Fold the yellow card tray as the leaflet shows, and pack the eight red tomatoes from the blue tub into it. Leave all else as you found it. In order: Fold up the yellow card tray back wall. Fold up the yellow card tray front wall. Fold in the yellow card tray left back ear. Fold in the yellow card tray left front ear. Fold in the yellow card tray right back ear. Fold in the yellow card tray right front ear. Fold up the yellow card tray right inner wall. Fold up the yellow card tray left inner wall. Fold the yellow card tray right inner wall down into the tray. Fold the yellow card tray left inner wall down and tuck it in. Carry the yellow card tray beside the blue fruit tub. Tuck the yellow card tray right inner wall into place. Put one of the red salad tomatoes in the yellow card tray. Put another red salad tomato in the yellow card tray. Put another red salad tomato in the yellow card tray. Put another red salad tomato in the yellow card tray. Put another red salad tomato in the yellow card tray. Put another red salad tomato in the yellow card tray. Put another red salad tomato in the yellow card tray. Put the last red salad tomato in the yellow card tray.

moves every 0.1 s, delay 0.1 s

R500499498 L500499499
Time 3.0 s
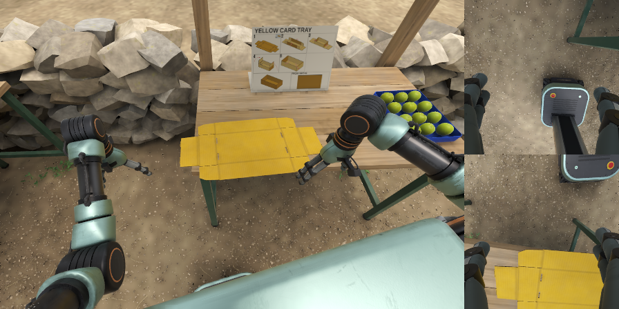C554 R569637329500600500404500473126t500425646i512574647m488574647e624589273 L410653333500600500596500527126t500575645i512426647m488426647e430620260 E485554

E509504
E531512
E553521
E562524
E548519
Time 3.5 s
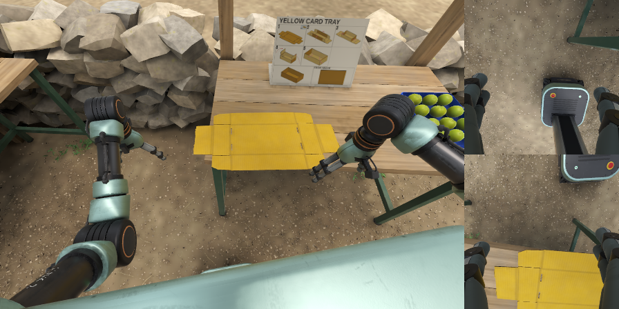C557 R582636320500600500401500487126t500425646i512574647m488574647e629588256 L425652345500600500599500513126t500575645i512426647m488426647e435619270 E492557

hold
hold
hold
hold
hold
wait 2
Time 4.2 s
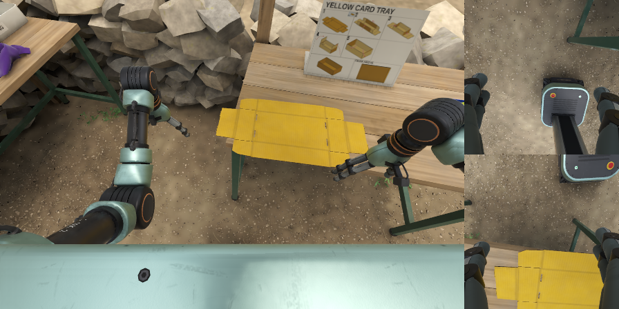C560 R593635309500600500400500500126t500425646i512574647m488574647e631587240 L440651355500600500600500500126t500575645i512426647m488426647e440618279 E500560

Lt500503499i500497499m500497499
Lt500512493i500488494m500488494
Lt500521486i500479487m500479487
Lt500523482i500476484m500476484
Lt500517486i500482487m500482487
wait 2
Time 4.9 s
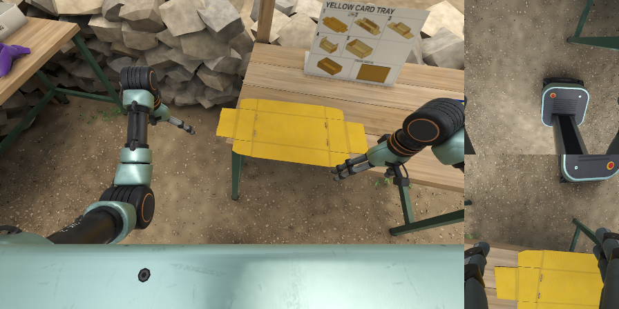C560 R593635309500600500400500500126t500425646i512574647m488574647e631587240 L440651355500600500600500500126t500599629i512402632m488402632e440618279 E500560

hold
R501503518504512503500t500502500i500498500m500498500 L499500503503513498500t500497502i500503502m500503502
R503507537508525507500t500511500i500489500m500489500 L499500508506527496500t500489509i500512508m500512508
R502509545509530509500t500512500i500488500m500488500 L499500510508532495500t500488510i500513509m500513509
R501510545508530510500t500510499i500489499m500489499 L500499510509532495500t500487510i500512508m500512508
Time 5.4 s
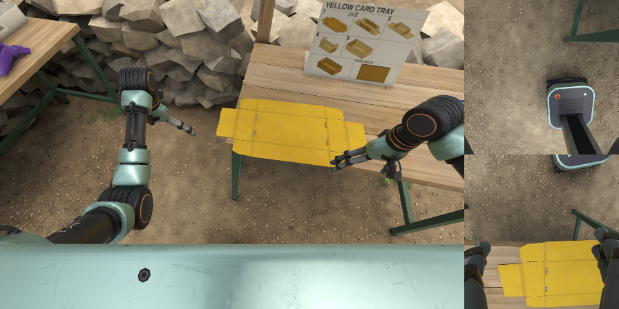C560 R594637319494600507403493522118t500432646i512567647m488567647e625597243 L440651357504600505597497475126t500596631i512405634m488405634e438618279 E500560

R498511545507531511500t500508499i500490499m500490499 L500499509509533496500t500487509i500509505m500509505
R495512544506530511500t500506500i500489500m500489500 L500499509510532497500t500488508i500512507m500512507
R489513545505530512500t500506500i500488500m500488500 L500499509511532497500t500489507i500514508m500514508
R484514546503530513500t500506500i500489500m500489500 L500500509512532498500t500490505
R477514546501529514500t500507500i500495500m500495500 L500500509513531499500t500491503i500511504m500511504
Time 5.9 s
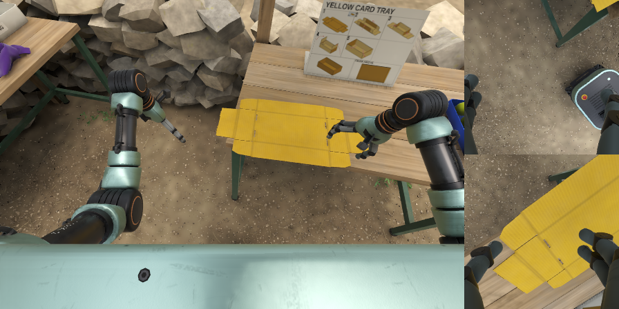C560 R591644344482595524433470568089t500443646i512550647m488550647e607612256 L441651363517597517566501425126t500579643i512422644m488422644e432619277 E500560

R469514546500529515500t500508500i500496500m500496500 L500500509513532499500t500492501i500506501m500504501
R462513543498526515500t500503500i500499500m500499500 L500499509514531500500i500506500m500506500
R457511540497523514500t500504501i500492500m500492500 L500499508515531501500t500499500i500500499m500501500
R453508537496520513500t500501500i500499500m500499500 L500500507516530501500t500498503i500508502m500509502
R453506532496516512500t500502500i500499500m500499500 L500499507516527501500t500501500i500501500m500501500
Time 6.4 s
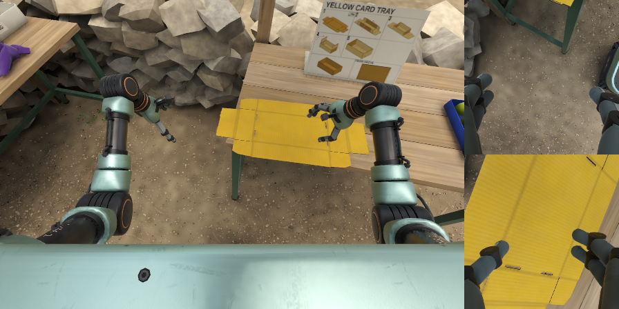C560 R575651365471591531476462589077t500450646i512544647m488544647e588617270 L442651368528592527521521405121t500570645i512432646m488431647e428619275 E500560

R470502519498510507500t500503499i500503500m500503500 L499499504511517501500t500496501i500504501m500503501
R490500505i500502500m500502500 Lt500489502i500507502m500506502
Rt500502500 Lt500483503i500513502m500512502
L501498499t500503498i500497499m500497499
hold
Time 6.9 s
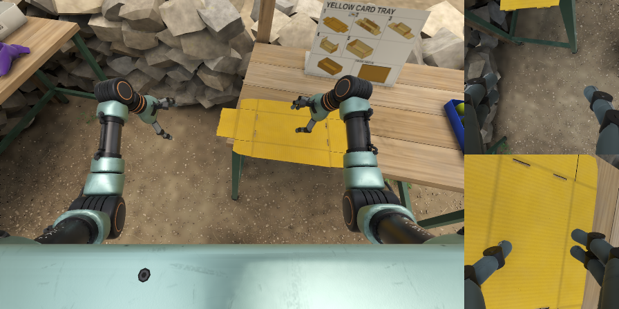C560 R562653374466588532495464593073t500454645i512544647m488544647e577617277 L442651370534588532496536407098t500558649i512442649m488441649e425619274 E500560

L500499500500500500500
R499498499
L500499499m500499499
R500498498
hold
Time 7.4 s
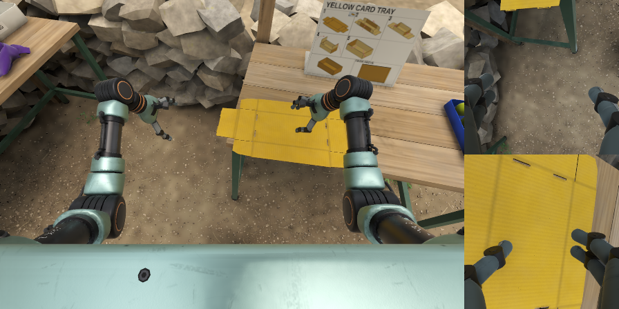C560 R562653374466588532495464593073t500454646i512544647m488544647e577617277 L442651370534588532496536407118t500569645i512433647m488433647e425619274 E500560

hold
hold
B503498498
B511493492
B523486483
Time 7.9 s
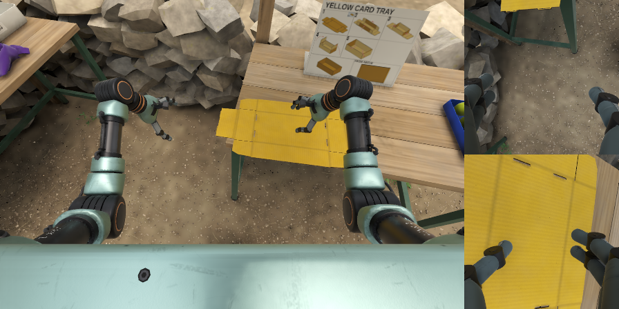C560 R562652374466588533495464593073t500454646i512544647m488544647e578617277 L442651370534588532496536407119t500569645i512433647m488433647e425619274 E500560

B536479474
R504503504499500501500 B545473467
B550469463
B553467460
B551469462
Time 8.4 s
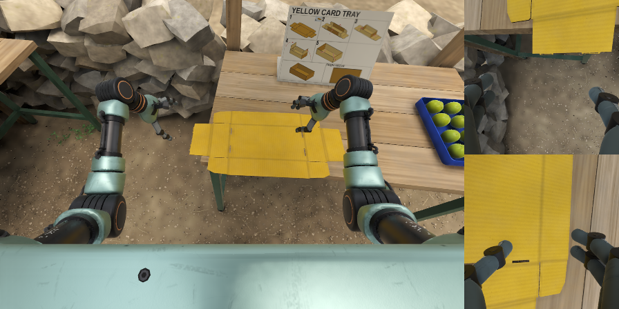C560 R562653374466588532495465593073t500454646i512544647m488544647e577617276 L442652370534588532496536407119t500569645i512433647m488433647e425619273 E500560

B548470463
B541474468
B532480476
B521488485
hold
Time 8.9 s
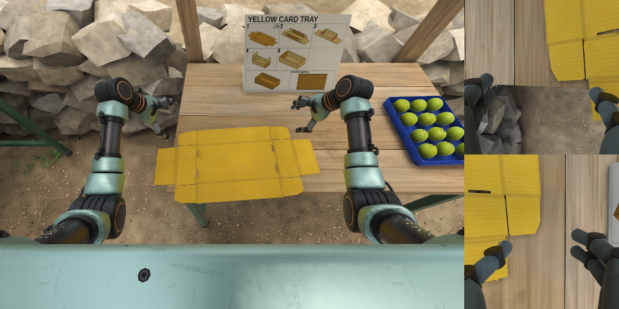C560 R561653373465588532495464593073t500454646i512544647m488544647e575617275 L442651369534588532495535407119t500569645i512433647m488433647e422619270 E500560

hold
hold
hold
hold
hold
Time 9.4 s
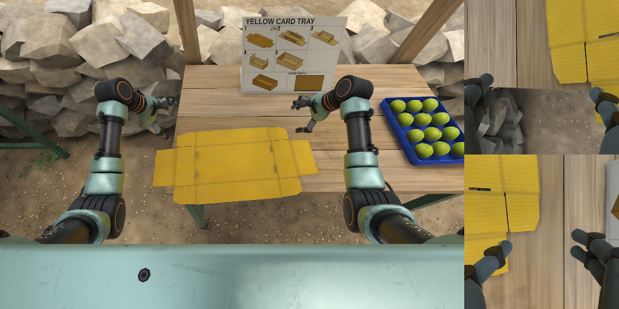C560 R562652374466588532495464593073t500454646i512544647m488544647e578617278 L442651371534588533496536407119t500569645i512433647m488433647e425620275 E500560

hold
hold
hold
hold
hold
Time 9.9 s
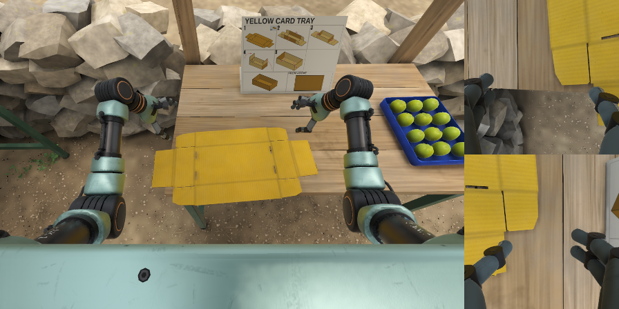C560 R562652374466588532495464593073t500454646i512544647m488544647e578617277 L442651370534588532496536407119t500569645i512433647m488433647e425619274 E500560

R500497500 L500497500
R500490499e499491502 L500490499e501491502
R500482499e499482501 L500482499e501482501
R500475498e500477502 L500475498e501477502
R500473498e500477503 L500473498e500477503
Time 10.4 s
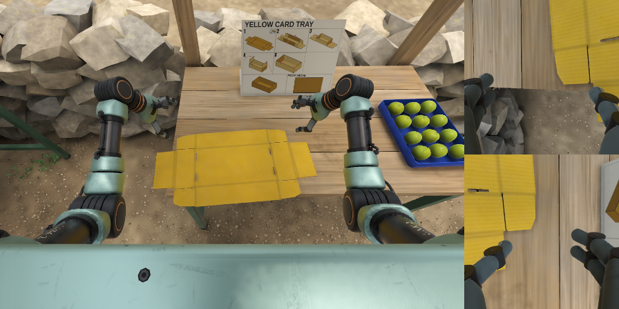C560 R562652374466588532495464593073t500454646i512544647m488544647e578618277 L442651370534588532496536407119t500569645i512433647m488433647e425620274 E500560

R500475499e500478503 L500475499e500478503
R500478500e499478502 L500478500e501478502
R500482499e499479501 L500483499e501479501
R500489499e499483500 L500489499e501483500
hold
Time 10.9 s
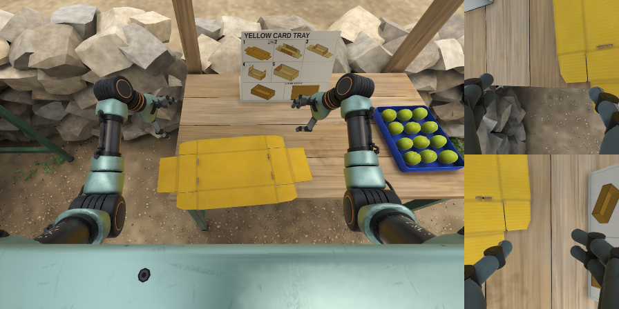C560 R562652374466588532495464593073t500454646i512544647m488544647e578617277 L442651370534588532496536407119t500569645i512433647m488433647e425619274 E500560

hold
L500499499
hold
hold
R499510500 L499510499
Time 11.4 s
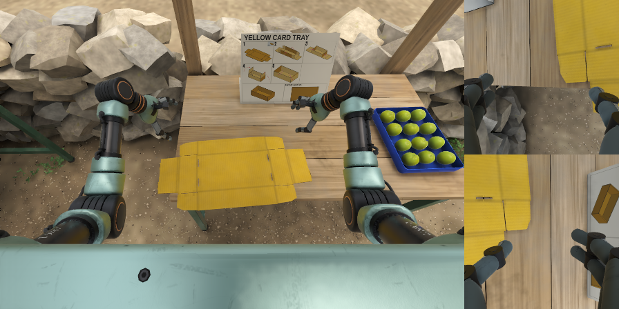C560 R562653374466588532495464593073t500454646i512544647m488544647e577617277 L442651370534588532496536407119t500569645i512433647m488433647e425619274 E500560

R498528501 L498529500
R496542503 L497543501
R496546504 L497545502
R497545503 L497545502
R497545502 L498545500
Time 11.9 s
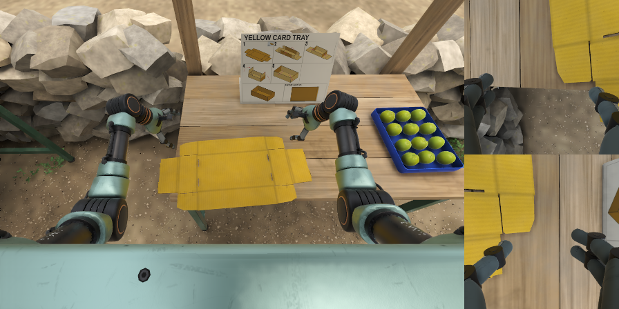C560 R561671376466588532495464593073t500454646i512544647m488544647e575618277 L441669371534588532495536407119t500569645i512433647m488433646e426620273 E500560

R498534501 L499535499
R500520499 L499521499
R500509498 L499508499
L500501499
R500499499
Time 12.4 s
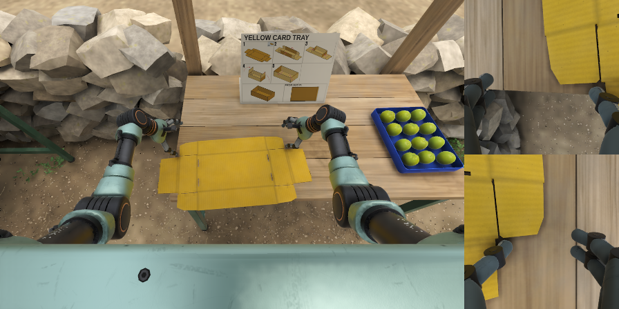C560 R560684377466588532495464593073t500454646i512544647m488544647e572617280 L440683372534588532496536407119t500569645i512433647m488433646e427620274 E500560

hold
hold
Lt500499501
R499499498 L501500498
R496499495 L505501495
R493500490 L508502491
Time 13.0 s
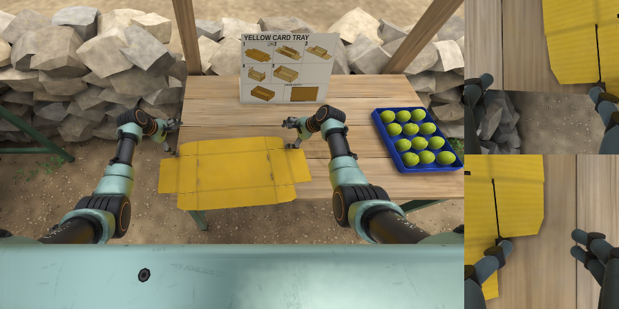C560 R560684377466588532495464593073t500454646i512544647m488544647e572617280 L440682372534588532495535407119t500569646i512433647m488433646e427620274 E500560

R495500478 L506502484
R498500468 L502502477
R499500463 L499502473t500503499
R499500463t500498500 L499502472t500505498
R499500463 L499502473t500506498
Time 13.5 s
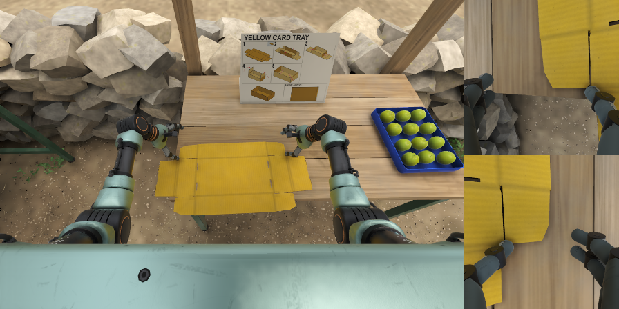C560 R558684365466588532495464593071t500456646i512544647m488544647e572624266 L442682364534588532495536407114t500564647i512433647m488433646e427624266 E500560

R499500466 L499502476t500507498
R499500475 L499502482t500507498
R500500485t500498500 L499502488t500507498
R500500494t500497500
Lt500506498
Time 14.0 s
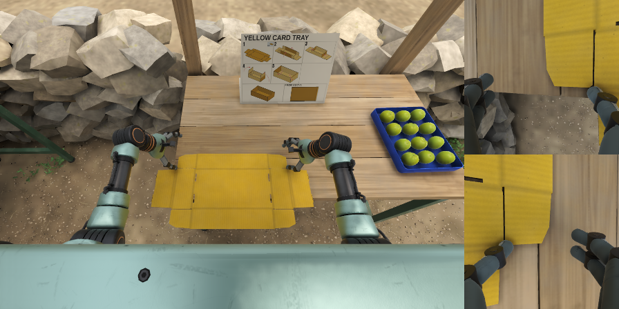C560 R557685351466588532495464593072t500455646i512544647m488544647e575628253 L442683355534588532496536407117t500567646i512433647m488433646e425627257 E500560

hold
hold
R502494502 L497496500
R502486505t500497500 L497489501
R492474505498500502500t500499500 L507477494499500497500t500501500
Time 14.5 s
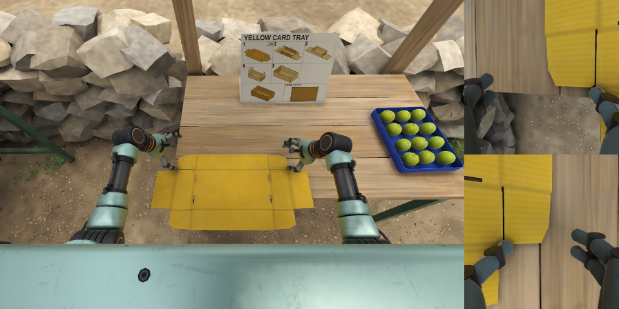C560 R558684351466588532495465593073t500454646i512544647m488544647e575628252 L441682355534588532496535407120t500571644i512433647m488433646e425627257 E500560

R478467502494501504500t500501500 L520472481497501494500t500497501
R465474500486501507500 L531482469496502490500t500496502
R455484500480501511500 L538495463494502487500
R448489502477501513500t500501500 L541503460493502486500
R446491502477501513500 L541503462493502486500
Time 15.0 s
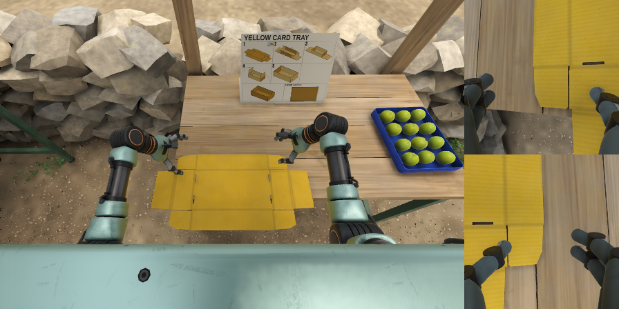C560 R542672352455588513500486599074t500454646i512544647m488544647e565625267 L455674342548584525499529404119t500569646i512433647m488433646e428629247 E500560

R445491501477501513500 L542503460493502486500
R447491499478502512500 L541503460494502486500
R445491499478502512500 L543504459494503486500
R449492499480501511500 L543504460493503486500
R468494500487501507500 L542504460493502486500
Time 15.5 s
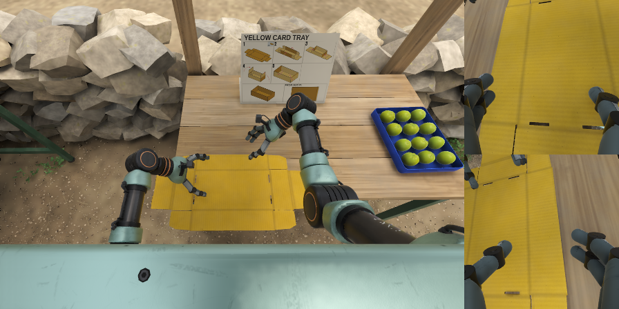C560 R512667351436574480501527596073t500454646i512544647m488544647e552613286 L478676321568572513501518402119t500569646i512433647m488433646e439631233 E500560

R489497500 L540506462493502486500
L535516467494502489500
L528526473496502492500
L515519485498501495500
hold
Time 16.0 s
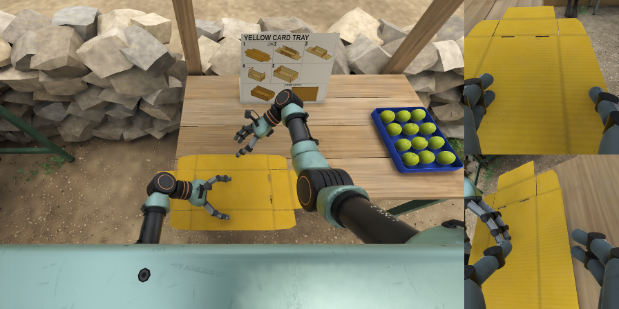C560 R507666352433570475500534594073t500454646i512544647m488544647e551612288 L495682305581558505500508400119t500569646i512433647m488433646e448630225 E500560

L499500500500500500500
hold
L500501498
L502508497
L502514497501500500500
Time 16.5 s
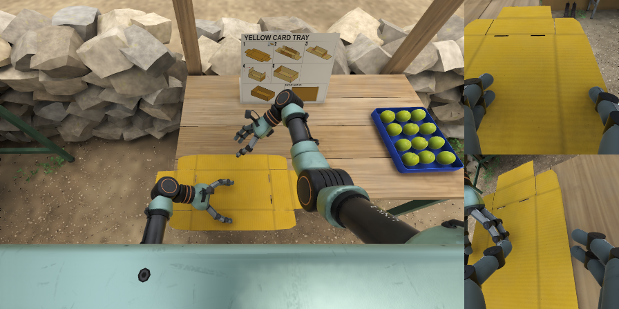C560 R507666352433570475501534594073t500454646i512544647m488544647e552612288 L497685304582557504500507400119t500569646i512433647m488433646e449630225 E500560

L501510498507499500500
L500504497513499500500
L500502496516500501500t500499500
R500501498 L500502497517500501500
R501511497498500500500 L500503497516500500500t500499500
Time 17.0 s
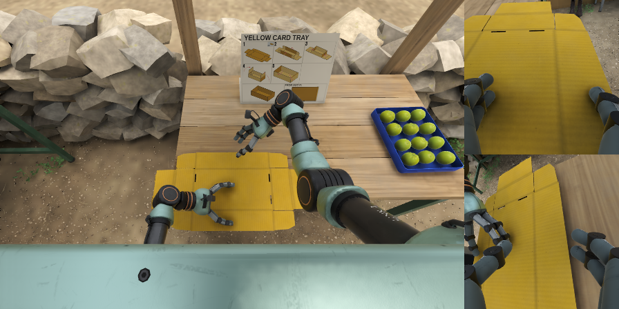C560 R507666352433570475501534594073t500454646i512544647m488544647e551612288 L497689303582556513500522402119t500569646i512433647m488433646e449629221 E500560

R501522495496499501500 L500503498514500500500
R501526494495499501500 L499502499509500500500t500499500
R501524492494500500500
R500519489493500499500 L500500500
R500512487494500499500
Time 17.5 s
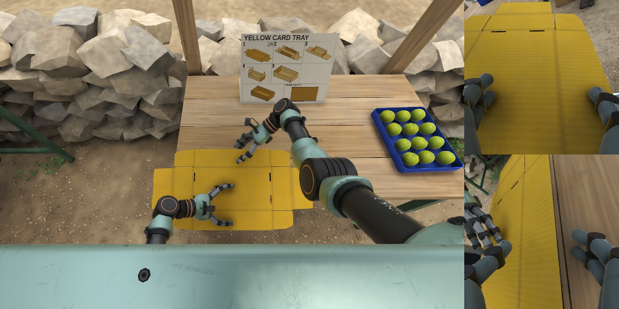C560 R507678349433567468500543590073t500454646i512544647m488544647e552605296 L497690303582552524500541409119t500569645i512433647m488433646e449628216 E500560

R500507485496500500500 Lm500500501
R500503485 L500499500498500500500
R500500490 L500498501492500500500
L500497502485500501500t500499500
L500497503481500501500
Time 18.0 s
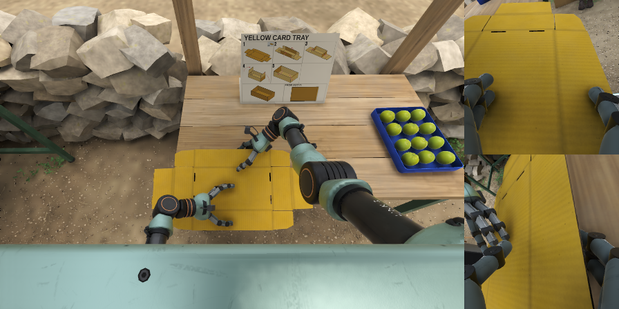C560 R507681343433565465500547588073t500454646i512544647m488544647e552609291 L497690303582553521500537407119t500569645i512433647m488432647e449628217 E500560

L500498503481500500500
R500496504 L500502502480500500500
R500493506501500500500i500498500 L500505502480500500500t500501500m500499499
R501491503504501501500i500496500m500499500 L500508500485500501500
R501489498508502503500 Lm500501500
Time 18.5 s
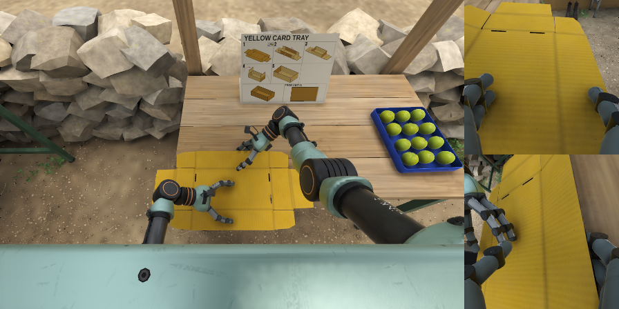C560 R507680344433565465500547588076t500454646i512549647m488545647e553609291 L498687305583556504501506400118t500568645i512433647m488432646e449630227 E500560

R501488491510502505500i500493500
R501487486513503507500i500491500 Lm500501501
R502488483515503509500 L499507497
R502491481516502509500i500489499 Lm500502501
R502494479515502509500i500489499m500498500
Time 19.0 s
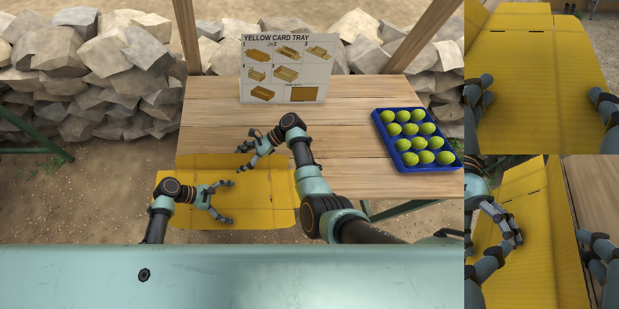C560 R508674339425563482500527596077t500454646i512549647m488547647e555624269 L497688305582557503500505400119t500569645i512433647m488431646e449630228 E500560

R501497477515501509500i500489499m500496500 Lm500502501
R501500476514501508500i500492500m500493500
R501501477511501507500m500492500 Lm500502502
R501502478507500505500m500491500 Lm500503502
R501503480502500502500i500496500m500490500
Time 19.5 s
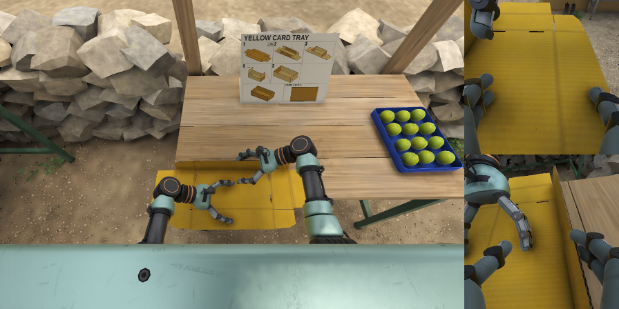C560 R508673328416555498500503600074t500454646i512540646m488551646e558630249 L497688305582557503500505400119t500569645i512433647m488431646e448630228 E500560

R500504482497500500500i500504500m500487500
R500505484495500499500i500506501m500486500
R500507485495499499500m500485500 Lm500503501
R500508486495499499500i500504500m500484499
R500508488495500499500m500484499 Lm500504501
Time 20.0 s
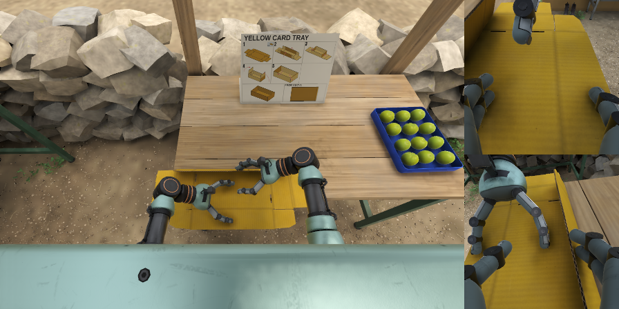C560 R508675321416554497500507600075t500454646i512543647m488550647e558631245 L497688305582557503500505400119t500569645i512433647m488432647e448630228 E500560

R500507492m500484499
R500503499499500500500
R500496510503500500500m500484499
R500491521504500500500
R500491530
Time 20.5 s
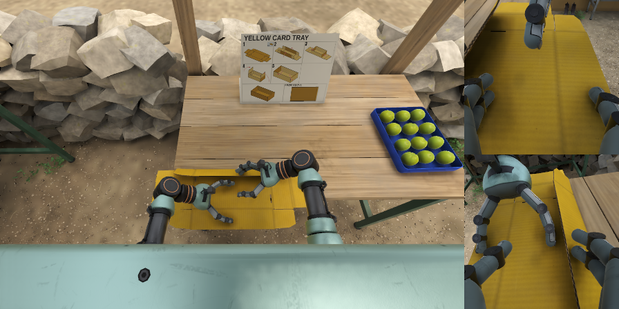C560 R508675321416554497500506600071t500454646i512545647m488540646e557630246 L497688305582557503500505400119t500569645i512433647m488432646e448630228 E500560

R500491533498500497500m500493500 L500505497
R500484533493499495500m500497500 L499500497
R499481527492499495500m500501501 L499495497m500505502
R499486515495500497500m500503501 L500490497
Rm500508501 L501488498
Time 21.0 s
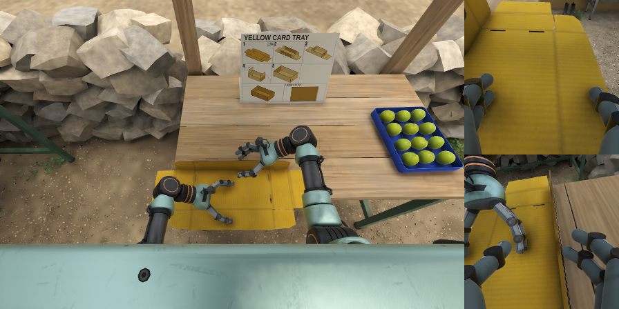C560 R508668335419558492499512599068t500454646i512545647m488534646e556627260 L497687304582557502500502400119t500569645i512433647m488433647e449630227 E500560

Rm500509500 L500492497m500499499
Lm500497499
hold
Rm500502500
hold
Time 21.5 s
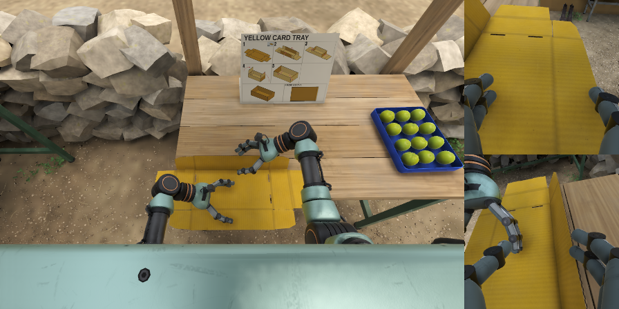C560 R508667336419559492500514599073t500454646i512545647m488543647e556627262 L497684304582557500501500400118t500569645i512433647m488433647e449630227 E500560

Rt500498500i500502500m500503500 L500499498501500500500t500497500i500502500m500501499
Rt500489500i500511500m500512500 L496492489511500500500t500488500i500511500m500510500
R501499499500500499500t500481500i500519500m500519500 L492484478524500500500t500488500i500512500m500511500
R504499499509500496500t500475500i500524500m500524500 L490484467532501499500t500490500i500511500m500511500
R507499500520501492500i500520500m500520500 L492489463533501499500t500494500i500511500m500511500
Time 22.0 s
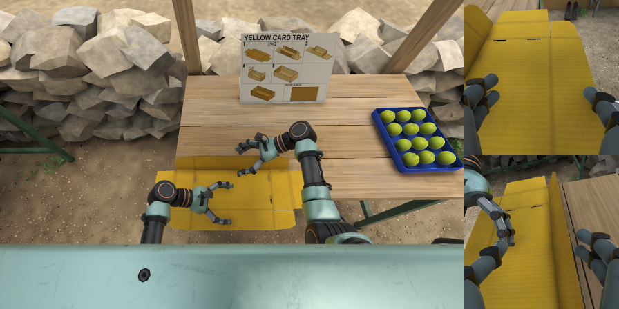C560 R508667336420560493500512599100t500441646i512558647m488558647e556627259 L495680298582556513500523403098t500558646i512443647m488442647e448626209 E500560

R508501500524502489500 L494496460532500499500t500496500i500512500m500511500
R508502500525502489500t500494499 L495501458531500498500t500495500i500511500m500511500
R508511501521501491500t500497500m500501500 L496503468523500499500t500494500i500512500m500511500
R508524502515501494500t500499500 L498502486511500500500t500492500i500505500m500511500
R506524502508500496500 Lt500491500i500505500m500505500
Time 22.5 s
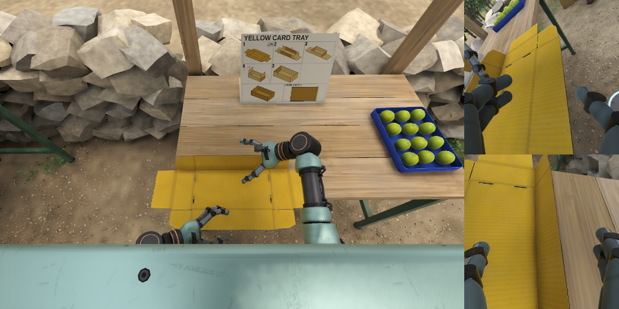C560 R513671338432570521501472596126t500424645i512574647m488574647e554630247 L492678281583542538501567425074t500550646i512459647m488458647e445615190 E500560

R503514501503500498500 Lt500491500i500504500m500504500
L501500500t500491500
Lt500498500i500505500m500505500
Lt500490498i500511498m500511498
Lt500496499i500503499m500503499
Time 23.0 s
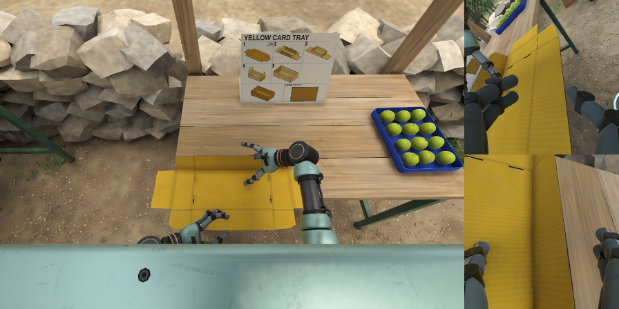C560 R514676338433570524500468595126t500425646i512574647m488574647e554630245 L492679281583541538500567426058t500539646i512465647m488465647e445615189 E500560

Lt500499500i500497500m500497500
L500499499i500494501
hold
hold
hold
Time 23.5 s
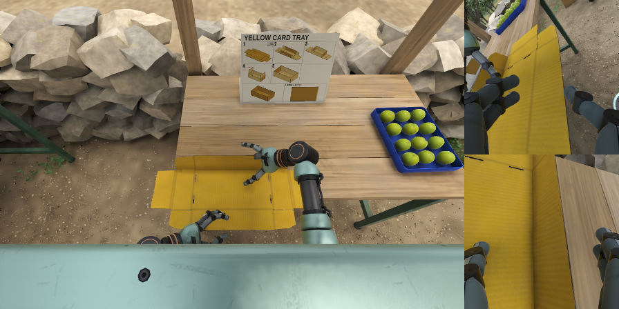C560 R514676338433570524500468595126t500425646i512574647m488574647e553630245 L492679281583541538500567426056t500537645i512464647m488464647e445615189 E500560

R499509499 L499512500
R498518499 L498524501
R498519498 L498529504
R499513499 L499525509
R500510499 L500516517
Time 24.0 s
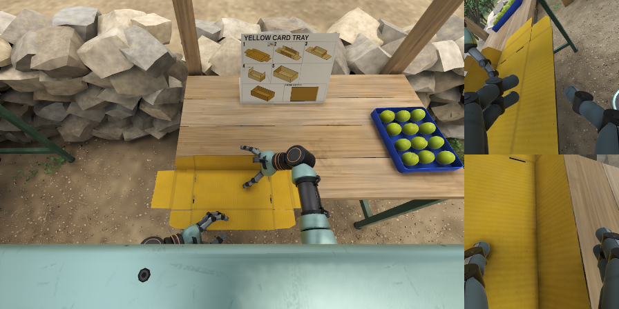C560 R513682338433570524500468595126t500424645i512574647m488574647e554630246 L492689283583541538501567426056t500537645i512464647m488464647e444619195 E500560

R500511499 L500505523
R500511498 L500492518498500500500
L500481508495500500500
L500478504492500500500
L500479505490500500500t500499500
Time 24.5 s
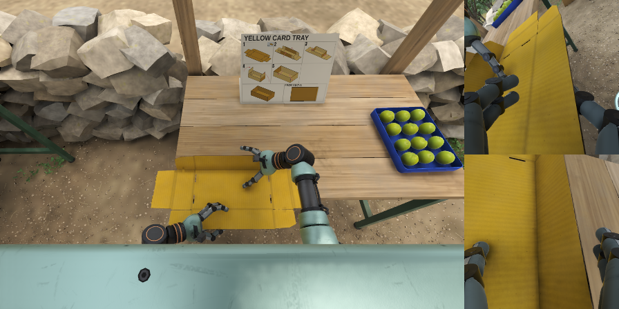C560 R513683339433571522500471596126t500424645i512574647m488574647e554630248 L492686289583543536500564423058t500539646i512464647m488464647e443622200 E500560

L500480508489500500500
Rt500501500 L500480512489500500500t500495500
L500481515489500500500
L500483517489500500500t500493500
L500486520489500500500t500492499
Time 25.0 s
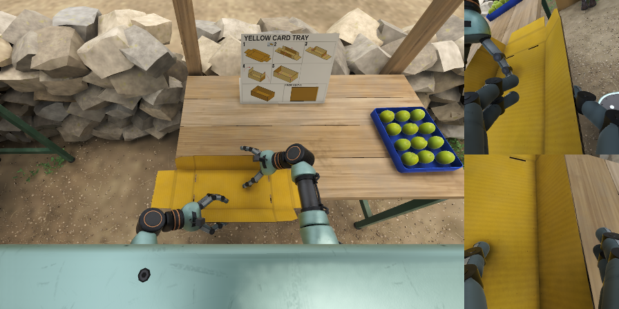C560 R513683339433571521500471596126t500425645i512574647m488574647e554630248 L492677295583550526500546411060t500542646i512464647m488464647e444624205 E500560

L500489521489500500500t500491499
L500492524489500500500
L500495525489500500500t500490499
Rt500500501 L500497525491500500500t500490499
L500500524494500500500t500489499
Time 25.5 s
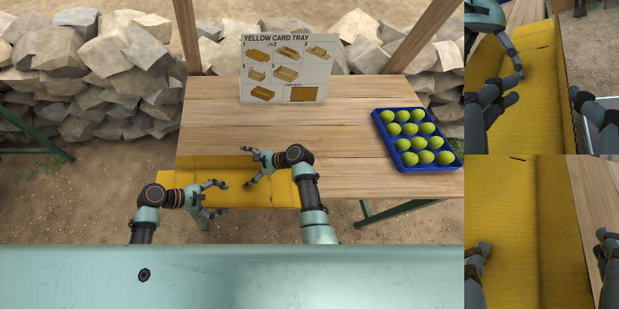C560 R513683339433571522500471596126t500425645i512574647m488574647e554630248 L492673306583554516500528404058t500540646i512464647m488464647e444629219 E500560

R500509498 L500502522
L500504520t500490498
L500506518
L500507517t500491498
L500508515
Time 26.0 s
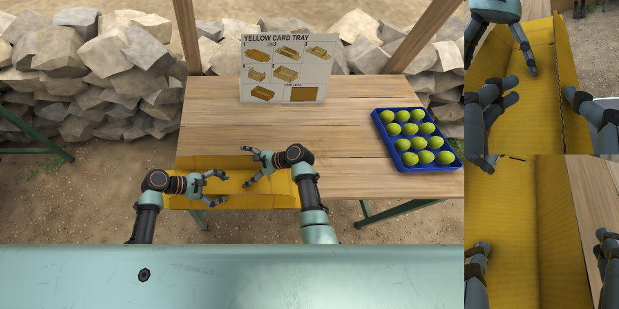C560 R513683339433571522500471596126t500425646i512574647m488574647e554630248 L492676314583554514500525403055t500536645i512464647m488464647e444630227 E500560

L500508513
L499506510501499500500t500493499
Rt500501500 L499504507
Lt500493500
Rt500500499 L500503504
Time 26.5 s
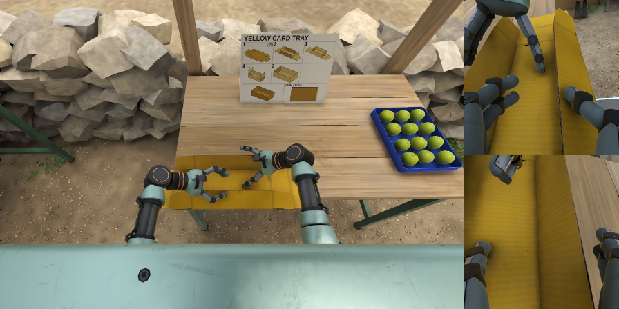C560 R513683339433571522500471596126t500425646i512574647m488574647e554630249 L492678318583554514501525403056t500537645i512464647m488464647e443631233 E500560

hold
hold
L500492495503500501500t500496500i500497500m500497500
L500481486505499502500t500506500i500488500m500488500
L501474483t500519500i500480500m500480500
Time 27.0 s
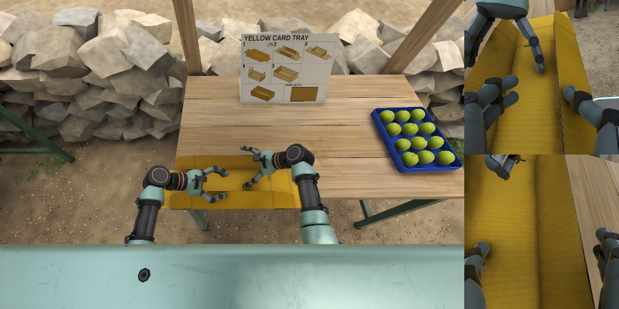C560 R513683339433571521500471596126t500424645i512574647m488574647e554630248 L492675316583554515500527404056t500536646i512463647m488463647e443631230 E500560

L497472486504501502500t500530499i500475500m500476500
Rt500501501 L479475496509507510500t500538496i500473500m500473500
L459479505515512519500t500530495i500482500m500482500
L452486513517516522500t500511499i500487498m500487498
L455492517517518521500t500501501i500495499m500495499
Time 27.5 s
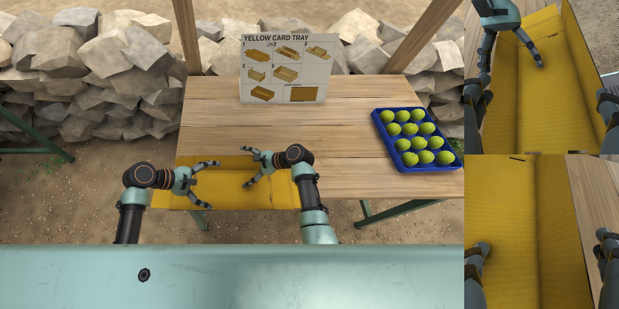C560 R513683339433571522501471596126t500424645i512574647m488574647e554630248 L480663313573567517483541410126t500580643i512429647m488429647e438630224 E500560

Rt500501501 L462498519516522520500
L467502520515525519500t500498501
L469505522514526518500
L469506523514525518500
L469506523514525518500
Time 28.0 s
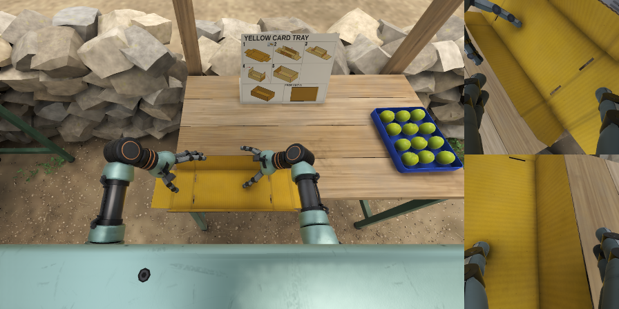C560 R513683339433571521500472596126t500424645i512574647m488574647e554630248 L460664324552584512435549442126t500577645i512425646m488425646e427630237 E500560

Rt500502501 L468506523515525519500
L470506522515525518500
L471506522514525518500
L473506525511522516500
L476506529507517514500
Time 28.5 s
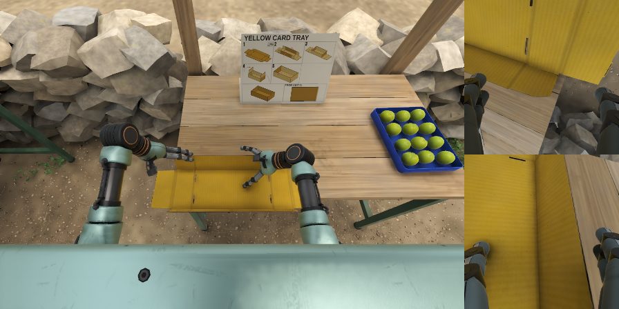C560 R513683339433571521500472596126t500425646i512574647m488574647e554630248 L442668337527595517404528494126t500577645i512425646m488425646e424628250 E500560

Rt500502500 L478507541501510511500
L481507549495503507500
L489504535
L496501514498499501500
hold
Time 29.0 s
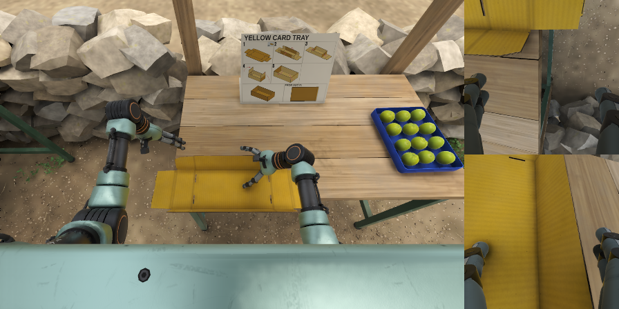C560 R513683338433571521500472596126t500424644i512574647m488574647e554630247 L433671354518598512402518502126t500577645i512425646m488425646e426623268 E500560

hold
hold
L501500500
L501501501
Rt500502502 L501501501
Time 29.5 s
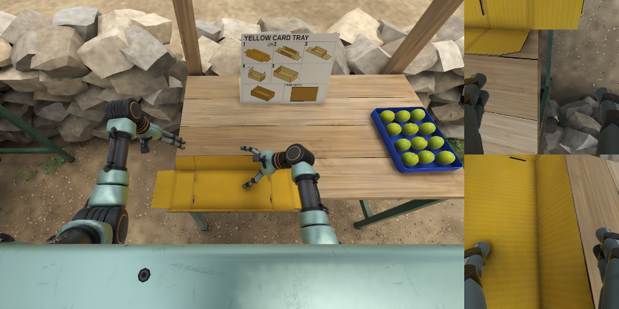C560 R513683338433571521500472596126t500425645i512574647m488574647e554630248 L433671355518598512402518501126t500577645i512425646m488425646e426623269 E500560

Rt500503502
hold
hold
L500524500
L499544497
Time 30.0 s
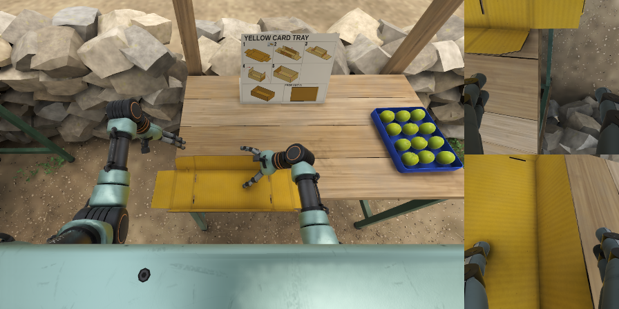C560 R513683339433571521500472596126t500425646i512574647m488574647e554630248 L433672355518598512402518502126t500577645i512425646m488425646e426623269 E500560

L496537481
L493516466
Rt500503501 L495498463
L500491467
L509489473
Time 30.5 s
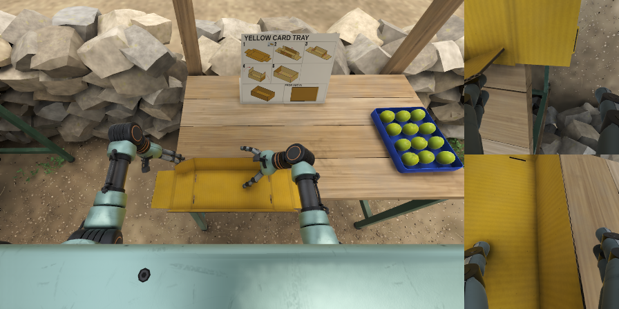C560 R513683339433571521500472596126t500425646i512574647m488574647e554630248 L432683342518598512402518501126t500577645i512425646m488425646e424626257 E500560

L517490475
L523492481i500499499
L526494486
L525497493
L523499498i500496498
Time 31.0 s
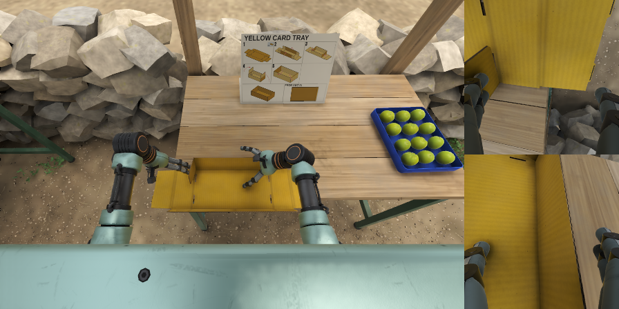C560 R513683339433571521500472596126t500425646i512574647m488574647e554630248 L442679332518598512402518501126t500577645i512426646m488426646e429629246 E500560

L519500502i500499500m500498499
L516501503
L510501503m500496498
L502497501501500500500
L486483495505500498500m500496498
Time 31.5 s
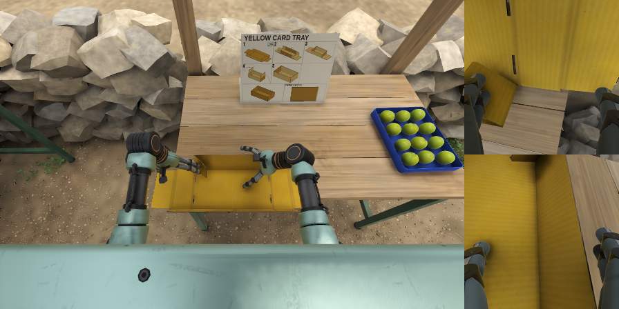C560 R513683339433571521500472596126t500425645i512574647m488574647e554630248 L449679333518598512402518501126t500576645i512425646m488426646e439630247 E500560

L472471486508501496500
L472475469506501496500
L480486454503500498500m500500501
L489496446502500500500m500501501
L493499445m500502501
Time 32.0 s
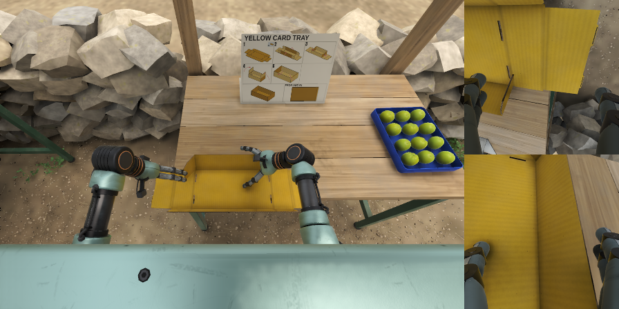C560 R514683339433571521500472596126t500425645i512574647m488574647e554630248 L438669315522595521402521504126t500577645i512425646m488423645e416626225 E500560

L493500445
L492501446500500500500
L492506446
L494513452500500500500
L496530470
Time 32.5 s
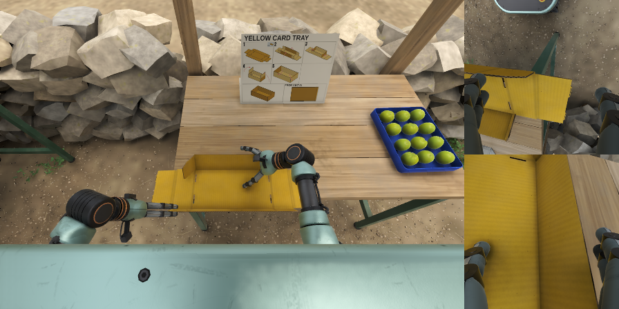C560 R514683339433571521500471596126t500425646i512574647m488574647e554630248 L435671289521595522402521504126t500577645i512425646m488425646e398610204 E500560

L498543491
L497534516
Rt500501500 L494514535
L495499538
L500492532
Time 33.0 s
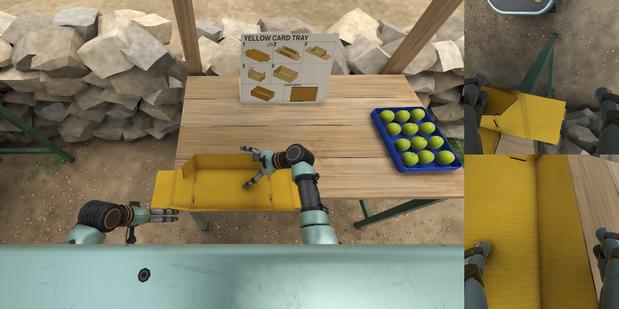C560 R513683339433571521500471596126t500425645i512574647m488574647e554630248 L432684295521595522402521504126t500577645i512425646m488425646e405615205 E500560

L509489527
L517488525
L523490520
L526494514
L525497508
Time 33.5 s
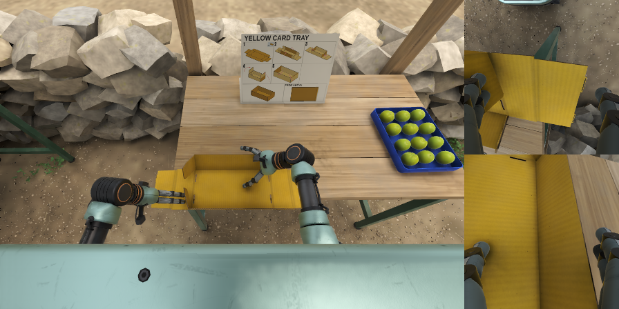C560 R513683339433571521500472596126t500425645i512574647m488574647e554630248 L440680306521595522402521504126t500577645i512425646m488426646e420625214 E500560

Rt500503502 L522498503m500498499
L519500499
Rt500504502 L516501497i500497499
L510501497
L504498500i500496498
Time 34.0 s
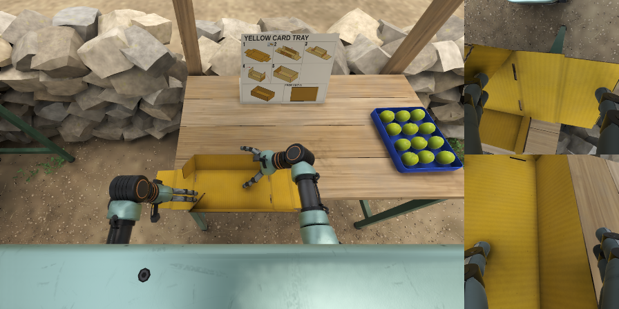C560 R513683339433571521500472596126t500425646i512574647m488574647e554630248 L449679306521595522402521504126t500576645i512426647m488424646e435627214 E500560

L495481512499499499500
R500507498 L491465524497496496500m500501500
R500499499 L500468528494488490500
R500487499 L513479526491478486500i500499500
R500465500 L523485524490473484500i500501500
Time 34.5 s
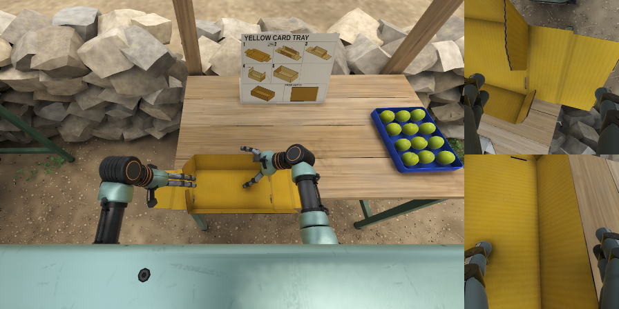C560 R514682338433571522500471596126t500427647i512574647m488574647e554630247 L449668315528594519405530490126t500576645i512423645m488425646e428629224 E500560

R502449499504498500500t500498500 L528486523490473483500i500502501
R510453496507492495500t500497499 L530487523490472482500
R519469495510486490500 L529489523490473483500
R526483495513481486500 L529494521488474483500
R530491494515478484500 L531498519486474483500
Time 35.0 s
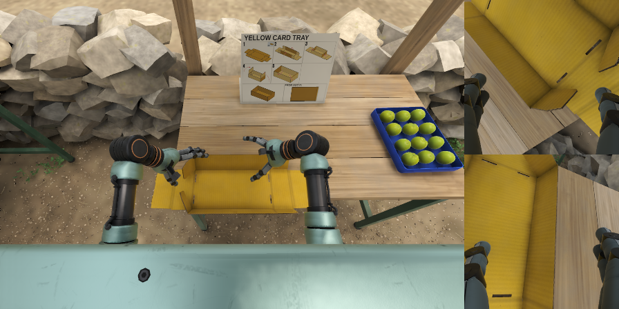C560 R520663337439576521478458588126t500425646i512574647m488574647e556630246 L466662329548585520440549437126t500577645i512425646m488425646e437631239 E500560

R531495494515477483500 L532502515485475483500
R531495494515477483500 L531504513485476482500
R532497496515476483500 L530506511484476482500
R534501499513475484500 L526508511485477483500
R536505504511475484500 L521522509490483488500
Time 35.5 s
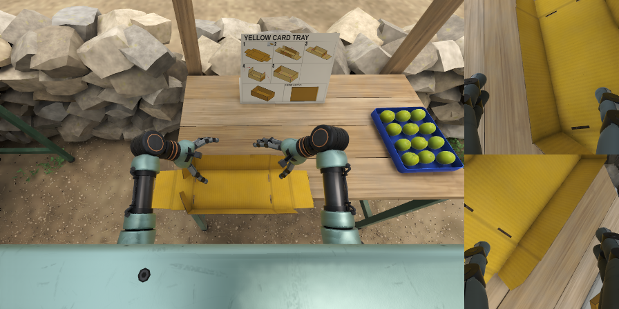C560 R538661335455587520432452555126t500425646i512574647m488574647e566630246 L482664336564573523490537408126t500577645i512425646m488425646e445630244 E500560

R538509508510474484500 L515535506494490493500
R539510509510473484500 L509527502
R538510509509474484500 L502509500500499499500
R535509511508476484500
R531509517507478485500
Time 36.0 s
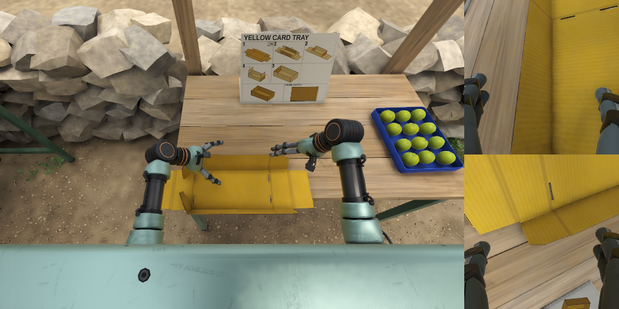C560 R558667340472594518405471508126t500425646i512574647m488574647e576628251 L486674338567570525501533405126t500577645i512425646m488425646e447630244 E500560

R523509532501486488500 L499500499500500500500
R515509545494495492500
R506504534494500496500
R501500513
L500498497
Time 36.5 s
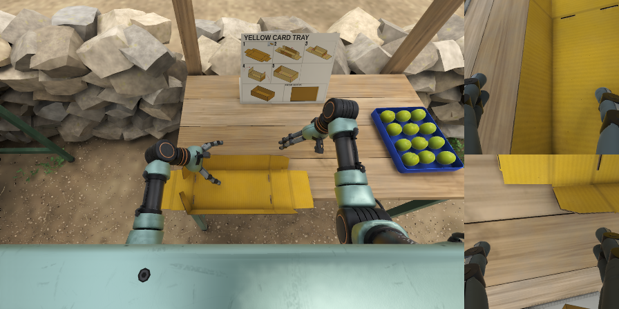C560 R566671354482598511402482497126t500425646i512574647m488574647e574623268 L486674338567570524501532405126t500577645i512425646m488425646e447630243 E500560

hold
hold
hold
R499501501 L499500501
R499501501 L498499500
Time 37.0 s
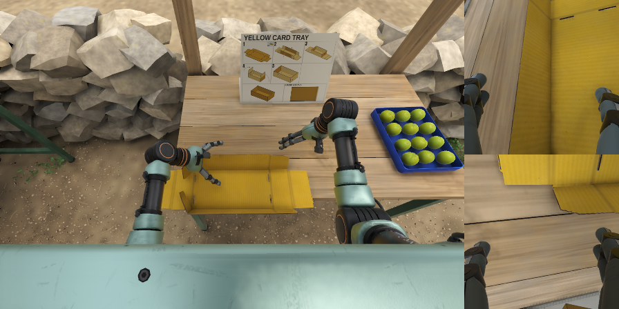C560 R566671355482598512402482498126t500425646i512574647m488574647e573623269 L486674338567570525501533405126t500577645i512425646m488425646e447630244 E500560

hold
hold
L500499499
hold
R501510500 L500506500
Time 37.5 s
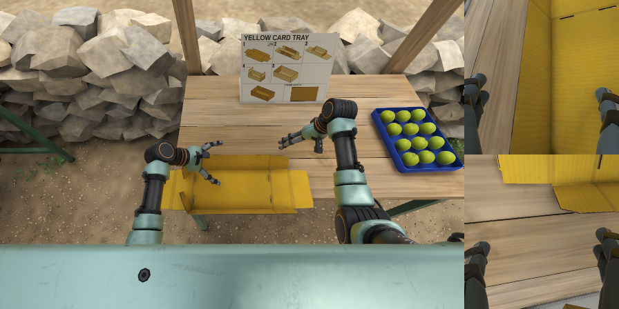C560 R566671355482598512402482498126t500425646i512574647m488574647e573623269 L486674338567570525501533405126t500577645i512425646m488425646e447630244 E500560

R501533503 L500520499
R502542495 L500526498
R505526475 L500520499
R507506461 L500512499
R504494461 L500510497
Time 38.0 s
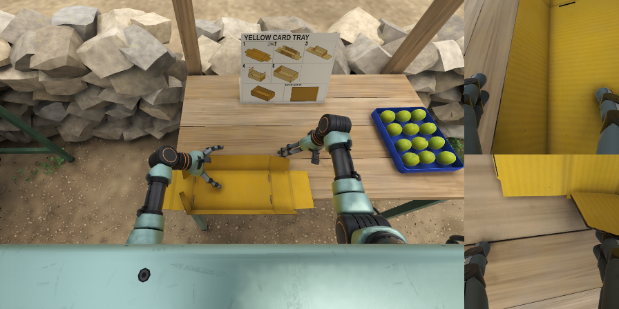C560 R568684349482598512402482498126t500425646i512574647m488574647e573624264 L486682338567570524501532405126t500578644i512425646m488425646e446630244 E500560

R496489470 L500512497t500498501
R488488476
R481490480i500501499
R475491484
R473493489 Lt500498501
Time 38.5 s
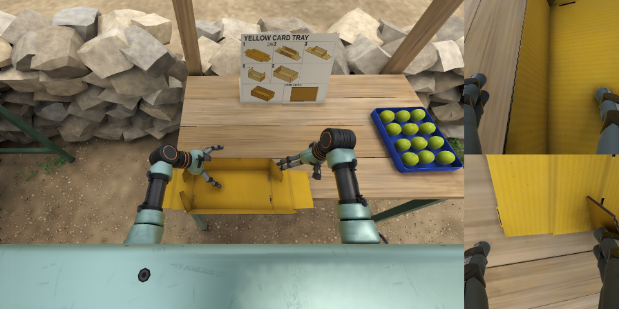C560 R563679335483598512402483498126t500425646i512572648m488574647e574628250 L486683339568571522501529404126t500577644i512425646m488425646e446630248 E500560

R476496495
R479499499
R481501502m500504498 Lt500498501
R485501503m500505498
R492500503m500505498
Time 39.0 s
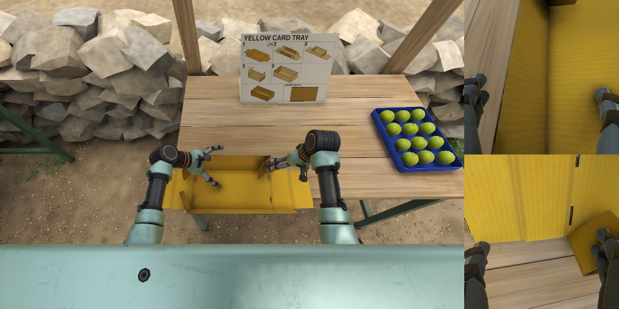C560 R551678334482598512402482498126t500425646i512574646m488572648e563630248 L486683339567571521501528404126t500577645i512425646m488425646e446630248 E500560

R505493498502500501500m500504498
R522478489506500503500
R530472475508499504500
R524480459506499503500m500501500
R515492448m500499501 Lt500497501
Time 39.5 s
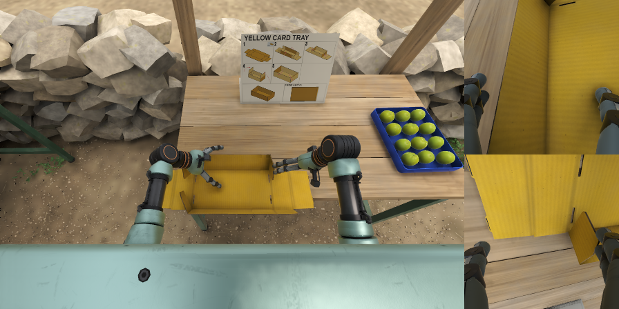C560 R559670324478595521402479495126t500425646i512574646m488576646e578629235 L486683339567571521501528404126t500577645i512425646m488425646e445630248 E500560

R510498444501500500500m500498501
R508499442
R508500442
R508503444500500499500
R508507446
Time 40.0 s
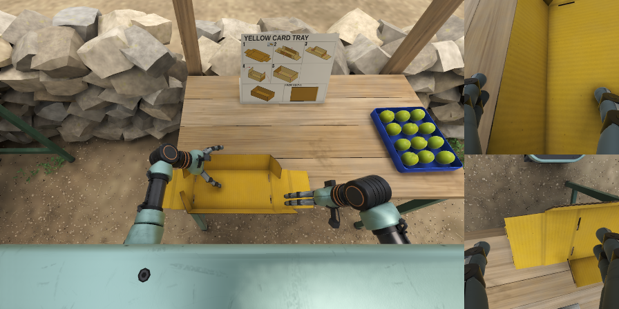C560 R565670295479595522402480495126t500425646i512574646m488574647e601612207 L486683339567571521501528404126t500576645i512425646m488425646e446630249 E500560

R505519456
R503537476
R502542501
R504526527500500500500 Lt500499501
R505508541
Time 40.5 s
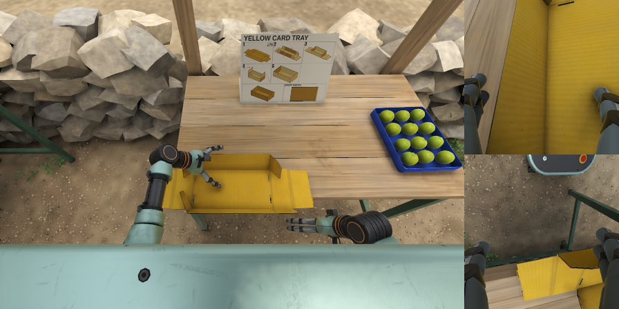C560 R567684285479595522402480495126t500425646i512574646m488574647e599608197 L486683339567571522501529404126t500575645i512425646m488425646e446630249 E500560

R503495538
R497490529 L500510498
R488487525
R480487522
R475490517
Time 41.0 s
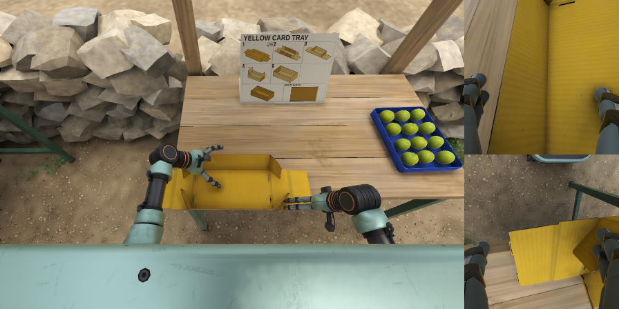C560 R565681302479595522402480495126t500425646i512574646m488572647e591619210 L486683339567571521501528404126t500576645i512425646m488425646e445630249 E500560

R474493511m500502499
R476497505m500503499
R479499501
R482501498m500501500
R486502497
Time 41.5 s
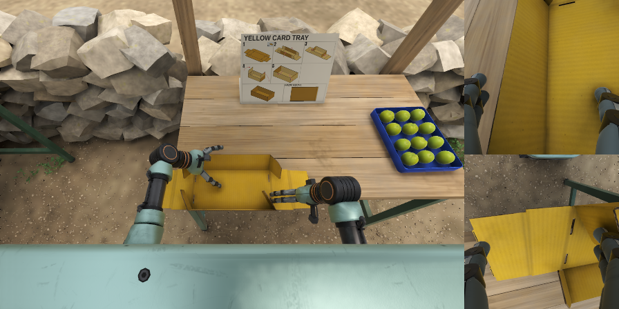C560 R552679305479595522402480495126t500425646i512571647m488575646e568627214 L486683339567571521501528404126t500576645i512425646m488425646e446630248 E500560

R492502497i500504499m500499500
R504495500i500504499 Lt500499500
R523482505499500501500i500504499
R537474507498500502500
R546482504497499502500i500501500
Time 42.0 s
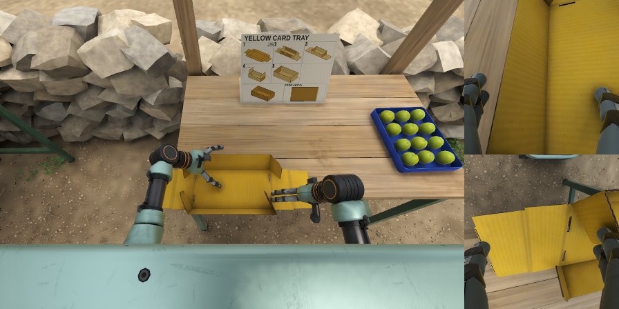C560 R557674306479595521402479495126t500425646i512576646m488574646e573626214 L487683339568570522501528404126t500576645i512425646m488425646e446630249 E500560

R547496499497499502500i500498500 Lt500498501
R551505494497500501500
R554511491497501501500 Lt500497502
R557518490496502500500 Lt500496502
R557525489497503499500
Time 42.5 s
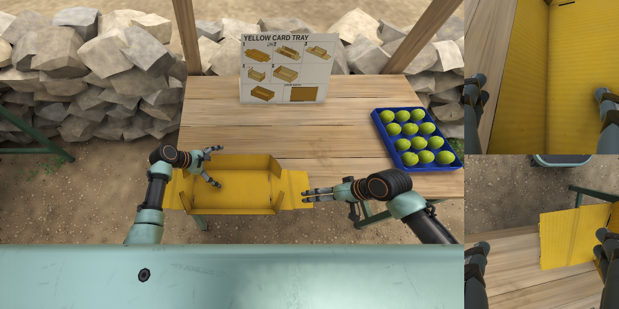C560 R583675304476596516403476497126t500425646i512574646m488574646e615606219 L486683339567571521501528404126t500576645i512425646m488425646e445630249 E500560

R544523491499504498500
R522512495
R505503499
hold
hold
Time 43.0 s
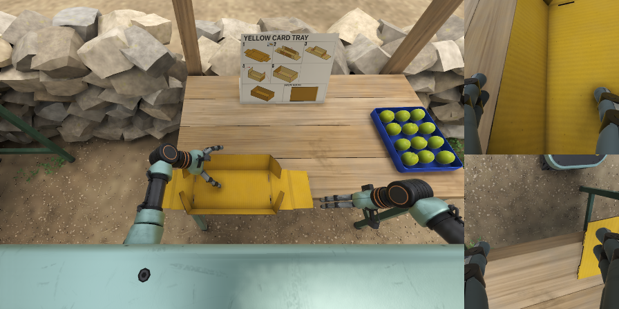C560 R598682301478596515402478501126t500425646i512574646m488574646e624595220 L486683339567571521501528404126t500576645i512425646m488425646e445630249 E500560

hold
hold
R498499501
hold
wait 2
R505514500500499504500
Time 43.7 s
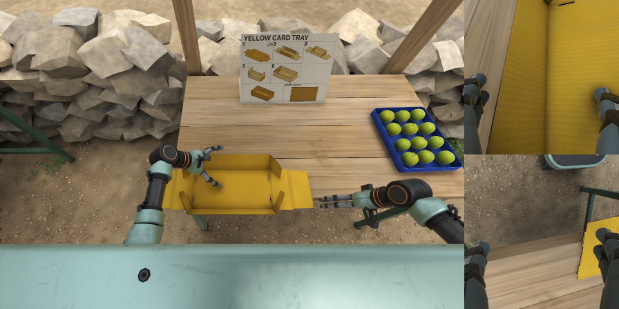C560 R598682301478596515402478501126t500425646i512574646m488574646e624595220 L486683339567571521501528404126t500576645i512425646m488425646e445630249 E500560

R510528501500499509500
R507535502500499511500
R499535502500498511500
R489534501501498509500
R482530501501499506500
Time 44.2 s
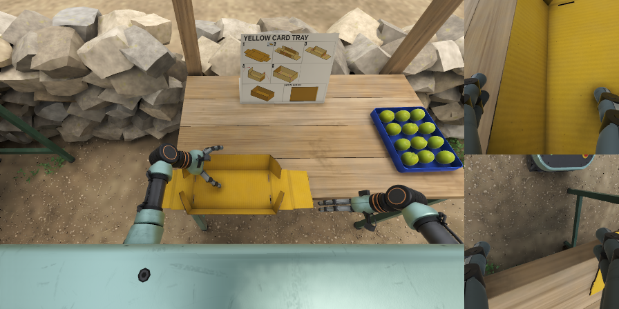C560 R599699301461591515408461498126t500425646i512574646m488574646e613609223 L486683339567571521500528404126t500576645i512425646m488425646e445630248 E500560

R475525501500500503500
R473518501
R480500501
R490481500
R497468500
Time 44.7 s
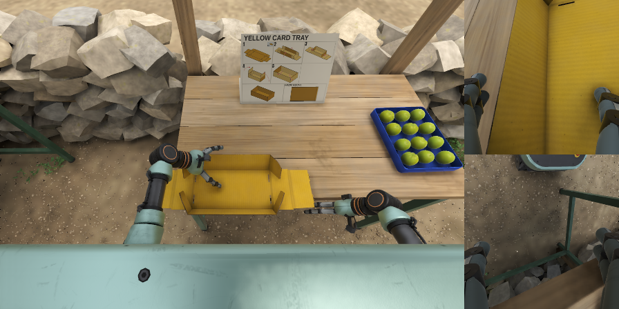C560 R589703301459590515409458498126t500425646i512574646m488574646e605615223 L486683339567571521501528404126t500576645i512425646m488425646e446630248 E500560

R498460500500500498500
R494455500500500495500
R489454500499501493500m500501500
R484455503499501492500
R479457508500500491500
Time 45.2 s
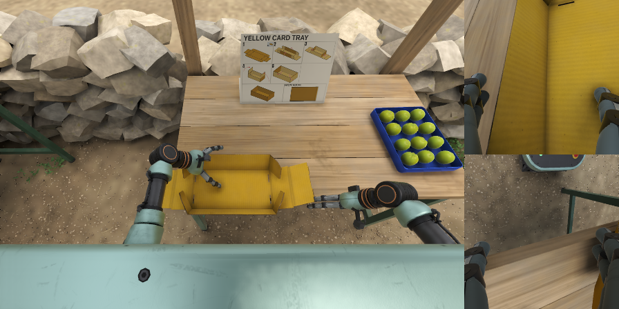C560 R585681302468594515405468499126t500425646i512574646m488573647e618603219 L486683339567571521501528404126t500576645i512425646m488425646e445630249 E500560

R473461521500499492500
R469467534500499494500m500502499
R466483540498499499500
R462499539498498503500
R462513525i500501500m500502499
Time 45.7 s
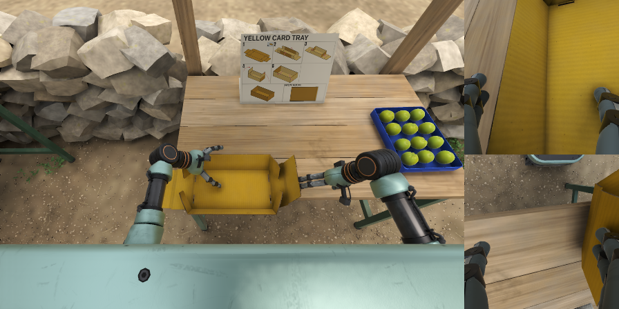C560 R569669317474596513404474498126t500425646i512573646m488573647e596622232 L486683339567571521501528404126t500576645i512425646m488425646e445630248 E500560

R466520509
R472522500499500498500m500503499
R476520499500501495500i500501500
R477515499500501493500m500501500 Lt500496501
R477511499500501493500i500491505m500499501
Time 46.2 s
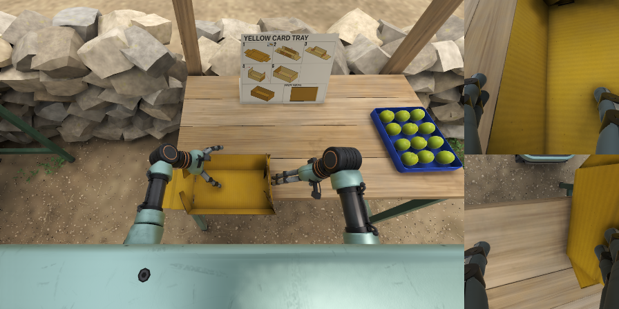C560 R554677320476596513403476498126t500425646i512584642m488576646e571630234 L486683339567571521501528404126t500575645i512425646m488425646e445630249 E500560

R485508499i500487506
R493507499i500486506 Lt500496502
Ri500486506m500499500
Ri500485506 Lt500495502
Ri500484506 Lt500495502
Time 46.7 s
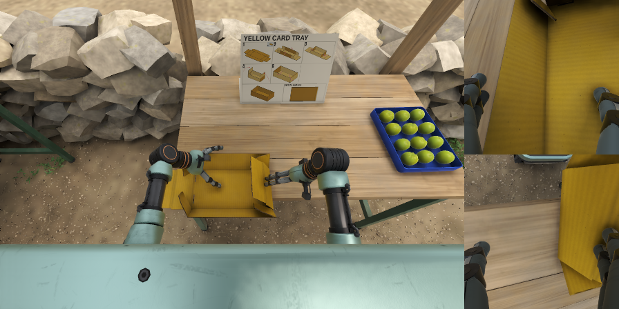C560 R550678320477596512403477498126t500425646i512580644m488574647e565631234 L486683339567571521500528404126t500575645i512425646m488425646e445630249 E500560

R502505500t500504500i500489505m500496500
R515498500500499498500t500512500i500493503m500488500
R529488501500499501500 Lt500495502
R537478501500498505500t500509499i500494502m500490499
R539471501501498509500t500506499m500490499 Lt500494503
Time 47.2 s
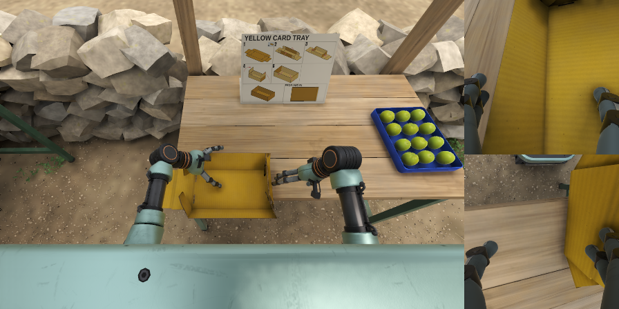C560 R558674319474596512403474498115t500436646i512575647m488562647e575629234 L486683339568570521501528404126t500575645i512425646m488425646e446630248 E500560

R539463500501498509500t500505500m500489500 L500502498
R538458500500499507500t500505500m500488500 L500494498t500493503
R522460500497506506500t500504500m500488500 L500476499t500495502
R494469499492518507500t500505500m500488500 L499452499t500501500
R473475499489526509500t500505500m500488500 L489447494506506503500t500506498
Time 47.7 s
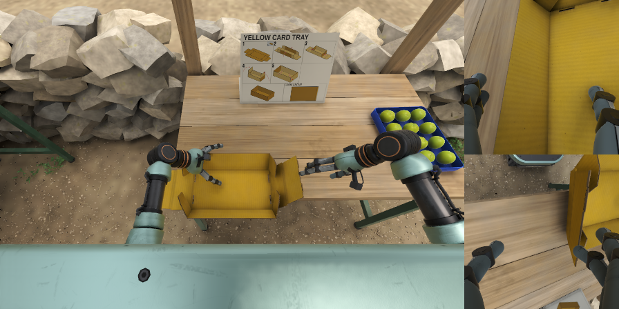C560 R571654319460591511409459509097t500445646i512574646m488544647e613610236 L485673338567571524501532405126t500570648i512425646m488425646e446630244 E500560

R466478499488529509500t500505500m500488500 L477464488510515510500t500506497
R464483500486529509500t500505500m500489500 L467480485514521515500
R462491501484528509500t500505500m500495500 L462489483516524517500
R459499501483527509500t500505500m500496500 L459494481517525518500t500501499
R455507500482526509500t500505500 L458496480517525518500
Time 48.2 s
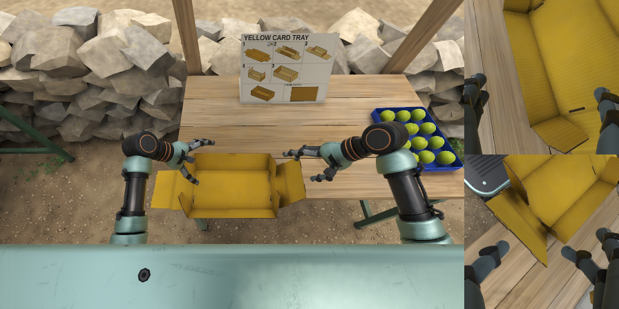C560 R552647320451587510435456563084t500452646i512574646m488532647e597621240 L469662330555581521458548423126t500575645i512425646m488425646e436631240 E500560

R452512499481526509500t500505500 L455500479516526517500t500501500
R450514499480526508500t500505500 L451505477513528517500
R451515500481525508500t500505500 L448510476511528516500
R452516500481526509500t500505500 L445513475511529516500
R458520499482523508500 L446514474510529516500
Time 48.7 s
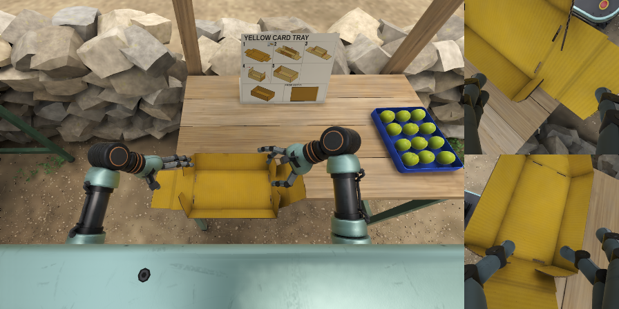C560 R529654320442581506475476594077t500458646i512574646m488531647e568630241 L446664320540590519418544463126t500577645i512425646m488425646e416627232 E500560

R465527499485519506500t500505500 L447514474510530517500
R476539499490513504500t500499500i500498501m500499500 L447517476508524514500
R489552499496506502500t500506499i500492503m500493499 L446522479503512509500
R497546499t500503500i500496500m500499500 L445526481499501505500
R501525499t500504500i500490499m500501500 L445529482497496504500
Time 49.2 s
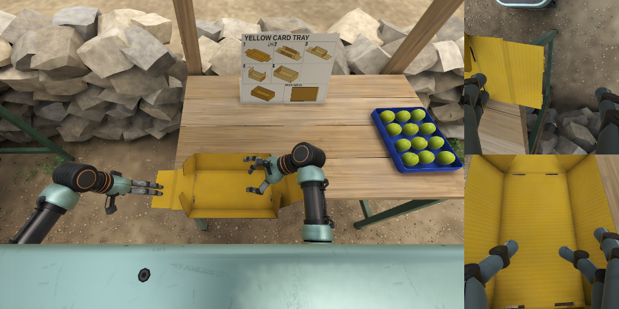C560 R516674320437578505500494600068t500464645i512570648m488528646e552630238 L417675308525595517403525502126t500576645i512425646m488425646e388608222 E500560

Rt500504500i500492498 L458523486497496502500
R501499499501500500500i500491499 L479511492499498501500
Ri500489500 L495501497500499501500
Ri500488500 L501499499
Ri500488500
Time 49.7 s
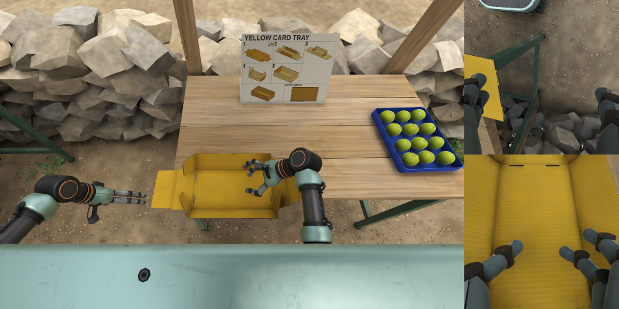C560 R516677320437578506500493600057t500468645i512556647m488530647e552630237 L402682303522596515403523497126t500577645i512425646m488425646e379599220 E500560

Ri500488500
R501499499i500488500
R502499498i500488500 L502499498
R503499498i500488500 L503498498
Rt500505499i500497500m500496499
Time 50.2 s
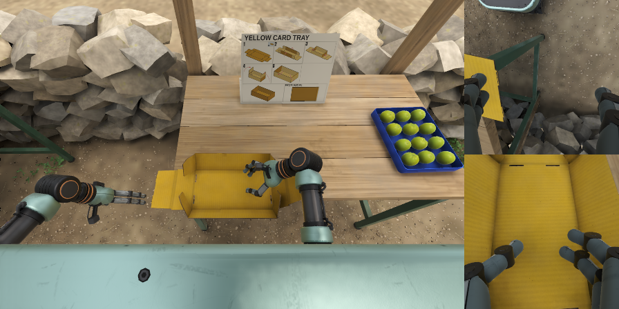C560 R516677320437578506500493600048t500468645i512536647m488530647e553630237 L403682303522596515403522497126t500577645i512425646m488425646e379599220 E500560

Rt500515497i500493499m500489498
Rt500501500i500499500m500500501
R500502499t500495501i500496500m500504501 L500502499500500499500
R500515500 L495513499501501496500
R499527500500499500500t500496501m500503500 L490526498501501492500
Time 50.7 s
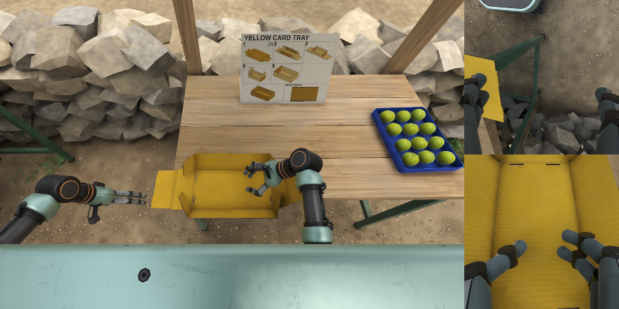C560 R516678320437578506500493600041t500471645i512532647m488528647e553630237 L402683303523596515403524497126t500577645i512425646m488425646e379599220 E500560

R500525500 L493534499501501490500
R500516500i500499500 L501535500501501489500
R501510500 L511532500501502491500
R501507499 L518529500501501494500
R502507497m500502501 L525525499500500497500
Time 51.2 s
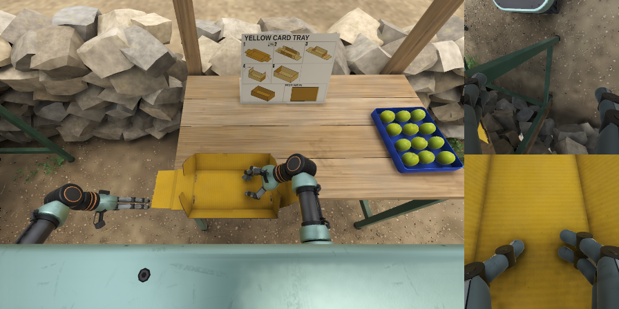C560 R515687321437577506500492600043t500469646i512530647m488528645e553631239 L404703303541590516409541500126t500577645i512425646m488425646e392613225 E500560

L527517499
Rm500503502 L521500500
R502506498 L511481501m500499500
Rm500503502 L504467500
Rm500504502 L502461500500500502500
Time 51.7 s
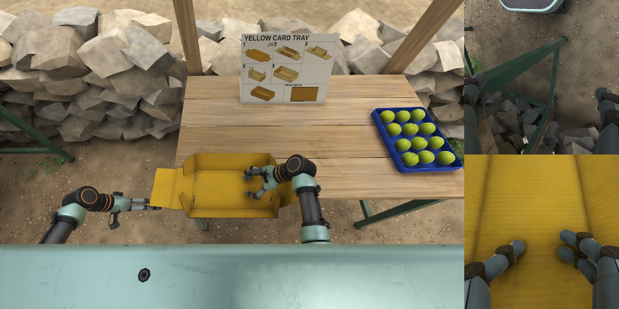C560 R515687321437577507499491600043t500469646i512530647m488528645e553631239 L412700303541590516409542499126t500577645i512425646m488425646e394614222 E500560

L506456500500500505500m500499500
Rm500505503 L511453500499500507500
L517453502499500508500
L521457507500500509500
Rm500506503 L527460519500501508500
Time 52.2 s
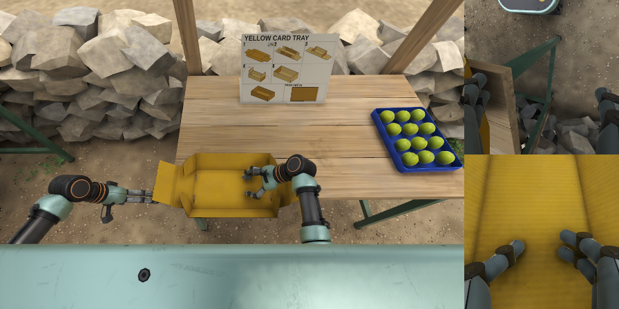C560 R515687321437577507500491600043t500469646i512530647m488528646e553631239 L417679304530594515405531499126t500577645i512425646m488426646e385605220 E500560

L531467530499502506500
L535483535498503501500
Rm500506502 L539499534498503497500m500498499
Rm500507502 L538513522
L533520508
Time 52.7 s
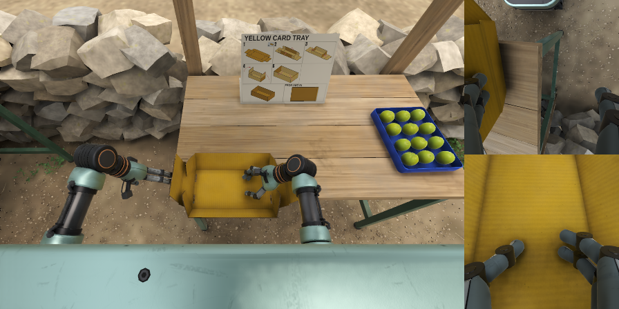C560 R515687321437577507500491600043t500469646i512530647m488528646e553631239 L435670319527595512404527502126t500577645i512426646m488426646e411625234 E500560

L528523500500500502500m500497499
Rm500509503 L524520499500500505500i500499499
L524515499500499507500i500502501m500499500
Rm500508502 L524511498499499507500i500509504m500501500
L515507498500500506500i500513506
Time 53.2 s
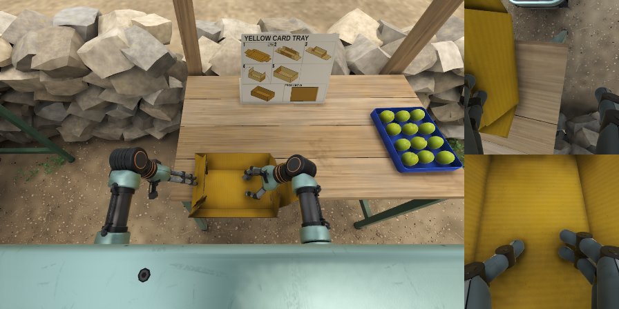C560 R515687321437577507500491600043t500469646i512530647m488529647e553631239 L448678320523596513403523502126t500577645i512415641m488423646e430630234 E500560

Rm500509502 L506505499i500514506
Li500513506
Li500514506
Li500515507
Li500517507
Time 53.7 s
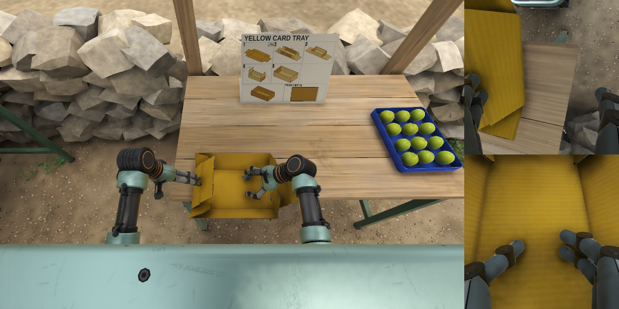C560 R515687321437577507500491600043t500469646i512530647m488529646e553631239 L450678320523597513403523502126t500576645i512419643m488424646e436631234 E500560

L492502499500500503500t500509494i500506502m500491495
L479493499500500500500t500518487i500496495m500482488
Rm500509503 L467482501500501496500t500524482i500481488m500475484
L463472501500502491500t500518485i500475484m500475483
L461466501500502490500m500481485
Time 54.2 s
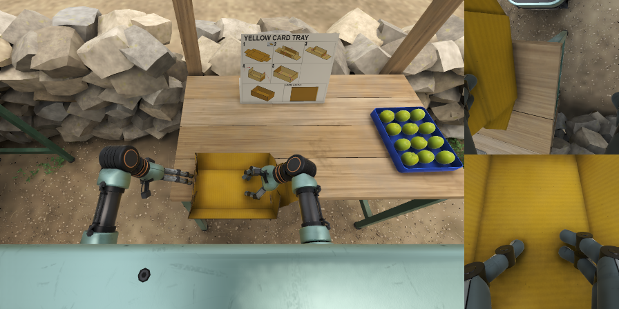C560 R515687321437577507499491600043t500469646i512530647m488529646e553631239 L439671319530595512404529503126t500598629i512407636m488402632e414626234 E500560

Rm500510502 L461460501500501492500m500492493
R501506499 L469458500499498494500m500500499
R502500498m500511502 L492464498496488493500m500501500
R502490499 L516471496492478490500
R501469500 L527474494490473488500
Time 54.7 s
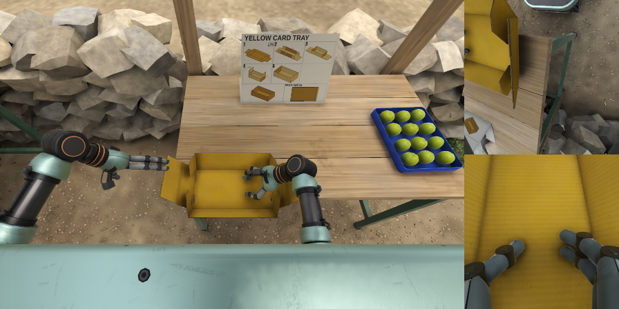C560 R516687320437578506499492600046t500469646i512530647m488535648e554631238 L429653318540591513409542491126t500601626i512399629m488401631e387609235 E500560

R500451502499500501500m500497499 L529475493490472488500
R495449511497500504500m500492498 L533480491490472488500
R488459525494500507500m500492498 L537488490489473488500
R483478540491500510500m500495499 L543500490487477486500
R480490551490500513500 L548510489485480483500
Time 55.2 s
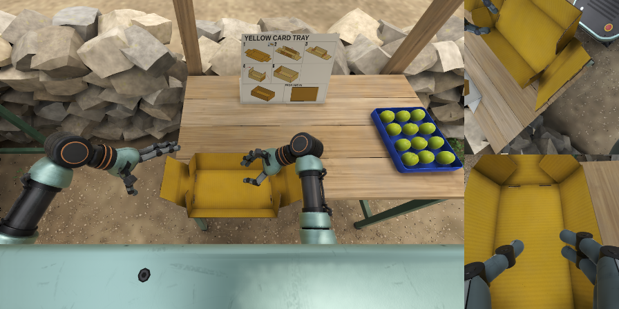C560 R512665328432573501500498600045t500469646i512530647m488532647e552630245 L446644315552583519437552442126t500601626i512399629m488401631e387609232 E500560

R482498549490501513500 L546515490486484484500
R482497544491501512500m500499500 L544516489488486486500
R486497531494501509500 L546518486488485486500
R494498512 L549519485487484485500
R500500500 L552520485486483484500
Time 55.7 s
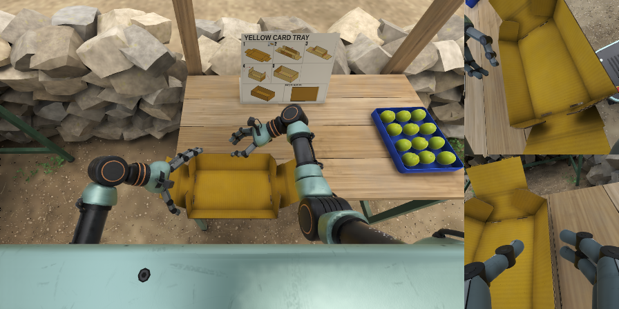C560 R502664349419558491499514599044t500469646i512530647m488530647e553621274 L471652308569571518474547416126t500601626i512399629m488401631e417626221 E500560

L554520485486483483500
L540515489489488488500
L519507495495494494500
hold
hold
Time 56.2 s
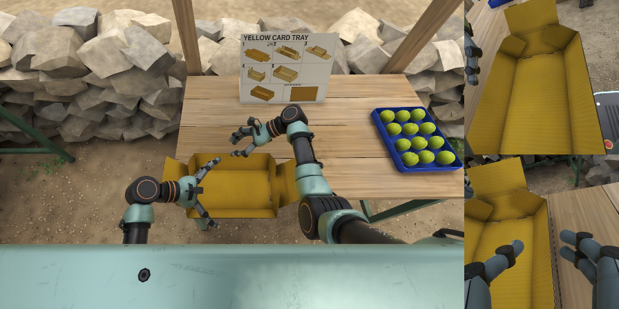C560 R502664349419558492500514599044t500469646i512530647m488530647e552621275 L489659304578559522501534406126t500601626i512399629m488401631e446627212 E500560

hold
hold
hold
hold
R500500498 L499500499
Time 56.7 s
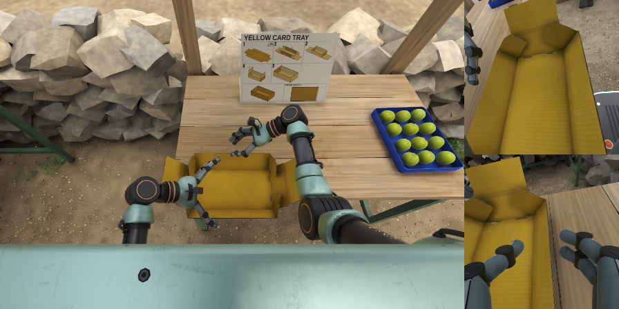C560 R502664349419558492500514599044t500469646i512530647m488530647e553621275 L489659304578559522501534406126t500601626i512399629m488401631e446627212 E500560

hold
hold
hold
R502514500 L501525502
R502529501500501500500 L501548504500501500500
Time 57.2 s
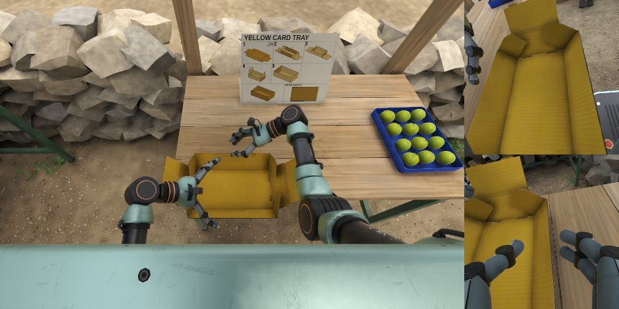C560 R502664349419558492500514599044t500469646i512530647m488530647e553621275 L489660304578559522501535406126t500601626i512399629m488401631e446627212 E500560

R502536500 L501537503
R501533496 L500513504
R500516483 L500496517
R500499469 L500491530
R499494464 L500493529498500501500
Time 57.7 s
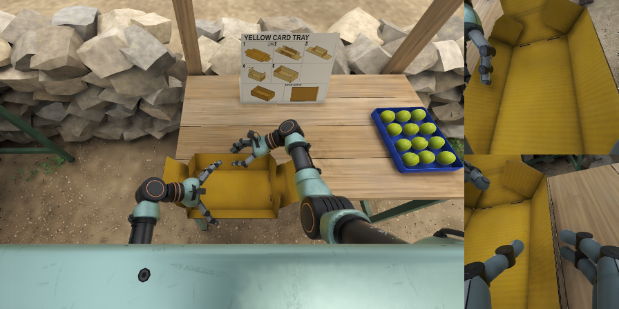C560 R503678345419558492501514599044t500469646i512530647m488530647e554621275 L489672310578559521500534406126t500601626i512399629m488401631e445628216 E500560

R499497468 L500500520495499502500
R500499480 L500507511491499503500
Ri500498500 L500512506487499504500
R500500498i500497500 L500512502487499504500t500501499
R500499499m500497500 L500510501489499504500
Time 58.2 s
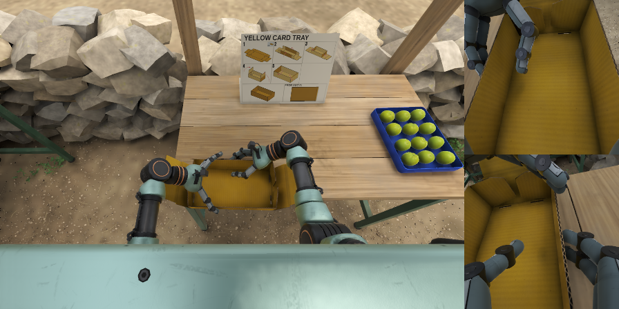C560 R503677335419558493501513599045t500469646i512531647m488532647e553627261 L489674318575565512500518402126t500602626i512399629m488401631e446630231 E500560

R500496501 L500508499491500503500
R500492503m500496500 L501506498493500503500m500496497
R500493503 L500505498
Ri500500499m500499500 Lt500502499m500497498
Ri500501500m500501500 L500503497
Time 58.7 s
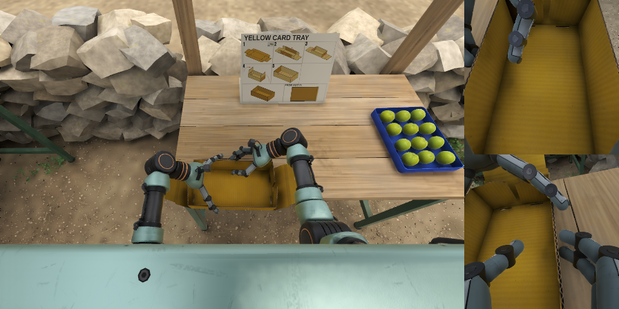C560 R503675336419558492501514599042t500469646i512529647m488529647e553626262 L489677319572570504500507400126t500602625i512399629m488397628e447631237 E500560

hold
hold
Lm500502502
R499499500 Lt500499500m500503502
R499499501 Lt500499501m500504503
Lm500504503
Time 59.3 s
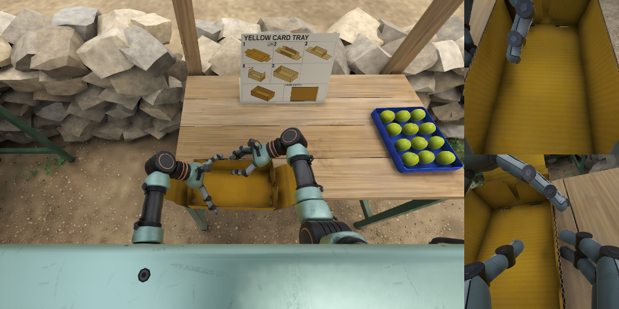C560 R503675336419558492501514599043t500469646i512530647m488530647e553626262 L489677319572570504499507400126t500603625i512399629m488396627e448631237 E500560

hold
Lt500499501m500502502
Lt500498501
R500486504 L500502497i500510506m500501501
R500462512 L500500497t500496503i500503502m500505503
R511451514499503498500 L501498498t500496503i500502502m500506505
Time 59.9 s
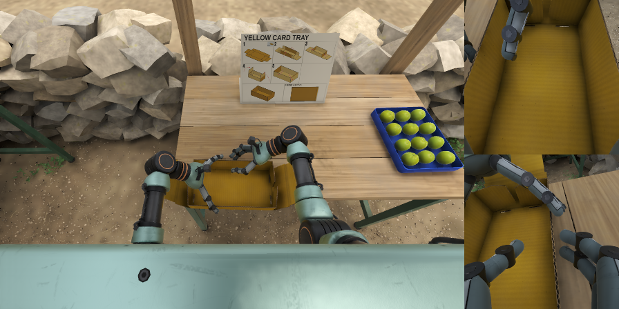C560 R503668339419558493501514599044t500469646i512530647m488530647e552626264 L489677319571570504500507400126t500602626i512404633m488397628e448631237 E500560

R530456507496508494500 L501496497t500496504i500499500
R547469497493513490500 L501496497t500496503i500501501
R557478491492517488500
R561485491490519488500 L501499503i500502501m500504502
R560489494489519489500 L499499510m500504503
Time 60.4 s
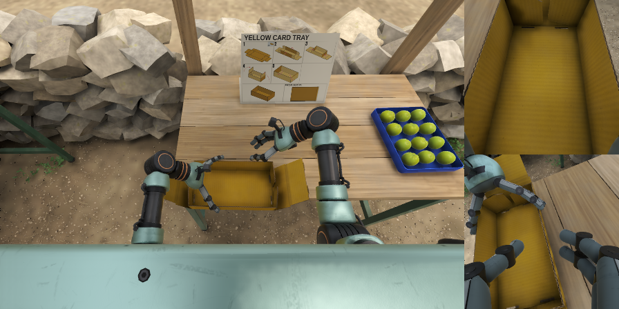C560 R523653339429570503524521595044t500469646i512530647m488530647e563627260 L489676318572570504500506400126t500598628i512403633m488400630e448630236 E500560

R556493498486521492500 L499499517499499500500t500498502i500502501m500504503
R551498503482524495500 L498500519t500496503i500503501m500503502
R549501505479527498500 L498500519t500495504i500503502m500503502
R547502506479527499500 L498500517500499500500t500495504i500503502m500504502
R547503505480527499500 L499499513t500494504i500503502m500505503
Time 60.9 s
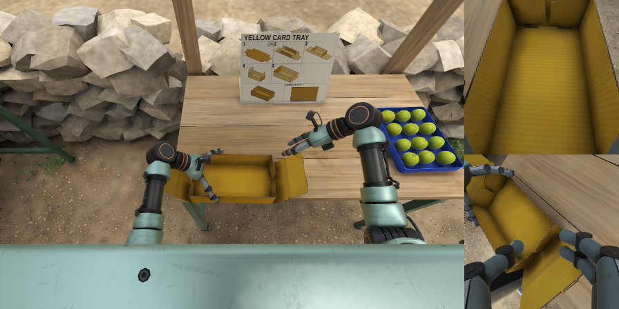C560 R552652340439579507562542566044t500469646i512530647m488530647e587623258 L489676327572570504501505400126t500597630i512407635m488403632e446630244 E500560

R546506504480527499500 Lt500494504i500504502m500505503
R545515502480526499500 Lt500492505i500506503m500507504
R547526500481526500500 L499500499t500493505m500508505
R538526499486520501500 Lt500493505i500505503m500508505
R519514498493510501500 Lt500493505i500505502m500508505
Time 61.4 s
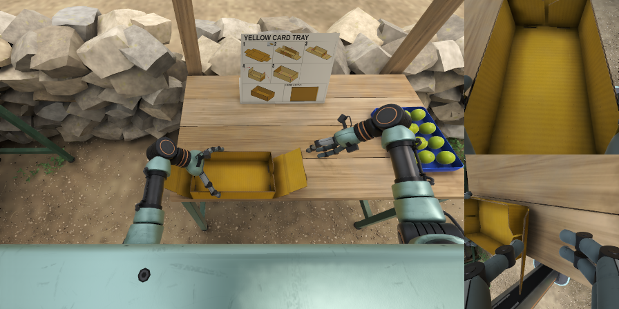C560 R577660342442582507582557512044t500469646i512530647m488530647e601616259 L488675330572570504501505400126t500592633i512414638m488407634e446630248 E500560

R504503499 Lt500492505i500505502m500509505
R498500499500500499500 Lt500491506i500505502m500510505
Lt500490506i500505503m500510505
Lt500490506i500506503
Lt500489506i500507503m500509505
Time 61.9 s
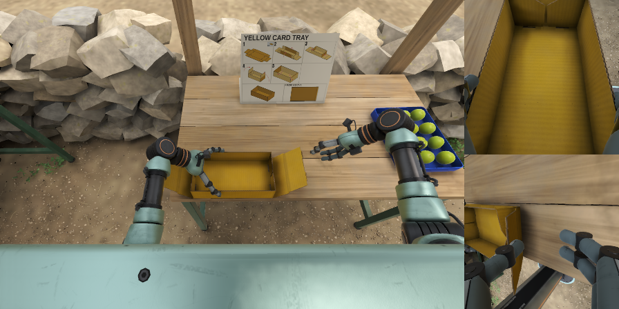C560 R580663342443582507582557506044t500469646i512530647m488530647e602615259 L488675330572570505501505400126t500590635i512420641m488411637e446630248 E500560

Lt500491505i500505502m500508504
Lt500494504i500503502m500506504
R498499500 Lt500495503i500502501m500505503
Lt500497502i500501501m500504502
Lt500497502i500500501m500503502
Lt500498502i500498499m500502501
R498502499 Lt500498502m500501501
R489518497 Lt500497502i500498499
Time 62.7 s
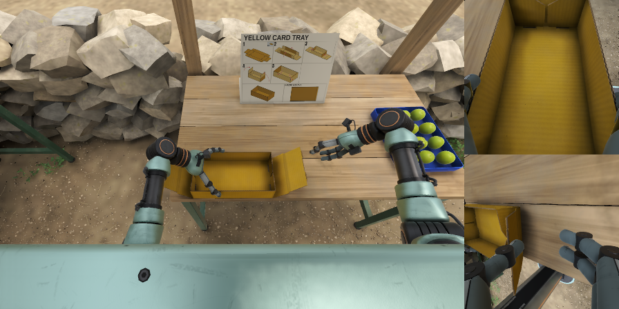C560 R579663342443582507582557506044t500469646i512530647m488530647e602615259 L488675330572570505501505400126t500591635i512420642m488411636e446630248 E500560

R476531495500501500500 Lt500497502i500497499m500500501
R461515496500501498500 Li500496498m500501500
R451490497500501496500 Lt500498502i500496498m500501501
R452479499501500495500 Li500498499m500503502
R459482499500500495500 Lt500497502i500501500
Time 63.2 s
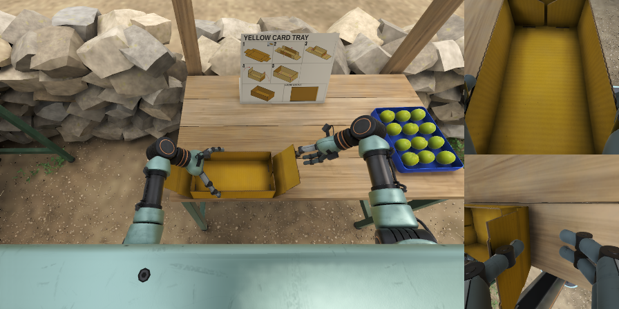C560 R560666340446584507584554505043t500469646i512530647m488530647e588623257 L488675330572570504501505400126t500592634i512415640m488408635e446630248 E500560

R462488499500500496500 Lt500496502i500499499m500505503
R463493499500500497500 Lt500497502i500498499
R466500499501500499500 Lt500497502i500498499
R470505500502500500500t500499500 Lt500495503i500500501m500505503
R477509499503500499500 Lt500496503i500501500
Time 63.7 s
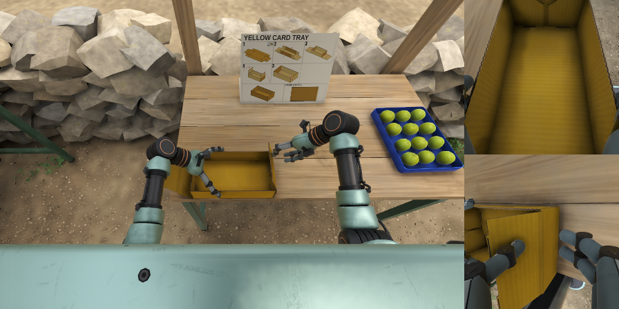C560 R543664340450586508587550505041t500471645i512530647m488530647e574627257 L488675330572570505501505400126t500592634i512414639m488409635e446630248 E500560

R483511499504500498500t500496500 Lt500497502i500500499
R488513499505501498500t500495501 Li500499499m500504502
R490515499505501498500t500494501 Lt500498501i500498499
R493515498505501496500
R494514499505501494500t500495501 Lt500497502i500501500m500505503
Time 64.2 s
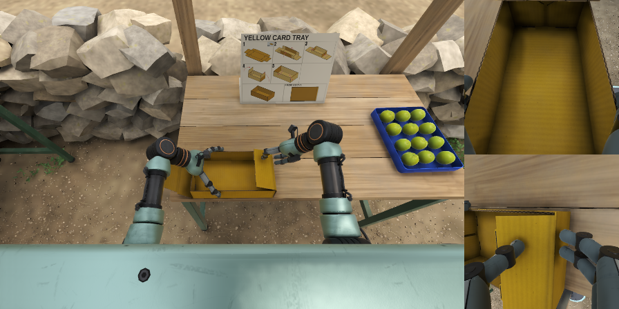C560 R536671340454587516589545509044t500468645i512530647m488530647e563629252 L488675330572570505501505400126t500592634i512413638m488408635e446630248 E500560

R495514499505501492500t500497500 Lt500495503i500503501m500507504
R496515498505501492500 Lt500494504i500504502m500507505
R498516498505502493500 Lt500494504i500503502m500508505
R500516498504502493500t500502500i500497500m500497500 Lt500494504
R502516498504502493500t500506499i500495499m500495499 Lt500495503
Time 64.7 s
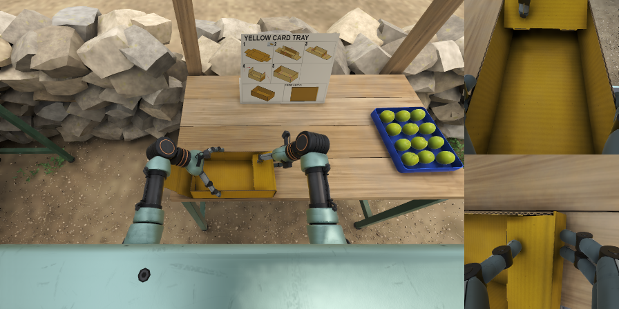C560 R535678341464590525593535510047t500466645i512530647m488530647e556630248 L488675330572570505502505400126t500591635i512417640m488409636e446630248 E500560

R504515498504501494500 Lt500496502i500499500m500507504
R504511499503501497500 Lt500498502i500501501m500504503
Rt500505500i500497500m500497500 Lt500498501i500499500m500503501
R502502499500500499500m500497500 Li500498499m500505503
Rt500502500i500499500m500499500 Lt500498501m500502501
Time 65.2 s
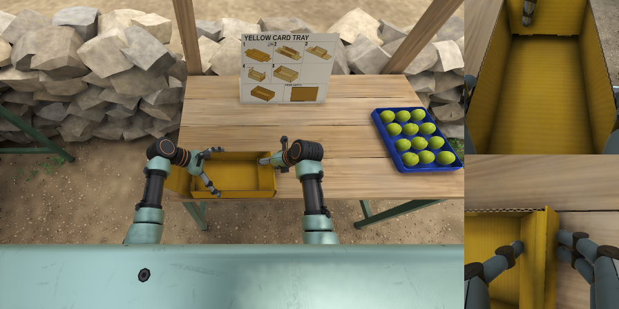C560 R536682341470591530595529509037t500471644i512525646m488525646e553630244 L489675330572570505502505400126t500592634i512416640m488409636e446630248 E500560

Li500497498m500503502
Rt500499500i500501500m500501500 Lt500497503i500499500m500505503
R501501499502498499500t500504499i500498499m500497499 L501501499t500497502i500501500m500503502
R501502497506493497500t500508499i500495499m500494499 L501504499t500499500m500501500
R501503496510489496500t500510498i500493498m500493498 L501505499t500501499i500500499m500499499
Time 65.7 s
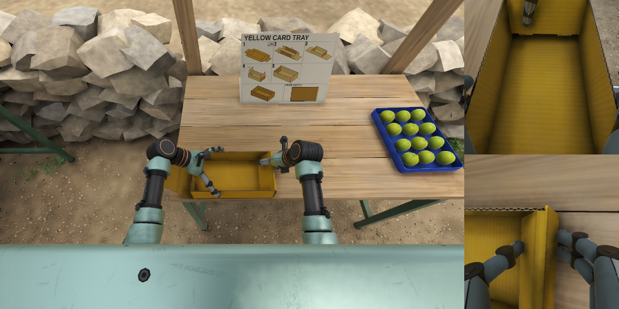C560 R536683340471591531596527512036t500471644i512524646m488524646e553630243 L489676330572570505502505400126t500592634i512415639m488409635e446630248 E500560

R501504496512487495500t500510498i500492499m500493499 Lt500502498i500497498m500497499
R501504497512485494500t500510498i500490498m500493499 Lt500503498i500496498m500496499
R500503497512485493500t500509498i500489498m500493499 Lt500502498m500497499
R500502498510487494500t500508498i500487497m500493499
R501501498506493497500t500508498i500485496m500493499 Lm500503501
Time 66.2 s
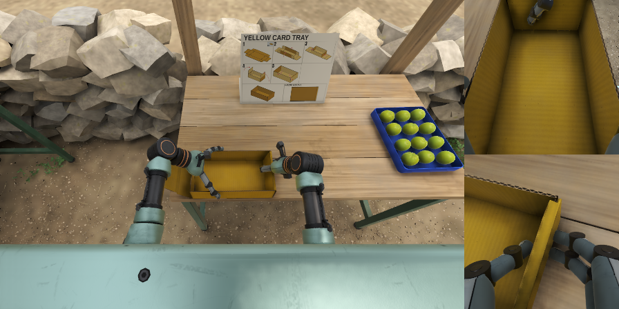C560 R536684339471586542591512539019t500482643i512521645m488515644e553631236 L488677330571570505502505400126t500597630i512410637m488402632e446630248 E500560

R502500499t500507498i500485496m500493498 Lm500503502
Rt500508498i500485496m500494498 Lm500503502
R501499499t500508497i500485495m500494498 Lt500498501m500502501
R502499499t500509497i500484495m500494498 L500501498t500498502
R502499499t500510496i500484494m500494498
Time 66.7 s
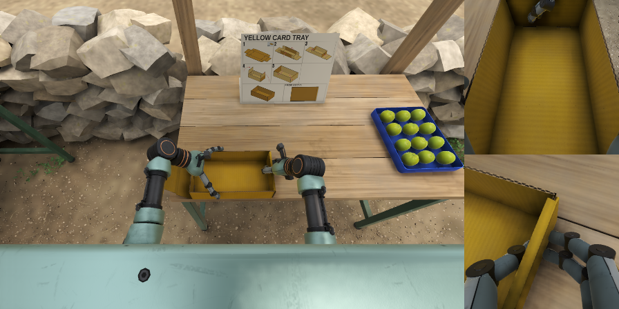C560 R537684339471585544590509543008t500486642i512515645m488508643e554631234 L488677330572570505502505400126t500597629i512410636m488404633e446630248 E500560

R502499500t500512496i500484494 Lt500498502
R503499500500499500500t500514494i500483493m500494498 Lt500497502
Rt500515494i500483493
R503499499t500517493i500482493m500494498
Rt500518492i500482492m500493497 Lt500497503
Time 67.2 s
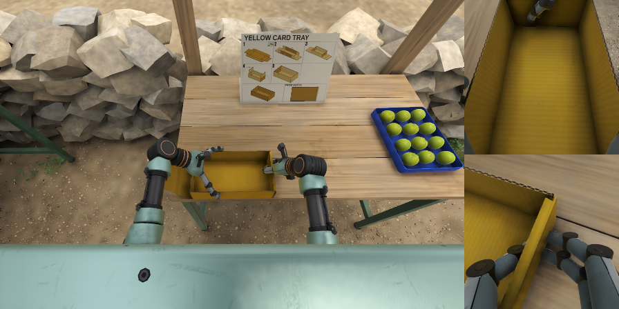C560 R538684339471585543590509543007t500485643i512513645m488505643e555631235 L489677330572570505501505400126t500597630i512410636m488405633e446630248 E500560

Rt500519492i500481492m500492497
Rt500520491i500480491
Rt500521490i500479490m500491496
R501500499503500500500
R501501499510499500500t500518492i500481492m500492497
R501502498516499500500t500517492i500482492m500493497 Lt500496502m500500501
R501502497518499500500t500516493m500494497 Lm500500501
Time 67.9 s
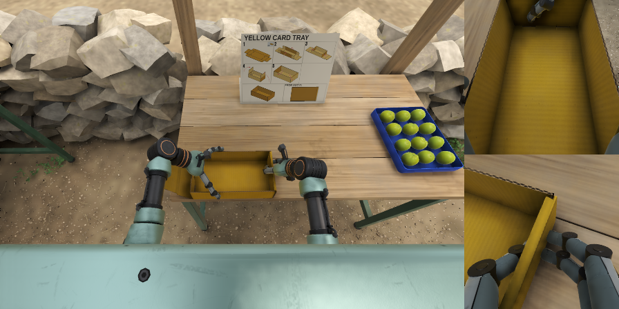C560 R539684339470582548590507543006t500486644i512513646m488505643e556631232 L489677330572570505501505400126t500597631i512410636m488405633e446630248 E500560

R501503497517500500500i500483493m500495498 Lm500501501
R501504497515500499500t500515494
R501504497513499499500i500484493
R501506498512498500500t500514494 Lt500499501m500503502
R502508497512498500500 Lm500503502
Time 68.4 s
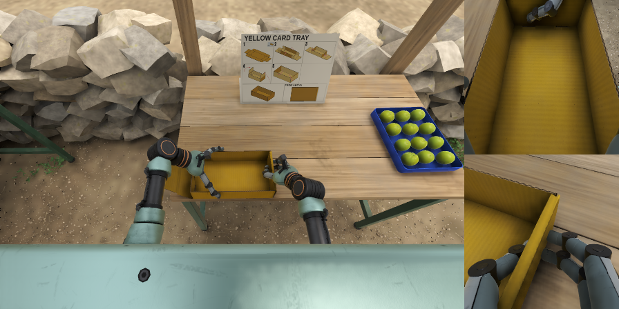C560 R539684340472567568591495542006t500486644i512513646m488506643e555629222 L489677330572570505501505400126t500595631i512410636m488403632e447630249 E500560

R502510497510497500500t500515493i500486494 Lm500503502
R502512497 Lt500500501m500503502
R503514497 Lm500503502
R503515498505495500500 Lt500499501m500503502
Lt500498501m500503502
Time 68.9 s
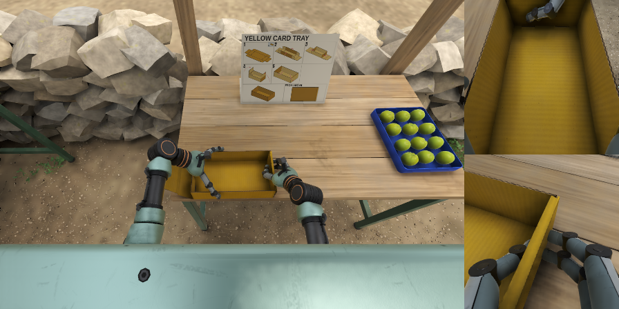C560 R539684340473563573591493540006t500487644i512514646m488507643e555629221 L489677331572570505502505400126t500597631i512410636m488404633e447630249 E500560

hold
hold
hold
R504517497504496499500t500508497i500491497m500496499
R504520498503496499500t500501500i500498500m500499500
R504521498502495500500t500499500i500501500m500501500
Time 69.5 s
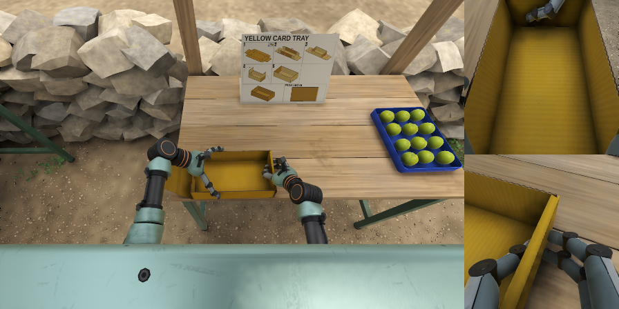C560 R539684341474564572592493540006t500487644i512514646m488506643e555629222 L489677331572569505502505400126t500596631i512410636m488405633e447630249 E500560

R504523498501495500500t500498500i500503500m500503500
R504523498t500497500i500504500m500504500
R503520498t500494500i500506500m500509501
Rt500489501i500508500m500513502
R503517499504495501500t500488501i500506500m500512502
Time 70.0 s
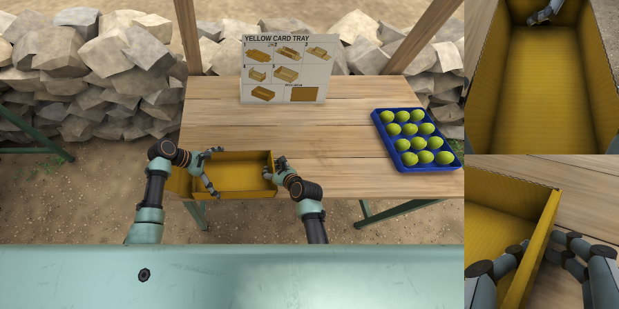C560 R539686341474567569591494540019t500481644i512520647m488513644e555629224 L489677331572569505502506400126t500596631i512410636m488405633e448630250 E500560

R502506499500497503500t500490501m500508502
R502494500494500505500t500493500 Lt500499501
R500489503489505509500t500496500m500502501
R500490503483512511500t500500501
R499495501477521511500t500505500m500501500
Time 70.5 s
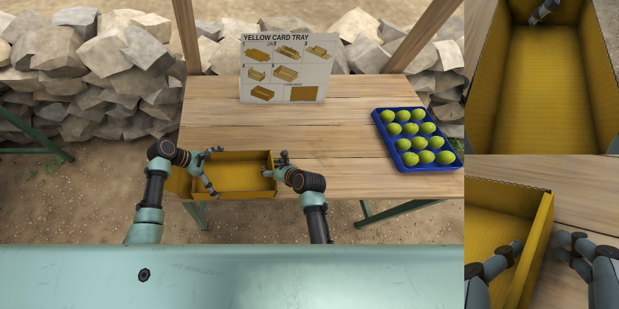C560 R539684339472576559594508533038t500468645i512525647m488523647e554630225 L488676330571570505502505400126t500597630i512410636m488405633e446630248 E500560

R498496501475527510500
R499497501483520507500 Lt500497502
R500499500493508503500t500502500 Lt500497502
Lm500502501
Rt500501500
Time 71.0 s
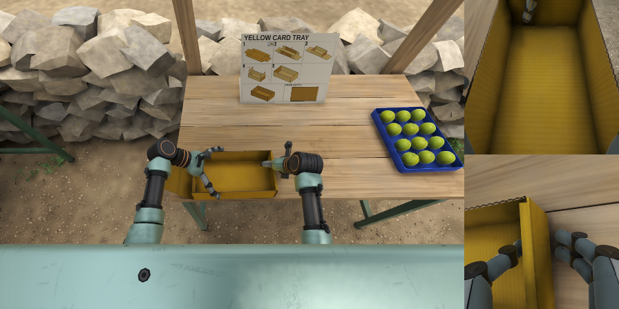C560 R539683339477588542597525500033t500474645i512525647m488524647e551630235 L489677330572570505502505400126t500597630i512410636m488405633e446630248 E500560

Rt500504500i500495500m500496500 Lt500502498i500492495m500496498
Rt500505500m500495500 Lt500504497i500488493m500493496
Rt500505500i500495500m500495500 L500500499t500505496i500489493m500492495
Rt500505500i500495500m500495500 Lt500505496m500495496
R500499499t500505500i500495500m500495500 Lm500497498
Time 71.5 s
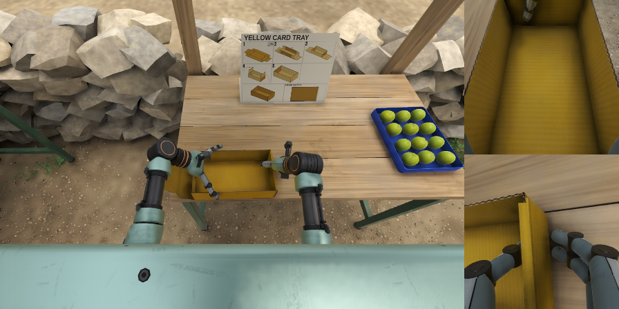C560 R539683339477588542597525500022t500479645i512519647m488519647e552630235 L489677330572570505501505400126t500601626i512399630m488397628e446630248 E500560

Rt500505500i500495500m500495500 Lt500501499m500499500
Rt500505500i500495500m500495500 Lm500501500
Rt500505500i500495500m500495500 Lm500503502
Rt500505500i500495500m500495500
Rt500499500i500494500m500498500
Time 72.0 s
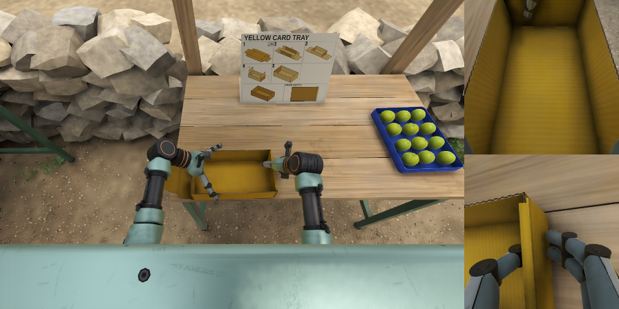C560 R539683339477588542597525500010t500486646i512513647m488513647e552630235 L489677330572570505501505400126t500602625i512398629m488398629e446630248 E500560

Rt500499500i500494500m500500499
Ri500494500
Rt500504499i500499499m500497499
Rt500508498i500497498m500495499
Rt500508497m500495499 L500499500
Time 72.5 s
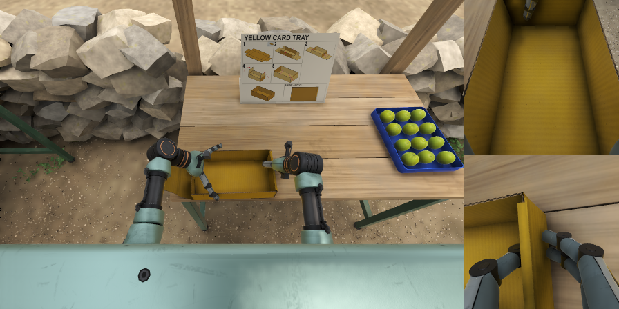C560 R539683339477588542597525500008t500485646i512509647m488512646e552630235 L489677330572570505501505400126t500602625i512398629m488398629e446630248 E500560

Ri500496498m500495499 L500496500
L500491499
L500486499
L501482499
L501480499
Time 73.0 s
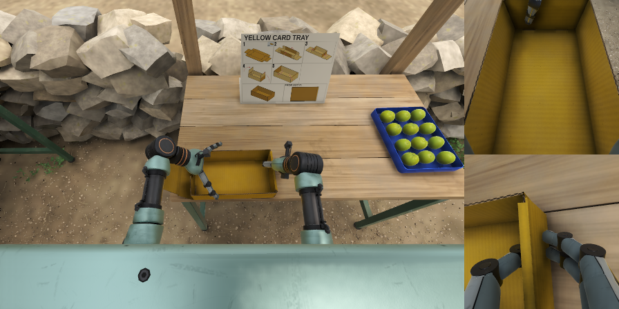C560 R539683339477588542597525500006t500486645i512509647m488511647e552630235 L489673330572570505501505400126t500602625i512398629m488398629e446630248 E500560

L500480499
L500487499
L500495499
hold
hold
hold
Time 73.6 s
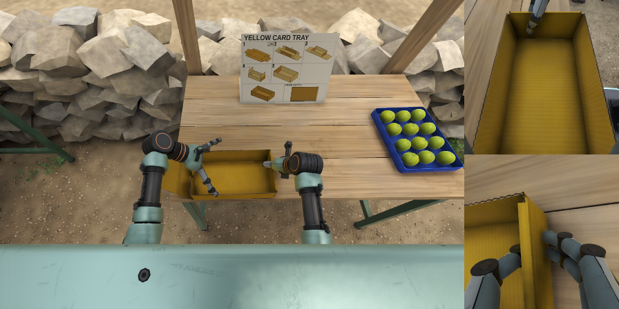C560 R539683339477588542597525500006t500486645i512509647m488511647e552630235 L489666330572570505501505400126t500602625i512398629m488398629e447630248 E500560

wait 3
Rt500510496i500492497m500491496 L499481496504500499500t500491508i500509506m500510506
Rt500517492i500487494m500486493 L497463493506500498500t500488510i500513508m500513508
R501499498t500521490i500485493m500483492 L488460496500495499500t500488510i500512507m500513508
L477468503491488501500t500488509i500511507m500512508
L468475509485484503500t500489508i500511507m500512508
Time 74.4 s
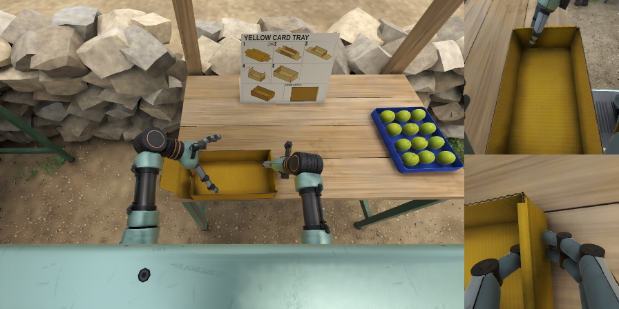C560 R539683339477588542597525500004t500487645i512507646m488510646e552630235 L485653329572569509507506400126t500591635i512410636m488411637e442630247 E500560

L462480513482483503500t500489508i500512508m500511508
L459483514480481504500t500489506i500512507m500512506
L458486513480481504500t500489504i500511505m500512504
R500499499 L458491510480478502500t500490502i500512503m500513502
L458496507479474501500i500511501m500512501
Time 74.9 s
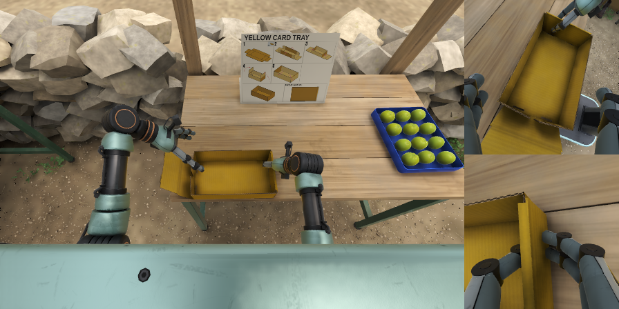C560 R539683339477588542597525500004t500487645i512508646m488510646e552630234 L464644336564576508540475412126t500574645i512426646m488428646e421626256 E500560

L458500505479473501500i500512500m500512500
L457501505479473501500t500497500i500511500m500511500
L458503505479473501500t500491500i500511500m500511500
L460507504480473502500t500490500i500512500m500511500
L464515502483477501500t500490500i500511500m500511500
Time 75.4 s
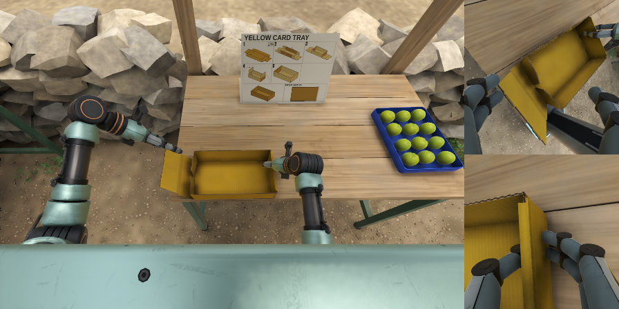C560 R539683339477588542597525500004t500487645i512508646m488510646e552630235 L444645339560580508572451451106t500566646i512443647m488445647e406620258 E500560

L466524500486481500500t500491500i500511500m500511500
L469531498488483499500t500492500i500512500m500512500
L473532498490485499500t500491500i500512500m500512500
L485520498495491499500t500491500i500512500m500512500
L495507499t500490500i500506500m500505500
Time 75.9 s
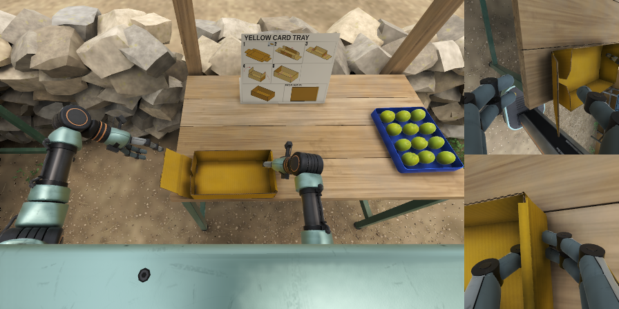C560 R539683339477588542597525500004t500487645i512508646m488510646e552630235 L425660339558581507582442495071t500551646i512462647m488463647e398616255 E500560

L501499499500500501500t500490500i500505500m500505500
Lt500490500i500504500
Lt500489500
Lt500497499i500504499m500504499
Lt500491498i500509498m500509498
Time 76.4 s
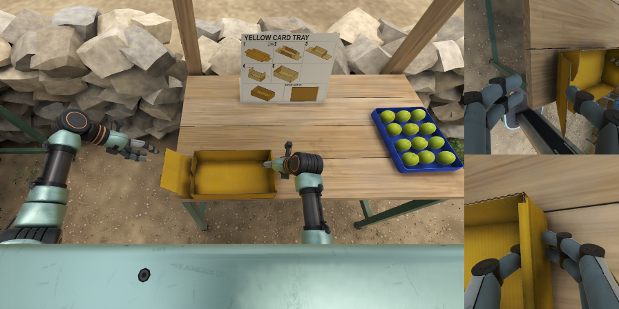C560 R539683339477588542597525500004t500487645i512508646m488510646e552630235 L424660339557581508582443496051t500537646i512468647m488469647e398616255 E500560

L503506499t500497500i500502500m500502500
L506518499t500490498i500505499m500505499
L510526499t500500501i500496501m500495501
L513527499
L516520499
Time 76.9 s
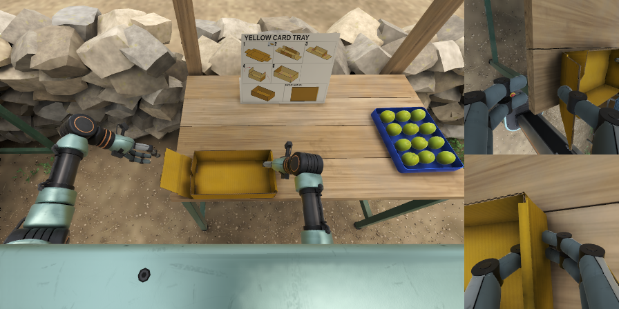C560 R539683339477588542597525500004t500487645i512508646m488510646e552630235 L427668339558581507582442496039t500529645i512473646m488473646e404619256 E500560

L520508499
L524495499500500501500
L527485498500500503500
L531480498500500505500
L535481499500500505500
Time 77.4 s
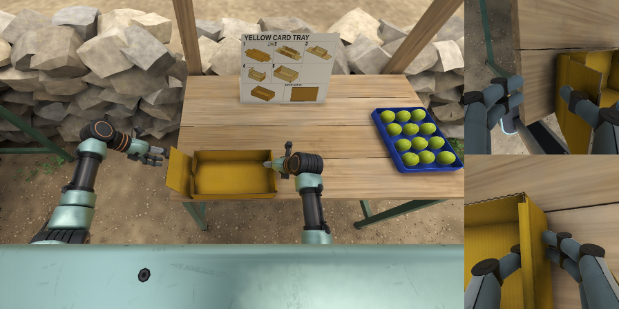C560 R539683339477588542597525500004t500487645i512508646m488510646e552630235 L438670339556582507583444496044t500531646i512470647m488470647e410622255 E500560

L537485499500499504500
L537490499500500503500
L536496499501500502500
L532502500
L527508498502500500500
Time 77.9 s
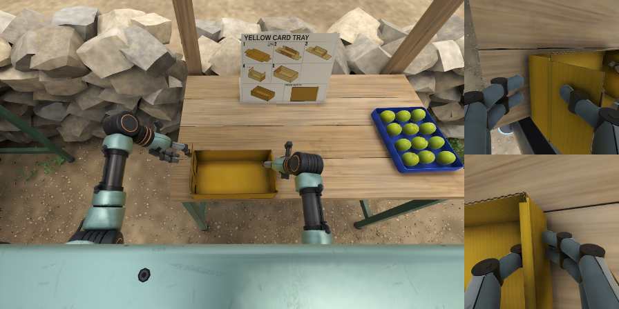C560 R539683339477588542597525500004t500488645i512508646m488510646e552630235 L457664339550586509587450496042t500529645i512470647m488470647e430628256 E500560

L519511498504500501500t500504501
L513513499505500502500t500505501
L510514499505500503500t500506501
Rt500519490m500482492 L508515499505499504500t500506501
L506514499505499505500t500505501
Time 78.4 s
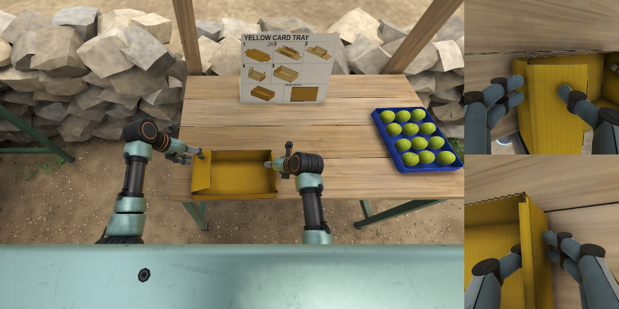C560 R539683339478588542597525500004t500488645i512508646m488511646e552630235 L466670340547587515588454492043t500531645i512470647m488470647e439629251 E500560

L505514498505499506500
L504514498505499507500
L503515498505498507500
L502515498505498507500m500501500
L500517498504498507500t500495499i500504499m500504499
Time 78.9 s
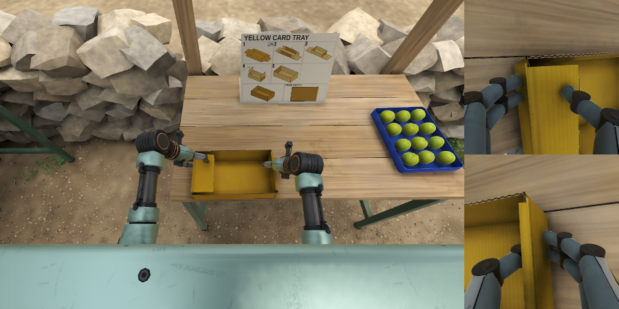C560 R539683339478588542597525500004t500488645i512508646m488511646e552630235 L467677340537590524593464491048t500534646i512469647m488469647e447630246 E500560

L498518498504498507500t500493499i500505499m500505499
L497515498504499505500
Li500504500m500504500
Lt500496500i500504500
Lm500503500
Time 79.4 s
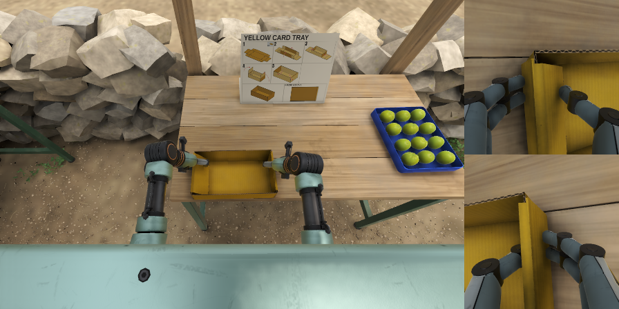C560 R539683339477588542597525500004t500488645i512508646m488511646e552630235 L466682340529591530596472491040t500530645i512472646m488473646e450630242 E500560

Lt500498500i500502500m500502500
hold
L500502497503504501500t500493498i500506499m500506499
L500504496508509503500t500492498i500507499
L500505495511513505500t500490497i500509498m500508498
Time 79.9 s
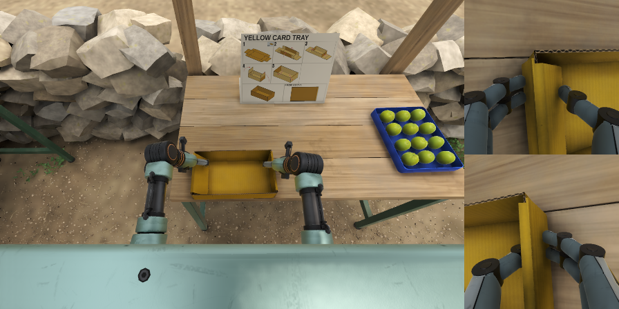C560 R539683339477588542597525500004t500488645i512508646m488511646e552630235 L466682339529590531596473489038t500528645i512473646m488474646e450630242 E500560

L500504496511515506500t500491498i500510498m500507499
L500504497511515506500t500491498i500512497m500507499
L500504498512515506500t500492498i500514497m500507499
L500503498508511504500t500492498i500516496m500507499
L500501498t500493498i500517496m500506499
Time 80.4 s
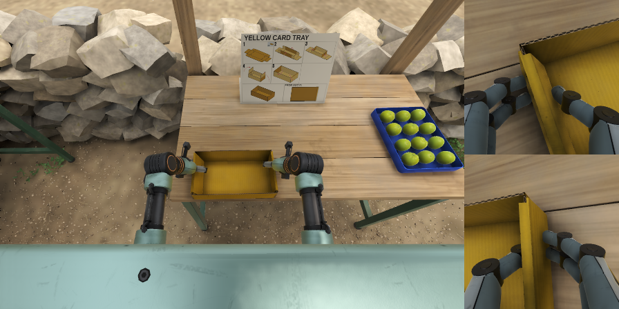C560 R539683339478588542597525500004t500488645i512508646m488511646e552630235 L465684339528586543591490460023t500519643i512475646m488482645e450630234 E500560

L499500499t500493498i500519495m500506499
L499500499t500492498
L499501499t500490497
L498501498t500489496i500518494m500505498
L497501498t500486495i500520494m500507498
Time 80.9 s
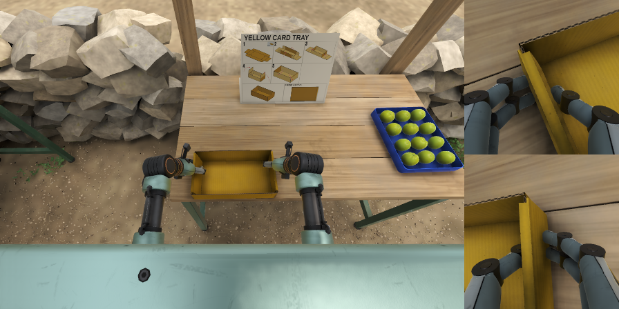C560 R539683339478588542597525500004t500488645i512508646m488511646e552630235 L464684339529585543590491458020t500519644i512478646m488485645e448630234 E500560

L498500499501501500500t500486495i500521493m500507498
L498500499
L498500499t500484494i500522492m500507498
L498500499500501500500
Lt500482493i500523491m500508497
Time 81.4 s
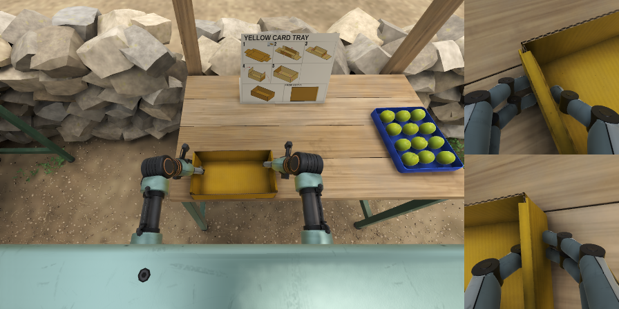C560 R539683339477588542597525500004t500488645i512508646m488511646e552630235 L464684339529585544590491458017t500518644i512479646m488488644e447630233 E500560

Lt500481492i500524491m500508497
hold
Lt500480491i500525490m500510496
Lt500480491i500526489m500510496
L499500499500501496500
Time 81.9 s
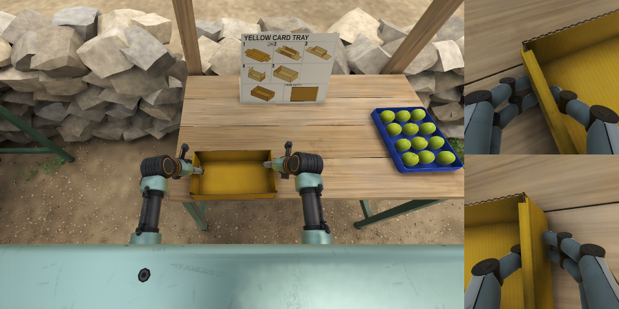C560 R539683339477588542597525500004t500488645i512508646m488511646e552630235 L463684338529585544590491458013t500515643i512481646m488489644e447631234 E500560

L499500499500501492500t500481492i500527488m500510496
Rt500519491m500481491 L499499499500501490500
L500499499500501490500
L500499499500501491500
L500499499500501492500t500481490m500510496
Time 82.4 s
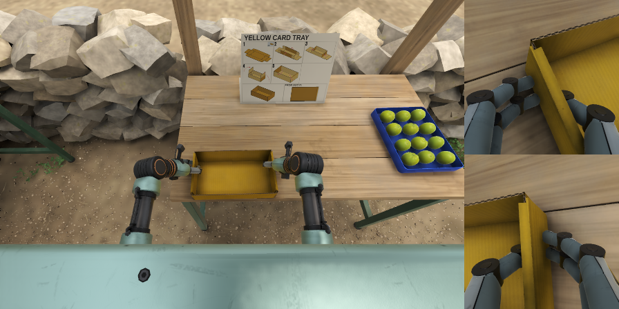C560 R539683339478588542597525500004t500488645i512508646m488511646e552630235 L463684338539581544589480458008t500513643i512484645m488491643e441631234 E500560

L501499499501501494500
L501499499501501496500
hold
hold
L502499498504501504500t500481490i500524489m500509497
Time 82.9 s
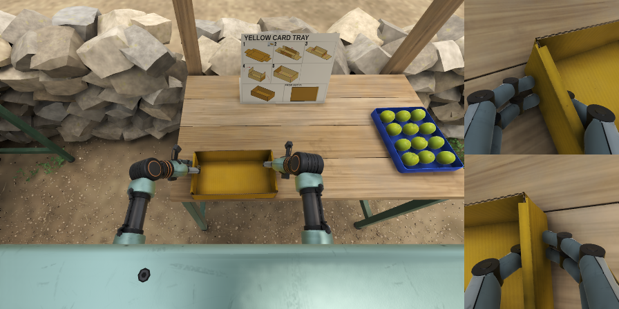C560 R539683339477588542597525500004t500488645i512508646m488511646e552630235 L463684338544578545587474459009t500514644i512484645m488491643e437631233 E500560

L503500496507500510500t500483492i500522490m500508498
L504500495509500513500t500485493i500521491m500506499
L504501496510500512500t500487494m500505499
L502502496513500508500t500488495m500504500
L501502497516501504500t500489495
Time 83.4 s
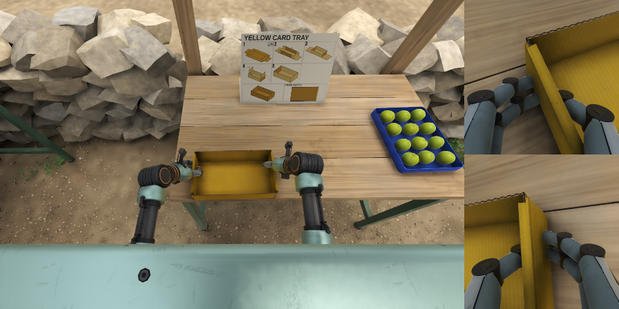C560 R539683339477588542597525500004t500488645i512508646m488511646e552630235 L463684338529578556591496459007t500512643i512483646m488491644e448630225 E500560

L500503497515501501500t500490496i500521491m500503500
L500503497513501500500
L501505497513502500500
L500507497512503501500m500503499
L499509497510503501500t500489495i500515495m500507497
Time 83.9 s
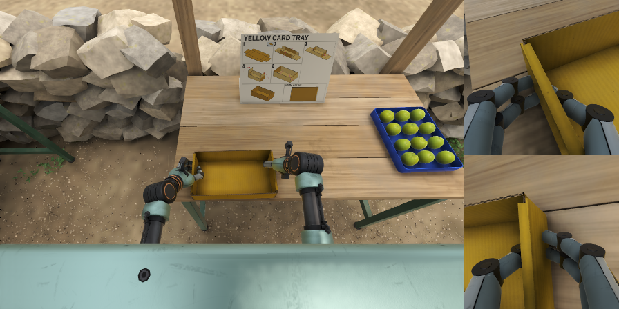C560 R539683339477588542597525500004t500488645i512508646m488511646e551630235 L463684338526566571592505461008t500512643i512483646m488491645e449629220 E500560

L499511497509504500500
L499512497507505500500
L498513497504505500500
hold
L498513497505505501500
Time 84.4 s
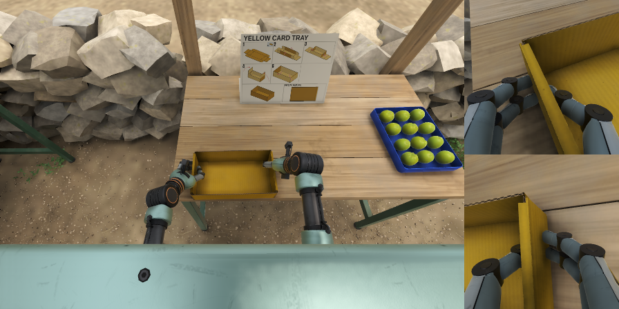C560 R539683340477588542597525500004t500488645i512508646m488510646e551631236 L463685339525563573593507463007t500510643i512482647m488490645e450628219 E500560

hold
hold
L498515497t500491496i500514495m500507497
L498518498503506500500t500496498i500507498m500503499
L498520498501505500500t500501500i500499500m500499500
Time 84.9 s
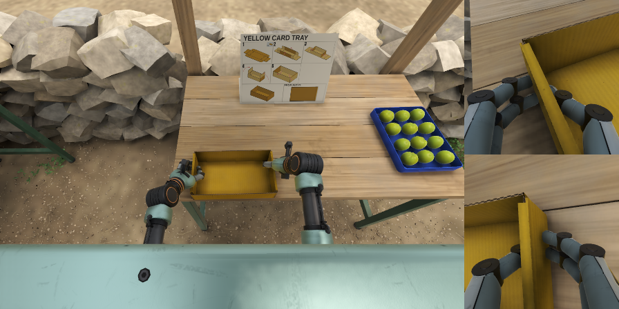C560 R539683340477588542597525500004t500488645i512508646m488510646e551631236 L463685339524563573593507463007t500510643i512482647m488490645e449628219 E500560

L497521498500505501500t500502500i500499500m500498500
L498521498t500503500i500497500m500497500
Ri500487494 L498519499504506500500t500504500i500497500m500496500
Lt500510501i500493500m500490501
L498514499505505499500t500512502i500493500m500490502
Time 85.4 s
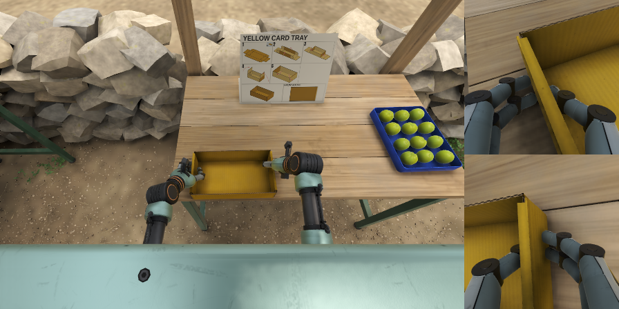C560 R538683340477587543597525500004t500487645i512507646m488510646e550631237 L463687339525568569593505462016t500515643i512478647m488486645e448629222 E500560

L498503500501503498500t500513502i500496500
L498491501496500496500t500510502i500501500
L500487503490495491500t500507501m500498500
L500489502483488489500t500501501
L500494501476478488500t500497500m500499500
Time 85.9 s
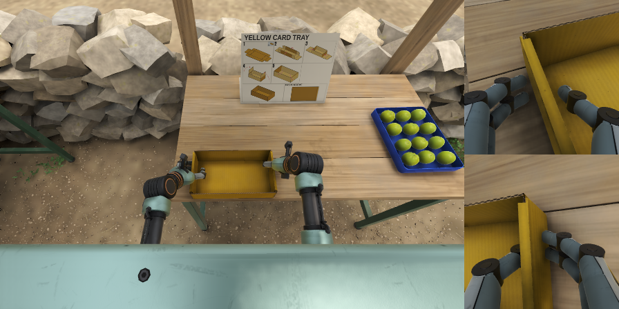C560 R539683339477588542597525500004t500487646i512507646m488510646e552630235 L464684337526576560595492469038t500530646i512475647m488477646e450629225 E500560

L501496501474473489500t500495499
L501497501482480493500t500496499
hold
Lt500499500
L499499498500500500500
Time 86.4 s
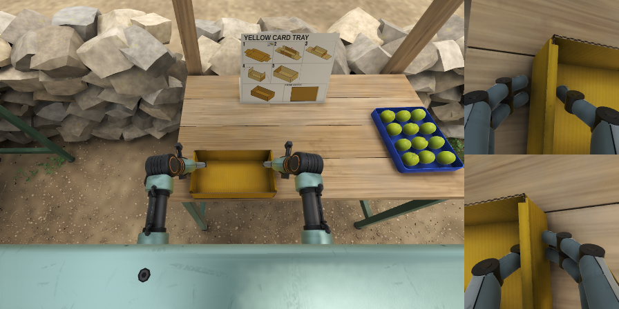C560 R539683339477588542597525500004t500487646i512507646m488510646e551630235 L463683338522588542597475503033t500526645i512475647m488476646e452630233 E500560

hold
hold
hold
hold
L500500500
hold
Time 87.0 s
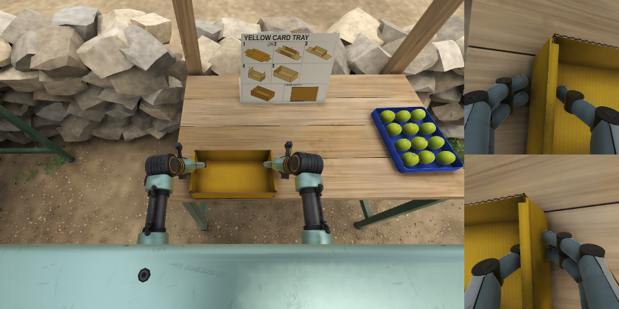C560 R539683339477588542597525500004t500487646i512507646m488510646e552630235 L463683338522588542597475503033t500526645i512475647m488476646e452630233 E500560

hold
hold
L496477499499501498500t500506500i500494500m500494500
L493454500497502496500
L491441501494502494500
L492446500492501494500
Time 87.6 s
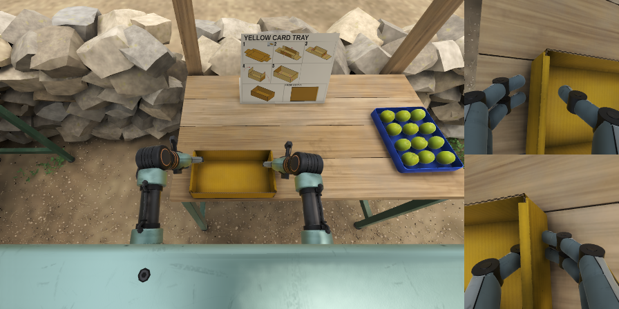C560 R539683339477588542597525500004t500487646i512507646m488510646e552630235 L462671338526588540596471502042t500530645i512471647m488472647e450630235 E500560

L495465500
L499488499498501499500m500499500
hold
hold
Rt500522488i500486494m500480490 L475496495499506505500
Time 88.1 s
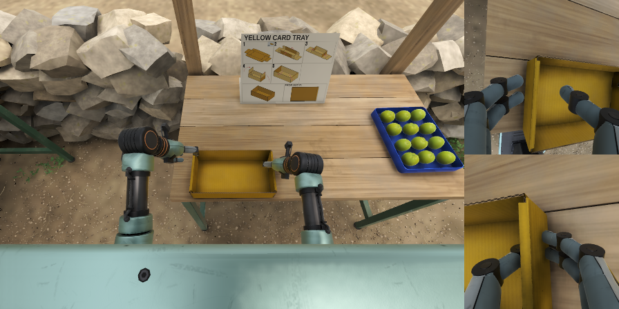C560 R539683339477588542597525500004t500487646i512507646m488510646e552630235 L460660338530589534594467503045t500531645i512469647m488470647e444631242 E500560

Rt500524487i500485493m500479489 L451494489498513510500
Ri500484493 L440494483497516511500
R499497500m500478488 L443497477497515511500
R502488502500496500500 L454501465499511513500
R507479505500492500500 L465506453500508515500
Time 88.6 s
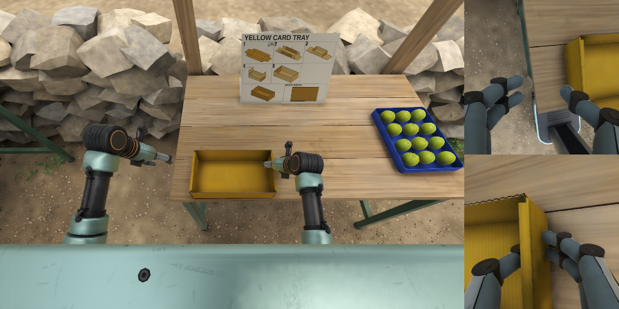C560 R540682339477588542597525500004t500487645i512507646m488510646e553630235 L436658329520595524597484482045t500531645i512469647m488470647e418627241 E500560

R512482506500487501500 L472509446501507515500
R514491506500483501500 L475510445502506515500
R515498506500482500500 L476510446501505514500
R515499506500481500500 L477510450501505513500
R515499505500481501500 L485506469501504508500
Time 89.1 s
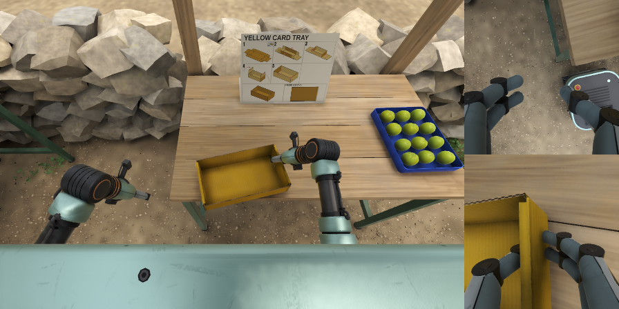C560 R546677343466588533592525530004t500487645i512507646m488509645e566630245 L419664300495597526595513470045t500531645i512469647m488470647e392609211 E500560

R514499504500481501500 L495502488
R513499503500482501500
R511499503499482500500
R509499501499481500500
R507499499500481500500
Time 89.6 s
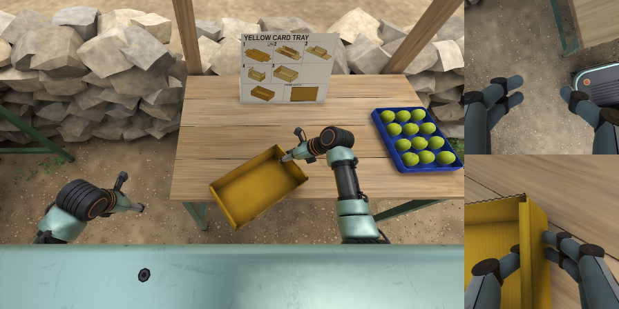C560 R551677345457588521579525557004t500487645i512507646m488510645e574628252 L417664297493596526594515469045t500531645i512469647m488470647e390606208 E500560

R507499497500481500500
R507499496500481501500
R506499495500481501500
R504499493500482500500
R504499491500482500500
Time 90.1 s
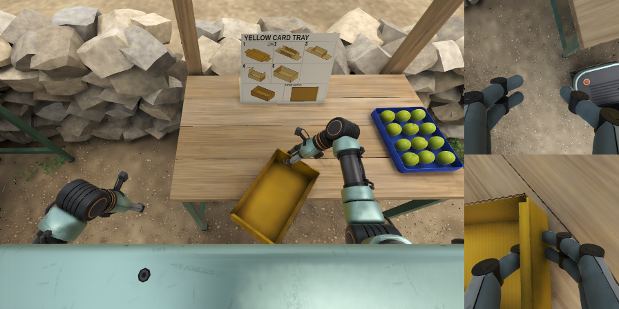C560 R554677343452588505554525580004t500487645i512507646m488509645e578625260 L417664297493596526594515469045t500531645i512469647m488470647e390606208 E500560

R503499490499482500500
R503499488499481500500
R502499486500481500500
R503499485500482500500
R503499484499482500500
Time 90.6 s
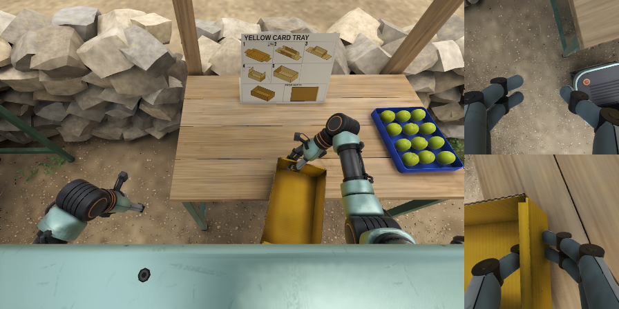C560 R556677337453588489524525594004t500487645i512507646m488509645e578624264 L417665296493596526594515469045t500531645i512469647m488470647e390606208 E500560

R502499483499481500500
R502499484500482500500
R501498490500489500500
R500499495499496500500
hold
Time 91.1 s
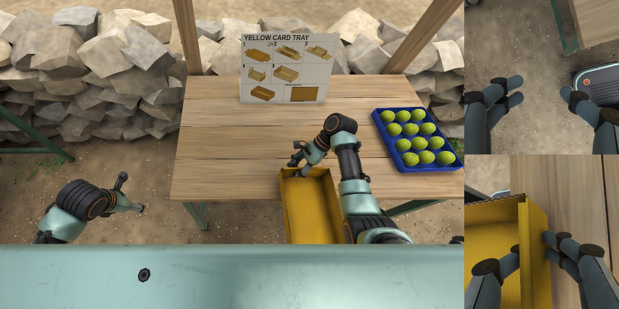C560 R557677330458588476498525597004t500487645i512507646m488509645e577624264 L417665297493596526594515469045t500531645i512469647m488470647e390606208 E500560

hold
R501498500
R500494500e500496500 L500495499e502497500
R500488499500500499500e499489500 L500488499e502490500
R500481499e499482500 L500480499e501483501
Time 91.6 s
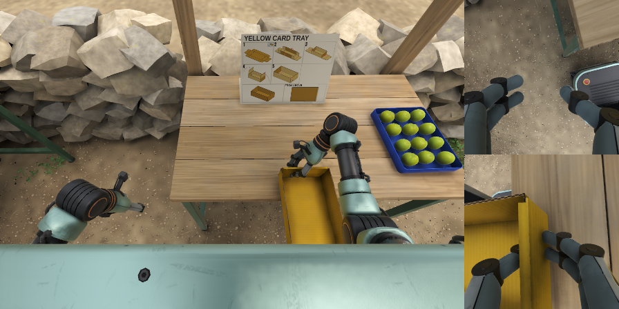C560 R557677330458588476498525597004t500487645i512507646m488509645e577625264 L417664297493596526594515469045t500531645i512469647m488470647e390607208 E500560

R501475499e501479500 L500474498e497477502
R501472499e501478501 L500473499e495475503
R500474499e501478501 L500475499e497477502
R500478499e500478501 L500478499e500479501
R500479499e500479501 L500478499e501480500
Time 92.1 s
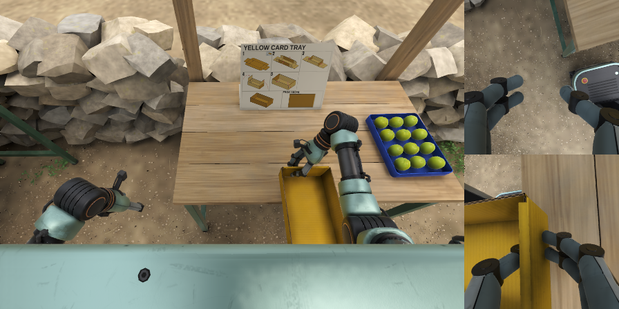C560 R557675330459588476498525597004t500487645i512507646m488509645e577624264 L418663297493596526594515469045t500531645i512469647m488470647e388605209 E500560

R500479499t500525486m500479489e500479501 L500478499e501480500
R500479499e500479501 L500479499e501481500
R500479499e500479501 L500479499e502481500
R501482499e500479501 L500482499e506483498
R501489499e499483501 L500489499e508489497
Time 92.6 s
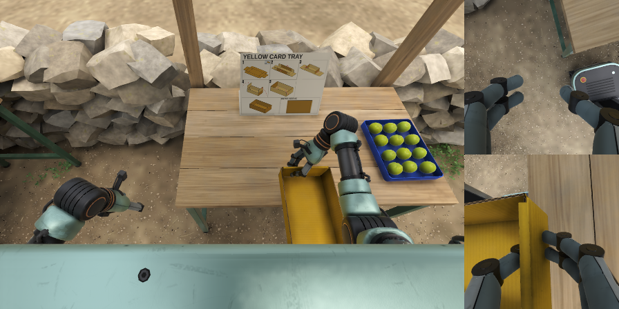C560 R557676330459588476498525597004t500487645i512507646m488509645e577624264 L418663297493596526594515469045t500531645i512469647m488470647e389605209 E500560

hold
hold
hold
hold
R500498499
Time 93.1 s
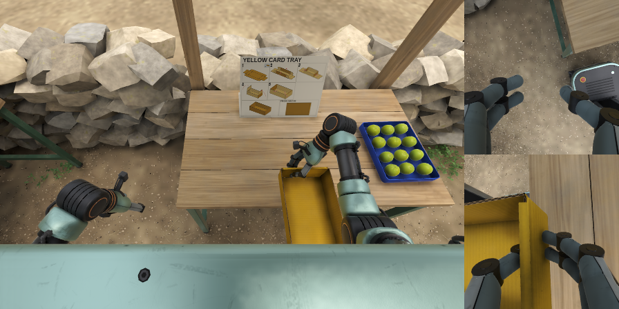C560 R557677330459588476498525597004t500487645i512507646m488509645e576624264 L417665297493596526594515469045t500531645i512469647m488470647e390606208 E500560

B502498500
B507494500
B514487500
B521480501
B528474501
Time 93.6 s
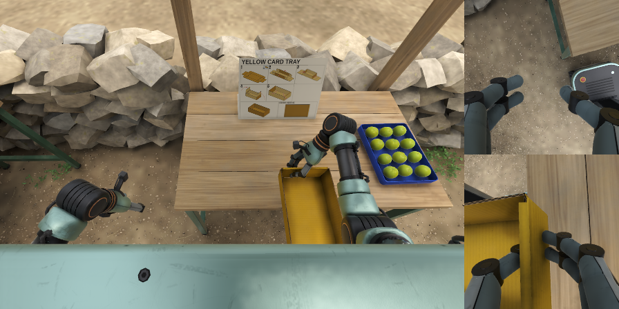C560 R557676331459588477498525597004t500487645i512507646m488509645e578624266 L418665297494596526594515469045t500531645i512469647m488470647e392606210 E500560

B534469501
B540463500
B544459501
B548455501
B550454501
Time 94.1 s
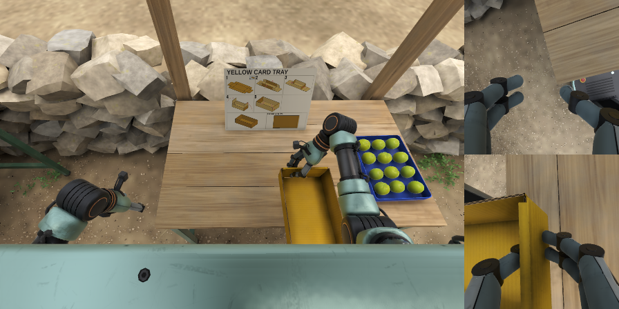C560 R557677330459588476498525597004t500487645i512507646m488509645e575624262 L418665297494596526594515469045t500531645i512469647m488470647e388606206 E500560

B551453501
B551453501
L500499498 B550454501
B549455501
B545458501
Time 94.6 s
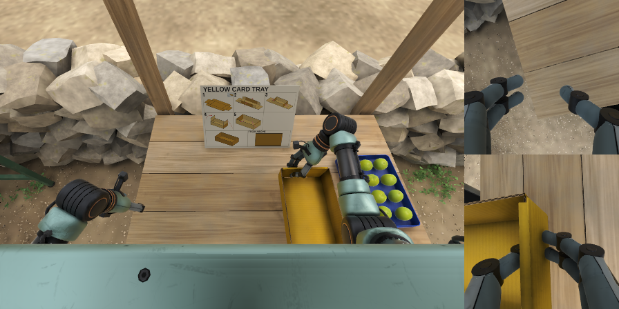C560 R557677330459588476498525597004t500487645i512507646m488509645e576624264 L417665296493596526594515469045t500531645i512469647m488470647e390606208 E500560

B540462500
B536467500
B530472501
B524477501
B517484500
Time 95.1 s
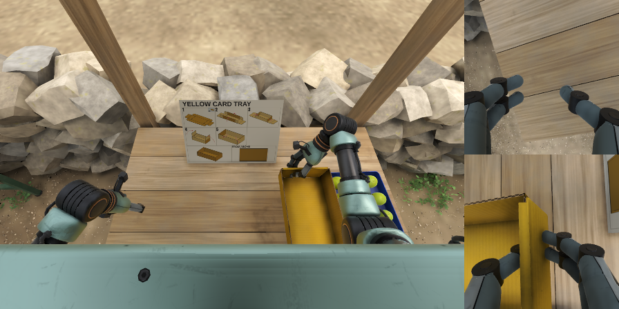C560 R556677329459588476498525597004t500487645i512507646m488509645e574624262 L417664296493596526594515469045t500531645i512469647m488470647e388606206 E500560

B510491500
hold
hold
hold
hold
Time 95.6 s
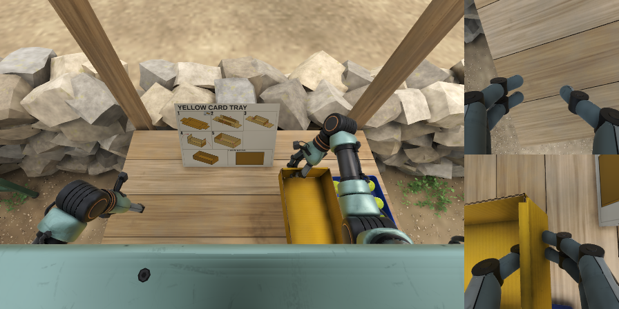C560 R557677329459588476498525597004t500487645i512507646m488509645e576624264 L417664296493596526594515469045t500531645i512469647m488470647e390606208 E500560

hold
hold
hold
hold
hold
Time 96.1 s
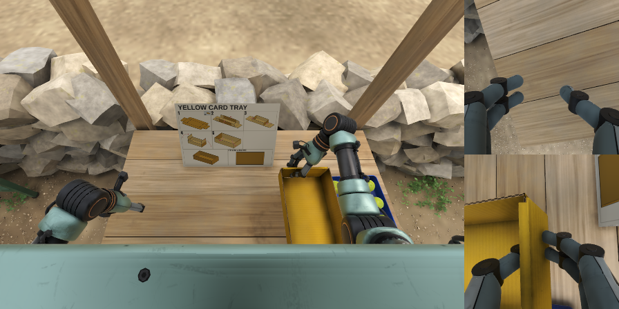C560 R556677330459588476498525597004t500487645i512507646m488509645e576624264 L417665296493596526594515469045t500531645i512469647m488470647e390606208 E500560

R501518498
R503539499
R504548499
R505546500
R504548498503501500500
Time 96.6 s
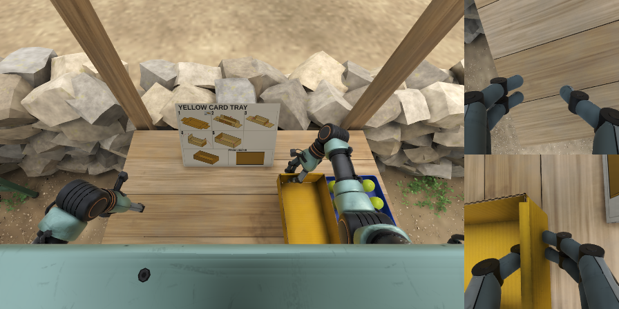C560 R558693330459588476498526597004t500487645i512507646m488510645e575624266 L417665297493596526594515469045t500531645i512469647m488470647e390606208 E500560

R502545497505501500500
R502530496505500499500
R501515497
hold
R500500500501500500500
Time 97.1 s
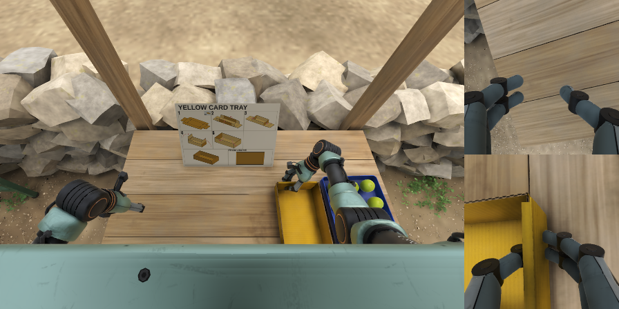C560 R559710329459589481498520598004t500488645i512508647m488509645e573623269 L418665297493596526594515469045t500531645i512469647m488470647e390606208 E500560

hold
R501499499
Rt500519490i500487494m500484492
Rt500507497i500495498m500494498
Rt500499500i500501500m500501500
Rt500498500i500502500m500502500
R500499499t500497500i500503500m500503500
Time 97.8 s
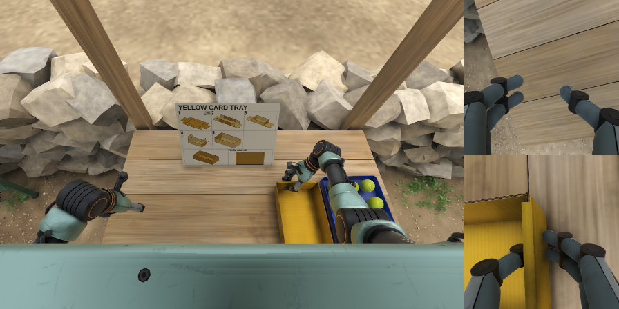C560 R559710329458589482498519598008t500485646i512509647m488511646e574623269 L418665297493596526594515469045t500531645i512469647m488470647e390606208 E500560

Rt500496500i500504500m500504500
R500495499t500488499i500516499m500513500
R500477500t500479499i500522499m500521500
R501458500t500469498i500531498m500526500
R506450497501502500500t500465496i500531499m500531499
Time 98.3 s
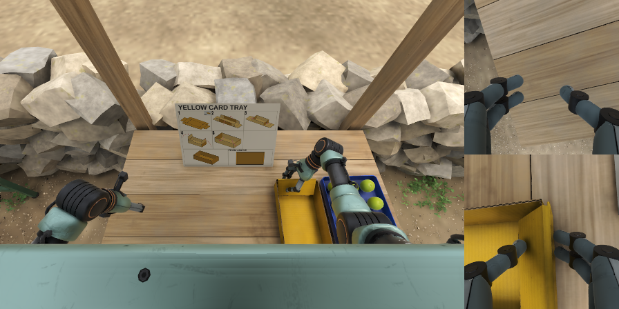C560 R559703329459589482498519598041t500468645i512526646m488527646e574624266 L417665296493596526594515469045t500531645i512469647m488470647e390606208 E500560

R513452493501505499500t500473499i500528500m500528500
R522462491503514498500t500488501i500517501m500518500
R528476489505524496500t500499502m500508500
R533486487506530495500i500502500
R536488486506532495500
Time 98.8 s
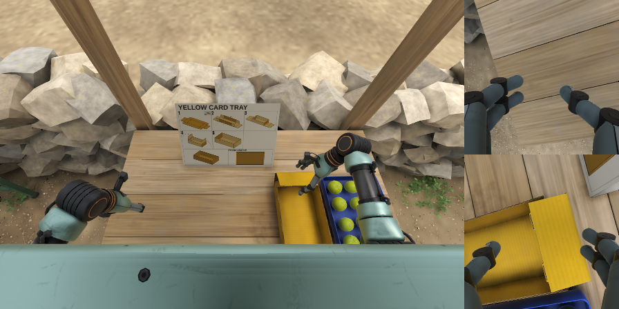C560 R569684326461592498524513596100t500440645i512558647m488557647e586625251 L418665296493596526594515469045t500531645i512469647m488470647e390606208 E500560

R538488486507532495500
R539488486507532495500
R539488486507532495500
R538488486507531495500
R538488486507531494500
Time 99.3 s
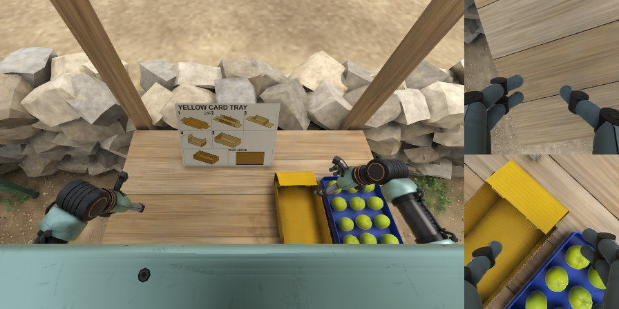C560 R591678320481593530577495563099t500441645i512558647m488557647e614608225 L417665297493596526594515469045t500531645i512469647m488470647e390606209 E500560

R537489487507532494500
R536489488507531495500
R536489488506531495500
R535489488506531495500
R536489489507531494500
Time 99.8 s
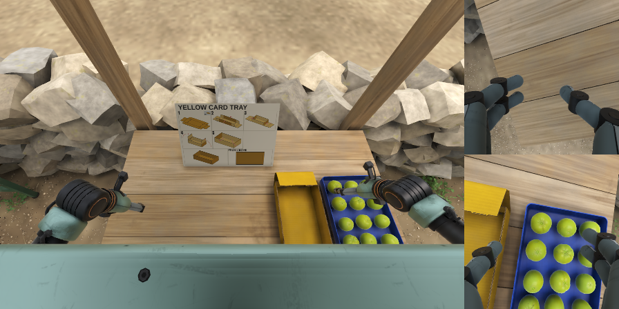C560 R611672314511589543598482511099t500441645i512558647m488557647e629587220 L417664297493596526594515469045t500531645i512469647m488470647e390606209 E500560

R528491491506524496500
R514495495503512498500
hold
hold
R498499500500499500500t500501500i500499500m500499500
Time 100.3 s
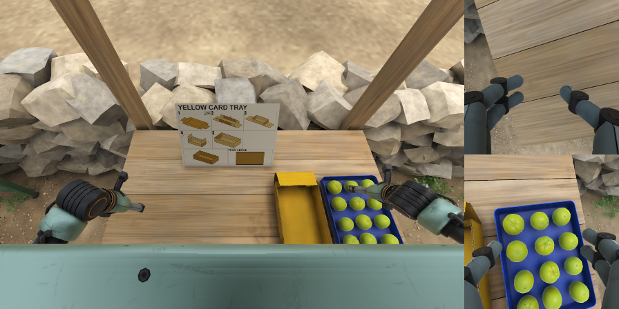C560 R619670311524586544597478489099t500441645i512558647m488557647e632582221 L417664297493596526594515469045t500531645i512469647m488470647e390606209 E500560

R490500505497491501500t500510500i500491500m500491500
R482502510493482501500t500512500i500488500m500488500
R479503512491477502500i500488500m500488500
R478503512491476502500t500506500i500488500m500488500
R478502513491476502500t500504500i500488500m500488500
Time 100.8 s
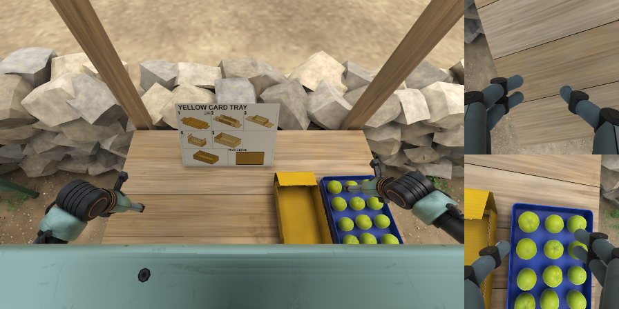C560 R612671316511591540597481517076t500452645i512546647m488546647e628588221 L417664297493596526594515469045t500531645i512469647m488470647e390606209 E500560

R477502513491476502500t500504500i500488500m500488500
R477502513492476502500t500506500i500489500m500490500
R477503513492475502500t500508500i500495500m500495500
R478503513492476502500t500512500i500496500m500496500
R478503513492476502500t500503500i500497500m500497500
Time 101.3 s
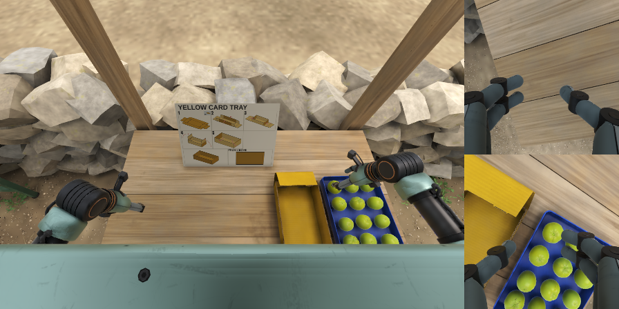C560 R598673323492597524578491562052t500462646i512532647m488532647e614609230 L417664297493596526594515469045t500531645i512469647m488470647e390606209 E500560

R477503513491476502500t500510498i500489498m500489498
R478502513491476502500t500501500i500499500m500499500
R477502513492476502500t500511498i500494499m500494499
R477503513492476501500t500501501i500504501m500504501
R477503513491476501500
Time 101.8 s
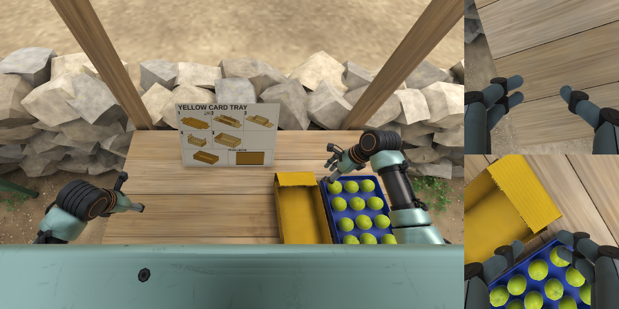C560 R587675329482598505548504588038t500471644i512526646m488526646e600619244 L417665297493596526594515469045t500531645i512469647m488470647e390606208 E500560

R477502513491476502500t500497501
R479503512492476502500
R481504510492476502500
R480505509492479501500i500501500m500501500
R478508509493484501500
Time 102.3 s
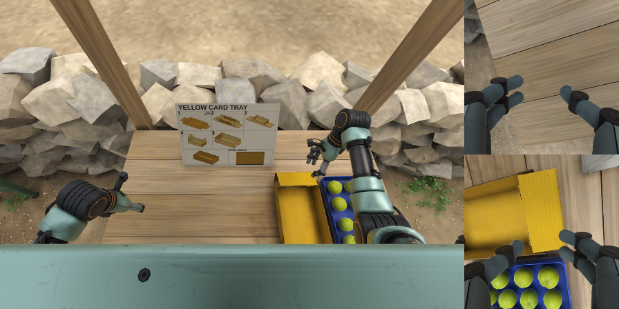C560 R575678335482596479503522598043t500469645i512529647m488529647e579622268 L417665297493596526594515469045t500531645i512469647m488470647e390606208 E500560

R472513510493490501500
R467519510492496500500
R465523510492498500500
R467523508493498500500
R480514504496499499500
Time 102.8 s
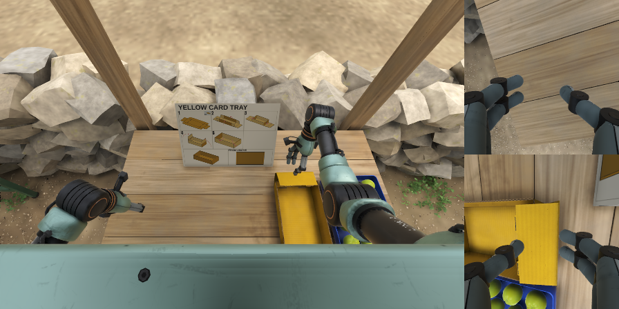C560 R560687340484592465493534594043t500469645i512530647m488530647e567617281 L418665296493596526594515469045t500531645i512469647m488470647e390606208 E500560

R493505500
R501500498500501500500
hold
hold
hold
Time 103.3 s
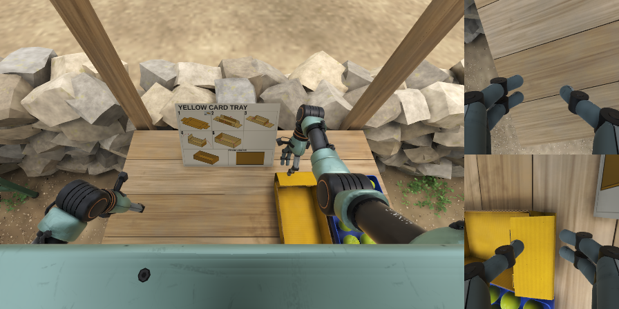C560 R556689341484591462493537593043t500469645i512530647m488530647e563614286 L417664296493596526594515469045t500531645i512469647m488470647e390606208 E500560

hold
R500510497500499500500
R501520494
R501522492
R501516492
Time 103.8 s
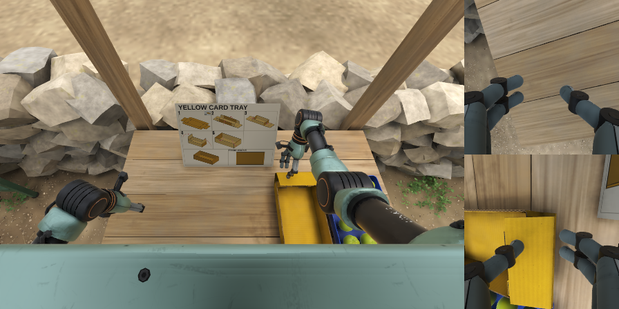C560 R557695339485591462492538592043t500469645i512530647m488530647e563613287 L418665296493596526594515469045t500531645i512469647m488470647e390606208 E500560

R501512489500499500500
R500508485499499500500
R500505483498500501500
R501503482498500502500
R501503484498500502500
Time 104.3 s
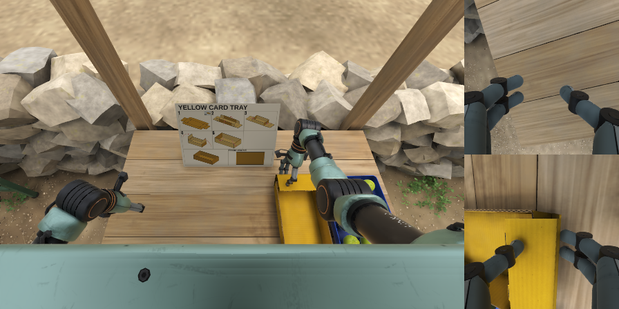C560 R557700332484590460491539591044t500469645i512530647m488530647e563617282 L418665296493596526594515469045t500531645i512469647m488470647e390606208 E500560

R501502486499500502500
R501501491500500502500
hold
hold
hold
R500504493502500502500
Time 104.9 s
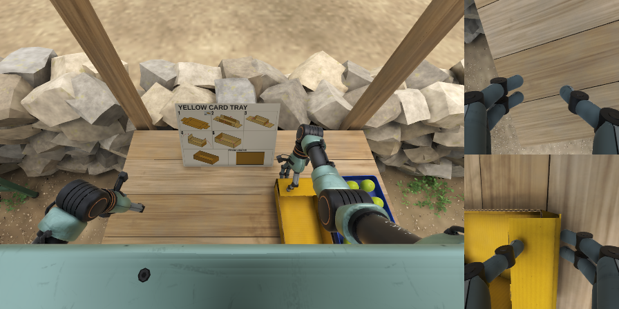C560 R557701328482589459490540591044t500469645i512530647m488530647e564619279 L418665296493596526594515469045t500531645i512469647m488470647e390606208 E500560

R500509488504500504500
R501512488505500505500
R502512496506501505500
R502514501506502505500
R501514503505502504500
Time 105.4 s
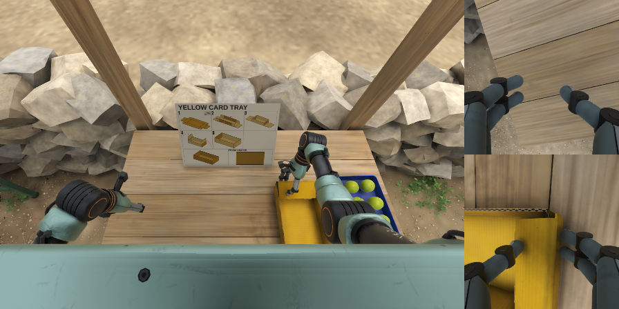C560 R557706326476591465488533594044t500469645i512530647m488530647e566622273 L418665297493596526594515469045t500531645i512469647m488470647e390606208 E500560

R501508503503501503500
hold
hold
hold
hold
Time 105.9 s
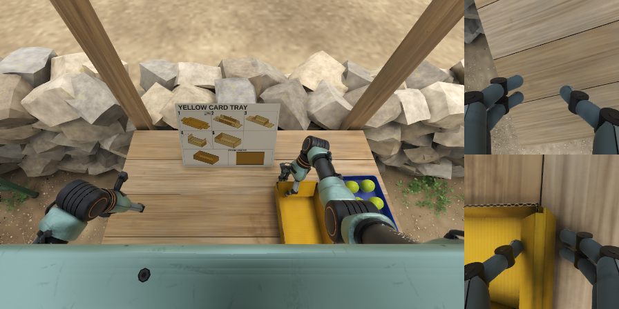C560 R557710327471591470488528595045t500468645i512530647m488530647e568622273 L418665297493596526594515469045t500531645i512469647m488470647e390606208 E500560

hold
hold
R500499499 L500501499
Re500506497 L500504499e501506500
Re500512494 L501507499e500510501
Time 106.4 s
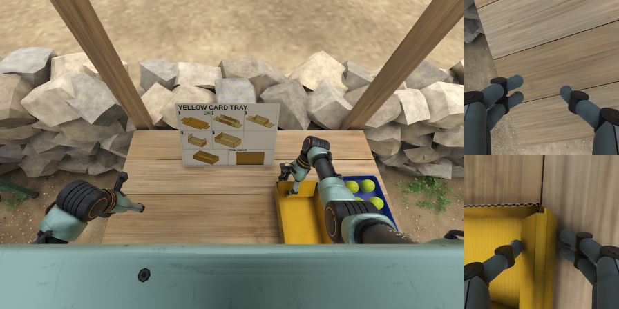C560 R557709326471591470488528595045t500468645i512530647m488530647e568622272 L417665296493596526594515469045t500531645i512469647m488470647e390606208 E500560

Re501516493 L501510499e499513501
R500498500t500501500e501518493 L500513499e500515501
Re501520493 L500516499e500517501
Re502522493 L500518499e500520501
Re502523493 L501519499e500521501
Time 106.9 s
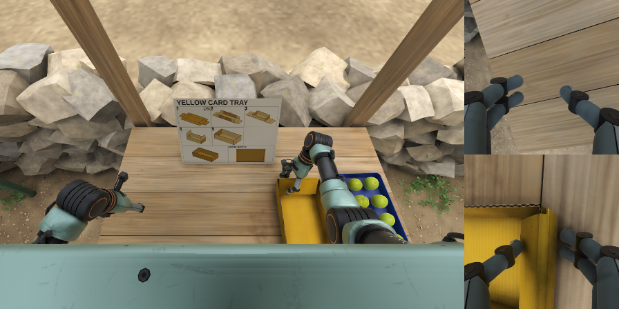C560 R557700327471591470488528595044t500469645i512530647m488530647e569624268 L417665297493596526594515469045t500531645i512469647m488470647e390606208 E500560

Rt500501500e502523494 L501519499e500521501
Re502523495 L501520499e500521501
R501500499e502522496 L500519499e500521501
Re502519497 L500517499e500518501
Re501517498 L500516499e500517500
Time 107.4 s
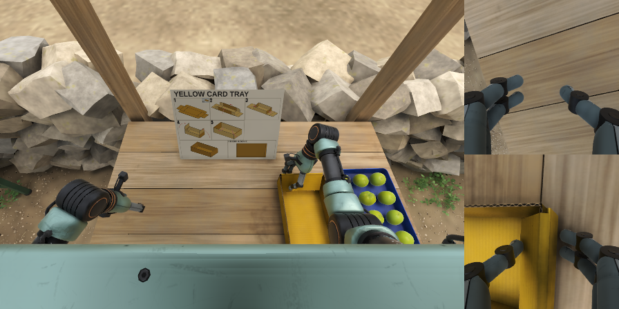C560 R557690327471591470489528595044t500469645i512530647m488530647e570624266 L418664297493596526594515469045t500531645i512469647m488470647e390605208 E500560

Re501514499 L500514499e500515500
Re501511499 L501511499e500512500
R500500499 L501507499e501508500
Le501504500
hold
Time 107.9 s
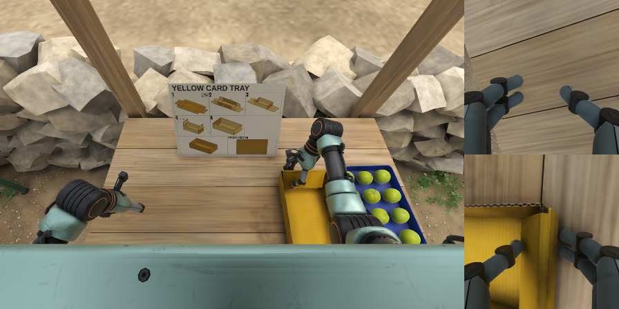C560 R557684327471591470488528595044t500469646i512530647m488530647e570625265 L418664297493596526594515469045t500531645i512469647m488470647e390606208 E500560

hold
R502501501502495505500i500495500m500495500
R504502502504491509500
R504503501505488511500i500495500m500495500
R503503500506486512500i500495500m500495500
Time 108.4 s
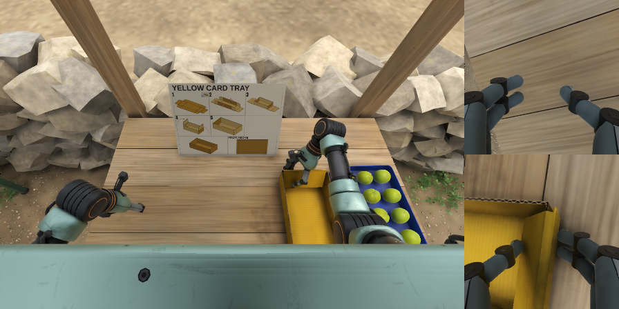C560 R558685327466589470478524595040t500469646i512527647m488526647e572624266 L418665297493596526594515469045t500531645i512469647m488470647e390606208 E500560

R502503500507485512500i500499500m500495500
R501502500506487511500m500495500
R500501501504492507500m500495500
R501500501501497503500m500495500
R501500502m500495500
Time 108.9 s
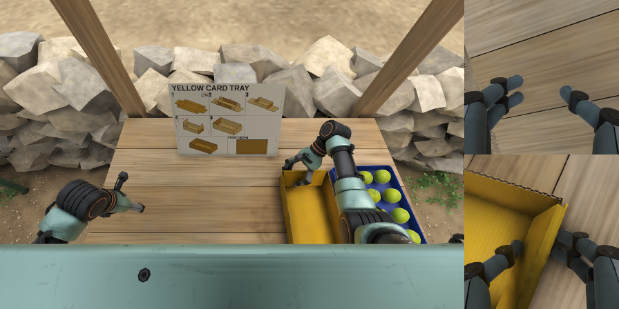C560 R558686328457585470456509589037t500469646i512526647m488520647e576623267 L418665297493596526594515469045t500531645i512469647m488470647e390606208 E500560

R500500502m500495500
R500499502m500495500
R500499502i500499500m500499500
Rt500511497i500492498m500494497
R500500501t500520494i500485495m500487494
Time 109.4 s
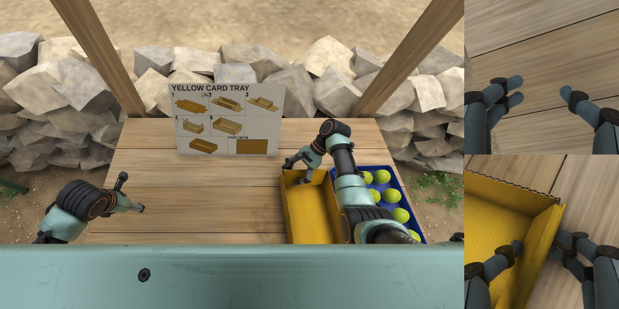C560 R558686329457585470456509589033t500470645i512524647m488515647e575622269 L418665297493596526594515469045t500531645i512469647m488470647e390606208 E500560

R500499501t500525491i500481494m500482492
R500499501t500515495i500487496m500487495
Rt500509498i500490498m500490497
Rm500490497
Rt500509498m500489497
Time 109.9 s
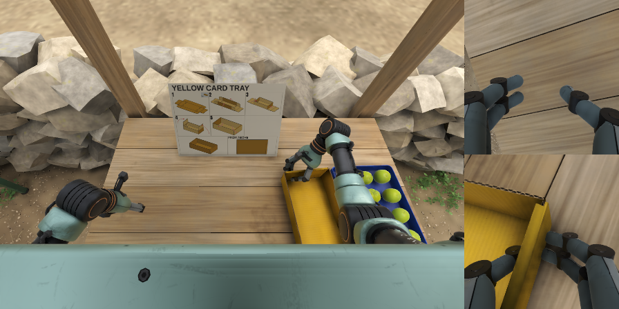C560 R558686330457585470456509589007t500484642i512512644m488506643e575622270 L418665296493596526594515469045t500531645i512469647m488470647e390606208 E500560

Rt500510497i500492498m500488496
hold
R500499499500501502500t500510497i500493498m500489496
R499499498499502504500i500494498
R499500497498503505500t500509497m500490496
R500500497498503506500i500494498
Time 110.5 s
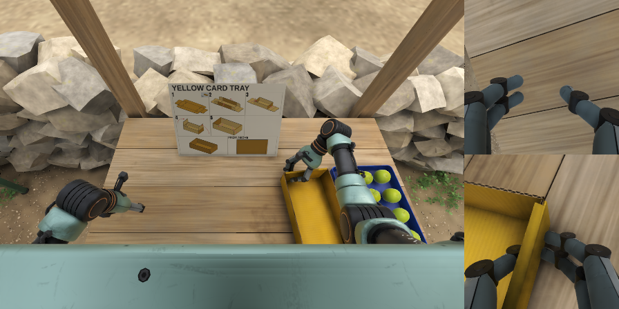C560 R557686330453583470457509590006t500484644i512510645m488505645e576622270 L418665296493596526594515469045t500531645i512469647m488470647e390606208 E500560

R500500497499503508500t500509497i500495499
R499500497499503509500
R500501497499502510500i500496499
R501500499499501511500m500489496
R501500499
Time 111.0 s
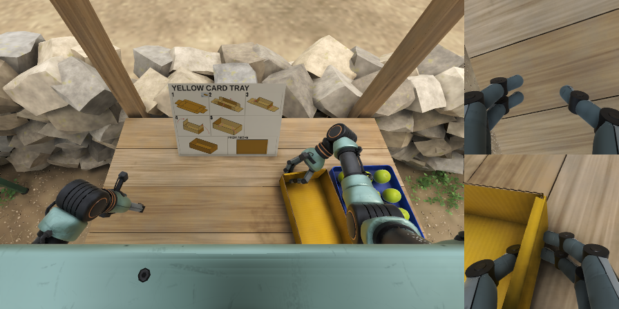C560 R557687329440574470460504592006t500484644i512509645m488504645e579621271 L418665297493596526594515469045t500531645i512469647m488470647e390606208 E500560

R501500499500500503500
hold
Rt500511496i500496498m500489495
R500499499t500510497i500497499m500490496 L500500499
Re500504499 L500503500e500504501
Rt500510496e501509497 L500507500e500508501
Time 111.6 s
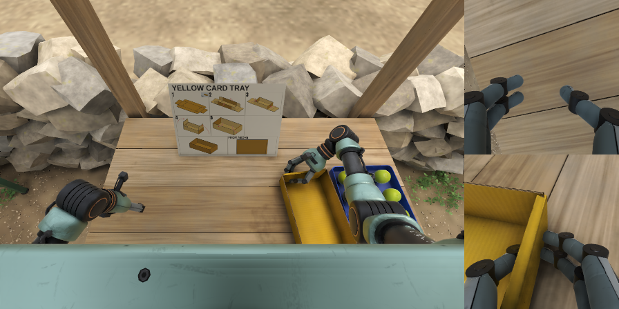C560 R557687329436571470460503592006t500484644i512509645m488504646e581620272 L418665297493596526594515469045t500531645i512469647m488470647e390606208 E500560

Re502513496 L500510499e499512501
Rt500512495i500495498m500488494e502514496 L500511499e499512501
R500500499t500514494i500494497m500487493 L500509499e500511500
Rt500515493i500493497m500485492 Le500505500
Rm500486493 L501500499
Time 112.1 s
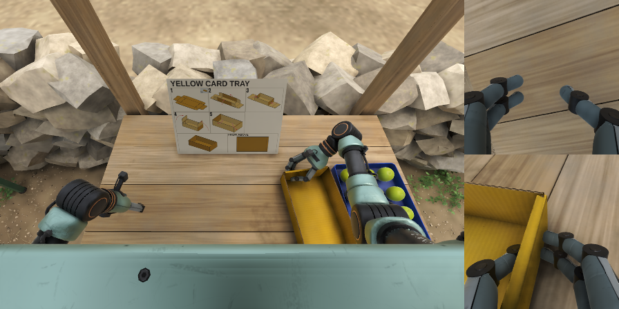C560 R557681329436571470460503592005t500484645i512509645m488504646e582620270 L417665297493596526594515469045t500531645i512469647m488470647e390606208 E500560

hold
Rt500513495i500495499m500487494
Rt500515494i500494498m500486493
hold
R500499499499497498500t500515493
R500498499499494497500
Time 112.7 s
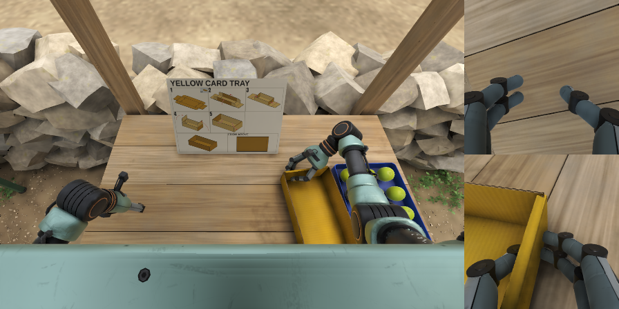C560 R557681329436571470460503592005t500484645i512508645m488504646e582620270 L418665297493596526594515469045t500531645i512469647m488470647e390606208 E500560

R499499500499492499500t500513494i500495498m500487494
R500499501498492502500t500510496i500498499m500489495
R501500500498495507500
R501502499499497510500t500512495i500495498m500488494
R502504499500498512500t500513494i500493497m500487494
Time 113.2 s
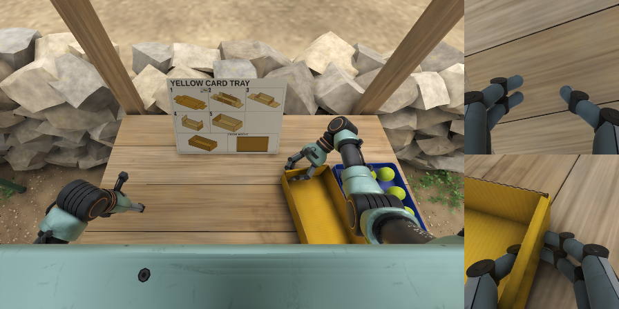C560 R557681329439569462450504587006t500484645i512510645m488504646e580618276 L418665297493596526594515469045t500531645i512469647m488470647e391606208 E500560

R502505499499499511500t500515493i500491496m500486493
R501506498499499509500i500490496
R501508497499499507500i500489495m500489495
R502509496
R502511495498500505500
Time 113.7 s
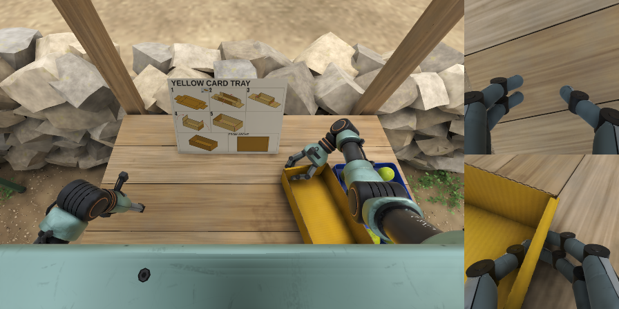C560 R558682331433563462449498586006t500483645i512511646m488501645e581614283 L418665297494596526594515469045t500531645i512469647m488470647e392607209 E500560

hold
hold
R501507496499500502500
R500503497500500497500
R500500498501500495500
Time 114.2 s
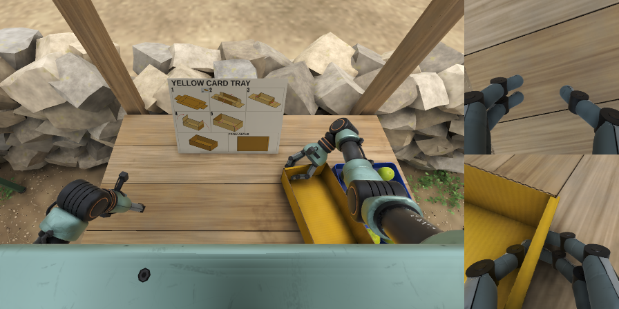C560 R558682331435565461449500586006t500483645i512511645m488502645e581614282 L418665297494596526594515469045t500531645i512469647m488470647e392607209 E500560

R499498499501500495500
R495498498500502498500
R491499497500503500500
R488499496500504500500t500513495i500493498m500490495
R486499497500504500500t500510496i500496499m500492496
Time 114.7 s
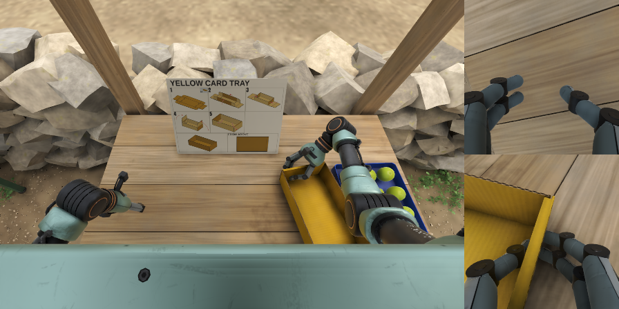C560 R554681329439570464452503588005t500483644i512509644m488502645e578619274 L418665297493596526594515469045t500531645i512469647m488470647e390606208 E500560

R486499497500504501500
R489499497501503501500t500512495m500490495
R494500496504502500500t500514494i500496498m500488494
R498499497506501500500t500515494i500494498m500487494
R500499496507500501500t500516493m500486493 L500499499
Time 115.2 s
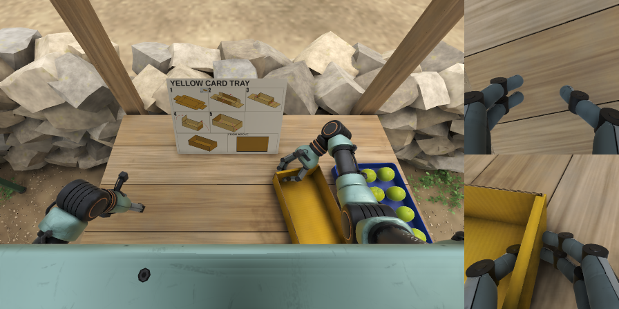C560 R549682329437571469457501590005t500483645i512508645m488503646e577622269 L418665296493596526594515469045t500531645i512469647m488470647e390606208 E500560

R501499497507500501500t500517493i500493498
R501499498505500501500t500511496i500497499m500489495
R501500498503500501500i500496499
hold
hold
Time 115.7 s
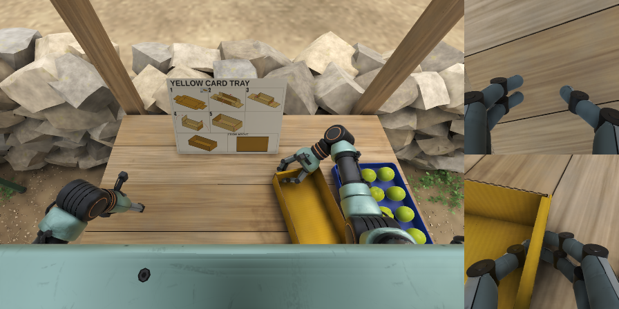C560 R549681328435573477457490590005t500484645i512509645m488503646e578624264 L417665297493596526594515469045t500531645i512469647m488470647e390606208 E500560

R500499499500499496500t500509496i500496498m500491496
R500497499499497493500t500507497i500498499m500493497
R499497499497495494500t500505498i500499500m500494498
R499497500495493496500t500504499i500501501m500495498
R499498501494491498500t500503499i500502501m500496498
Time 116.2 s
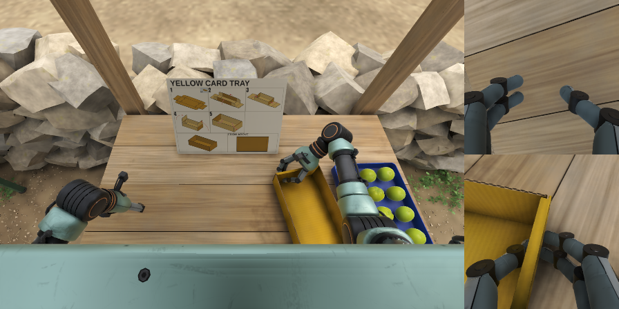C560 R549681328442577472452496588007t500483645i512510645m488504646e575623267 L417665297493596526594515469045t500531645i512469647m488470647e390606208 E500560

R500499501493491500500t500503499
R500500501494492502500t500503499
R501500500495494504500m500497499
Rt500502499i500499500
R500500499499499501500
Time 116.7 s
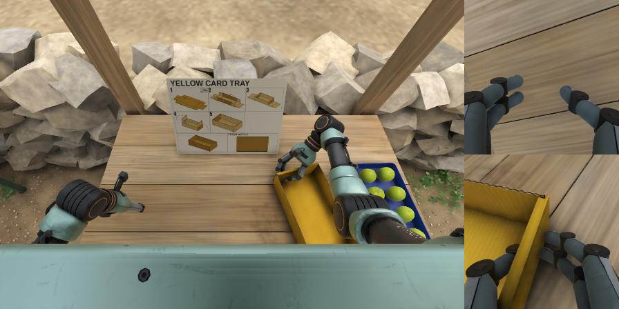C560 R549681328445572457441503581008t500482645i512511646m488504646e573619276 L418665297493596526594515469045t500531645i512469647m488470647e390606208 E500560

R500500498
hold
hold
R501500500497499501500
R501500500494499503500
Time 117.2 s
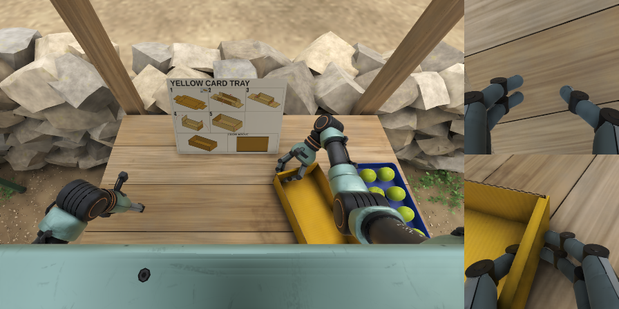C560 R549681328445571456441504580009t500482645i512511646m488504646e572618278 L418665297493596526594515469045t500531645i512469647m488470647e390606208 E500560

R501500500494500505500
R501501499496500507500
R502503497497499507500
R502504496498499505500
R502505495498500505500
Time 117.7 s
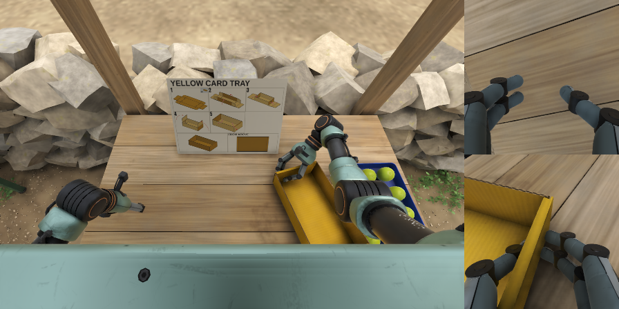C560 R549681328441564451440505580009t500482645i512512647m488505646e573615283 L418665297493596526594515469045t500531645i512469647m488470647e390606208 E500560

R503506494498500505500
R503507494
hold
R502506494
hold
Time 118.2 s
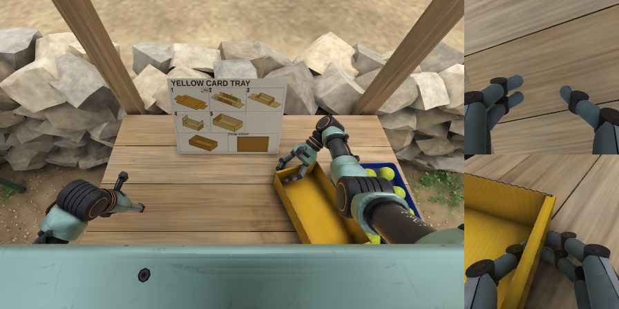C560 R550682329439563452441504580009t500483645i512513647m488505646e574614285 L418665297494596526594515469045t500531645i512469647m488470647e391607209 E500560

hold
R503508492497499505500
R503509490497499506500
R504511489497499507500
R505512488496499507500
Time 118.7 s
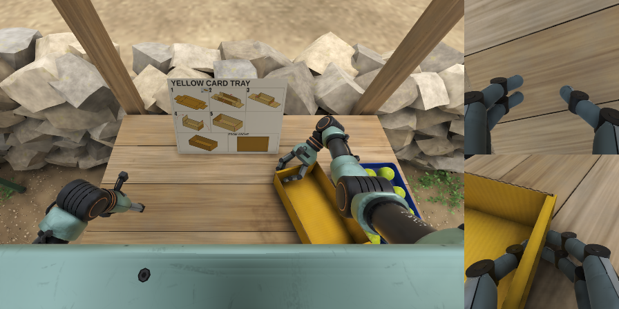C560 R550682329439563452440503580009t500483645i512513647m488505647e575614285 L418665297494596526594515469045t500531645i512469647m488470647e391607209 E500560

R505512488496499507500
R504511488
hold
hold
hold
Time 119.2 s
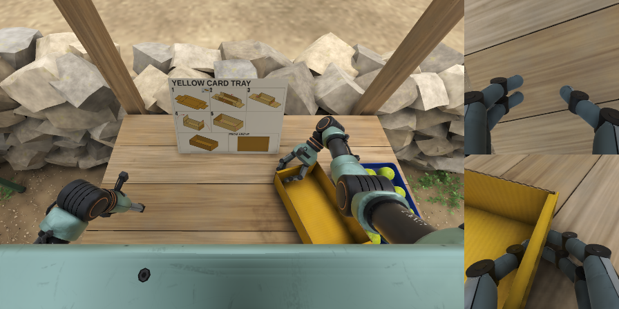C560 R551683329440564451440504580010t500483645i512514647m488507647e575613286 L418665297494596526594515469045t500531645i512469647m488470647e392607209 E500560

hold
R502507492498500508500i500497499m500496499
R500503495498500507500i500499500m500498500
R499500497498500506500t500499500i500501500m500501500
R499497498498500504500t500497500i500502500m500502500
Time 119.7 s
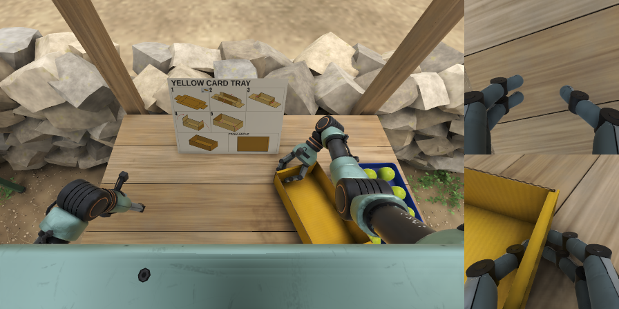C560 R550682328441565452440505580010t500484645i512515647m488507648e574615284 L418665297493596526594515469045t500531645i512469647m488470647e391607209 E500560

R498496498499500501500t500496500i500504500m500504499
R498494499500500498500t500495500i500505500m500504499
R499494499500504492500t500489501i500509500m500517499
R500495499499508488500t500488500m500518498
R501497498499510486500t500494500i500505499m500513499
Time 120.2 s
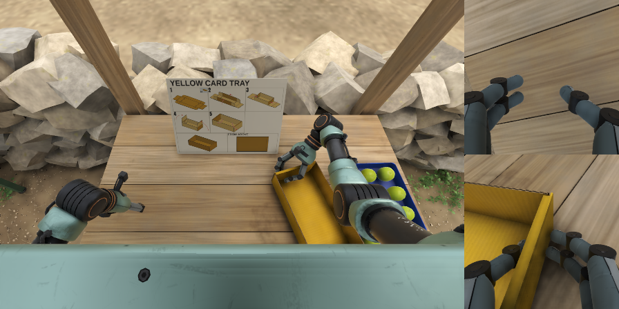C560 R549681328446570454444510582028t500475645i512522647m488518647e572618278 L418665296493596526594515469045t500531645i512469647m488470647e390606208 E500560

R502497499500509485500t500501500m500504500
R501498499500509485500t500504501
R501498499500510485500
R502497499499510484500t500502500m500499500
R501497499499509485500m500499500
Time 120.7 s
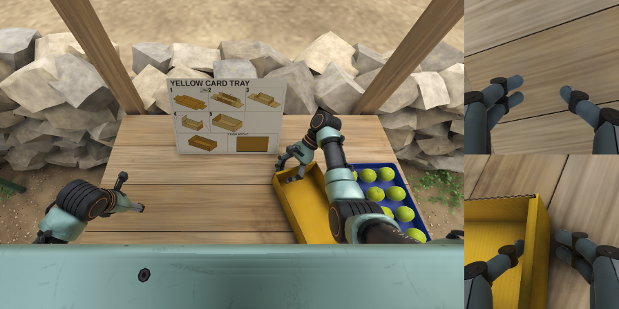C560 R550680328458582461462523590035t500473646i512525646m488526646e570622272 L418665297493596526594515469045t500531645i512469647m488470647e390606208 E500560

R501498499500505491500
hold
hold
R500500500500500500500
hold
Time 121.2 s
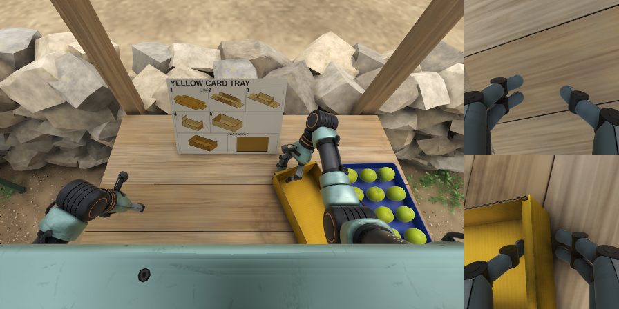C560 R550680328467587464473528592033t500475645i512525646m488525646e567623270 L418665297493596526594515469045t500531645i512469647m488470647e390606208 E500560

R500499499
R500495499e500497500 L500496499e500497500
R500489499e500490500 L500489499e500490500
R501482499e500482501 L501481499e500483500
R501476499e500478500 L501475499e498477501
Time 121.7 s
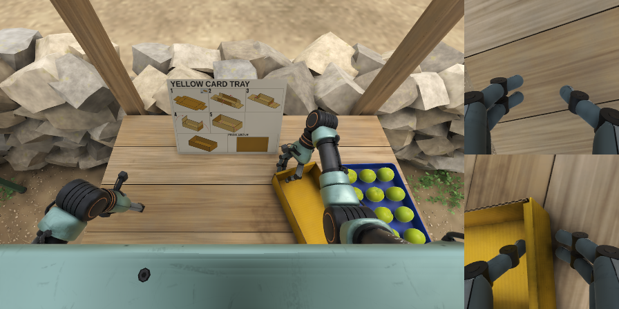C560 R550679328467587464473528592033t500475645i512525646m488525646e567623270 L418664297493596526594515469045t500531645i512469647m488470647e390606208 E500560

R501472499e500477500 L500472499e495474503
R500474499e500478500 L500474499e496476502
R500477499e500479501 L500477499e499479501
R500479499e500479501 L500479499e501480500
R501480499e500479501 L500480499e502481499
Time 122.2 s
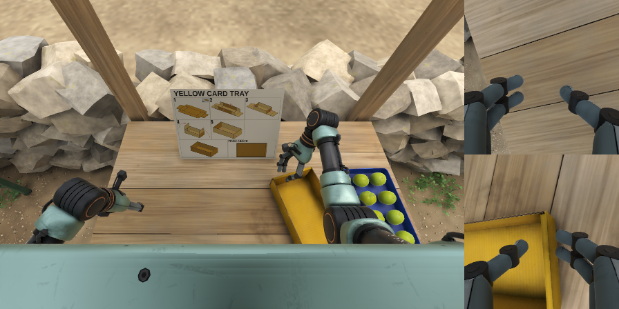C560 R550678328467587464473528592033t500475645i512525646m488525646e567623270 L418663297493596526594515469045t500531645i512469647m488470647e388605209 E500560

R501479499e500479501 L501479499e502481500
R501478499e500479501 L501478499e500480500
R500479499e500479501 L500479499e500480500
R500480499e500479501 L500480499e502481499
R500484499e499479501 L500484499e507484497
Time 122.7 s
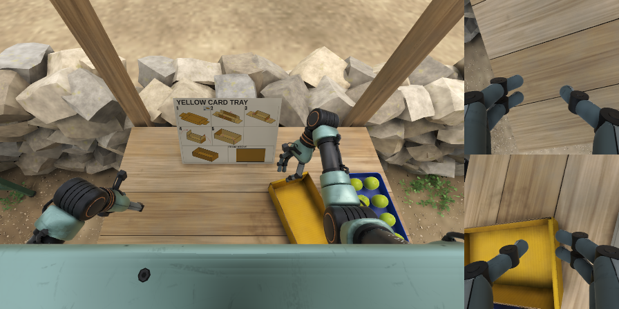C560 R550678328467587464473528592033t500475645i512525646m488525646e567623270 L418663297493596526594515469045t500531645i512469647m488470647e388605209 E500560

R500491499e500485501 L500490499e507490497
hold
hold
L501499499
hold
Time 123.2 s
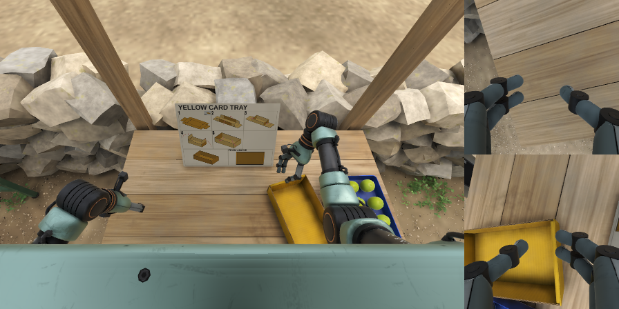C560 R550680328467587464473528592033t500475645i512525646m488525646e567623270 L417665297493596526594515469045t500531645i512469647m488470647e390606208 E500560

R501498499t500498500i500501500m500501500
R510500496499511498500t500490500i500509500m500510500
R524503490497528495500t500482500i500518500m500518500
R534506486495540493500t500482500i500518500m500518500
R537506485495544492500t500488500
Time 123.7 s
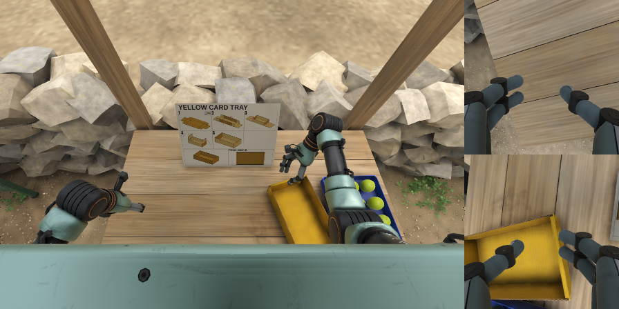C560 R555680327464588468491530595049t500466645i512532647m488532647e572624266 L418665296494596526594515469045t500531645i512469647m488470647e391606208 E500560

R536505485495544492500
R534505486495544492500
R533505487495542492500
R533506487495542492500
R534506486495544492500
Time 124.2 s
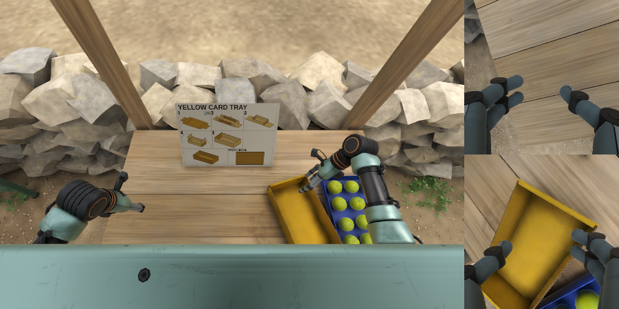C560 R572684321461592491564534569072t500455645i512544646m488544647e591624247 L417665297493596526594515469045t500531645i512469647m488470647e390606208 E500560

R533505486495543492500
R533505486495543492500
R532505487495543492500
R532506487495544492500
R531506488495542492500
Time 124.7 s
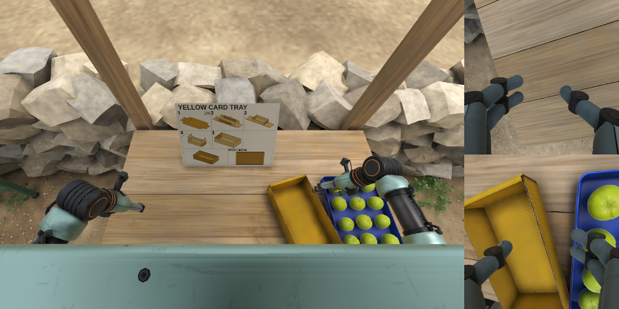C560 R592687314478597509597523490073t500455645i512544646m488544647e607615230 L417665297493596526594515469045t500531645i512469647m488470647e390606209 E500560

R529506489494544492500
R524506490494546491500
R521515492496537493500
R520531492498522496500
R515530494499509498500
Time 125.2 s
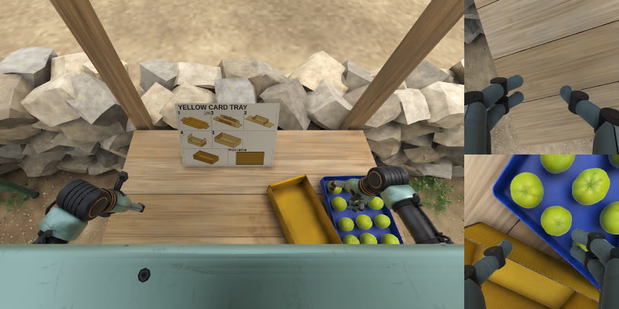C560 R607694309498600509567508427073t500454645i512544646m488544647e607615227 L417665297493596526594515469045t500531645i512469647m488470647e390606209 E500560

R508515496
hold
R500499499
hold
hold
R499517501t500505500i500495500m500495500
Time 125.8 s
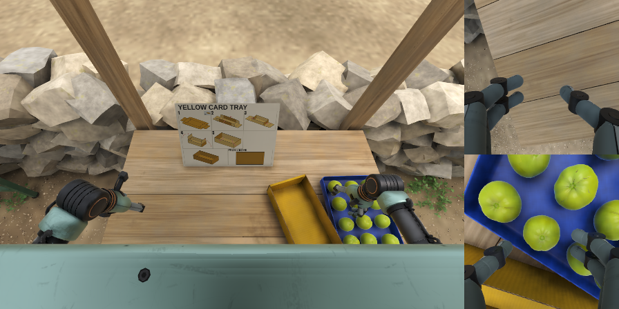C560 R610700308500600509564507424073t500454645i512544646m488544647e605616228 L417665297493596526594515469045t500531645i512469647m488470647e390606209 E500560

R499533503t500512500i500488500m500488500
R499526502t500512500i500488500m500488500
R500509501t500503500i500498500m500498500
Rt500503500i500497500m500498500
R499499498t500506499i500495499m500496499
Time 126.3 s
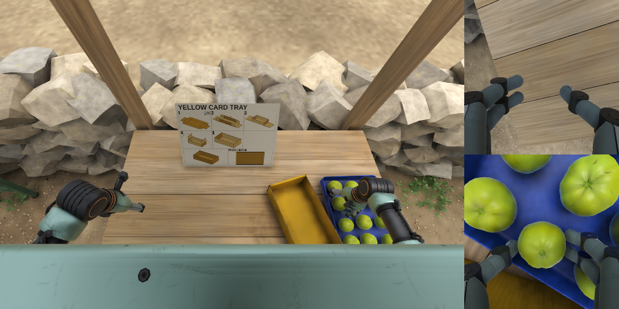C560 R610709309500600509564507424054t500464646i512536647m488534647e600620231 L417665297493596526594515469045t500531645i512469647m488470647e390606208 E500560

R500497498t500509498i500493499m500493499
R500491499i500493499
R500469500t500509498i500491499m500494499
R496449501500499500500
R481447504500493499500t500508499i500491499m500494499
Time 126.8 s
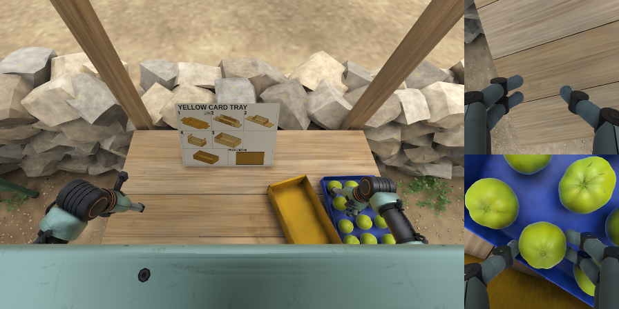C560 R609704309500600509564507424050t500466645i512535646m488533646e602618229 L417665297493596526594515469045t500531645i512469647m488470647e390606208 E500560

R463460508500486499500
R448477513500480499500
R440491517500477498500
R436498518500475498500
R438500517500476498500
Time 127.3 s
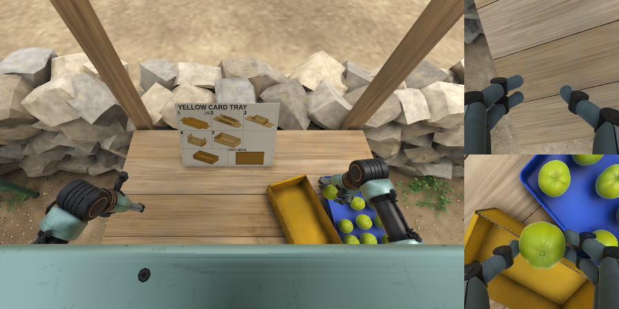C560 R586687315500600509585505447049t500467645i512534646m488532646e587626232 L417664297493596526594515469045t500531645i512469647m488470647e390606209 E500560

R440504516500476498500
R448508513500479498500
R468505508500487499500
R488501502
hold
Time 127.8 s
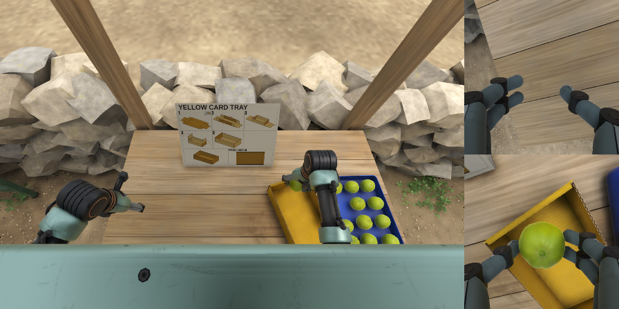C560 R562689322500600509598502478049t500466645i512534646m488532646e563631237 L418665297493596526594515469045t500531645i512469647m488470647e391606208 E500560

R502500498
hold
hold
R499516497
R499533496
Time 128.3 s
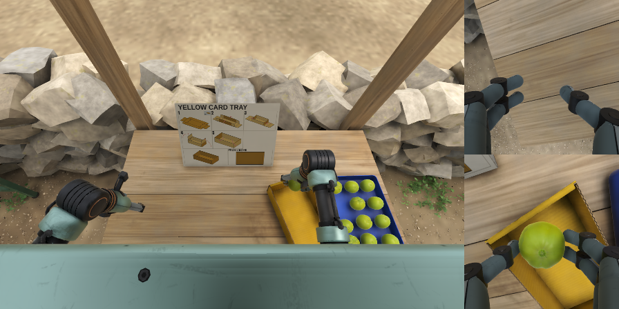C560 R561690322500600509598502479049t500467645i512534646m488532646e562631237 L417665297493596526594515469045t500531645i512469647m488470647e390606208 E500560

R500540496
R501537498
R501527499
R500516500
R500506500
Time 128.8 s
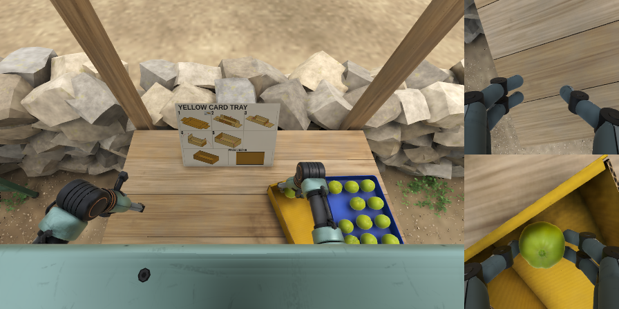C560 R561709321500600509598502479049t500467645i512534646m488532646e561631239 L417665297493596526594515469045t500531645i512469647m488470647e390606208 E500560

hold
hold
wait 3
R501499499
hold
hold
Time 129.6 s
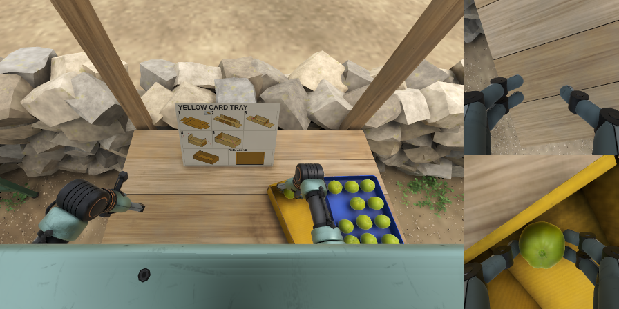C560 R561710321500600509598502479049t500467645i512534646m488532646e561631239 L418665297493596526594515469045t500531645i512469647m488470647e390606208 E500560

hold
R501498499t500504500i500496500m500498500
R501493499t500499500i500499500m500499500
R500473499t500499500i500501500m500502500
R502453499500499500500t500497500i500503500m500503500
R510450493500495499500t500497500i500504500m500504500
R520459485500489499500t500492500i500508500m500508500
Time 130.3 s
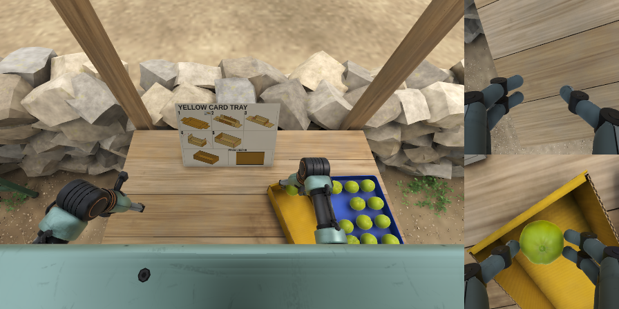C560 R562696321500600509598502480054t500464646i512536647m488534646e562631237 L418665297493596526594515469045t500531645i512469647m488470647e390606208 E500560

R533478476500480499500t500491500i500508500m500510500
R545493469499472498500
R551501465499469497500
R551502465500469497500
R550502465500469498500
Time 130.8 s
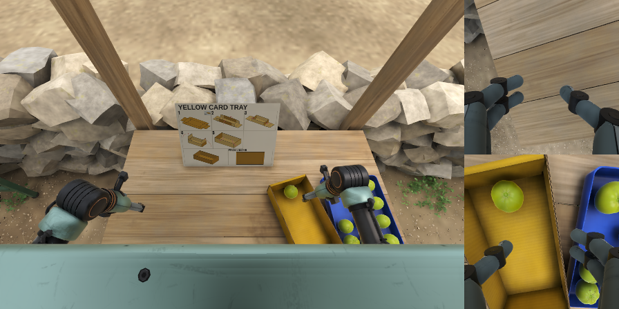C560 R582689307501600509597497523072t500455646i512544647m488544646e585626225 L417665297493596526594515469045t500531645i512469647m488470647e390606209 E500560

R549502466500469498500
R547502468500468497500
R545506470500469497500
R534521477500478498500
R525533483500487499500
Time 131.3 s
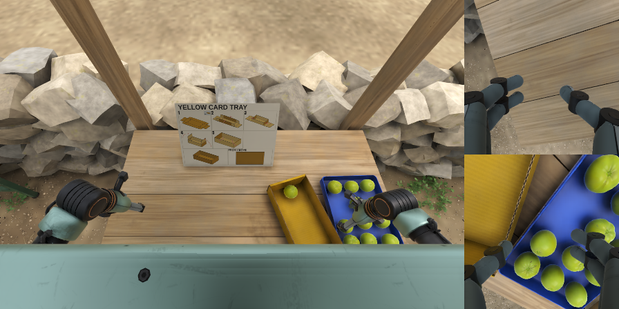C560 R607691291500600509570493571072t500455646i512544647m488544646e617602215 L417664297493596526594515469045t500531645i512469647m488470647e390606209 E500560

R511525491
hold
hold
R500499500
R500503499t500504500i500496500m500495501
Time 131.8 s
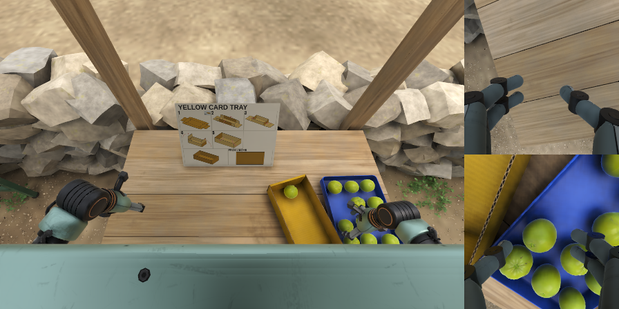C560 R611700287500600509565493576072t500455646i512544647m488544646e616603213 L417665297493596526594515469045t500531645i512469647m488470647e390606209 E500560

R500518498t500512500i500488500m500488501
R498531497t500512500m500488500
R497525498t500507500i500494500m500494500
Rt500504499i500497499m500497499
Rt500506499i500495499m500496499
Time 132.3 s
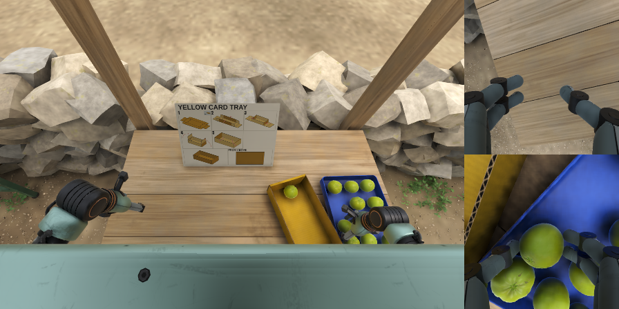C560 R611709287500600509565493576052t500465646i512534647m488534647e608610214 L417665297493596526594515469045t500531645i512469647m488470647e390606209 E500560

Rt500508498i500493499m500494499
R500497499
R500491499t500509498i500492499m500493499
R500469500m500493499
R497449498
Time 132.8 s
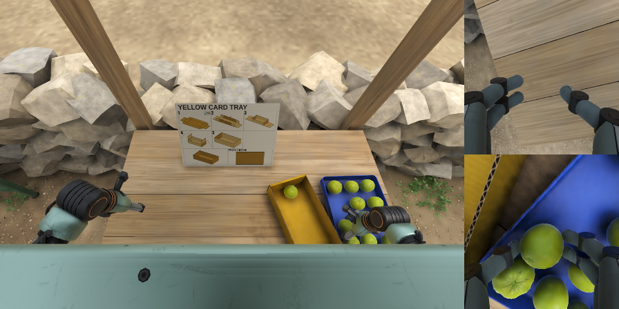C560 R611707286500600509565493576048t500467645i512533646m488532646e609609213 L417664297493596526594515469045t500531645i512469647m488470647e390606209 E500560

R481448489500504500500
R463459480500509501500
R451478474500513502500
R444492471500515502500
R445503472500514501500
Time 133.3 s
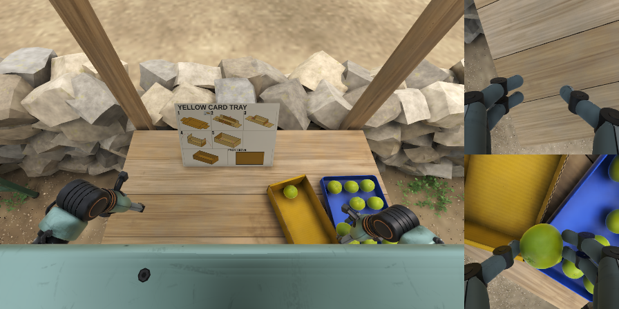C560 R592687276500600509577494564047t500467645i512532646m488531646e616596203 L417664297493596526594515469045t500531645i512469647m488470647e390606208 E500560

R449507474500513501500
R467506483499509501500
R487502493
hold
hold
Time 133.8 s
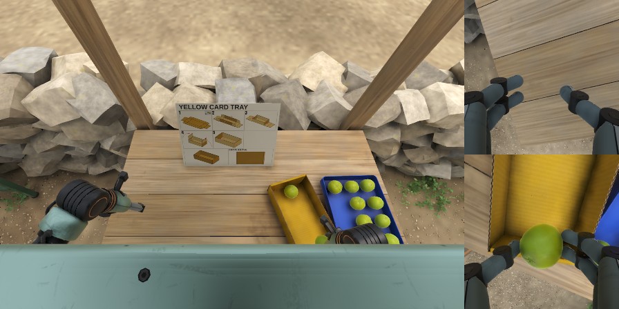C560 R578689269501600509584495553047t500467645i512532646m488531646e595606191 L418665297494596526594515469045t500531645i512469647m488470647e391606209 E500560

hold
hold
R499499500
R498500500
hold
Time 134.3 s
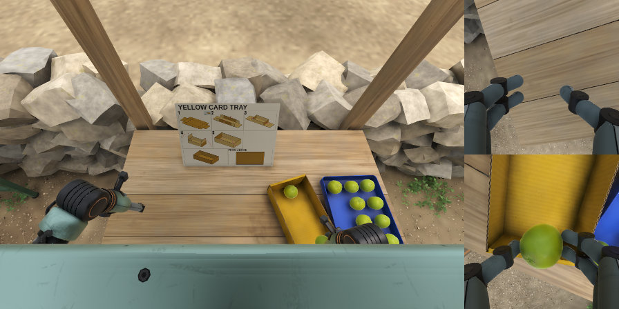C560 R578690269500600509584495553047t500467645i512532646m488531646e595606191 L418665297493596526594515469045t500531645i512469647m488470647e390606209 E500560

hold
hold
R500516500
R500533501
R500540500
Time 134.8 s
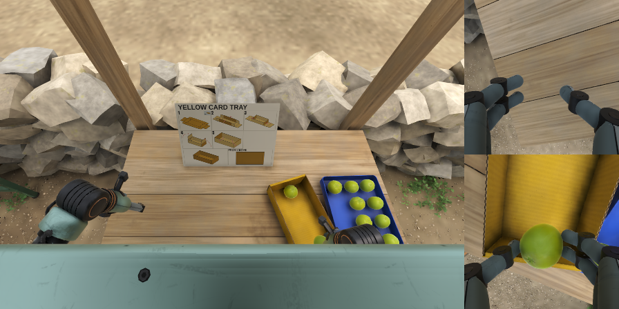C560 R577697270500600508584495553047t500467645i512532646m488531646e589610192 L417664297493596526594515469045t500531645i512469647m488470647e390606209 E500560

R500539500
R500528500
R500516499
R501506499
hold
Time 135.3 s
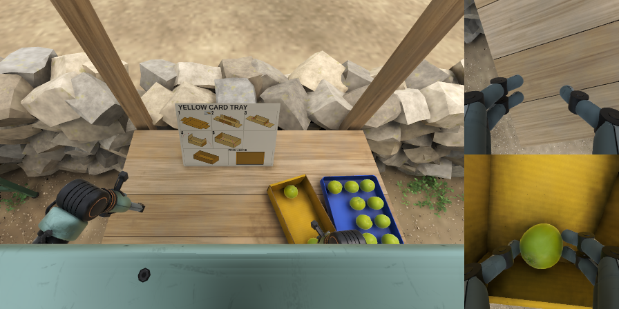C560 R577710269500600508584495553047t500467645i512532646m488531646e583615194 L418665297493596526594515469045t500531645i512469647m488470647e390606209 E500560

R500500500
hold
Rt500506499i500495499m500496499
R500498500t500502500i500498500m500499500
R500493500t500499500i500501500m500501500
R501474499t500498500i500502500m500502500
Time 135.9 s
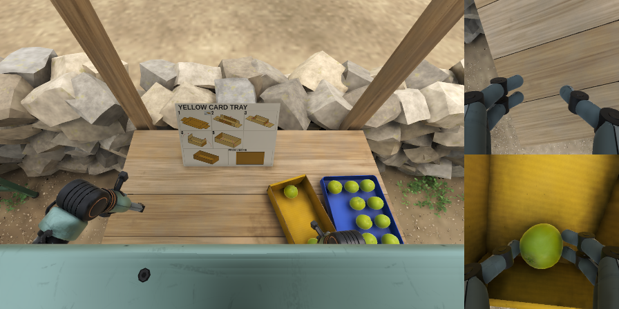C560 R577710270500600509584495553048t500467645i512532646m488531646e582615194 L418665297493596526594515469045t500531645i512469647m488470647e390606209 E500560

R502454500t500497500i500504500m500503500
R509450503500504500500t500496500i500504500m500505500
R519458507500511501500t500490500i500510500m500511500
R534476513500523502500i500509500
R545492518500532503500
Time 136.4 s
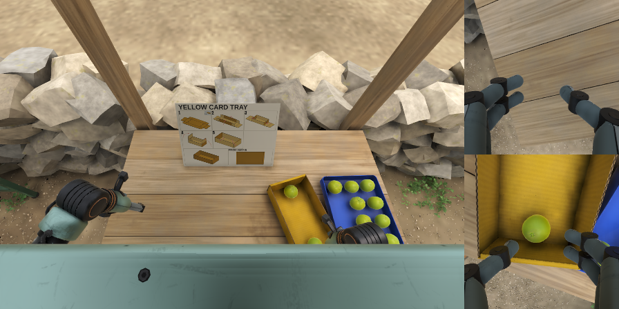C560 R582690271501600509588495547059t500461645i512538647m488537646e600605194 L418665297494596526594515469045t500531645i512469647m488470647e391607209 E500560

R552501520500537504500
R554502521500539504500
R554502521500539503500m500501500
R553501520500538503500
R551502519501539503500
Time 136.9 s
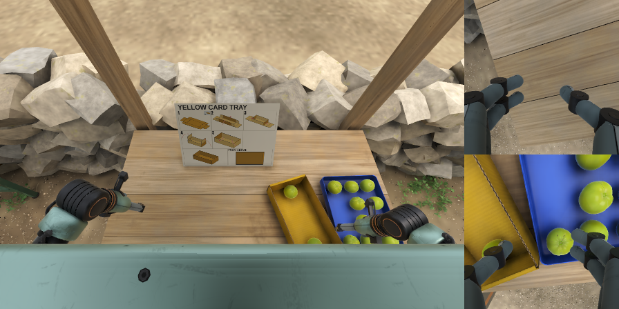C560 R610689282500600508597502477072t500455645i512544647m488544646e628586215 L417664297493596526594515469045t500531645i512469647m488470647e390606208 E500560

R545505517501536502500
R536520514500526501500
R524533509500514501500
R509526503
hold
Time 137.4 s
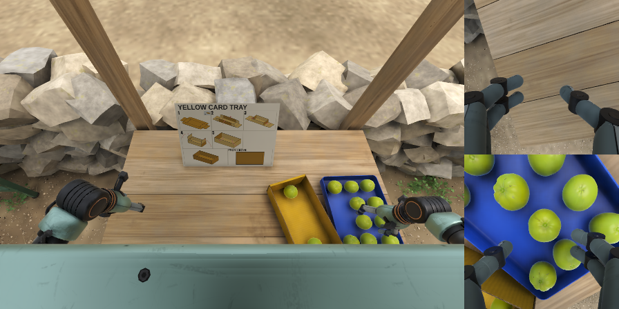C560 R629697290500600509577506436072t500455645i512544647m488544646e624595219 L417664297493596526594515469045t500531645i512469647m488470647e390606209 E500560

R499500499
hold
hold
hold
R500518502t500509500i500492500m500491500
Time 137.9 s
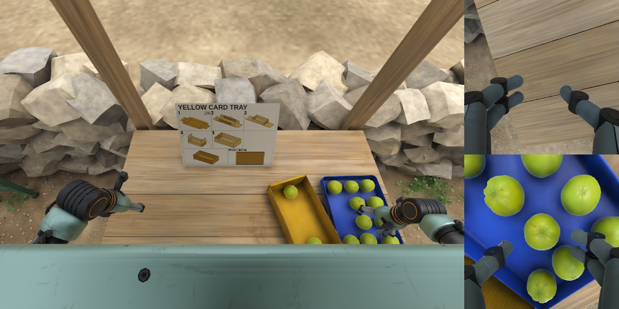C560 R630700290500600509577506436072t500455645i512544647m488544646e622598219 L417665297493596526594515469045t500531645i512469647m488470647e390606209 E500560

R500533503t500512500i500488500m500488500
R498527502t500512500i500488500m500488500
Rt500502500i500499500m500499500
Rt500504500i500497500m500498500
Rt500507499i500495499m500496499
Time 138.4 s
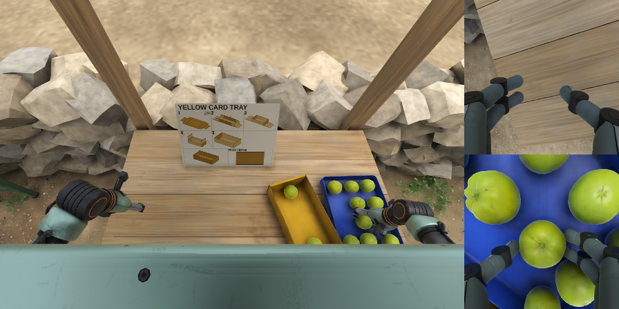C560 R630709291500600509577506436053t500464645i512536647m488534647e615607221 L417665297493596526594515469045t500531645i512469647m488470647e390606208 E500560

R500498499t500508499i500493499m500494499
R500492499t500509498i500492499m500493499
R500469500i500492499
R496448501t500509499i500492499
R479446505500500501500i500492499
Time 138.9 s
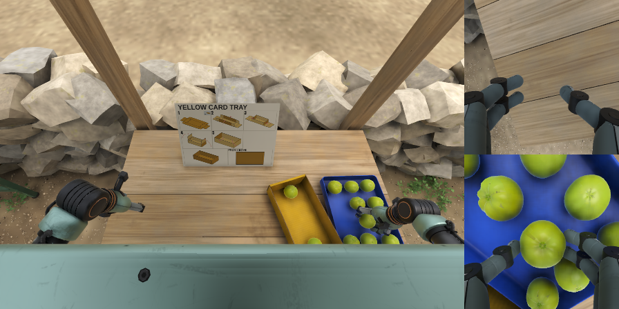C560 R630701291500600509577505436049t500467645i512534647m488532646e618602220 L417664297493596526594515469045t500531645i512469647m488470647e390606208 E500560

R460459509500501502500
R446478513500501503500
R438491515500501503500
R435498517500501504500
R436499516500500503500
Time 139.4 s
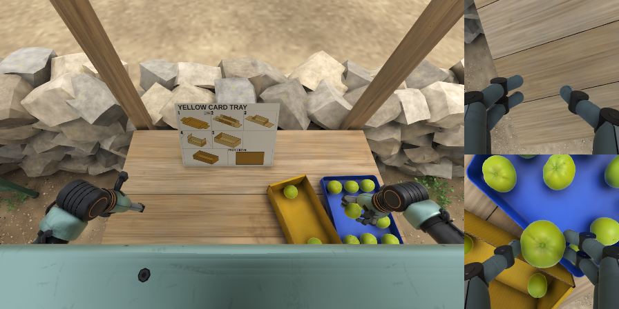C560 R605687297497600509575508435048t500468646i512534647m488532646e621598218 L417664297493596526594515469045t500531645i512469647m488470647e390606208 E500560

R436499516500500503500
R436499516500501503500
R438499516500501504500
R438500516
R438504516500500503500
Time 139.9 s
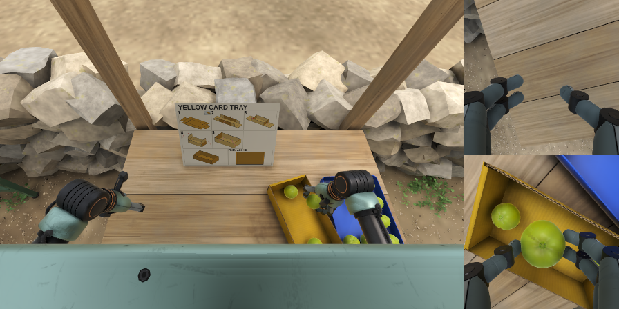C560 R572687306491599509574513434048t500468646i512534647m488532646e588624221 L417665297493596526594515469045t500531645i512469647m488470647e390606209 E500560

R443508514500501503500
R464506508
R487502502500500501500
hold
hold
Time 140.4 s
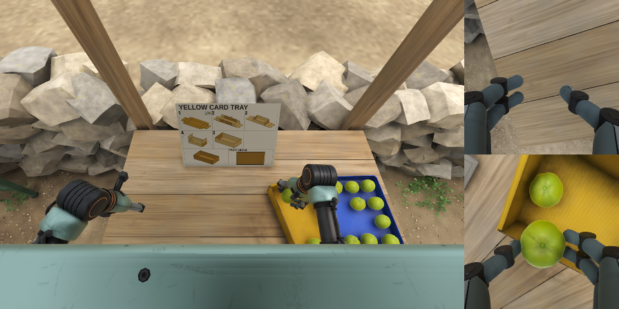C560 R553690311488599509573514434048t500468646i512534647m488532646e561630226 L418665297494596526594515469045t500531645i512469647m488470647e391606208 E500560

hold
R501499499
R501499499
hold
R502499499
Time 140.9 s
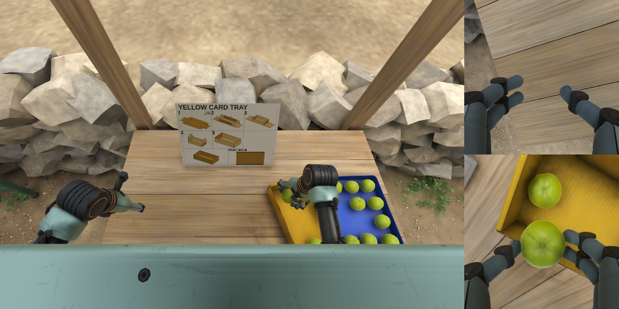C560 R553690310488599509573515434048t500468646i512534647m488532646e561630226 L418665297493596526594515469045t500531645i512469647m488470647e391606208 E500560

hold
hold
R500499499
R500508498
R501524495
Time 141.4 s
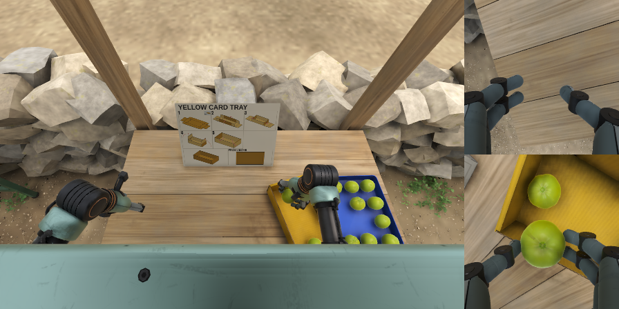C560 R553691310488599509573515434048t500468646i512534647m488532646e561630226 L418665297493596526594515469045t500531645i512469647m488470647e390606208 E500560

R502536495
R502539497
R501532499
R501522499
R500511499
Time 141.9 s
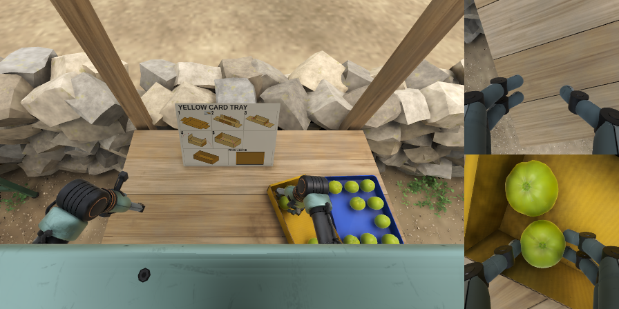C560 R554708309488599509573515434048t500468646i512534647m488532646e561630227 L418665297493596526594515469045t500531645i512469647m488470647e390606208 E500560

hold
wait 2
R501499499
Rt500504499i500496500m500497500
R501498500t500501500i500499500m500499500
R501483500t500498500i500501500m500502500
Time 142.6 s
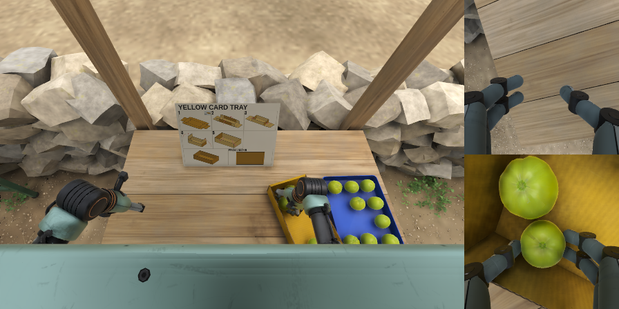C560 R554710309488599509573515434048t500468646i512534647m488532646e561630227 L418665297493596526594515469045t500531645i512469647m488470647e390606208 E500560

R500459500t500497500i500503500m500503500
R508447495499500499500t500496500i500504500m500504500
R522454488498499498500t500492500i500508500m500508500
R538470481497497497500t500490500i500508500m500510500
R550488476496495496500
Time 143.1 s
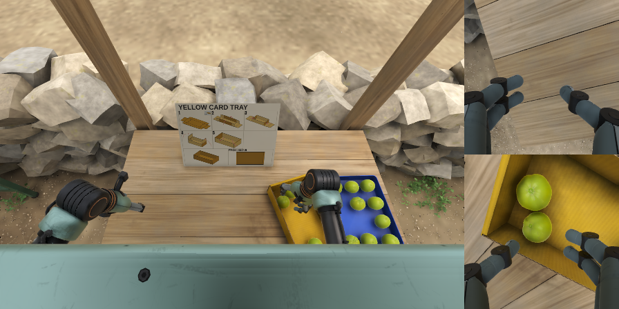C560 R558691307490599508574513434058t500462646i512538647m488537646e566629223 L418665297494596526594515469045t500531645i512469647m488470647e391606208 E500560

R557499473495495495500
R558502473496495495500
R557501473496495495500
R556501473496495495500
R556501473495495494500
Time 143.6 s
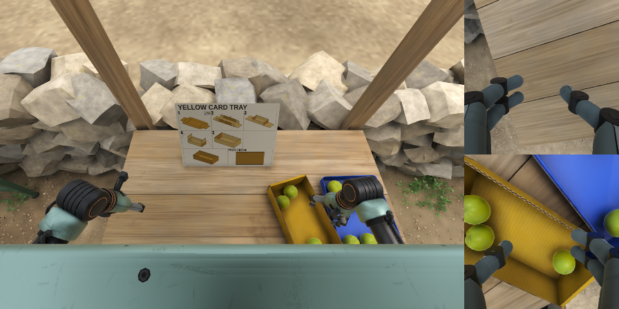C560 R586689294498600500580502440072t500455646i512544647m488544646e598618216 L417664297493596526594515469045t500531645i512469647m488470647e390606209 E500560

R555501473495495494500
R556502473496495494500
R556502473496495494500
R551512476496496495500
R538529482497497497500
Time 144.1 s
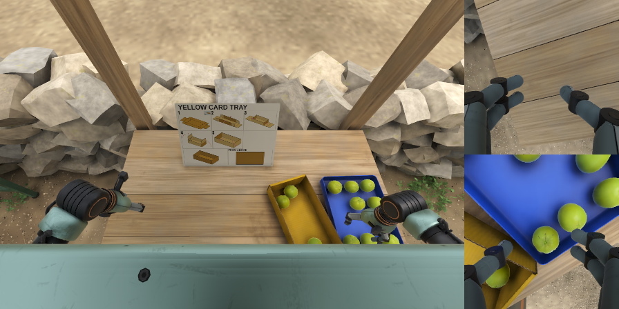C560 R616690280509599492585489448072t500455646i512544647m488544646e623594215 L417665297493596526594515469045t500531645i512469647m488470647e390606209 E500560

R523532488498498498500
R508517495
R500503499
hold
hold
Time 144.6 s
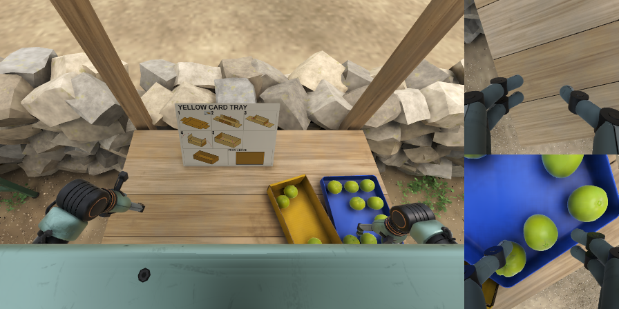C560 R628700274512599489586484451072t500455646i512544647m488544646e620598215 L417664297493596526594515469045t500531645i512469647m488470647e390606209 E500560

hold
hold
R498499500
hold
hold
hold
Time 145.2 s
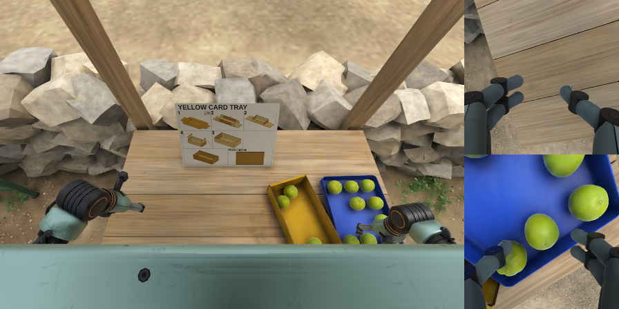C560 R627700275512599489586484451072t500455646i512544647m488544646e620598215 L417665297493596526594515469045t500531645i512469647m488470647e390606209 E500560

R502518498t500508500i500492500m500491500
R503533497t500512500i500488500m500488500
R501527497t500512500i500488500m500488500
Rt500502500i500499500m500499500
Rt500503499i500497499m500498500
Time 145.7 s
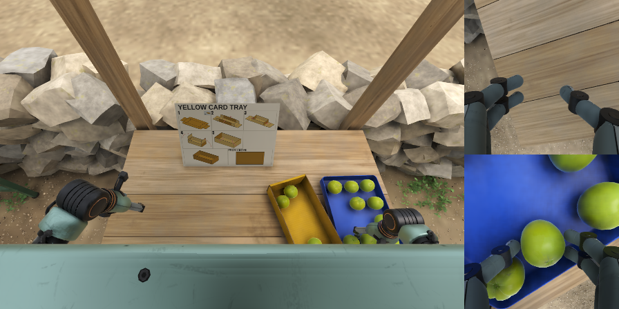C560 R628710274512599489586484451053t500465646i512535647m488534647e613606215 L417664297493596526594515469045t500531645i512469647m488470647e390606209 E500560

Rt500506498i500494498m500496499
R500497500t500508498i500493499m500494499
R500491500t500509499i500492499m500493499
R501470500i500492499
R498450500500499500500t500509499i500491499
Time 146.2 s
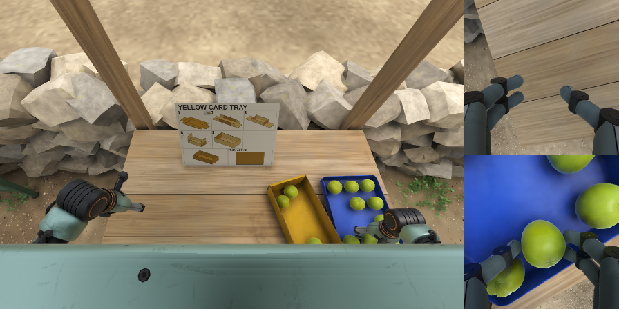C560 R628704274512599490586484451049t500466645i512534646m488531646e617601214 L417664297493596526594515469045t500531645i512469647m488470647e390606209 E500560

R487450500499493501500
R476461499498486502500
R469477499497474503500
R466490500495465504500
R461496501495460505500
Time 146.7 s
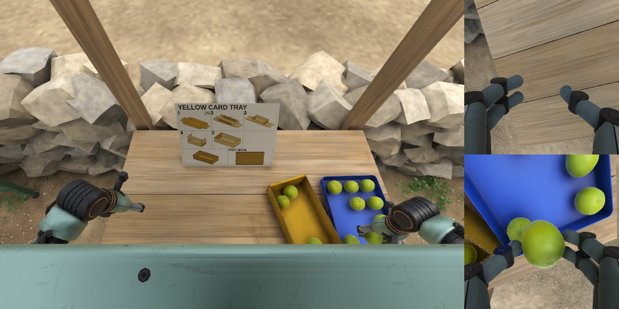C560 R618687274512599490597486478048t500467645i512533647m488531646e629585216 L417664297493596526594515469045t500531645i512469647m488470647e390606208 E500560

R458498501495460504500
R457499501495459504500
R455500501495459505500
R455499501495459505500
R455499501495459504500
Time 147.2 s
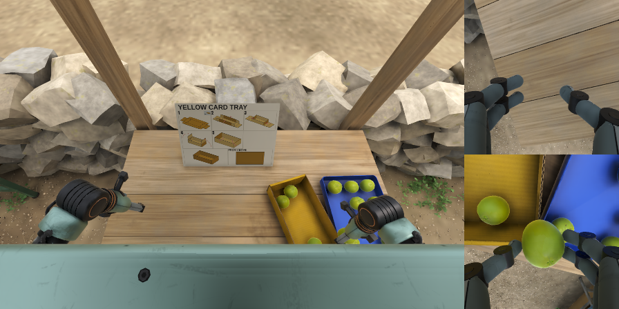C560 R593687275512599490582496557048t500467645i512533647m488531646e604610206 L417664297493596526594515469045t500531645i512469647m488470647e390606209 E500560

R456499501495459504500
R456500500495459505500
R460500501495459505500
R463501501495459504500
R465504501496465503500
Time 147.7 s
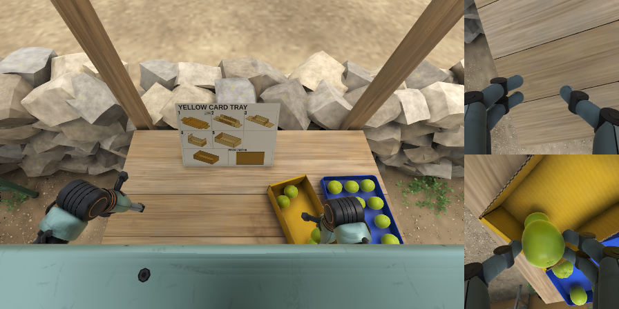C560 R574687275512599490529506596048t500467645i512533647m488531646e576621202 L418665297493596526594515469045t500531645i512469647m488470647e390606209 E500560

R467507500496473503500
R479506500498484502500
hold
hold
hold
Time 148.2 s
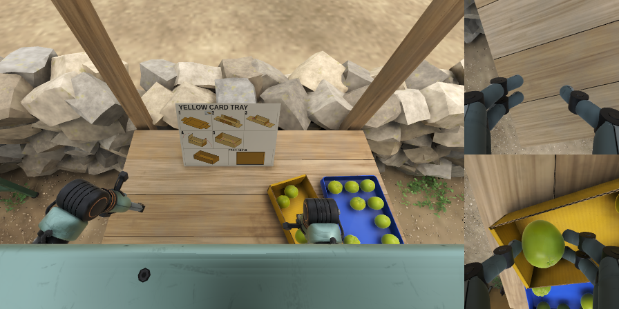C560 R563689275512599490496511599048t500467645i512533647m488531646e553623202 L418665297494596526594515469045t500531645i512469647m488470647e391606209 E500560

hold
hold
R501500499
hold
hold
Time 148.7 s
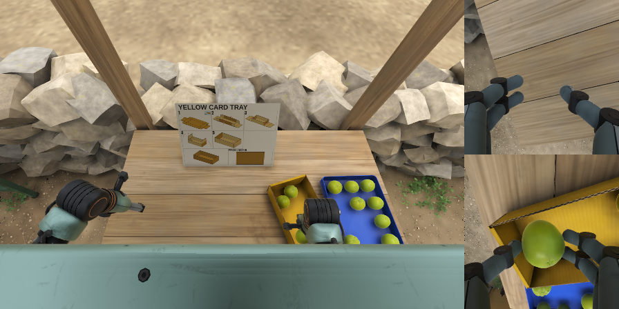C560 R563690275512599490496511599048t500467645i512533647m488531646e554623202 L418665297493596526594515469045t500531645i512469647m488470647e391606209 E500560

hold
R501516501
R500533503
R499540502
R500539501
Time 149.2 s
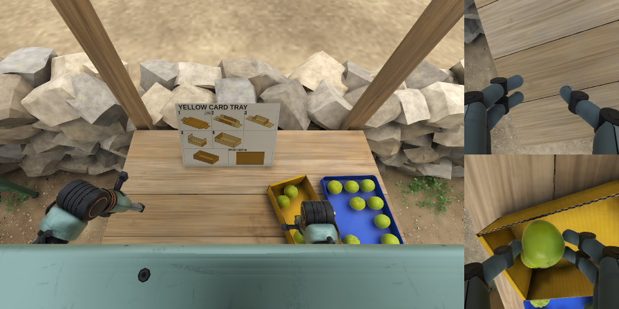C560 R563699276512599490496511599048t500467645i512533647m488531646e555624204 L418665297493596526594515469045t500531645i512469647m488470647e390606209 E500560

R500528500
R500516499
R500506500
hold
hold
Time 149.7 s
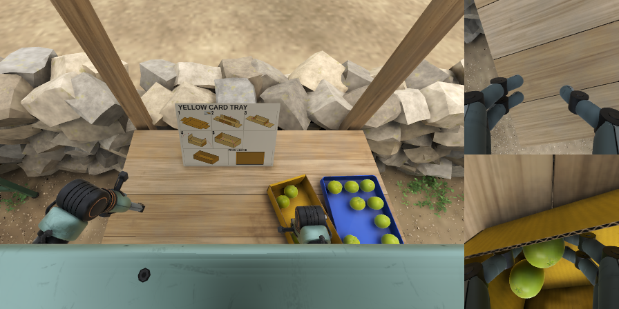C560 R563710276512599490496511599048t500467645i512533647m488531646e555625207 L418665297493596526594515469045t500531645i512469647m488470647e390606209 E500560

hold
hold
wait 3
R500498499t500504500i500496500m500498500
R500493499t500499500i500499500m500499500
R500472500t500498500i500501500m500502500
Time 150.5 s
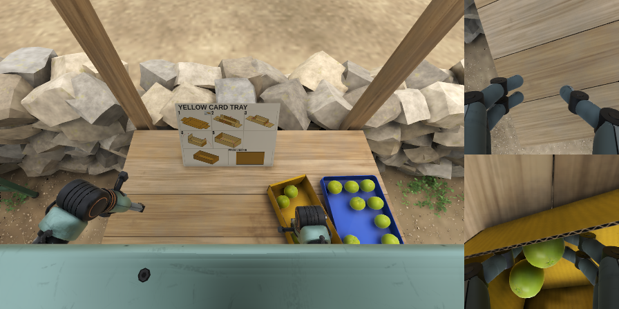C560 R563709276512599490496511599048t500467645i512534647m488531646e555625207 L418665297493596526594515469045t500531645i512469647m488470647e390606209 E500560

R501451501500501500500t500497500i500503500m500503500
R508449506500507500500t500497500i500504500m500505500
R518460512501515500500t500492500i500508500m500509500
R529478521503526501500i500506500
R536493527503536501500
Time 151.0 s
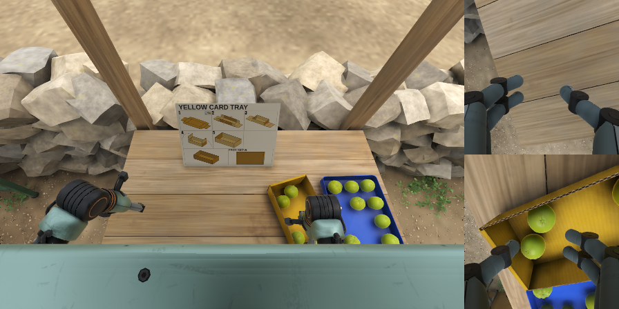C560 R568689280511599490511509599060t500461646i512539647m488537646e567625208 L418665297494596526594515469045t500531645i512469647m488470647e391606209 E500560

R541500531504541501500m500503500
R542501531504542501500
R541501530504542501500
R541500531505543501500
R541500531505542500500
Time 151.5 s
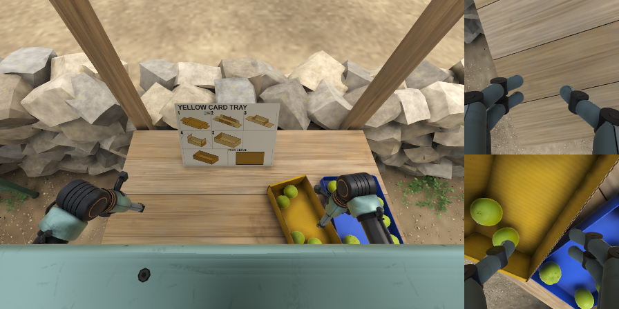C560 R588689296502600492576504565067t500458646i512542647m488541646e597620223 L417665297493596526594515469045t500531645i512469647m488470647e390606208 E500560

R541501530505541500500
R541501530505542501500
R540501530505542501500
R540501530505541500500
R539501530505541500500
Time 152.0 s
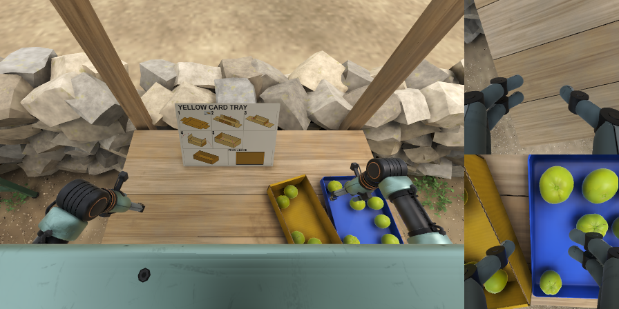C560 R608689311498600500600502502067t500458646i512542647m488541646e607615233 L417665297493596526594515469045t500531645i512469647m488470647e390606208 E500560

R535501526504541500500
R530504523504540500500
R524521518503527500500
R518535513502513500500
R509527507
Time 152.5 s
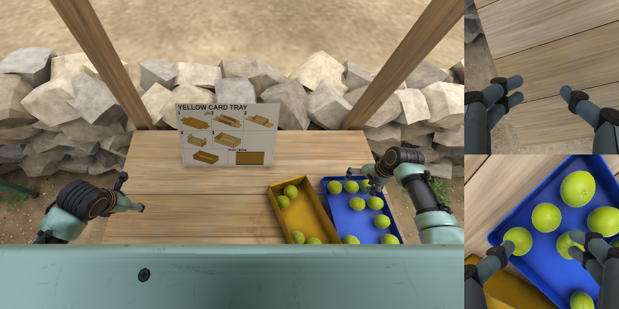C560 R626693325500600508579505439067t500458646i512542647m488541646e608614246 L417665297493596526594515469045t500531645i512469647m488470647e390606208 E500560

R502510502501501499500
hold
R499499497
hold
hold
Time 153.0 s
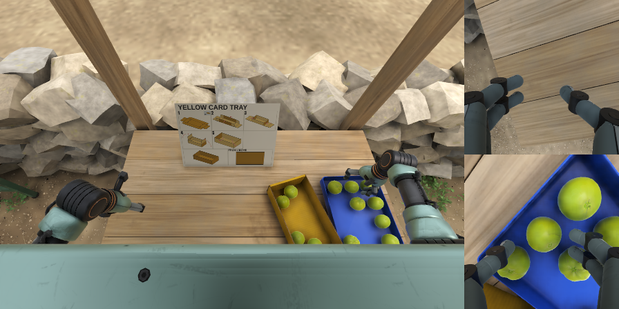C560 R628701327500600509576506435067t500458646i512542647m488541646e605615251 L417665297493596526594515469045t500531645i512469647m488470647e390606208 E500560

hold
R499499499
hold
hold
hold
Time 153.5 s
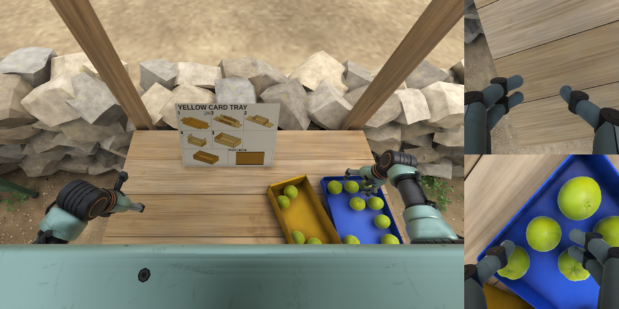C560 R628701327500600509576506436067t500458646i512542647m488541646e605615250 L417665297493596526594515469045t500531645i512469647m488470647e390606208 E500560

R500516500t500508500i500492500m500492500
R500530502t500501500i500499500m500499500
R499524502t500505499i500496499m500496500
Rt500505500i500495500m500495500
Rt500505500i500495500m500495500
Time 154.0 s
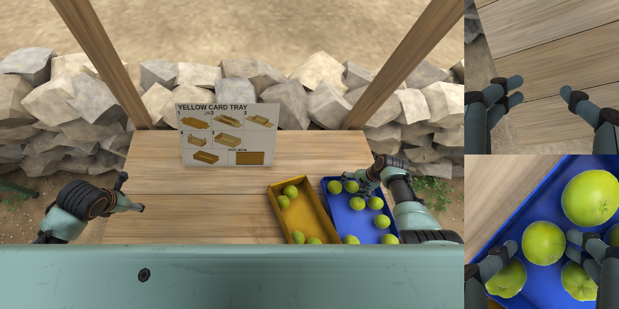C560 R628710327500600509576506436059t500462645i512538647m488538646e601617256 L417665297493596526594515469045t500531645i512469647m488470647e390606208 E500560

Rt500505500i500495500m500495500
R500497498t500501500i500495500m500495500
R500491499t500503500i500498500m500498500
R500471499t500507499i500496499m500497500
R497451498t500510498i500494499m500496499
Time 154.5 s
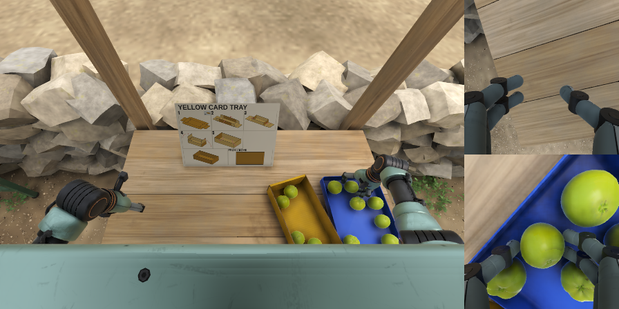C560 R628707328500600509576506435051t500465646i512534647m488533647e603616253 L417665297493596526594515469045t500531645i512469647m488470647e390606208 E500560

R483447493m500495499
R468458486t500510498i500492499m500493499
R455476480500501501500
R445490478i500492499m500493499
R442498478500502500500
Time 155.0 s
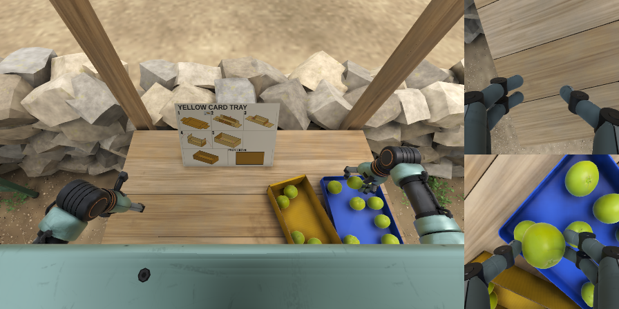C560 R613687322500600509576506435048t500468645i512533647m488532646e607615237 L417664297493596526594515469045t500531645i512469647m488470647e390606209 E500560

R441499477
R442500477499501501500
R444500477499501501500
R444504477
R451507480500501500500
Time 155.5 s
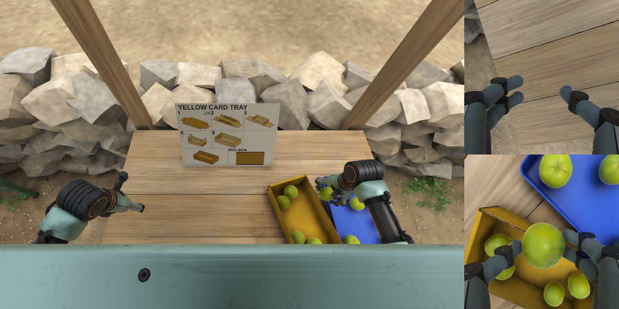C560 R586687311500600509574505433047t500468645i512533647m488532646e592623227 L417665297493596526594515469045t500531645i512469647m488470647e390606208 E500560

R470506488
R490502495
R500500500500500501500
hold
hold
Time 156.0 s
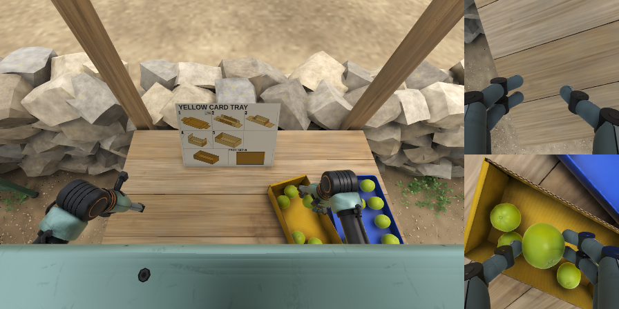C560 R572689306500600509574505433047t500468645i512533647m488532646e577627221 L418665297494596526594515469045t500531645i512469647m488470647e391606209 E500560

hold
hold
R500516497
R501533496
R501541496
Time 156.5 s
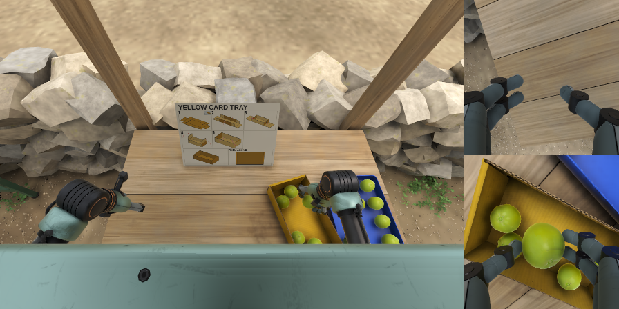C560 R573692306500600509574506433047t500468645i512533647m488532646e577628222 L418665297493596526594515469045t500531645i512469647m488470647e390606209 E500560

R501538499
R500529499
R500516499
R500506499
hold
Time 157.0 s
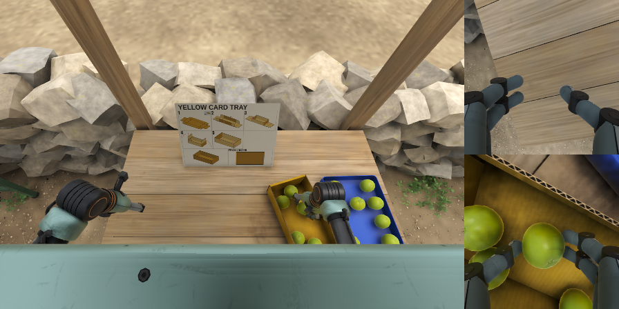C560 R573709305500600508574506433047t500468645i512533647m488532646e573629223 L418665297493596526594515469045t500531645i512469647m488470647e390606208 E500560

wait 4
R501499500
hold
hold
R500499500
hold
Rt500506499i500494499m500495499
Rt500502500i500498500m500498500
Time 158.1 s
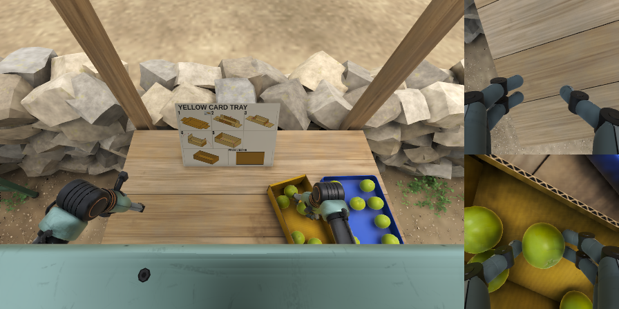C560 R573710305500600508574506433047t500468645i512533647m488532646e573629224 L418665297493596526594515469045t500531645i512469647m488470647e390606208 E500560

R500494499t500499500i500501500m500501500
R501473499t500498500i500502500m500502500
R503453499t500497500i500504500m500504500
R510449499500495499500t500496500i500504500m500505500
R520458499500489499500t500492500i500507500m500508500
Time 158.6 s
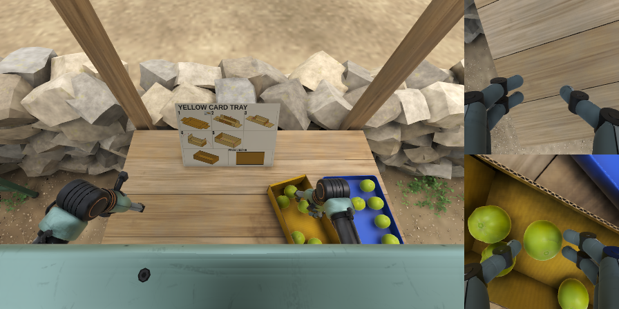C560 R573699305500600509574506433052t500465645i512535647m488534647e575628221 L418665297493596526594515469045t500531645i512469647m488470647e390606208 E500560

R534476501500477498500
R544493501499467497500
R552500502499462497500
R555501502500460497500
R556501502500460497500
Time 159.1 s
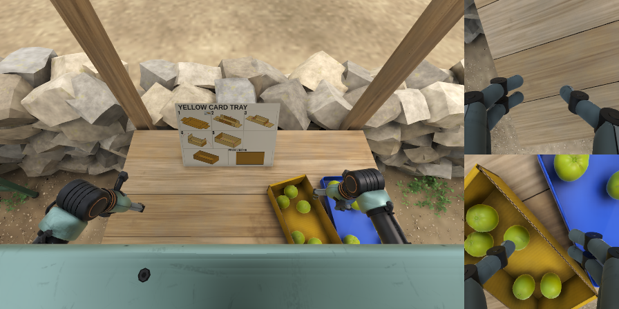C560 R591688306500600508596502471066t500458645i512541647m488541647e599619223 L417665297493596526594515469045t500531645i512469647m488470647e390606209 E500560

R554501501500460497500
R553501502501461497500
R554501502501461496500
R554501502500461496500
R553501502500460496500
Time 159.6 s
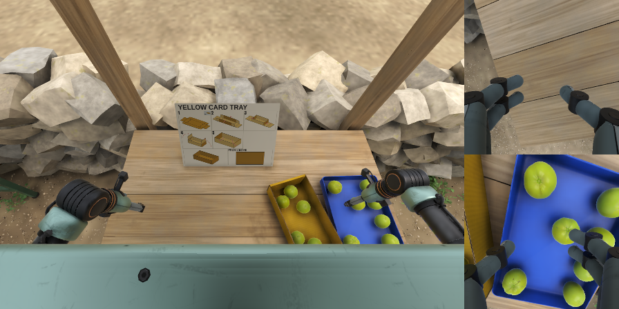C560 R620689307500600509591496542066t500458645i512541647m488541647e618604227 L417665297493596526594515469045t500531645i512469647m488470647e390606209 E500560

R547501501500460496500
R541504501500463496500
R534520501500474497500
R523533500501487499500
R511525499500494500500
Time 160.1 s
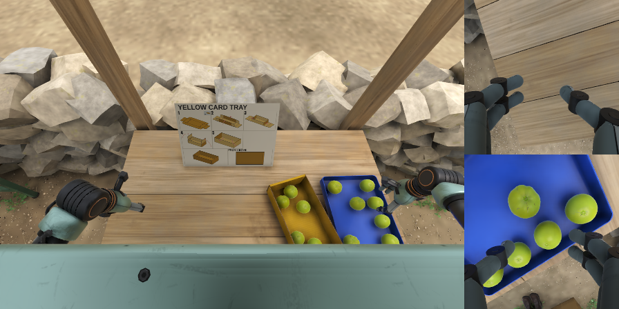C560 R646695309500600509545492589066t500458645i512542647m488541647e619605238 L417664297493596526594515469045t500531645i512469647m488470647e390606209 E500560

R503509499500498499500
hold
hold
hold
hold
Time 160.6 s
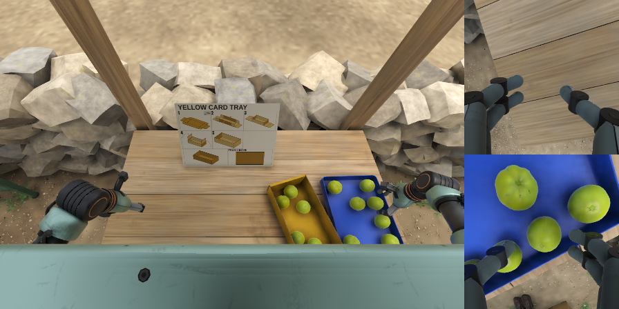C560 R648700308500600509543492590066t500458645i512542647m488541647e617606239 L417665297493596526594515469045t500531645i512469647m488470647e390606208 E500560

R499499500
R498499500
hold
hold
hold
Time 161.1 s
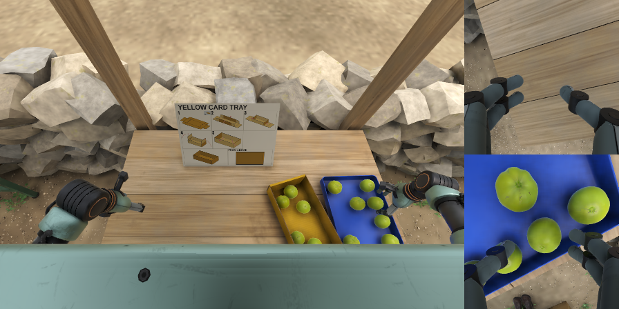C560 R647700308500600509543492590066t500458645i512542647m488541647e617606239 L417665297493596526594515469045t500531645i512469647m488470647e390606208 E500560

R502519501500504500500t500509500i500492500m500492500
R503535502500507501500t500502500i500499500m500499500
R500528502500505501500t500505500i500496500m500496500
R500510501t500505500i500499500m500495500
Rt500505500i500499500m500495500
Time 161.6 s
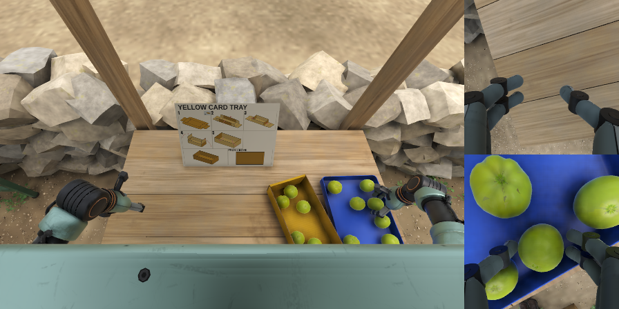C560 R648710309500600509548493587057t500463646i512538647m488537647e611611246 L417665297493596526594515469045t500531645i512469647m488470647e390606208 E500560

Rt500505500m500495500
R500497498t500501500i500499500m500499500
R500491499t500504499i500496499m500497499
R500471500t500507498i500494499m500494499
R498452499t500509498i500493499m500493499
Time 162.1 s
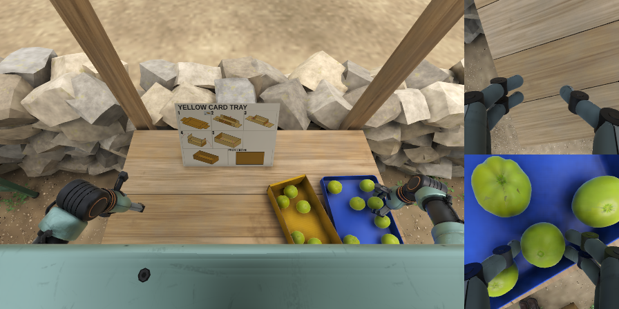C560 R648705309500600509549492587049t500468645i512535646m488533646e614609243 L417665297493596526594515469045t500531645i512469647m488470647e390606208 E500560

R488446493500497499500t500509498i500493499m500493499
R474456487500492499500t500507499i500494499m500494499
R458473482500486499500t500495502i500499501m500501501
R462489485500486500500t500493502
R481497492
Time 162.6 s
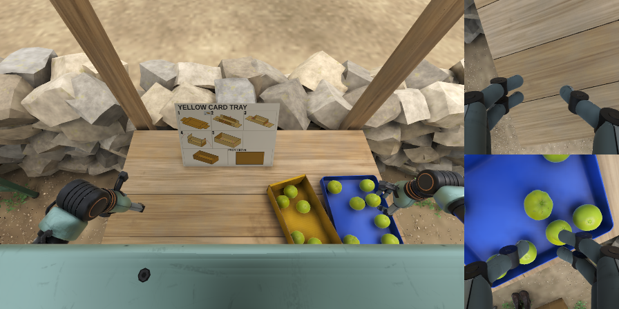C560 R636687304501600509536491593037t500474645i512529646m488527646e625595230 L417664297493596526594515469045t500531645i512469647m488470647e390606209 E500560

hold
hold
R500500500500500500500
R499499499
hold
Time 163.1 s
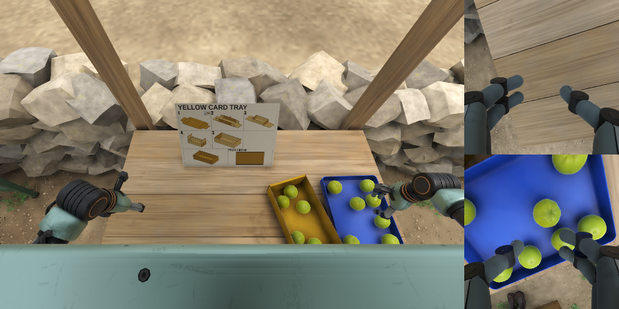C560 R633687303500600509532492594043t500469645i512530647m488529647e626594227 L417664297493596526594515469045t500531645i512469647m488470647e390606208 E500560

hold
hold
R504500502500516501500t500497500i500502500m500503500
R507501504500532503500t500489500i500511500m500511500
R508502506500538504500t500485500i500514500m500515500
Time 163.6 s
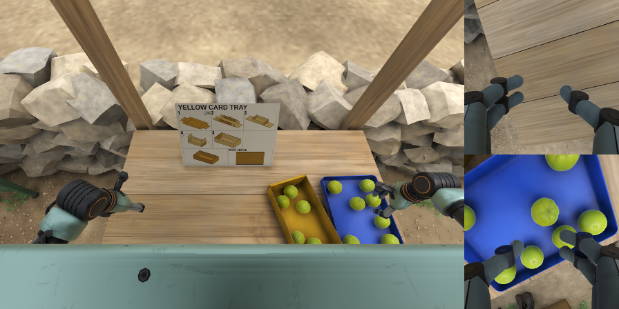C560 R635687304500600509553492584049t500466645i512532647m488532647e626595228 L417664297493596526594515469045t500531645i512469647m488470647e390606209 E500560

R508502505500539503500t500488500i500512500
R507502505500539503500
R508501505500539503500
R508501505500539503500
R507502505500539503500
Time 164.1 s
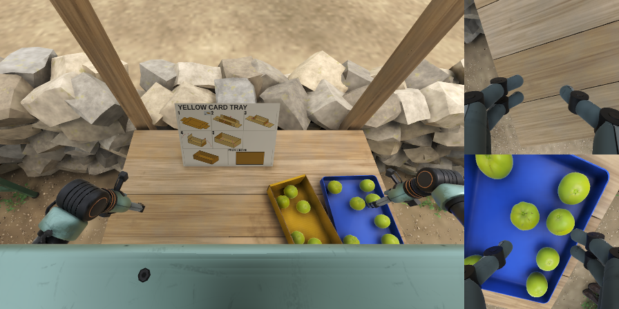C560 R640689307500600508596498529072t500454645i512544647m488544647e624598232 L417665297493596526594515469045t500531645i512469647m488470647e390606209 E500560

R507503505500539503500
R507502505501539503500
R505502504501539503500
R505503503500540503500
R505504503500544504500
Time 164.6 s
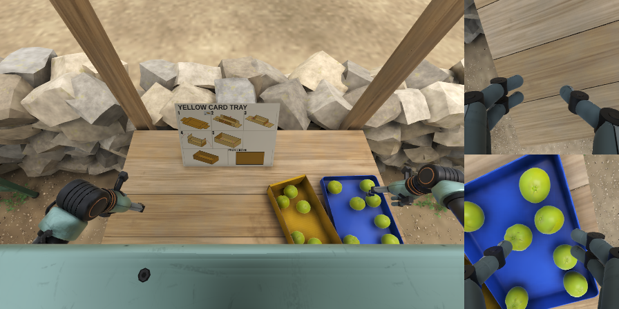C560 R643690310500600509594503465073t500454645i512544647m488544647e622601234 L417664297493596526594515469045t500531645i512469647m488470647e390606208 E500560

R506506504500544504500
R508519505500529502500
R509530506500512501500
R504523504
hold
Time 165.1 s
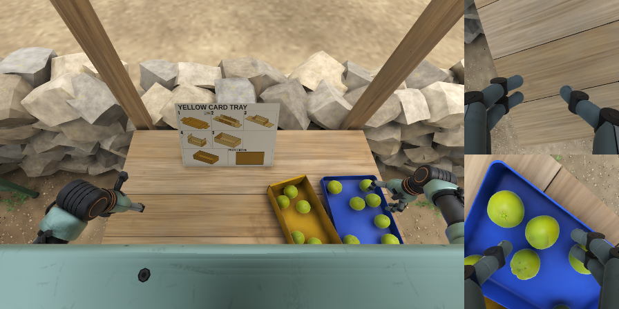C560 R647700313499600508564507424073t500454645i512544647m488544647e616607242 L417664297493596526594515469045t500531645i512469647m488470647e390606209 E500560

hold
R500498498
hold
hold
R499517500500497499500t500509500i500492500m500492500
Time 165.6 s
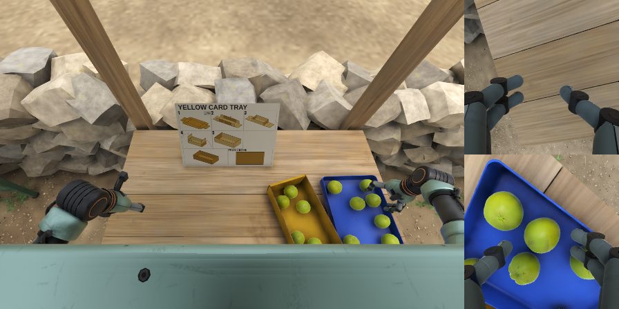C560 R647701313500600509565507424073t500454645i512544647m488544647e615608244 L417664297493596526594515469045t500531645i512469647m488470647e390606209 E500560

R498533501500493499500t500512500i500488500m500488500
R496526501t500512500i500488500m500488500
R498508500t500502500i500499500m500499500
R500500499t500505499i500497499m500497499
R500499498t500508499i500494499m500495499
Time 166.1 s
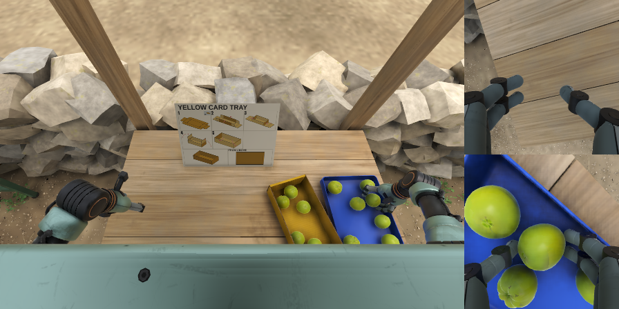C560 R646710313500600508569506428054t500464646i512535647m488535647e610612249 L417665297493596526594515469045t500531645i512469647m488470647e390606208 E500560

R500497499i500493499
R500491499t500509498i500491499m500493499
R500472500t500509498m500493499
R499453498i500491499
R487448493501499500500
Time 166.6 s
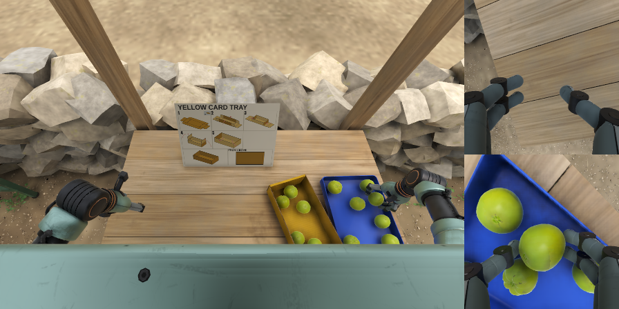C560 R646703313500600509569506428048t500467645i512533647m488532646e612610246 L417665297493596526594515469045t500531645i512469647m488470647e390606208 E500560

R472455487
R457471481500499500500
R447487478
R442497477500498501500
R443499478500498501500
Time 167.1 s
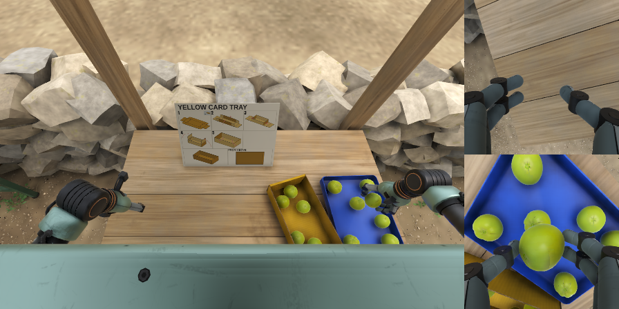C560 R627687305501600509570506429048t500467645i512533647m488532646e623598228 L417664297493596526594515469045t500531645i512469647m488470647e390606209 E500560

R443499476
R443499476500499500500
R443499476500498500500
R444499476
R445503477500499501500
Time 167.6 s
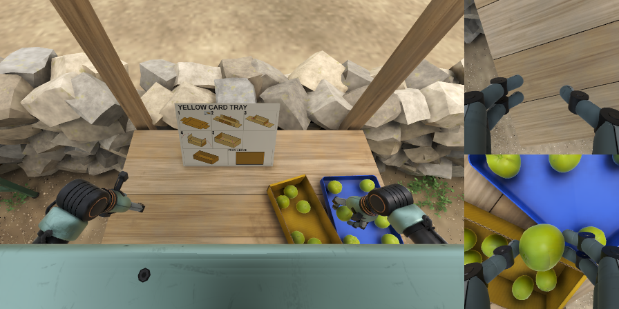C560 R597687293501600509573506432048t500467645i512533647m488532646e615604215 L417664297493596526594515469045t500531645i512469647m488470647e390606209 E500560

R448507479500498501500
R466506486499499500500
R486502494
hold
hold
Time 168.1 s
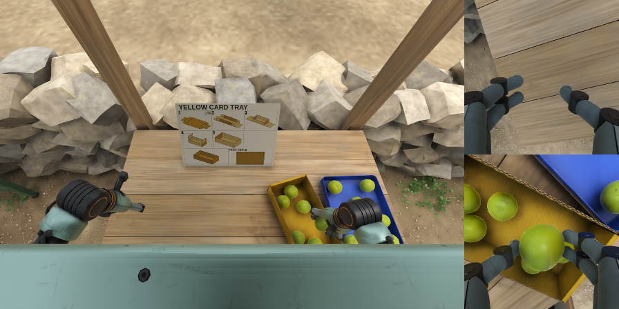C560 R580690285500600508573505432048t500467645i512533647m488532646e594616204 L418665297494596526594515469045t500531645i512469647m488470647e391607209 E500560

hold
hold
hold
R500500500
hold
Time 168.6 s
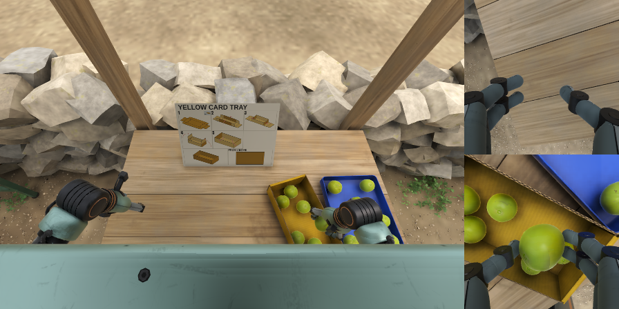C560 R580690286500600508573506432048t500467645i512533647m488532646e593615204 L418665297493596526594515469045t500531645i512469647m488470647e390606209 E500560

hold
hold
R498516502
R497533504
R497540503
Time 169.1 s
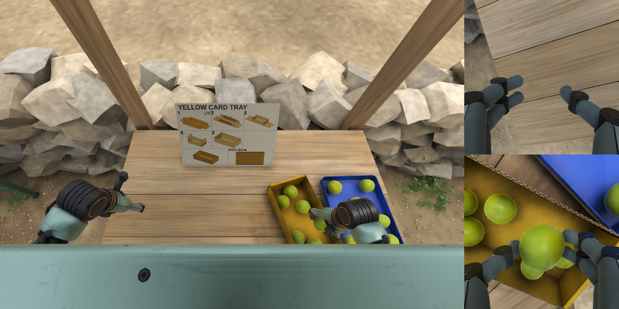C560 R579695286500600508573506432047t500467645i512533647m488532646e591617205 L417664297493596526594515469045t500531645i512469647m488470647e390606209 E500560

R498538501
R499529499
R500516499
R501506499
hold
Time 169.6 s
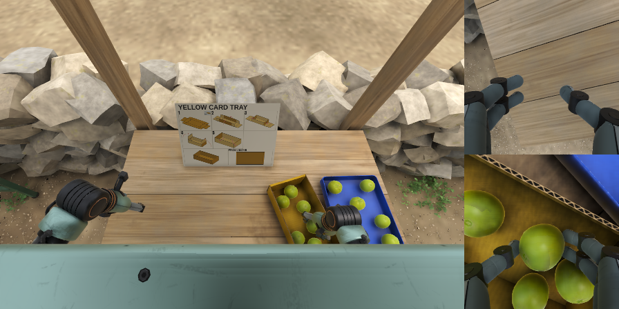C560 R579710287500600508574506432047t500467645i512533647m488532646e582622208 L418665297493596526594515469045t500531645i512469647m488470647e390606209 E500560

R500499500
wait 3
Rt500504499i500496499m500497499
R500494499t500501500i500499500m500499500
R501473499t500498500i500502500m500502500
R503452501t500497500i500503500m500503500
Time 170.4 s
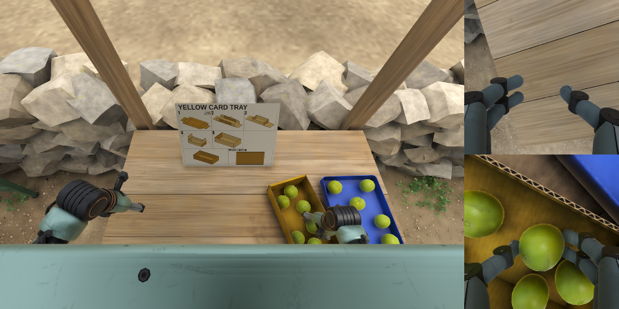C560 R579708287500600508573506432049t500466645i512533647m488532646e583621207 L417665297493596526594515469045t500531645i512469647m488470647e390606209 E500560

R512449507500496499500t500496500i500504500m500504500
R524459515500492498500t500492500i500508500m500508500
R538477524499488497500t500490500i500509500m500510500
R547494530498485497500
R551501533499483496500t500496500
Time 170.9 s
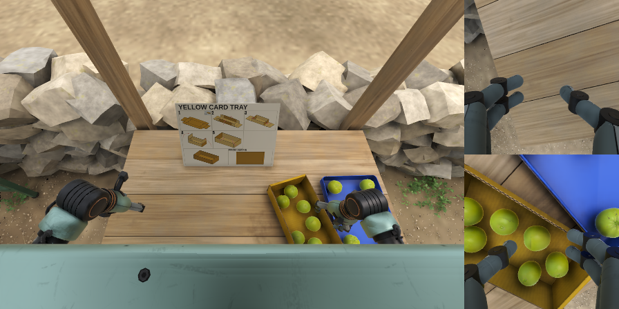C560 R591688295502600508582503443067t500457645i512542647m488541646e605613216 L418665297493596526594515469045t500531645i512469647m488470647e390606209 E500560

R551501533499483496500
R549501532499484496500
R550501532499483496500
R549501532500483496500
R549501532500484495500
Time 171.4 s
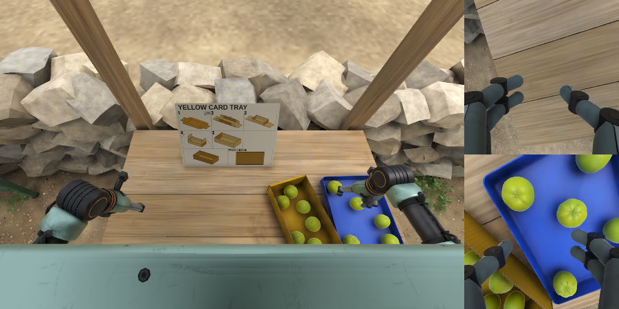C560 R618690312507600507595496471072t500455645i512544647m488544646e612611233 L417665297493596526594515469045t500531645i512469647m488470647e390606209 E500560

R550502532499483495500
R548505531499482495500
R537519524500486496500
R524532515500492497500
R512527507
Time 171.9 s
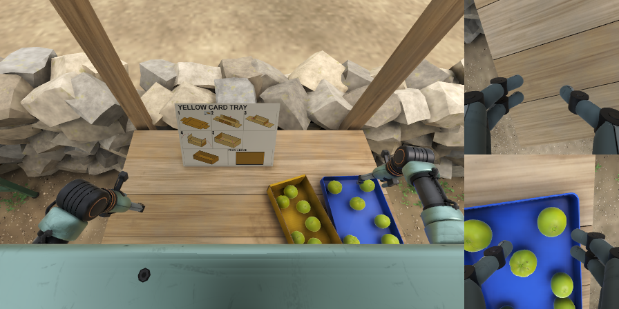C560 R640693327511599508599489496072t500455645i512544647m488544646e610612250 L417665297493596526594515469045t500531645i512469647m488470647e390606208 E500560

R503510502
hold
hold
R499500498
hold
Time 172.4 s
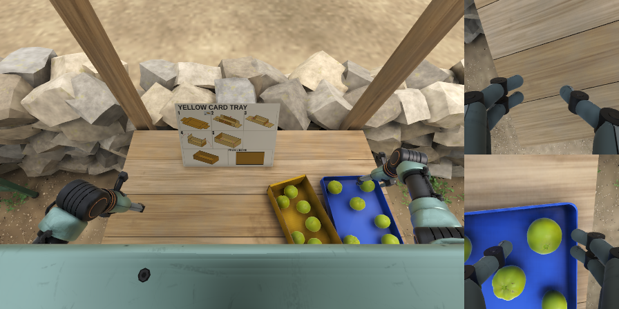C560 R644700329512599508599488499072t500455645i512544647m488544646e606613256 L417665297493596526594515469045t500531645i512469647m488470647e390606208 E500560

hold
hold
R499499499
hold
hold
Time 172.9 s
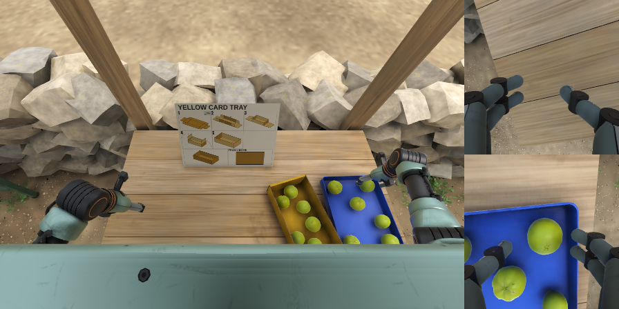C560 R643701329512599508599488499072t500455645i512544647m488544646e606613256 L417665297493596526594515469045t500531645i512469647m488470647e390606208 E500560

hold
R503514499t500507500i500494500m500493500
R506529500t500512500i500488500m500488500
R505526500t500512500i500488500m500488500
R502512500t500501500i500499500m500499500
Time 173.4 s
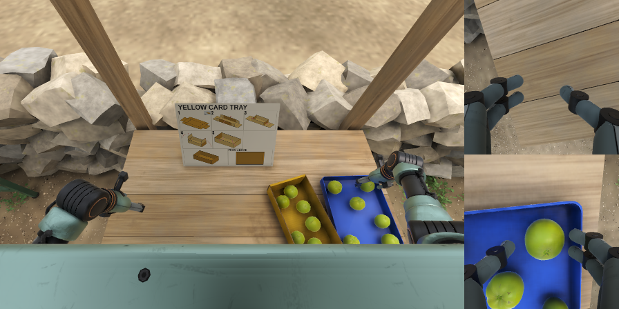C560 R645707329512599508599488499062t500460645i512540647m488539646e604613262 L417664297493596526594515469045t500531645i512469647m488470647e390606209 E500560

Rt500504499i500497499m500497500
Rt500507499i500495499m500495500
R499498498t500510498i500492499m500493499
R499495499t500509499m500493499
R500483500t500509499i500492499m500493499
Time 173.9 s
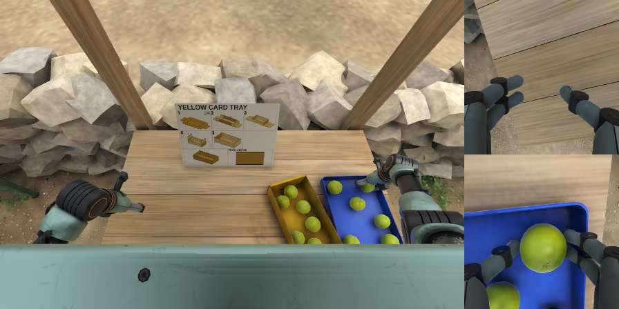C560 R645710329512599508599488499051t500466645i512535646m488534647e602612265 L417664297493596526594515469045t500531645i512469647m488470647e390606208 E500560

R500466500
R498455498
R486457492501503501500
R470463487501507502500
R455474482500511503500
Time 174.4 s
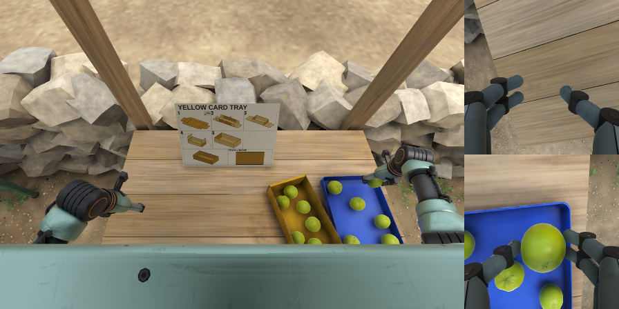C560 R641692327512599509599488496049t500467645i512533646m488532646e611611247 L417664297493596526594515469045t500531645i512469647m488470647e390606208 E500560

R445487479500513504500
R440496477501515504500
R439499476501515504500
R440499476501515505500
R439499476501515505500
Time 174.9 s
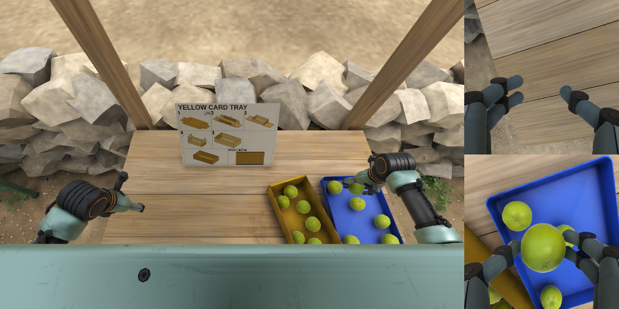C560 R612688315508599507596494471049t500467645i512533646m488532646e606616231 L417665297493596526594515469045t500531645i512469647m488470647e390606208 E500560

R440499476501515504500
R439500475501515504500
R439499476501515504500
R440499476501515504500
R440502476501514504500
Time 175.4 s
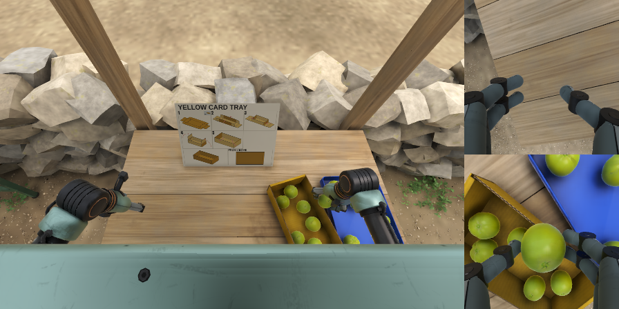C560 R583688304504600508586501448049t500467645i512533646m488532646e589624221 L417665297493596526594515469045t500531645i512469647m488470647e390606209 E500560

R444507477500514504500
R459507484500510503500
R481503492
hold
R502500500
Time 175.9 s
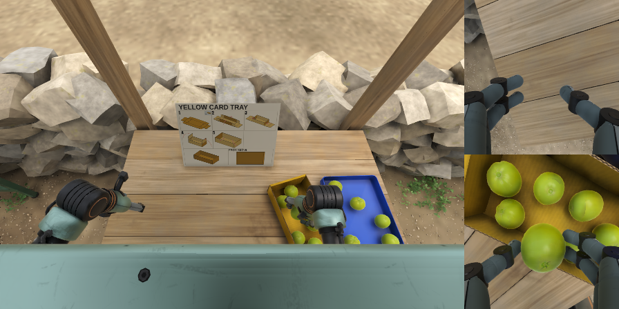C560 R560690295500600509574506433049t500467645i512533646m488532646e561626211 L418665297494596526594515469045t500531645i512469647m488470647e391607209 E500560

hold
R499507500494500505500
R498518500484500511500
R499532501483500510500
R501544501490500506500
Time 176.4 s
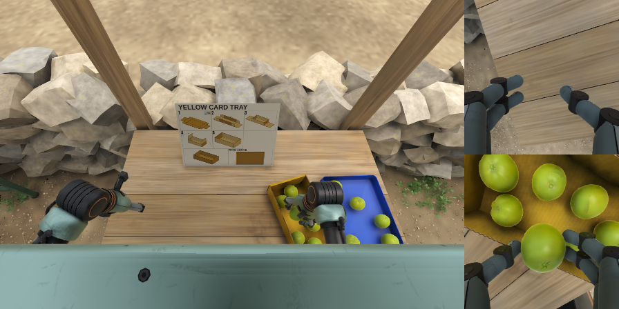C560 R559694295493600498573504432049t500467645i512533646m488532646e565628217 L418665297493596526594515469045t500531645i512469647m488470647e391606209 E500560

R500541499
R500525498
R500510499
hold
hold
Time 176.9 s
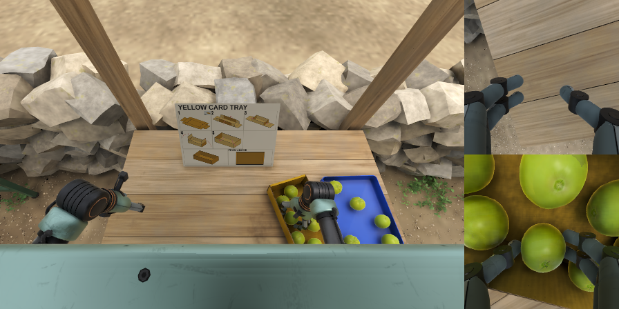C560 R559710295487599489573502432049t500467645i512533646m488532646e566630225 L418665297493596526594515469045t500531645i512469647m488470647e390606209 E500560

hold
hold
hold
hold
R501498499
hold
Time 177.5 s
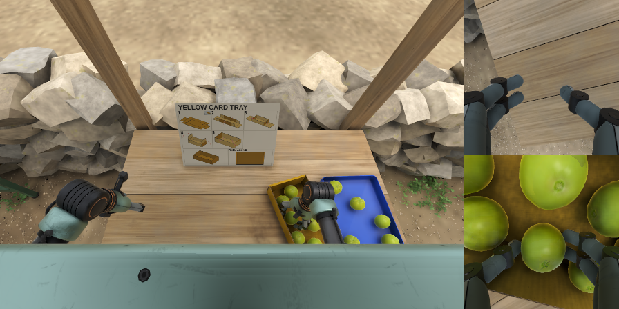C560 R559710295488599490573502432049t500467645i512533646m488532646e566630225 L418665297493596526594515469045t500531645i512469647m488470647e390606208 E500560

hold
hold
Rt500504500i500497500m500497500
R501494499t500499500i500501500m500501500
R501473499t500498500i500502500m500502500
R503452499t500497500i500503500m500503500
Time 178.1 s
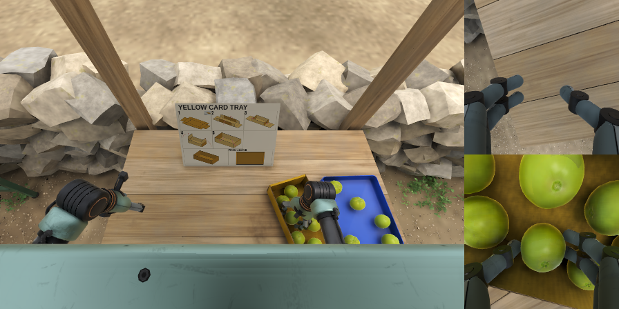C560 R559705295488599490573502432052t500465646i512535647m488534647e567629223 L418665297493596526594515469045t500531645i512469647m488470647e390606208 E500560

R514448497499501498500t500497500i500504500m500504500
R528459493498501496500t500493500i500507500m500507500
R544477490498501495500i500505500
R555493488497501494500
R559501487497501493500
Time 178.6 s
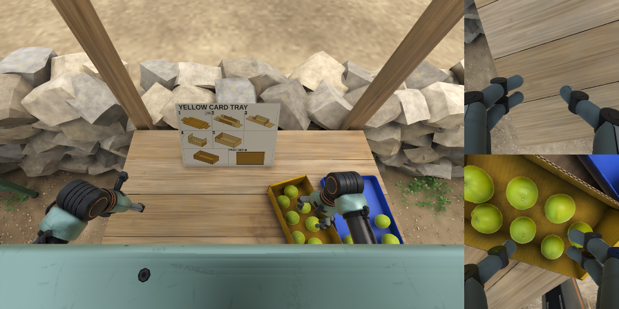C560 R573688292494599488572496431065t500459646i512541647m488540647e581626220 L418665297494596526594515469045t500531645i512469647m488470647e391606209 E500560

R559502488497501493500
R558502487497501493500m500501500
R558501487498501492500
R559501487498501492500
R558501487498501493500
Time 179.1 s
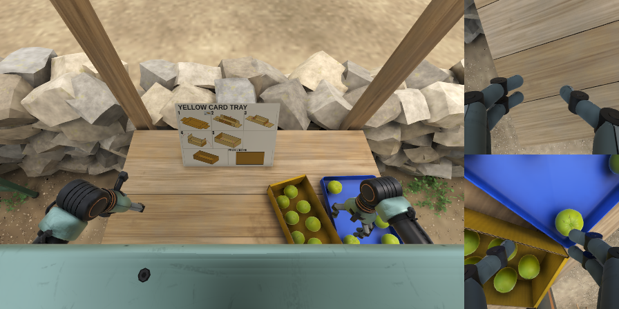C560 R605689285507598483569483430066t500458646i512541647m488541647e607612219 L417665297493596526594515469045t500531645i512469647m488470647e390606209 E500560

R558501487497501493500
R558501487497501492500
R557502488498501492500
R555505488498501492500
R546519490498501493500
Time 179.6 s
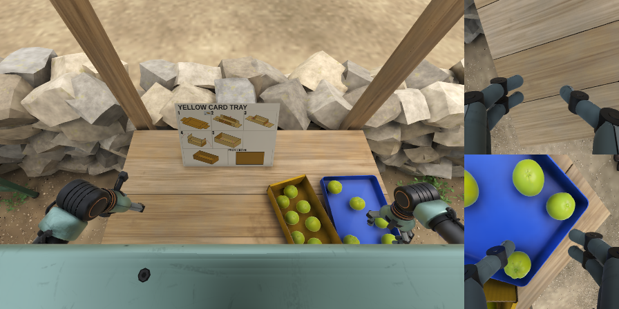C560 R636691279519596478565471430066t500458646i512541647m488541647e622598221 L417664297493596526594515469045t500531645i512469647m488470647e390606209 E500560

R531532493
R514525496500500498500
R503509499
R499501500500500499500
hold
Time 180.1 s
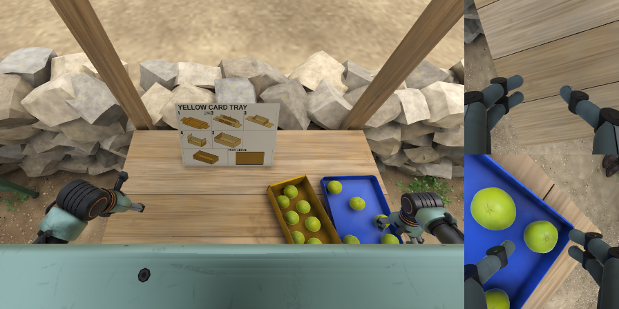C560 R648700276524594477563467430066t500458646i512541647m488541647e618603224 L417664297493596526594515469045t500531645i512469647m488470647e390606208 E500560

hold
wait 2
R498499499
hold
hold
R499500500
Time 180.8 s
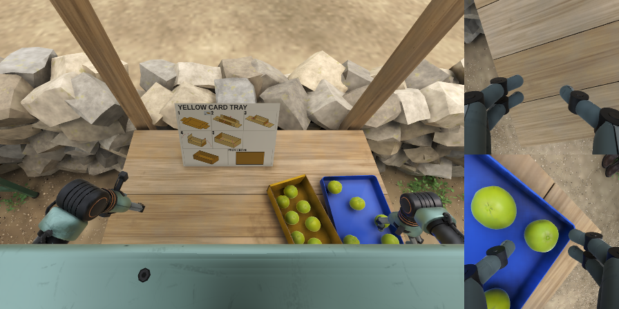C560 R647700276524594477562466430066t500458646i512541647m488541647e618604224 L417664297493596526594515469045t500531645i512469647m488470647e390606209 E500560

hold
hold
R502518494499496501500t500508500i500492500m500492500
R504534490498493502500t500502500i500499500m500499500
R502527492t500505500i500496500m500496500
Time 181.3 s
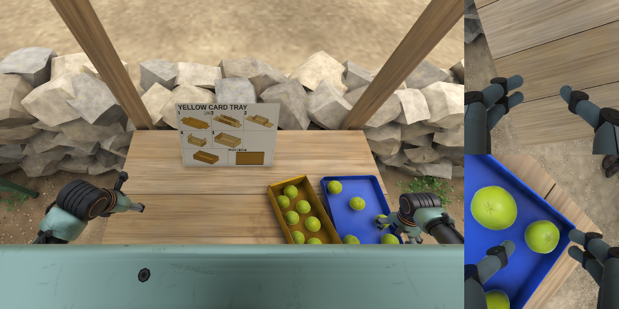C560 R648706275524594476565466432060t500461646i512538647m488539647e614608226 L417664297493596526594515469045t500531645i512469647m488470647e390606209 E500560

R501509498500498500500t500505500i500495500m500495500
Ri500495500m500495500
Rt500505500i500495500m500495500
R500497499t500501500i500499500m500495500
R500491499t500504499i500497499m500498499
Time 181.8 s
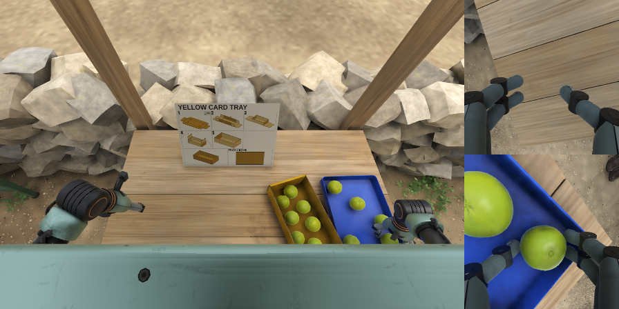C560 R648710274524594476568466434052t500465646i512534647m488534647e612610226 L417665297493596526594515469045t500531645i512469647m488470647e390606209 E500560

R500469499t500507498i500495499m500496499
R497448500501499500500t500511498i500493499m500495499
R481446502502496503500t500509498
R462457503504492506500t500509498i500492499m500493499
R447476503505490508500
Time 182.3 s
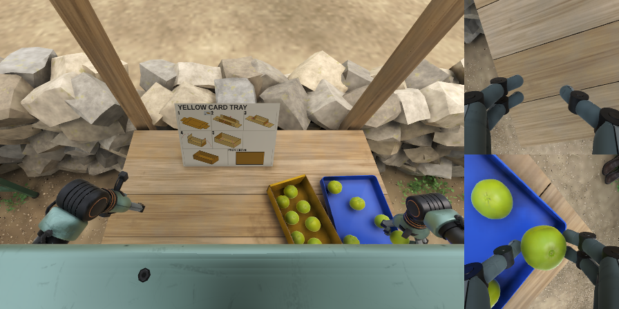C560 R645693275524595479570468436048t500468645i512533647m488533646e624594221 L417664297493596526594515469045t500531645i512469647m488470647e390606209 E500560

R437490505506488510500
R434498506506487511500
R436499506507486510500
R436499506507486510500
R436499505507487510500
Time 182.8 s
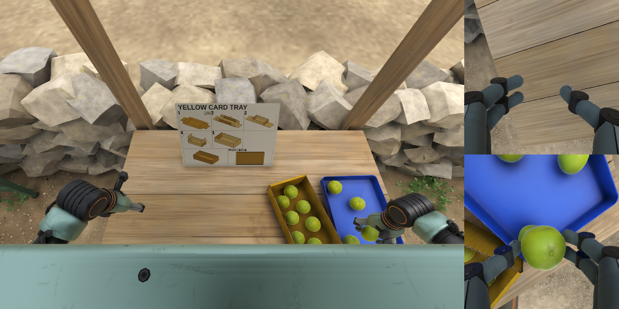C560 R614688278511599493586487451047t500468645i512532647m488532646e625591214 L417665297493596526594515469045t500531645i512469647m488470647e390606208 E500560

R437499506507487510500
R436499506507487510500
R439504506506487510500
R445508506506489509500
R466506504504493506500
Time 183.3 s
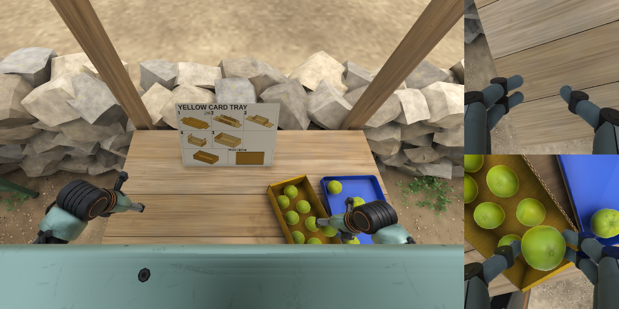C560 R581688281493600506596508473047t500468645i512532647m488532646e602610203 L417664297493596526594515469045t500531645i512469647m488470647e390606209 E500560

hold
hold
hold
hold
hold
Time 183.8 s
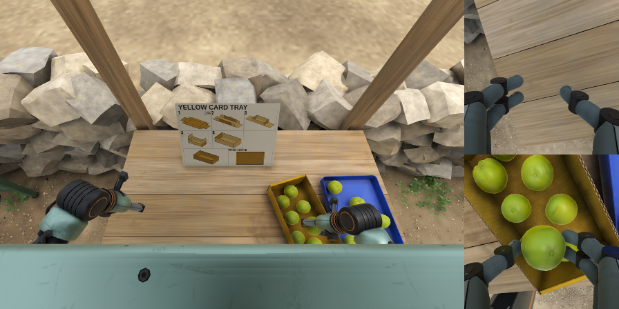C560 R572690282488599509597514479047t500468645i512532647m488532646e593614201 L417665297493596526594515469045t500531645i512469647m488470647e390606209 E500560

R501499499
hold
hold
hold
R499501501500486499500
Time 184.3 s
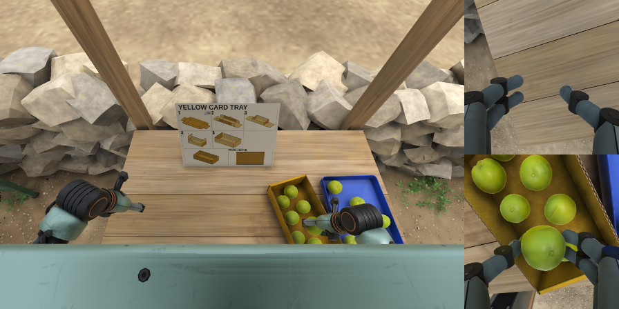C560 R572690282488599509597514479047t500468645i512532647m488532646e594614201 L418665297493596526594515469045t500531645i512469647m488470647e390606209 E500560

R498502502500472499500
R497502504500465499500
R497502504499465499500
R497502503499466499500
R498502503500466499500
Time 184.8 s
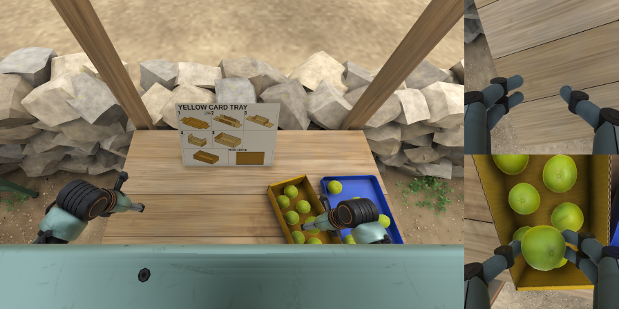C560 R571691283487599502596512524047t500468645i512532647m488532646e590618205 L417665297493596526594515469045t500531645i512469647m488470647e390606209 E500560

R498503502500465498500
R497503503500465498500
R497503502499465499500
R497503503499465499500
R498503503500466499500
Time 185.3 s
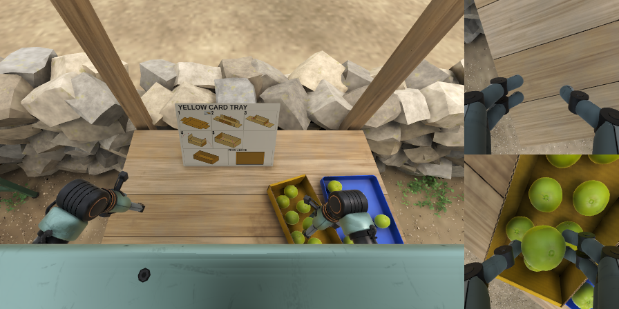C560 R570693285491599493558511580047t500468645i512532647m488532646e581624211 L418665297493596526594515469045t500531645i512469647m488470647e390606209 E500560

R498504502500465499500
R498504502500462498500
R497508502500463498500
R497525501500476499500
R498541501
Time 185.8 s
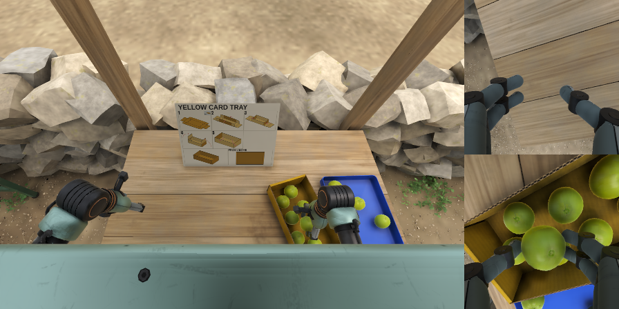C560 R569696286499599490504510599047t500468645i512532647m488532646e573626214 L417665297493596526594515469045t500531645i512469647m488470647e390606209 E500560

R500535501
R499520500
R499508500
hold
R499499498
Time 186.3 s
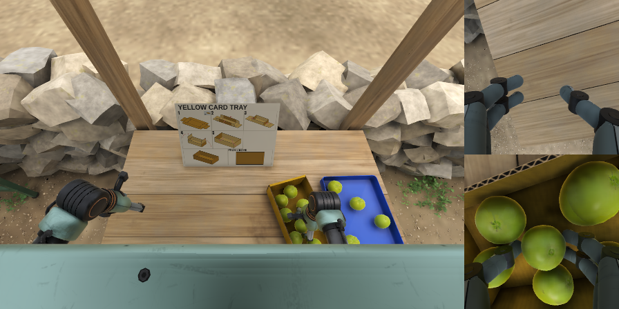C560 R568710287500599489495511599046t500468645i512532647m488531646e568628217 L417665297493596526594515469045t500531645i512469647m488470647e390606208 E500560

hold
hold
Rt500507499
R500498499t500503500i500497500m500497500
R500493499t500499500i500501500m500501500
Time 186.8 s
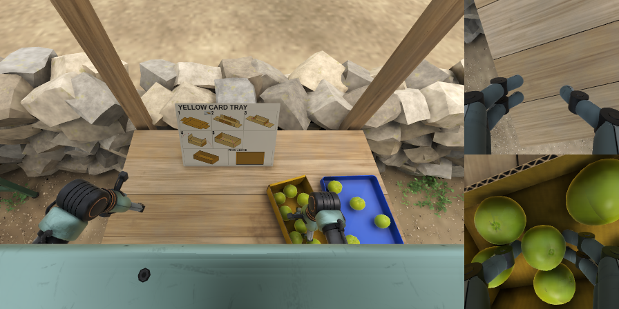C560 R568710287500599490495510599046t500468645i512532647m488531646e569628217 L417665297493596526594515469045t500531645i512469647m488470647e390606208 E500560

R501471499500500500500t500498500i500502500m500502500
R503450499500501500500t500497500i500503500m500503500
R511449498502508499500t500497500i500504500m500504500
R520461496503516498500t500491500i500508500m500508500
R526476495505524497500t500490500i500509500m500510500
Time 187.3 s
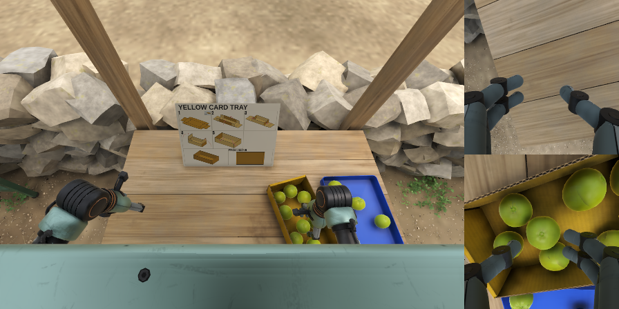C560 R570694286500600491500509600053t500465645i512536647m488534646e575626213 L418665297493596526594515469045t500531645i512469647m488470647e391606209 E500560

R528486495506530497500
R530491494507533496500t500495500
R533492494507534496500
R534491494507534496500
R533491495507534496500
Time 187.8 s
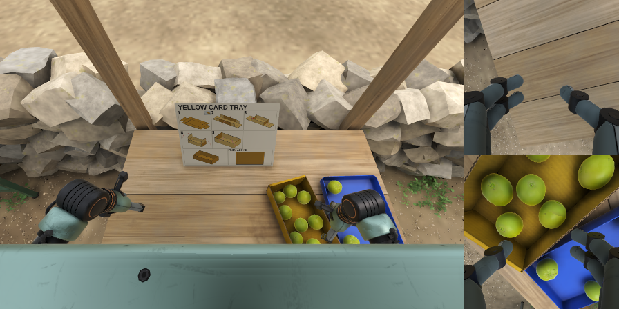C560 R585686284505600501551497586072t500455645i512544647m488544646e598614207 L417665297493596526594515469045t500531645i512469647m488470647e390606209 E500560

R533492495507534496500
R533492495507533496500
R534492495507534495500
R533492495507534495500
R533491495508534495500
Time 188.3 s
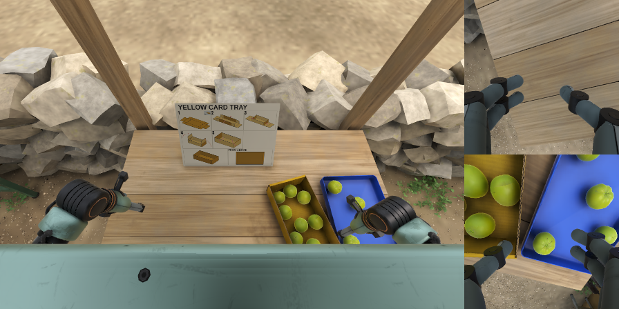C560 R605681282516598508592482535072t500454645i512544647m488544646e625589211 L417664297493596526594515469045t500531645i512469647m488470647e390606209 E500560

R531492495507532496500
R520495497504521498500
R507498499502508499500
hold
hold
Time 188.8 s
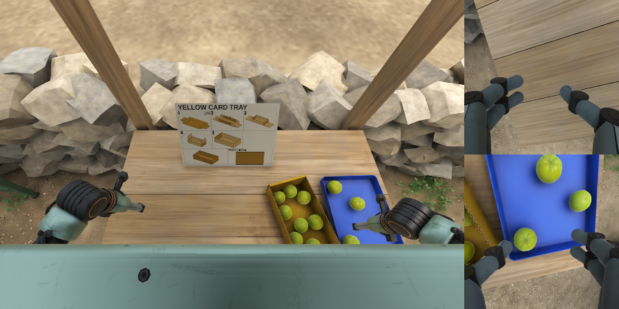C560 R615679280524597508597476498073t500454645i512544647m488544646e633577218 L417664297493596526594515469045t500531645i512469647m488470647e390606208 E500560

hold
hold
R499499500
hold
hold
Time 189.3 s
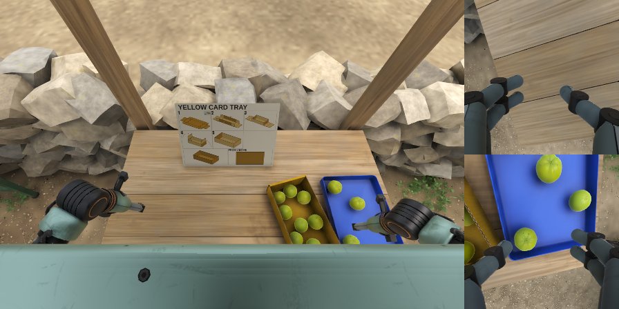C560 R615679280524597509597476498073t500454645i512544647m488544646e633577218 L417664297493596526594515469045t500531645i512469647m488470647e390606209 E500560

hold
hold
R500499499
hold
hold
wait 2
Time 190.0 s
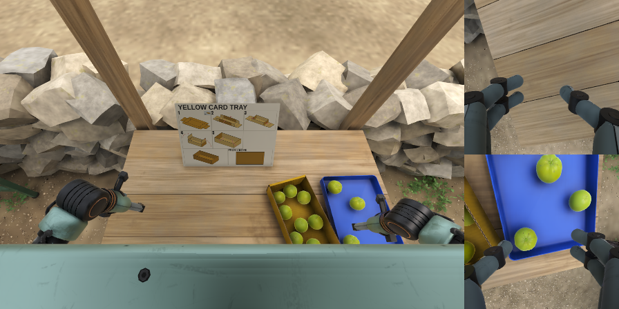C560 R615679280524597509597476498073t500454645i512544647m488544646e633577218 L417664297493596526594515469045t500531645i512469647m488470647e390606209 E500560

hold
hold
hold
hold
hold
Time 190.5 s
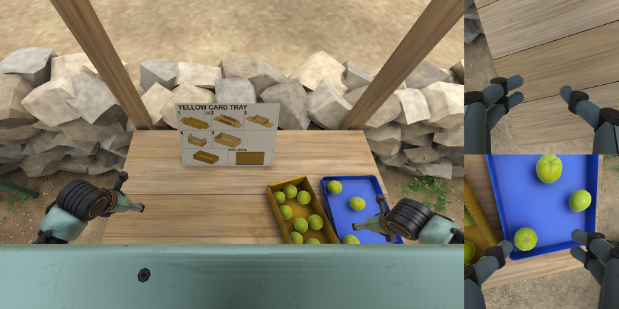C560 R615679280524597509597476498073t500454645i512544647m488544646e633577218 L417664297493596526594515469045t500531645i512469647m488470647e390606209 E500560

hold
hold
hold
hold
hold
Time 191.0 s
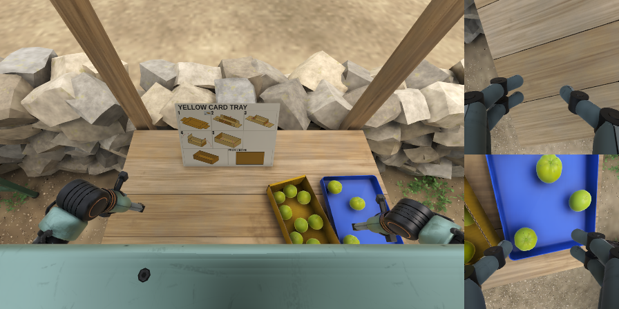C560 R615679280524597509597476498073t500454645i512544647m488544646e633577218 L417664297493596526594515469045t500531645i512469647m488470647e390606209 E500560

done
